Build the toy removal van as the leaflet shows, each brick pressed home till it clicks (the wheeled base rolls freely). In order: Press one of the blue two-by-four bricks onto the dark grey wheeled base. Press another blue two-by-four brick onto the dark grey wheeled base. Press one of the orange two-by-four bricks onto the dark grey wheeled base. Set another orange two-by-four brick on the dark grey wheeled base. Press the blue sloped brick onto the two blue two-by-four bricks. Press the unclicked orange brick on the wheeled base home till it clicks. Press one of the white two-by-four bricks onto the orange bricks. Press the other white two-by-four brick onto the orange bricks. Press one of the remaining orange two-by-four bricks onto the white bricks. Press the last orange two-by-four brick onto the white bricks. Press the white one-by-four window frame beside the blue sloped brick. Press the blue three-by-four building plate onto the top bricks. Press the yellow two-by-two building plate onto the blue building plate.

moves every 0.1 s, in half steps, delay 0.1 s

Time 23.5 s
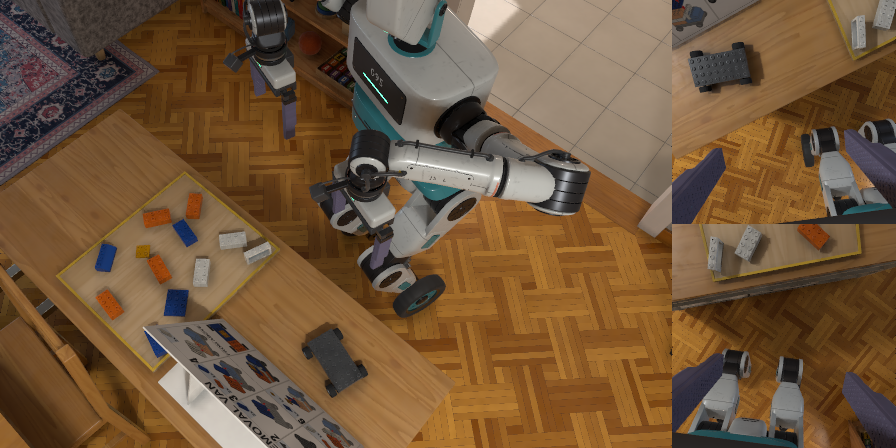C561 R477755458500600500450500586128e458700530 L520753381500600500449500586128e595692373

hold
B500500502
B501500509
B502500518
B503500528
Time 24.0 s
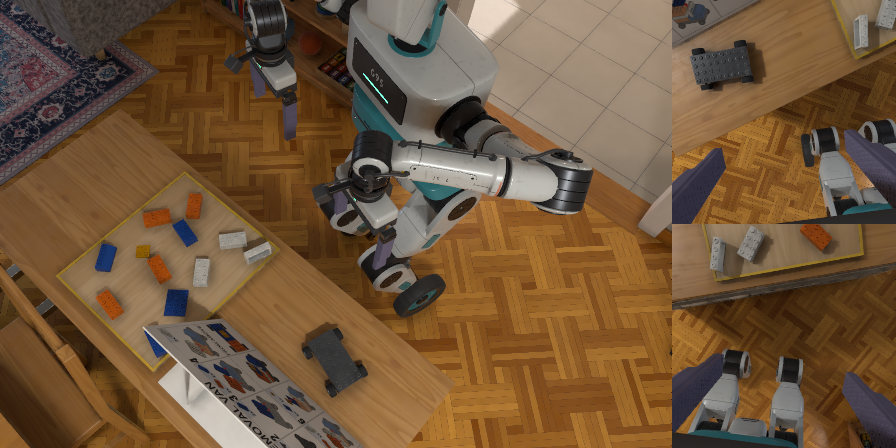C561 R477755457500600500448500585128e457700529 L522753380500600500448500585128e596692373

R501500498 B504500536
L502500499 B505500544
B506500551
B507501558
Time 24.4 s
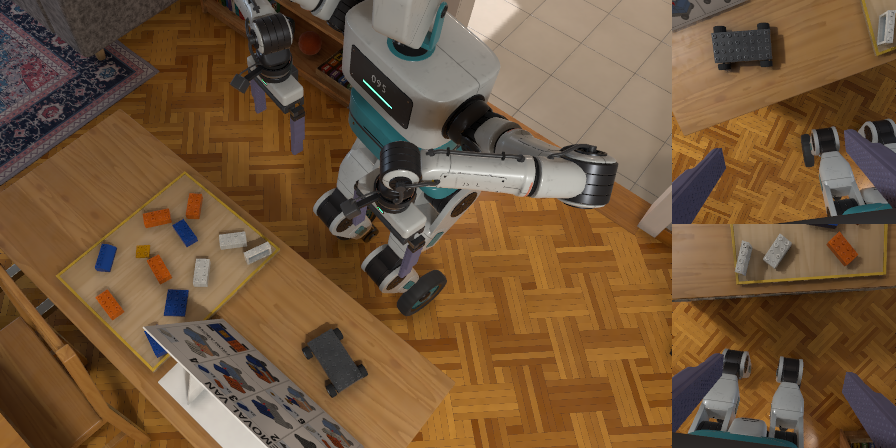C561 R480755445500600500438500579128e453700516 L534753375500600500438500579128e607692376

B508501564
R501500498 B508500570
B508500574
B508501577
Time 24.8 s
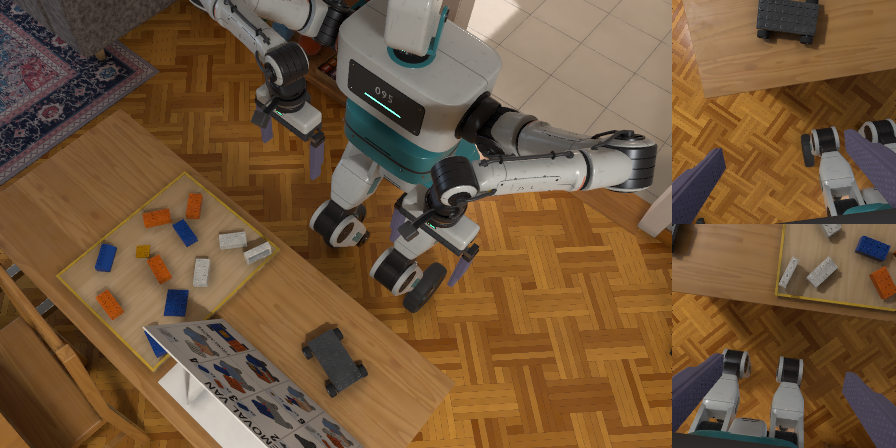C561 R488755427500600500424500565128e447700492 L555753369500600500424500564128e626692384

L502500501 B509501579
B509501581
B509501581
B509500580
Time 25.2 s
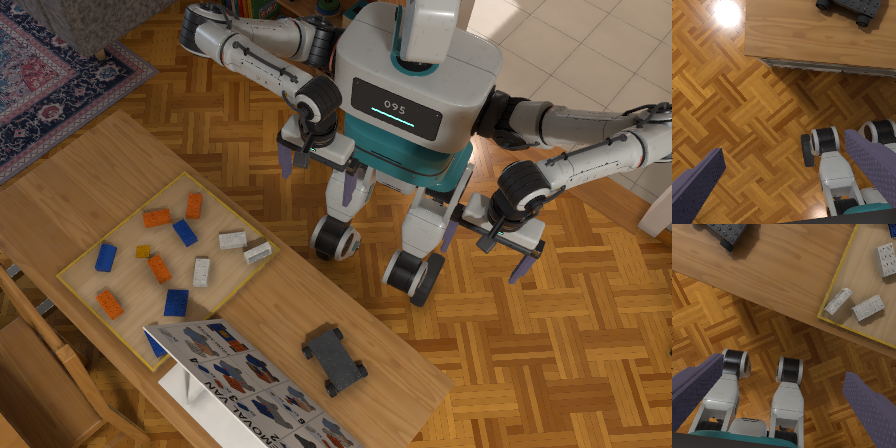C561 R503755408500600500410500544128e447700461 L582753368500600500410500544128e646692400

R502500501 B509500577
B509501575
B508501571
B507500566
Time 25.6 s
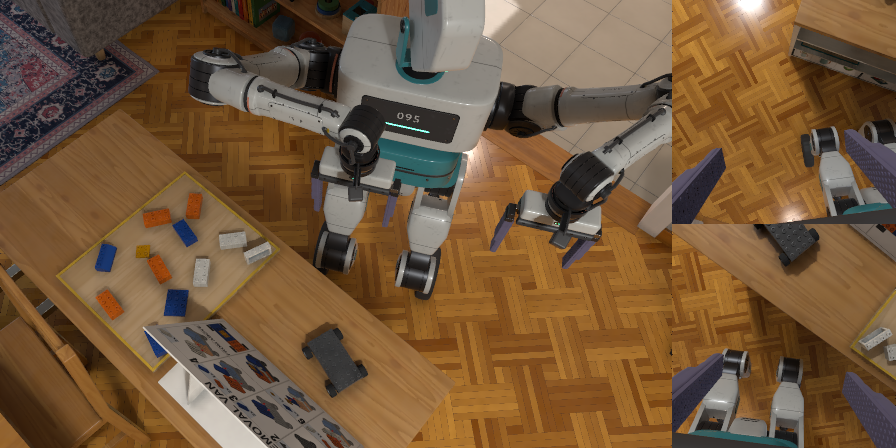C561 R521755393500600500402500522128e454700432 L607753373500600500402500522128e662692420

B507500560
B506500554
R498500499 B505501547
L500500500 B504501539
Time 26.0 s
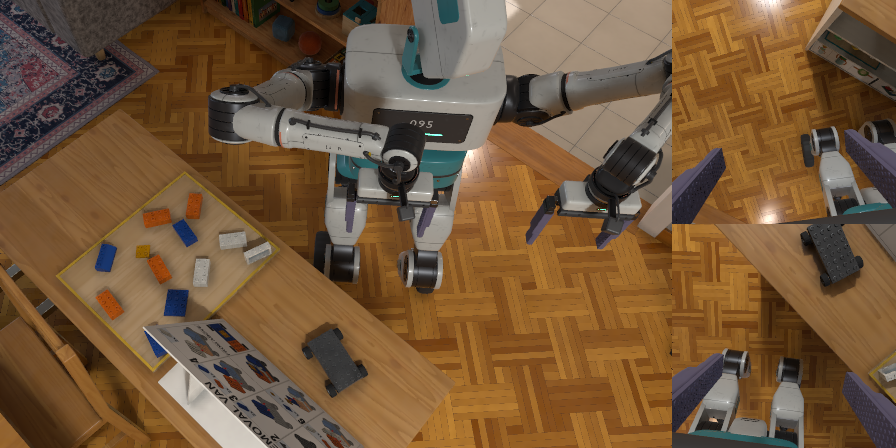C561 R536755386500600500400500504128e464700410 L624753381500600500400500504128e671692438

B504500531
L498500499 B503499522
B501500513
L498500499
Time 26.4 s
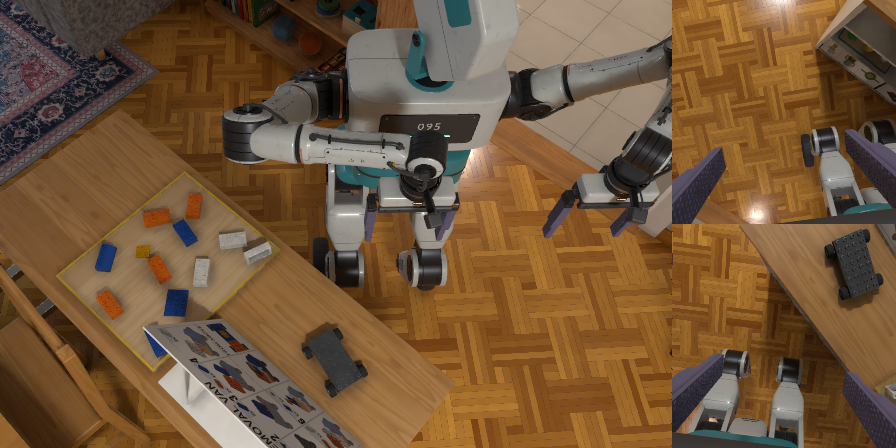C561 R544755383500600500400500496128e471700400 L632753386500600500400500495128e674692447

hold
R498500499
hold
hold
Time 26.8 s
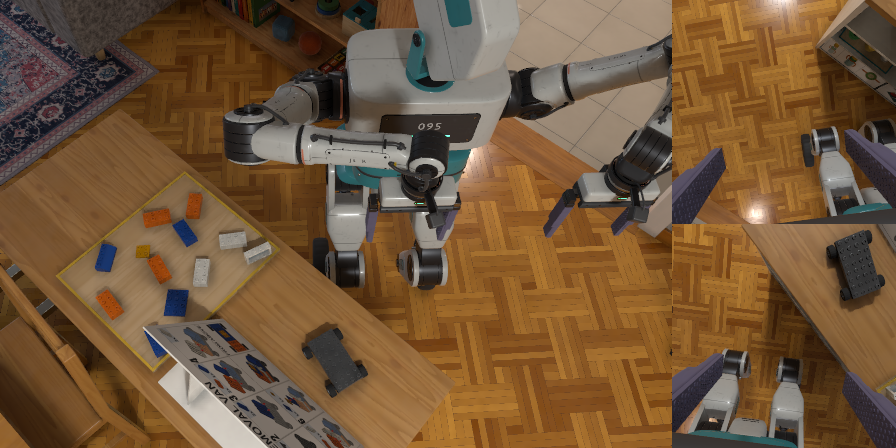C561 R544755383500600500400500495128e472700400 L632753386500600500400500495128e674692448

L500500500
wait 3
R484506506500504500500
R464516511500508500494
R439526516500514500500
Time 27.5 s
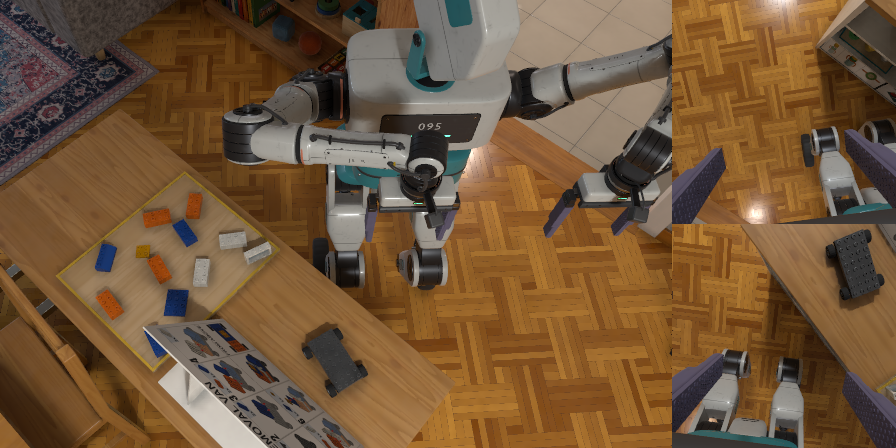C561 R543755383500600500400500496128e470700400 L633753386500600500400500495128e674692448

R421532521500518500489
R411536527500520500500
R407540528502522501492e414532548
R405540527502524501500e415536557
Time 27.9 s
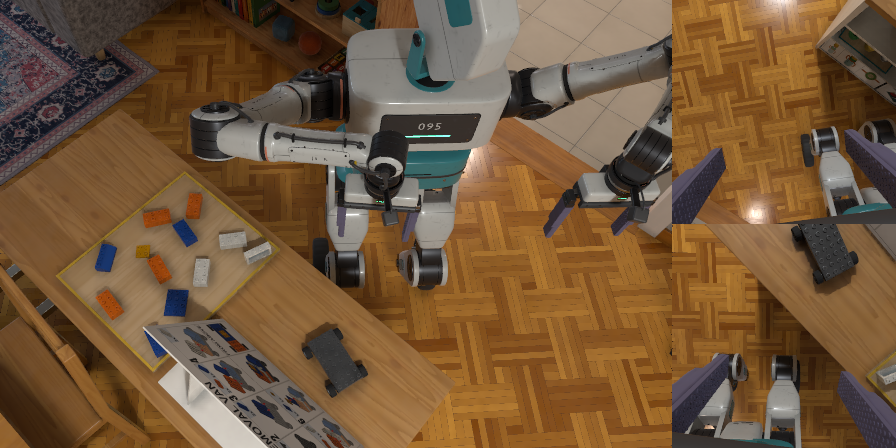C561 R527762388501600499400501509117e454706406 L633753386500600500400500495128e674692448

R404538529501522502496e420540563
R404538529501522502500
R405538527499522502495
R403538527499522502500
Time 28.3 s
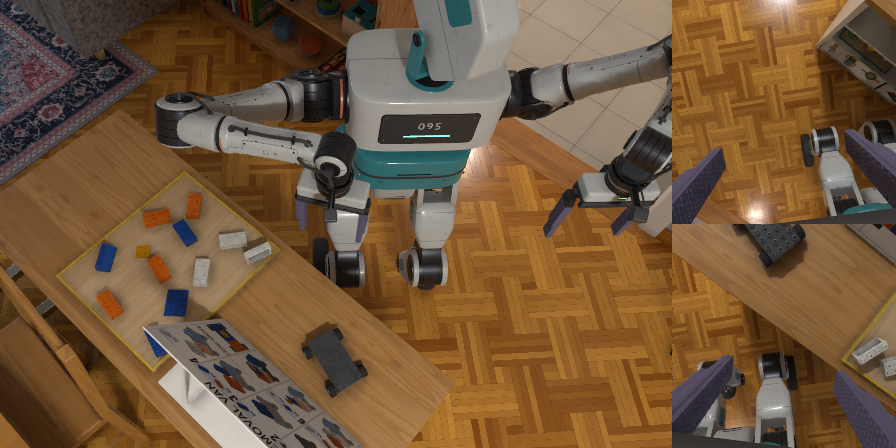C561 R508770393501600500403501524108e436715420 L632753386500600500400500495128e674692448

R403538529502522501495
R403538529502522501500
R403538529501522502495
R404536529501522502500
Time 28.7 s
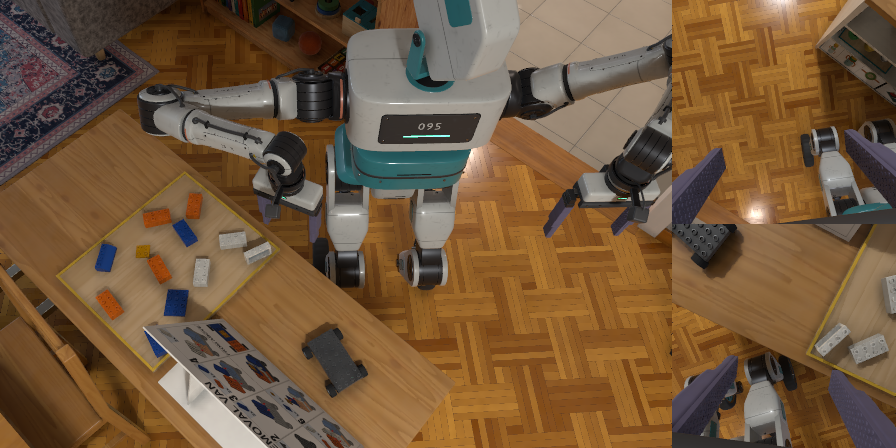C561 R484779400501600500409501542098e423731440 L632753386500600500400500495128e674692448

R403536529501522502496
R401536526501522502500
R403536527501522502495
R403536527499522502500
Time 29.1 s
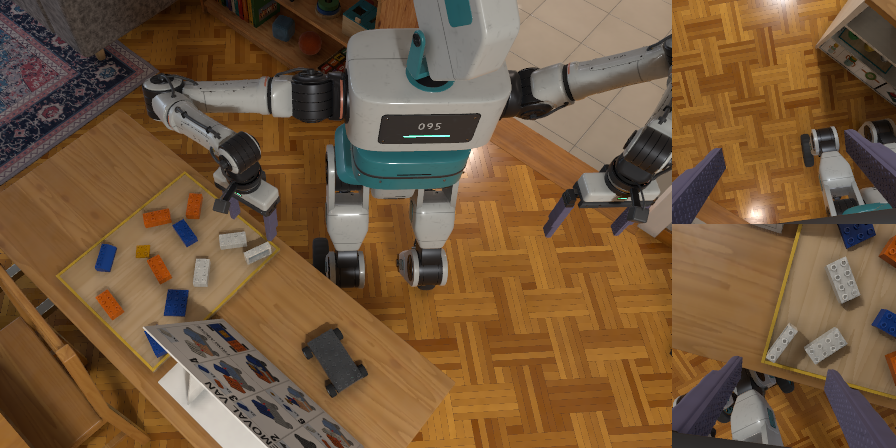C561 R463788406501600500418501557089e419746462 L632753386500600500400500495128e674692448

R401534528499524502495e517520586
R401534528501524502500e518492584
R401534526501522504496e519474574
R404532523499520504500e518466561
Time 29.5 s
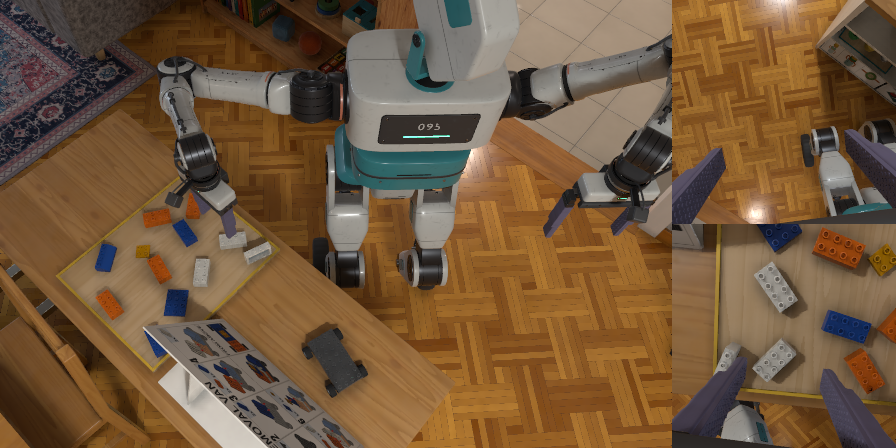C561 R442796412502600501429501571079e423751481 L632753386500600500400500495128e674692448

R412528523499518502500e515478544
R433520516499514502500
R456514510499510502500
R478506504
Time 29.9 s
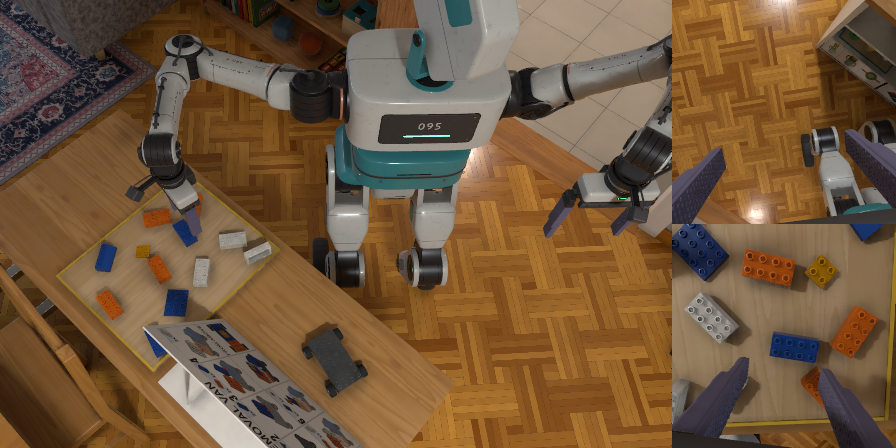C561 R424802417501600500439500580075e426747491 L632753386500600500400500495128e674692448

hold
hold
hold
R501518498
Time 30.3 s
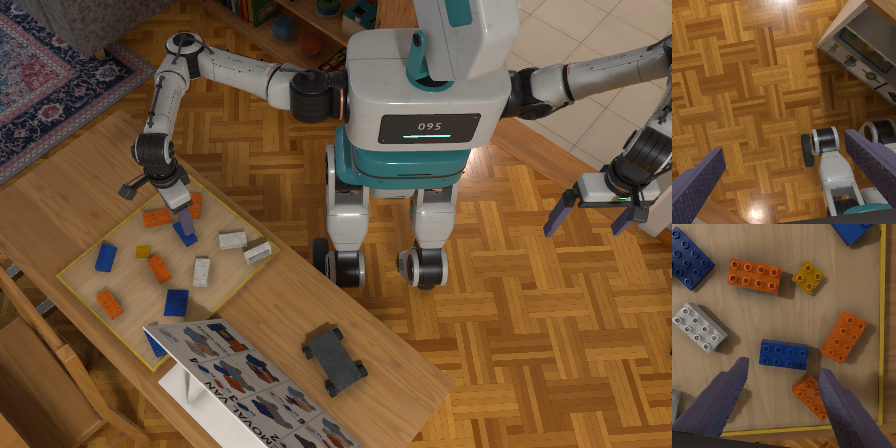C561 R421803418500600500441500581075e426746492 L633753386500600500400500495128e674692448

R499540498
R499558498500498500500
R499566496499498502500e500502500
R501556496e500506500
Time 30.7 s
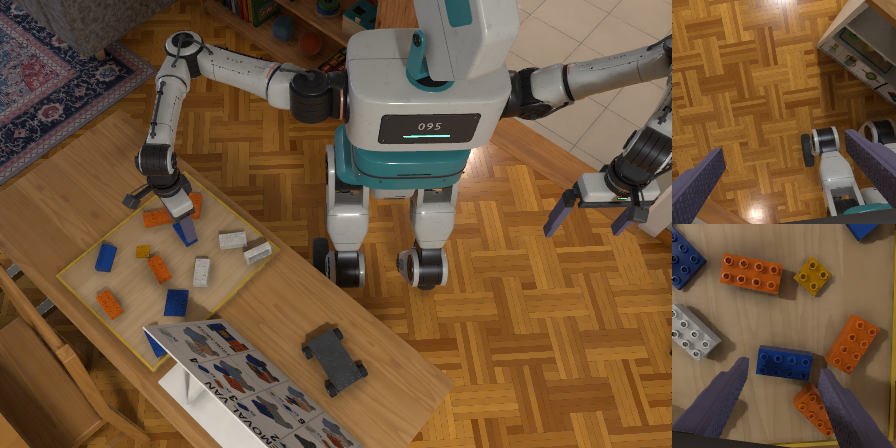C561 R421812417500600501440500580075e426746492 L633753386500600500400500495128e674692448

R501538498
R500518500
hold
R500500500
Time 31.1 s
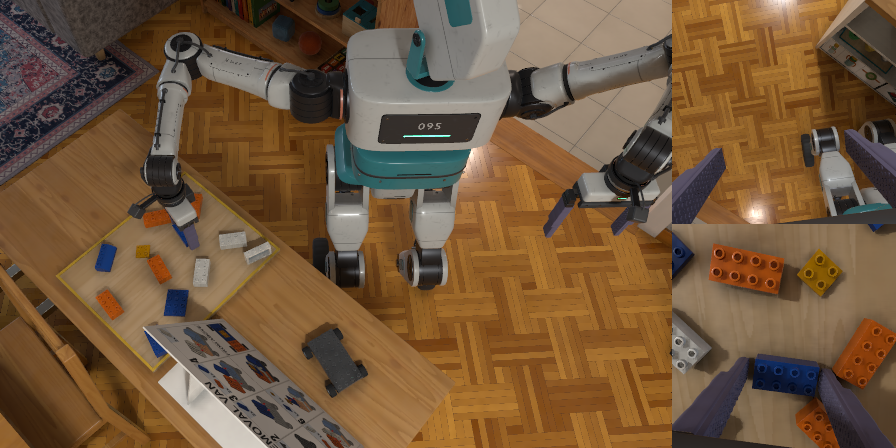C561 R421819417500600500440500580075e426746492 L632753386500600500400500495128e674692448

R500500500500500500460
R500500500500500500460
R500500500500500500460
R500500500500500500460
R500500500500500500490
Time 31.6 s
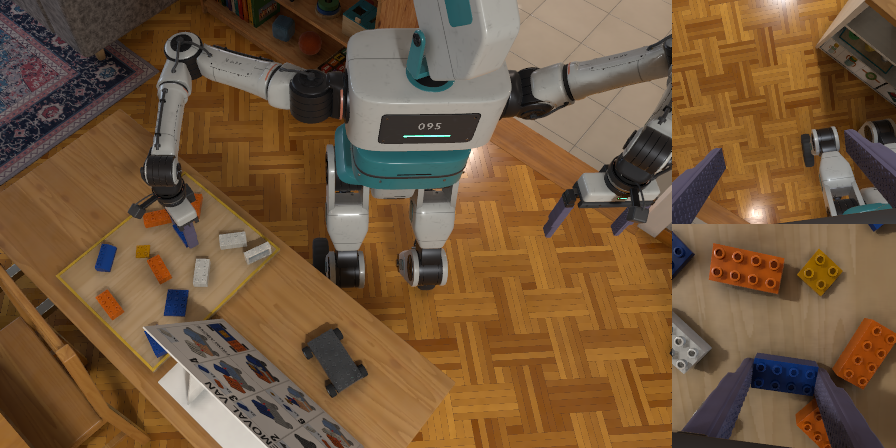C561 R421820417500600500440500580063e426746492 L633753386500600500400500495128e674692448

R500500500500500500490
R500496500500500500490
R500480500
R500462500500498500500
R507446496500492500500
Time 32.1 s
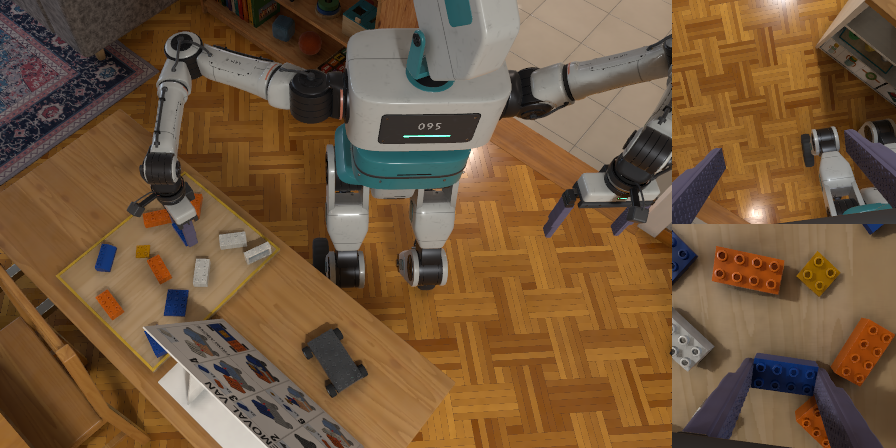C561 R421816417499600500440500580062e426746492 L632753386500600500400500495128e674692448

R516438486500486500500
R541448466500476500500e484500460
R563464445501468498500e476500437
R575480434500464500500e475496420
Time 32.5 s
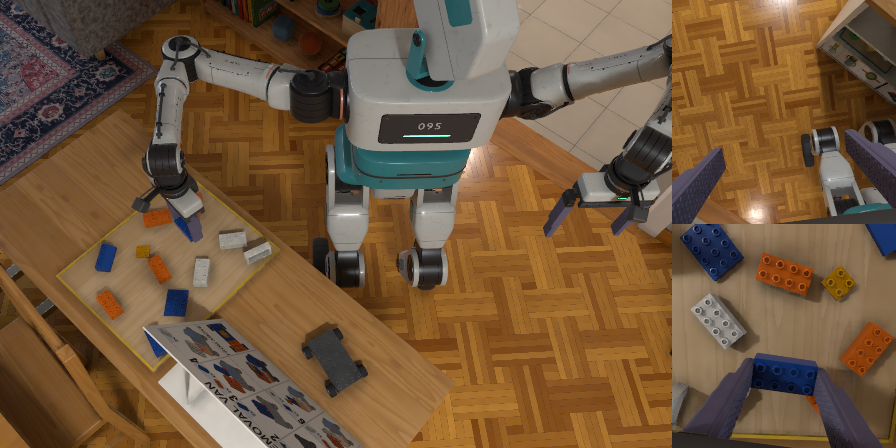C561 R428805412499600500429500571062e425746489 L633753386500600500400500495128e674692448

R580492431500462500500
R580498431500462500500
R580500431501462498500
R580500431501462498500
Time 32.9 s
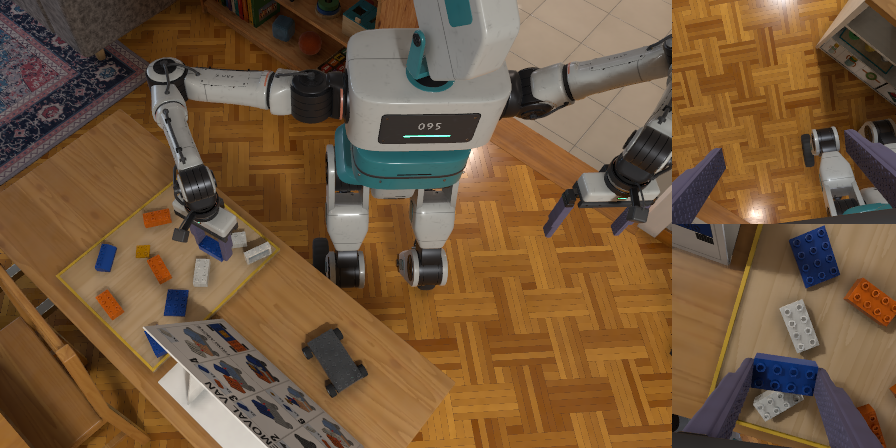C561 R445803397499600500412499548062e420744469 L633753386500600500400500495128e674692448

R582500432499464498500
R582500432498464499500
R580500431498462499500
R580500429498462499500
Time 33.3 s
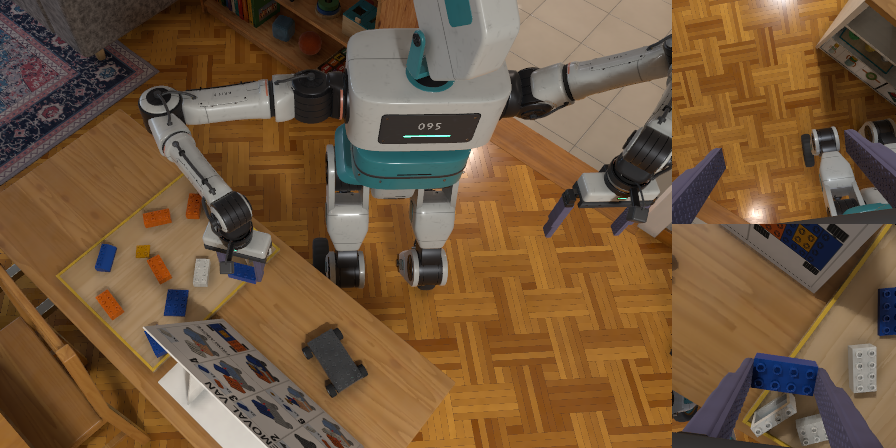C561 R463803382499600501402499521062e420741446 L632753386500600500400500495128e674692448

R580500429498462499500
R580500431498462499500e544484404
R580500431500464500500e549488408
R578498431498464499500e556490414
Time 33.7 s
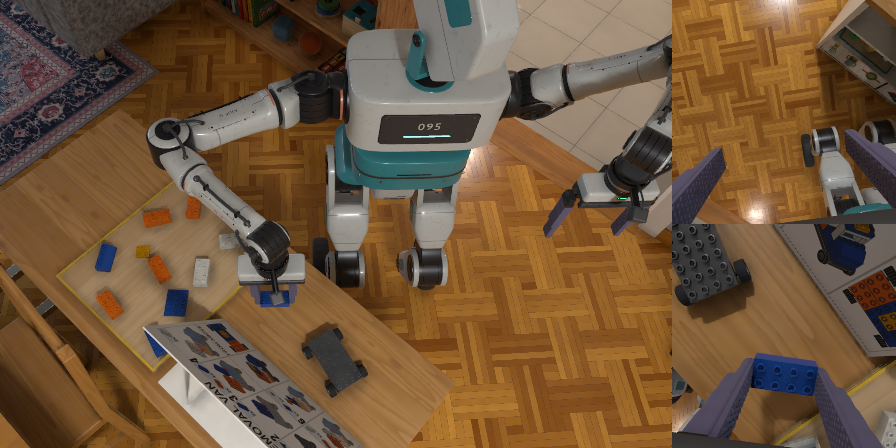C561 R481803367499600500400499492062e428738424 L632753386500600500400500495128e674692448

R580502431499462498500
R580502431499462498500
R579506433498464499500
R572512437498466499500
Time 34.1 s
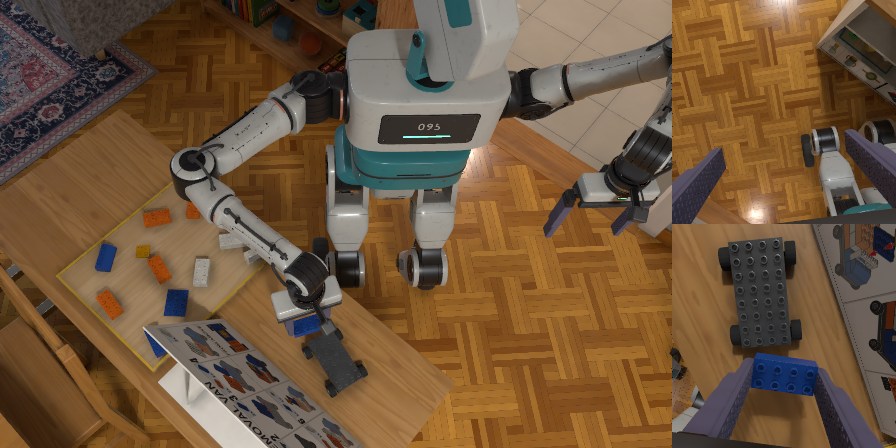C561 R499803352500600501407500464062e442737405 L632753386500600500400500495128e674692448

R561518447498470499500
R536526467498480499500
R515530485498490499500
R501520496
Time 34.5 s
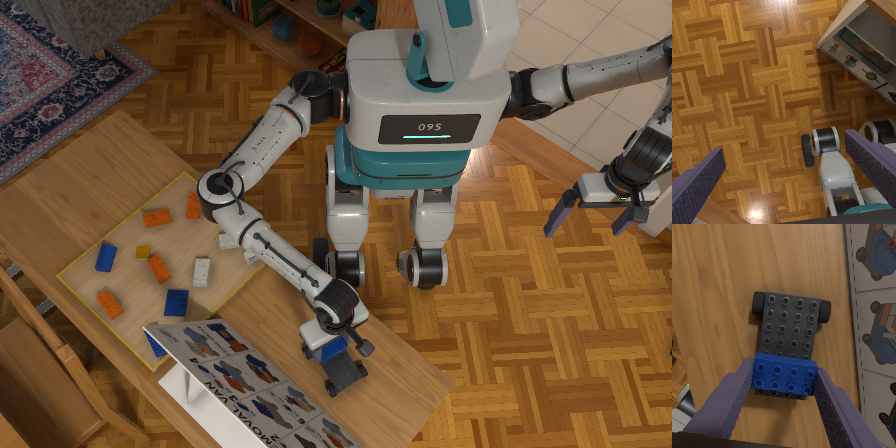C561 R510808342500600501415500447062e456739394 L633753386500600500400500495128e674692448

hold
R500500500
hold
R500500500
R499504502500498500500
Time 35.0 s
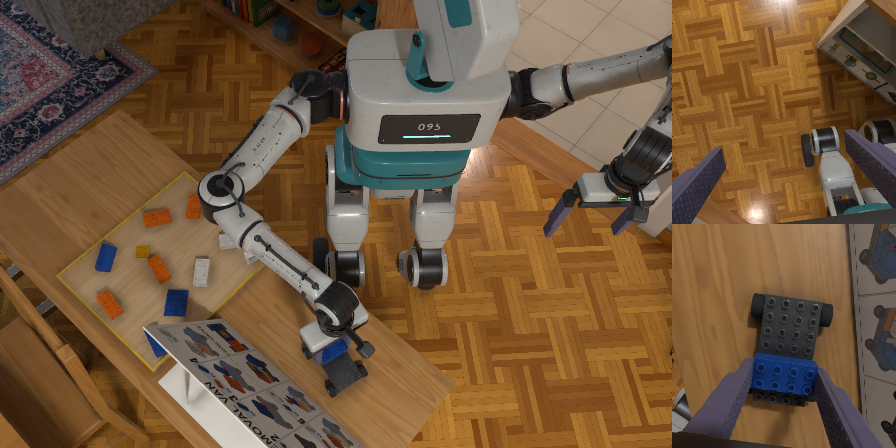C561 R510810342500600500415500447062e456740394 L633753386500600500400500495128e674692448

R499508502
R500510500
R498508499
R498508499
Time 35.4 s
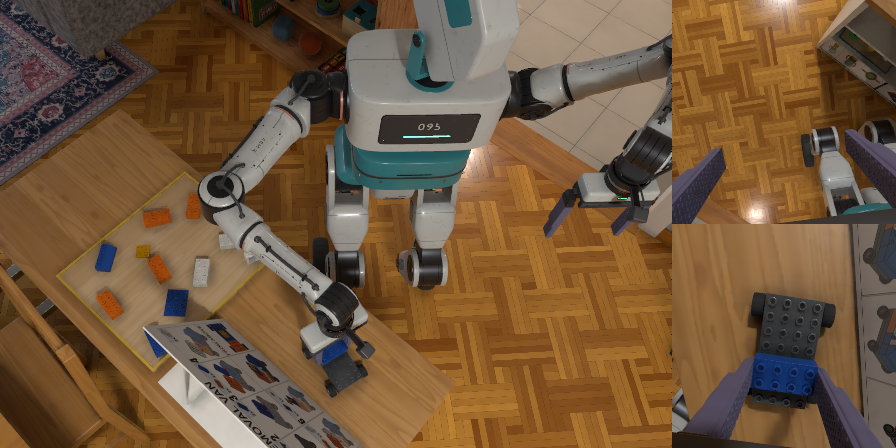C561 R510811342500600500416500446062e456741394 L633753386500600500400500495128e674692448

R500510500
R500514500
R498516501
R495526503502500501500
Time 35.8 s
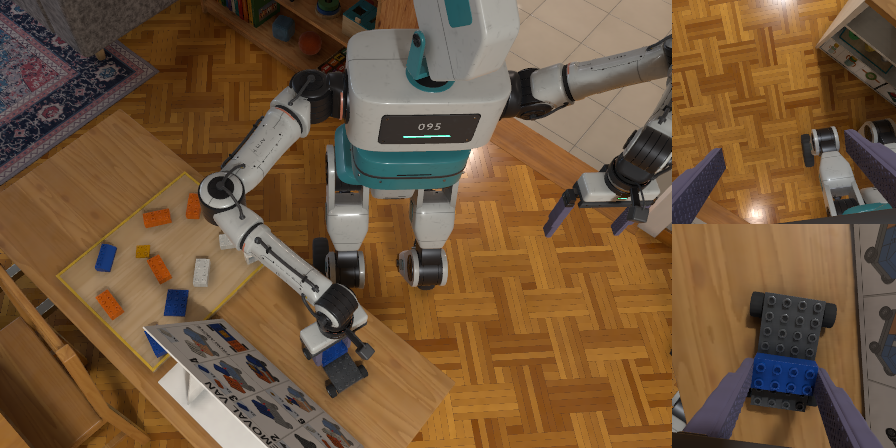C561 R510813342500600499416500446062e456742394 L633753386500600500400500495128e674692448

R493534504504500501500
R493538504505500504500e505508497
R493536504
hold
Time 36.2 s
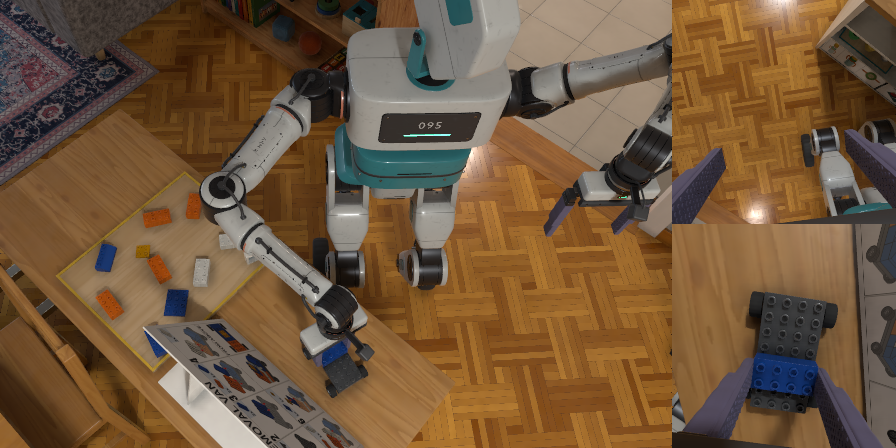C561 R510814342500600500416500446062e456742394 L633753386500600500400500495128e674692448

R490538506
hold
hold
R495520503501500502500
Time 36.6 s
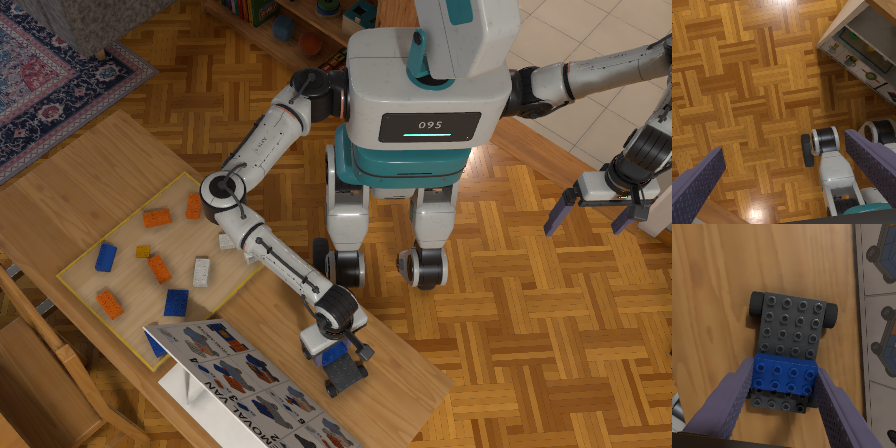C561 R510814342500600500416500446062e456742394 L633753387500600500400500495128e675692448

R498504501500500500510
R499500502
hold
R500500500
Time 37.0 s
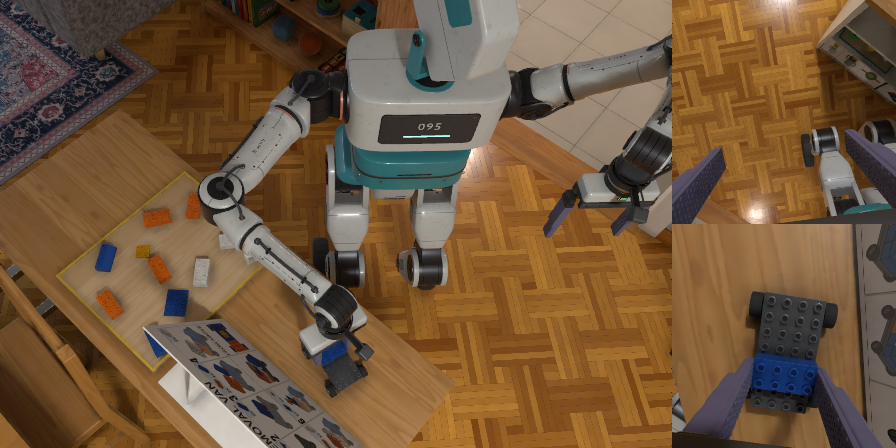C561 R510814342500600500416500446071e455742394 L632753386500600500400500495128e674692448

R501498498
R500482500
R499464502
R492456506500506500500
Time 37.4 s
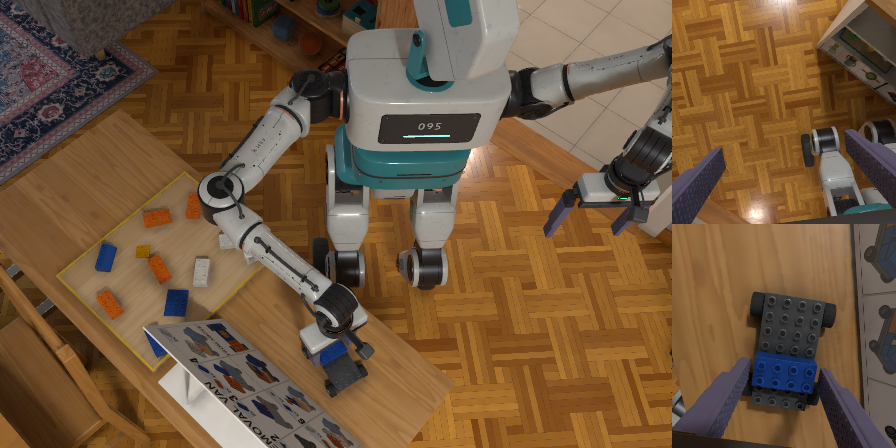C561 R510811342500600500416500446072e455741394 L632753386500600500400500495128e674692448

R480458511501512498500
R456470525503522497500
R434480535503532497500e444488544
R424490541503536497500
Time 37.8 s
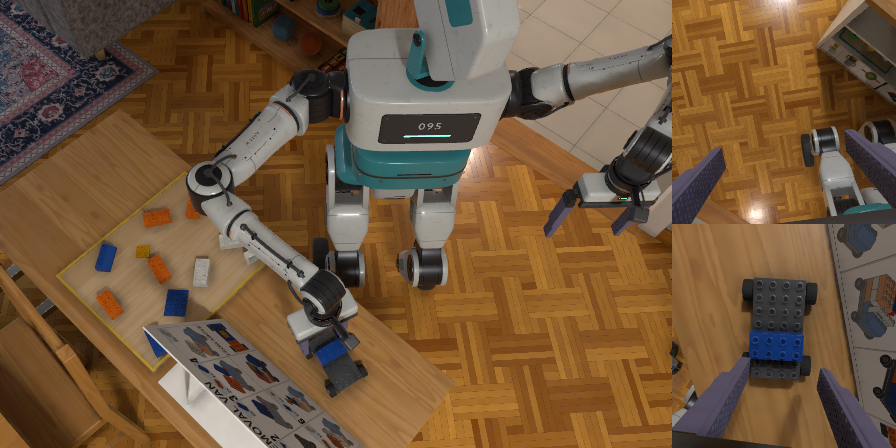C561 R503803346502600501410502457072e450738398 L633753386500600500400500495128e674692448

R423496543503536497500
R423500545505536497500
R421500544505536497500
R422500542505536497500
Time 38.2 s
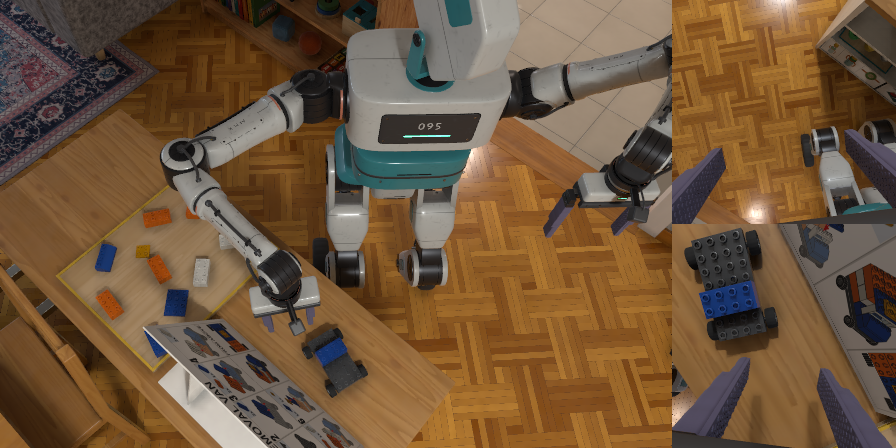C561 R486802356505600502401505484072e437738411 L633753386500600500400500495128e674692448

R420500540507536498500
R420500540507536498500
R419500537505536497500
R419500537507536498500
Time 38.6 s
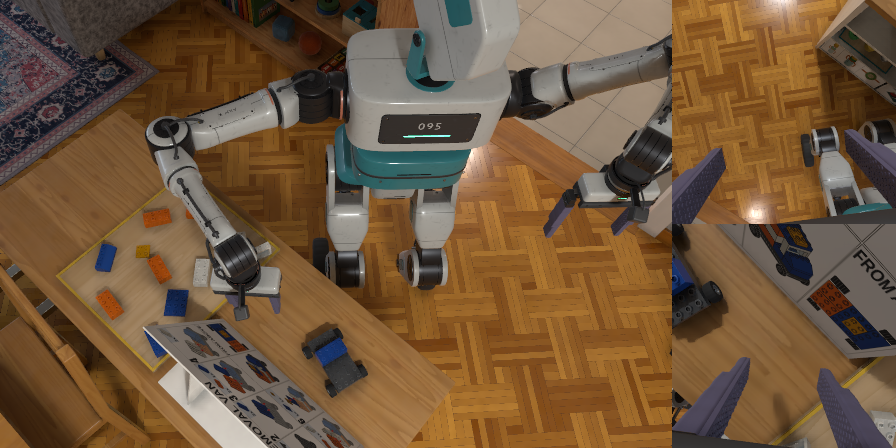C561 R468802364508600504401507512072e427739425 L633753386500600500400500495128e674692448

R417500535507534498500
R417502530506534500500
R416502526506536500503
R415500522507536498500
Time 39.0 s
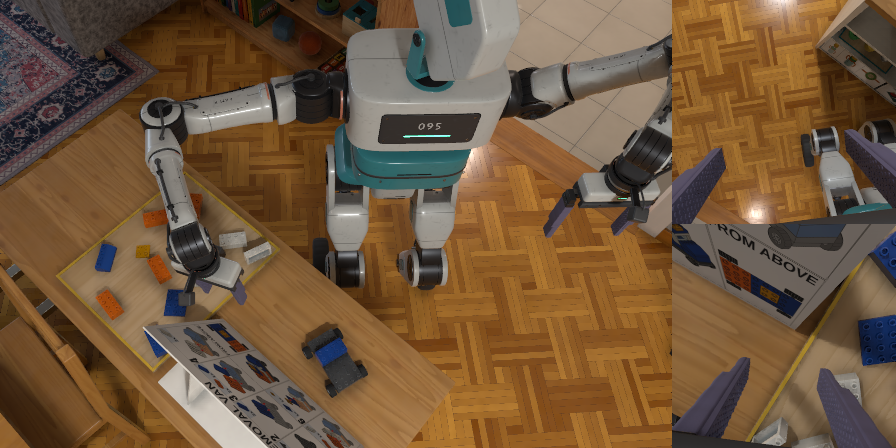C561 R450802371511599506408508538072e422740438 L633753386500600500400500495128e674692448

R412500517507536498500
R411500506508536500500
R414500494508536500500
R420500473508534500500
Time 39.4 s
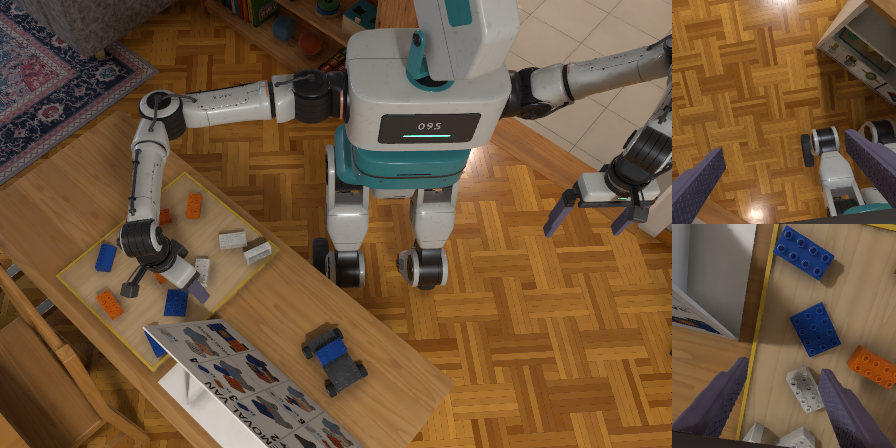C561 R430802374515599508422507563075e421741444 L632753386500600500400500495128e674692448

R427500457508534502500e517490440 Le500500500
R439500443508534502500e526486422
R448498435506532502500
R460500443504524501500
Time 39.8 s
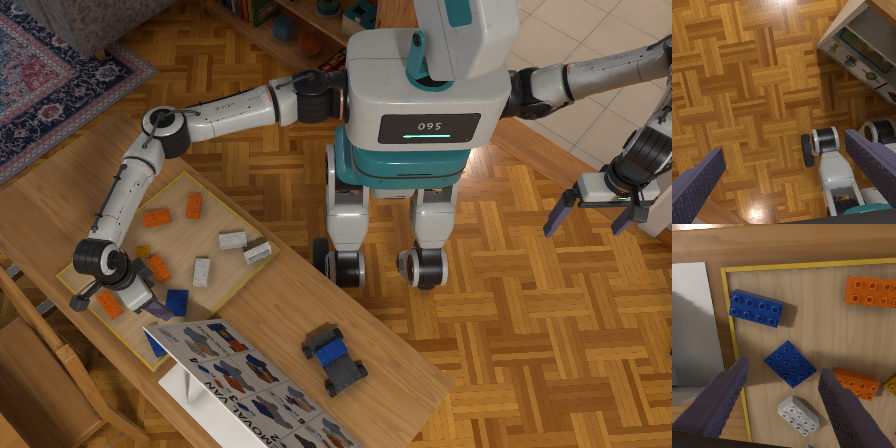C561 R415802364518598510441503581075e424739432 L633753386500600500400500495128e674692448

R472502453503514503500
R478500459501506504500
R488504461501504504500
R504514464499502502500
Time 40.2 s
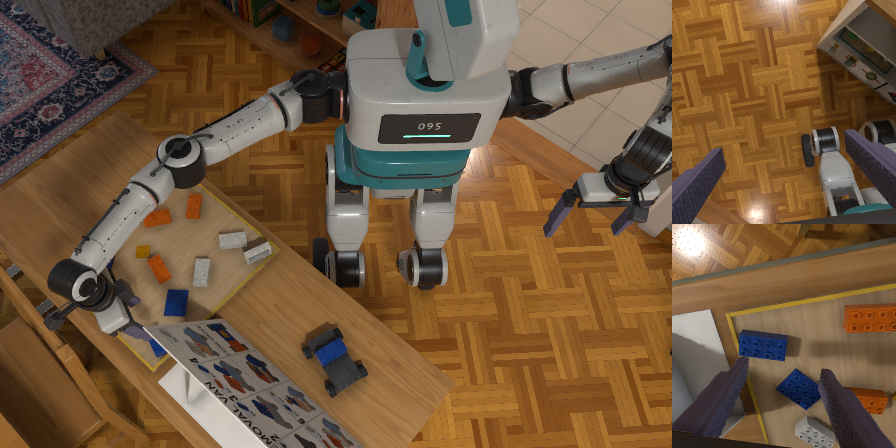C561 R409802355519598510450500587075e435739414 L633753386500600500400500495128e674692448

R517524469
R517530478
R511528484
R505516491
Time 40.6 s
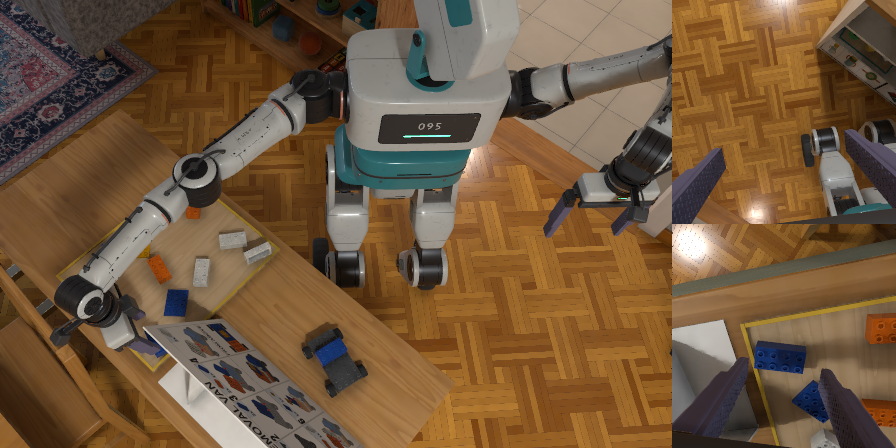C561 R412807349518598510451500587075e443741404 L632753386500600500400500495128e674692448

hold
hold
R504510501500498500500
R508524502500494500500
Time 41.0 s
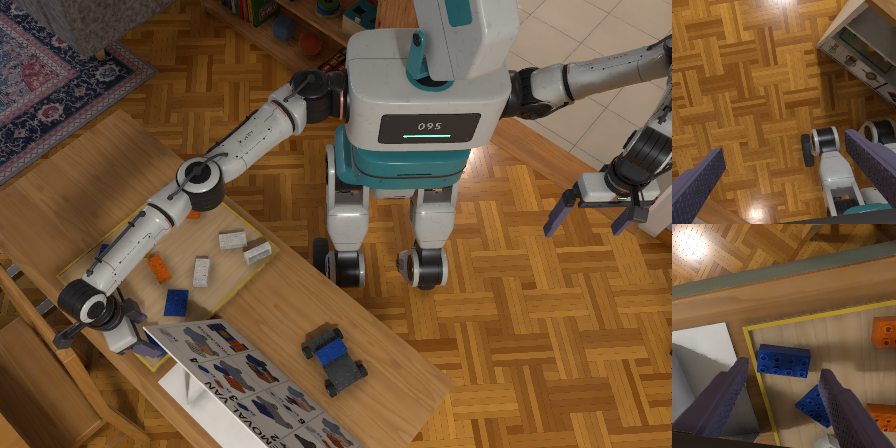C561 R413809348518598510450500587075e444742402 L633753386500600500400500495128e674692448

R507536504
R507540504
R505534504
R505524504
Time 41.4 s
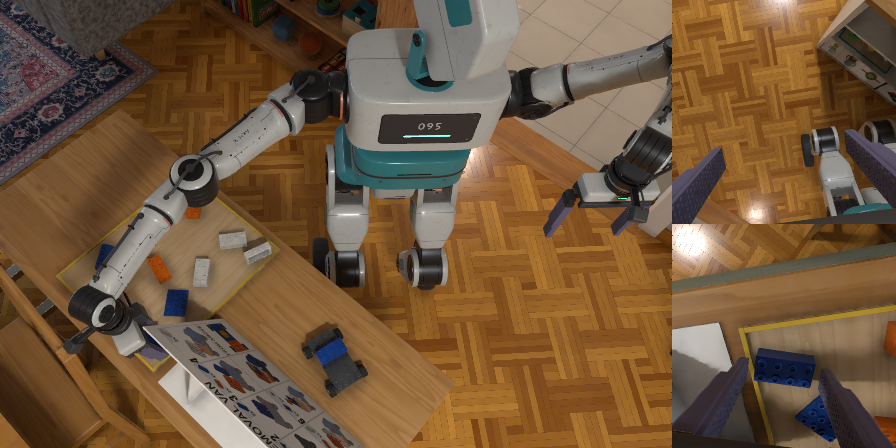C561 R414815349518598511448500586075e440745407 L632753386500600500400500495128e674692448

R504512501
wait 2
R500500500500500500460
R500500500500500500460
R500500500500500500460
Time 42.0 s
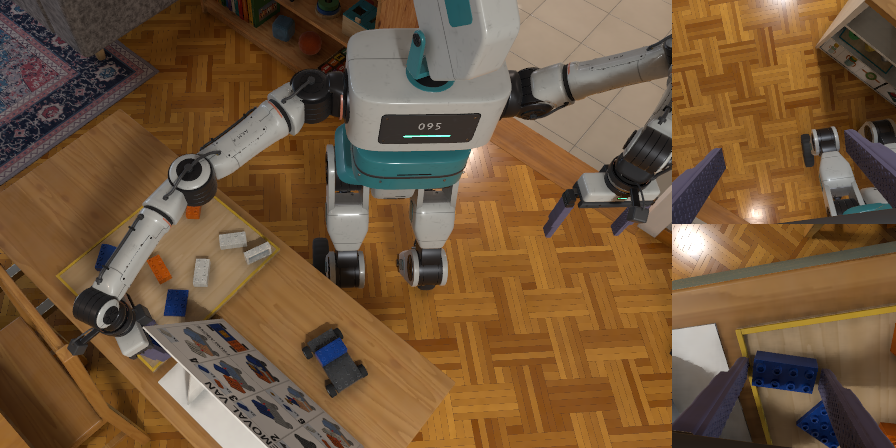C561 R415819350518598510448500586075e439747408 L633753386500600500400500495128e674692448

hold
R500500500500500500460
R500500500500500500490
R500498500500500500490
R498486499500500500490
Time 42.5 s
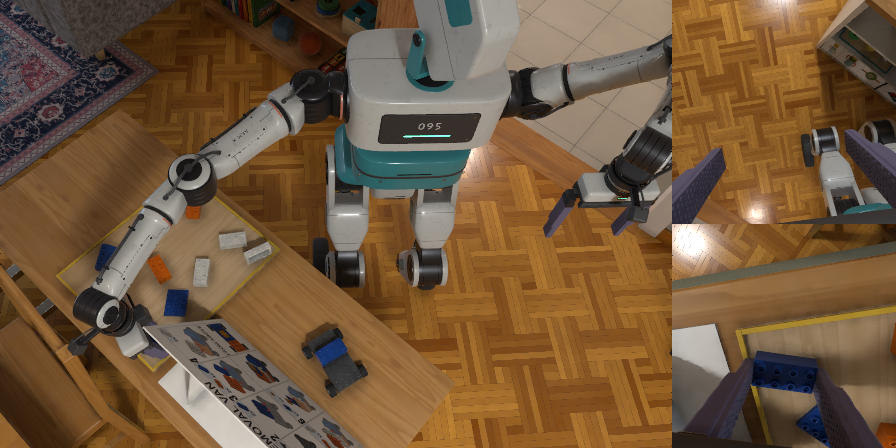C561 R415819350518598510448500586062e439747408 L633753386500600500400500495128e674692448

R498472501
R492462508
R483458516
R475476524
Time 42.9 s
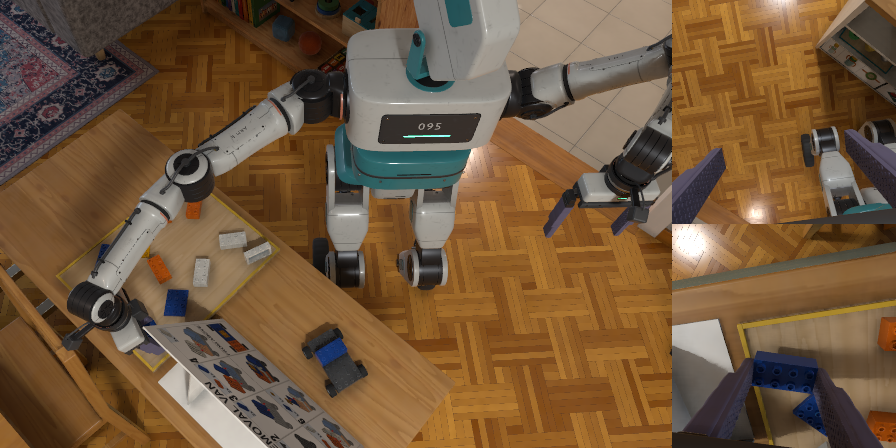C561 R413812351518598510448500586062e438744409 L633753386500600500400500495128e674692448

R470502527
R475528522
R485540510
R493536504
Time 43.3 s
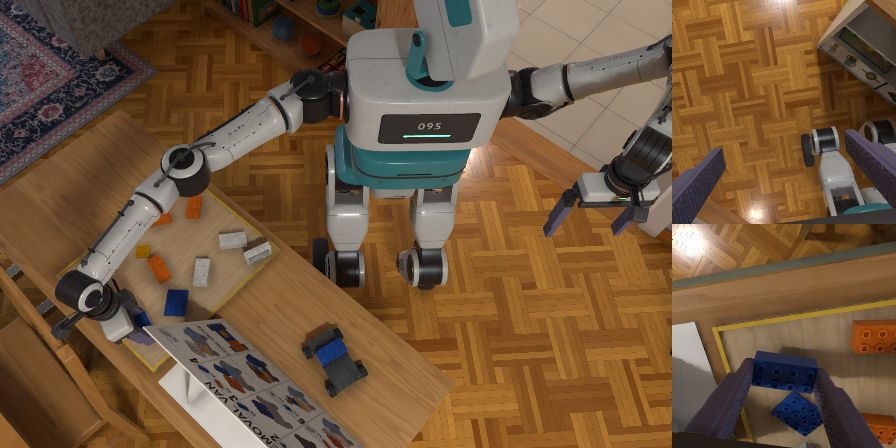C561 R408814356518598510448500586062e436744412 L632753386500600500400500495128e674692448

R500524500499500502514
R502512501
R500504500500500500500
hold
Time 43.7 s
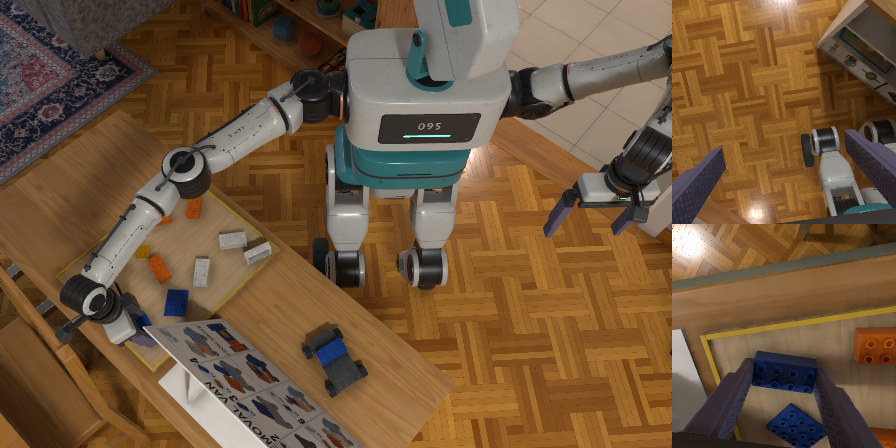C561 R408819356517598511448500586062e436747412 L632753386500600500400500495128e674692448

hold
hold
R498498499499500502500
R498496499495500509500e471484537
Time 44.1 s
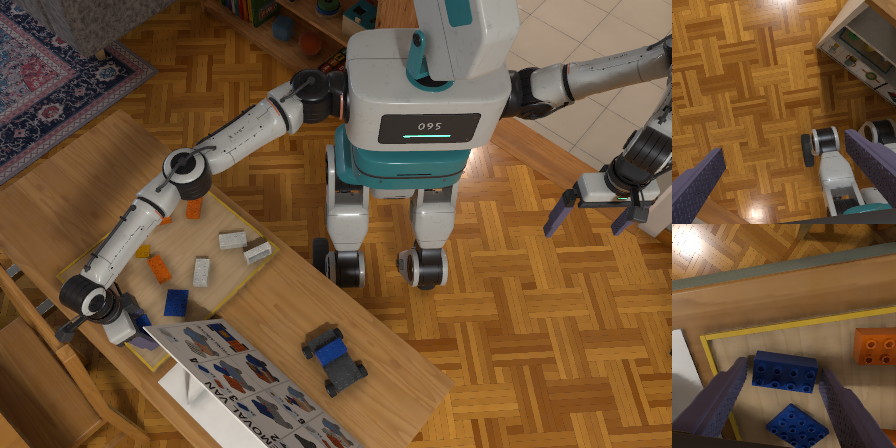C561 R408819356518598511448500585076e436747412 L633753386500600500400500495128e674692448

R498492499491500516500
R499490502488500520500
R500490500486500521500
R500492500489500516500
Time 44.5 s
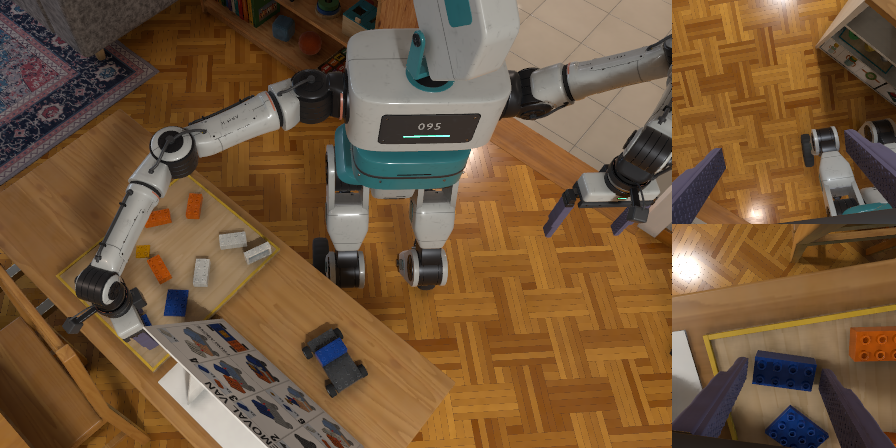C561 R407817356505600504448499585076e429743422 L632753386500600500400500495128e674692448

hold
hold
R501500498
hold
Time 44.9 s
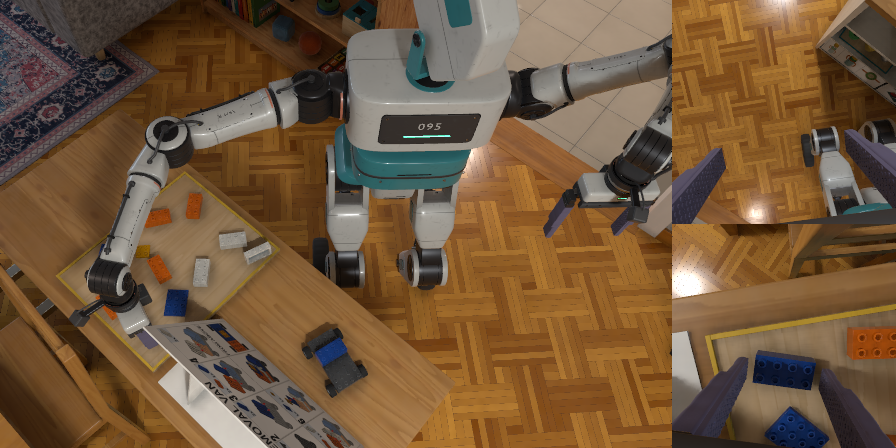C561 R407816356500600500448500586076e426743428 L633753386500600500400500495128e674692448

R502504501
R502510501
R502514501
R500516500
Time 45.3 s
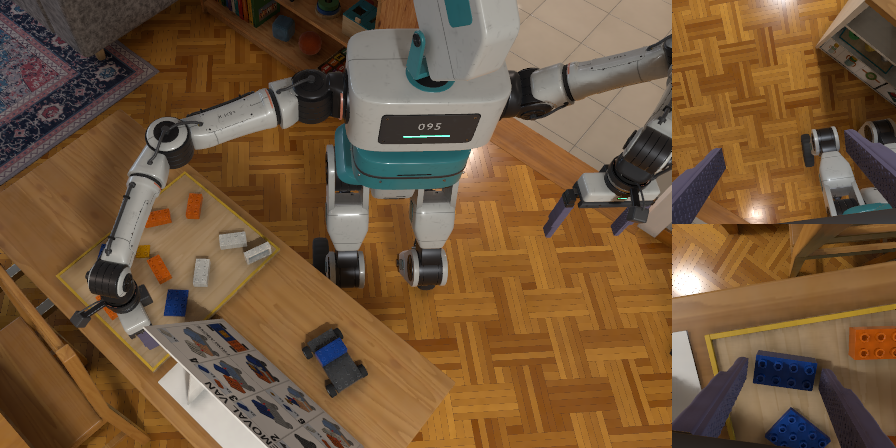C561 R407818356500600500448500585076e426743428 L633753386500600500400500495128e674692448

R500512500
hold
hold
R500500500498500499460
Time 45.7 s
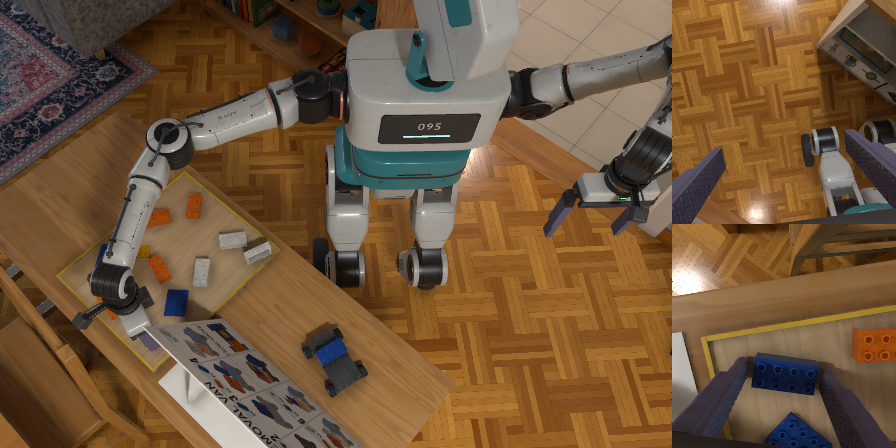C561 R407820356500600500448500585076e426744428 L633753386500600500400500495128e674692448

R500500500498500499460
R500500500500500500460
hold
R500500500500500500460
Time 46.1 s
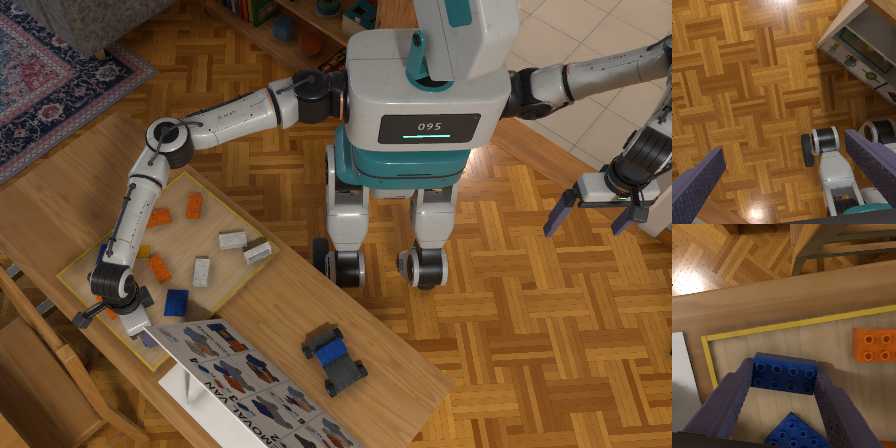C561 R407820356500600500448500585063e426744428 L633753386500600500400500495128e674692448

R500500500500500500490
R500496500500500500490
R500478500500500500490
R501456502500496500500
R507434510500484500500
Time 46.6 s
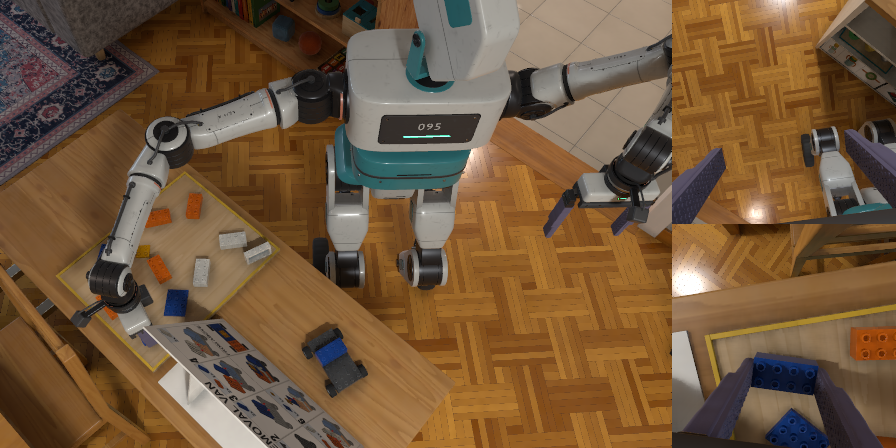C561 R407818356500600500448500585062e426743428 L632753386500600500400500495128e674692448

R517424521500472500500
R534436543502464501500
R550456560502462501500
R566478562502462499500
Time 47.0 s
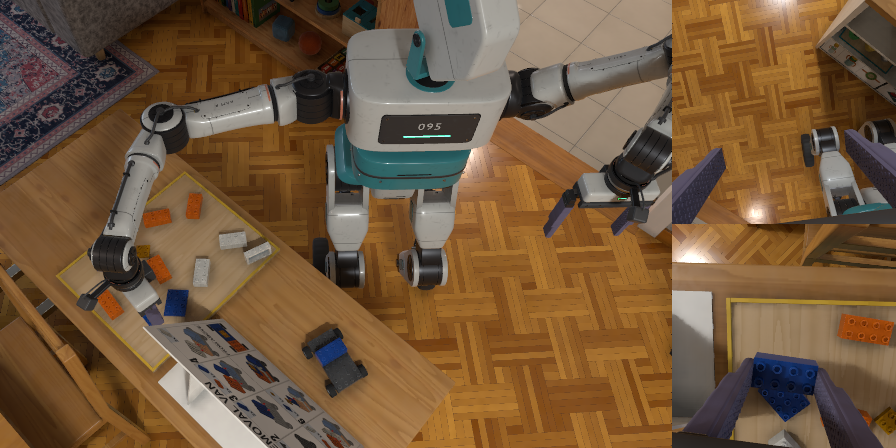C561 R413802362499600499430500572062e423740435 L633753386500600500400500495128e674692448

R577494553502462499500
R588502533502462499500
R596502513501462496500
R599502495501462496500
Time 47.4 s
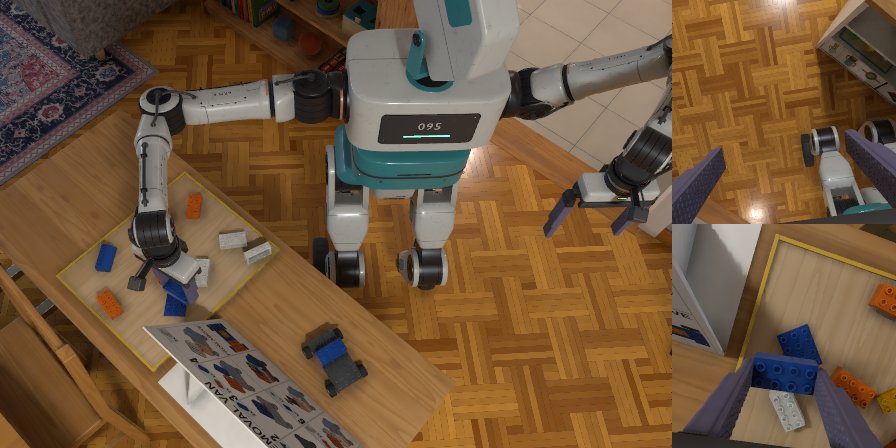C561 R430800372499600499413499549062e420741446 L633753386500600500400500495128e674692448

R600502485502462499500
R597502480502462501500e513492454
R594502475501462498500e517488447
R594500470499462498500
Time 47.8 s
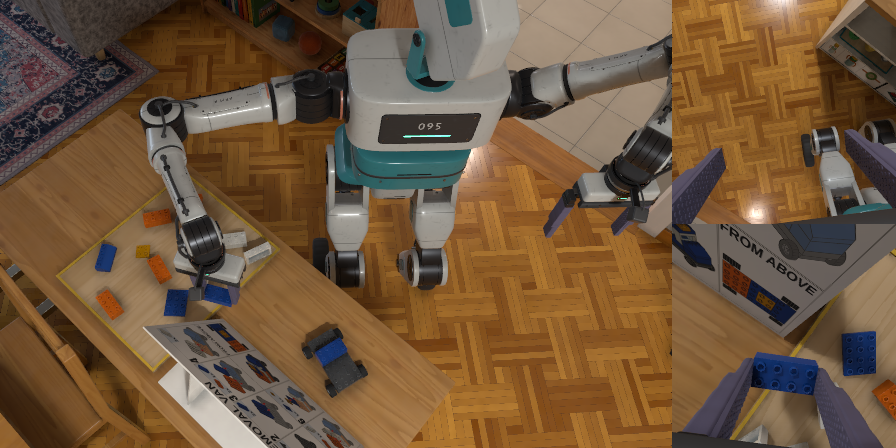C561 R451800369499600500402499522062e422740439 L633753386500600500400500495128e674692448

R594500468500462500500
R592500468500462500500
R591500465501462498500
R591500465499462498500
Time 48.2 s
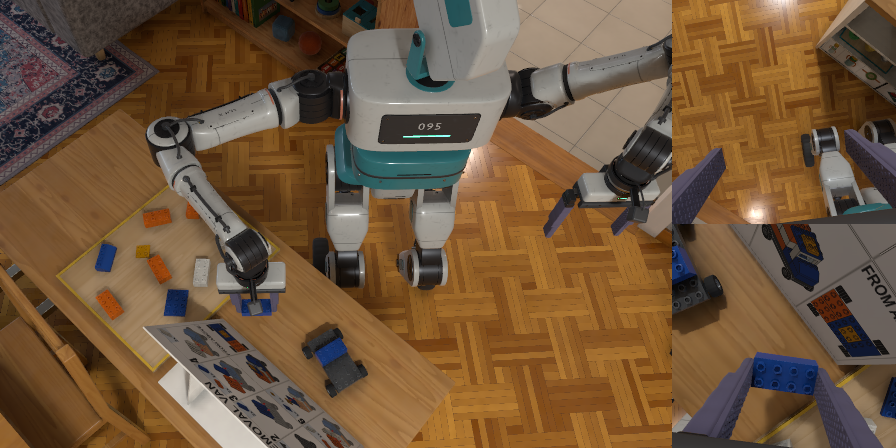C561 R472800362499600500400499492062e428738424 L633753386500600500400500495128e674692448

R591500465498464499500e546492432
R593502466498464499500e552486434
R591504465500462500500e555492437
R583512470500464500500
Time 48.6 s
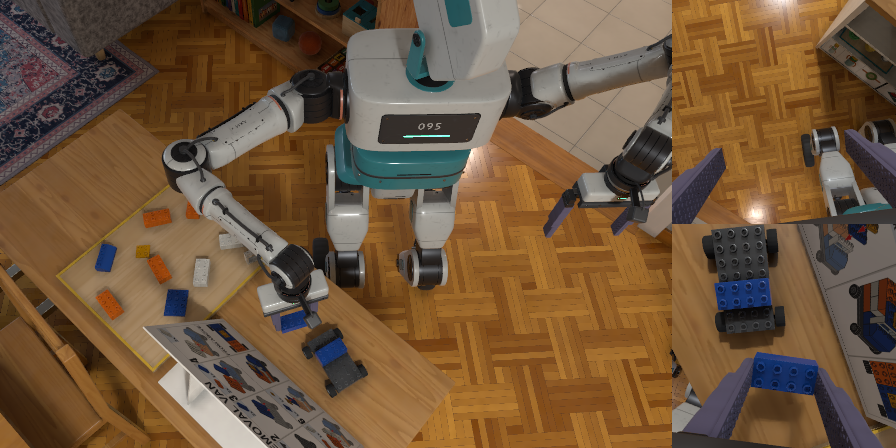C561 R492801354499600500406499465062e438737409 L633753386500600500400500495128e674692448

R572520475499470498500
R544528483499480498500
R517528490498490499500
R503518497500496500500
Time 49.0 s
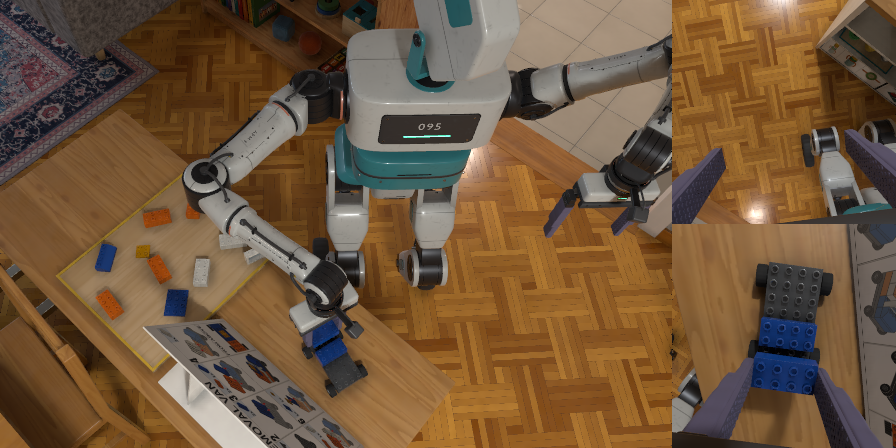C561 R505805350500600500415500447062e448738399 L633753386500600500400500495128e674692448

hold
hold
R499500502
R499502502
R499506502
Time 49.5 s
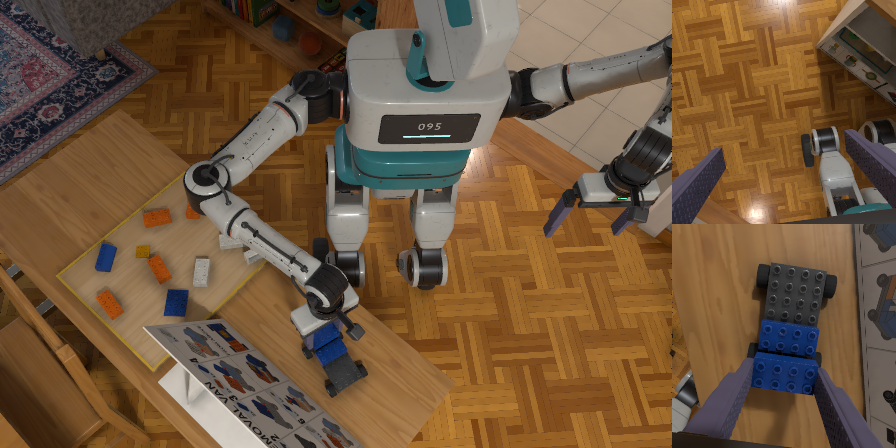C561 R505807349500600500416500446062e449739399 L633753386500600500400500495128e674692448

R500516500
R500522500
R502520499
R502514499
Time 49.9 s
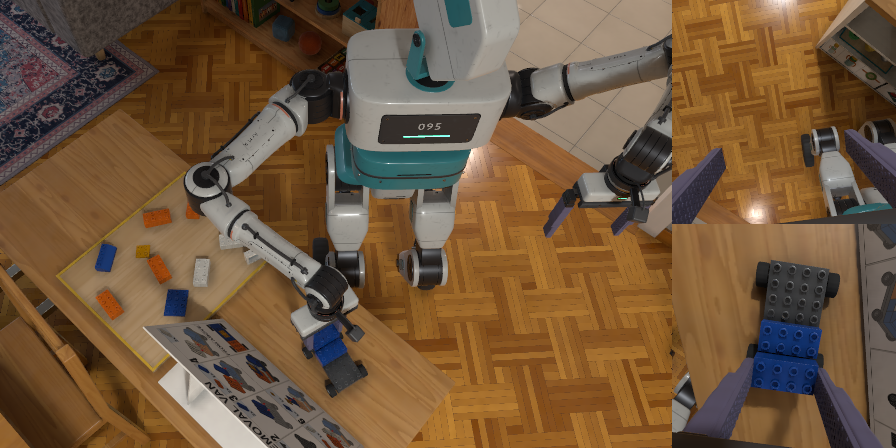C561 R505810350500600500416500446062e449741399 L633753386500600500400500495128e674692448

R501510498
R500510500
R500514500
R498518501
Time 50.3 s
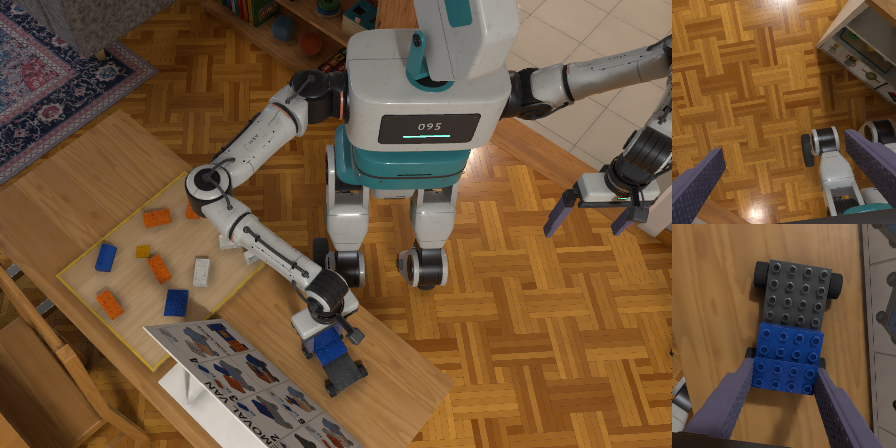C561 R505813349500600500416500446062e449742399 L633753386500600500400500495128e674692448

R495526505502500501500
R492534506
R492540506
R493536504505500504500
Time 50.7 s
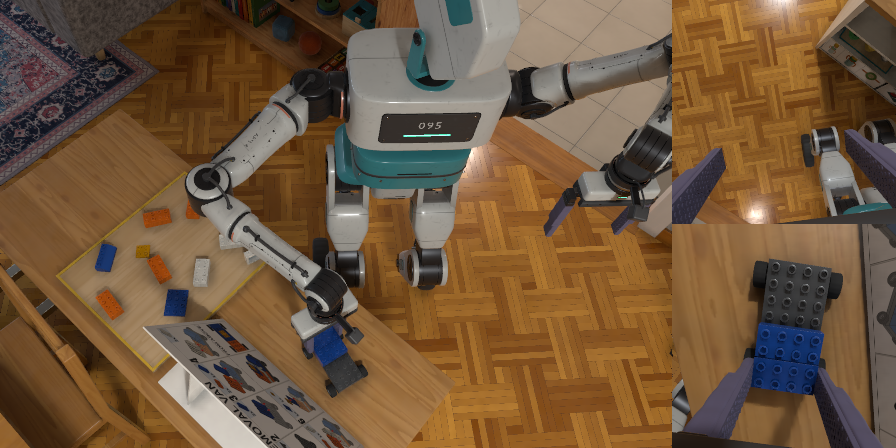C561 R505814349500600499416500446063e449743399 L633753386500600500400500495128e674692448

hold
hold
R492538506
hold
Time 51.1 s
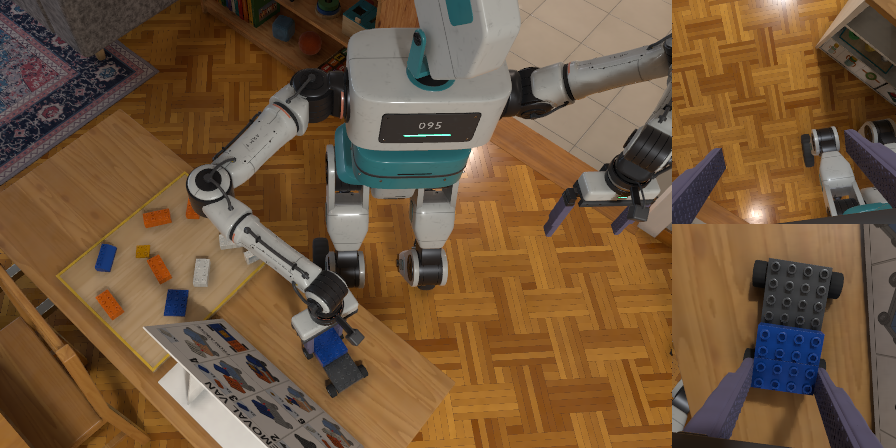C561 R505814349500600500416500446062e449743399 L633753386500600500400500495128e674692448

hold
R495520503502500501500
R499504502500500500510e495492503
R500500500
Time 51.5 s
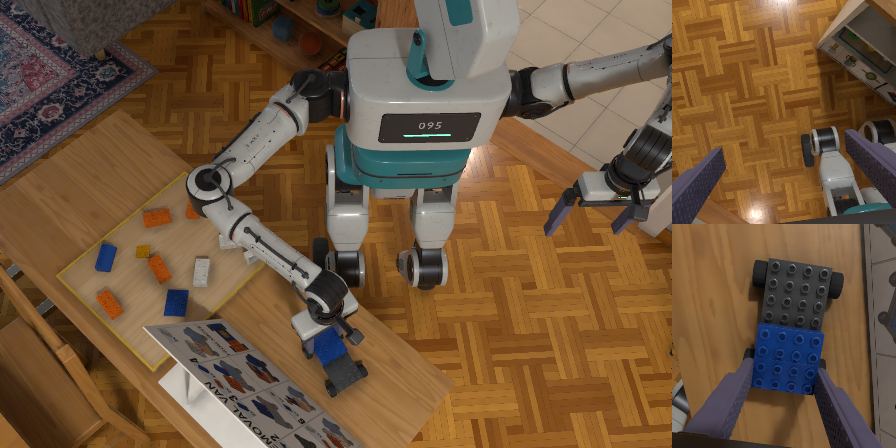C561 R505814349500600500416500446062e449743399 L633753386500600500400500495128e674692448

hold
hold
R500496500
R500482500
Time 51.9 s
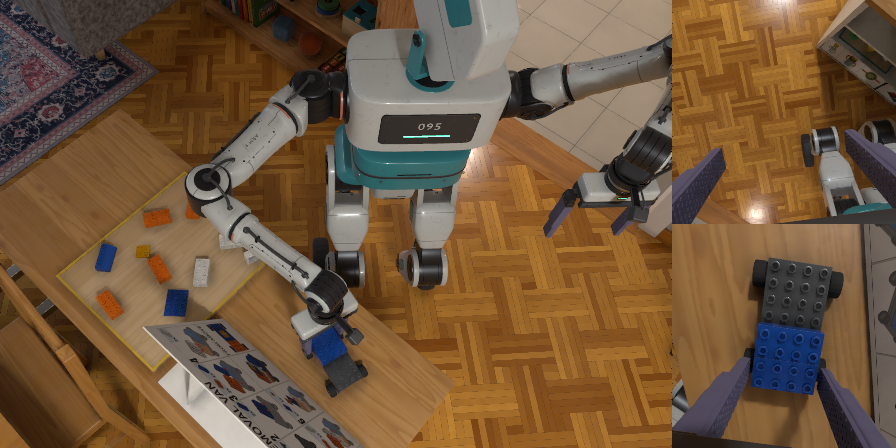C561 R505814349500600500416500446072e449742399 L633753386500600500400500495128e674692448

R500466500
R493458504
R479458509500500500495
R454468522
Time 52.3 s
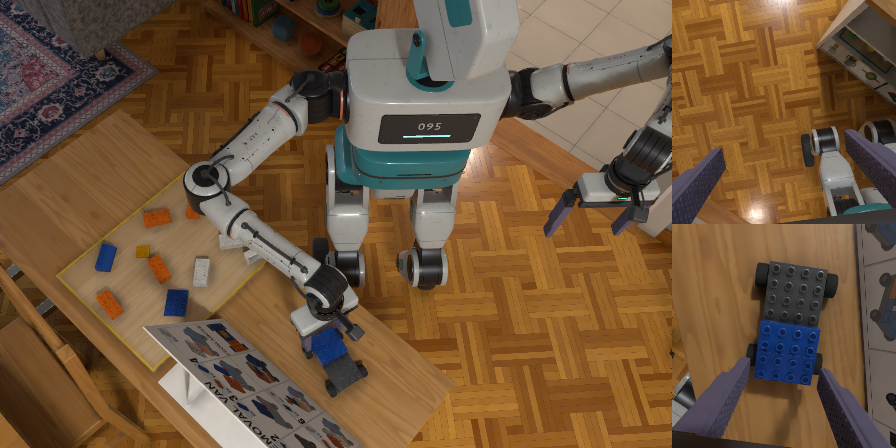C561 R505807350500600500416500446072e448739399 L633753386500600500400500495128e674692448

R430480534500500500492
R412490540
R407496542502500501497
R406500544
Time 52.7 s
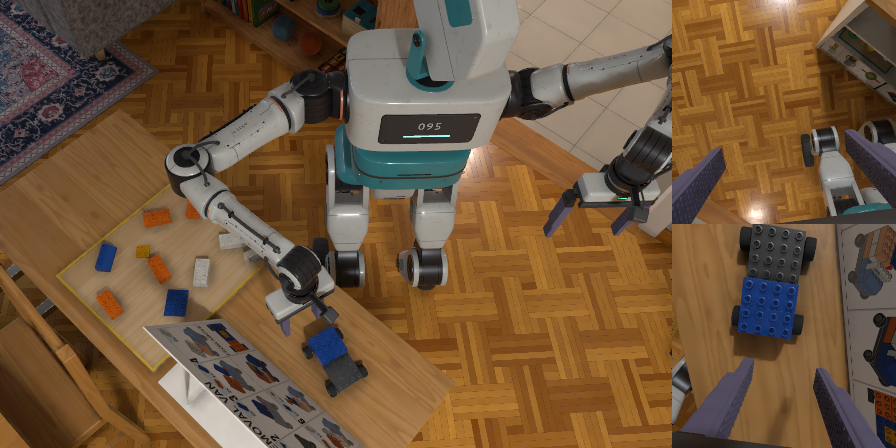C561 R491802356500600499416500446064e438738410 L632753386500600500400500495128e674692448

R405502544502498501496e450502580
R405500544e456500581
R406500544500500500497e465500581
R405500544
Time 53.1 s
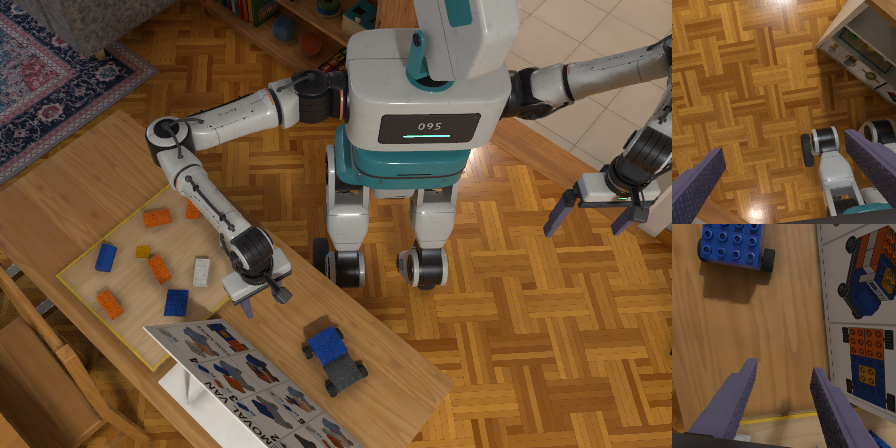C561 R470802365501600500416500445057e426739427 L632753386500600500400500495128e674692448

R405500544501500502496
R405500544
R406502544502500501497
R406502544
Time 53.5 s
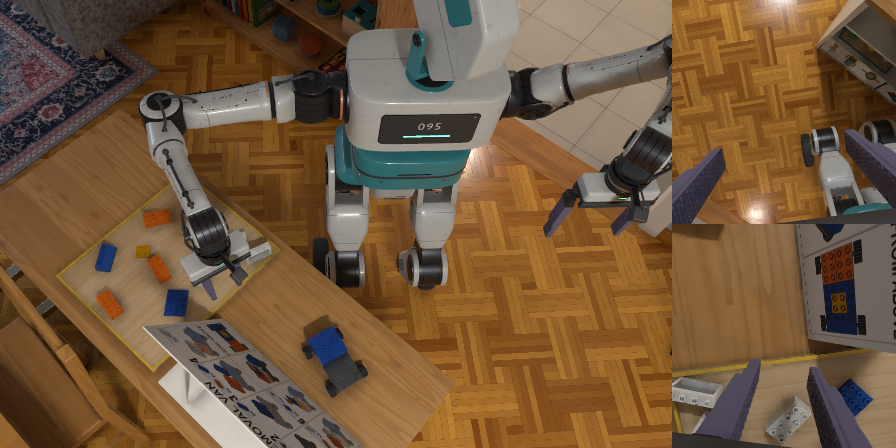C561 R449802375500600500416500446050e421741445 L633753386500600500400500495128e674692448

R405502542500498500497
R407508542
R407514542
R412520540
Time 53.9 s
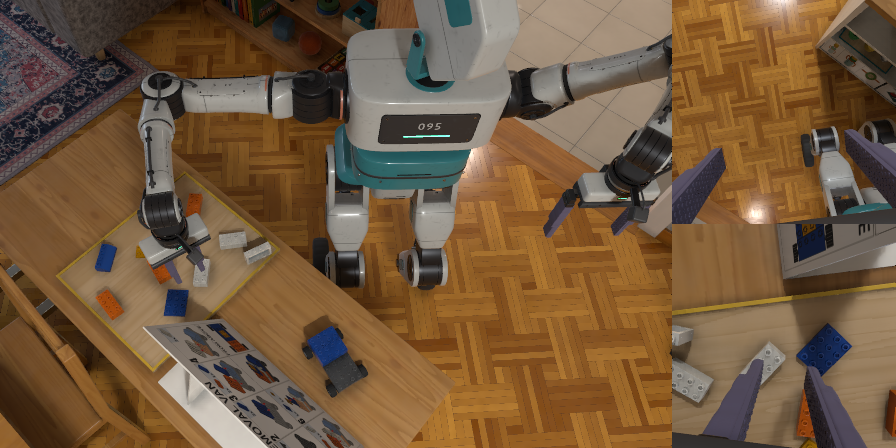C561 R428803384501600500417501445044e419742459 L633753386500600500400500495128e674692448

R424526535
R445524526
R464520517
R483512510
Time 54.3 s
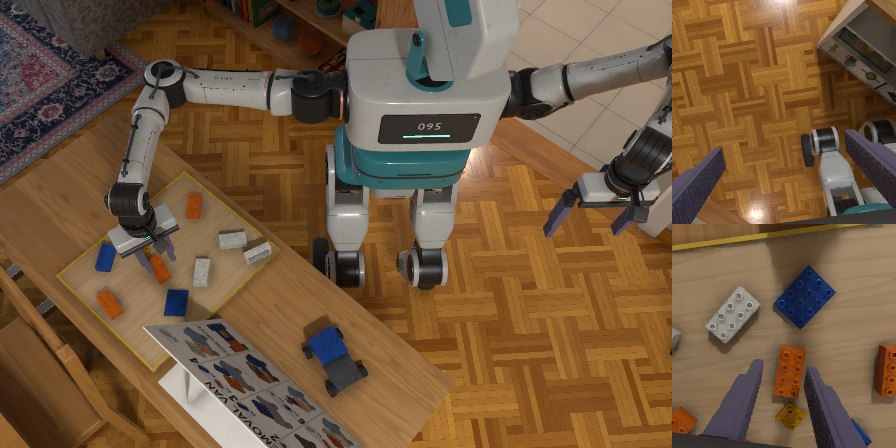C561 R413807391501600500417501445044e419742467 L632753386500600500400500495128e674692448

hold
hold
R501498498
R501500498
R499510498
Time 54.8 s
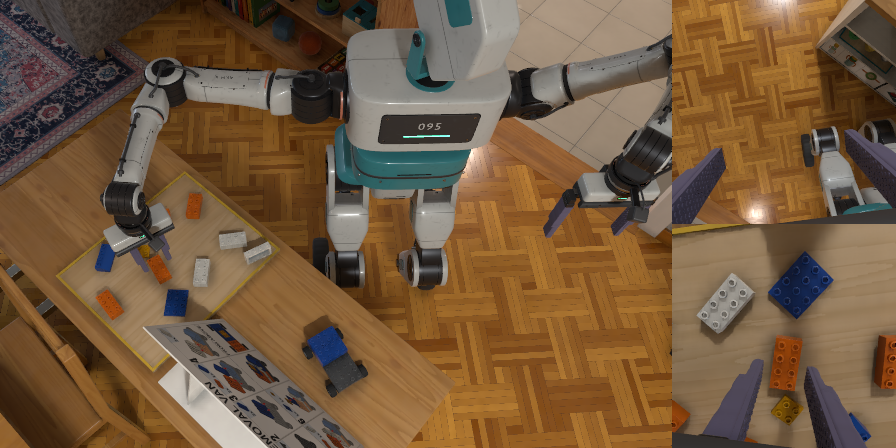C561 R409809393500600500417500445044e419742468 L633753386500600500400500495128e674692448

R498522499
R500532500
R500538500
R500532500
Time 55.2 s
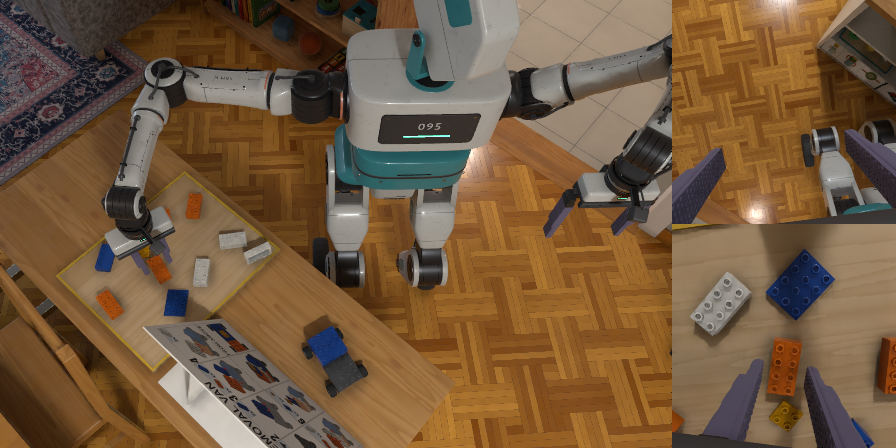C561 R409813393500600500417500445044e419742467 L633753386500600500400500495128e674692448

R500522500
R500512500
Re502506501
hold
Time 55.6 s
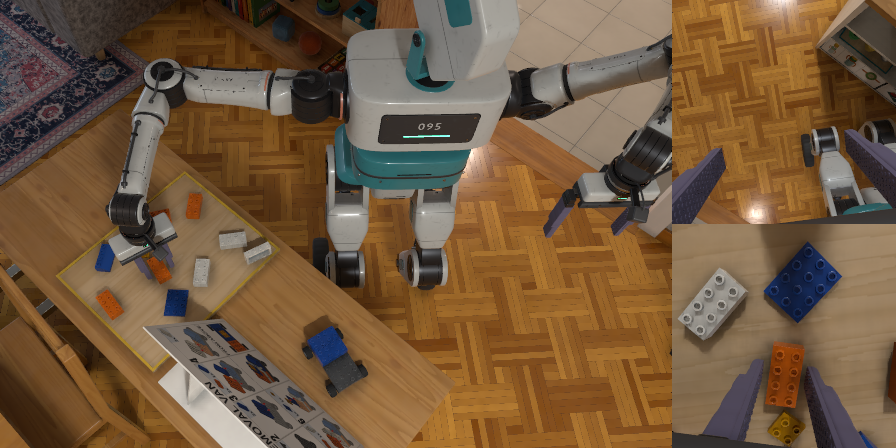C561 R409819393500600500417500445044e419742467 L633753386500600500400500495128e674692448

R500500500500498500460
R500498500500498500460
R500500500500500500460
hold
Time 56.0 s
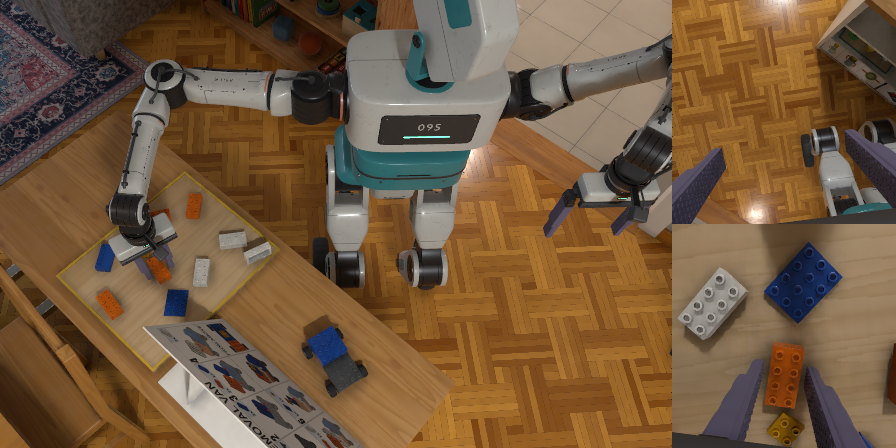C561 R409819393500600500417500444044e419743467 L632753386500600500400500495128e674693448

R500500500500500500460
R500500500500500500490
R500498500500500500490
R500482500500500500490
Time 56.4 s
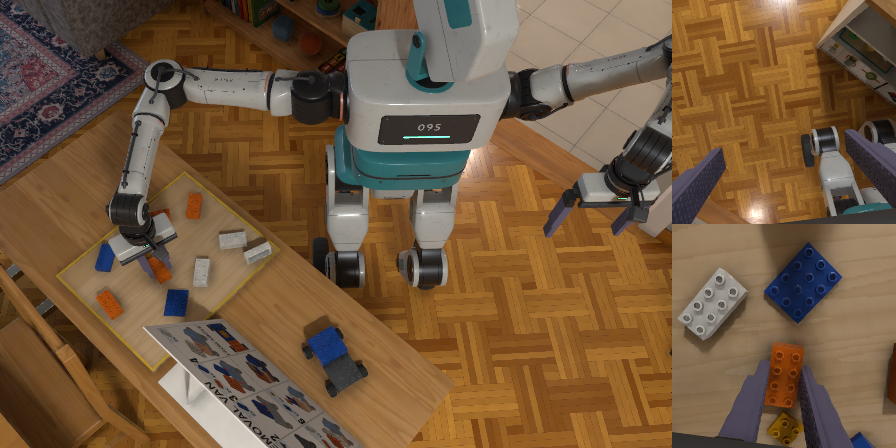C561 R409819393500600500417500444030e419743467 L633753386500600500400500495128e674693448

R500464500
R504444499
R514430494
R541436480
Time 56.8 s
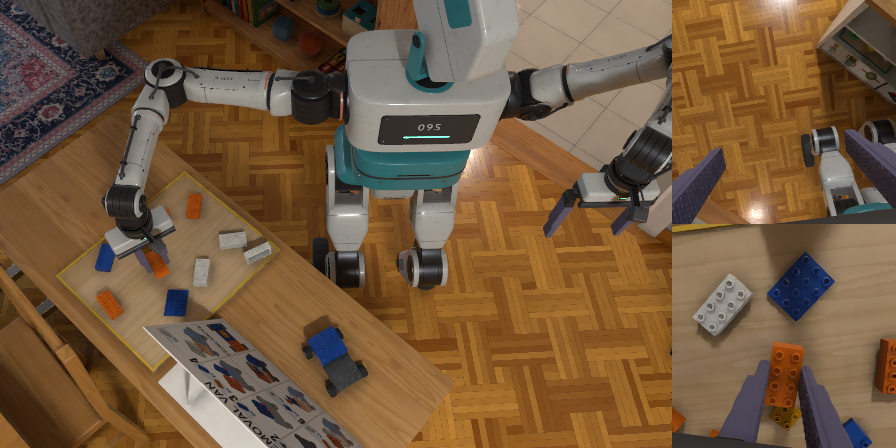C561 R410809392500600499417500444030e419742467 L632753386500600500400500495128e674693448

R567452469502500501500
R584470461
R591486457
R594496456
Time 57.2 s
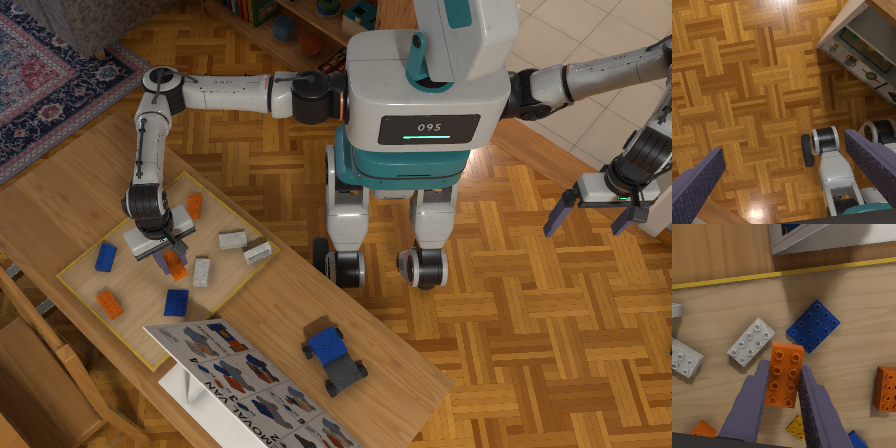C561 R425800386499600500417500444030e419742461 L633753386500600500400500495128e674693448

R592500453
R592500453500502500500e508492436
R593500451e511486430 Le502496499
R591500449499500498500
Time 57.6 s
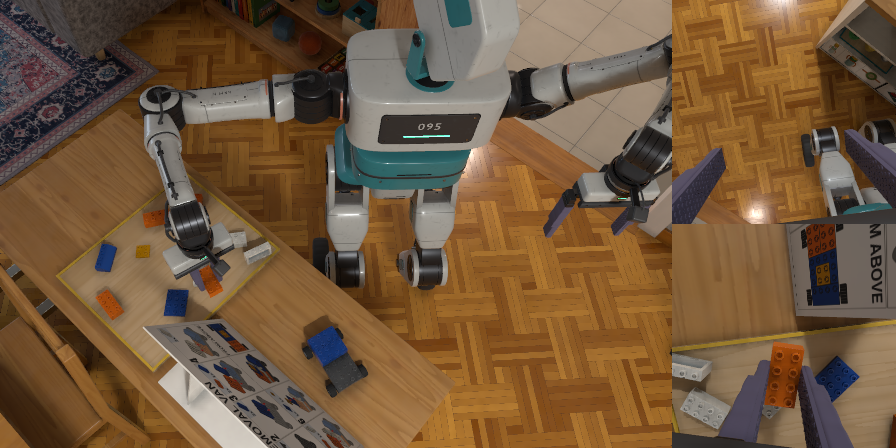C561 R446800375499600500416499445030e420741447 L632753386500600500400500495128e674692448

R589498448499500498500
R588500446
R587500443
R587500443
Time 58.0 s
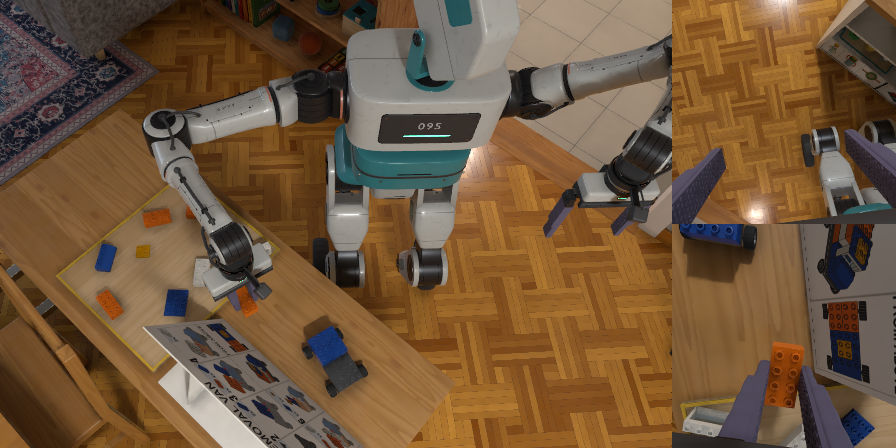C561 R465800364500600500416500445030e425739430 L632753386500600500400500495128e675692448

R585500443e547488422
R583500440
R584498439498502499500
R584500439
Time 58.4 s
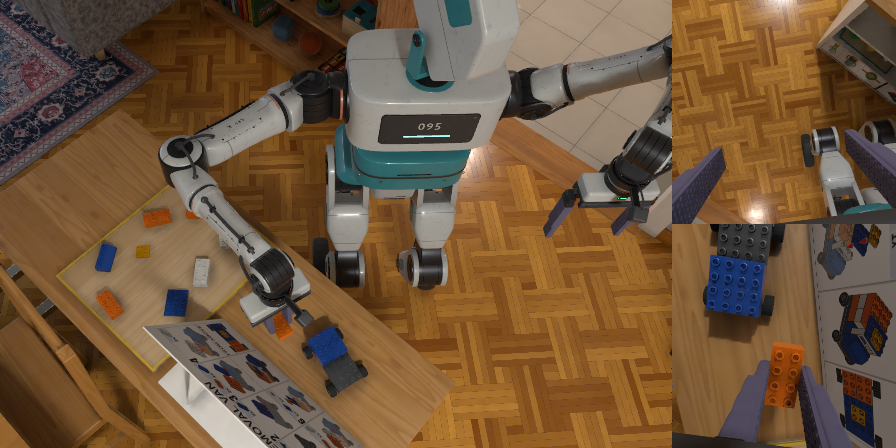C561 R482799353500600500416500445030e436737412 L633753386500600500400500495128e674692448

R582502438
R582504438
R582506438
R572512445
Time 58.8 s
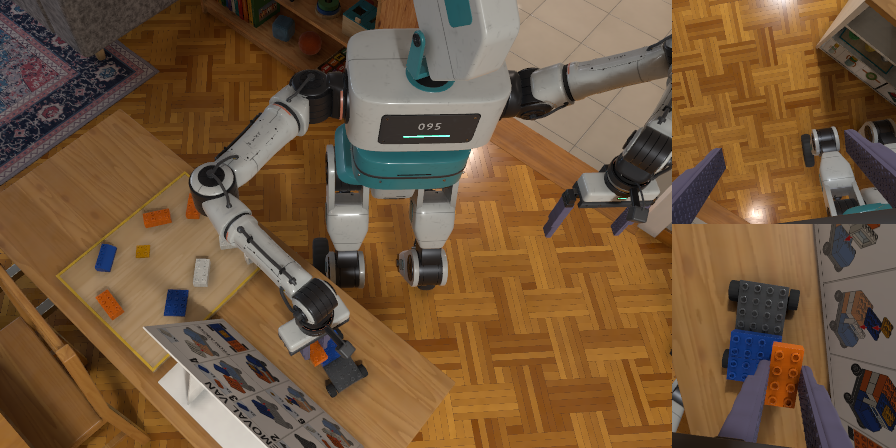C561 R502800338500600501416500446030e452737397 L632753386500600500400500495128e674692448

R559520454
R535526472e536504483
R513526489
R501516496
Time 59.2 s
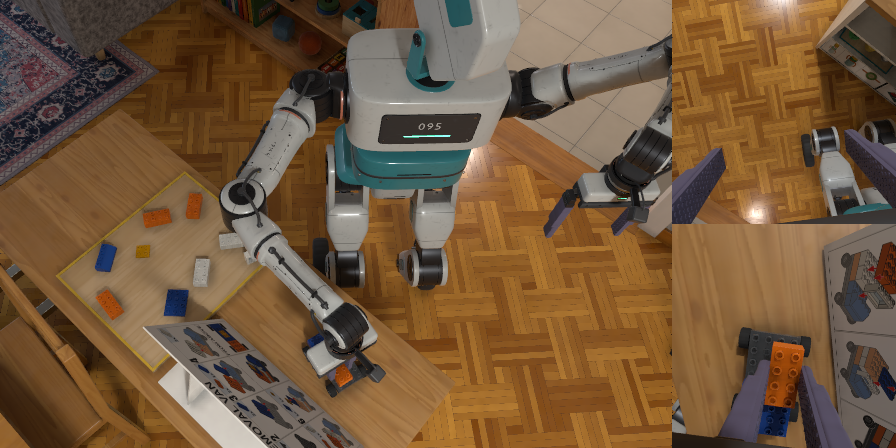C561 R513805330500600500416500446030e466738388 L633753386500600500400500495128e674692448

hold
hold
hold
R500502500
R500506500
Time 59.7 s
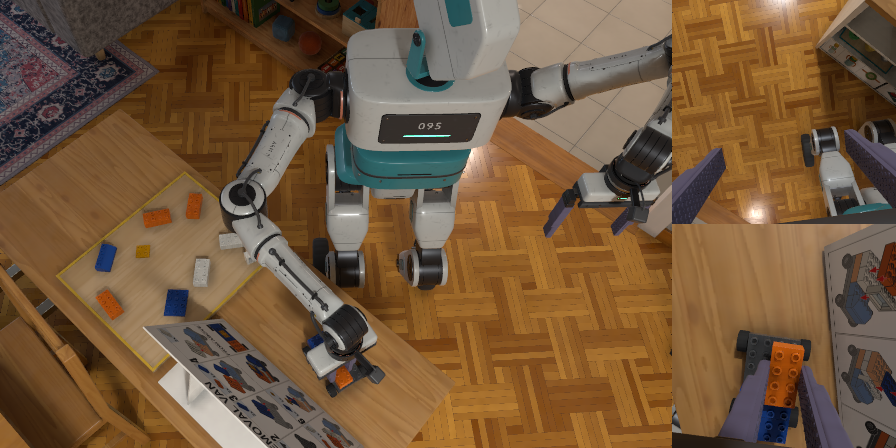C561 R513806330500600500416500446030e466739388 L633753386500600500400500495128e675692448

R500514500
R500520500
R498520501
R498514501
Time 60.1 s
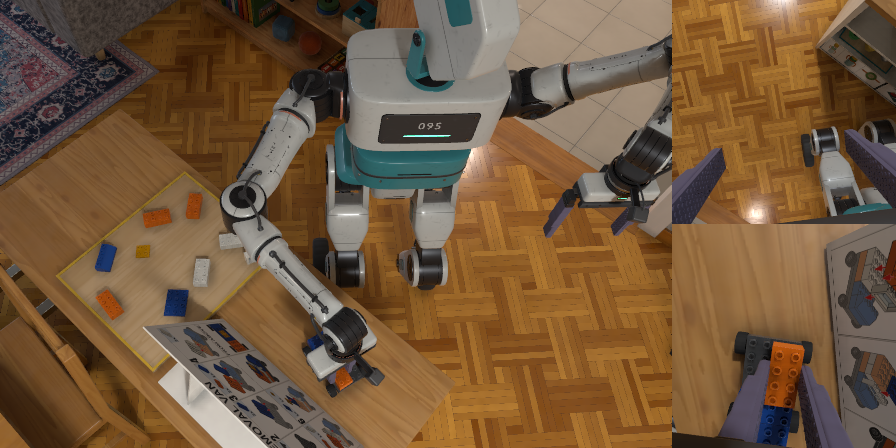C561 R513809330500600500416500446030e466740388 L633753386500600500400500495128e675692448

R498512501
R500512500
R500514500
R498516501502500501500
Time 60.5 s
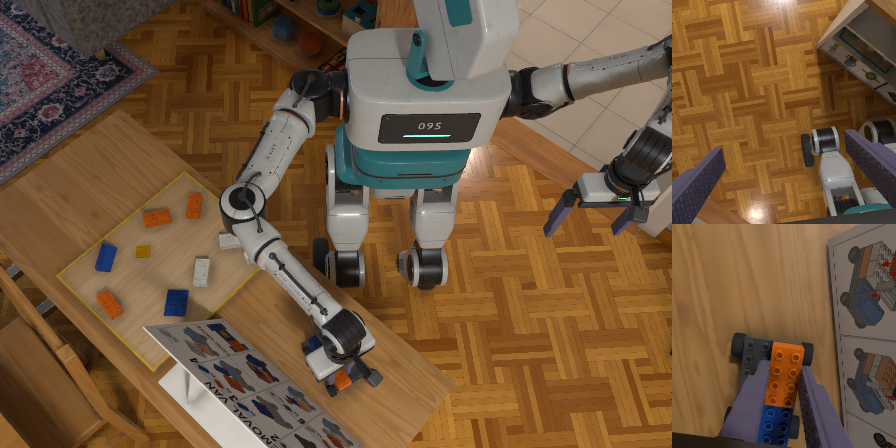C561 R513812330500600499416500446030e466742389 L633753386500600500400500495128e675692448

R495524503
R493534504503500503500
R493538504
R493536502
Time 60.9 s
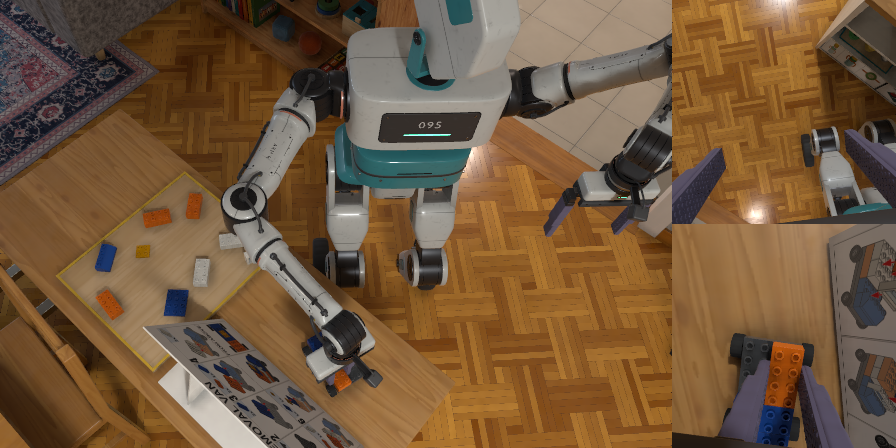C561 R513813330500600500416500446031e466743388 L633753386500600500400500495128e675692448

hold
hold
hold
R495520503502500501500
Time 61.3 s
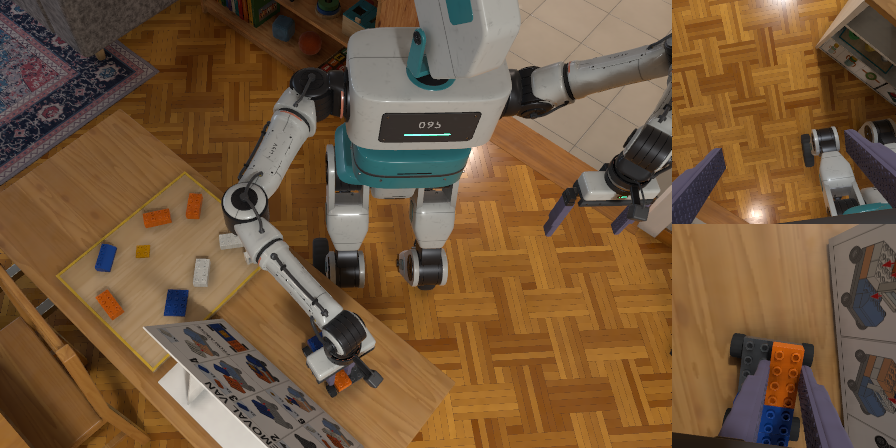C561 R513813330500600500416500446030e467743388 L633753387500600500400500495128e675692448

R499504502500500500510
R500500500
hold
hold
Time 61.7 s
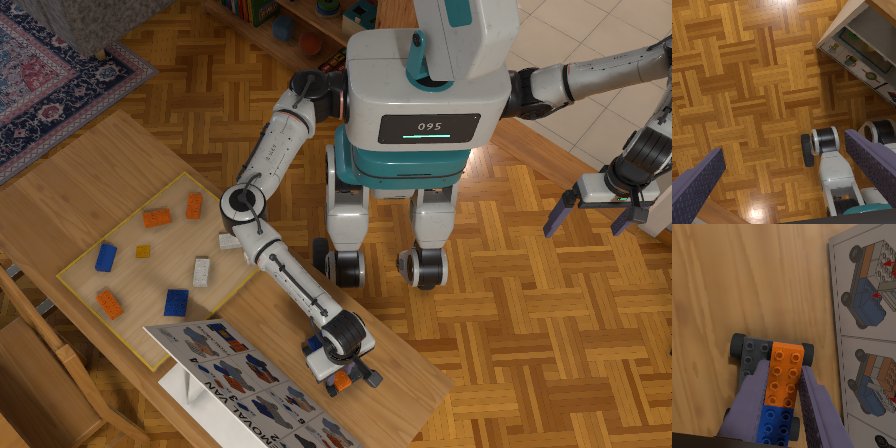C561 R513813330500600500416500446040e466743389 L632753386500600500400500495128e675692448

R500496500
R500482500
R499464502
R490458512500504500500
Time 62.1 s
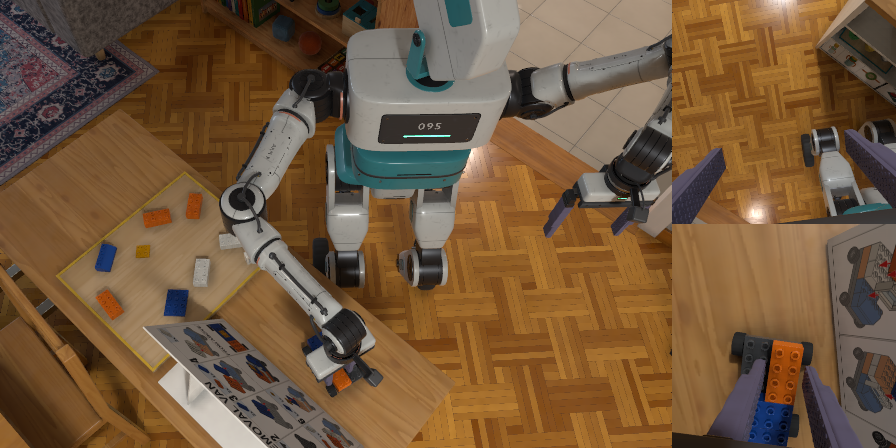C561 R513810330500600500416500446040e466742389 L632753386500600500400500495128e674692448

R478462527500506500497e469478514
R459472551500508500500e441480531
R443482571502512501500e419492550
R433492583502512499500e412498562
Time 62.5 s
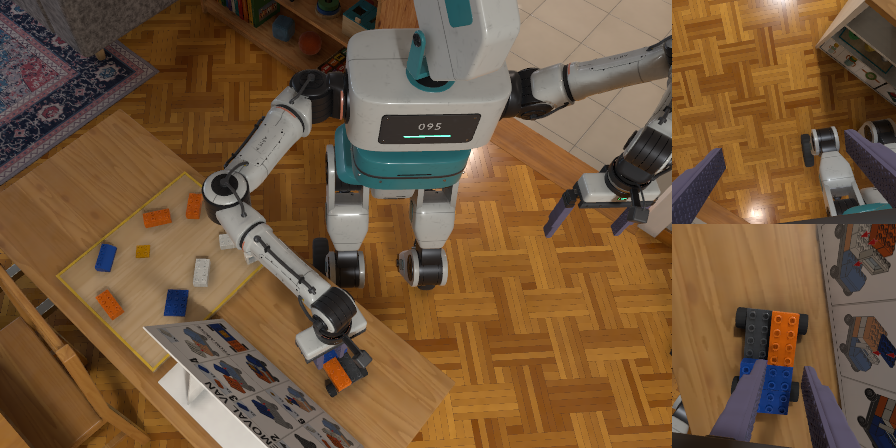C561 R506803338500600499413499451037e458738393 L633753386500600500400500495128e674692448

R430498586502512499500
R430502586502514501500
R430502586502514501500
R429502588504514499497
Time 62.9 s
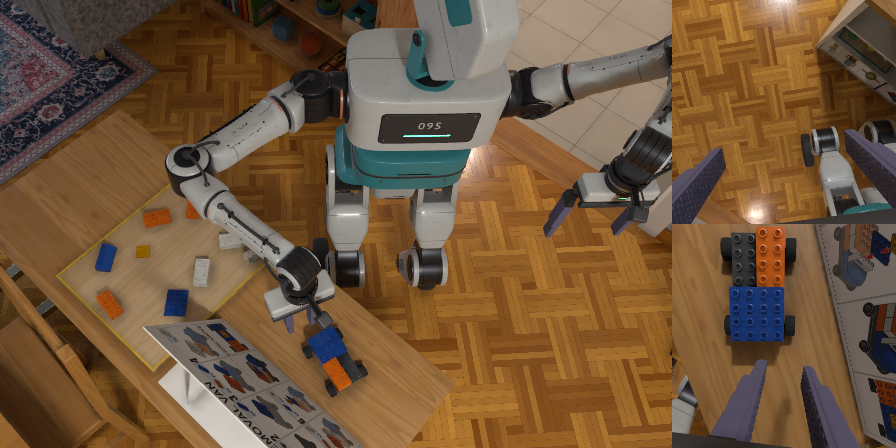C561 R491802356500600498409499460037e440738408 L633753386500600500400500495128e675692448

R429502588504514499500
R430500586502512501500
R430500586502512501500
R430502586502514501500
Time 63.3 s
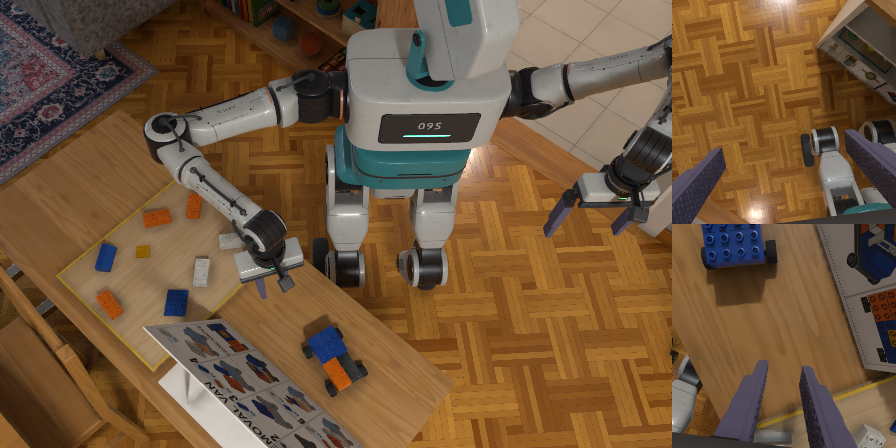C561 R476802375500600499405500469034e426740428 L633753386500600500400500495128e675692448

R428502586502514501500
R428500586502514501500
R430500586502514501497e493510621
R430500586502512501500e504516619 Le498502499
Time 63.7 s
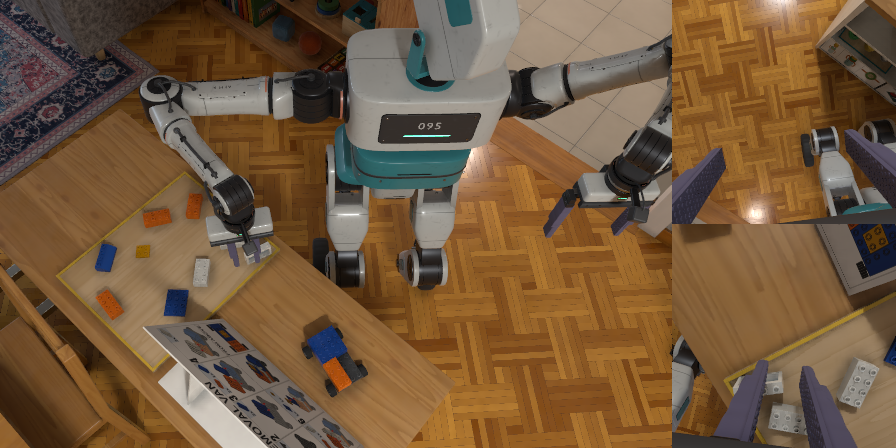C561 R460802394500600499402500479034e419741454 L633753386500600500400500495128e675692448

R430500586502512501500e514516618
R432502587502514501500e526516615
R430504586502514501500e535516612
R430506584502514501500e542512608
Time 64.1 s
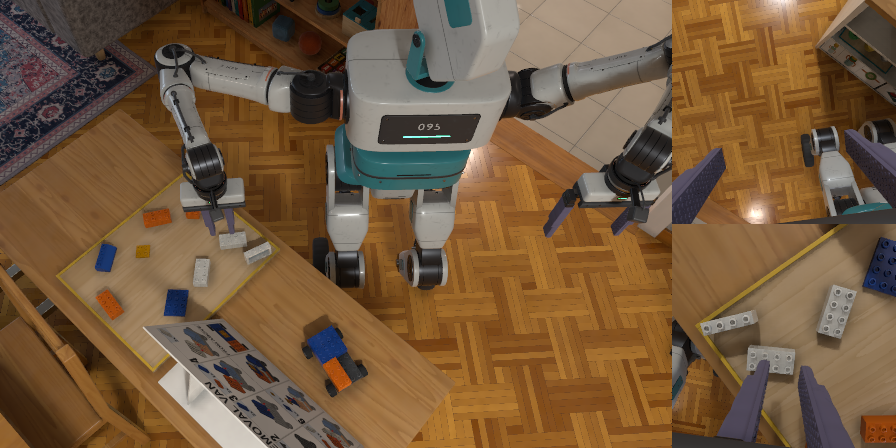C561 R445802413500600499401500489031e422745481 L632753386500600500400500495128e674692448

R430512584502514501500e549510599
R434520579502512501497e549508583
R443526571502510501497e547506569
R456526552501508502497e535506545
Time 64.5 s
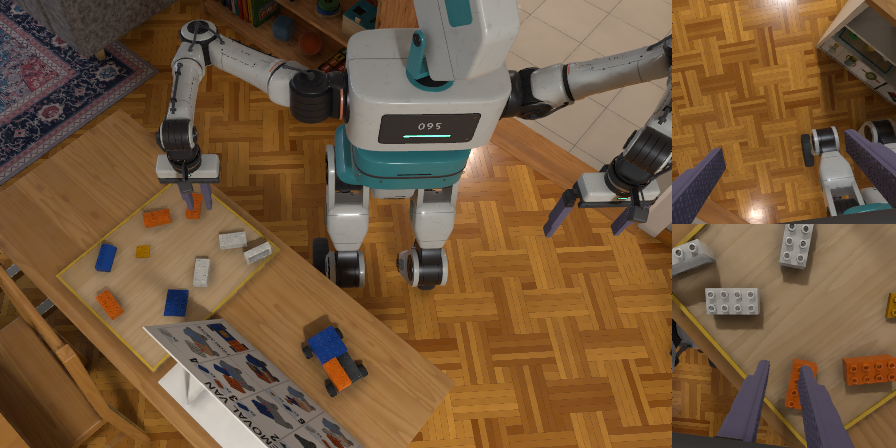C561 R430806430501600500400501499031e433747503 L633753386500600500400500495128e675692448

R472520534501506502500
R485512515
hold
R500500500
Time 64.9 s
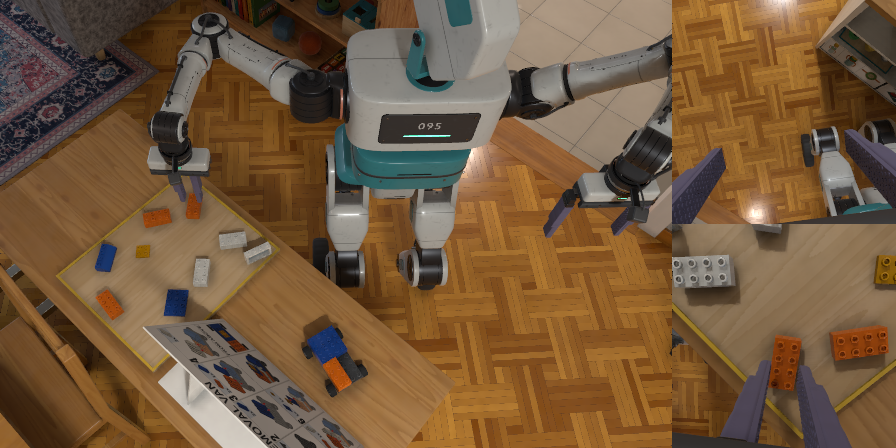C561 R425809437500600500400500502028e438748510 L633753386500600500400500495128e675692448

hold
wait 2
R500512500
R500526500
R500528500
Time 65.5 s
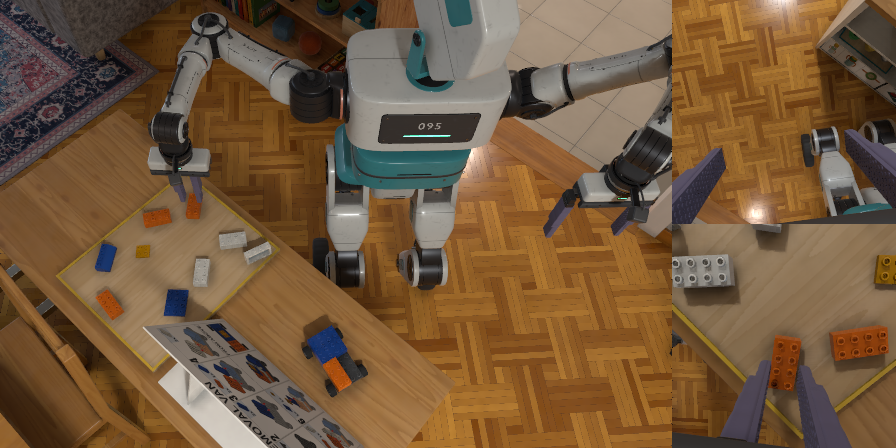C561 R425810437500600500400500502028e438748510 L633753386500600500400500495128e675692448

R500526500
R500522500
R500518500
R500510500
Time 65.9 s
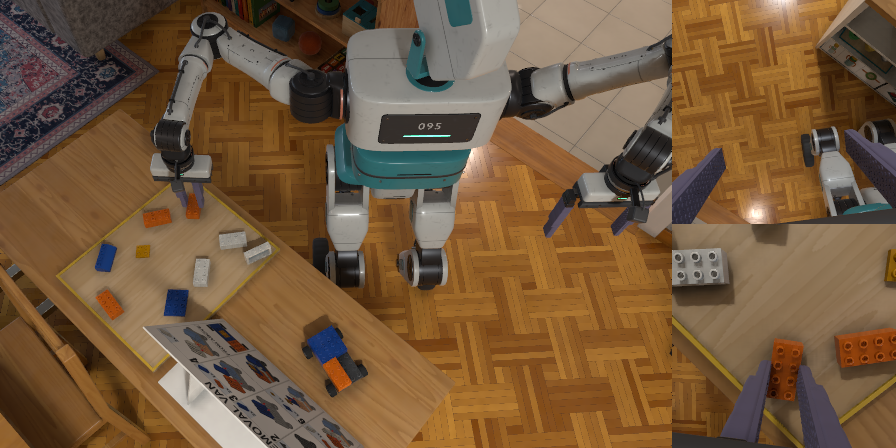C561 R425816437500600500400500502028e438748510 L633753386500600500400500495128e675692448

hold
hold
R500502500
R500498500500502500471e501508498
R500496500
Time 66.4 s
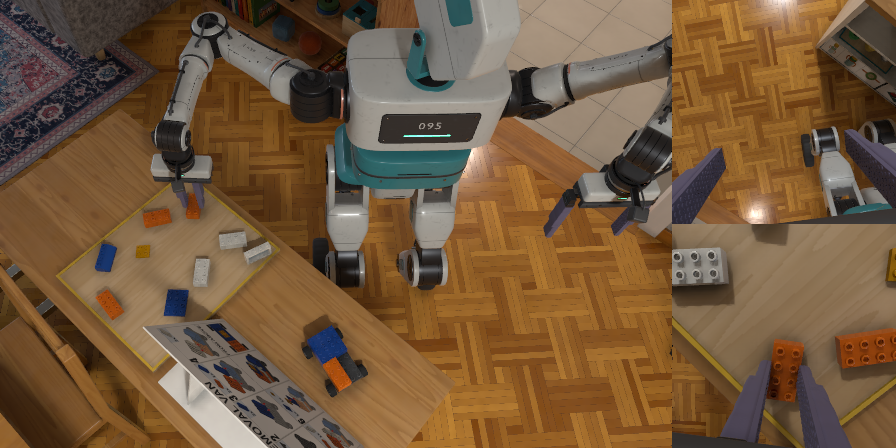C561 R425816437500600500400500502028e438748510 L633753386500600500400500495128e675692448

hold
hold
R500496500
R500482500500498500500
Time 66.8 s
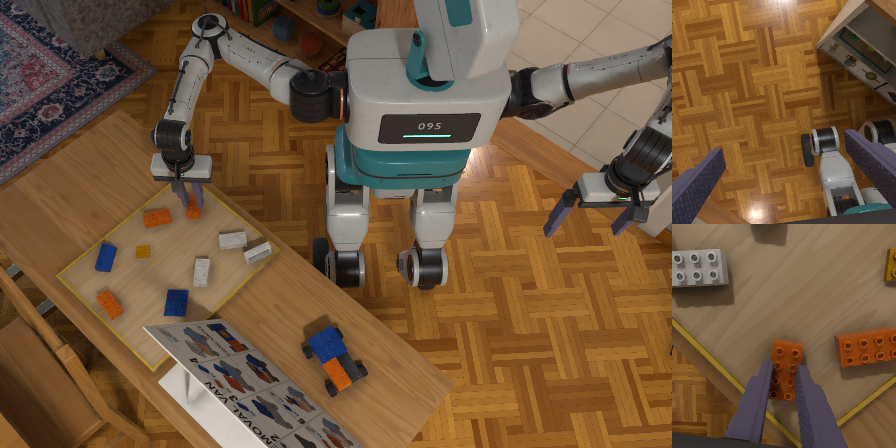C561 R425816437500600500400500503025e438749511 L633753386500600500400500495128e675692448

R503464497500496500500
R513442485500492500500
R525428472500490500500
R542434454501488498500e463466454
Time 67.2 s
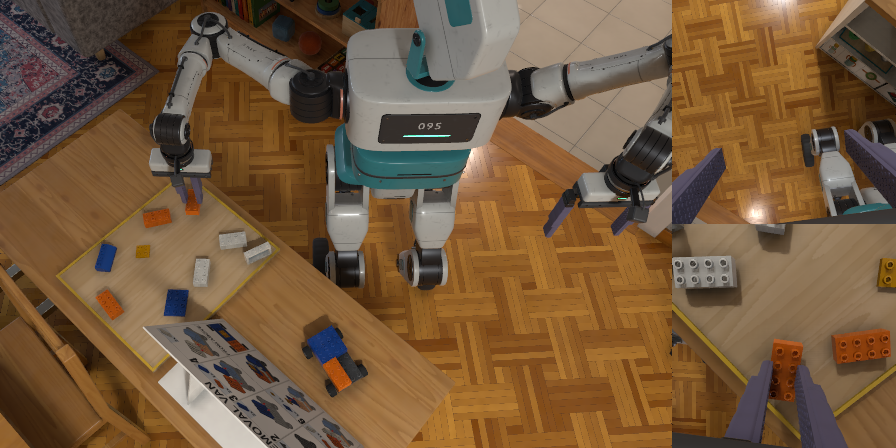C561 R426808435499600500400499500025e437747510 L632753386500600500400500495128e675692448

R559452438501488498500
R568474428501488498500
R572488423500488500500
R572496421500488500500
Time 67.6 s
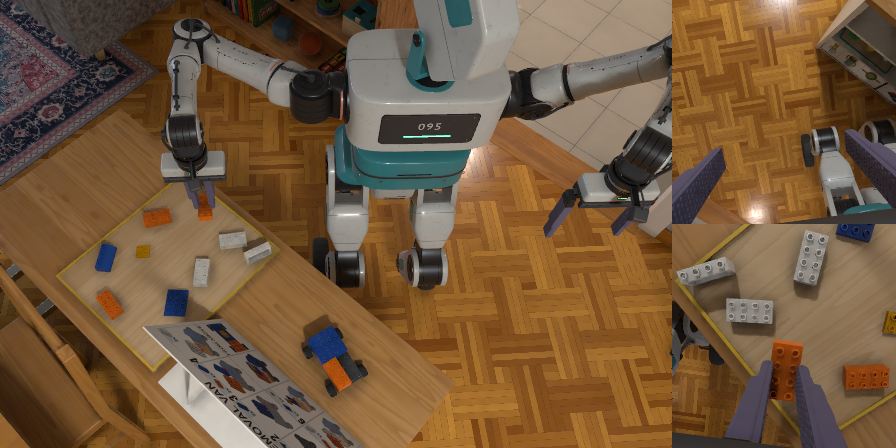C561 R437797423500600500400500491025e428742496 L633753386500600500400500495128e674692448

R572500423499488498500
R572500423499488498500
R570500422498488499500
R570500422498490499500
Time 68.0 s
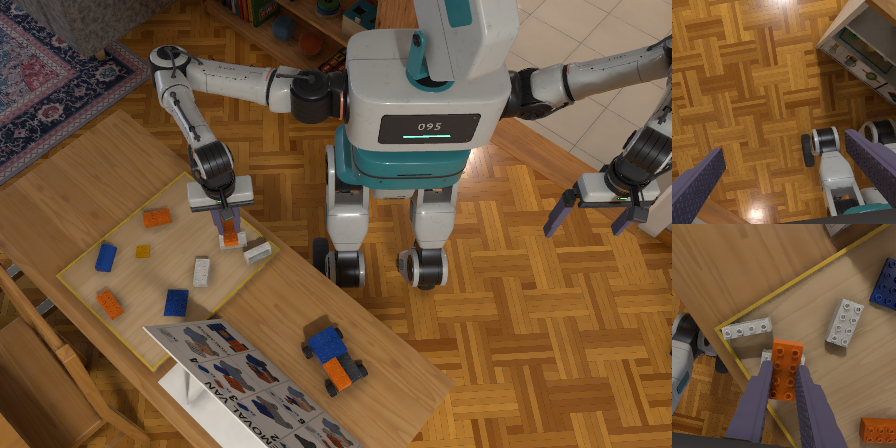C561 R451796408500600501401500483025e420740472 L633753386500600500400500495128e674692448

R572500423498490499500
R572500423498488499500
R572500423498488499500e524496386 Le501500498
R572500421498488499500
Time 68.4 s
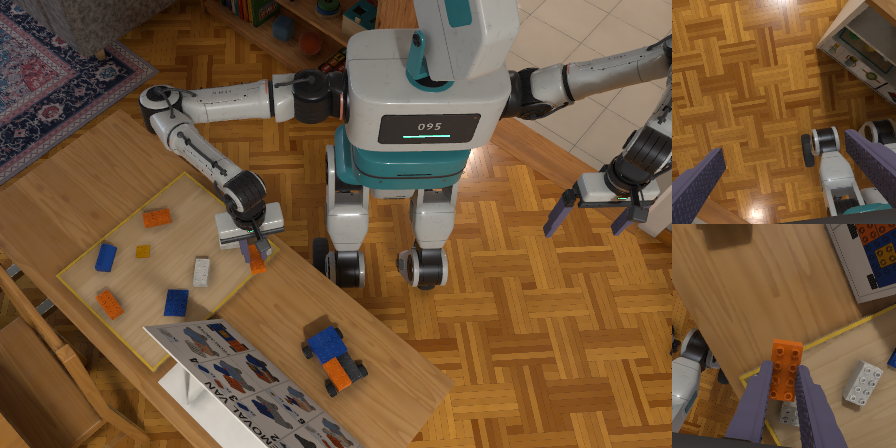C561 R469796389499600500404499474025e421741444 L632753386500600500400500495128e674692448

R570498420498488499500
R571502425501488498500
R572500423499488498500
R572500423498488499500
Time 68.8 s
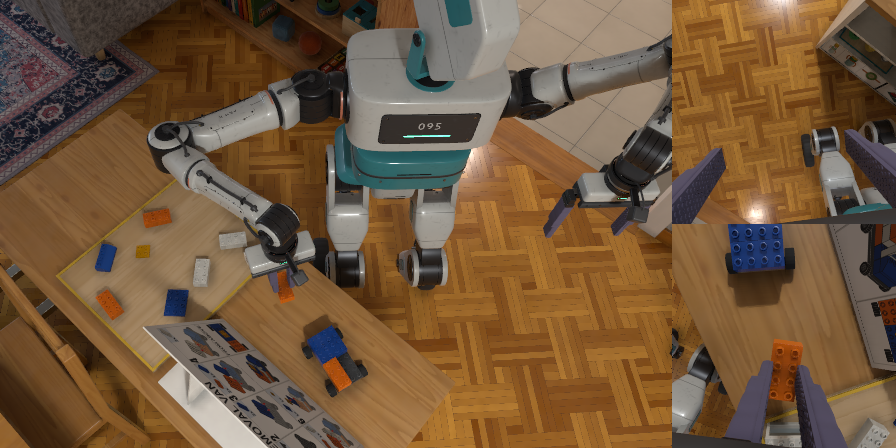C561 R485796372500600501406500465025e430740421 L633753386500600500400500495128e675692448

R570500422498488499500e564494422
R570502422498488499500e568488430
R570500422496488499500e575494432
R572502423498488499500e580500437
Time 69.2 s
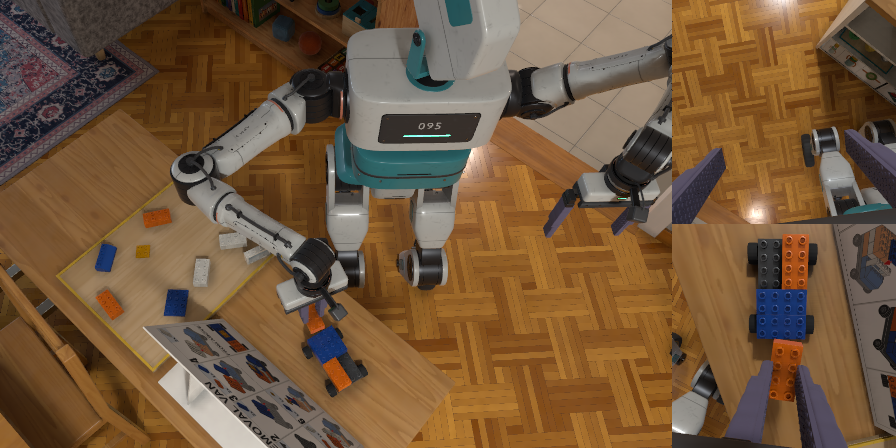C561 R501797355500600501410500457025e445739402 L633753386500600500400500495128e675692448

R569504424498488499500e582500444
R561514432498490499500e577504455
R550522441496490499500e566504467
R529526463
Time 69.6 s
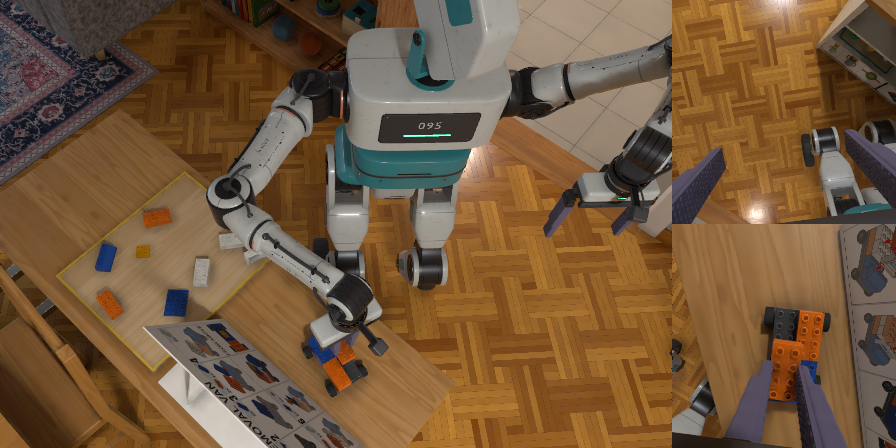C561 R515797341500600501414500450025e463739390 L633753386500600500400500495128e675692448

R511526484
R501518496498498499500
hold
hold
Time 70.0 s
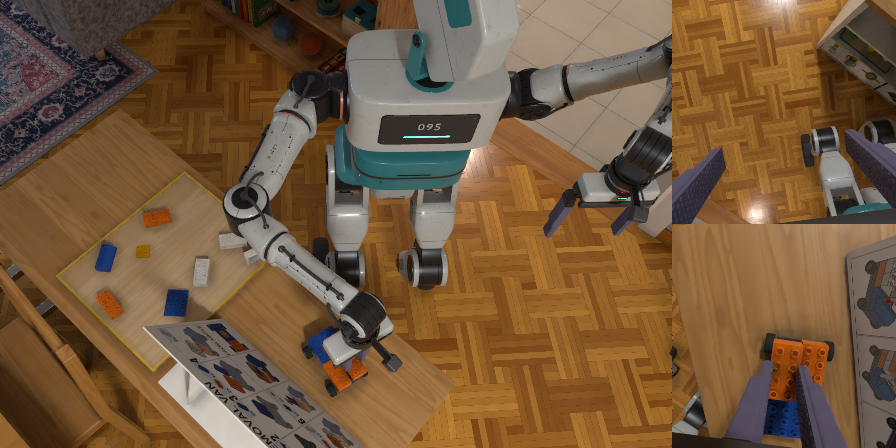C561 R521803334500600500416500446025e468741388 L632753386500600500400500495128e674693448

hold
hold
R498504501
R498508501
R498516501
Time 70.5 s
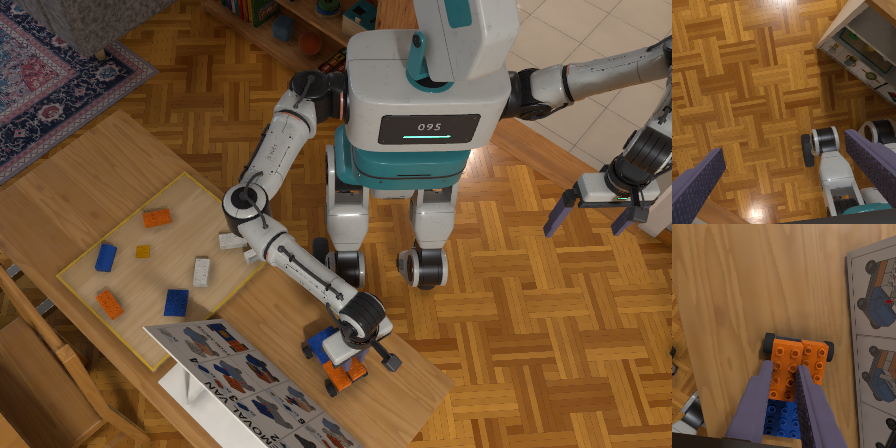C561 R520803334500600500416500446025e468741388 L633753386500600500400500495128e674693448

R499522502
R498520501
R498514501
R498510499
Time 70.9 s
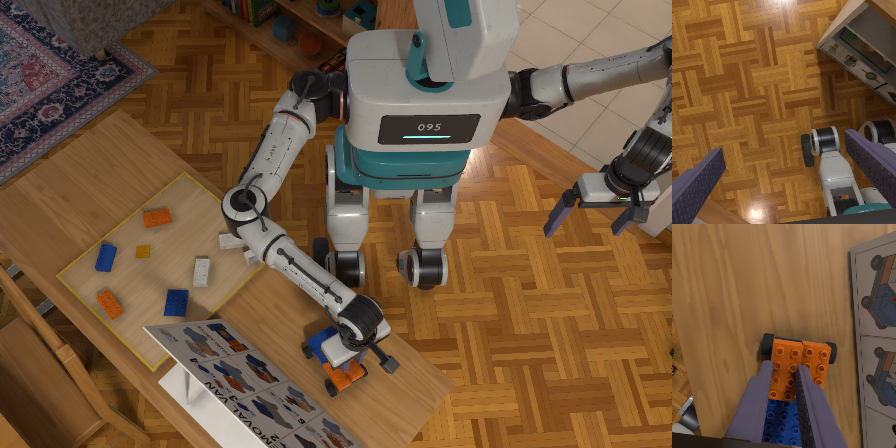C561 R520807334500600500416500446025e467743388 L633753386500600500400500495128e674693448

R498510499
R498510499
R498510501
R498508501
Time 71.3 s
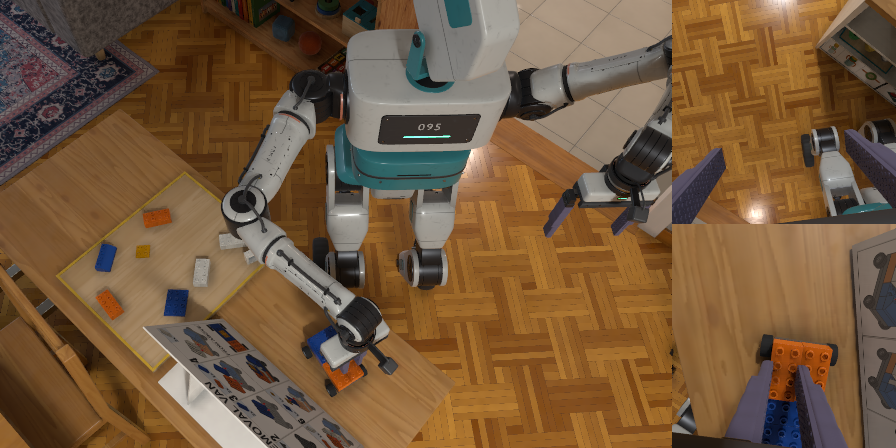C561 R520809334500600500416500446025e467744388 L633753386500600500400500495128e674693448

R498510499502500501500
hold
hold
R498508501
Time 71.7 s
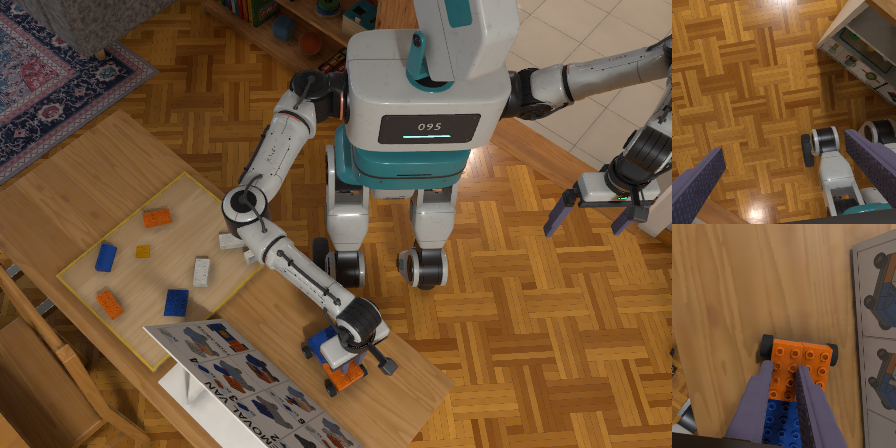C561 R520809334500600500416500446025e467744388 L633753386500600500400500495128e674693448

hold
hold
R500504500500500500510
R500500500500500500506
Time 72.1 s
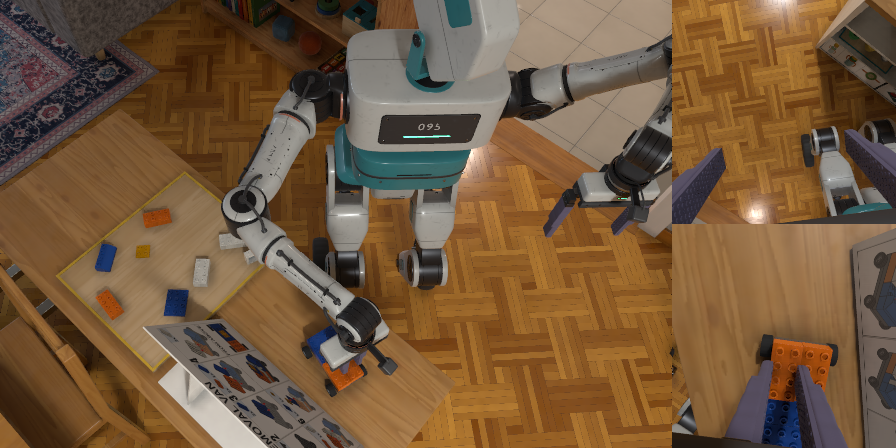C561 R519809334500600500416500446025e467744388 L633753386500600500400500495128e674693448

R500496500
R500490500500500500490
R500492500500500500481
hold
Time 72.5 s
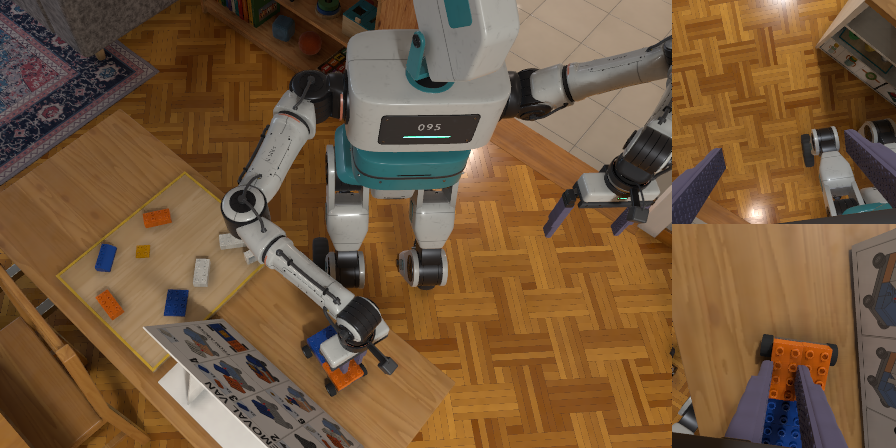C561 R519808334500600500416500446025e467744388 L633753386500600500400500495128e674693448

hold
hold
R500506500
R500516500
R498524501501500502500
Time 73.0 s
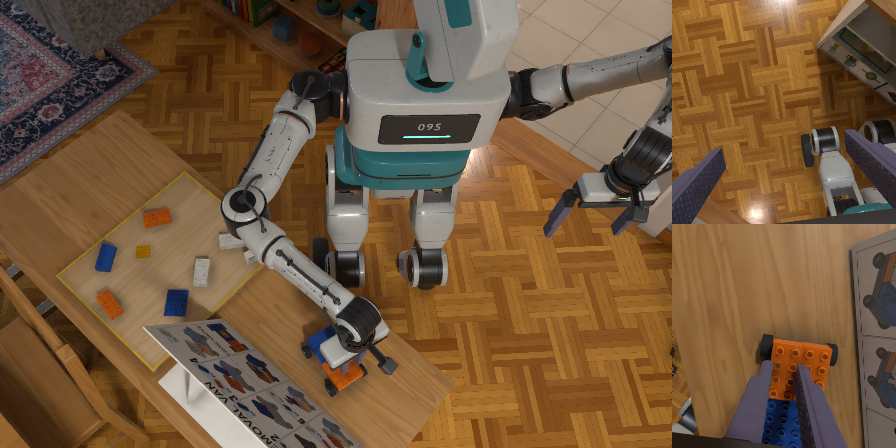C561 R519809334500600500416500446025e467744388 L633753386500600500400500495128e674693448

R493532502
R493536504503500503500
R491538504
hold
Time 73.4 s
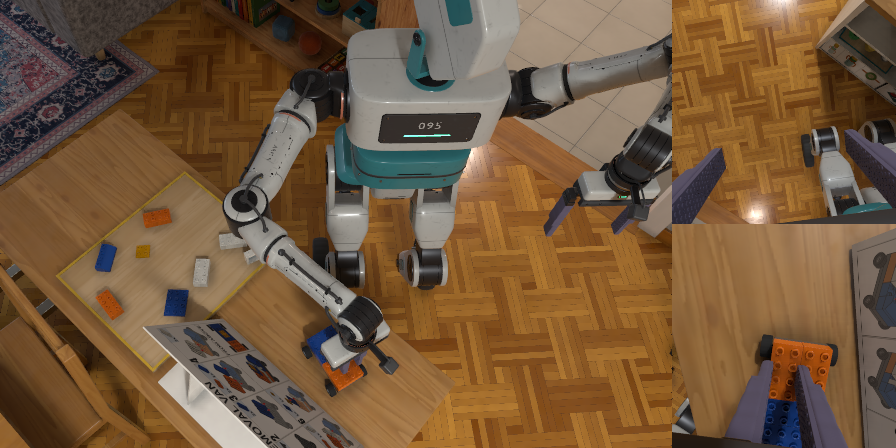C561 R519809334499600499416499446025e467745388 L633753387500600500400500495128e674693448

hold
hold
R491544504506500500500
R490550506507500498500
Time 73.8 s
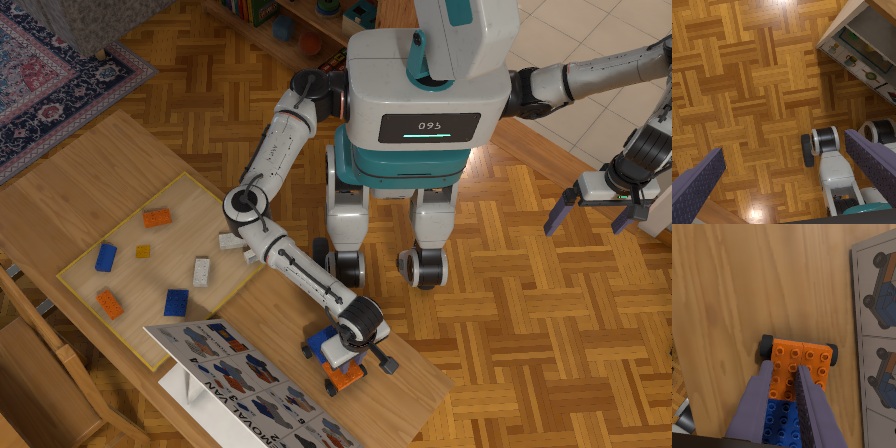C561 R519809334499600499416499446025e467745388 L633753387500600500400500495128e675693448

R490552506
hold
hold
hold
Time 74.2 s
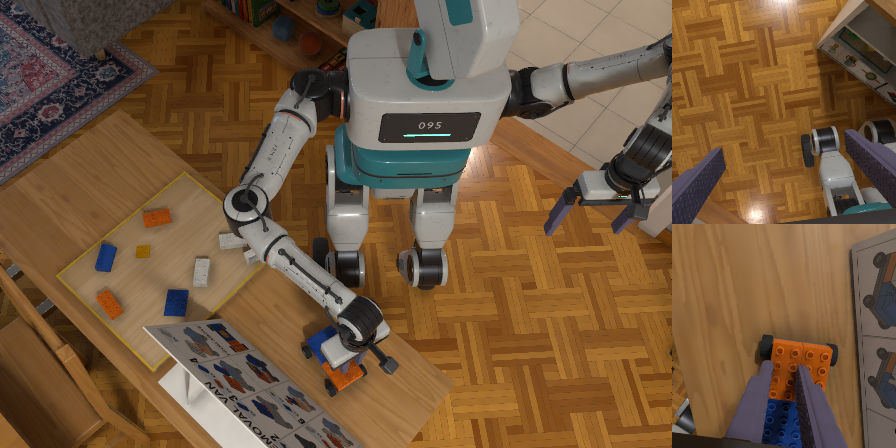C561 R519809334499600499416499446025e468745388 L633753387500600500400500495128e675693448

R490548506
R495526503504500499500
R500504500502502499500
R498486499e495486503
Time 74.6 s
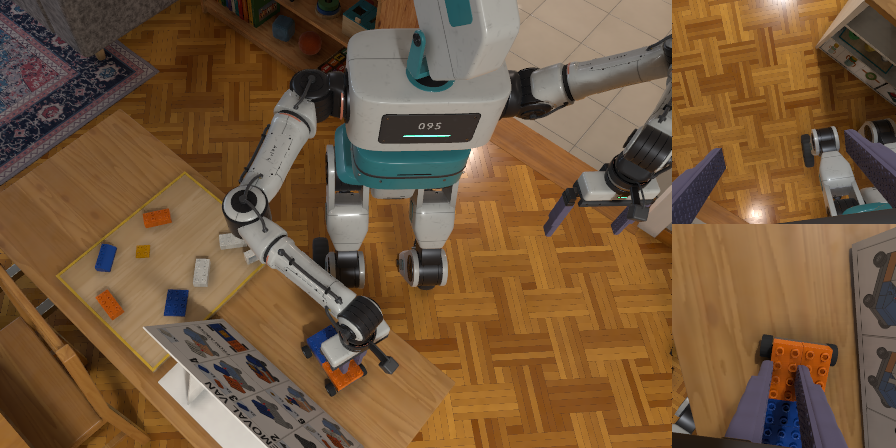C561 R519809334499600499416499446025e467745388 L633753386500600500400500495128e674693448

R493470504501506498500
R468464516500518500500
R444474530500528500506
R426482535500534500500
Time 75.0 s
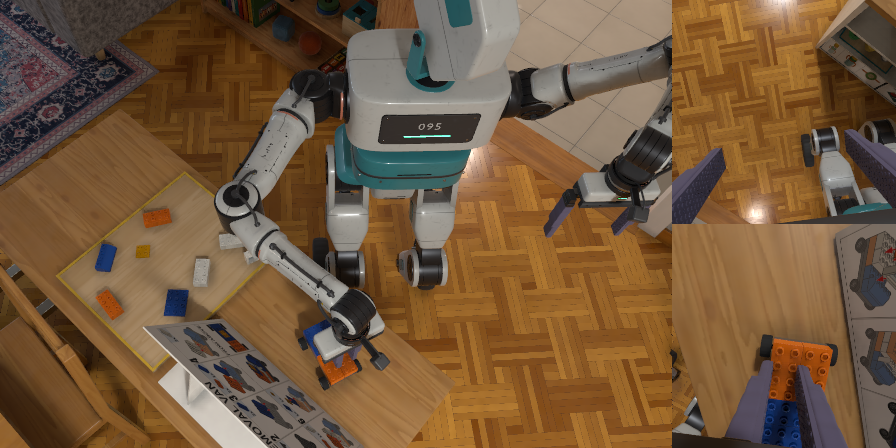C561 R515804337500600500411500455025e464742389 L633753386500600500400500495128e674692448

R418492541502536501510
R417498543502536501500
R417500543502538501506
R415500543502538501500e436496557
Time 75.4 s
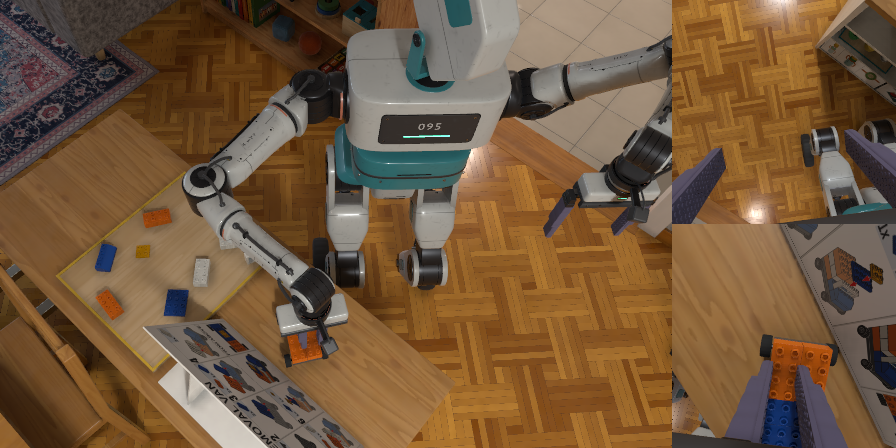C561 R497802346500600499402500481025e448742399 L633753386500600500400500495128e675692448

R415500543502536501511e441494562
R415500543500536500500
R415500543500538500509
R415500543502538501500
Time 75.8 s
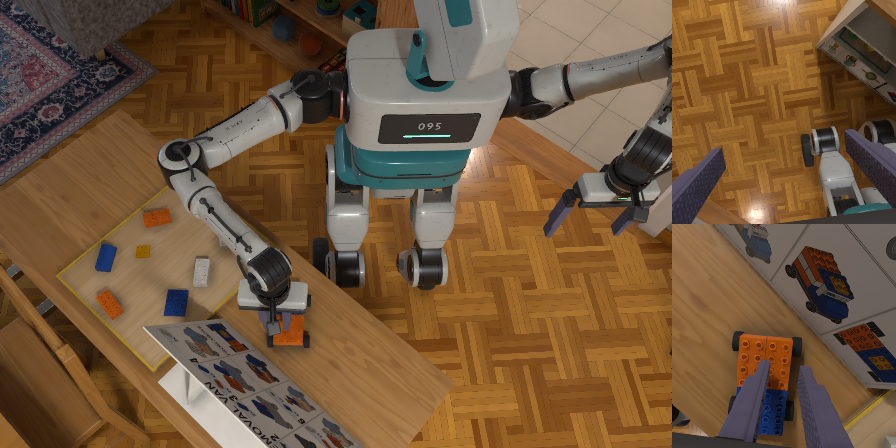C561 R478802355500600499400500509031e435742413 L633753386500600500400500495128e675692448

R415502543502536501506
R415502543502536501500
R416500541502538501505
R416500541500538500500
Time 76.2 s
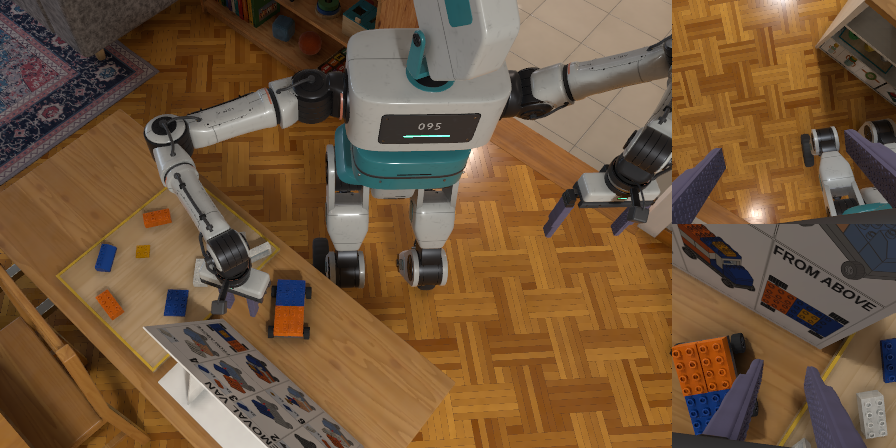C561 R459802364500600500407500537049e426742429 L632753386500600500400500495128e675692448

R416500541500538500504
R416500541502536501500
R414502540502536501505
R414502540500538500500
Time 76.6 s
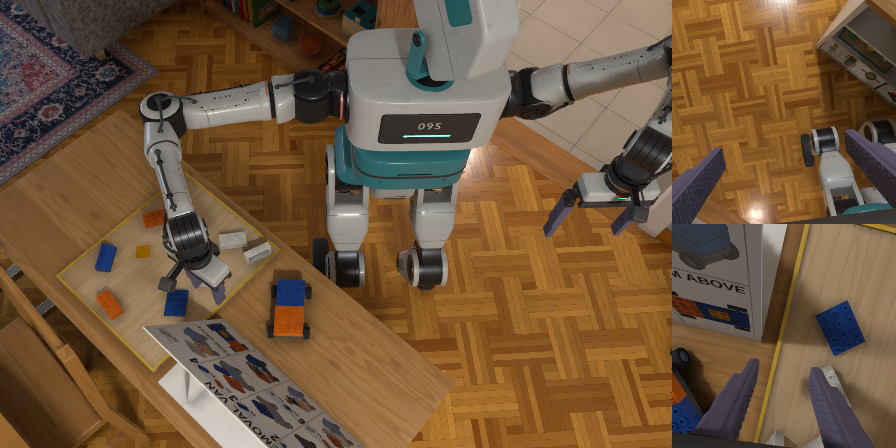C561 R441802373500600500421500562058e421742443 L633753386500600500400500495128e675692448

R414500538500538500504
R414500538501538502500
R414500538501536502505
R414500538500536500500
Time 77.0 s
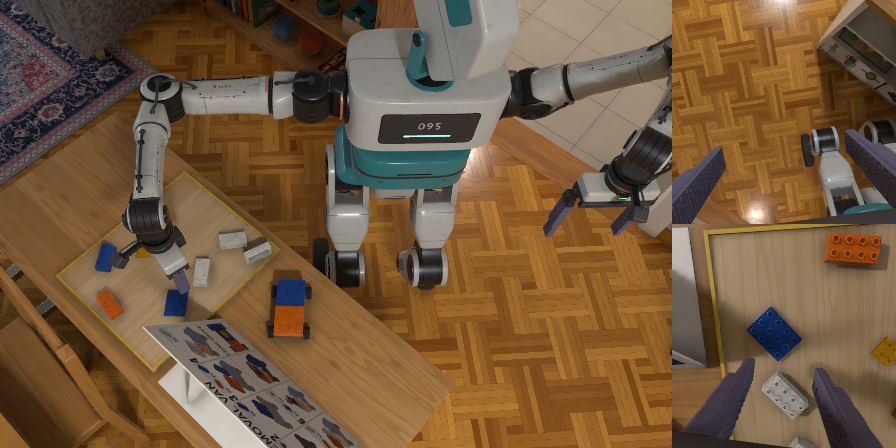C561 R422802381500600500442500582067e419741455 L633753386500600500400500495128e675692448

R412500538500538500504e498502531
R412502538499538502500e497504524
R415504536499536502505e499502518
R415508536499536502500e501498513
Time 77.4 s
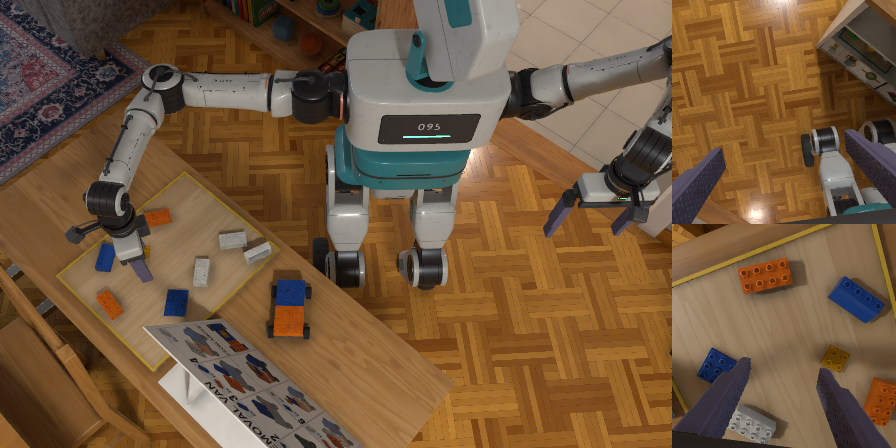C561 R402802389500600500468500595076e419741462 L632753386500600500400500495128e675693448

R415512536500538500500e500498506
R417520535500538500500e498500499
R424526533501534502500e499502496
R441524525501526502500e500502494
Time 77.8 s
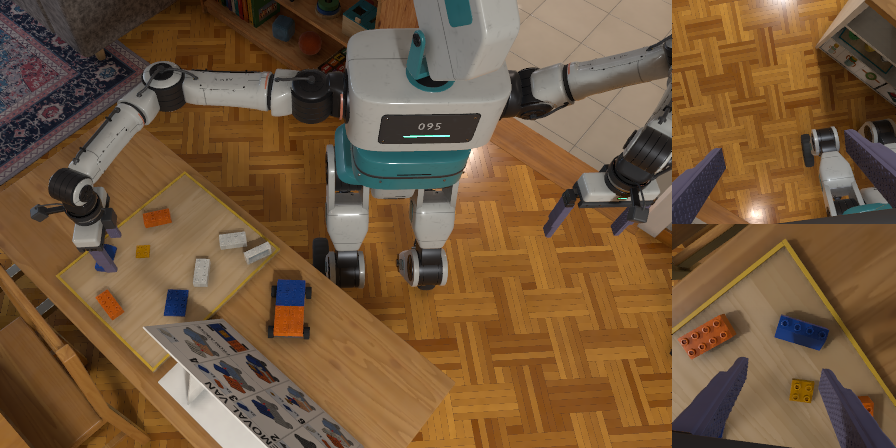C561 R384806397501600500496500600076e419741464 L633753386500600500400500495128e675692448

R462520516499518502500
R481512507499510502500
hold
hold
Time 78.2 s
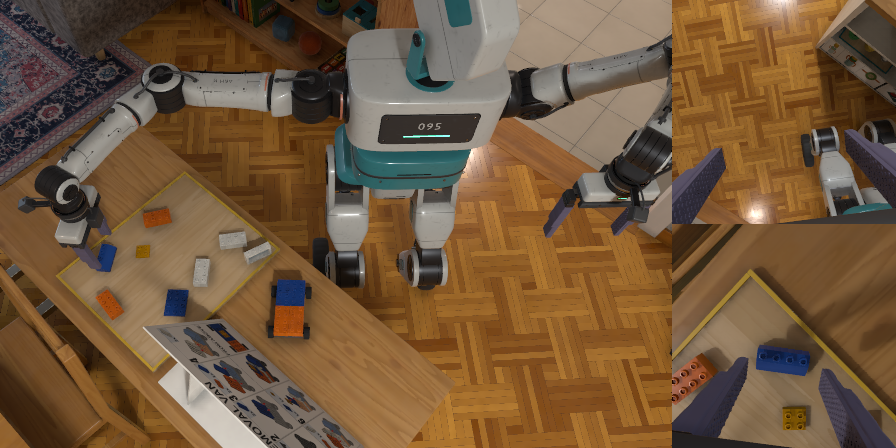C561 R377809400500600500508500600076e419741462 L632753386500600500400500495128e675692448

hold
R501512498
R499524498
R499536498
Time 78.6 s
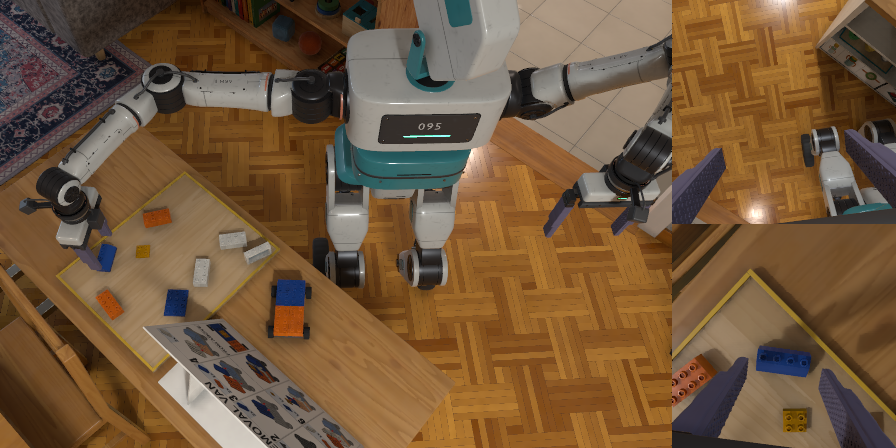C561 R377811400500600500508500600076e419741462 L633753386500600500400500495128e675692448

R501542498
R501536498
R500524500
R500512500
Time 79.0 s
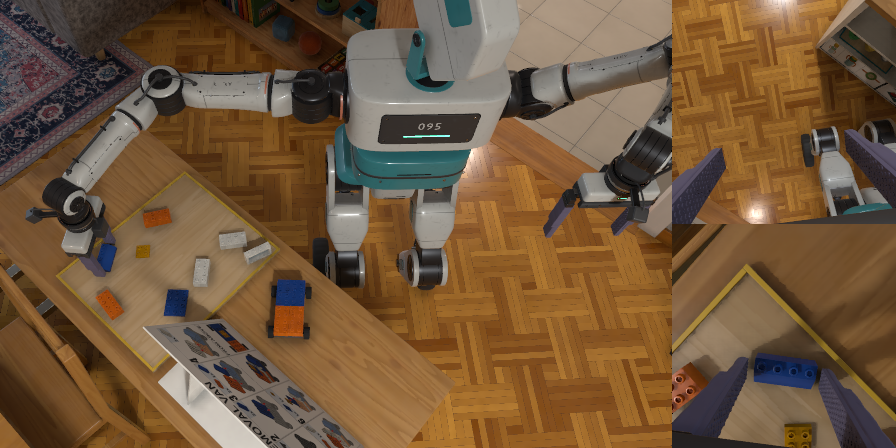C561 R377819400500600500508500600076e419741461 L632753386500600500400500495128e675692448

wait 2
R500500500500500500460
R500500500500500500460
R500500500500500500460
hold
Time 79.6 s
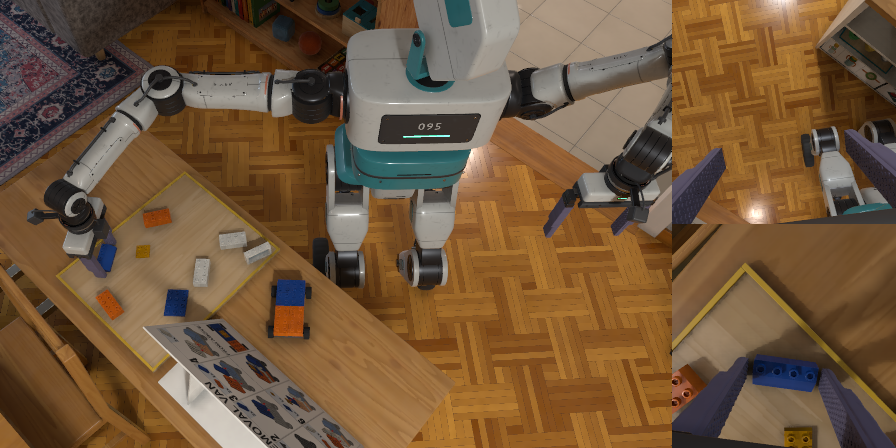C561 R377820400500600500508500600076e419741461 L633753386500600500400500495128e675692448

R500500500500500500460
R500500500500500500490
R500496500500500500490
R500482500500500500490
R501464498500498500500
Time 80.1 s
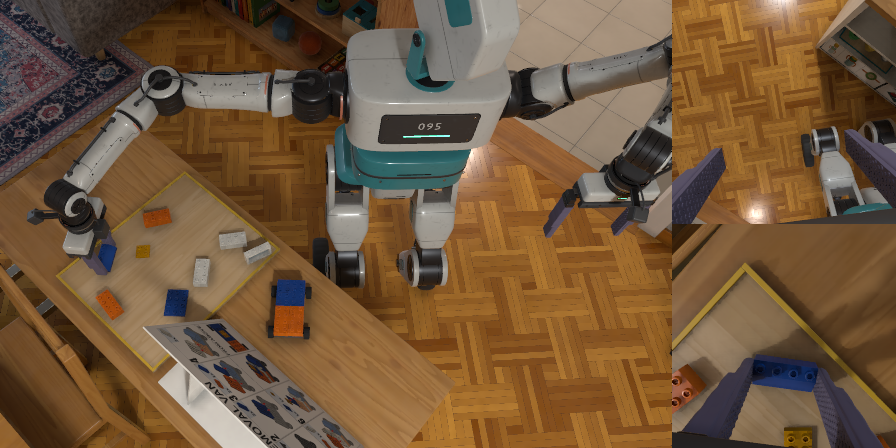C561 R377819400500600500508500600063e419741461 L633753386500600500400500495128e675692448

R507442498500486500500
R518430495500474500500
R537434488500468500500
R554448478502464501500
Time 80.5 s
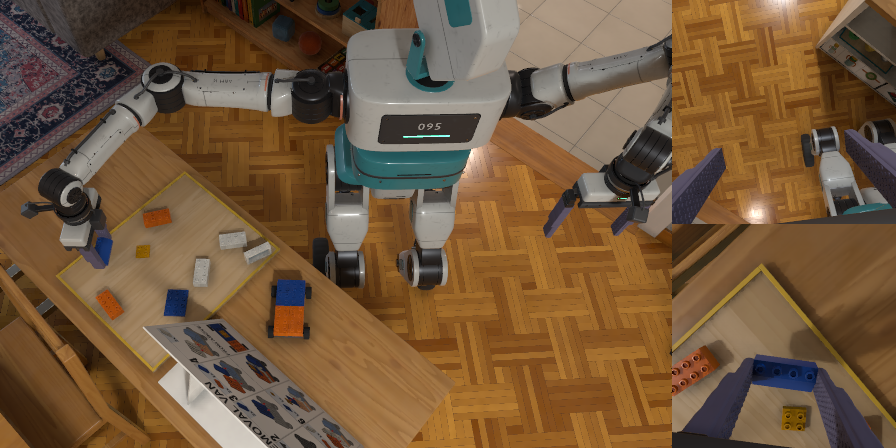C561 R379808399500600499497501600063e419741463 L632753386500600500400500495128e675692448

R568466472502462499500
R575480469501464498500
R577492470501464498500
R577498470501464498500
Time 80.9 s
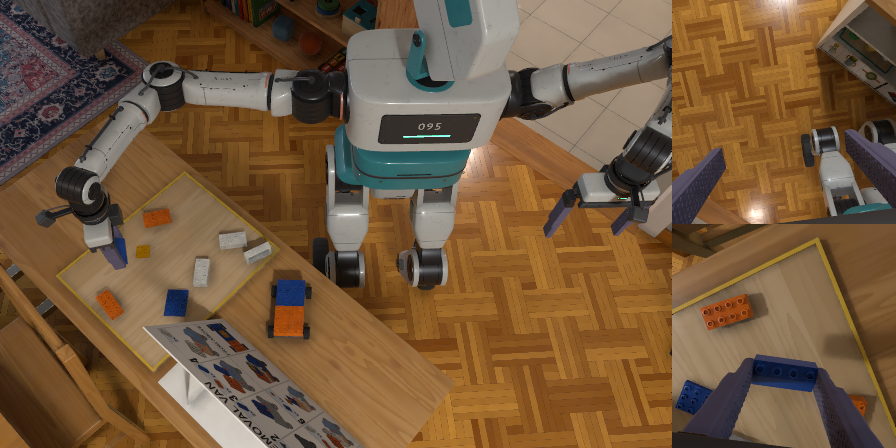C561 R391800394499600500473500596063e419740463 L633753386500600500400500495128e675692448

R578500468501464498500
R580500468501464498500
R580500468500464500500
R578500468500464500500
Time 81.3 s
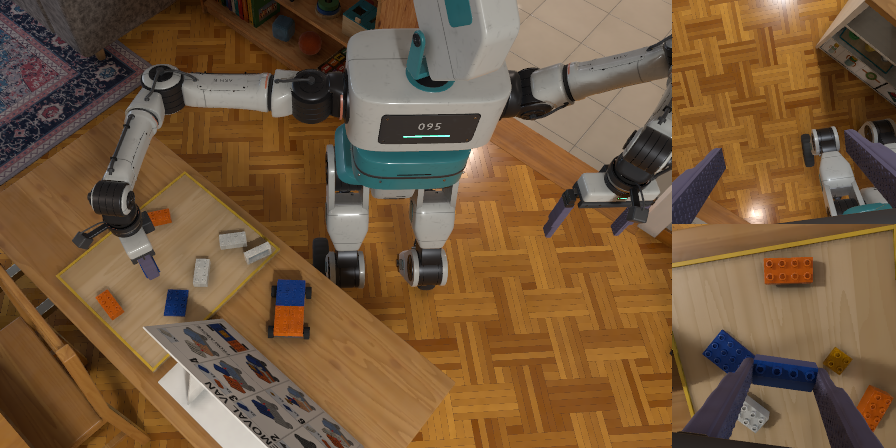C561 R410799387500600500445500584063e419740461 L633753386500600500400500495128e675692448

R577500470501464498500
R577500470501464498500
R578500468499464498500
R578500468499464498500
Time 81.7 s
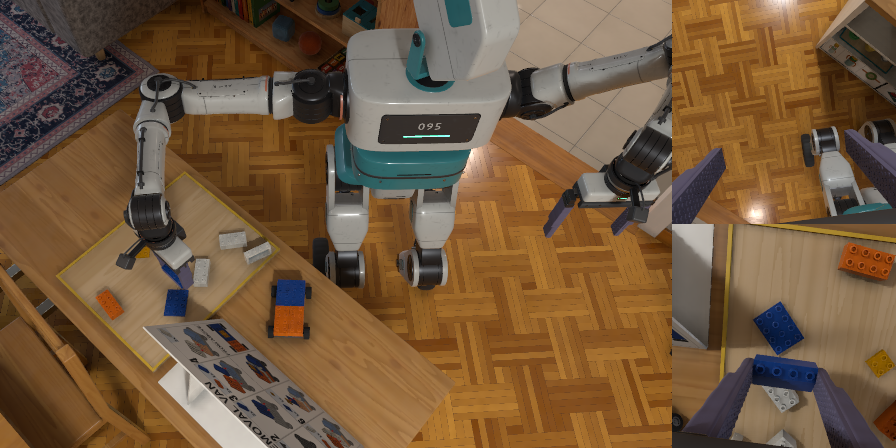C561 R425799381499600500427499568063e419741454 L633753386500600500400500495128e675692448

R578500468500464500500
R579500470500464500500e508500448
R579500470500464500500e510496449 Le502498501
R578500468501464498500e513498446
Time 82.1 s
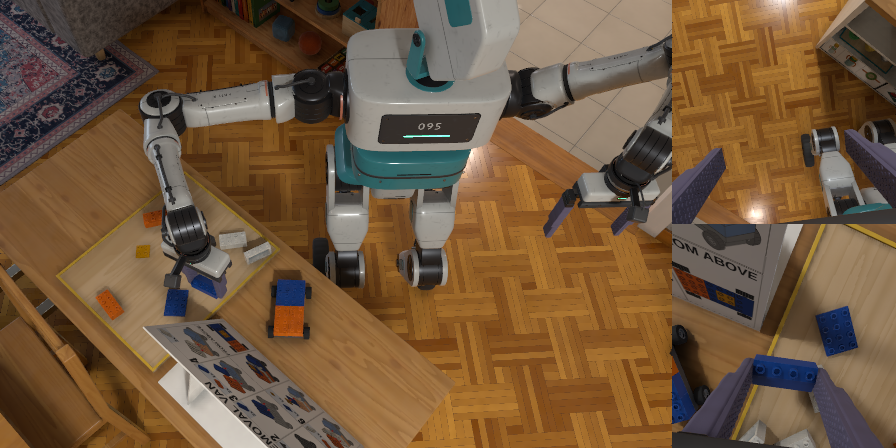C561 R444799373500600500409499542063e421742444 L632753386500600500400500495128e675692448

R578500468501464498500e514502442
R578500468498464499500e518500443
R578500468498464499500e521500441
R578500468500464500500e526500439
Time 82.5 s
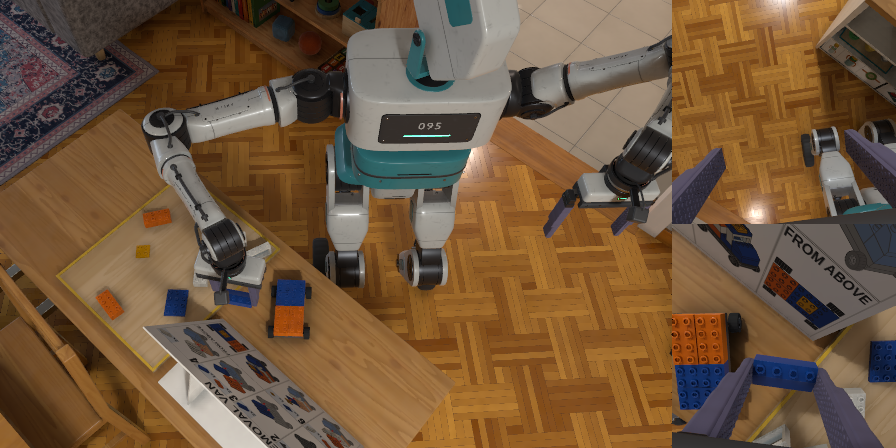C561 R459799367500600501402500519063e425741431 L633753386500600500400500495128e675692448

R577500470500464500500e533500436
R577500470500464500500e533500441
R578500468499464498500e537500442
R578502468499466498500e541500443
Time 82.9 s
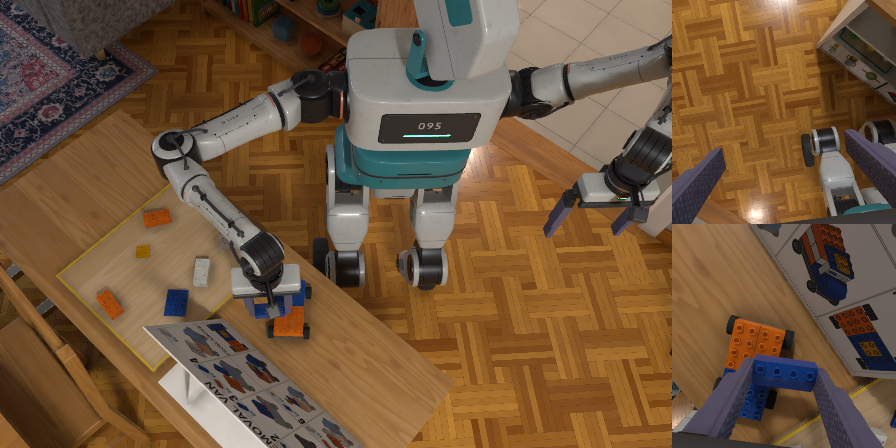C561 R479799360499600500401499487063e432741417 L633753386500600500400500495128e675692448

R580504468500466500500e545500442
R577504470500464500500e549500445
R573510471498464499500e549504452
R563518474498468499500e542506462
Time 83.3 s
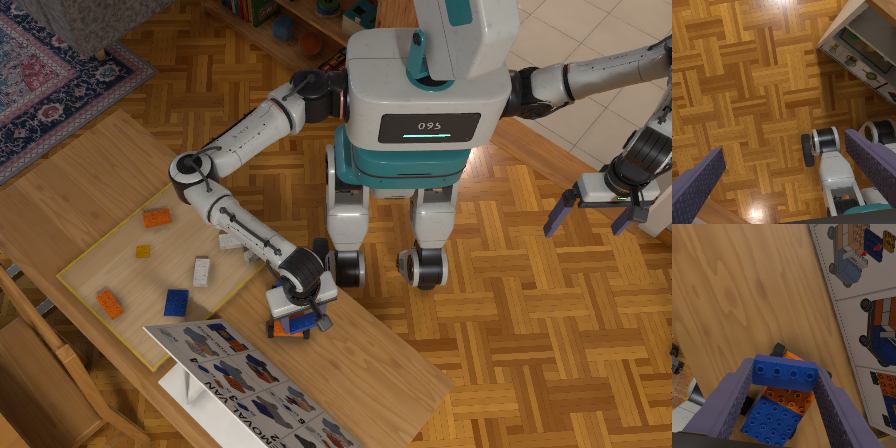C561 R496800353500600501408500461063e443741404 L633753386500600500400500495128e675692448

R540526484498480499500
R517528492498490499500
R505518497
R500506500
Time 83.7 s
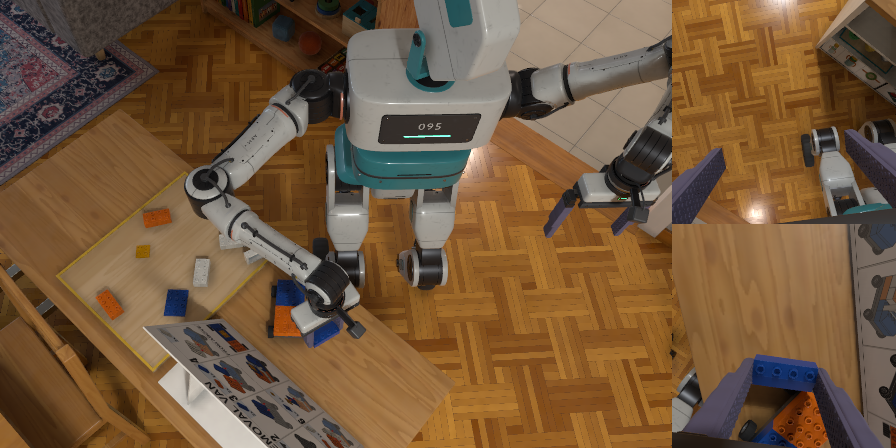C561 R505805349500600500416500446063e449743399 L633753386500600500400500495128e675692448

hold
hold
R492496512500506500500
R484492527500514500500
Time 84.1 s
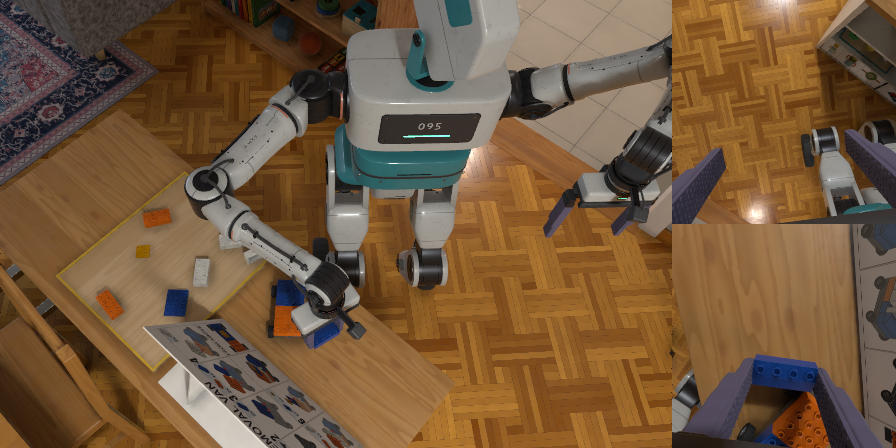C561 R505806349500600499416500446063e449743399 L633753386500600500400500495128e675692448

R476488541501522498500
R469488550502528499500
R468492555502532501500
R467496559502532501500
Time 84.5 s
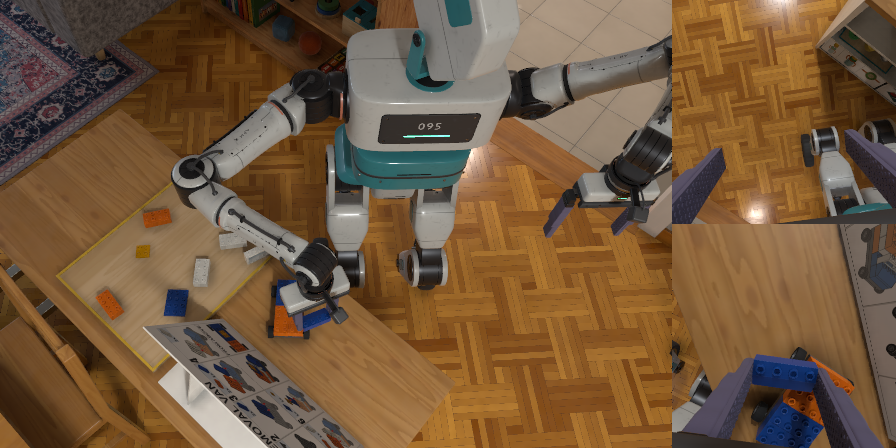C561 R500803359500600499407500463063e442743405 L632753386500600500400500495128e675692448

R467500559502532501500
R467504557502532501500
R468508555502532501500
R468512553502530501500
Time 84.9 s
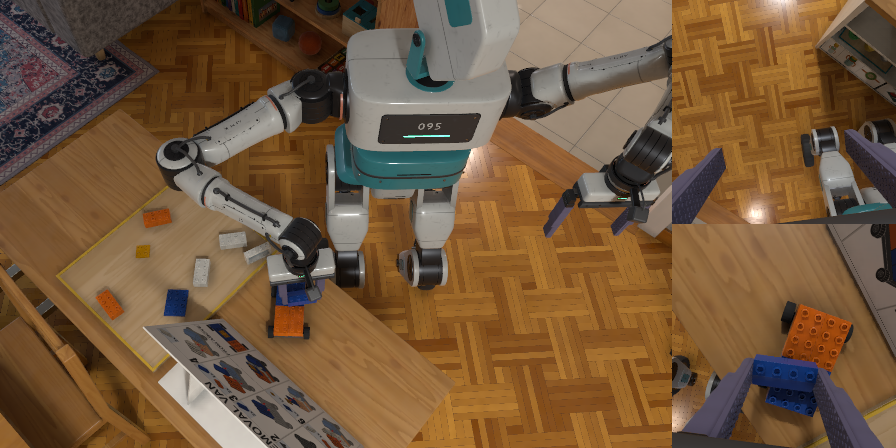C561 R492804371500600499401500487063e433743415 L633753386500600500400500495128e675692448

R475512543502524501500
R482508528501516498500
R490504514501508498500
R498502506502502501500
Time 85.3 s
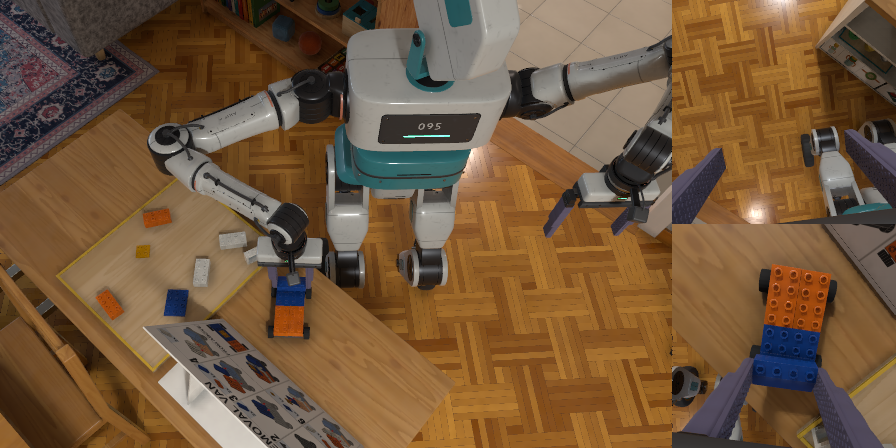C561 R487806379500600500400500503063e428744425 L633753386500600500400500495128e675692448

hold
R501500498
hold
R498502499
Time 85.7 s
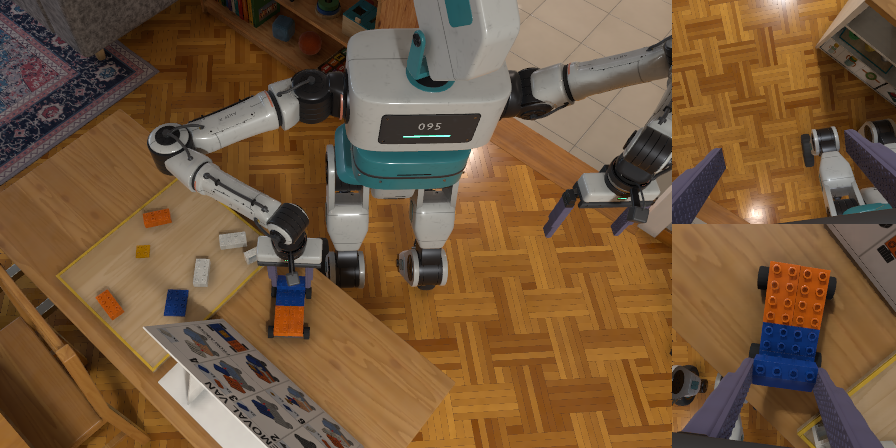C561 R487806380500600500400500503063e428744425 L633753386500600500400500495128e675692448

R499504498
R498506499
R500508500
R500508500
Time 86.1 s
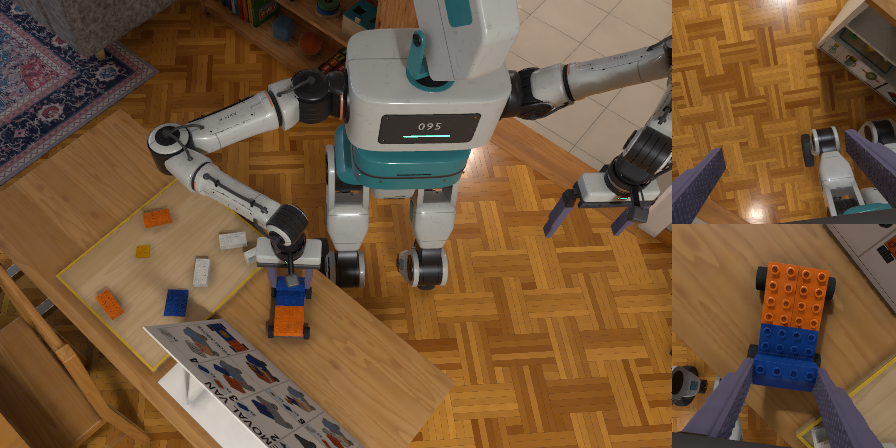C561 R487807379500600500400500503063e428744425 L633753386500600500400500495128e675692448

R500508500e500496500
R500512500e500494500
R498514501
R496522505
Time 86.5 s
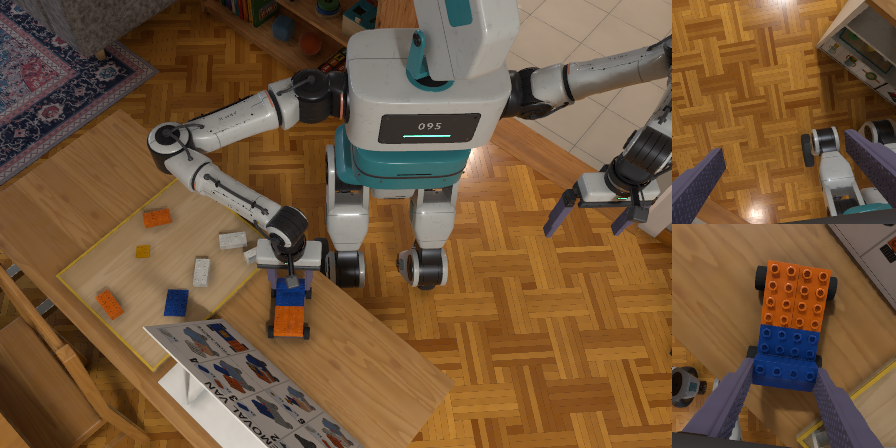C561 R487808379500600500400500503063e427743425 L633753386500600500400500495128e675692448

R496530507504500501500
R494532507
R495532505
hold
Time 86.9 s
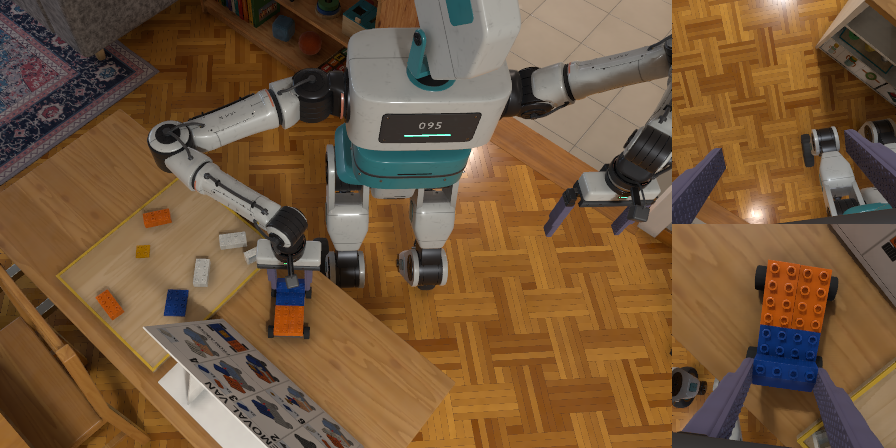C561 R487809380500600500400500503063e427744425 L633753386500600500400500495128e675692448

R494532507
hold
hold
hold
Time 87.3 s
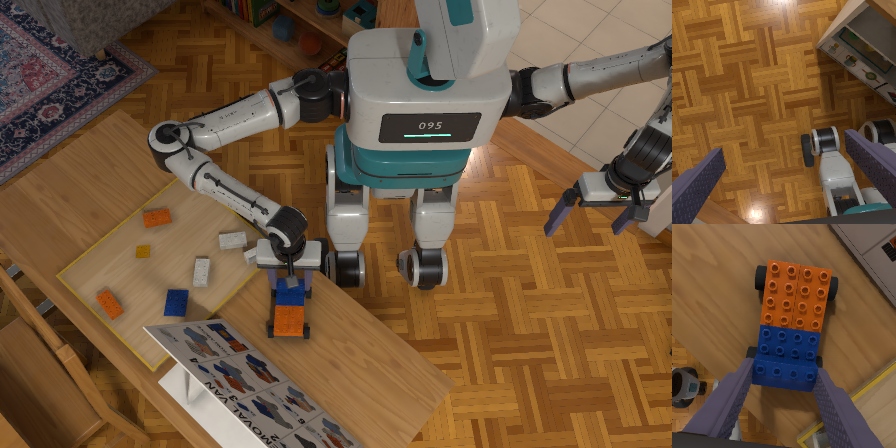C561 R487809380500600500400500503063e427744425 L633753386500600500400500495128e675692448

R497516503502500501500
R500504500502500501510
R501500498500500500509
hold
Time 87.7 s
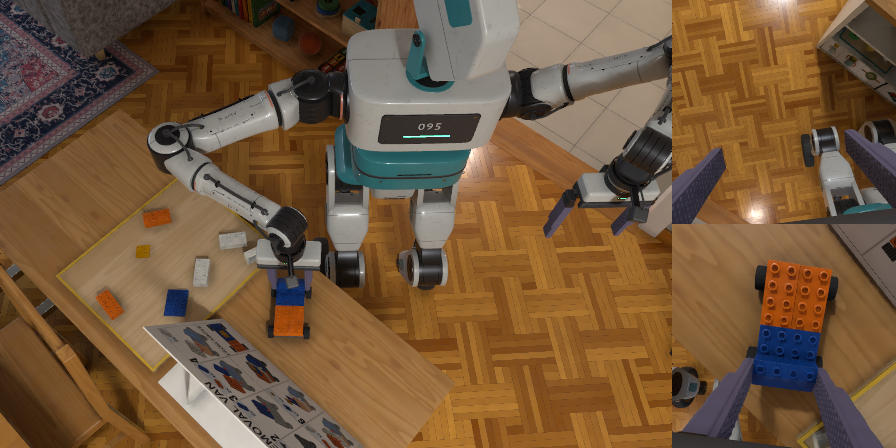C561 R487809380500600500400500503063e427744425 L633753386500600500400500495128e675693448

R500500500
hold
hold
R500498500
R500486500
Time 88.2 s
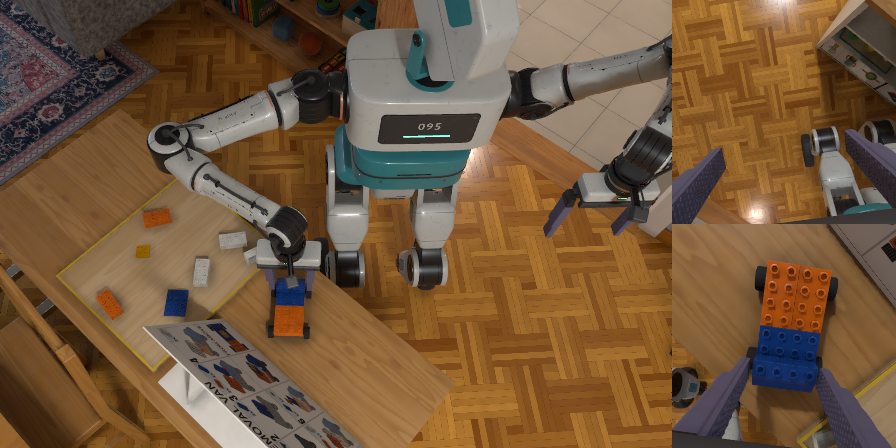C561 R487809379500600500400500503072e427744425 L632753386500600500400500495128e675692448

R501472496500500500487
R504468480
R506472462500500500490
R510482443500500500490
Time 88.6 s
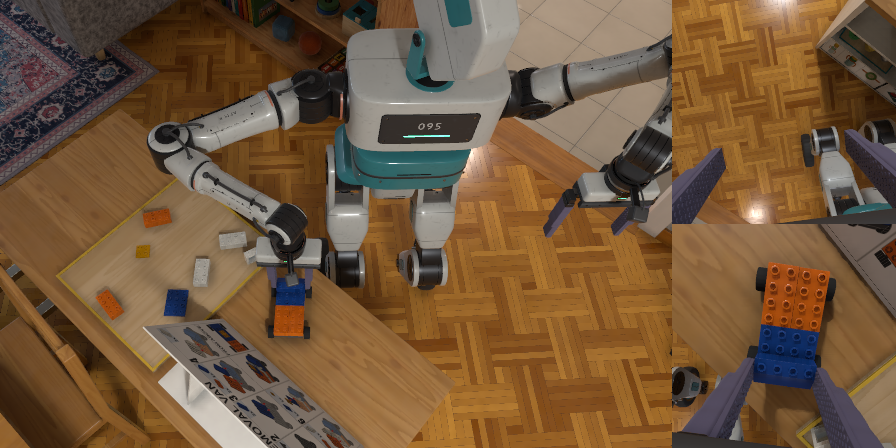C561 R487804378500600500400500503063e428743424 L632753386500600500400500495128e675692448

R512494427499500502490
R513506431
R508514448
R505520468
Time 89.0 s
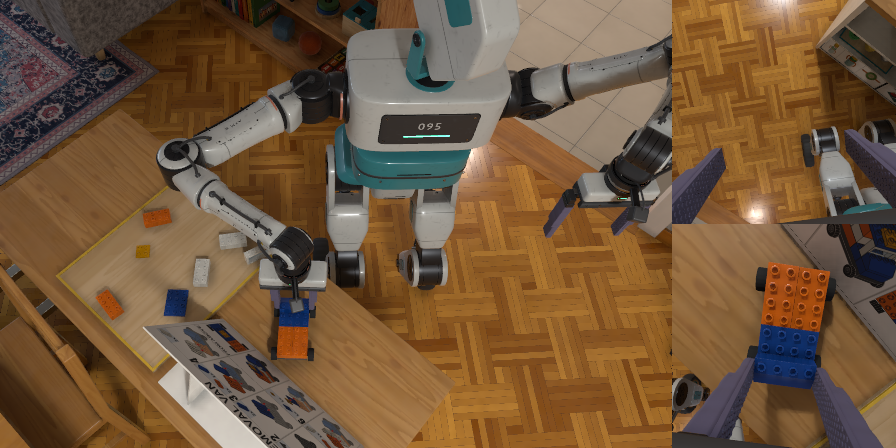C561 R490803364500600501400500503062e435743413 L633753386500600500400500495128e675692448

R502522484
R500516494
R499508498
hold
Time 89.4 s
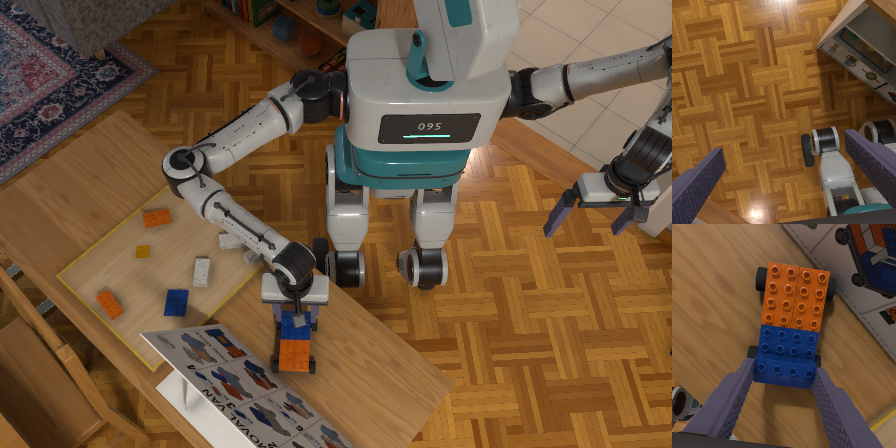C561 R491807359499600500400499503062e437744411 L633753386500600500400500495128e675692448

R500500500
hold
hold
R509496496501486498500
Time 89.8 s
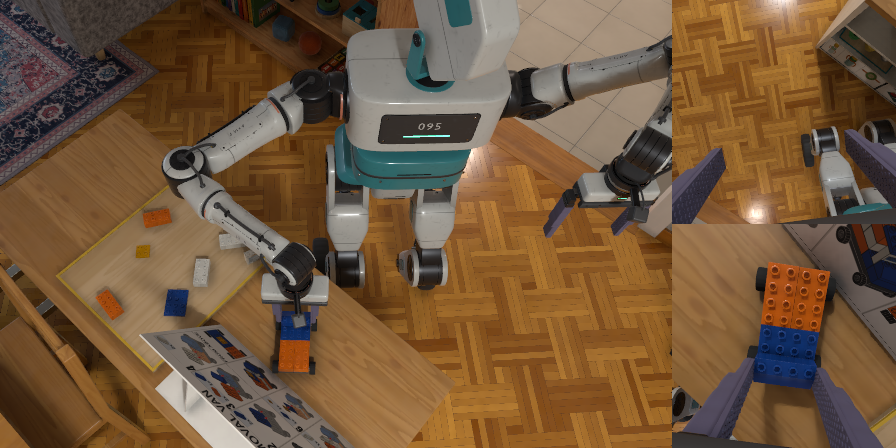C561 R491807359499600500400499503062e436744411 L633753386500600500400500495128e675692448

R521492491500472500500e510490486
R526490491500468500500
R526492491498466499500
R526494491498466499500
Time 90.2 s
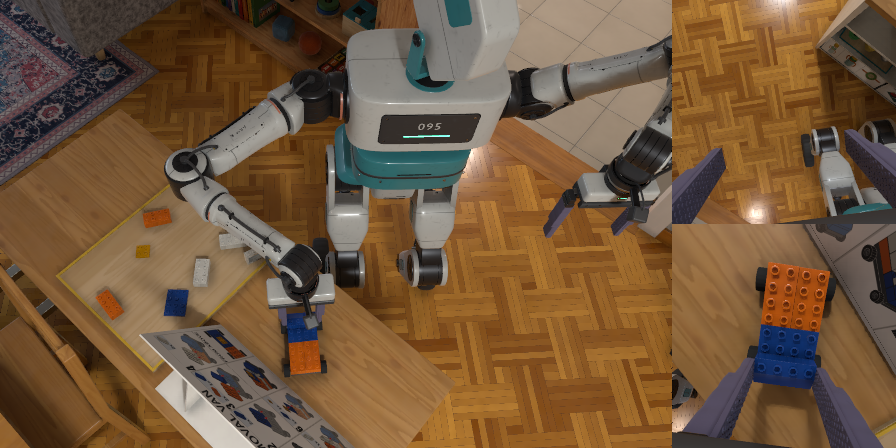C561 R494806358500600500401500486062e439743408 L633753386500600500400500495128e675692448

R526498491500466500500
R526502491500464500500
R524506490498466499500
R519508491498472499500
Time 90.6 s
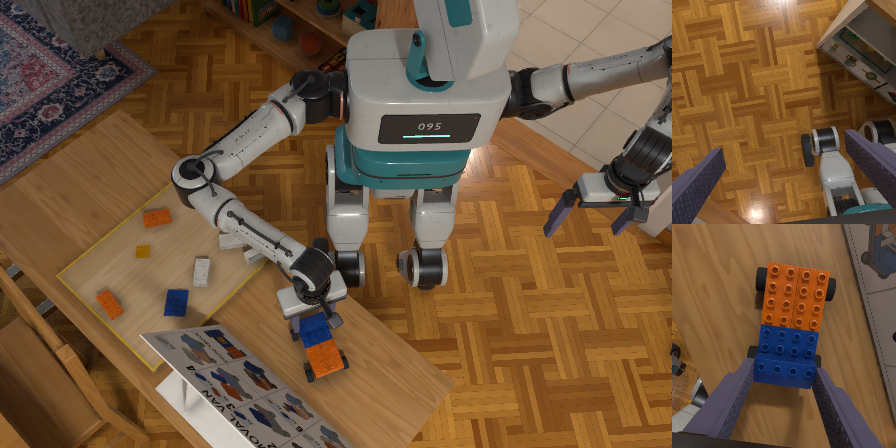C561 R500805356500600500408500460062e442743404 L633753386500600500400500495128e675692448

R516510494500480500500
R509508498500490500500
R502504501500496500511
hold
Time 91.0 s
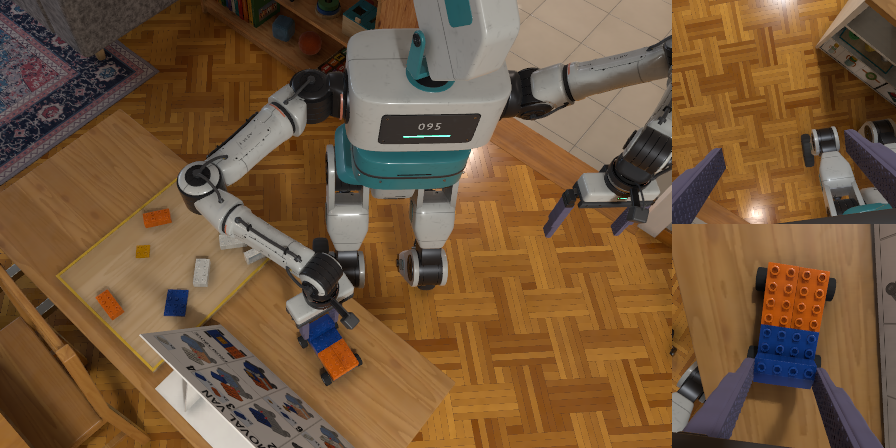C561 R503807355500600500416500446062e445744402 L633753386500600500400500495128e675692448

R500500500
hold
R500498500
R500486500
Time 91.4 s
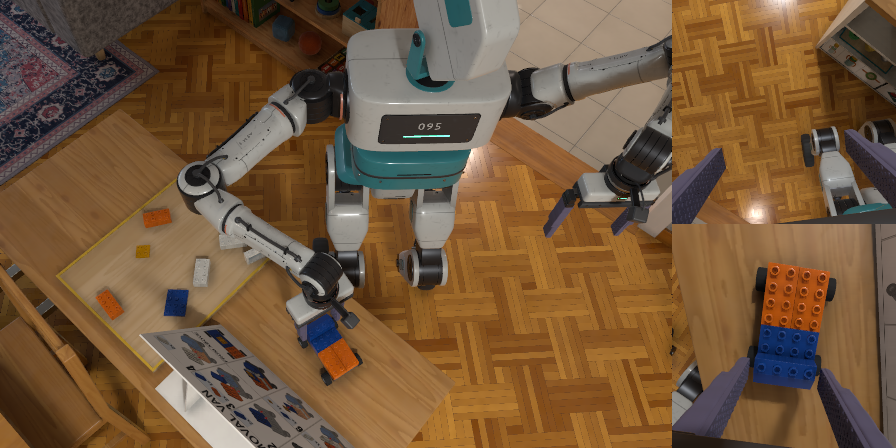C561 R503807355500600500416500446073e445744402 L633753386500600500400500495128e675692448

R503474497
R514474487
R526482474
R541492458
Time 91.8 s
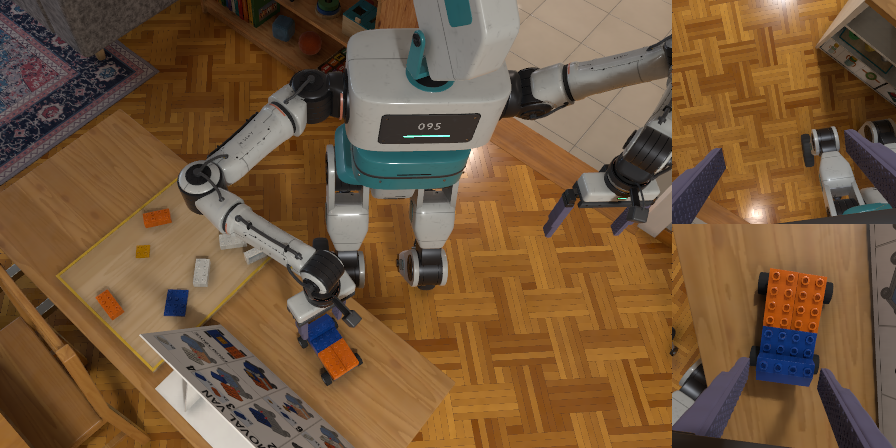C561 R504803354500600500416500446073e446743401 L632753386500600500400500495128e675692448

R551500446500500500460
R547508451500500500460e556494462
R535516464498500501460
R521522477
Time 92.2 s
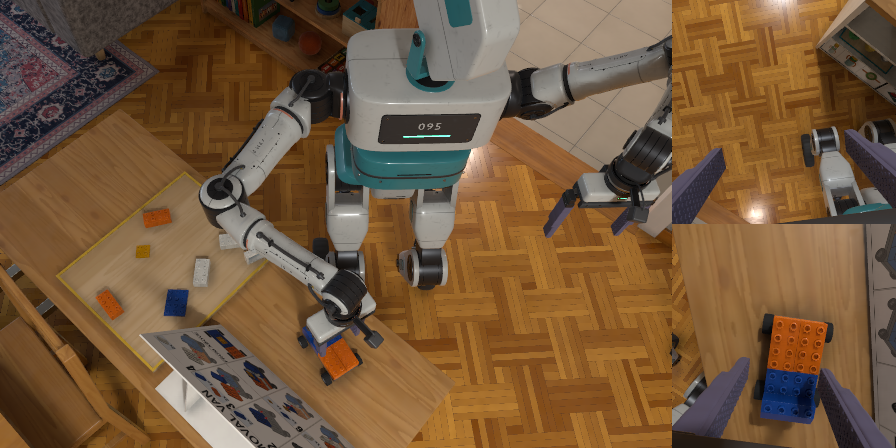C561 R514803344500600501416501446073e458742393 L633753386500600500400500495128e675692448

R510524488498500499460
R503516497500500500479
hold
hold
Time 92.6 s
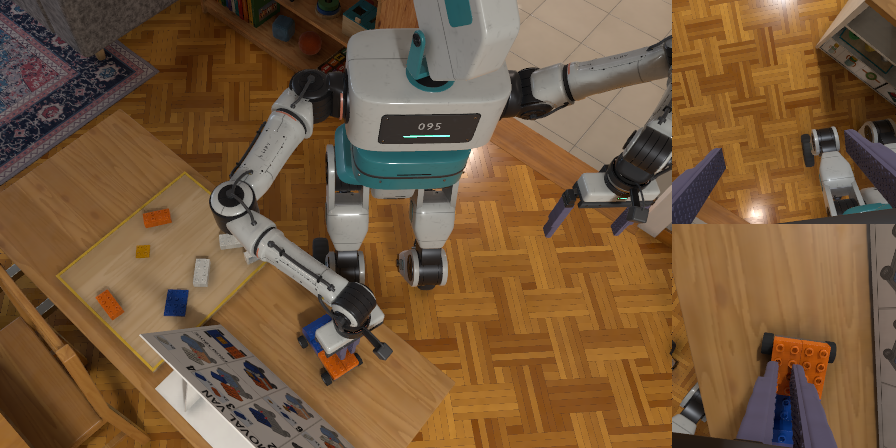C561 R517807340500600500416500446013e462743391 L632753386500600500400500495128e675692448

hold
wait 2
R501504498
R501510498
R500516500
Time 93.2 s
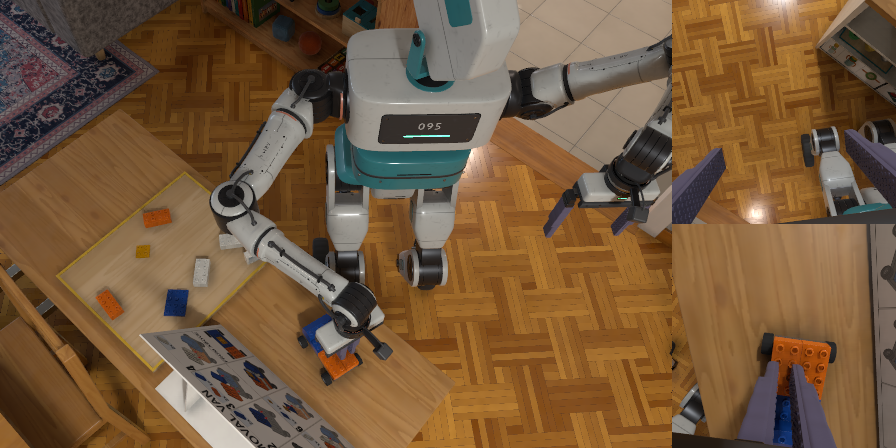C561 R517807340499600500416500446013e462744391 L633753386500600500400500495128e675692448

R498516501
R495522503502500501500
R493532502
R491536504
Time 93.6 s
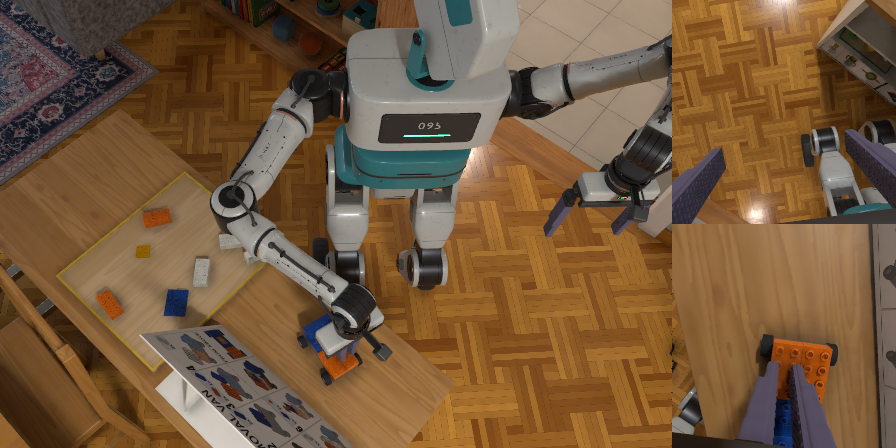C561 R517809340500600500416500446013e462745391 L633753386500600500400500495128e675692448

R491536504503500503500
hold
hold
R491538504
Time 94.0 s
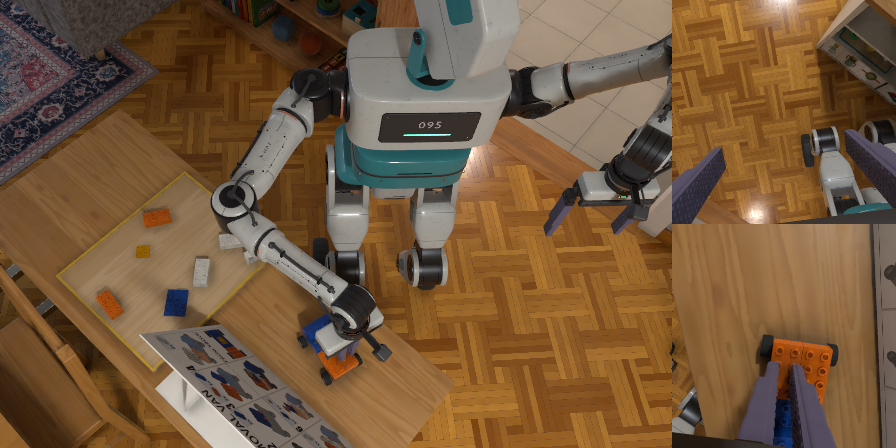C561 R517809340500600500416500446013e462745391 L633753387500600500400500495128e675692448

hold
R491534504
R496520501502500501500
R500502500500500500500
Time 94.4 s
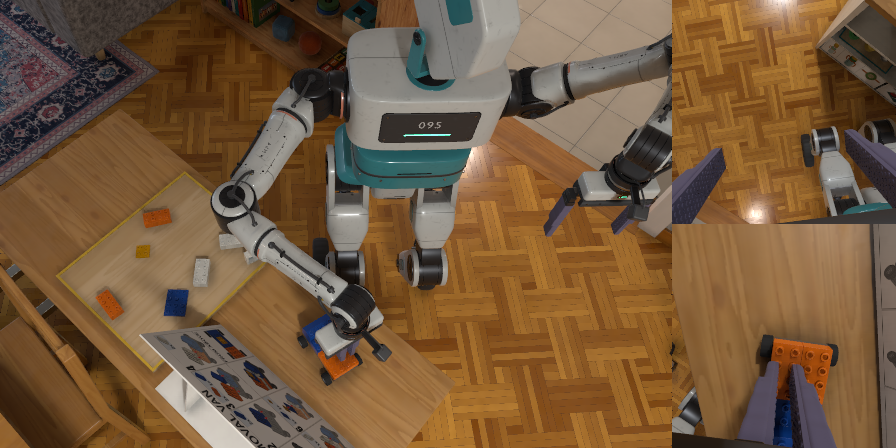C561 R517809340500600500416500446013e462745391 L633753386500600500400500495128e675692448

R500482500
R498462501
R493452509500502500500
R484454518500504500511
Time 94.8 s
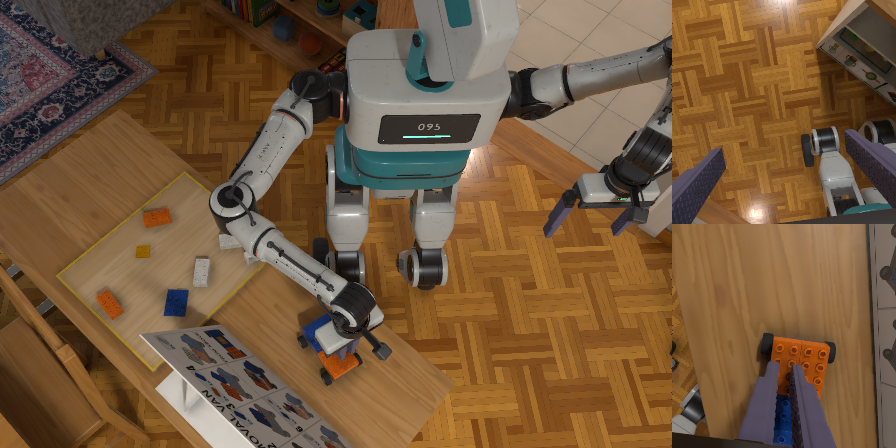C561 R517805340500600500416500446013e461744391 L632753386500600500400500495128e675692448

R464468540500508500500e455482527
R443480563500510500519e431486545
R431490576502512501500
R428496579502512501509
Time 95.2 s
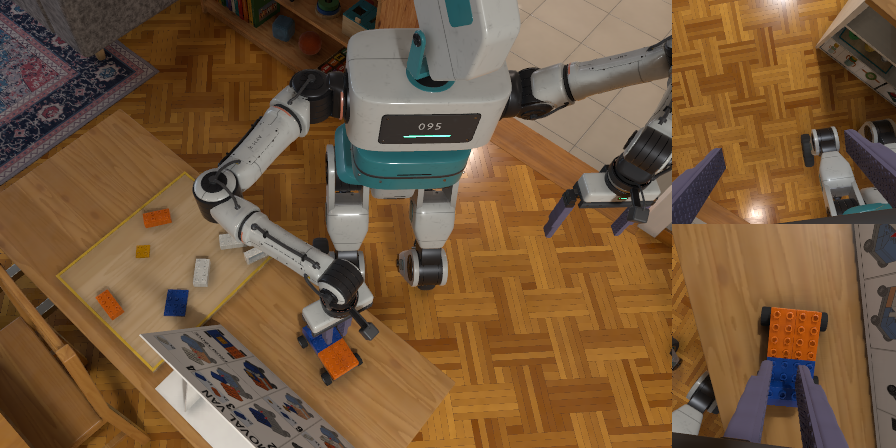C561 R511798347500600499414500450026e452740397 L633753386500600500400500495128e675692448

R427500581502512501500
R425500583502512499509
R425500583502512499500
R427502583502512501509
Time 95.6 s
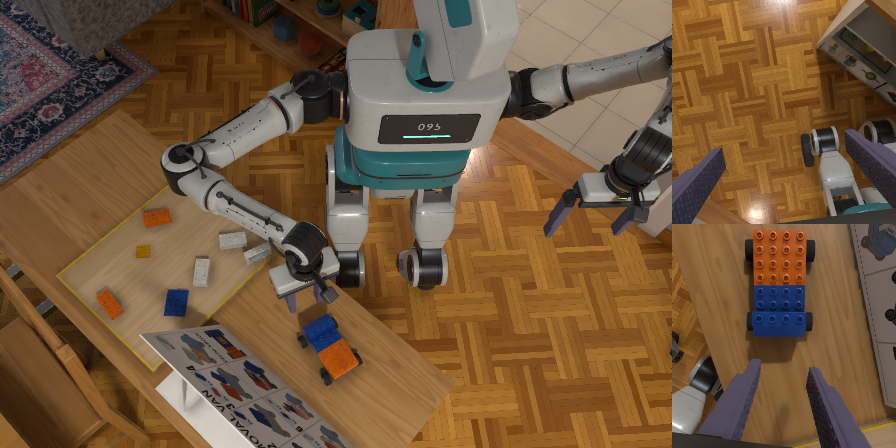C561 R493797366500600499409500459050e435741413 L633753386500600500400500495128e675693448

R427502581502512501500
R425500581502514501509
R425502583502514501500
R427506583502512501508
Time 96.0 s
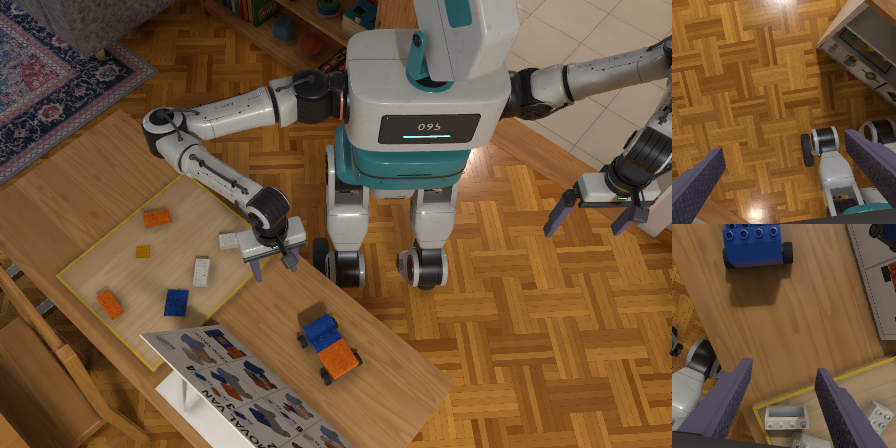C561 R477797384500600499405500468068e423741436 L633753386500600500400500495128e675693448

R427512581502512501500
R428520577502512501500
R434532573502512501500e507500614
R442540565502510501500
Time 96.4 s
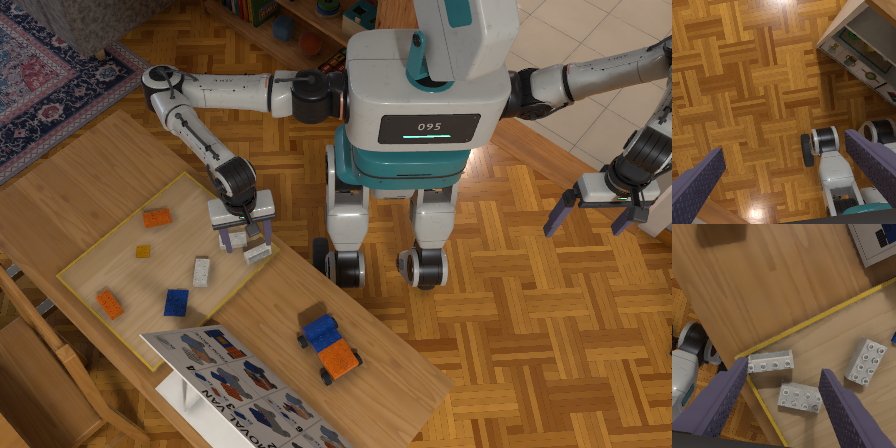C561 R461800402500600499403500477076e419740465 L633753386500600500400500495128e675693448

R458536546502508501500
R473528528
R488516511
R497504503500502500500
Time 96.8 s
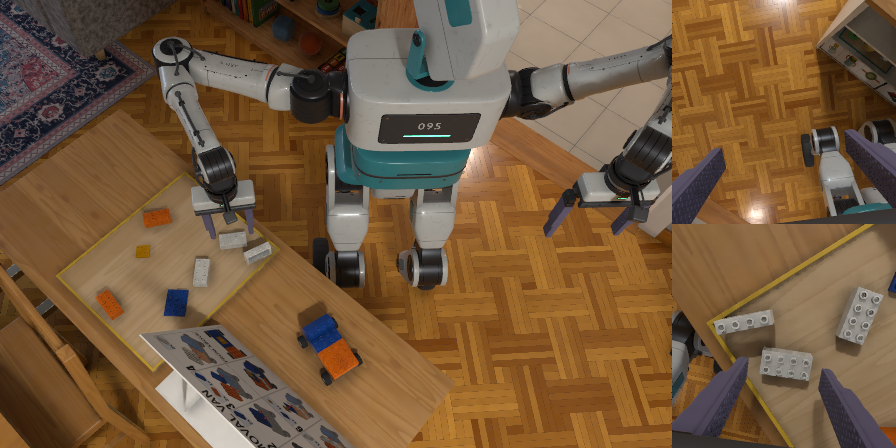C561 R451807412500600500401500483076e422740482 L633753386500600500400500495128e675692448

hold
hold
R500514500
R500528500
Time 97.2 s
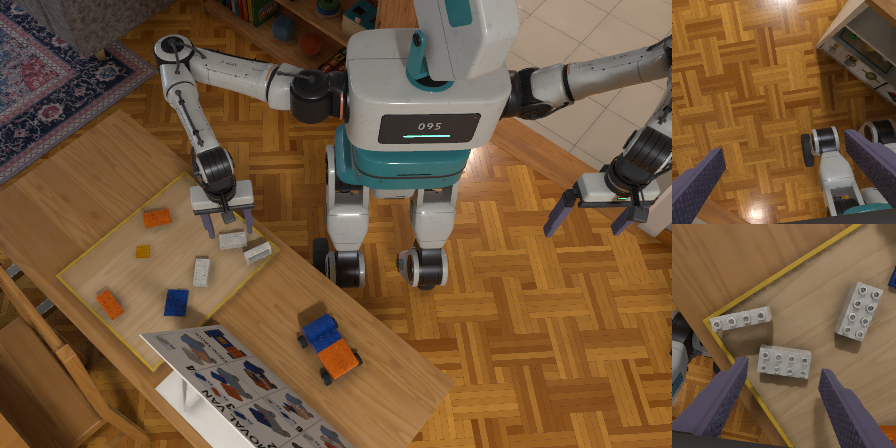C561 R451808413500600500401500484076e423740482 L633753386500600500400500495128e675692448

R500540500
R500544500
R500538500
R498526499
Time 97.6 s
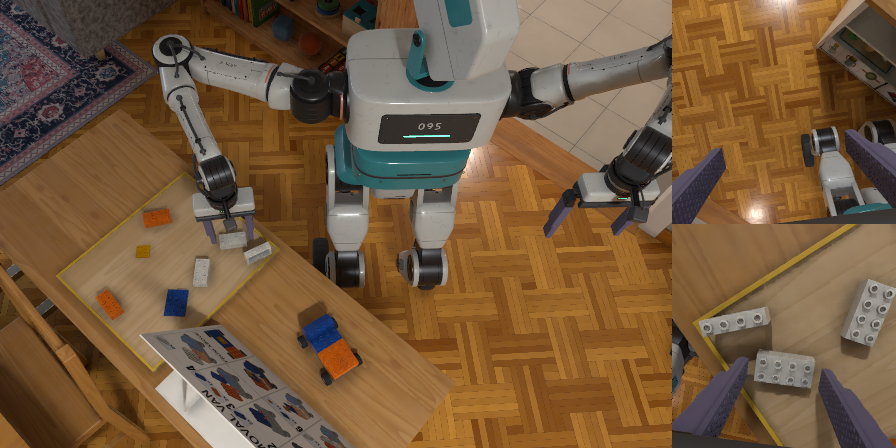C561 R451816413500600500401500484076e422739482 L633753386500600500400500495128e675692448

R500514500
R500504500
hold
R500500500500500500460
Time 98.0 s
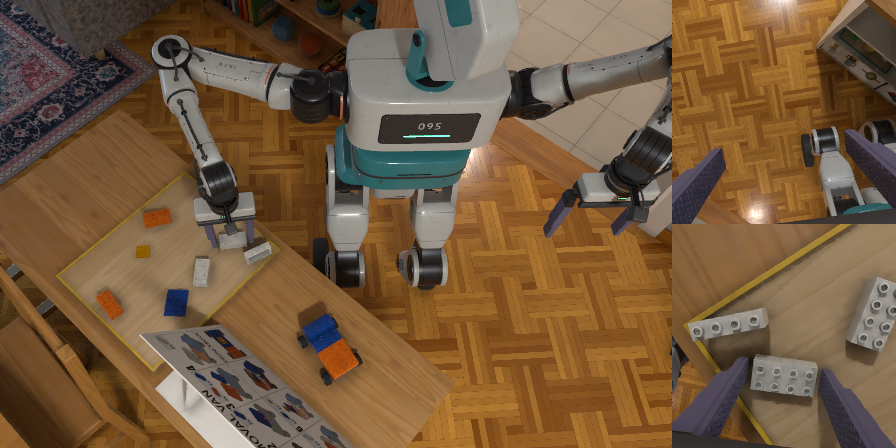C561 R450819413500600500401500484076e422739481 L633753386500600500400500495128e675692448

R500500500500500500460
R500500500500500500460
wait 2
R500500500500500500460
R500496500500500500490
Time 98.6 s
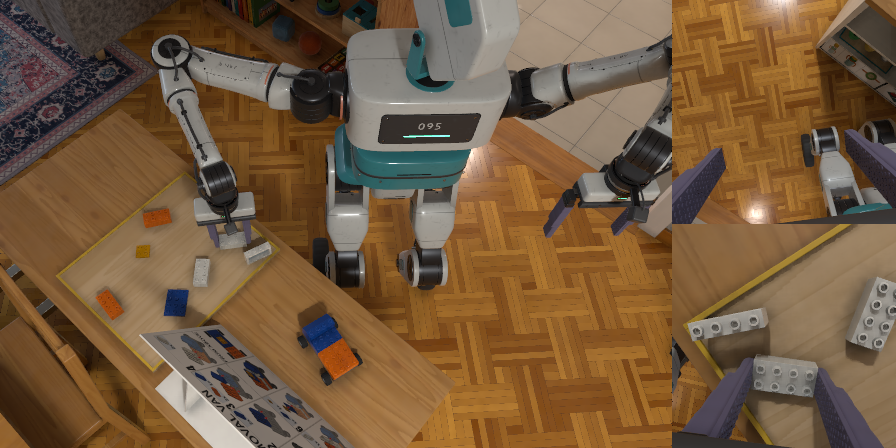C561 R450819413500600500401500484063e422739481 L633753386500600500400500495128e675692448

R500482500500500500490
R500464500500500500490e502508509
R500440500e503514505
R503422497500498500500
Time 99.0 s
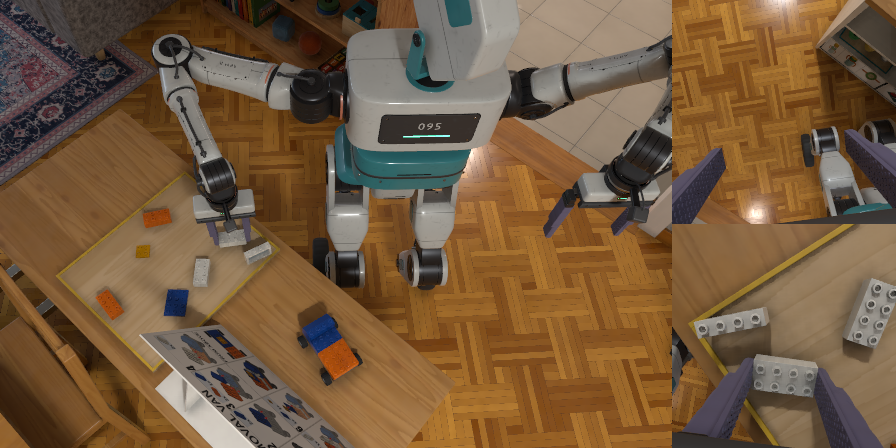C561 R450815413500600500401500484062e422739482 L633753386500600500400500495128e675692448

R515422483502494501500
R531434465502490501500
R547454445502490501500
R559472430500488500500
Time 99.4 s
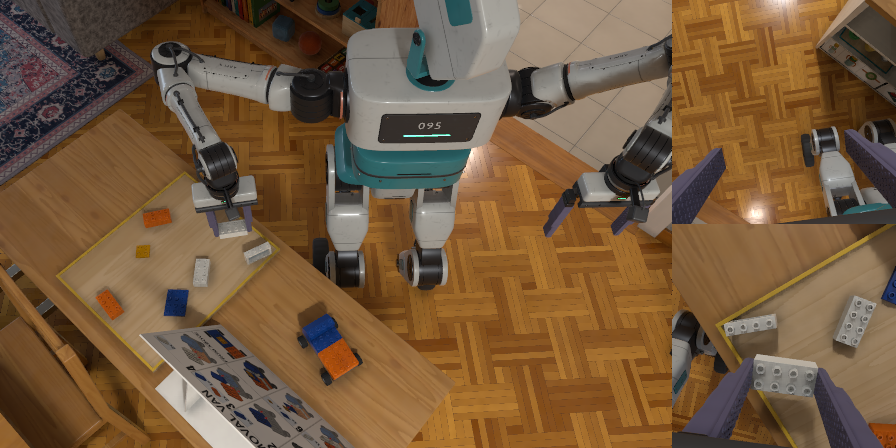C561 R454799409500600500402500480062e421741476 L633753386500600500400500495128e675692448

R566488421500488500500
R568496420500488500500
R568500420498488499500
R566500421499488498500
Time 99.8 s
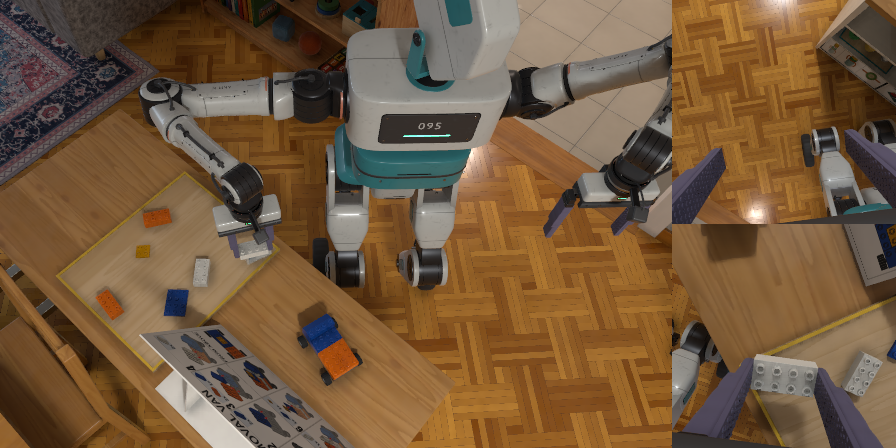C561 R468795393499600501404499471062e420740448 L633753386500600500400500495128e675692448

R566500421499488498500
R566500421498488499500
R568500422498488499500e547496407 Le500502500
R568500422498488499500
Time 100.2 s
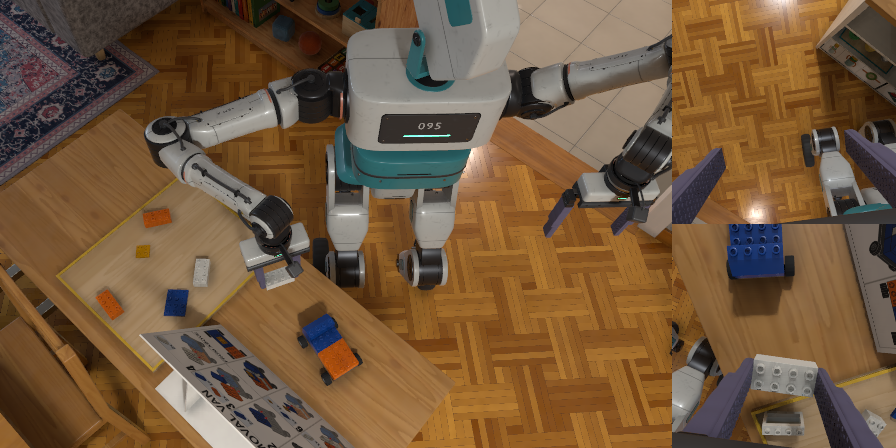C561 R482795375500600501407500462062e428741424 L632753386500600500400500495128e675692448

R566500421498488499500
R566500421498488499500
R566504421498488499500
R564506422496488501500
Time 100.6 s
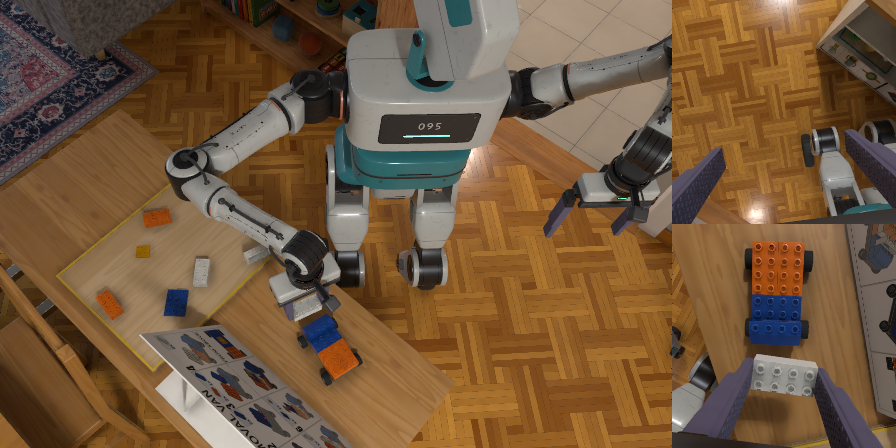C561 R497795358500600501411501454062e441741406 L632753386500600500400500495128e675692448

R557514431496488501500
R545520442498490499500
R527526464e531504478
R509528484498498499500e507504496
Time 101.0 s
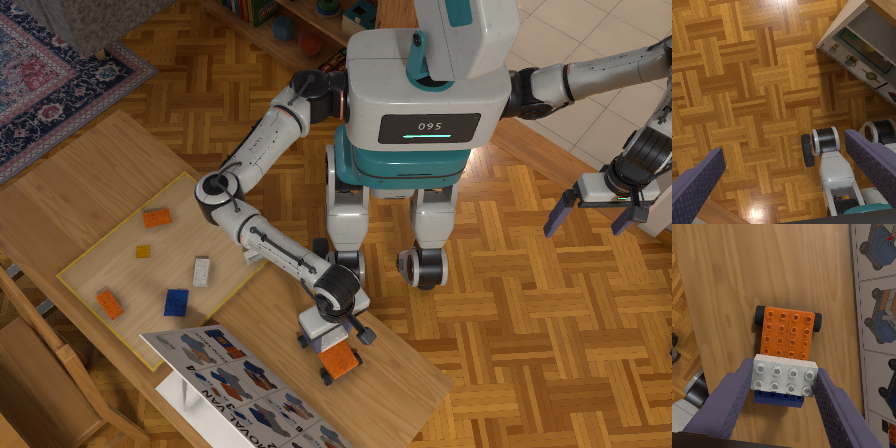C561 R509797345499600501415500447062e456742394 L633753386500600500400500495128e675692448

R499516496
R498506499
hold
hold
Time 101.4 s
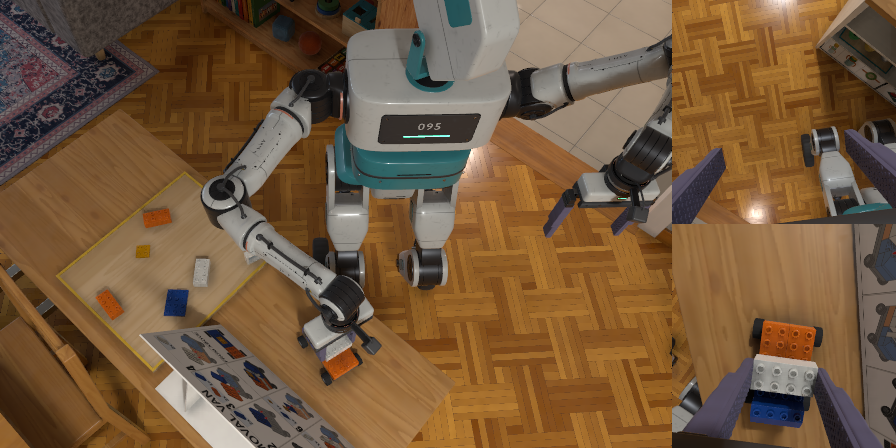C561 R512802341500600500416500446062e458742393 L633753386500600500400500495128e675692448

R498506501
R498514501
R499522502
R500526500
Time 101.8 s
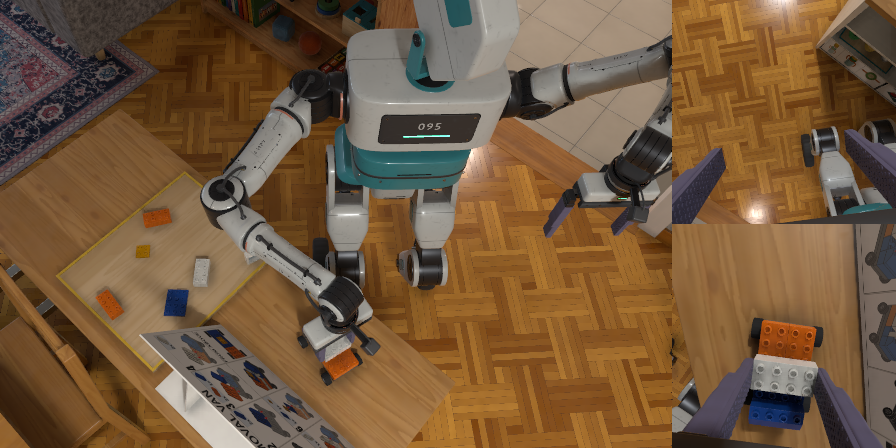C561 R511803342500600500416500446062e457743393 L633753386500600500400500495128e675692448

R500520500
R500514500
R500514500
R498516501
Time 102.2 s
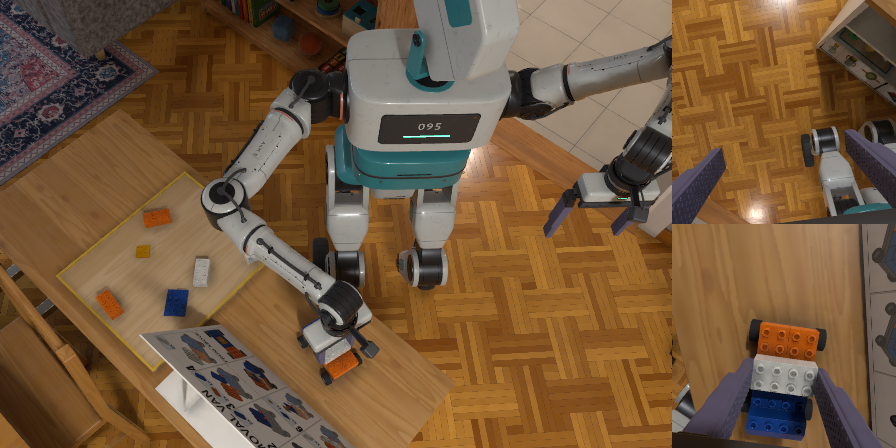C561 R511808342500600500416500446062e457745393 L633753386500600500400500495128e675692448

R495524503502500501500
R493534502503500503500
R493538504
R493534504
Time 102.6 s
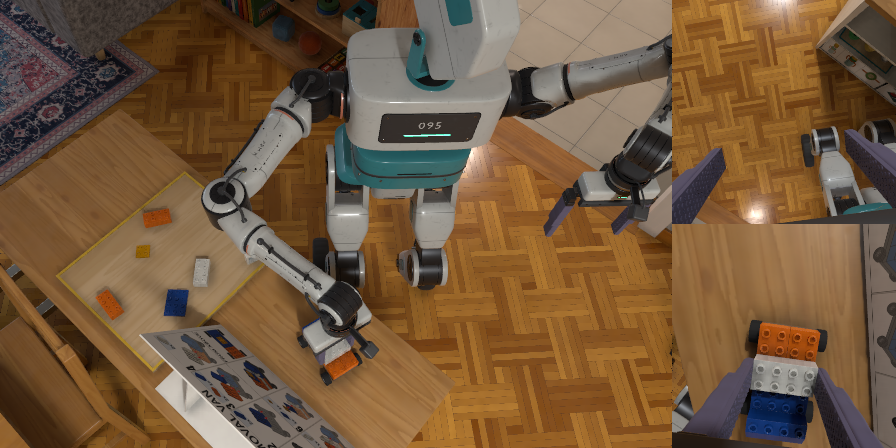C561 R511809342500600500416500446063e457746393 L633753386500600500400500495128e675692448

R493536504
hold
hold
hold
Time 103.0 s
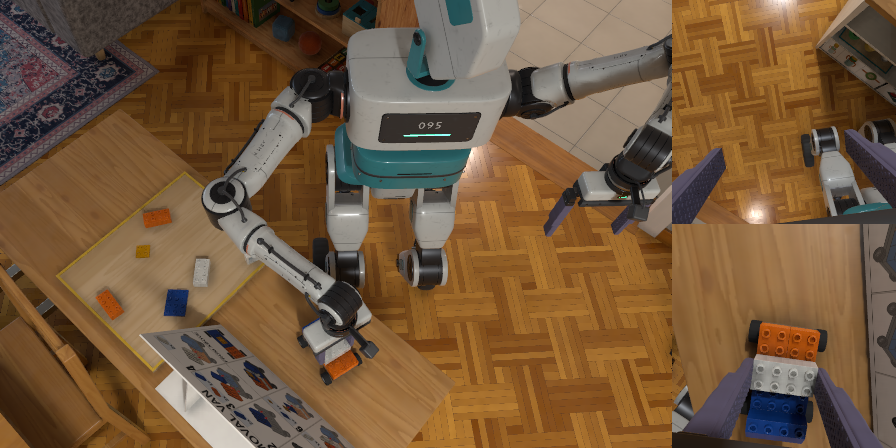C561 R511809342500600500416500446062e457746393 L633753386500600500400500495128e675692448

R493532502
R496518501502500501500
R500504500500500500510
R500500500
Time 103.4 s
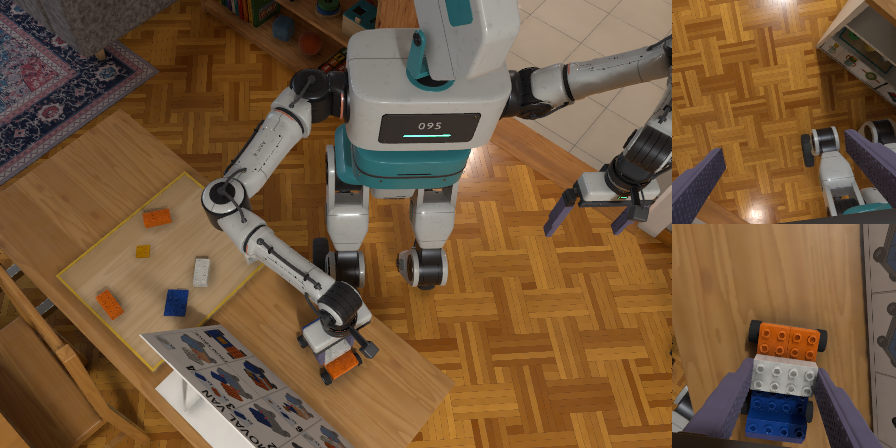C561 R511809342500600500416500446062e457746393 L633753386500600500400500495128e675693448

hold
hold
hold
hold
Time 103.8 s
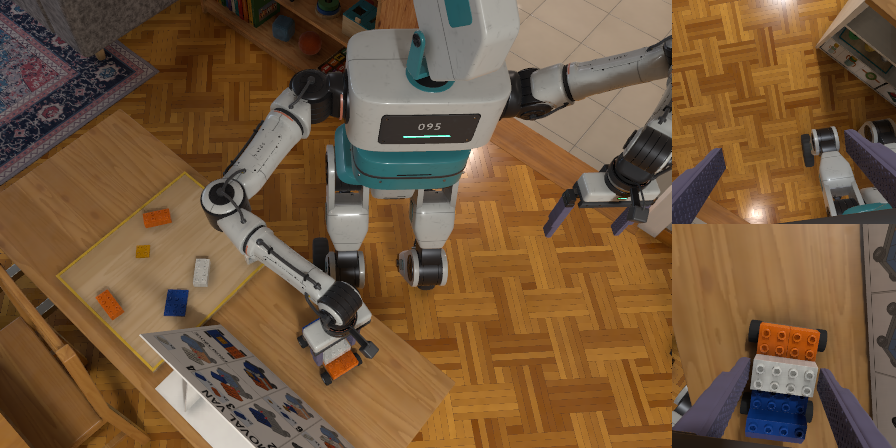C561 R511809342500600500416500446072e457746393 L632753386500600500400500495128e675693448

R500496500
R500482500
R500466500
R495458505500496500500
R482458512500490500500
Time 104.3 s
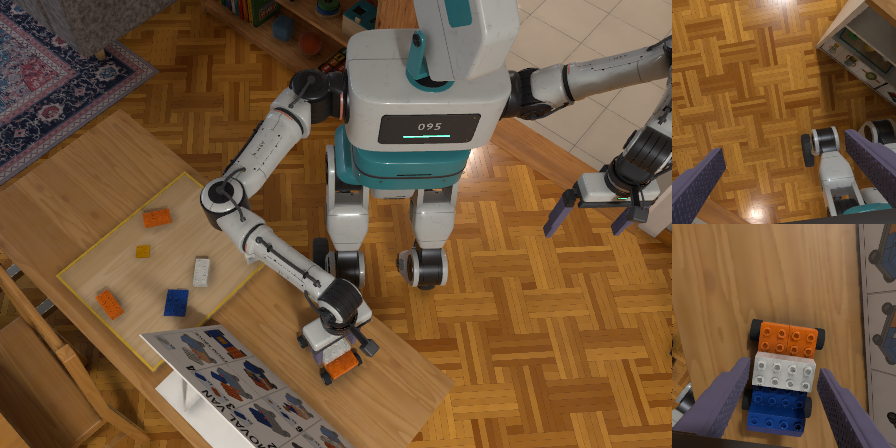C561 R511805342500600500416500446072e457744393 L633753386500600500400500495128e675692448

R457468527500484500500e459484526
R434480542500476500500e439486545
R419490552500472500500
R415496557502470501500
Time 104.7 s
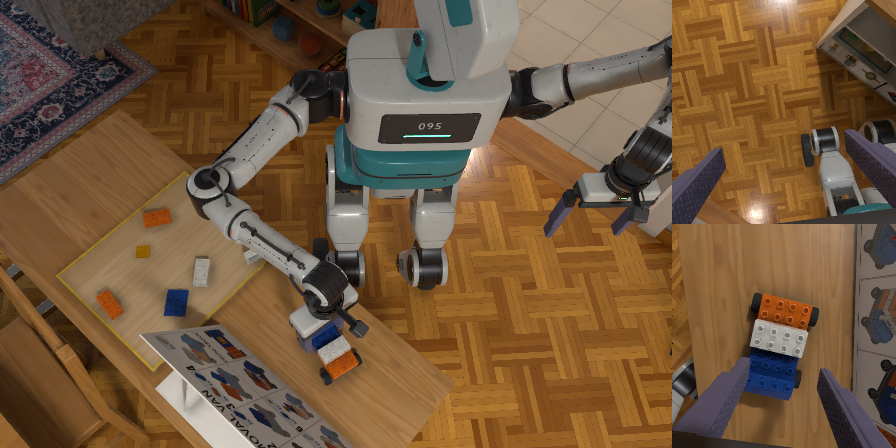C561 R502798347500600499423500436072e449741399 L633753386500600500400500495128e675692448

R413500557502470501500
R411500556502470501500
R413500557502468501500
R413500557502468501503
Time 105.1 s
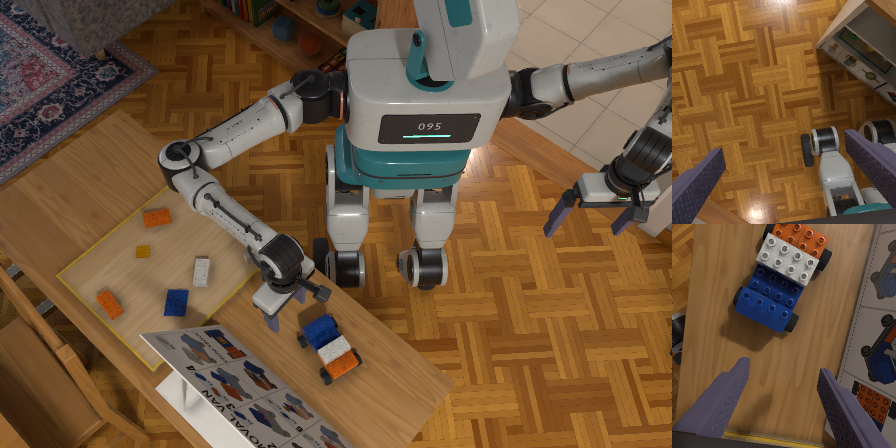C561 R483797359500600499440500420072e433742415 L633753386500600500400500495128e675692448

R413500557502470501500
R413500557502470501500
R413504557501470502500
R413508557501470502500
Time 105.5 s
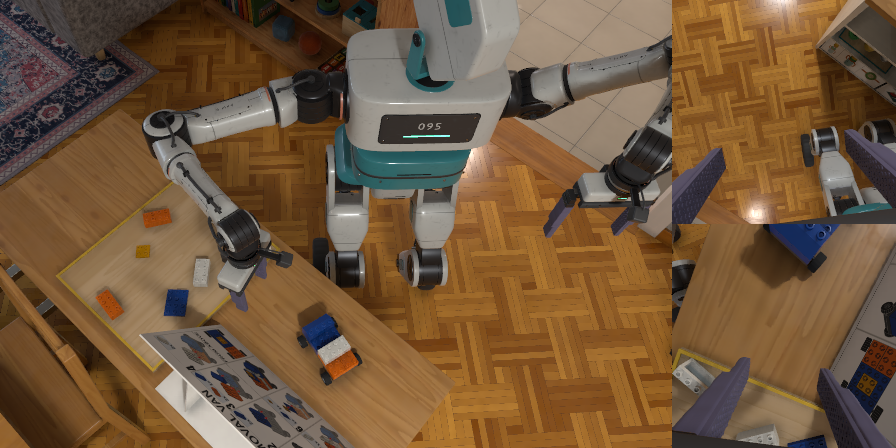C561 R464797372501600500460500408074e423742434 L632753386500600500400500495128e675692448

R414516555500470500500
R416524553500470500500
R424536549502470501500
R437542540502472501500
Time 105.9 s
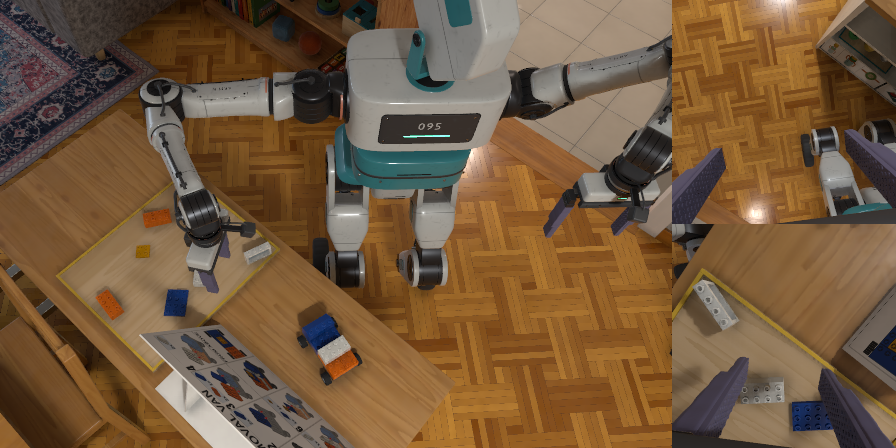C561 R445800384500600500482500402075e419741454 L632753386500600500400500495128e675692448

R454538529499480502500
R472528517499488502500
R487516509500494500500
Re496508505
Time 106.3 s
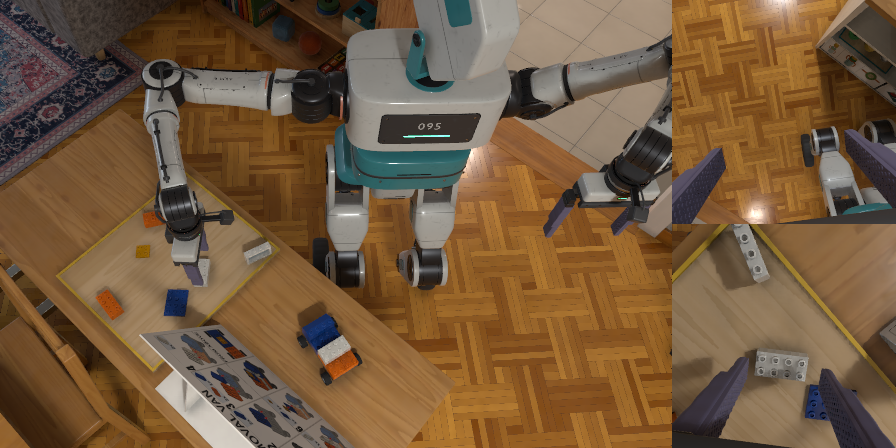C561 R435808391500600500498500400075e419739464 L632753386500600500400500495128e675692448

hold
hold
hold
R500512500
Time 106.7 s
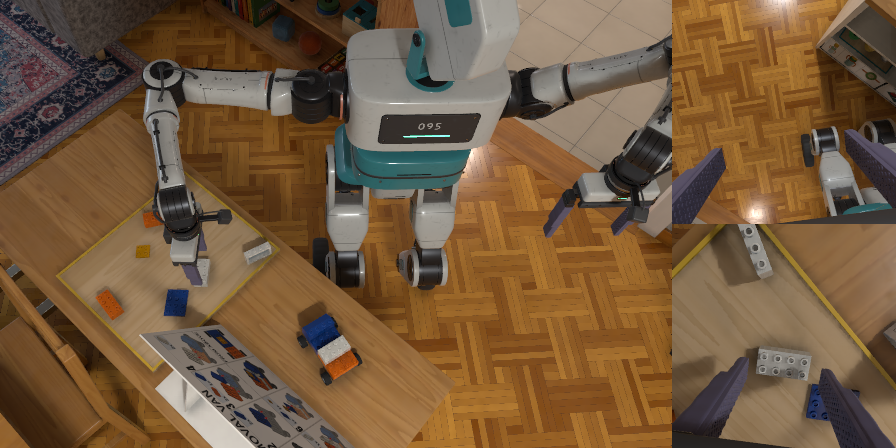C561 R434809391500600500499500400075e419740465 L633753386500600500400500495128e675692448

R500524500
R500536500
R500540500
R499534502
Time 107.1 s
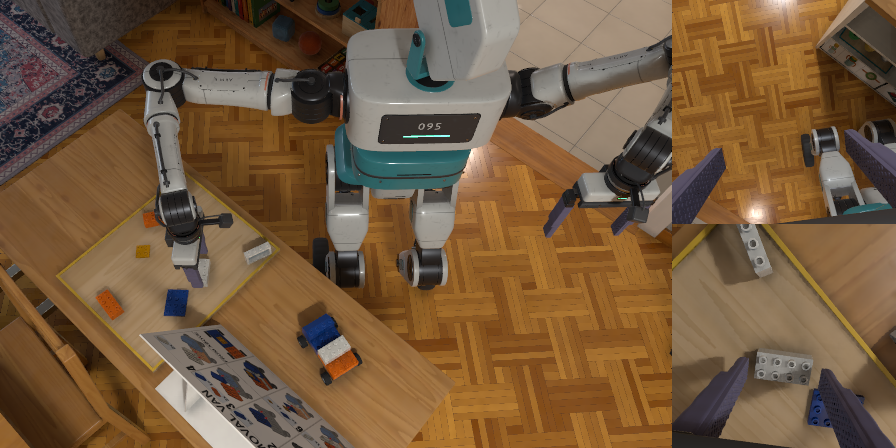C561 R434814391500600500499500400075e419740464 L633753386500600500400500495128e675692448

R500524500
hold
R500504500
hold
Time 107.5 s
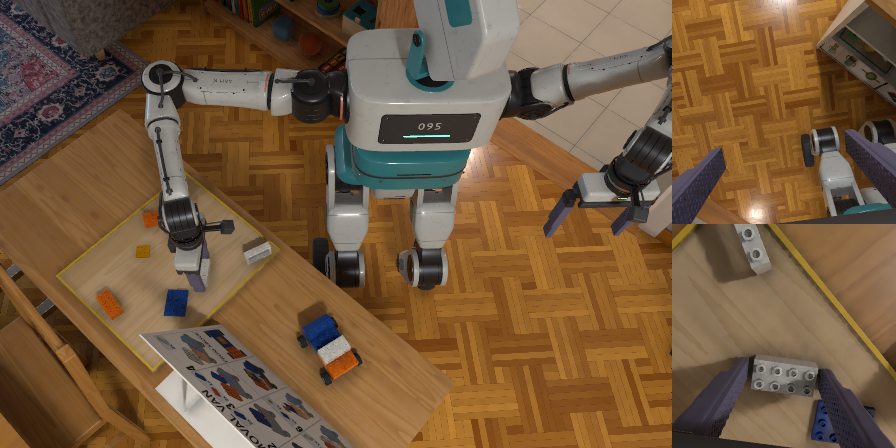C561 R434819391500600500499500400075e419740464 L633753386500600500400500495128e675692448

R500500500500500500460
R500498500500500500460
R500498500500500500460
R502500501
R502500501500500500490
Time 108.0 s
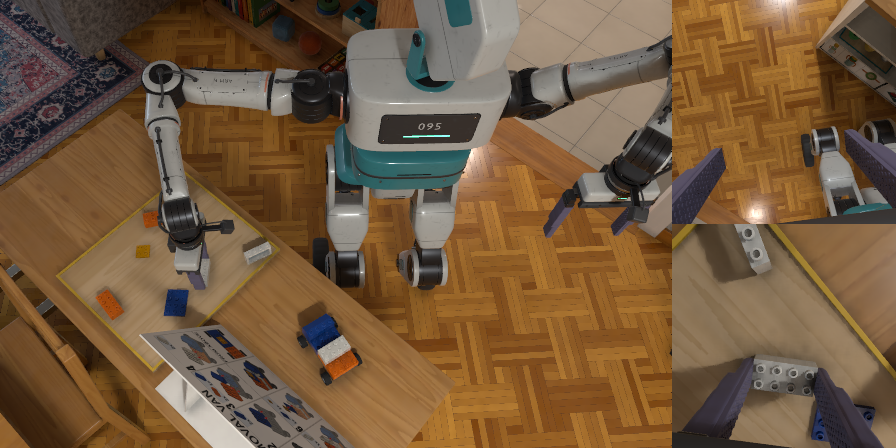C561 R434819391500600500499500400063e419740464 L633753386500600500400500495128e675692448

R500500500500500500490
R500492500500502500490
R501474498500506500500
R505450495500512500500
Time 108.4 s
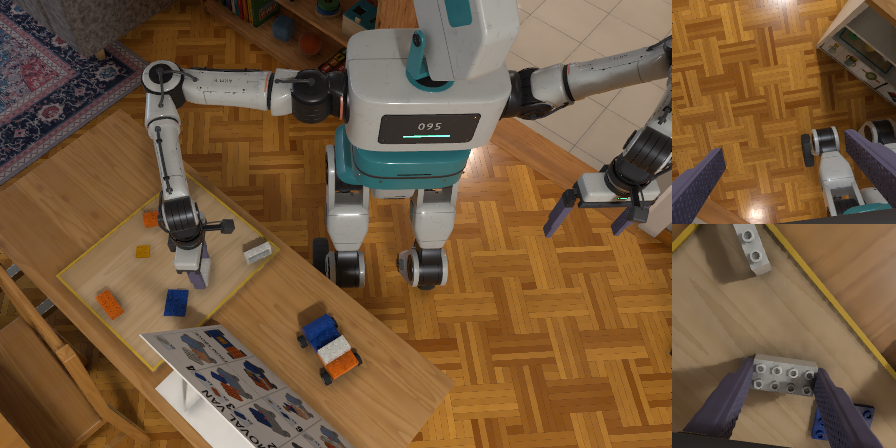C561 R434819391500600500498500400062e419740464 L632753386500600500400500495128e675692448

R510428493500518500500
R526420482500522500500
R547426467502524501500
R564442456502524501500
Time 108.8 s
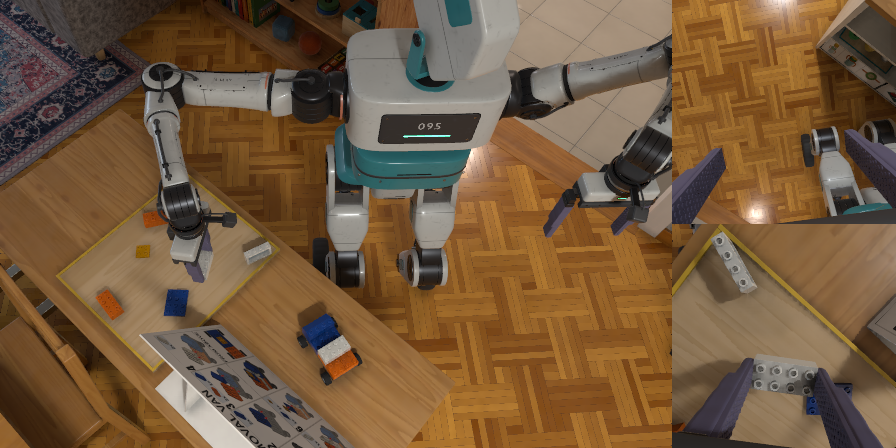C561 R439802388500600499483499401062e419740462 L632753386500600500400500495128e675692448

R575464446502524501500
R583482442501526498500
R586494439499526498500
R585500441498524499500e524500409
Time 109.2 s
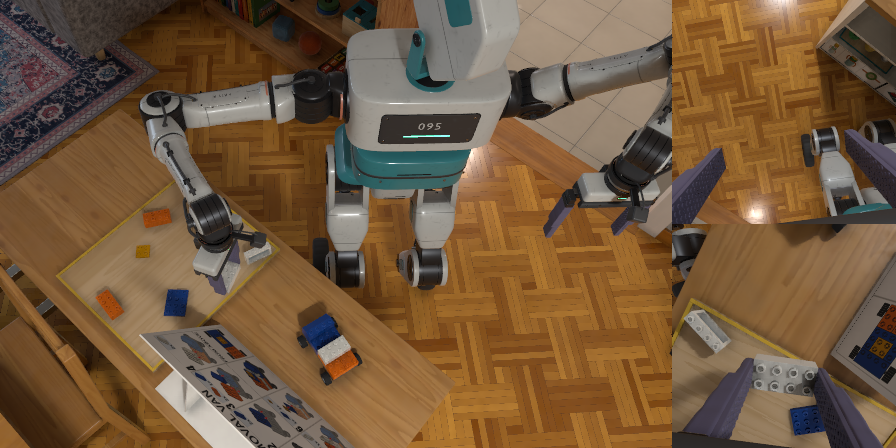C561 R456795376500600500465500406062e421741444 L633753386500600500400500495128e675692448

R583500440500526500500e532496409
R584500439500526500500e540496411 Le502500499
R586502439498524499500e543500414
R585500441498524499500e551502417
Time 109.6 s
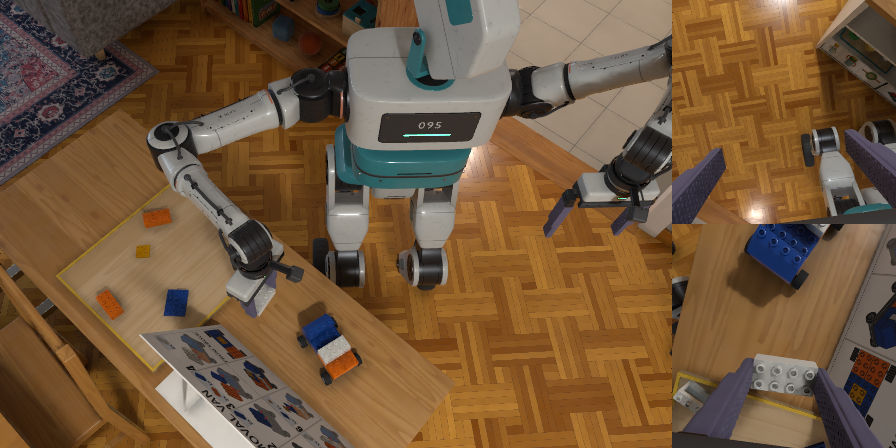C561 R472795365500600501449501414062e428741424 L632753386500600500400500495128e675692448

R585500441498526499500e555500422
R585500441498526499500e562496426 Le500500500
R585500441498526499500e567494432
R583502440498526499500
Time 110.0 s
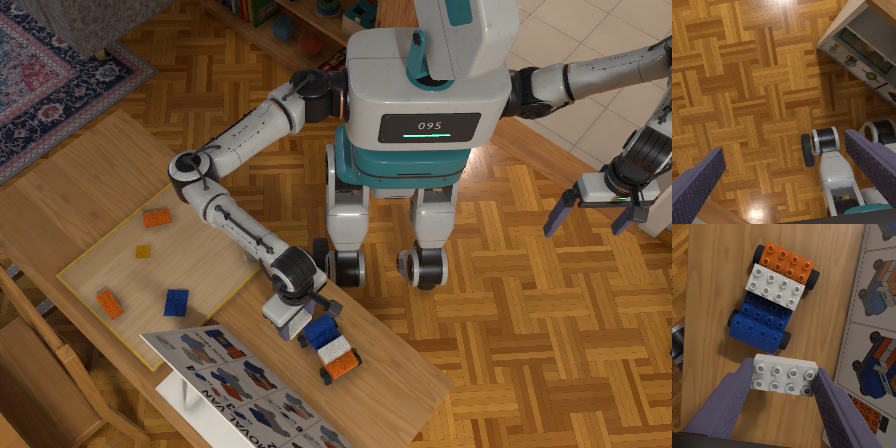C561 R493795350500600501432500427062e441741406 L632753386500600500400500495128e675692448

R584502439498524499500
R580508444498522499500
R570518451498520499500
R549524466498516499500
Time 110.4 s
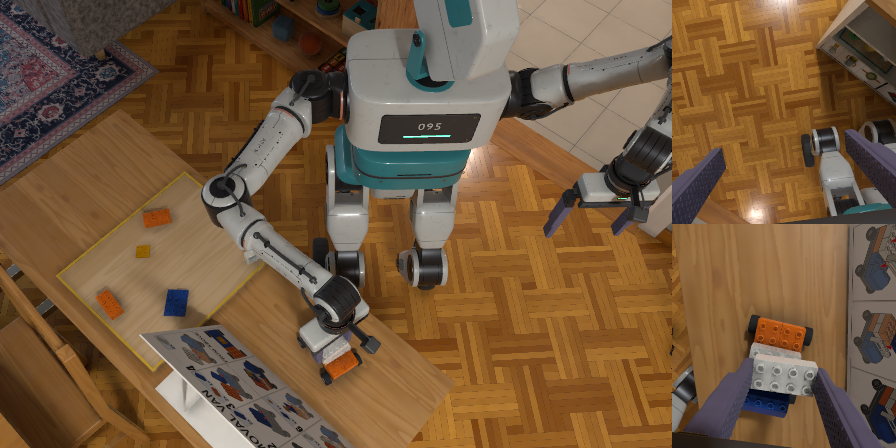C561 R511797338500600501420500440062e458740392 L633753386500600500400500495128e675693448

R524528482498510499500
R506524493
R501512498
hold
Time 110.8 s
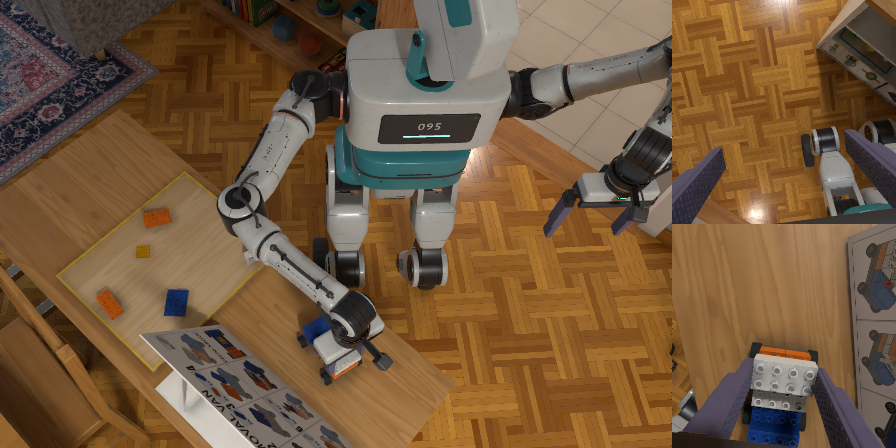C561 R516802334500600500416500446062e466743389 L632753386500600500400500495128e675693448

hold
R497502503
R496506505
R497514503
R499520502
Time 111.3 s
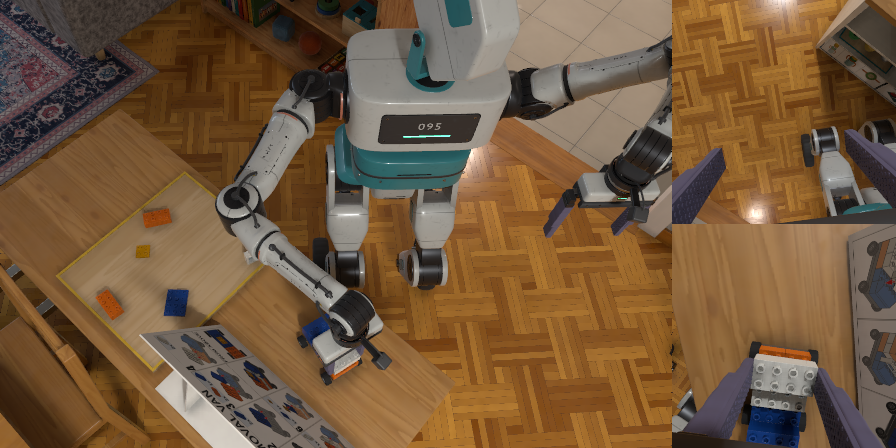C561 R516802335500600500416500446062e465743389 L633753386500600500400500495128e675693448

R499520502
R499514502
R500512500
R498512499
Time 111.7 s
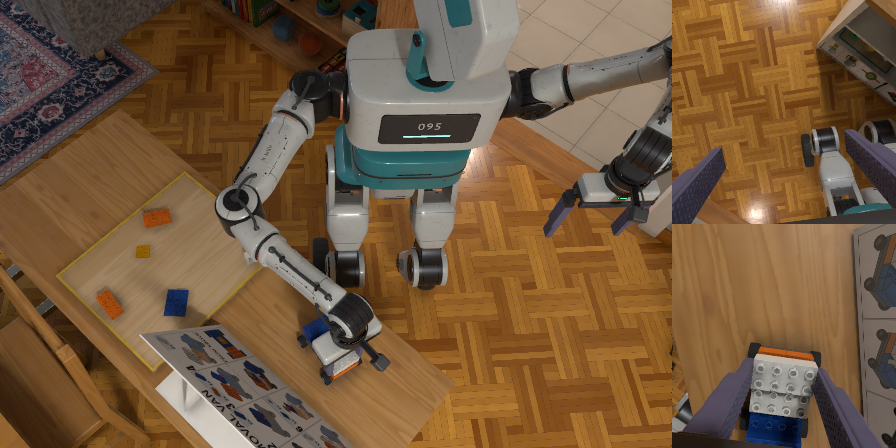C561 R516806335500600500416500446062e464745390 L633753386500600500400500495128e675693448

R498514499
R498516501
R495526503502502501500
R493534502503502503500e499506502
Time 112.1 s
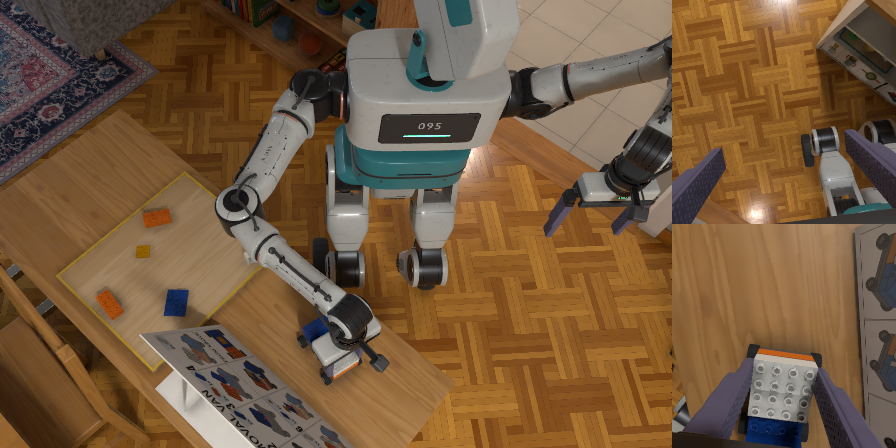C561 R516808335500600499416500446062e464746390 L633753386500600500400500495128e675693448

R493536502
R491536502503500503500
hold
hold
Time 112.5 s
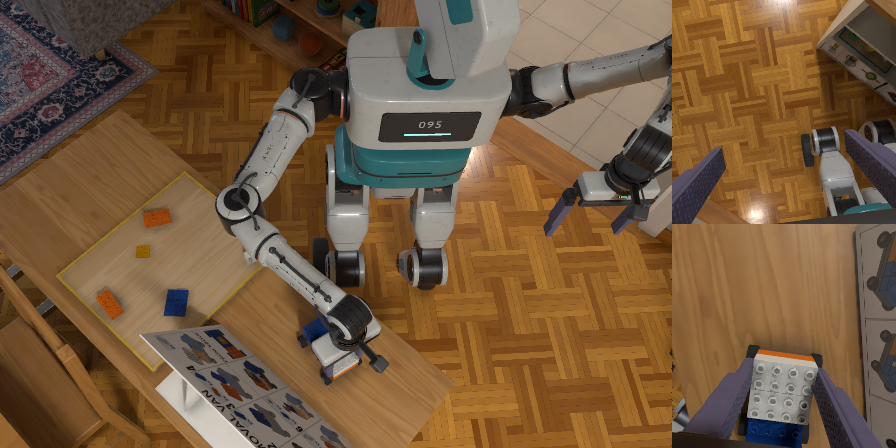C561 R516809335500600500416500446062e464746390 L633753387500600500400500495128e675692448

R495518503501500502500
R498504501502500501510
R500500500500500500500
hold
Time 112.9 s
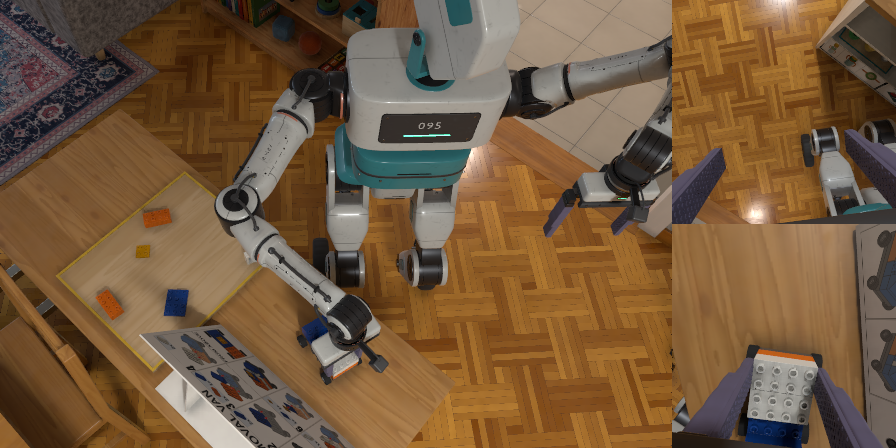C561 R515809335500600500416500446062e464746390 L633753386500600500400500495128e675693448

hold
R500496500
R500482500
R498466499
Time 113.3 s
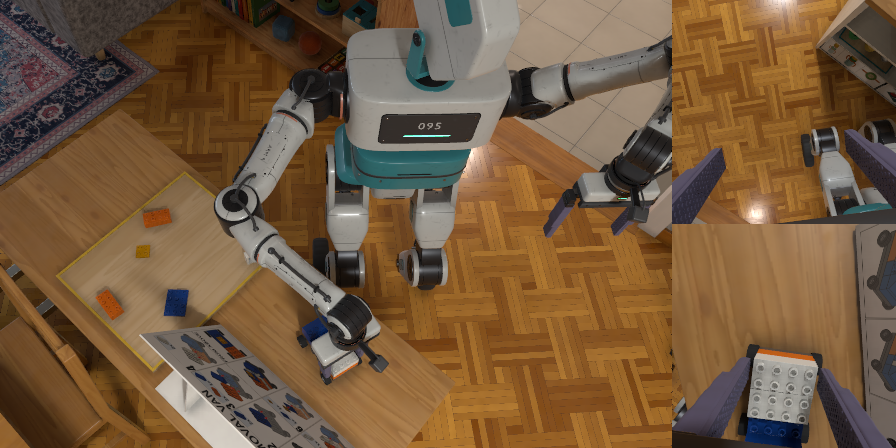C561 R515808335500600500416500446072e464746390 L632753386500600500400500495128e675692448

R493458504
R480458513
R455468527500498500500
R430482541502496501494
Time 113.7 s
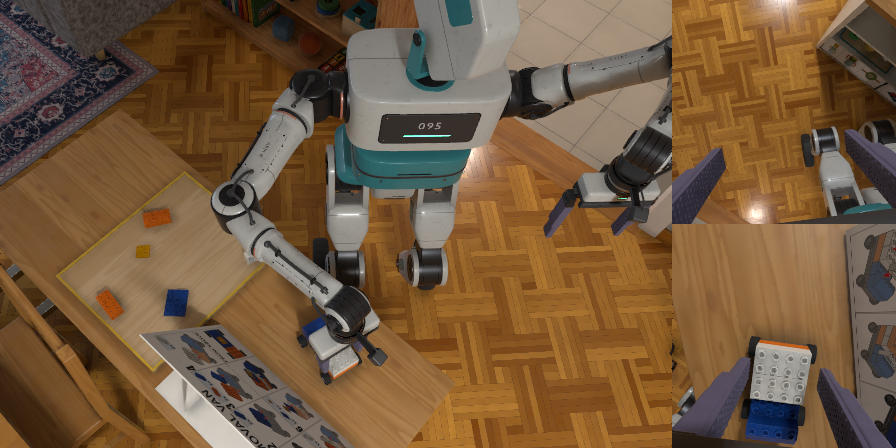C561 R513800336500600500416500446072e462742391 L633753386500600500400500495128e675692448

R416490549e424496549
R411496552500498500491e422496561
R410498554500496500500e425498566
R408500553502496501500
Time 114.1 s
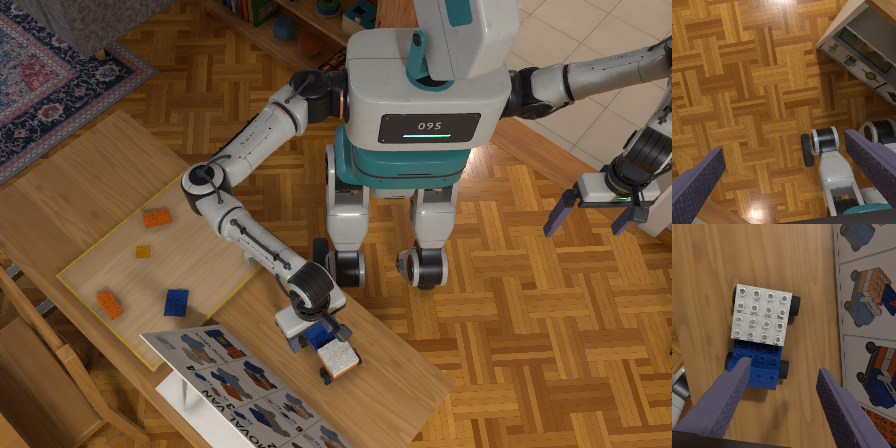C561 R496797346500600499417500444064e446741401 L633753386500600500400500495128e675693448

R407500551
R407500549502498501495
R406502546502496501500
R405502544502496501500
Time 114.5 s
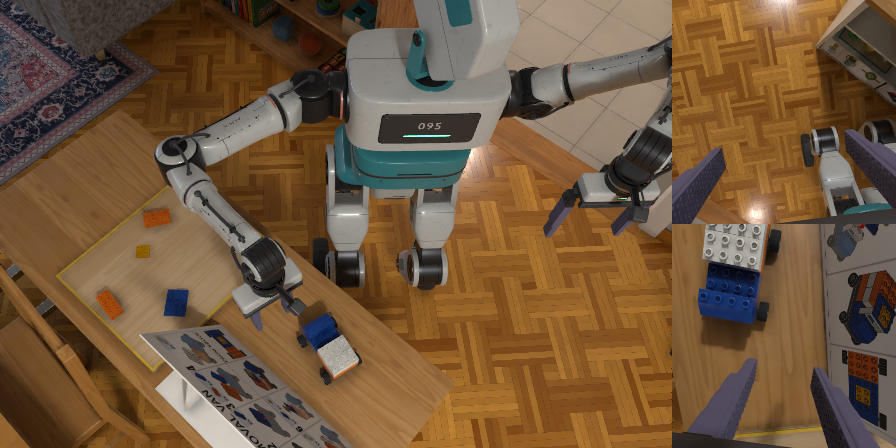C561 R478797356500600499418500443059e432742418 L633753386500600500400500495128e675693448

R404500539
R402500537502498501495
R401500534502496501500
R400500530
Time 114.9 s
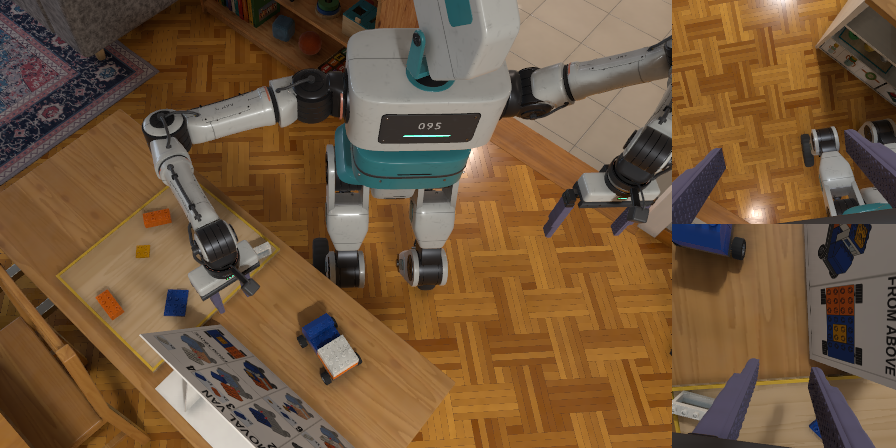C561 R454797366501600500420500440053e424742434 L633753386500600500400500495128e675693448

R398500523499498502500
R396500516499496502495
R395500510
R397500504499498502500
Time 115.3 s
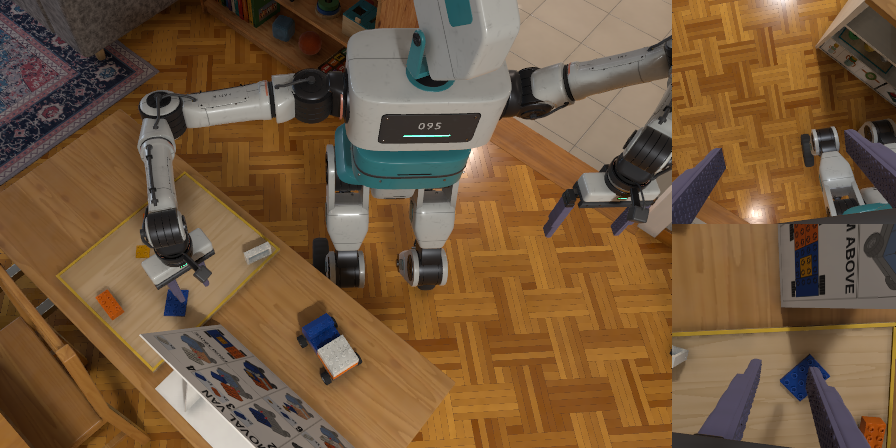C561 R432797371501600500422500438048e421741445 L633753386500600500400500495128e675692448

R396502500499496502500
R395506495499496502496
R398516494
R400526495499498502500
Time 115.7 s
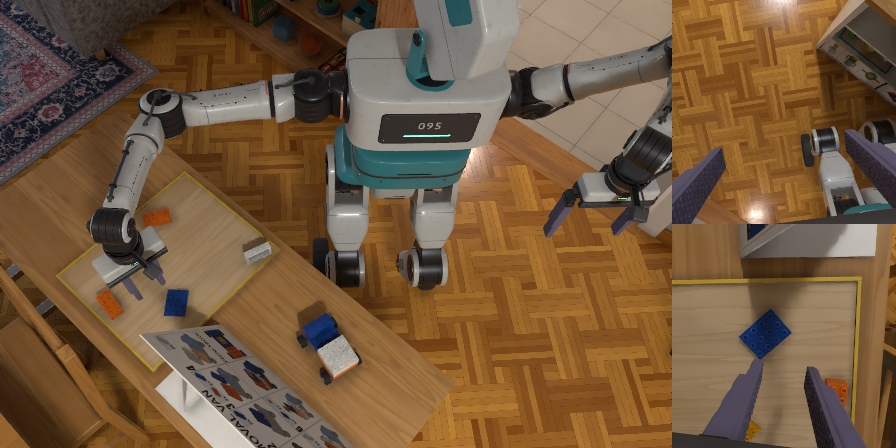C561 R409798371501600500423501436044e421741445 L633753386500600500400500495128e675692448

R408538495499496502500
R423544495e510502463 Le498500499
R445538497
R466526495499498504500
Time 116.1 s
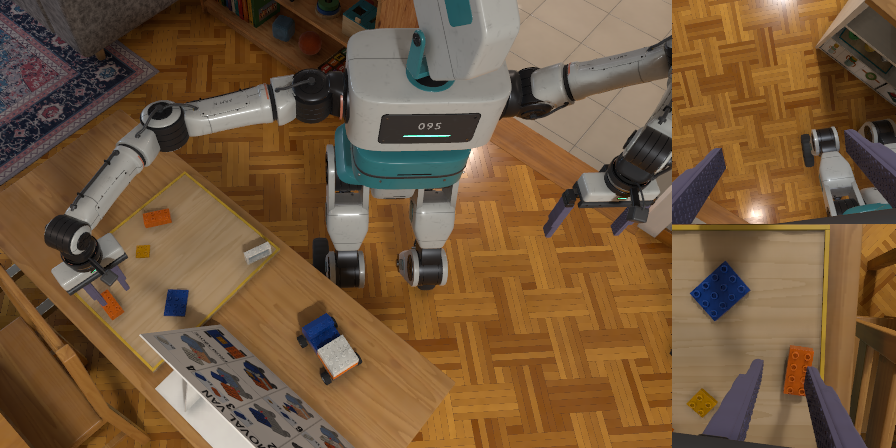C561 R389805371501600500424501435044e422742437 L632753386500600500400500495128e675693448

R484516498
hold
hold
R501500498
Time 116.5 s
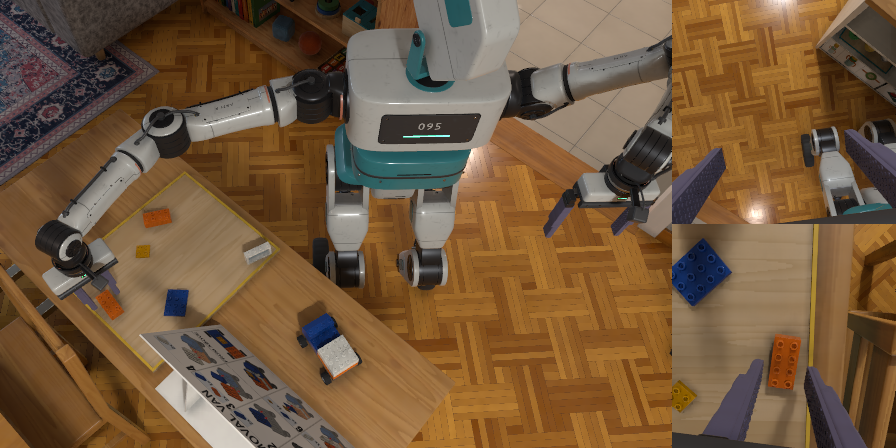C561 R384809371500600500425500434044e423743435 L633753386500600500400500495128e675693448

R501502498
R501512498
R500522500
R500532500
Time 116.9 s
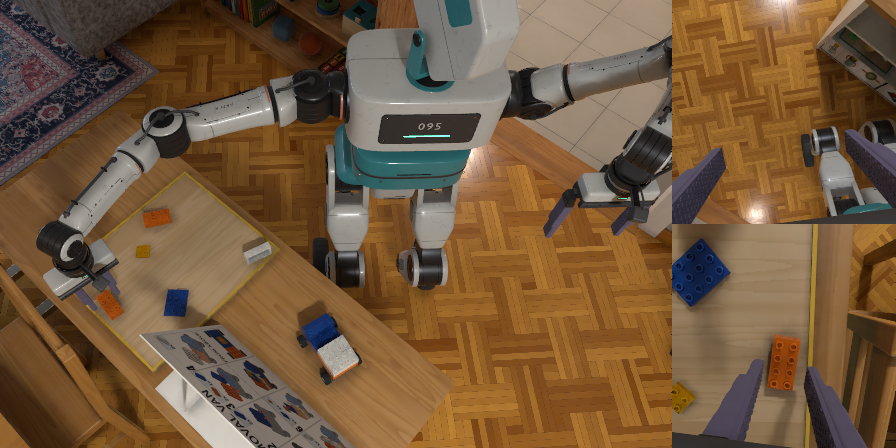C561 R384810370500600500425500434044e423743435 L633753386500600500400500495128e675693448

R500536500
R501532498
R500522500
R500512500
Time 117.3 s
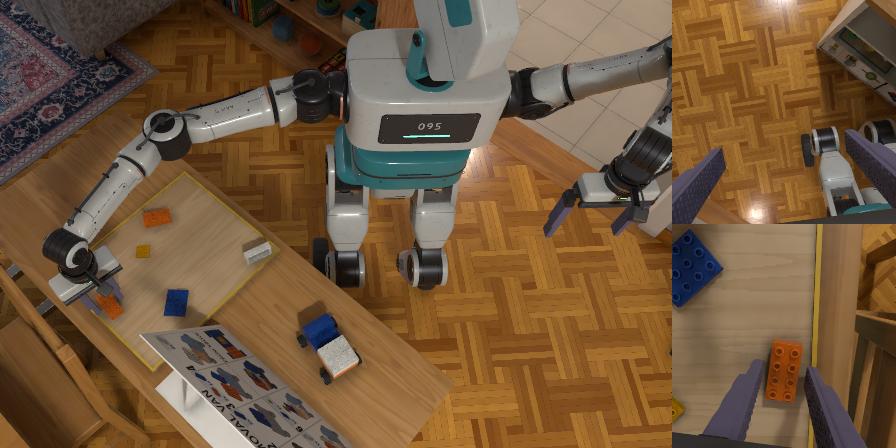C561 R384817370500600500425500434044e424745434 L632753386500600500400500495128e675693448

hold
hold
R500498500500500500460
R500498500500500500460
R500500500500500500460
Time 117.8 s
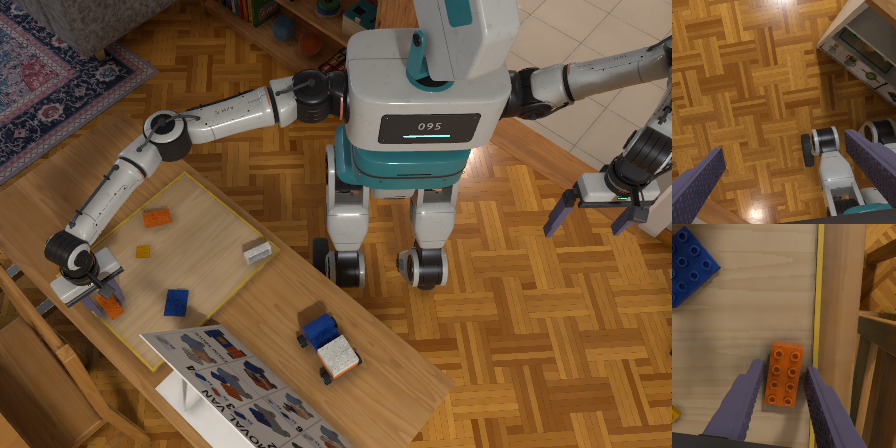C561 R384819370500600500425500434044e424745434 L633753386500600500400500495128e675693448

hold
R500500500500500500460
hold
R500498500
R502482501
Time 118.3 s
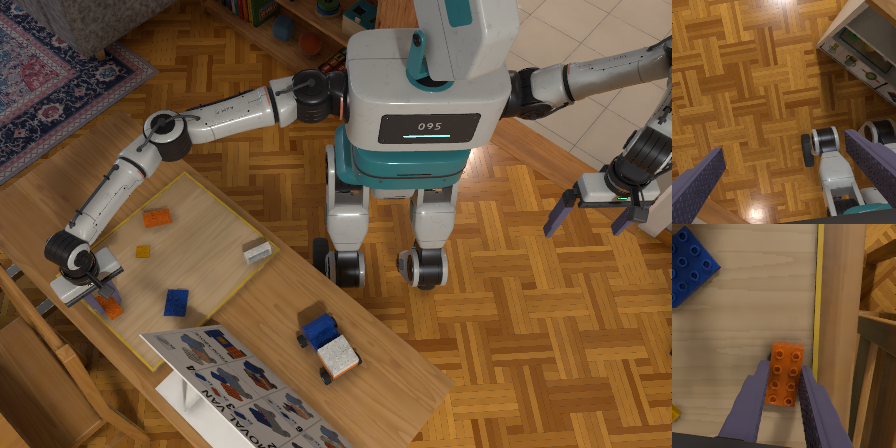C561 R384819370500600500425500434030e424745434 L633753386500600500400500495128e675693448

R502462501
R508438500500502500500
R518422501
R541418503500504500500
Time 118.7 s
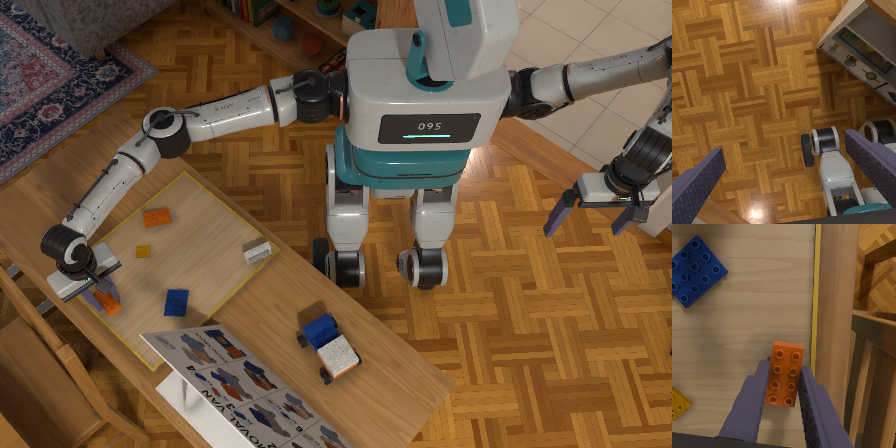C561 R385811370500600500425500434030e423744436 L632753386500600500400500495128e675693448

R563426505
R583448507502502499500
R596470506503502497500
R603488504501504496500
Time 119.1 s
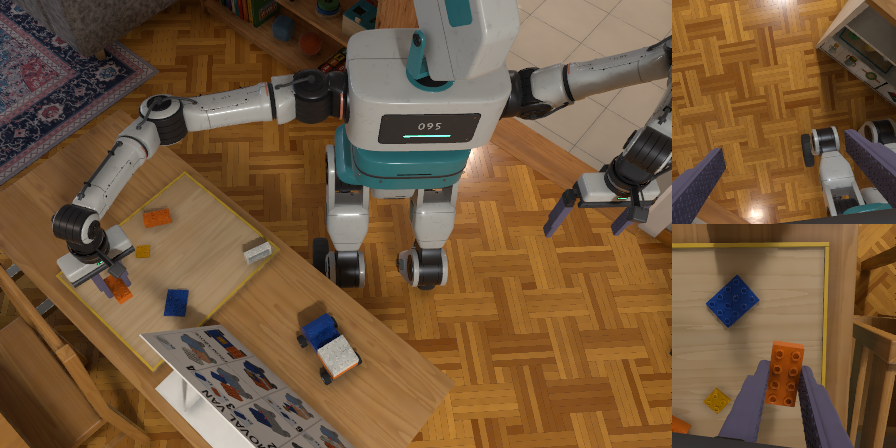C561 R398795371499600499423499436030e421741442 L633753386500600500400500495128e675692448

R605496503501504498500
R607502497
R607504491501502496500
R606502484501504496500
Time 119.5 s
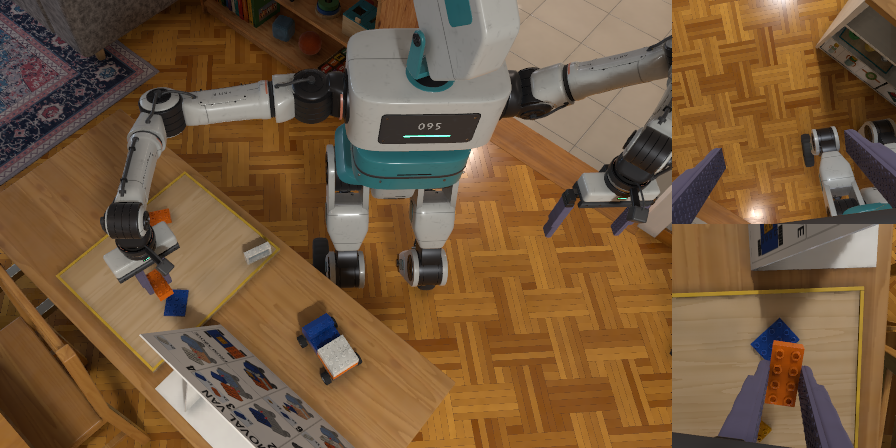C561 R420793372498600500422498438030e420741446 L633753386500600500400500495128e675692448

R605502480e508496465 Le500500500
R605502474501502498500
R602500469501502498500
R599502466501504498500
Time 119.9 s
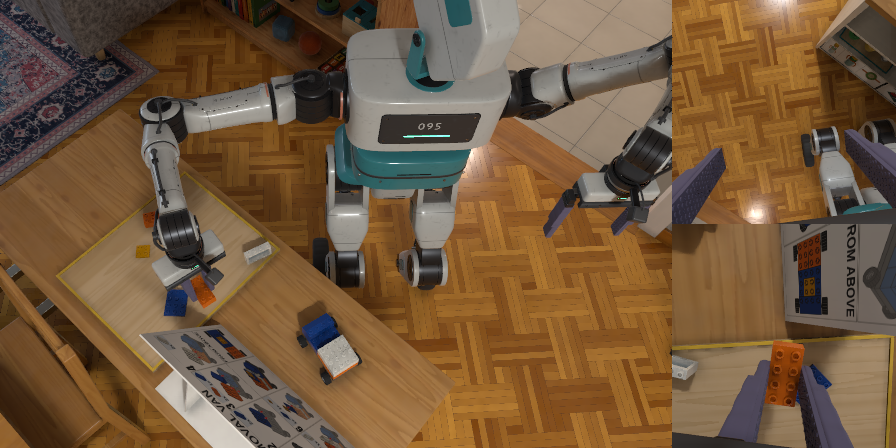C561 R440793368499600500420499439030e422741438 L632753386500600500400500495128e675692448

R598500463
R597500459
R595500456500502500500e539494428 Le500500500
R592500453500504500500
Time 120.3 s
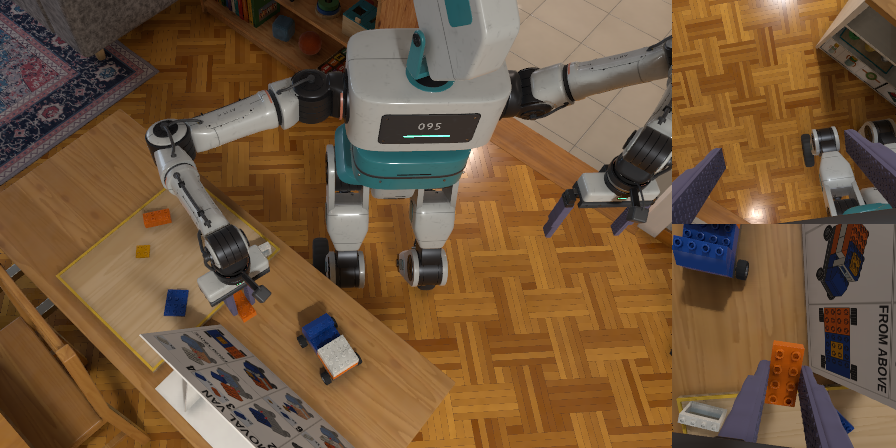C561 R465793360500600500419500441030e428741423 L632753386500600500400500495128e675692448

R591500451498504499500
R593502451
R593500451499502498500
R593502451499504498500
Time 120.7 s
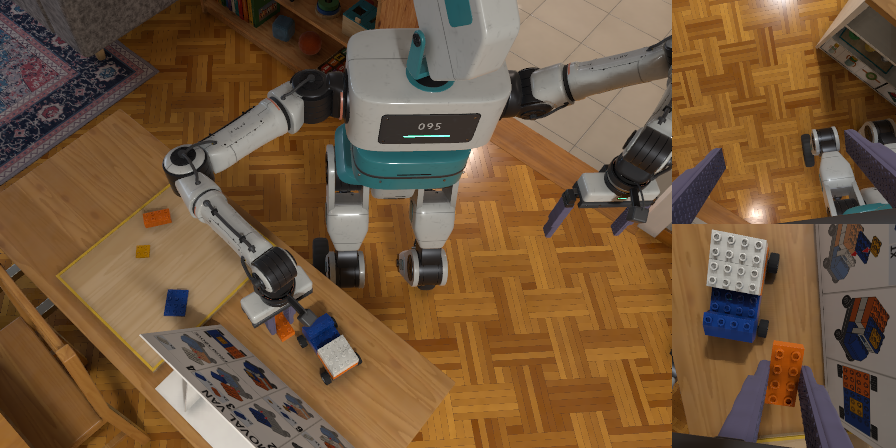C561 R485793349499600500418500443030e440740407 L632753386500600500400500495128e675692448

R590506453498504499500e570494443
R581512456e568494451
R566518465498502499500
R539526478
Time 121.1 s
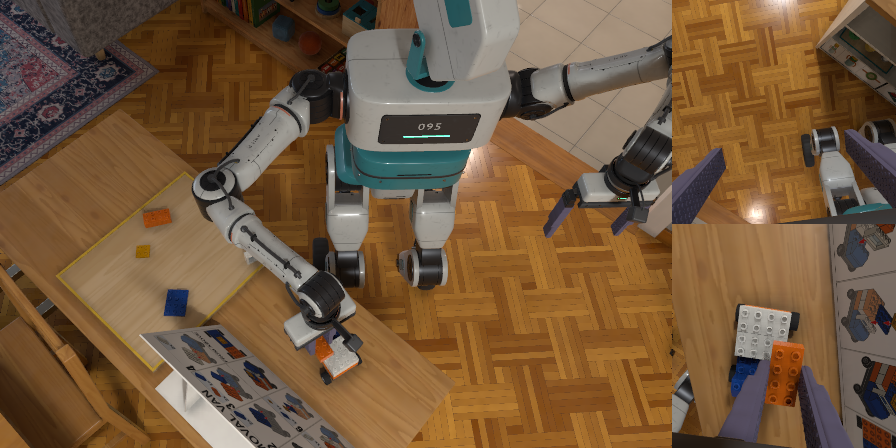C561 R505795339500600501416500445030e456740394 L633753386500600500400500495128e675692448

R515528490
R502518499
hold
hold
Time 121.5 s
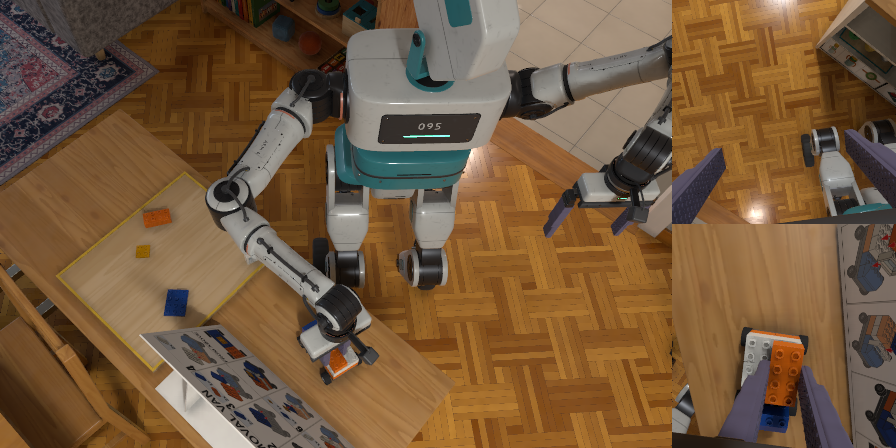C561 R510800336500600500416500446030e460742391 L632753386500600500400500495128e675692448

R498502499
R498504501
R498506501
R500506500
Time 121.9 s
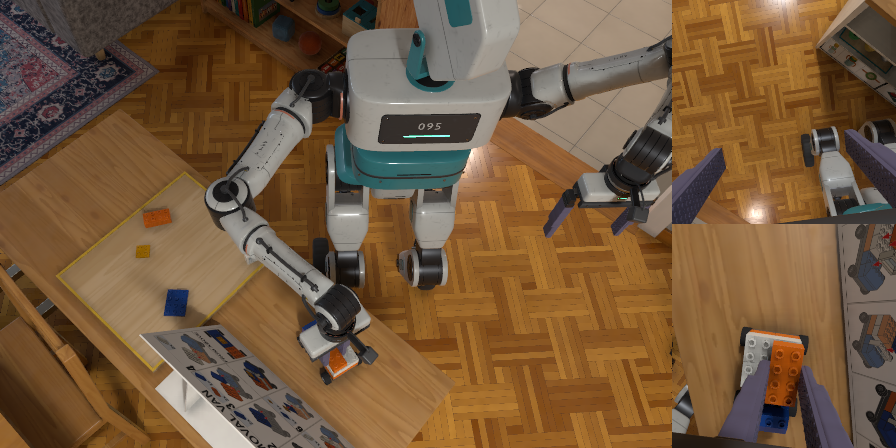C561 R510800336500600500416500446030e460742392 L633753386500600500400500495128e675692448

R500508500
R500510500
R498514501
R498516501502500501500
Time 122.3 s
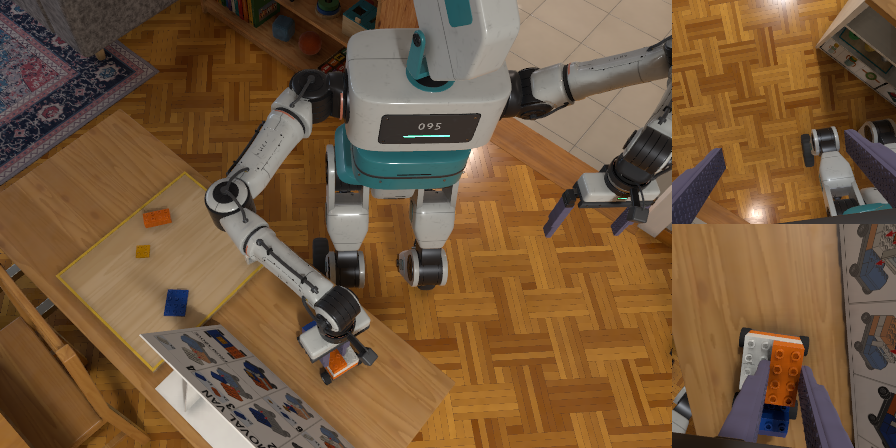C561 R510802336500600500416500446030e460743392 L633753386500600500400500495128e675692448

R496526501
R493536502503500503500
R493538504
R491538504
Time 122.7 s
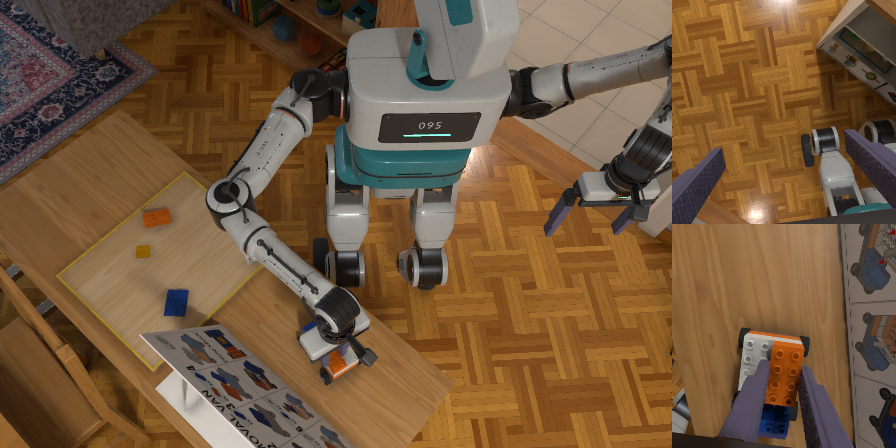C561 R510803336500600500416500446030e460744392 L633753386500600500400500495128e675692448

hold
hold
hold
R496520501
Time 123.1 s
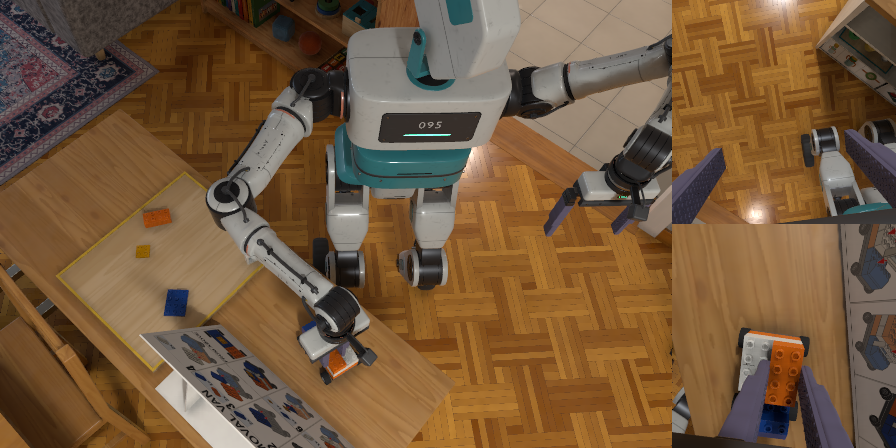C561 R510803337500600500416500446030e460744392 L633753387500600500400500495128e675692448

R500504500500500500510
R500500500
hold
hold
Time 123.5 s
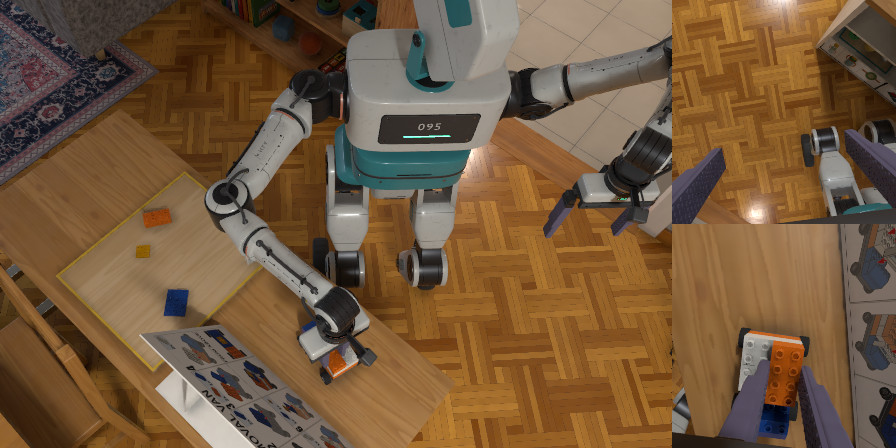C561 R510803337500600500416500446036e459744392 L632753386500600500400500495128e675693448

R500498500
R500482500
R499464502
R492458508
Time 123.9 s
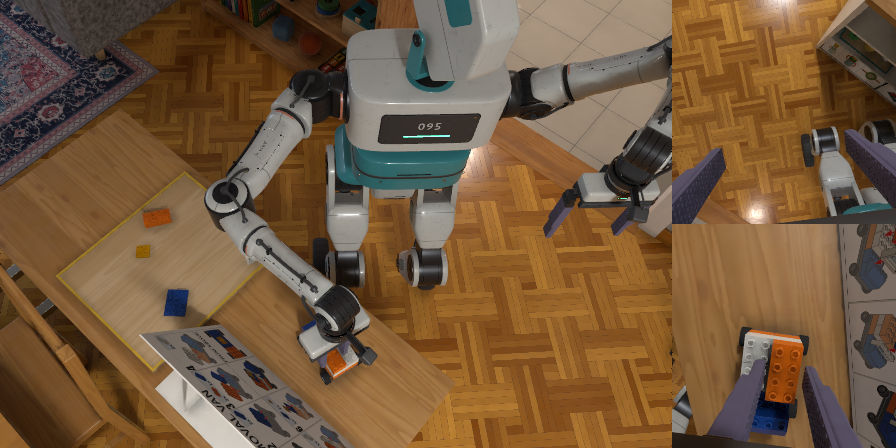C561 R510800337500600500416500446040e459743392 L632753386500600500400500495128e675692448

R476462518500502500504e477478514 Le500500500
R454472539500504500500
R434484556500506500507
R423492566502506501500
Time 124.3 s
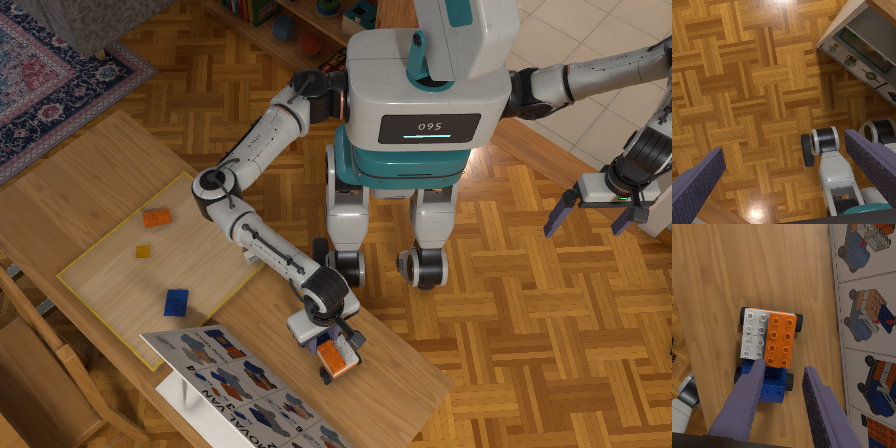C561 R502793343500600499415499447040e454739395 L633753386500600500400500495128e675692448

R420496569502506501507
R420500571502506501500
R418502570502506499503
R418502570502506499500
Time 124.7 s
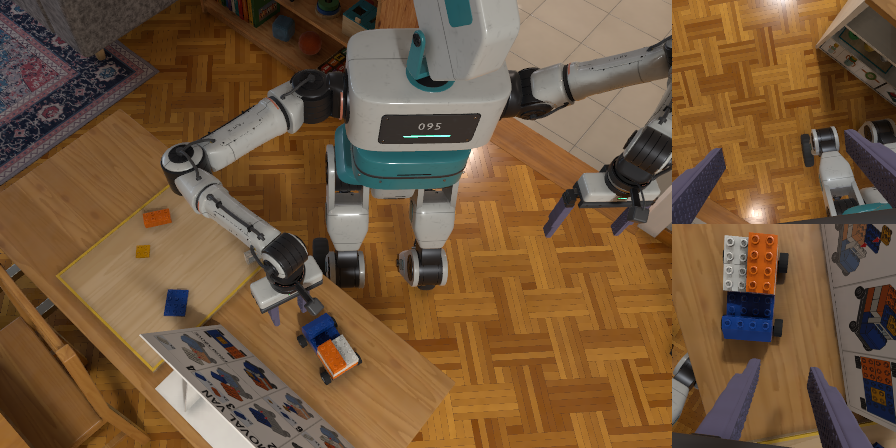C561 R485792358500600499413499451054e437740410 L633753386500600500400500495128e675692448

R418502570502506501503
R420500571502506501500
R420500571502506501504
R418500570502506501500
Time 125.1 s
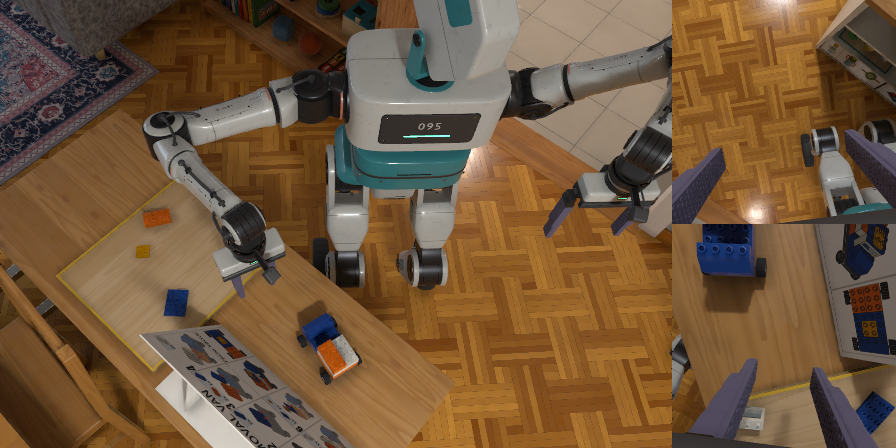C561 R467792373500600499410500456061e425741430 L633753386500600500400500495128e675692448

R418500568502506501503
R420500569502508501500
R420500569502508501503
R420500571502506501500e498500595
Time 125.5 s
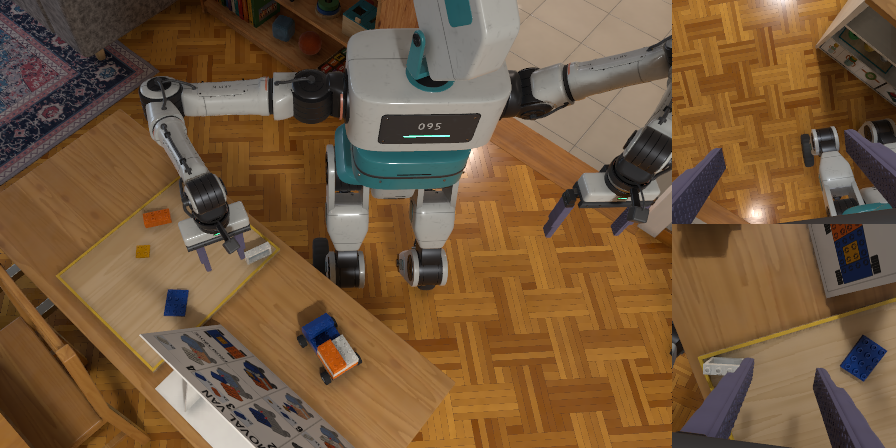C561 R449792388500600500408500460067e419740453 L633753386500600500400500495128e675692448

R420500571502506501504e504506590
R418500568500506500500
R418502568499506502503
R420506569501506502500
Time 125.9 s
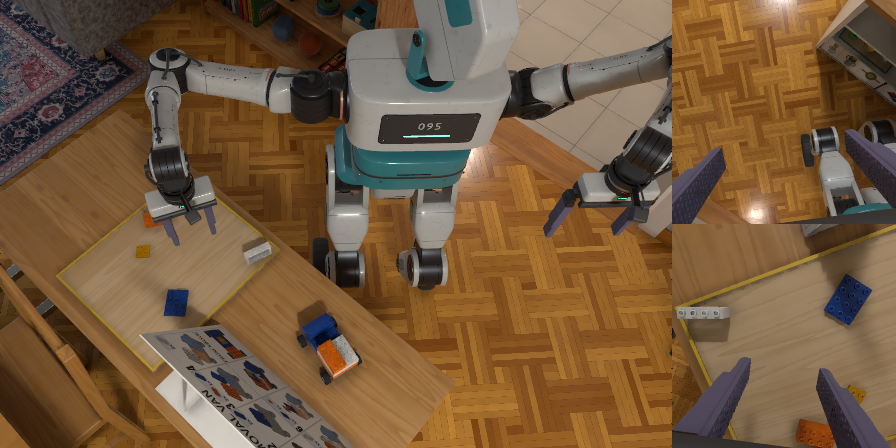C561 R431792403501600499406501465074e420741474 L632753386500600500400500495128e675692448

R420512569502506501500
R423526566502506501500e522506560 Le500500500
R426540562501506502500e520508554
R435552554499506502500
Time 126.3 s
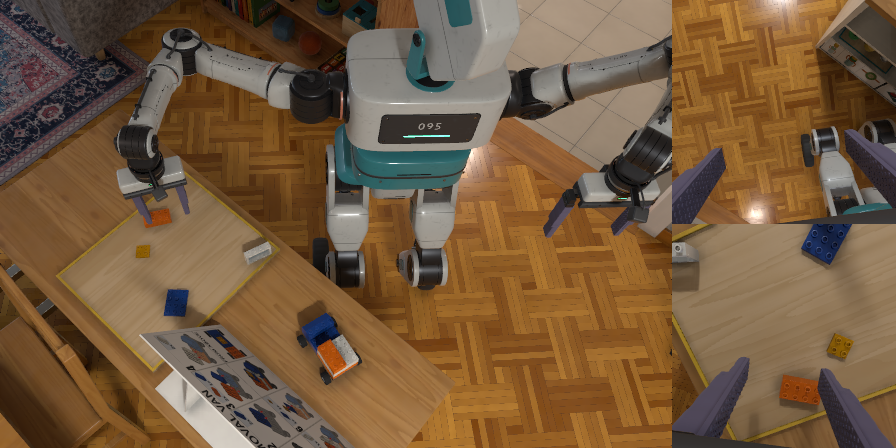C561 R414797418501600500405501469074e425741490 L633753386500600500400500495128e675692448

R446558545500506500503
R464548531
R478534519501504502500
R490518507
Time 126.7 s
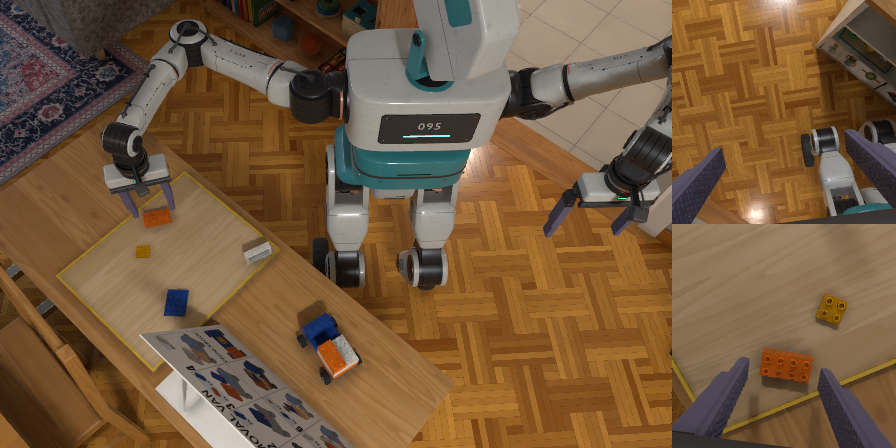C561 R404807426501600500404501472074e429742497 L632753386500600500400500495128e675693448

hold
R500500500
hold
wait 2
R502512499
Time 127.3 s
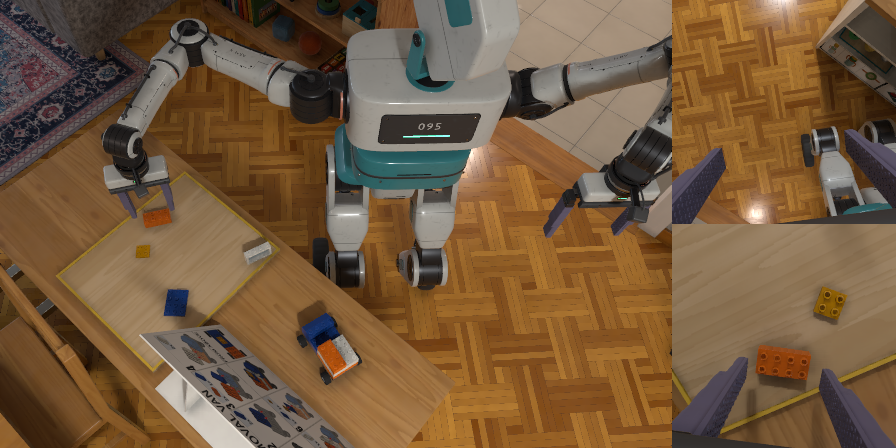C561 R403809427500600500404500473077e429742498 L633753386500600500400500495128e675692448

R502524499
R500536500
R500540500e501510498
R500534500
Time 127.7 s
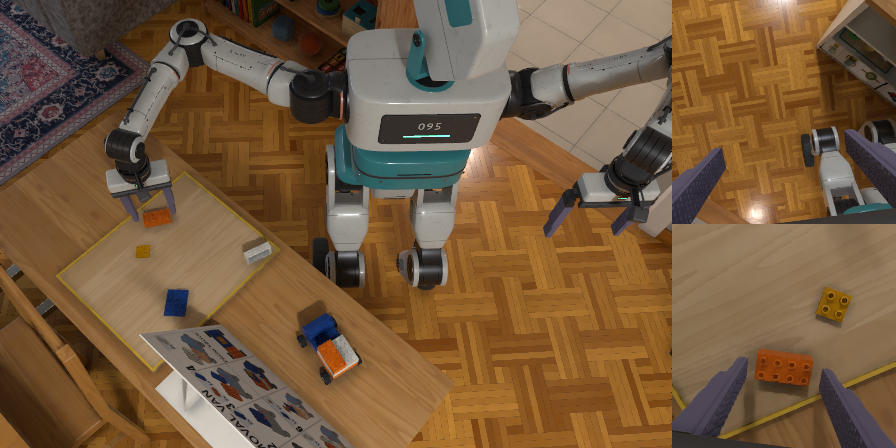C561 R403814427500600500404500473077e429742497 L633753386500600500400500495128e675692448

R501524498
hold
hold
R499500502
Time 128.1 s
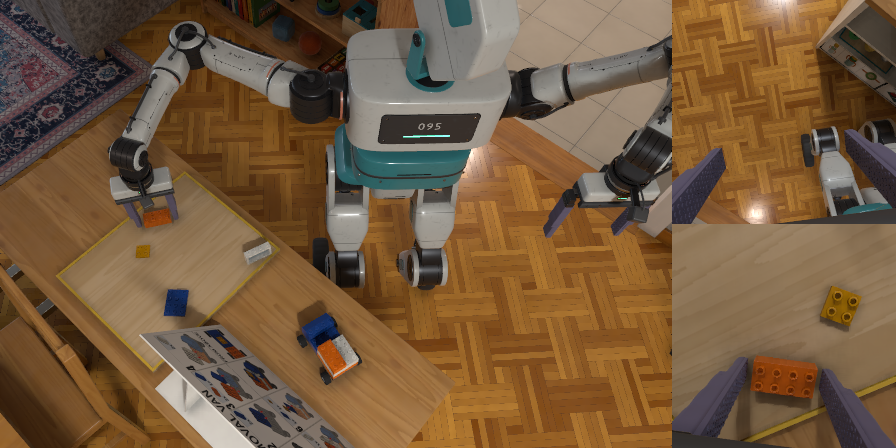C561 R403819427500600500404500473077e429743497 L633753386500600500400500495128e675692448

R499500502500500500460
R500500500500500500460
R500500500500500500460
hold
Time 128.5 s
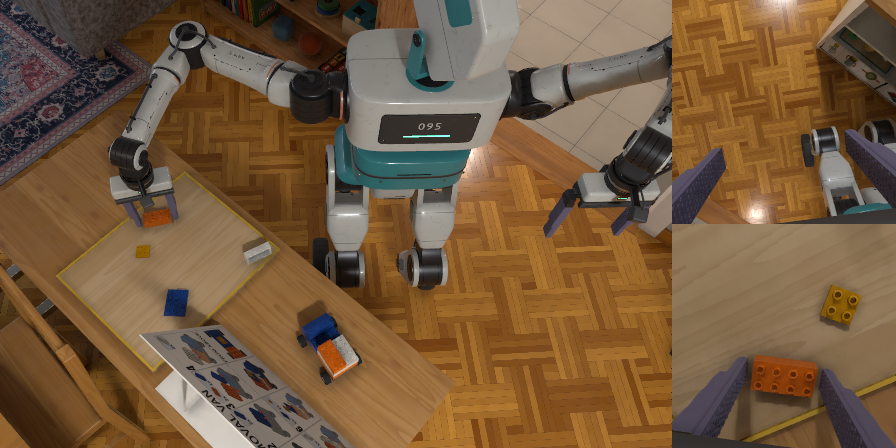C561 R403819427500600500404500473077e429743497 L633753386500600500400500495128e675692448

hold
R500500500500500500490
R500490500500496500490
R500474500500492500490
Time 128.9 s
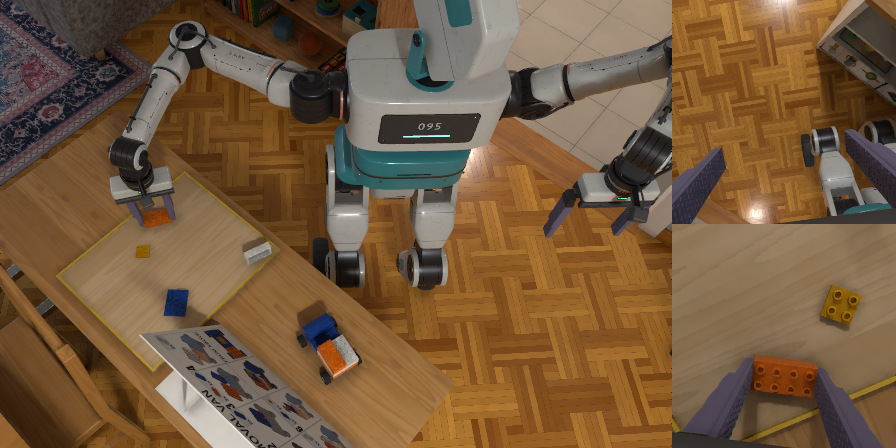C561 R403819427500600500404500473062e429743497 L633753386500600500400500495128e675692448

R502450499500486500500
R505424495500476500500e499494502
R516412488500470500500e495498495
R530412475501466498500e488496482
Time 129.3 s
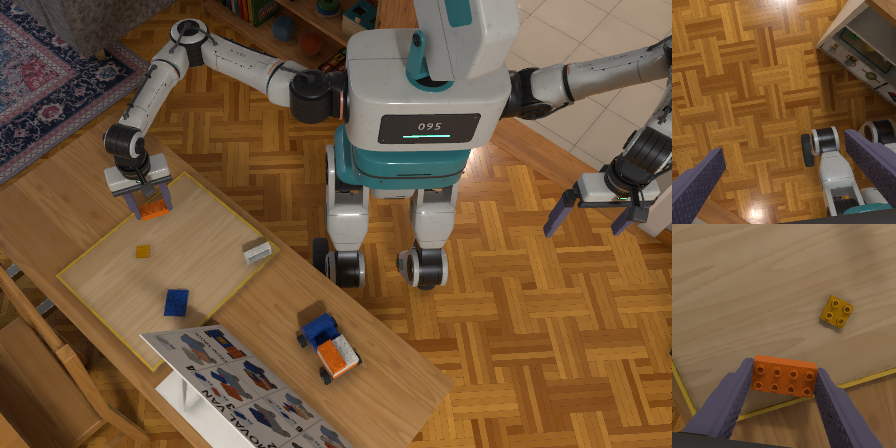C561 R404806427499600500409499459062e429742498 L633753386500600500400500495128e675692448

R548424462501466498500e485482471 Le499498502
R567446448500466500500e483474464
R579468441502464501500
R582486438501464498500
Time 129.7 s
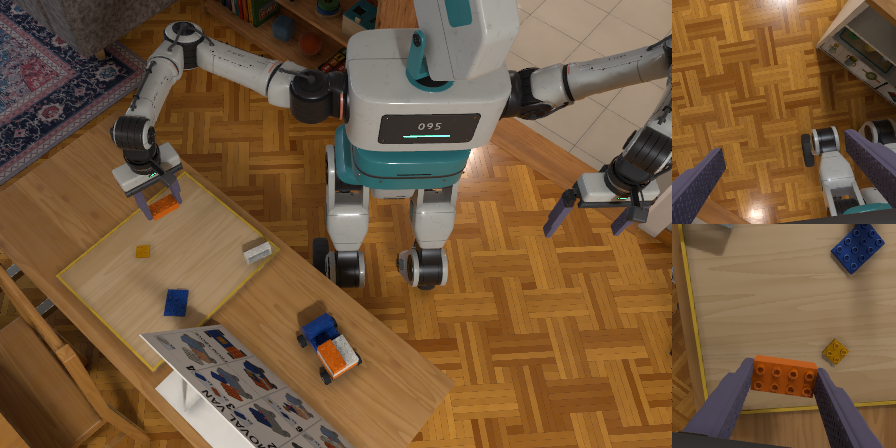C561 R416792417499600500422499437062e426739492 L633753386500600500400500495128e674692448

R583498436501466498500
R585500435499466498500
R585500435499466498500
R584500437500466500500
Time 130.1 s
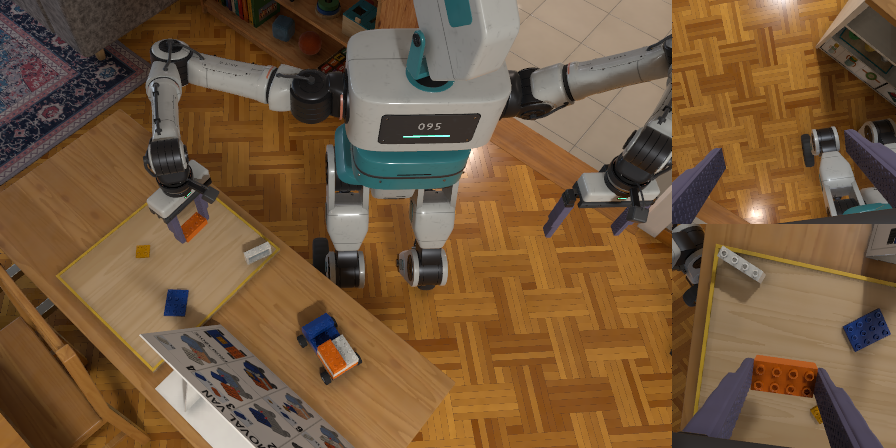C561 R434791404500600500442500419062e421738478 L633753386500600500400500495128e674692448

R584500437500466500500
R583500436498466499500
R583500436499466498500
R584500437501466498500
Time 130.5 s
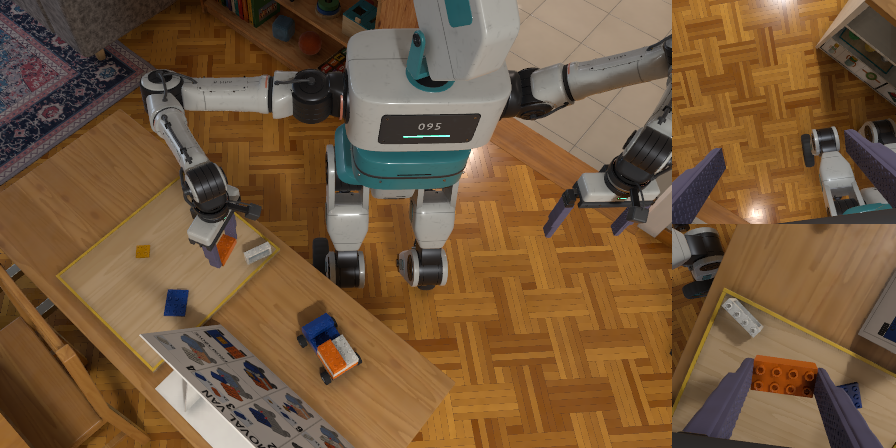C561 R453791390499600500465500406062e419740457 L633753386500600500400500495128e674692448

R585500435500466500500e519504395 Le500500500
R584500437498466499500
R583498436498466499500
R583502436498466499500
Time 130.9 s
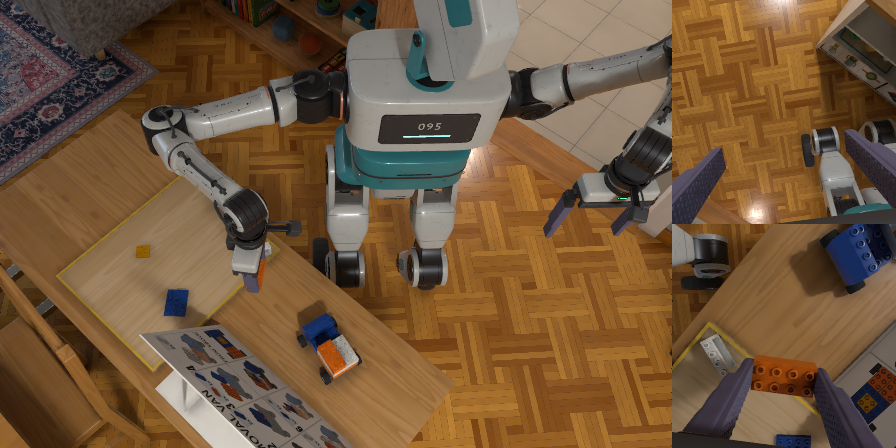C561 R471790376500600501490501400062e424741434 L633753386500600500400500495128e674692448

R583502434498466499500
R584500437498466499500
R584498437498464499500
R584500437499464498500e565494425
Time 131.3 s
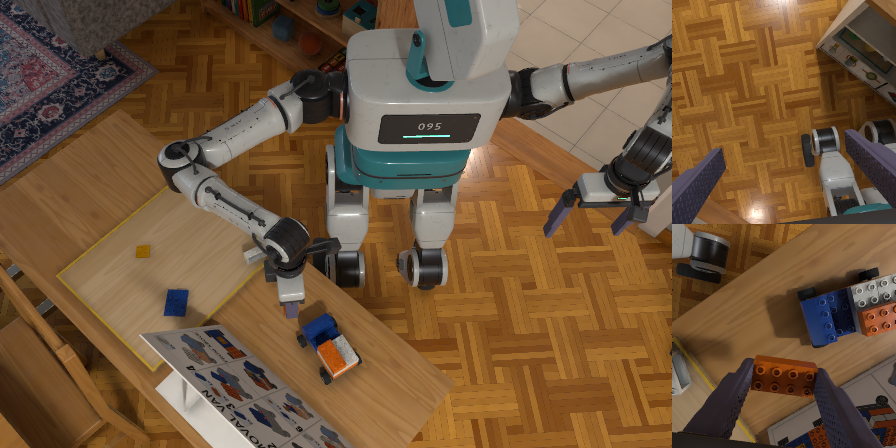C561 R490791362499600501517501401062e435742413 L632753386500600500400500495128e674692448

R583502436498466499500e570494430
R583504436498466499500e576494436 Le500502500
R578508439498468499500
R567514446498472499500
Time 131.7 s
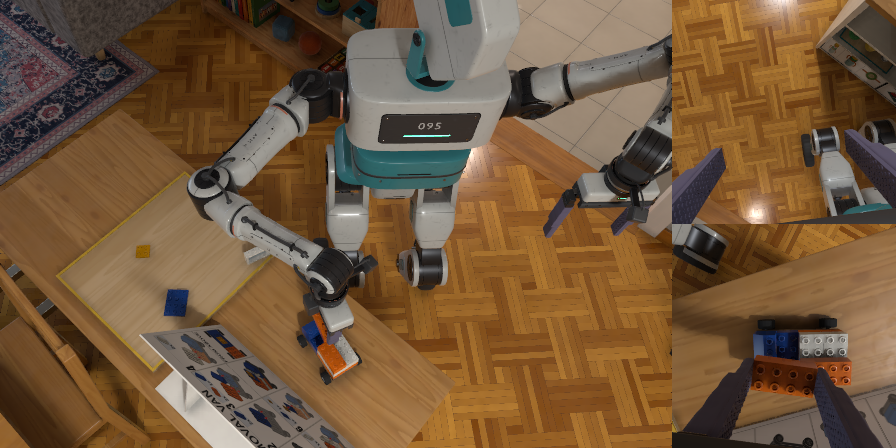C561 R506791350500600501539501408062e451741397 L633753386500600500400500495128e674692448

R548522462498478499500
R524530480496488499500
R507524491
R501512498499498498500
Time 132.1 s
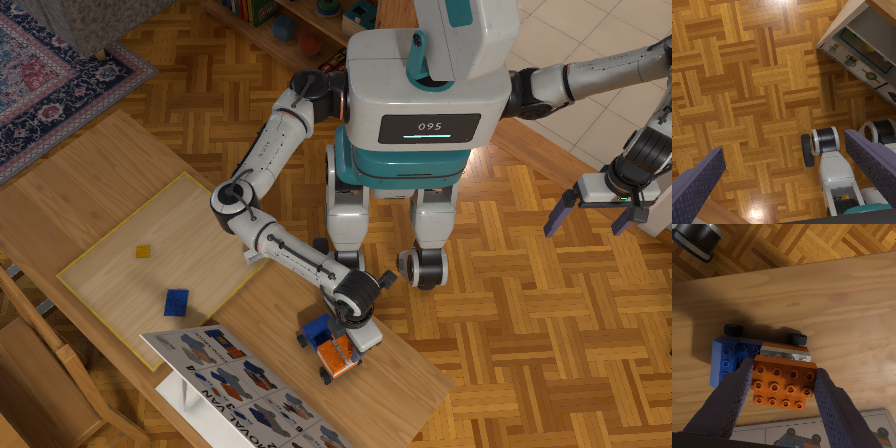C561 R517796341499600500554500416062e462742390 L633753386500600500400500495128e674692448

hold
hold
hold
R498502499500502500500
R496506499
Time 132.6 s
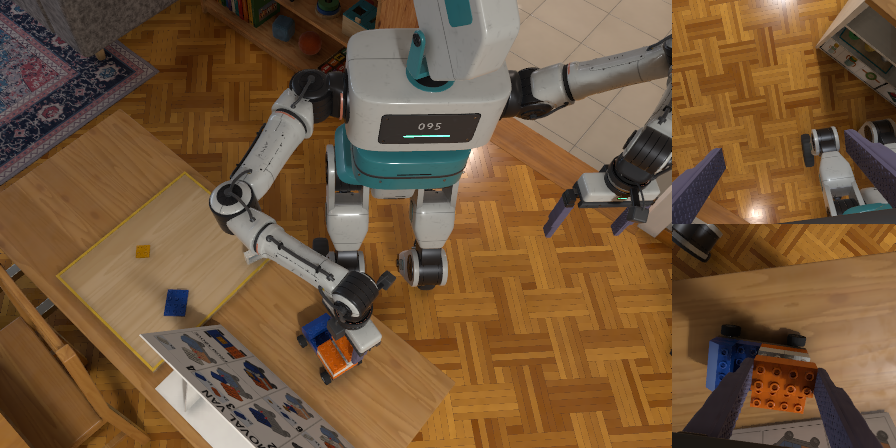C561 R517797341500600500554500416062e462743390 L633753386500600500400500495128e674692448

R496514501
R498520501
R500518500
R499514498
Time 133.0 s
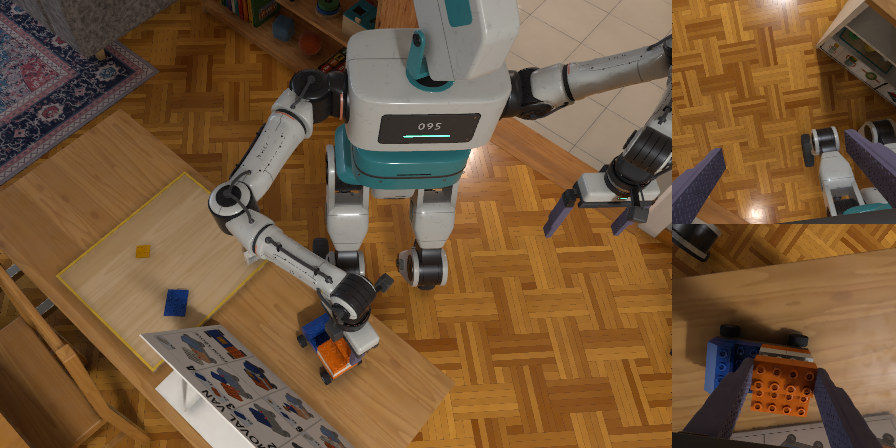C561 R517801341500600500554500416062e461744391 L632753386500600500400500495128e674692448

R499512498
R500512500
R498514499501502502500
R498516499
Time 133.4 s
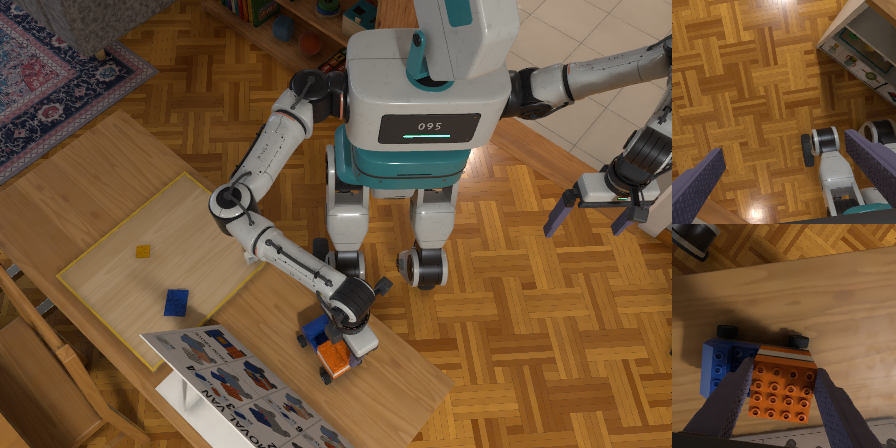C561 R517803341500600500554500416062e461746391 L633753386500600500400500495128e674692448

R496524501501500502500
R493534502
R491538504504500501500
R491536502
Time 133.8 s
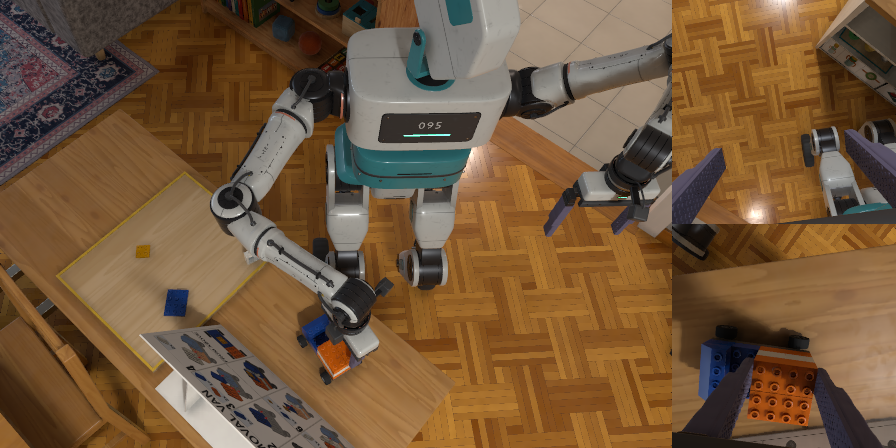C561 R517804341500600500554500416063e462746391 L633753386500600500400500495128e674692448

hold
hold
hold
R496518501
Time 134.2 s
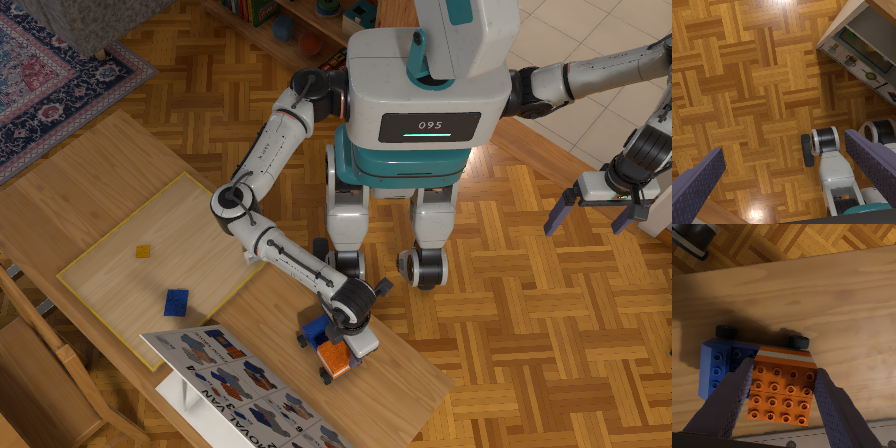C561 R517804341500600500554500416062e462746391 L633753387500600500400500495128e675692448

R498504501502500501510
R498500501500502500500
hold
R500500500
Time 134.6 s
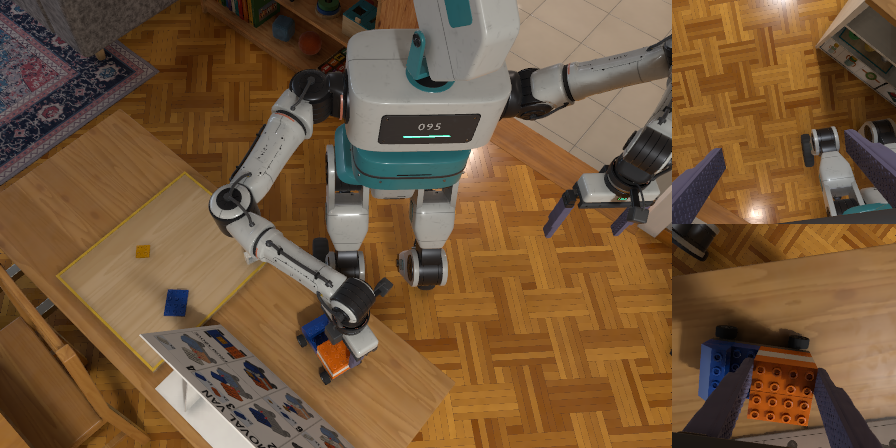C561 R516804341500600500553500415062e461747391 L632753386500600500400500495128e674692448

hold
hold
R500496500
R500480500
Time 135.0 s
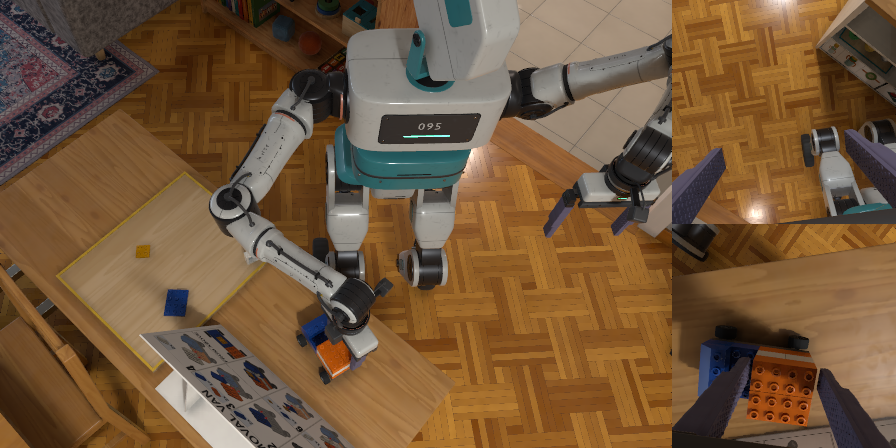C561 R517804341500600500553500415072e461747391 L633753386500600500400500495128e674692448

R499464502e501476498
R493456510500508500500
R484458520500520500500
R471470536500530500500
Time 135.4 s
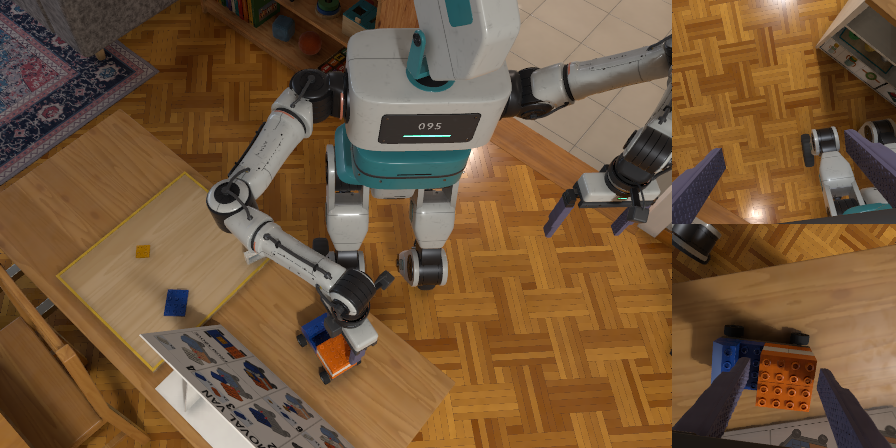C561 R516796342500600500549500413072e461743391 L633753386500600500400500495128e674692448

R462484547500534500500
R456492554502536501500
R455496556502538501500
R457500556502538499500
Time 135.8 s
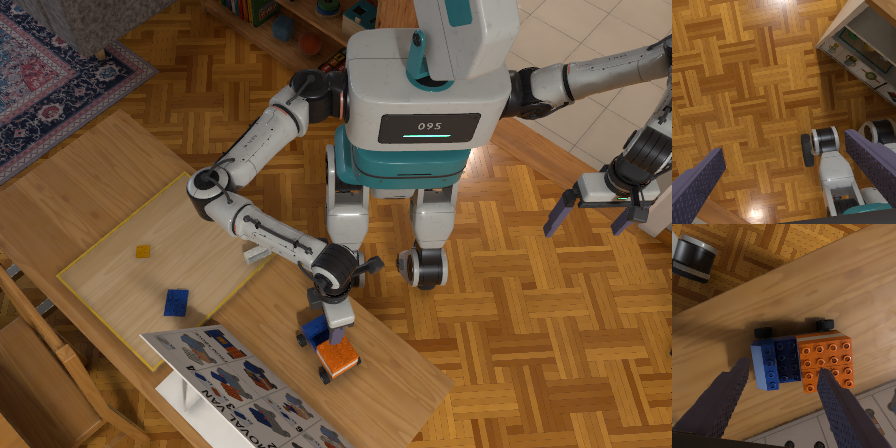C561 R507792353500600499525499403072e451742397 L632753386500600500400500495128e674692448

R458500555502538499500
R456500554502538501500
R455500556502538501500
R455500556502538501500
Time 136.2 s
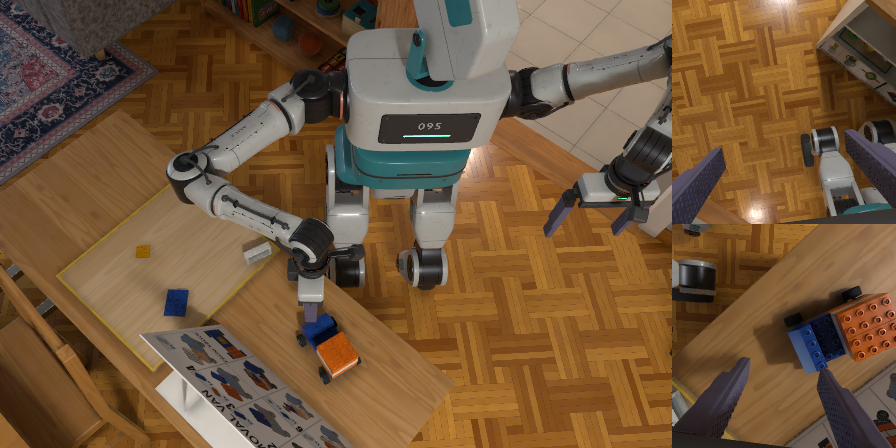C561 R499792363500600499499499400072e440743407 L632753386500600500400500495128e675692448

R456500554502538501503
R458502555502538501500
R458502555502538501500
R456502554502538501500
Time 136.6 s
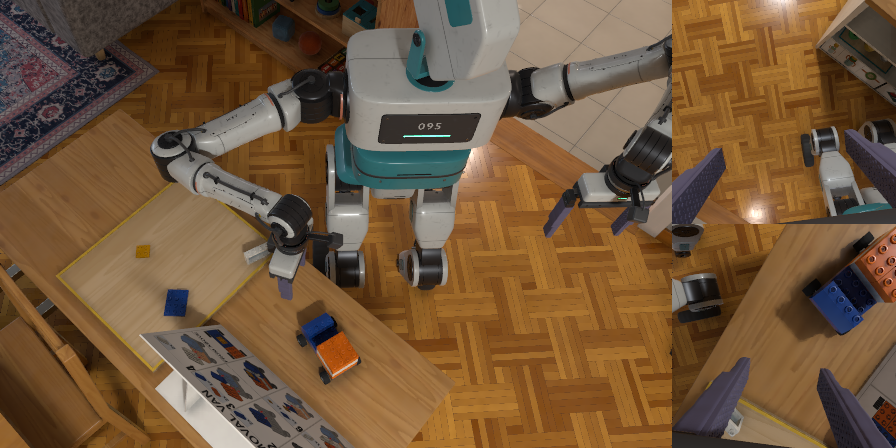C561 R488793377500600499467499406072e430743420 L633753386500600500400500495128e675692448

R456506554500536500500
R458512555500536500500
R458518555502538499500
R461526551502538499500
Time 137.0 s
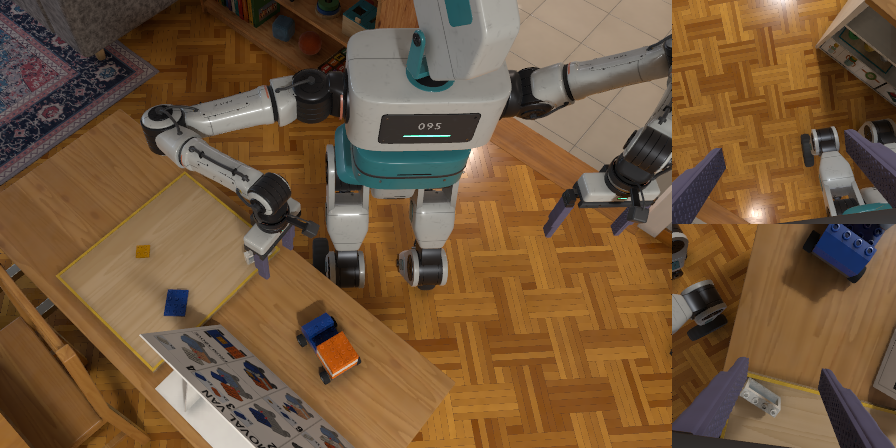C561 R478794389500600499441499419075e423742436 L633753386500600500400500495128e675692448

R461532549502538501500
R465538544502538501500
R468544539500536500500
R475542530500530500500
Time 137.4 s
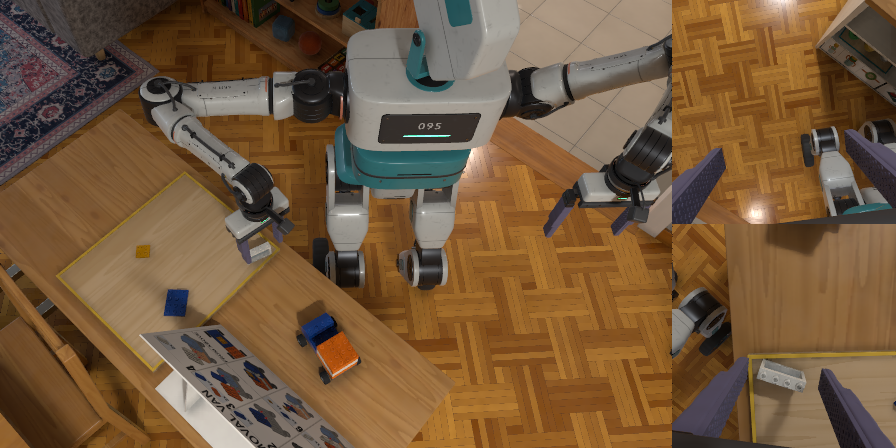C561 R471801398500600500422500437075e419740453 L633753386500600500400500495128e675692448

R481532522500522500500
R490518512500512500500
hold
hold
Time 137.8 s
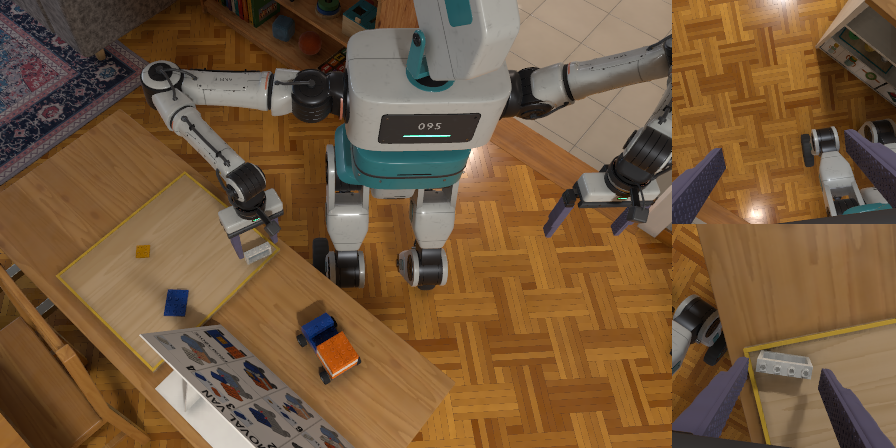C561 R466808403500600500413500451075e419739462 L633753386500600500400500495128e674692448

hold
R500516500e499508496
R498532499
R498536499
R500530500
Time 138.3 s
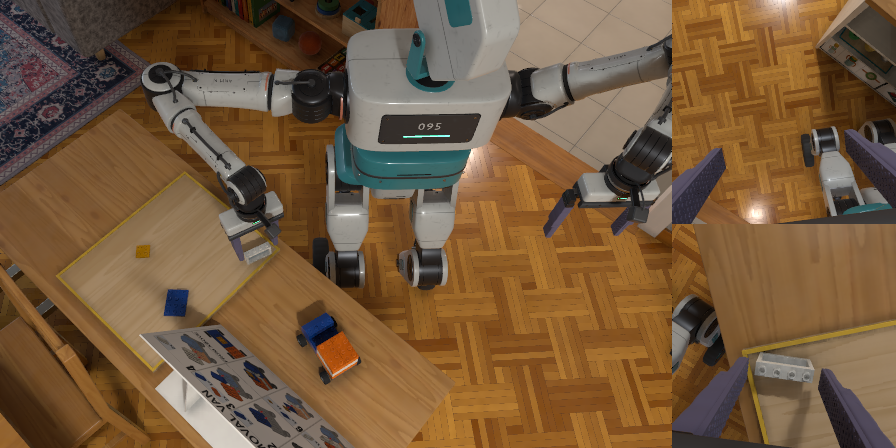C561 R466811403500600500413500451075e419740462 L633753386500600500400500495128e674692448

R500518500
R500506500
hold
R500498500500500500460
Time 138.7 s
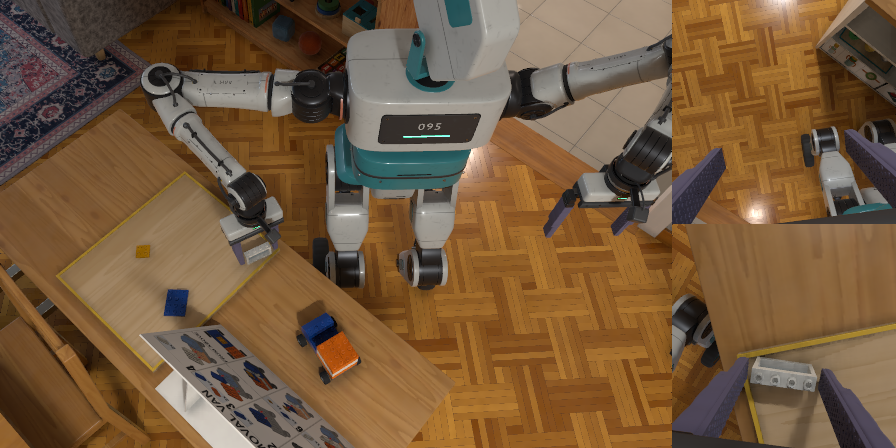C561 R466816403500600500413500451075e419740461 L632753386500600500400500495128e674692448

R500500500500500500460
R500500500500500500460
hold
R500500500500500500460
R500500500500500500490
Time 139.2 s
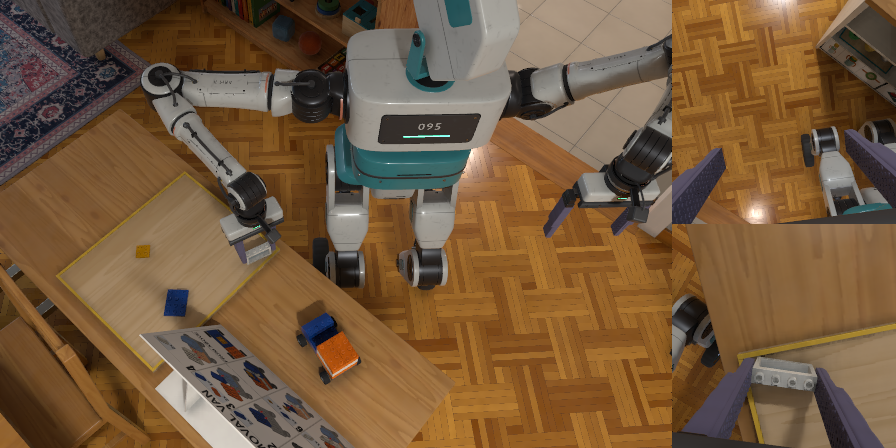C561 R466816403500600500413500451063e419740461 L633753386500600500400500495128e674692448

R500496500500500500490
R500480500500500500490
R501460498
R504434495
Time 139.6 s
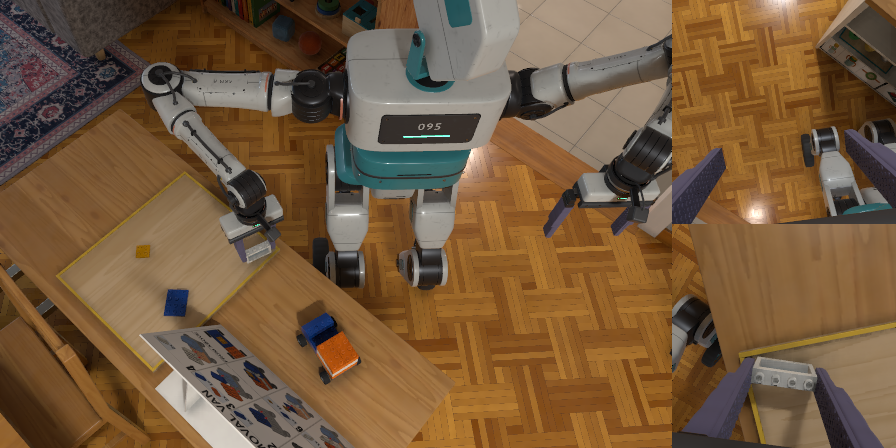C561 R466813403500600500413500451063e419740462 L632753386500600500400500495128e674692448

R507414490502498501500
R520408474
R534416453502498501500
R548438434500496500500
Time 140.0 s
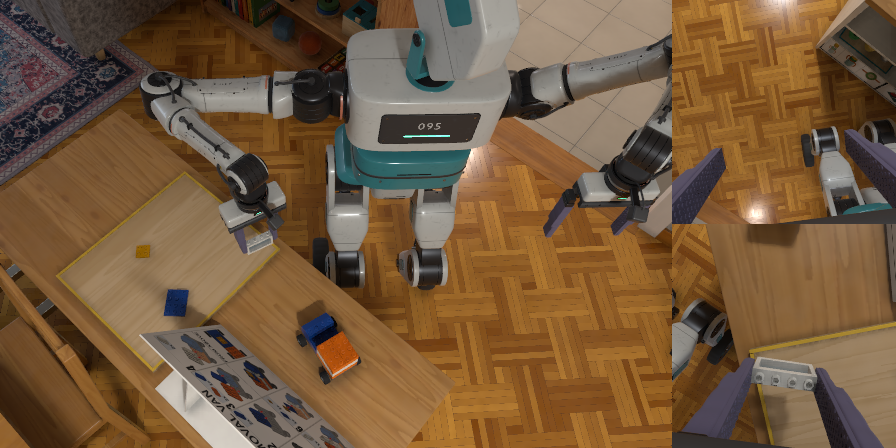C561 R469794399500600500413500450063e419740456 L632753386500600500400500495128e674692448

R560462421e527498375 Le500500500
R566482413500498500500
R567494411
R566500413498498499500
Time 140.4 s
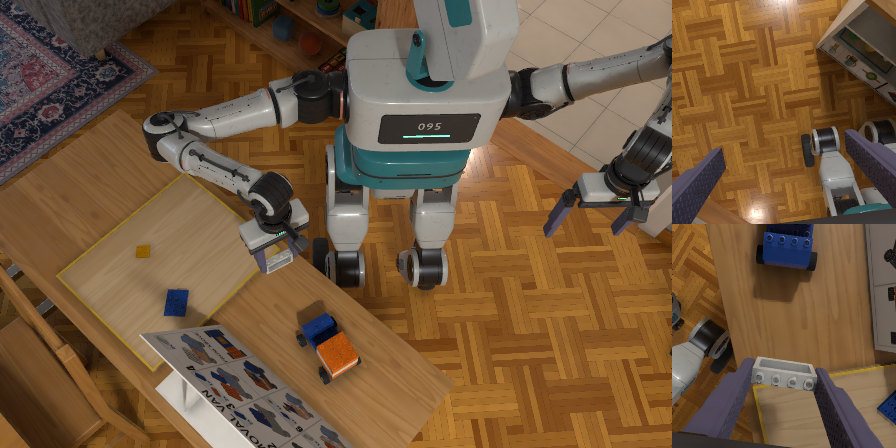C561 R482787382500600501414500449063e425740430 L633753386500600500400500495128e674692448

R565502410498496499500
R565504408
R567506411498498499500
R560512419
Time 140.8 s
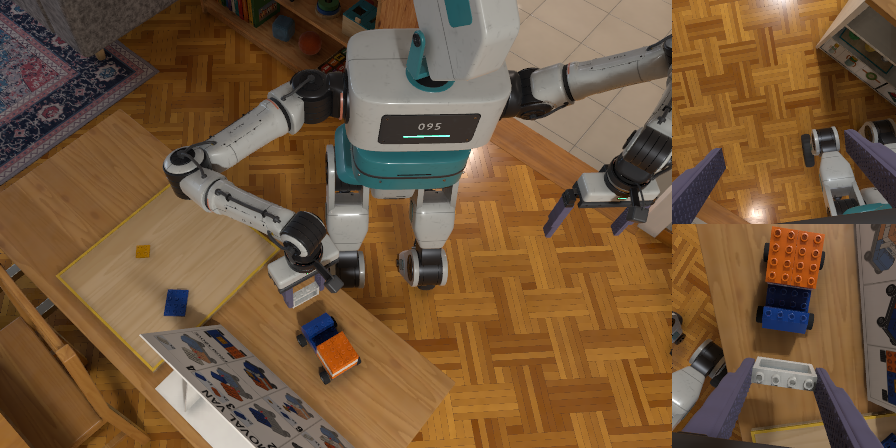C561 R497787362500600502415501447063e439741409 L633753386500600500400500495128e674692448

R550520433496498499500e552502455
R531530457e530504475
R512532480
R502520494
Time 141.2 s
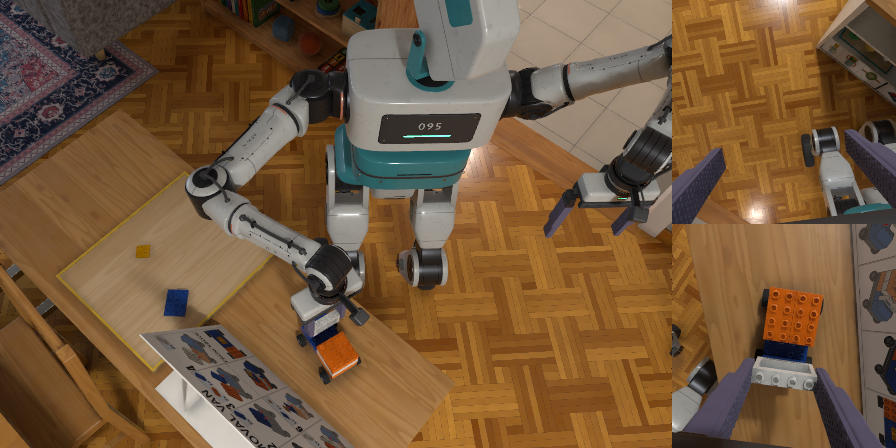C561 R506792350500600501416500446063e450741398 L633753386500600500400500495128e674692448

R500508500
hold
hold
R498522501
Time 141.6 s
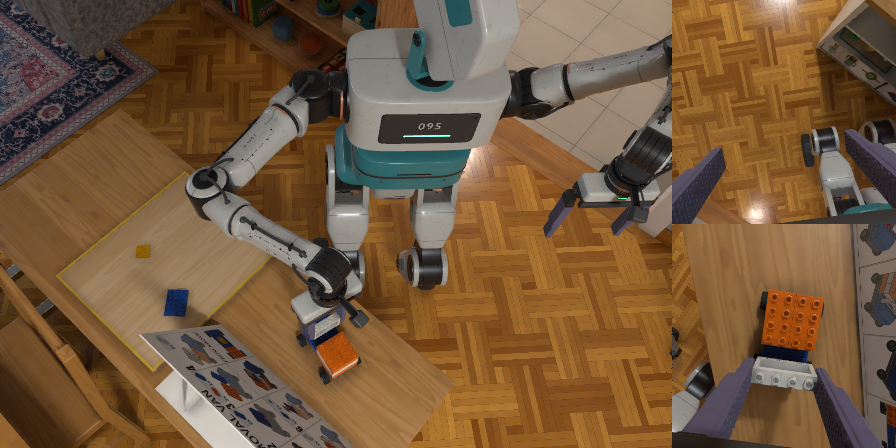C561 R506793350500600500416500446063e450742398 L633753386500600500400500495128e674692448

R497542503
R498540501
R498528501
R498520501
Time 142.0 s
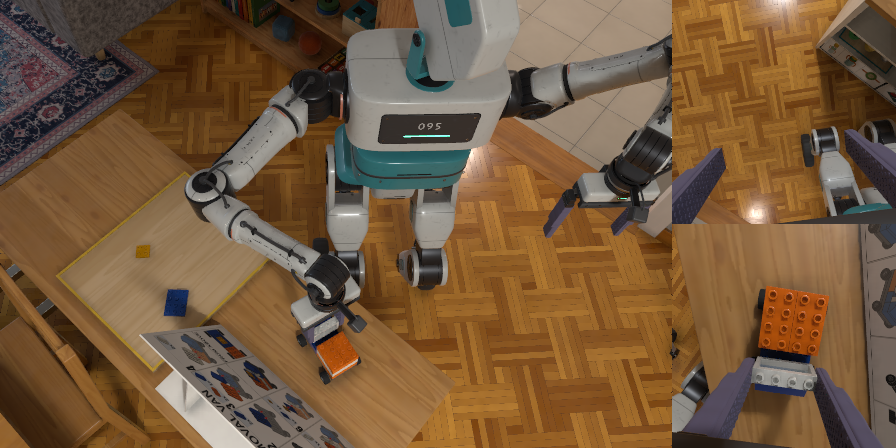C561 R506800350500600500416500446063e449745399 L632753386500600500400500495128e674692448

R499514502
R499510502
R500510500
R500514500
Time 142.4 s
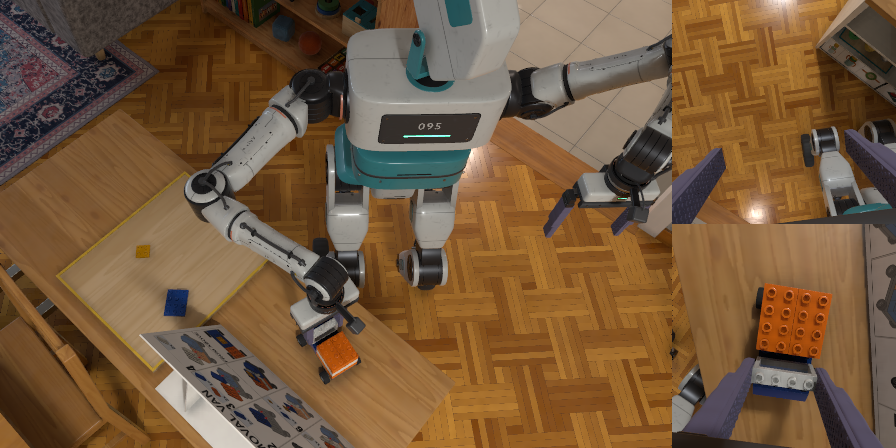C561 R505804351500600500416500446063e449747399 L633753386500600500400500495128e674692448

R498518501502500501500
R495526503503500503500
R495534503
R493534504503500503500
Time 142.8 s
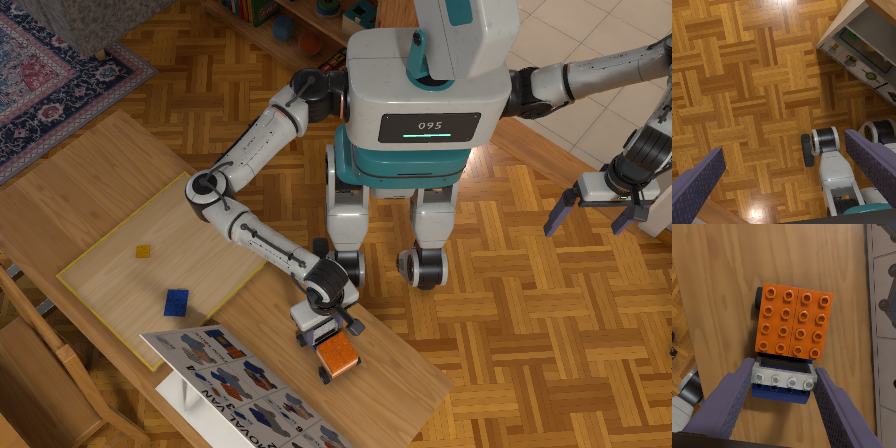C561 R505805351500600500416500446063e449748399 L633753386500600500400500495128e674692448

R493538504505500504500
hold
hold
hold
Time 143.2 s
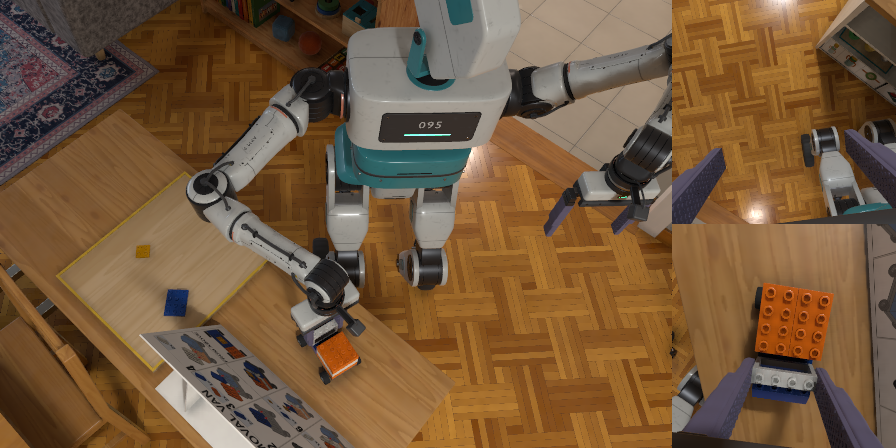C561 R505805351500600500416500446063e449748399 L633753387500600500400500495128e675692448

R495520503502500501500
R499504502500500500510
R500500500500500500509
hold
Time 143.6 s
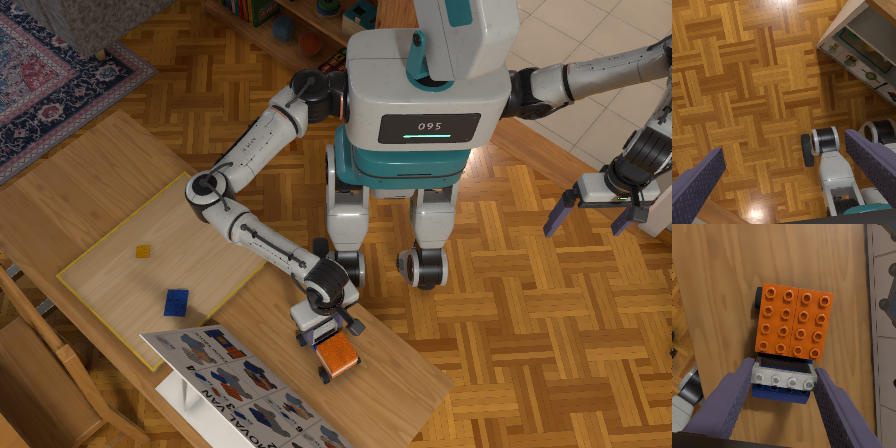C561 R505805351500600500416500446063e449748399 L632753386500600500400500495128e675692448

hold
R500498500
R500482500
R500464500
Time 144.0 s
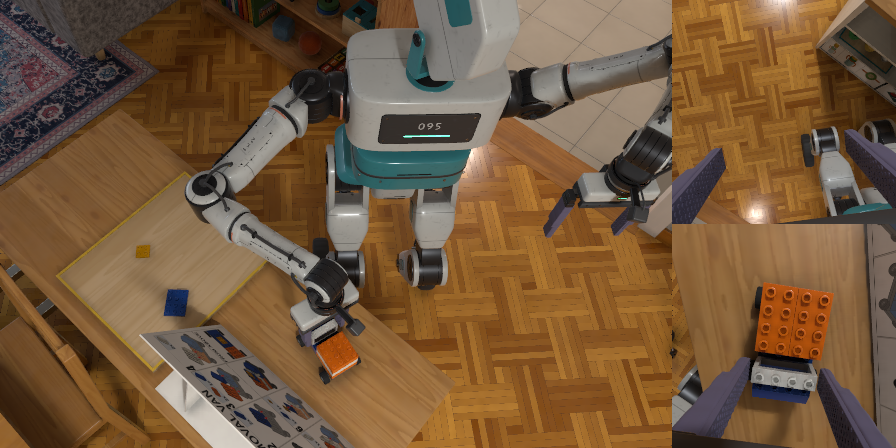C561 R505805351500600500416500446073e449748399 L632753386500600500400500495128e674692448

R496454501500496500500
R482454505500492500500e490472506
R455464512500484500500
R428478521500476500500
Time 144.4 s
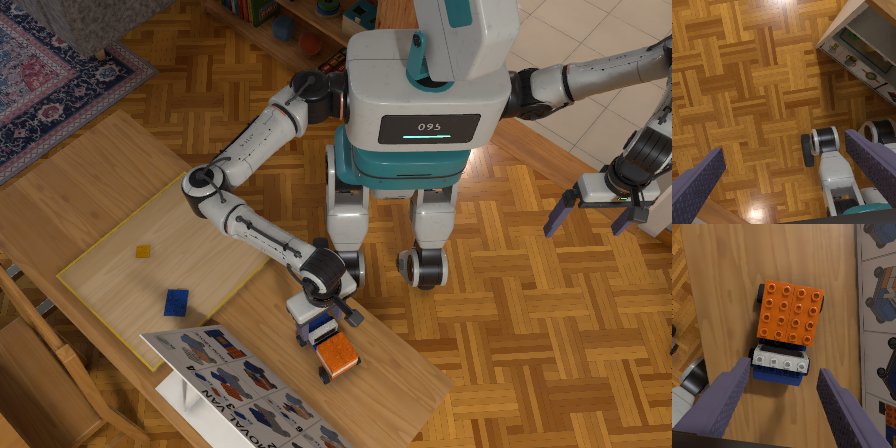C561 R502795352500600500418500442072e448743400 L633753386500600500400500495128e674692448

R407488526500472500500
R401496528500470500500
R398498529502470501503
R398500529502470501500
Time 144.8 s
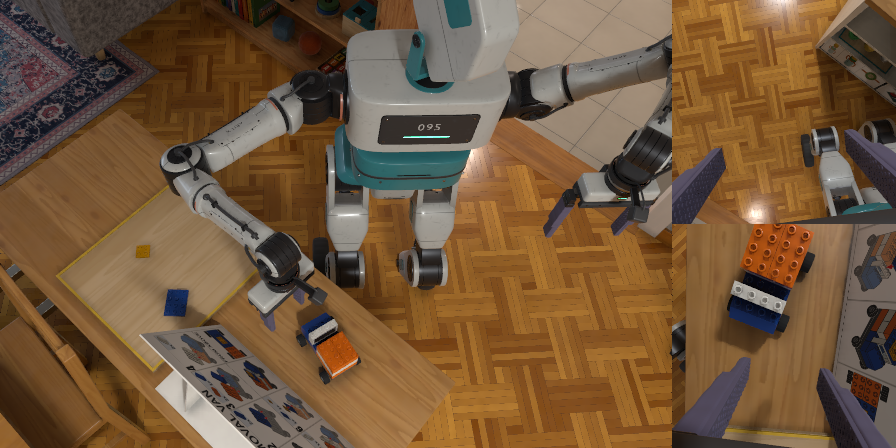C561 R485792356500600499431500428072e436743411 L632753386500600500400500495128e674693448

R398500529500468500500
R398500529499468502500e464494569
R399500527501468502500e469492564
R399502527501468502500e476494562
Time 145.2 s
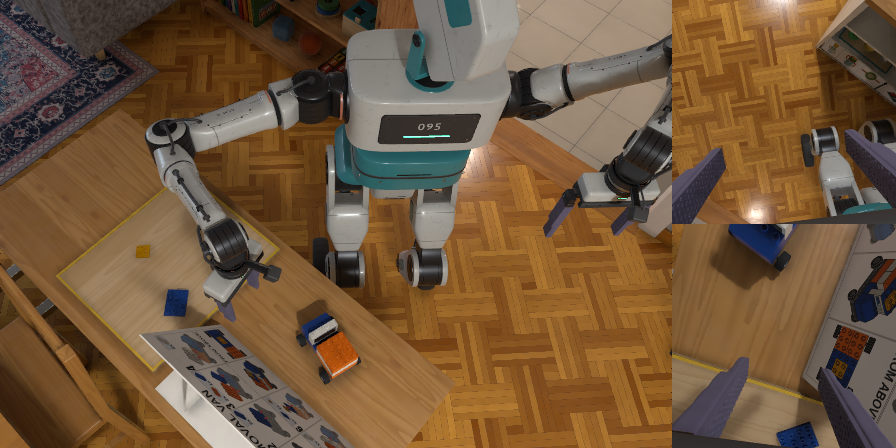C561 R460792363500600500452500412075e427742427 L632753386500600500400500495128e674692448

R399502526500470500500
R400502524500470500500
R409518522499470502500
R418540518499472502500
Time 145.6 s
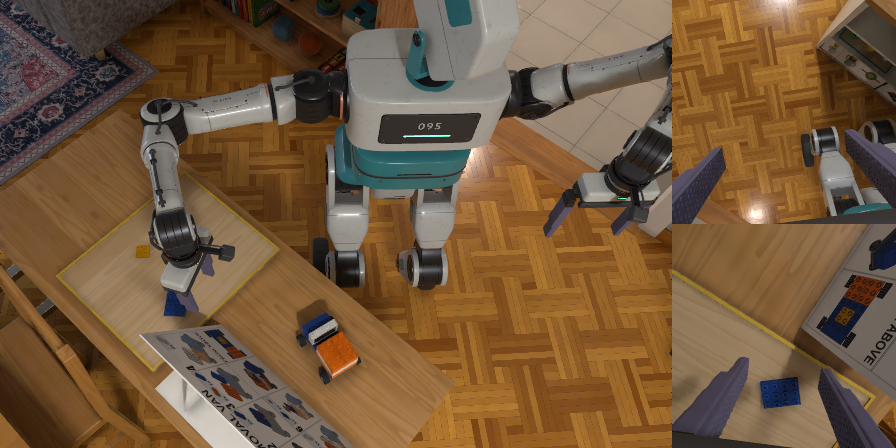C561 R438793369501600500474500404075e422742439 L633753386500600500400500495128e675692448

R429558515499472502500
R442566513499474502500
R460556508499480502500
R476538506500486500500
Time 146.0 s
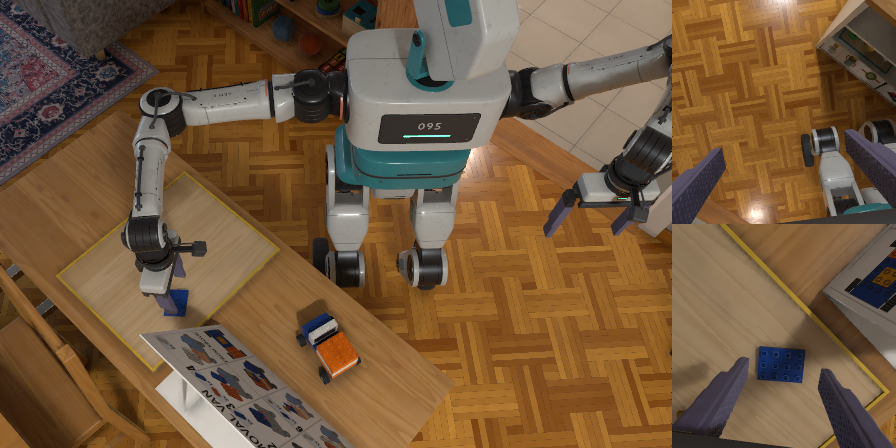C561 R423806372500600500494500400075e420742447 L632753386500600500400500495128e674692448

R489518503
hold
hold
hold
hold
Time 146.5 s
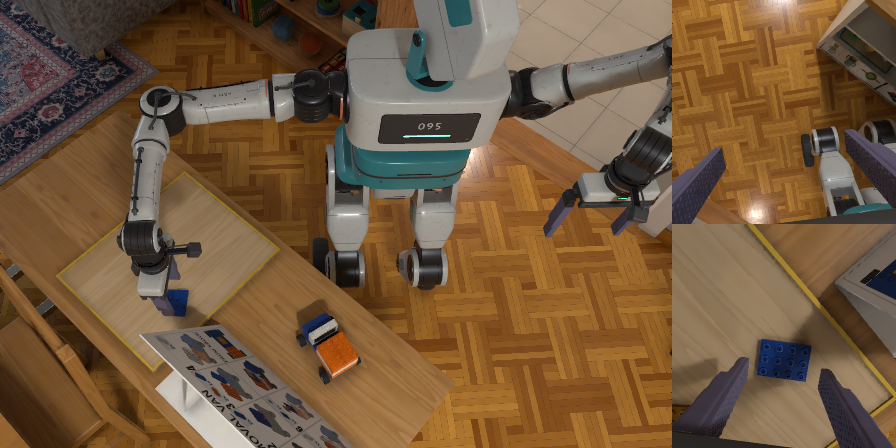C561 R421809373500600500498500400075e420742448 L633753386500600500400500495128e674692448

R500512500
R500528500
R500542500
R500546500
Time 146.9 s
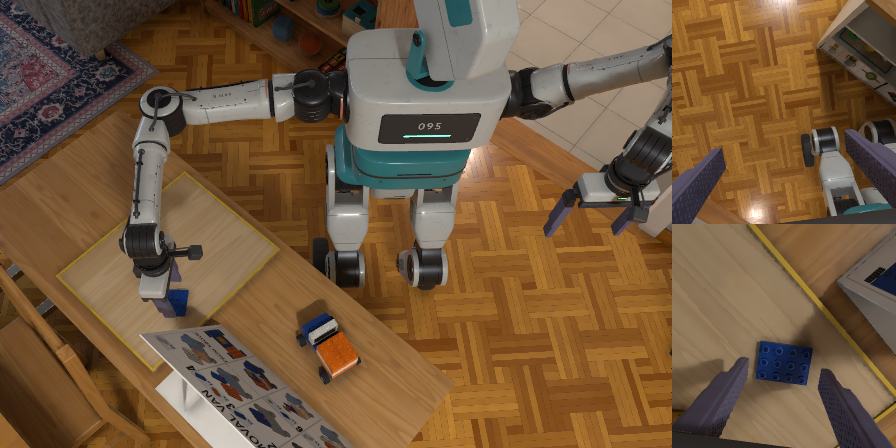C561 R421813373500600500498500400075e420743448 L633753386500600500400500495128e674692448

R500538500
R500526500
R500514500
hold
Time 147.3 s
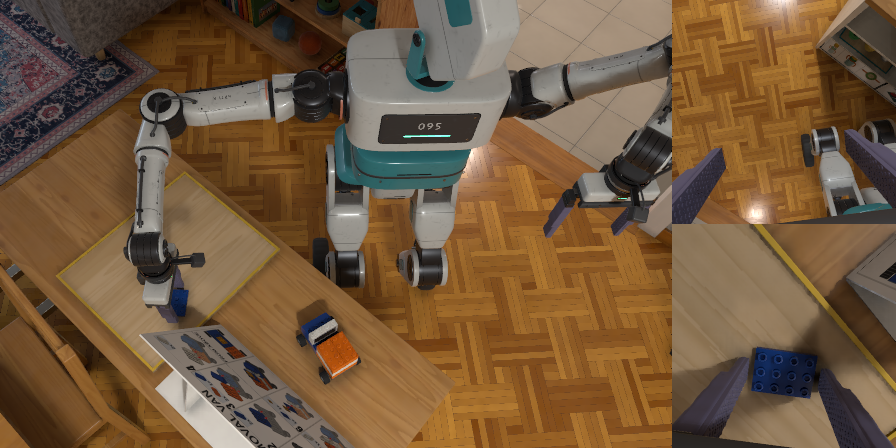C561 R421821373500600500498500400075e420744447 L633753386500600500400500495128e674692448

hold
R502498501500498500460
R500498500500500500460
R501500498500500500460
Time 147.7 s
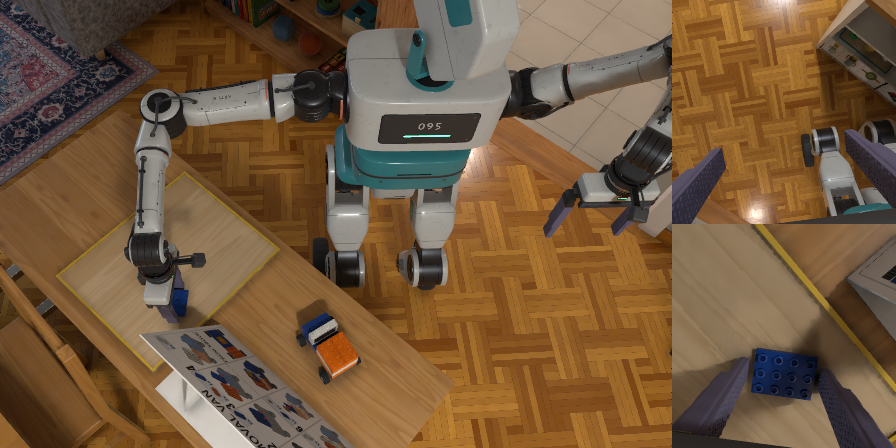C561 R421821373500600500499500400075e420744447 L633753386500600500400500495128e674692448

hold
R500500500500500500460
R500500500500500500490
R500498500500500500490
R500482500500504500490
R500462500500508500500
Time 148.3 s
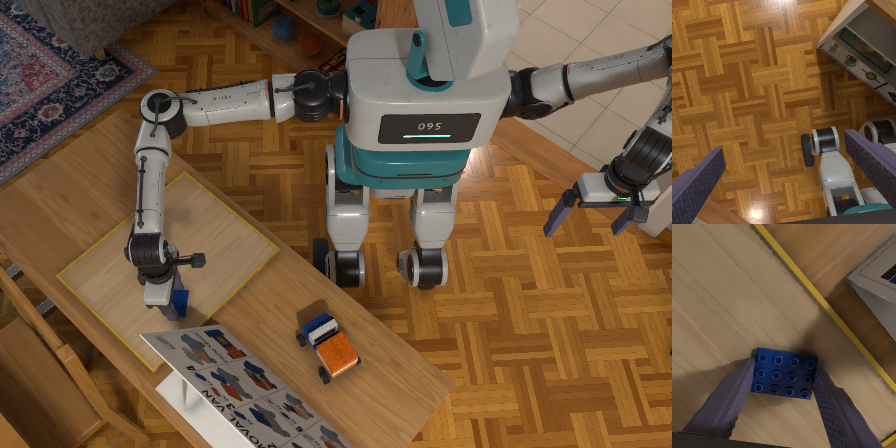C561 R421821372500600500498500400063e420744447 L633753386500600500400500495128e674692448

R502438501500514500500
R504418499500520500500
R513406497502524501500
R528406496502526501500
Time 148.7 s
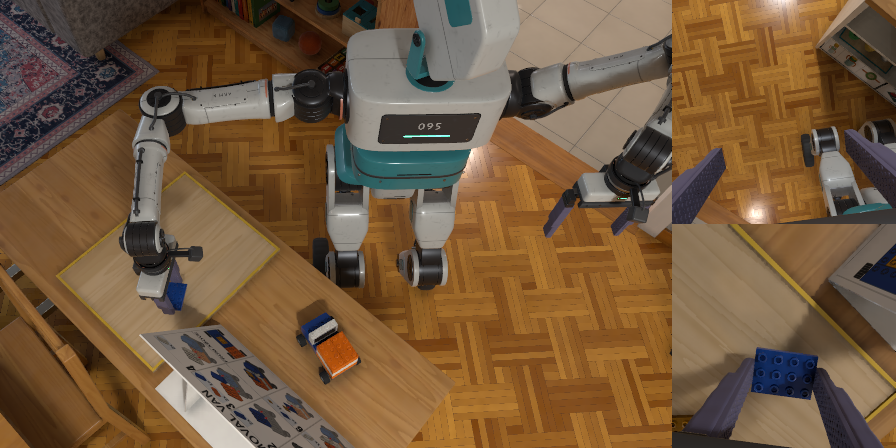C561 R422808372500600499488499401063e420742448 L632753386500600500400500495128e674692448

R551426489502526501500
R571452485500524500500
R587478479500524500500e509496461 Le499500502
R596494475501524498500
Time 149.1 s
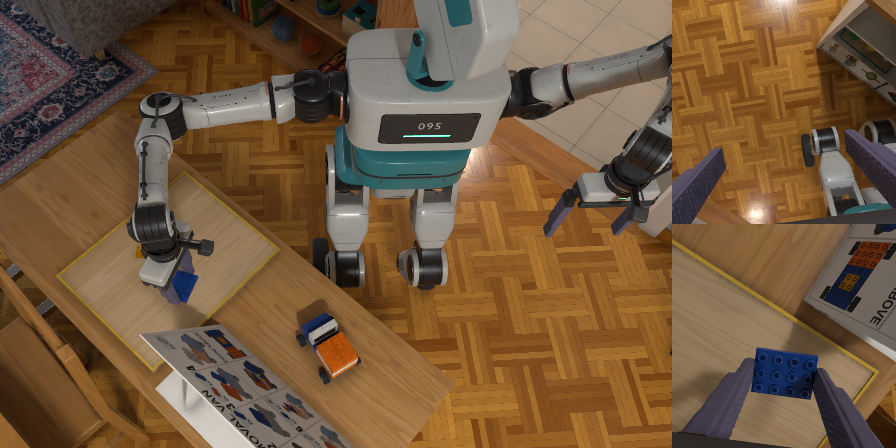C561 R432791370499600500469499405063e421742443 L633753386500600500400500495128e674692448

R599500472501524498500
R600502470501526498500
R600502468501526498500
R600500468501526498500
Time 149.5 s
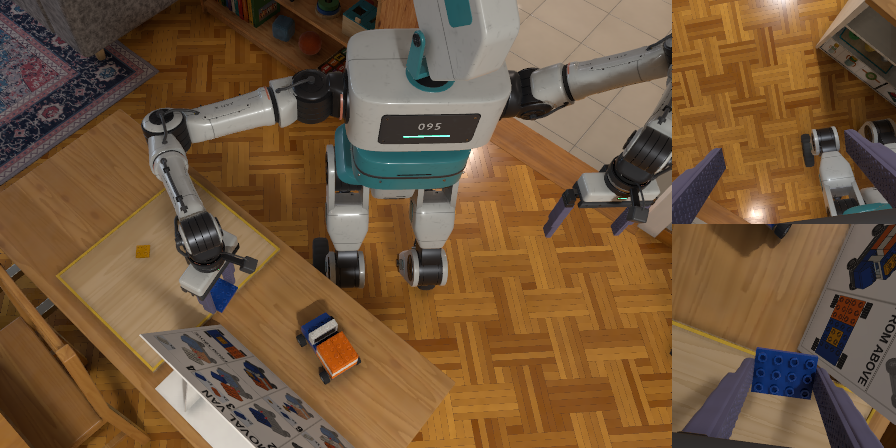C561 R451791365499600500454500411063e425742431 L632753386500600500400500495128e674692448

R600500468500526500500
R599500468498526499500e540496432
R599500468498526499500e546496434
R599500468501526498500e550496433
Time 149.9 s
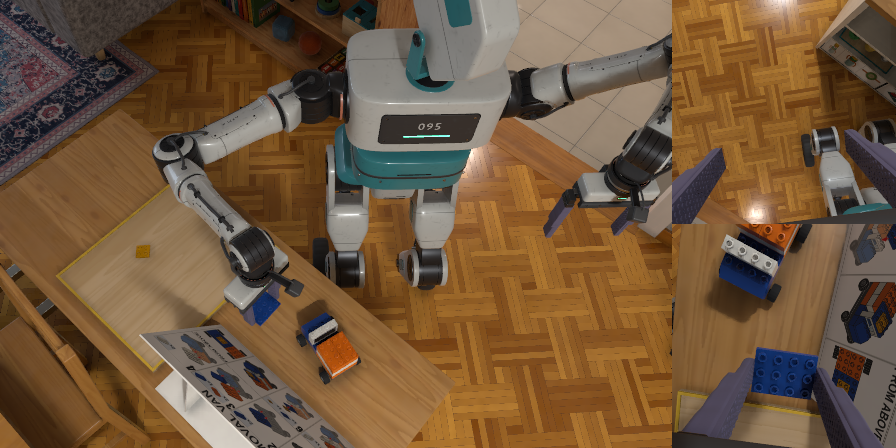C561 R476791357499600500435500424063e433742416 L633753386500600500400500495128e674692448

R599502468501526498500
R596506469498526499500
R587514473498522499500
R571520476499518498500
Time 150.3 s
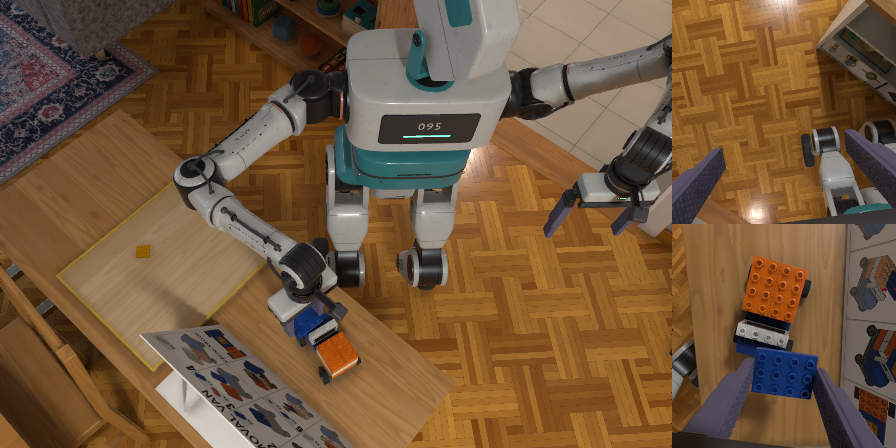C561 R497791351499600500421500438063e446742402 L633753386500600500400500495128e674692448

R542526485501512498500
R516528494500506500500
R504518499
hold
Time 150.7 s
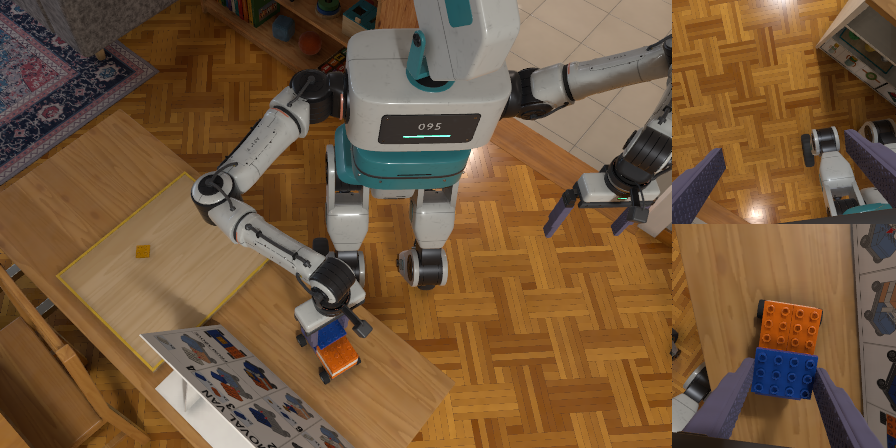C561 R508796347500600501416500446063e453744396 L633753386500600500400500495128e674692448

hold
R498500501500502500500
R498502501
R498506501
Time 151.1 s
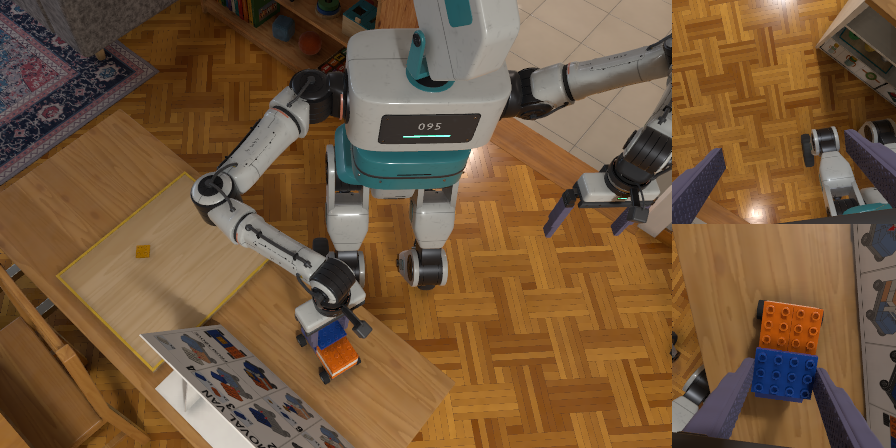C561 R507797347500600500415500447063e453745396 L633753386500600500400500495128e674692448

R498508499
R500508500
R500508500
R500512500
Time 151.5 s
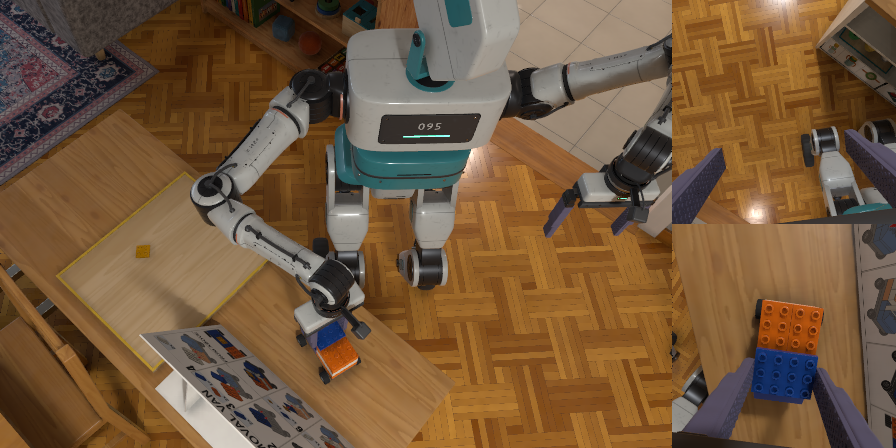C561 R507799347500600500415500447063e452745396 L633753386500600500400500495128e674692448

R498518501
R495524503502500501500
R493534504504500501500
R493538502505500504500
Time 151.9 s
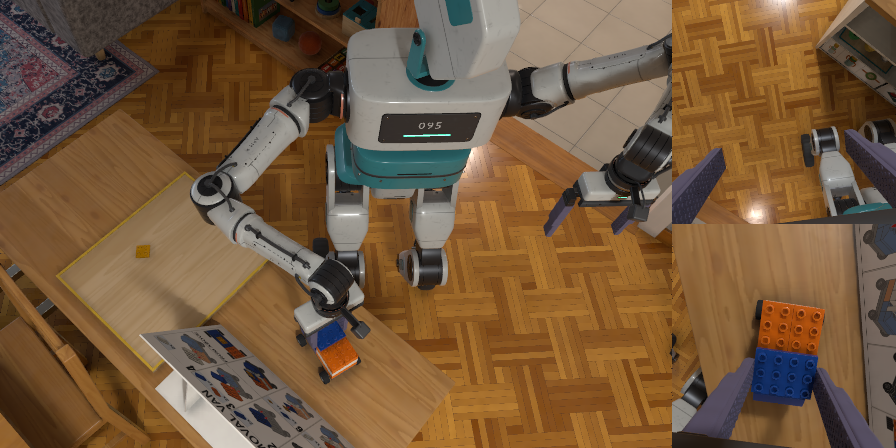C561 R507800348500600500415500447063e452746397 L633753386500600500400500495128e674692448

R493536502
hold
hold
hold
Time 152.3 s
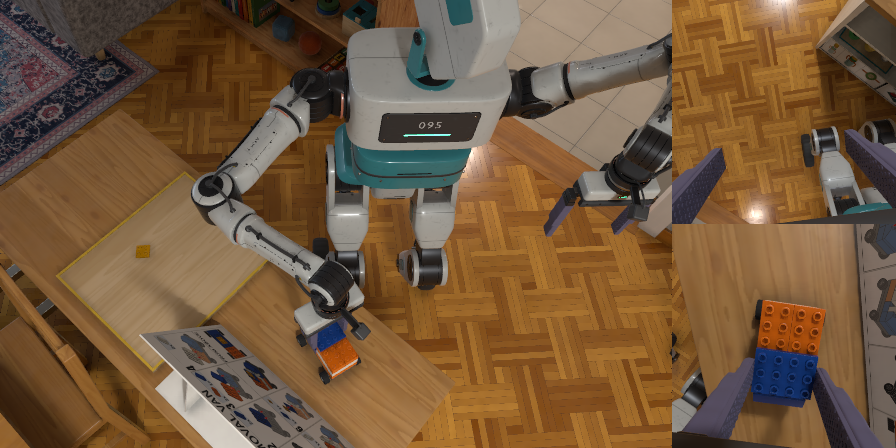C561 R507800347500600500415500447063e452746397 L633753387500600500400500495128e674692448

R495518503501500502500
R498504501500500500510
R501500498500500500509e498492501
hold
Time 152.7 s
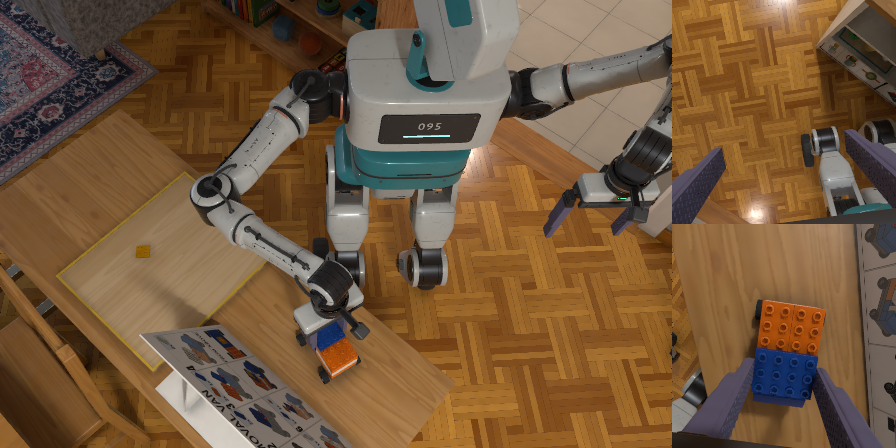C561 R507800348500600500415501447063e452746397 L633753386500600500400500495128e674692448

hold
R500496500
R500480500
R498464501
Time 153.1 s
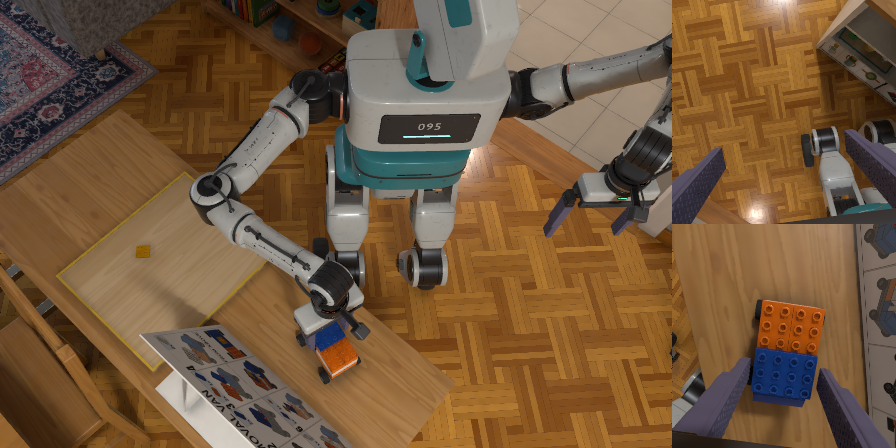C561 R507800348500600500415500447072e452745397 L632753386500600500400500495128e674692448

R480462511500504500500
R461468522500506500493
R434476535500508500500
R412486546500510500495
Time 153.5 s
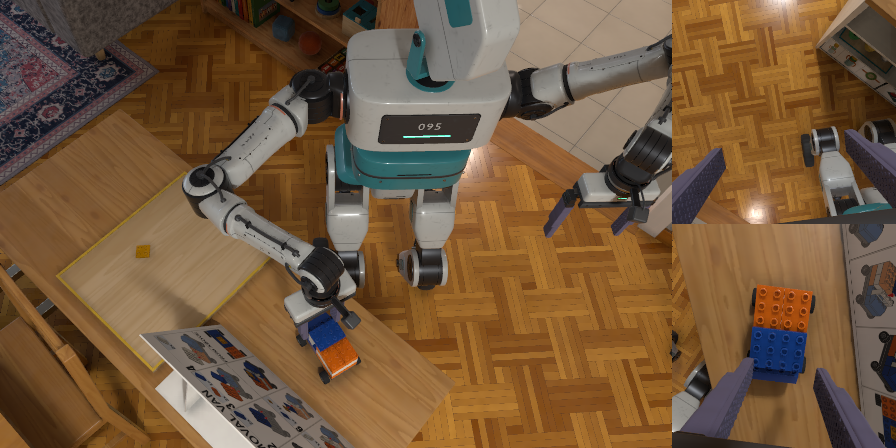C561 R501792351500600500414500449065e448743399 L633753386500600500400500495128e674692448

R402496551502512501500
R402500551502512501496
R402500551502512501500
R402500553502512501495
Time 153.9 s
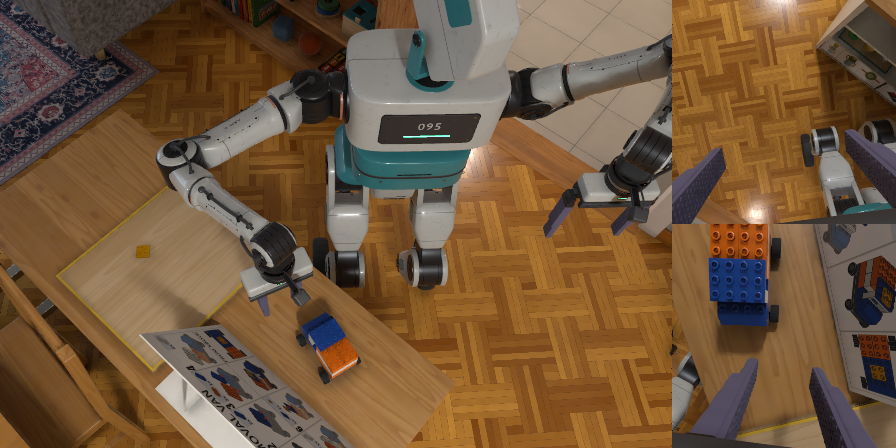C561 R480791362500600499410500457056e434743414 L633753386500600500400500495128e674692448

R402500553500512500500
R402500551500510500496
R402500551502510501500
R402500551502512501495
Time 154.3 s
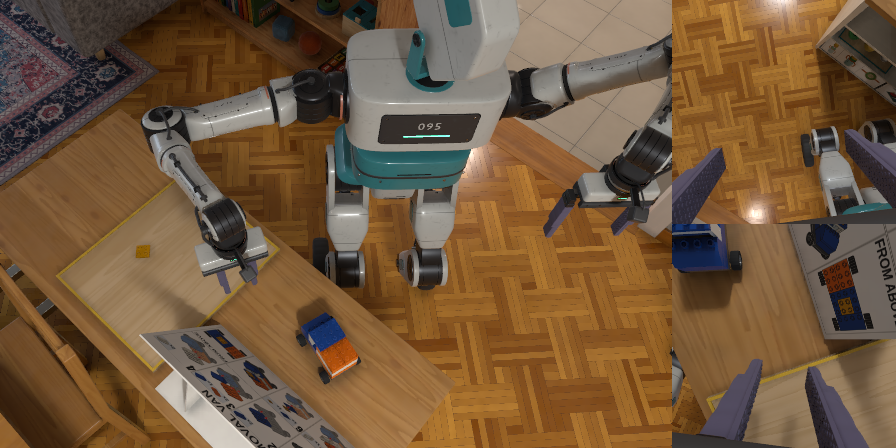C561 R458791373501600499406500465047e423742435 L632753386500600500400500495128e674692448

R402502551501512502500
R400500553501512502495
R400500551502512501500
R402500551500512500496
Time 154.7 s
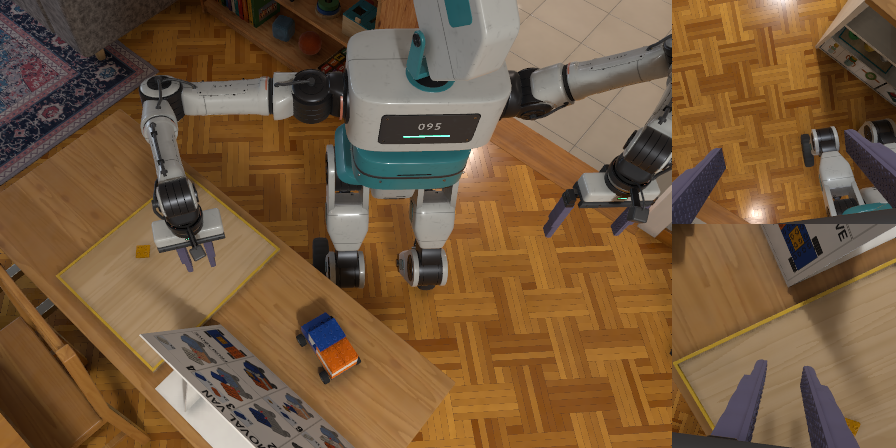C561 R436791384500600500403500474037e419740454 L633753386500600500400500495128e674692448

R402506551499512502500e500498565
R404512552499512502497e503502555
R407528549502510501500
R412544546502510501500
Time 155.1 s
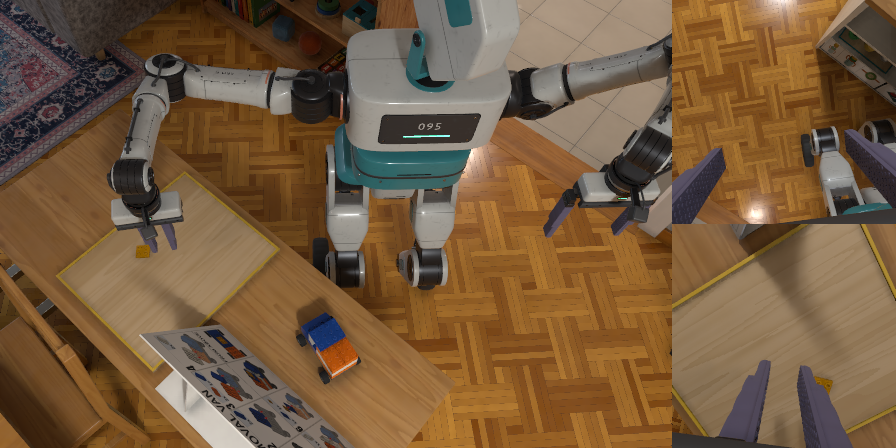C561 R415793395501600499402500483030e420739468 L632753386500600500400500495128e674692448

R422558540499512502500
R436562534499512502500
R456554523499508502500
R476538512499504502500
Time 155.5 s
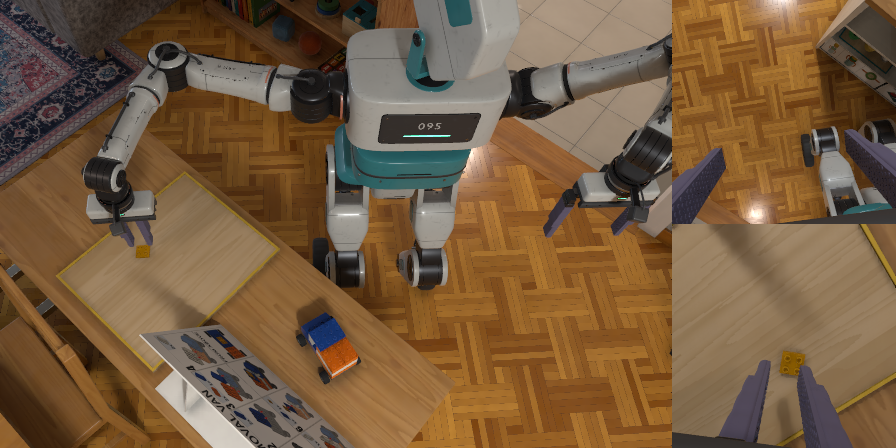C561 R399805404501600500400501491030e421738475 L633753386500600500400500495128e674692448

R490520507
hold
hold
hold
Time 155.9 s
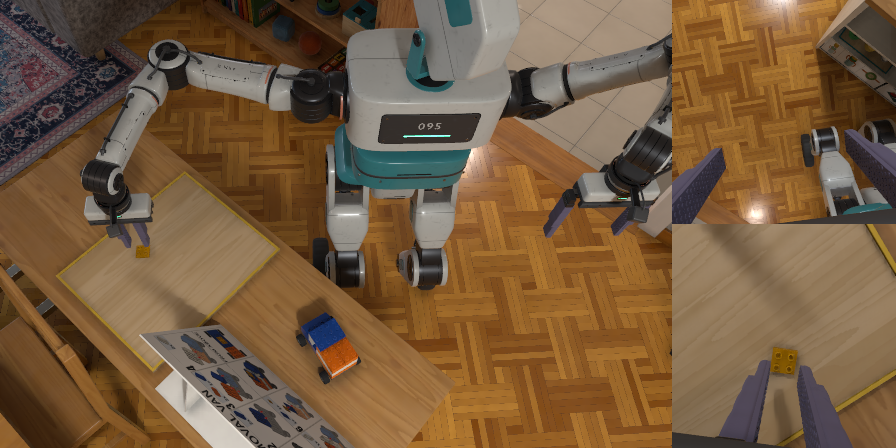C561 R397809405500600500400500492030e421738476 L633753386500600500400500495128e674692448

R501512498
R500524500
R500534500
R500538500
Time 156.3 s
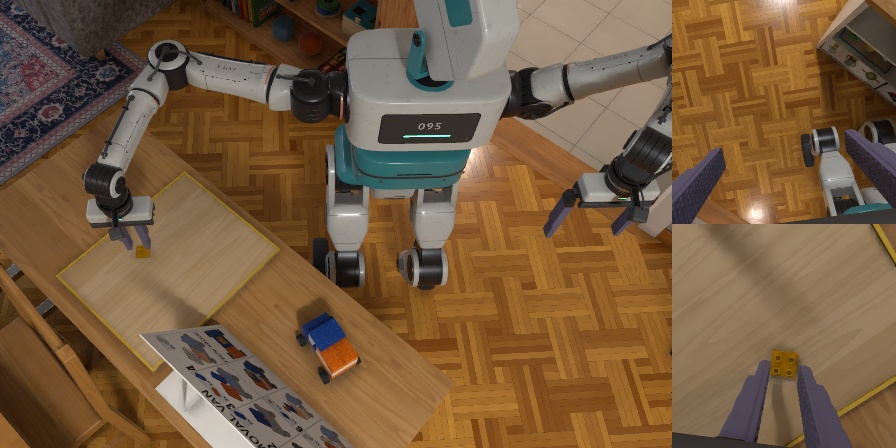C561 R397813405500600500400500492030e421738476 L633753386500600500400500495128e674692448

R500534500
R500524500
R500512500
hold
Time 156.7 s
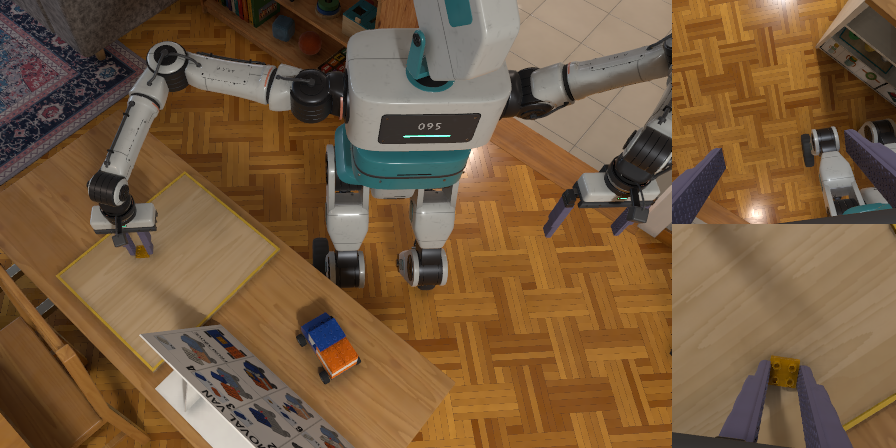C561 R397819405500600500400500492030e421738475 L632753386500600500400500495128e674692448

hold
R502500501500502500470
hold
R500500500500500500500
hold
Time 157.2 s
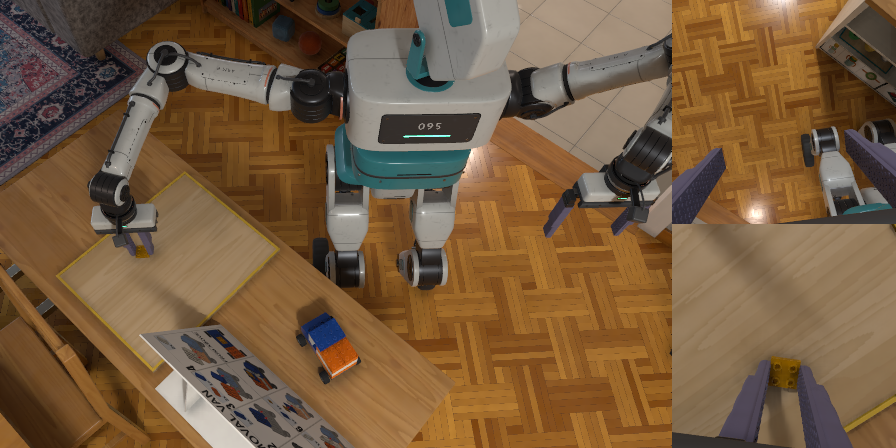C561 R397819405500600500400500492030e421738475 L633753386500600500400500495128e674692448

hold
hold
R500496500
R500480500500498500500
R500460500500496500500
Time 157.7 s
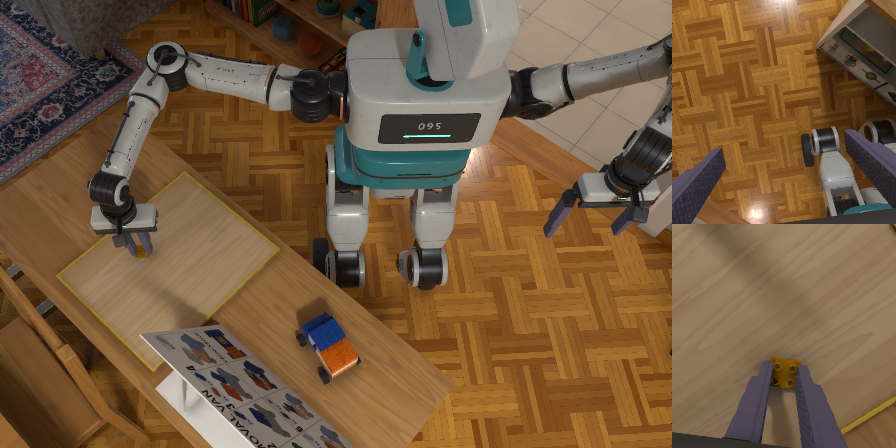C561 R397819405500600500400500492025e421738475 L633753386500600500400500495128e674692448

R502434499500494500500e502506509
R505412495500492500500
R520404489500490500500
R539408480502490501500
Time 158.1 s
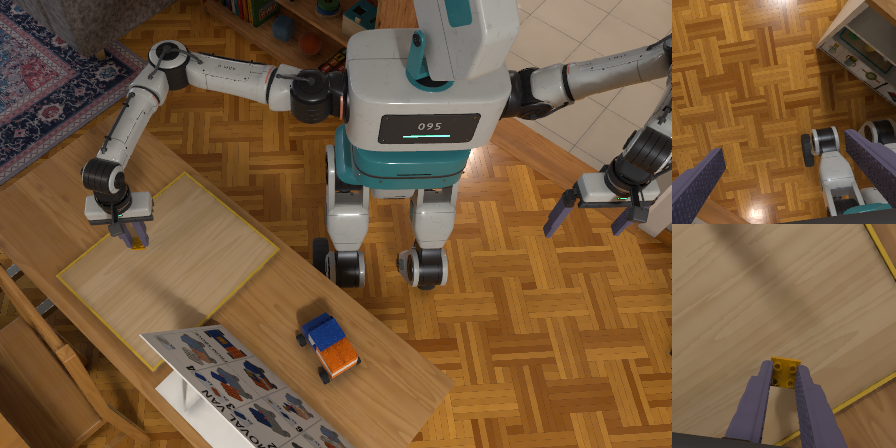C561 R398805405500600499401500488025e421738477 L632753386500600500400500495128e674692448

R563426468502490501500
R580450458502490499500
R590474453502490499500
R595490450501490498500
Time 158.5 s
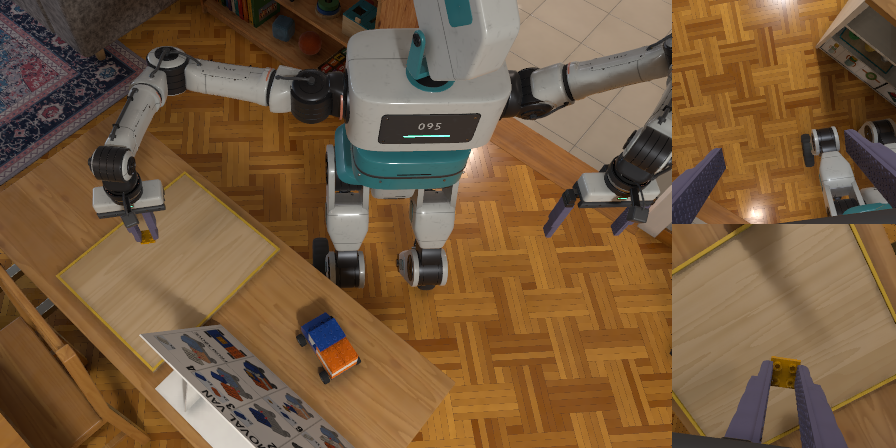C561 R410789398499600500402499480025e420738471 L633753386500600500400500495128e674692448

R598498449501488498500
R599500451501488498500
R598500449499490498500
R598500449499490498500
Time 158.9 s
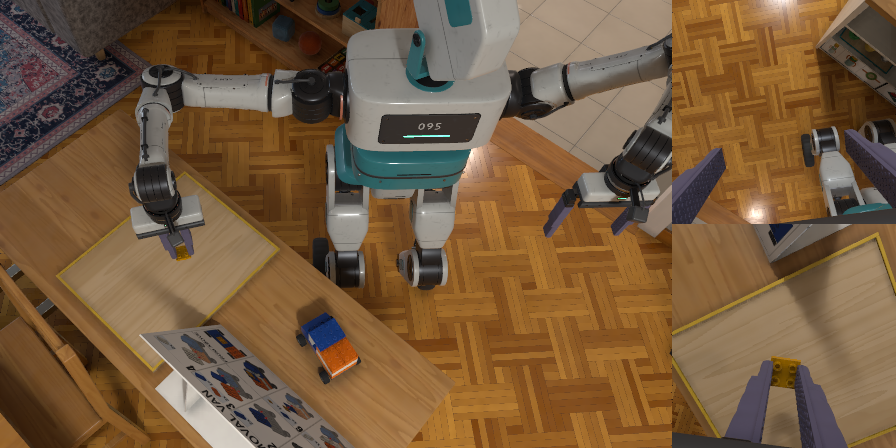C561 R432788387499600501404500472025e419739459 L633753386500600500400500495128e674692448

R598500449500490500500
R597500451500490500500
R595502450498490499500e521502417 Le500500500
R595502450499490498500e528498416
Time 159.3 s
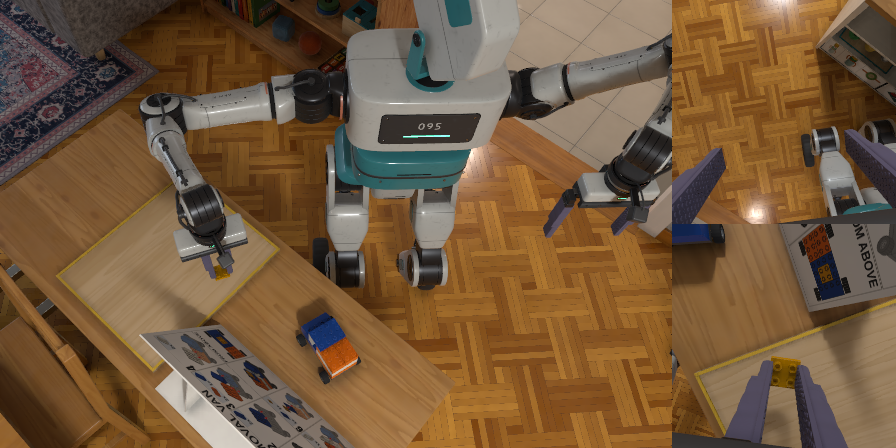C561 R453787376499600500406500465025e422742441 L633753386500600500400500495128e674692448

R598498449499488498500e535500412
R598500449500488500500e543502408
R596500448500490500500
R597500451499490498500
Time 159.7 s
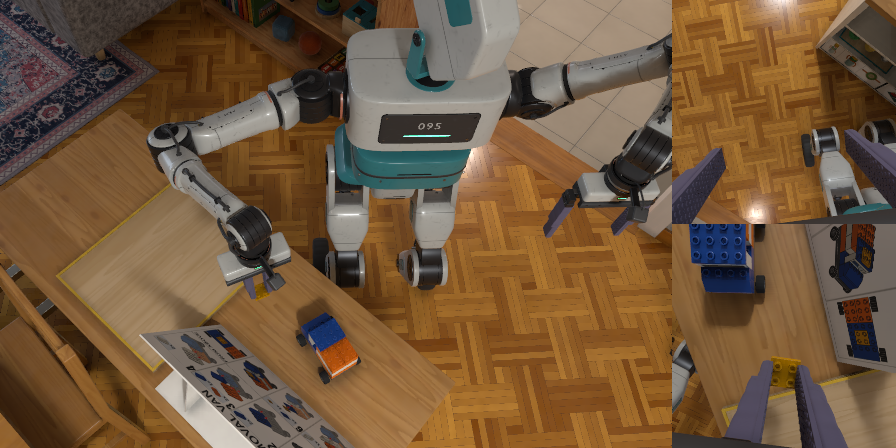C561 R474788365499600500410500457025e430742421 L632753386500600500400500495128e674692448

R597502451499490498500
R595506450498490499500e563482433 Le500500500
R586512454498490499500e560482442
R571518462498492499500e549494458
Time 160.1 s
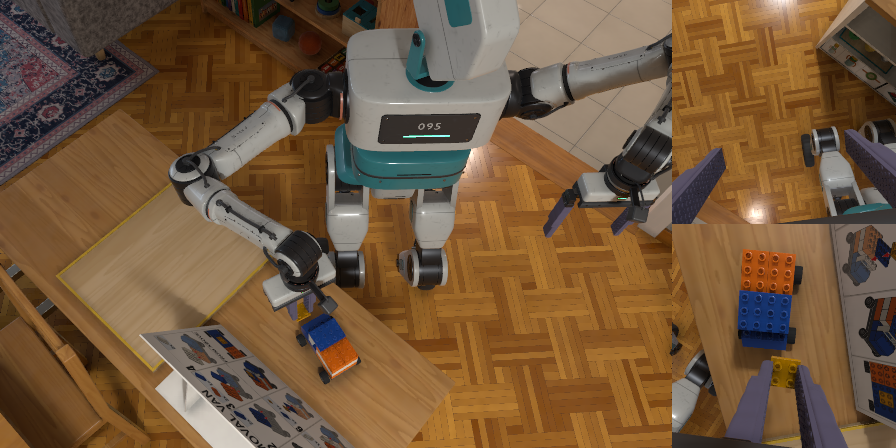C561 R496788354500600501413500450025e443741404 L632753386500600500400500495128e674692448

R544528477
R517528490498498499500
R505518497
R500506500
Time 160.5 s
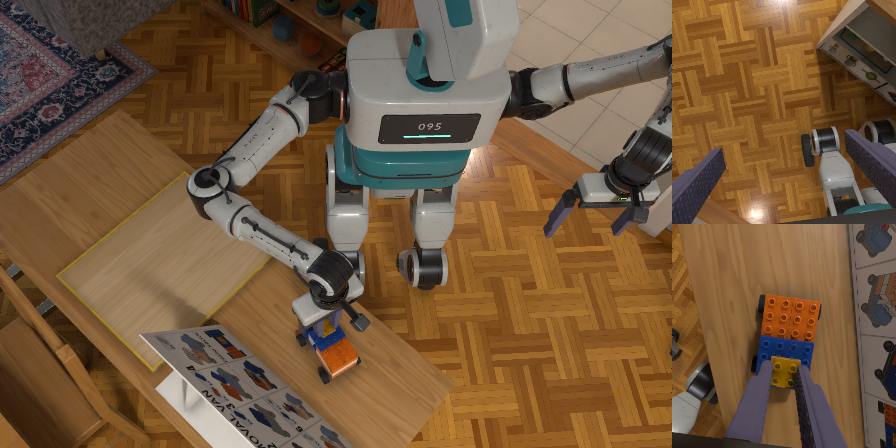C561 R506793349500600500415500447025e451741397 L633753386500600500400500495128e674692448

hold
hold
R499504502
R499510502500498500500
R500512500
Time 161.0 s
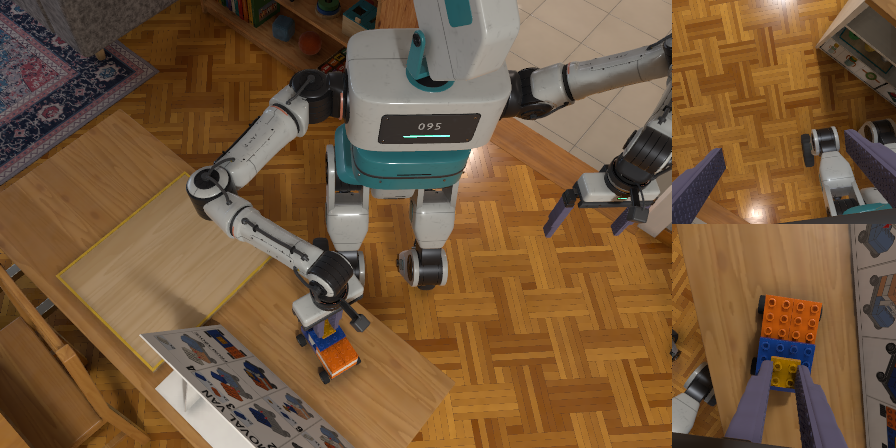C561 R506794349500600500415500447025e451741397 L633753386500600500400500495128e674692448

R500510500
R498512499
R498514501
R495520503502500501500
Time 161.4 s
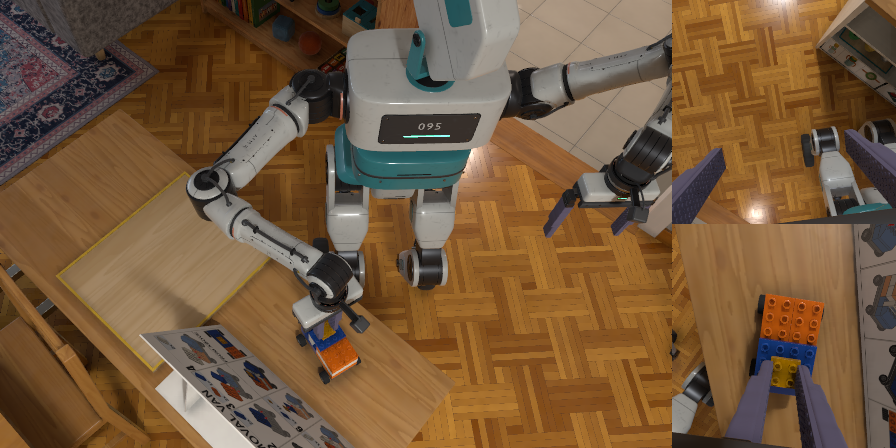C561 R506796349500600500416500446025e450742398 L633753386500600500400500495128e674692448

R495528503504500501500
R496526501
R493528502
hold
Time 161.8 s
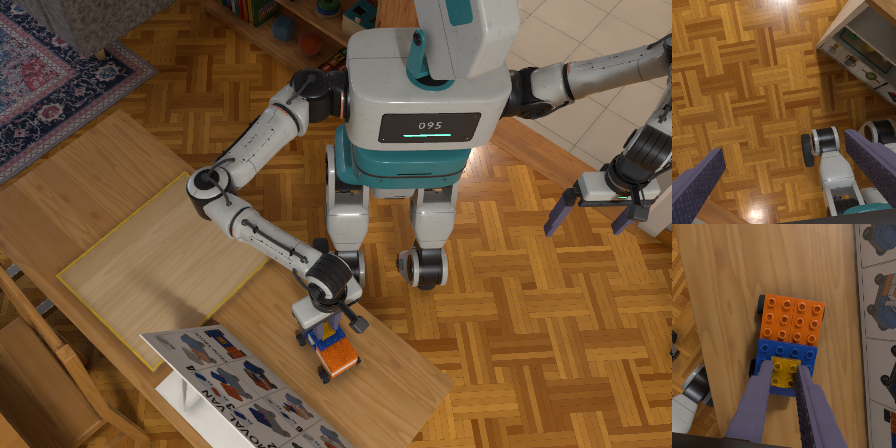C561 R506797349500600500416500446025e450743398 L633753386500600500400500495128e674692448

R493528502503500503500
hold
hold
hold
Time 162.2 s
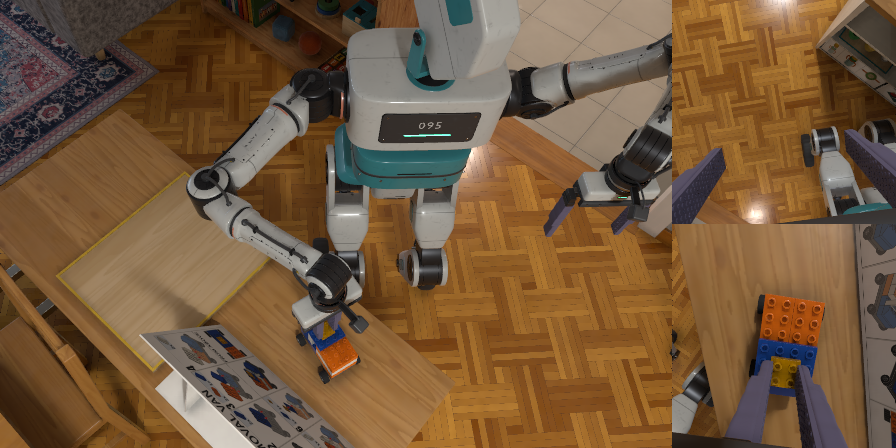C561 R506797349500600500416500446025e450743398 L633753386500600500400500495128e674692448

R498514499502500501500
R501502498500500500510
R501500498500500500509
hold
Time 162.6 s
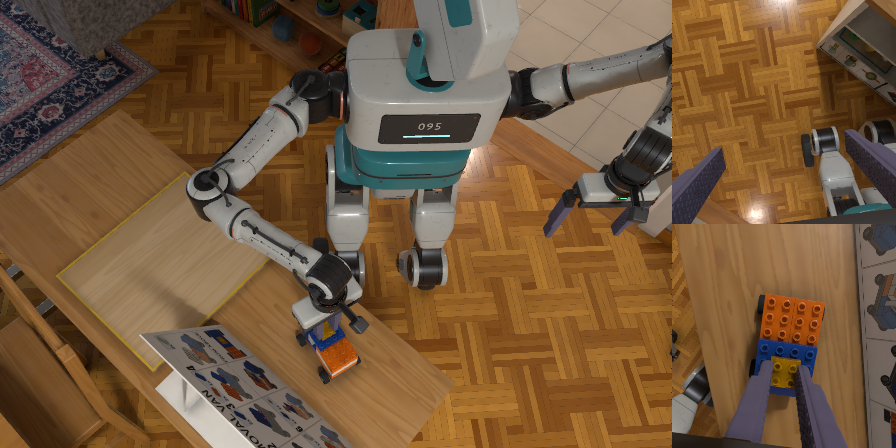C561 R506797349500600500416500446025e450743398 L633753386500600500400500495128e674692448

hold
R500498500
R500482500
R500460500
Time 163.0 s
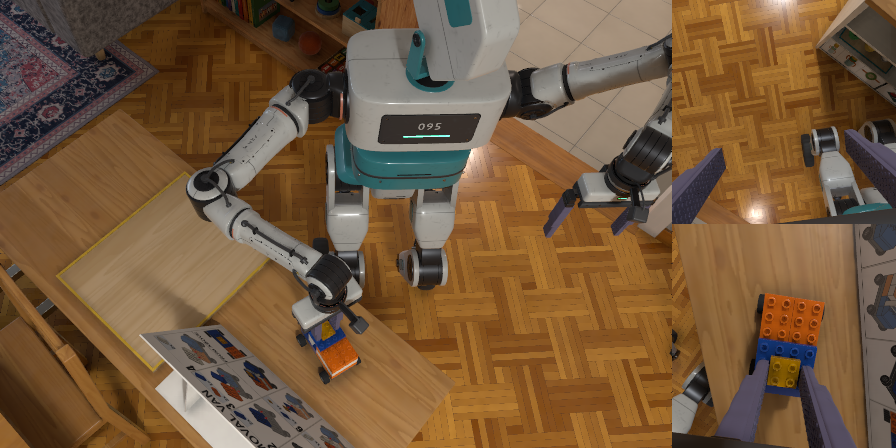C561 R506797349500600500416500446034e450743398 L632753386500600500400500495128e674692448

R503436505e505466497
R505418512500500500513e507444498
R514414533e503432505
R522422556500500500535e496430515
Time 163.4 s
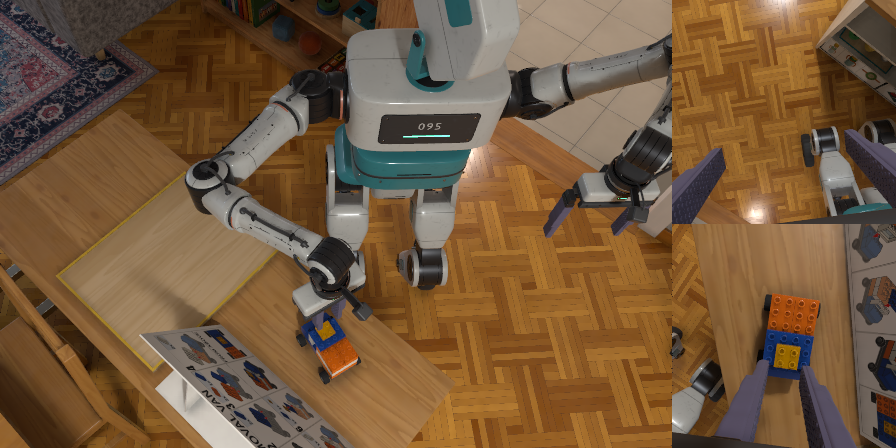C561 R507782351500600500416500446034e451736397 L632753386500600500400500495128e674692448

R527444572e493450517
R531464575502500501540e494464515
R524482561502500501522e497474510
R517490542
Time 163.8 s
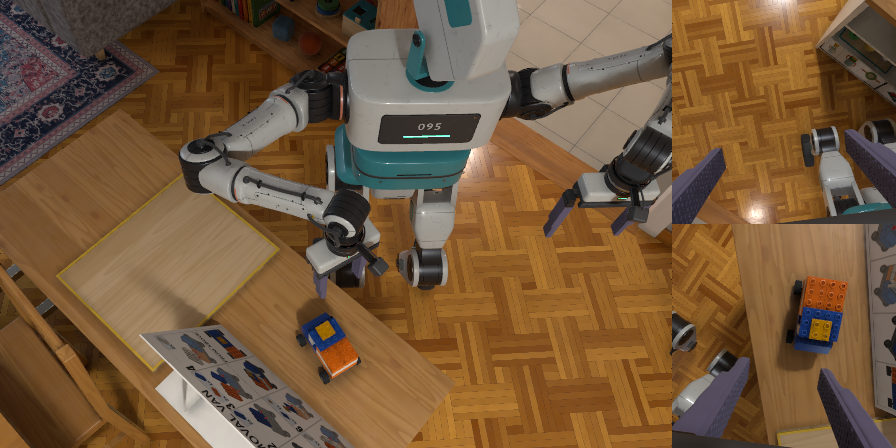C561 R513771366499600499416499446077e450724401 L632753386500600500400500495128e674692448

R509498521
R502500507502500499500
hold
hold
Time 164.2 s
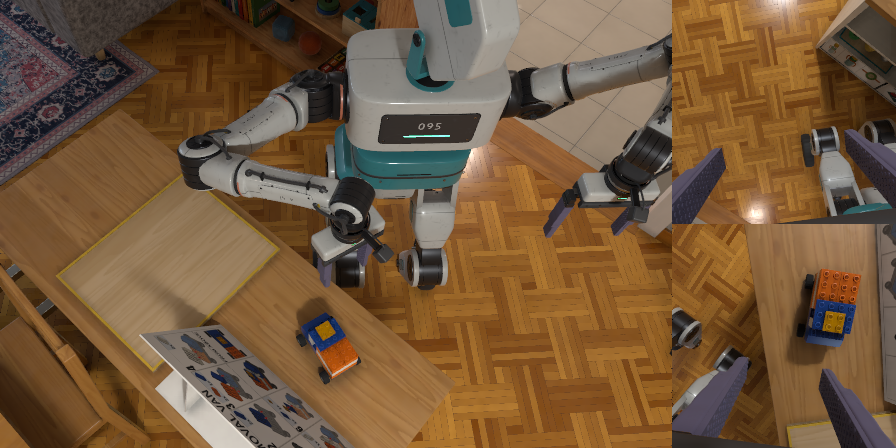C561 R515770370500600500416500446077e449722402 L633753386500600500400500495128e674692448

hold
hold
hold
hold
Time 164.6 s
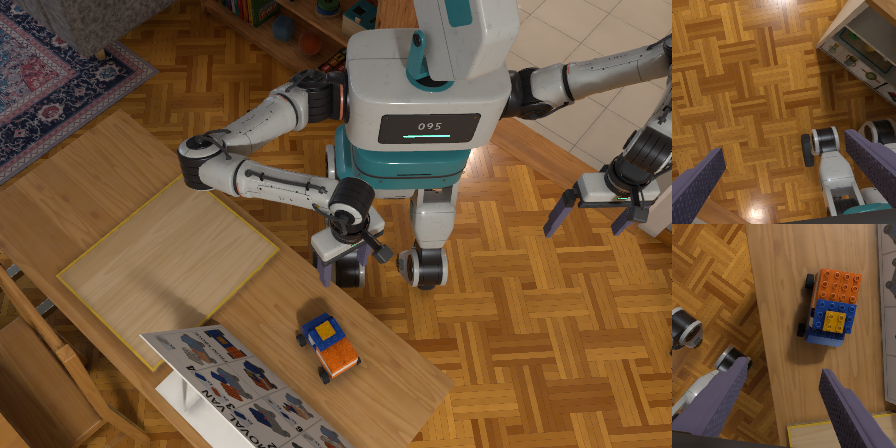C561 R515770370500600500416500446077e449722402 L633753386500600500400500495128e674692448

hold
hold
hold
hold
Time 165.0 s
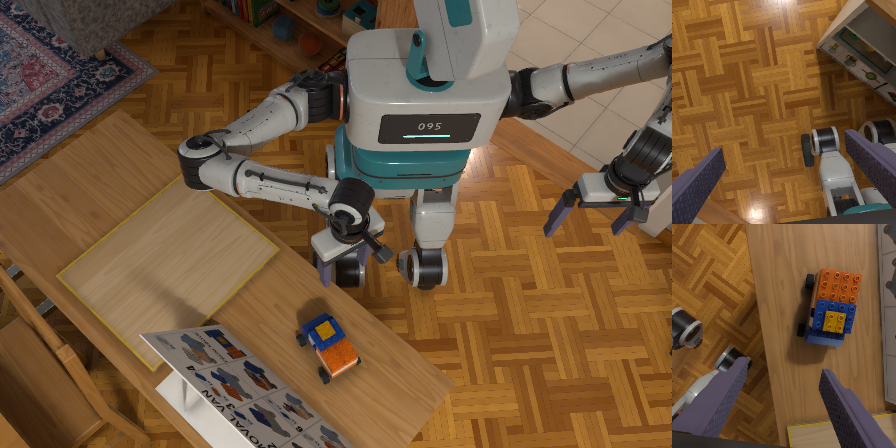C561 R515770370500600500416500446077e449722402 L633753386500600500400500495128e674692448

done
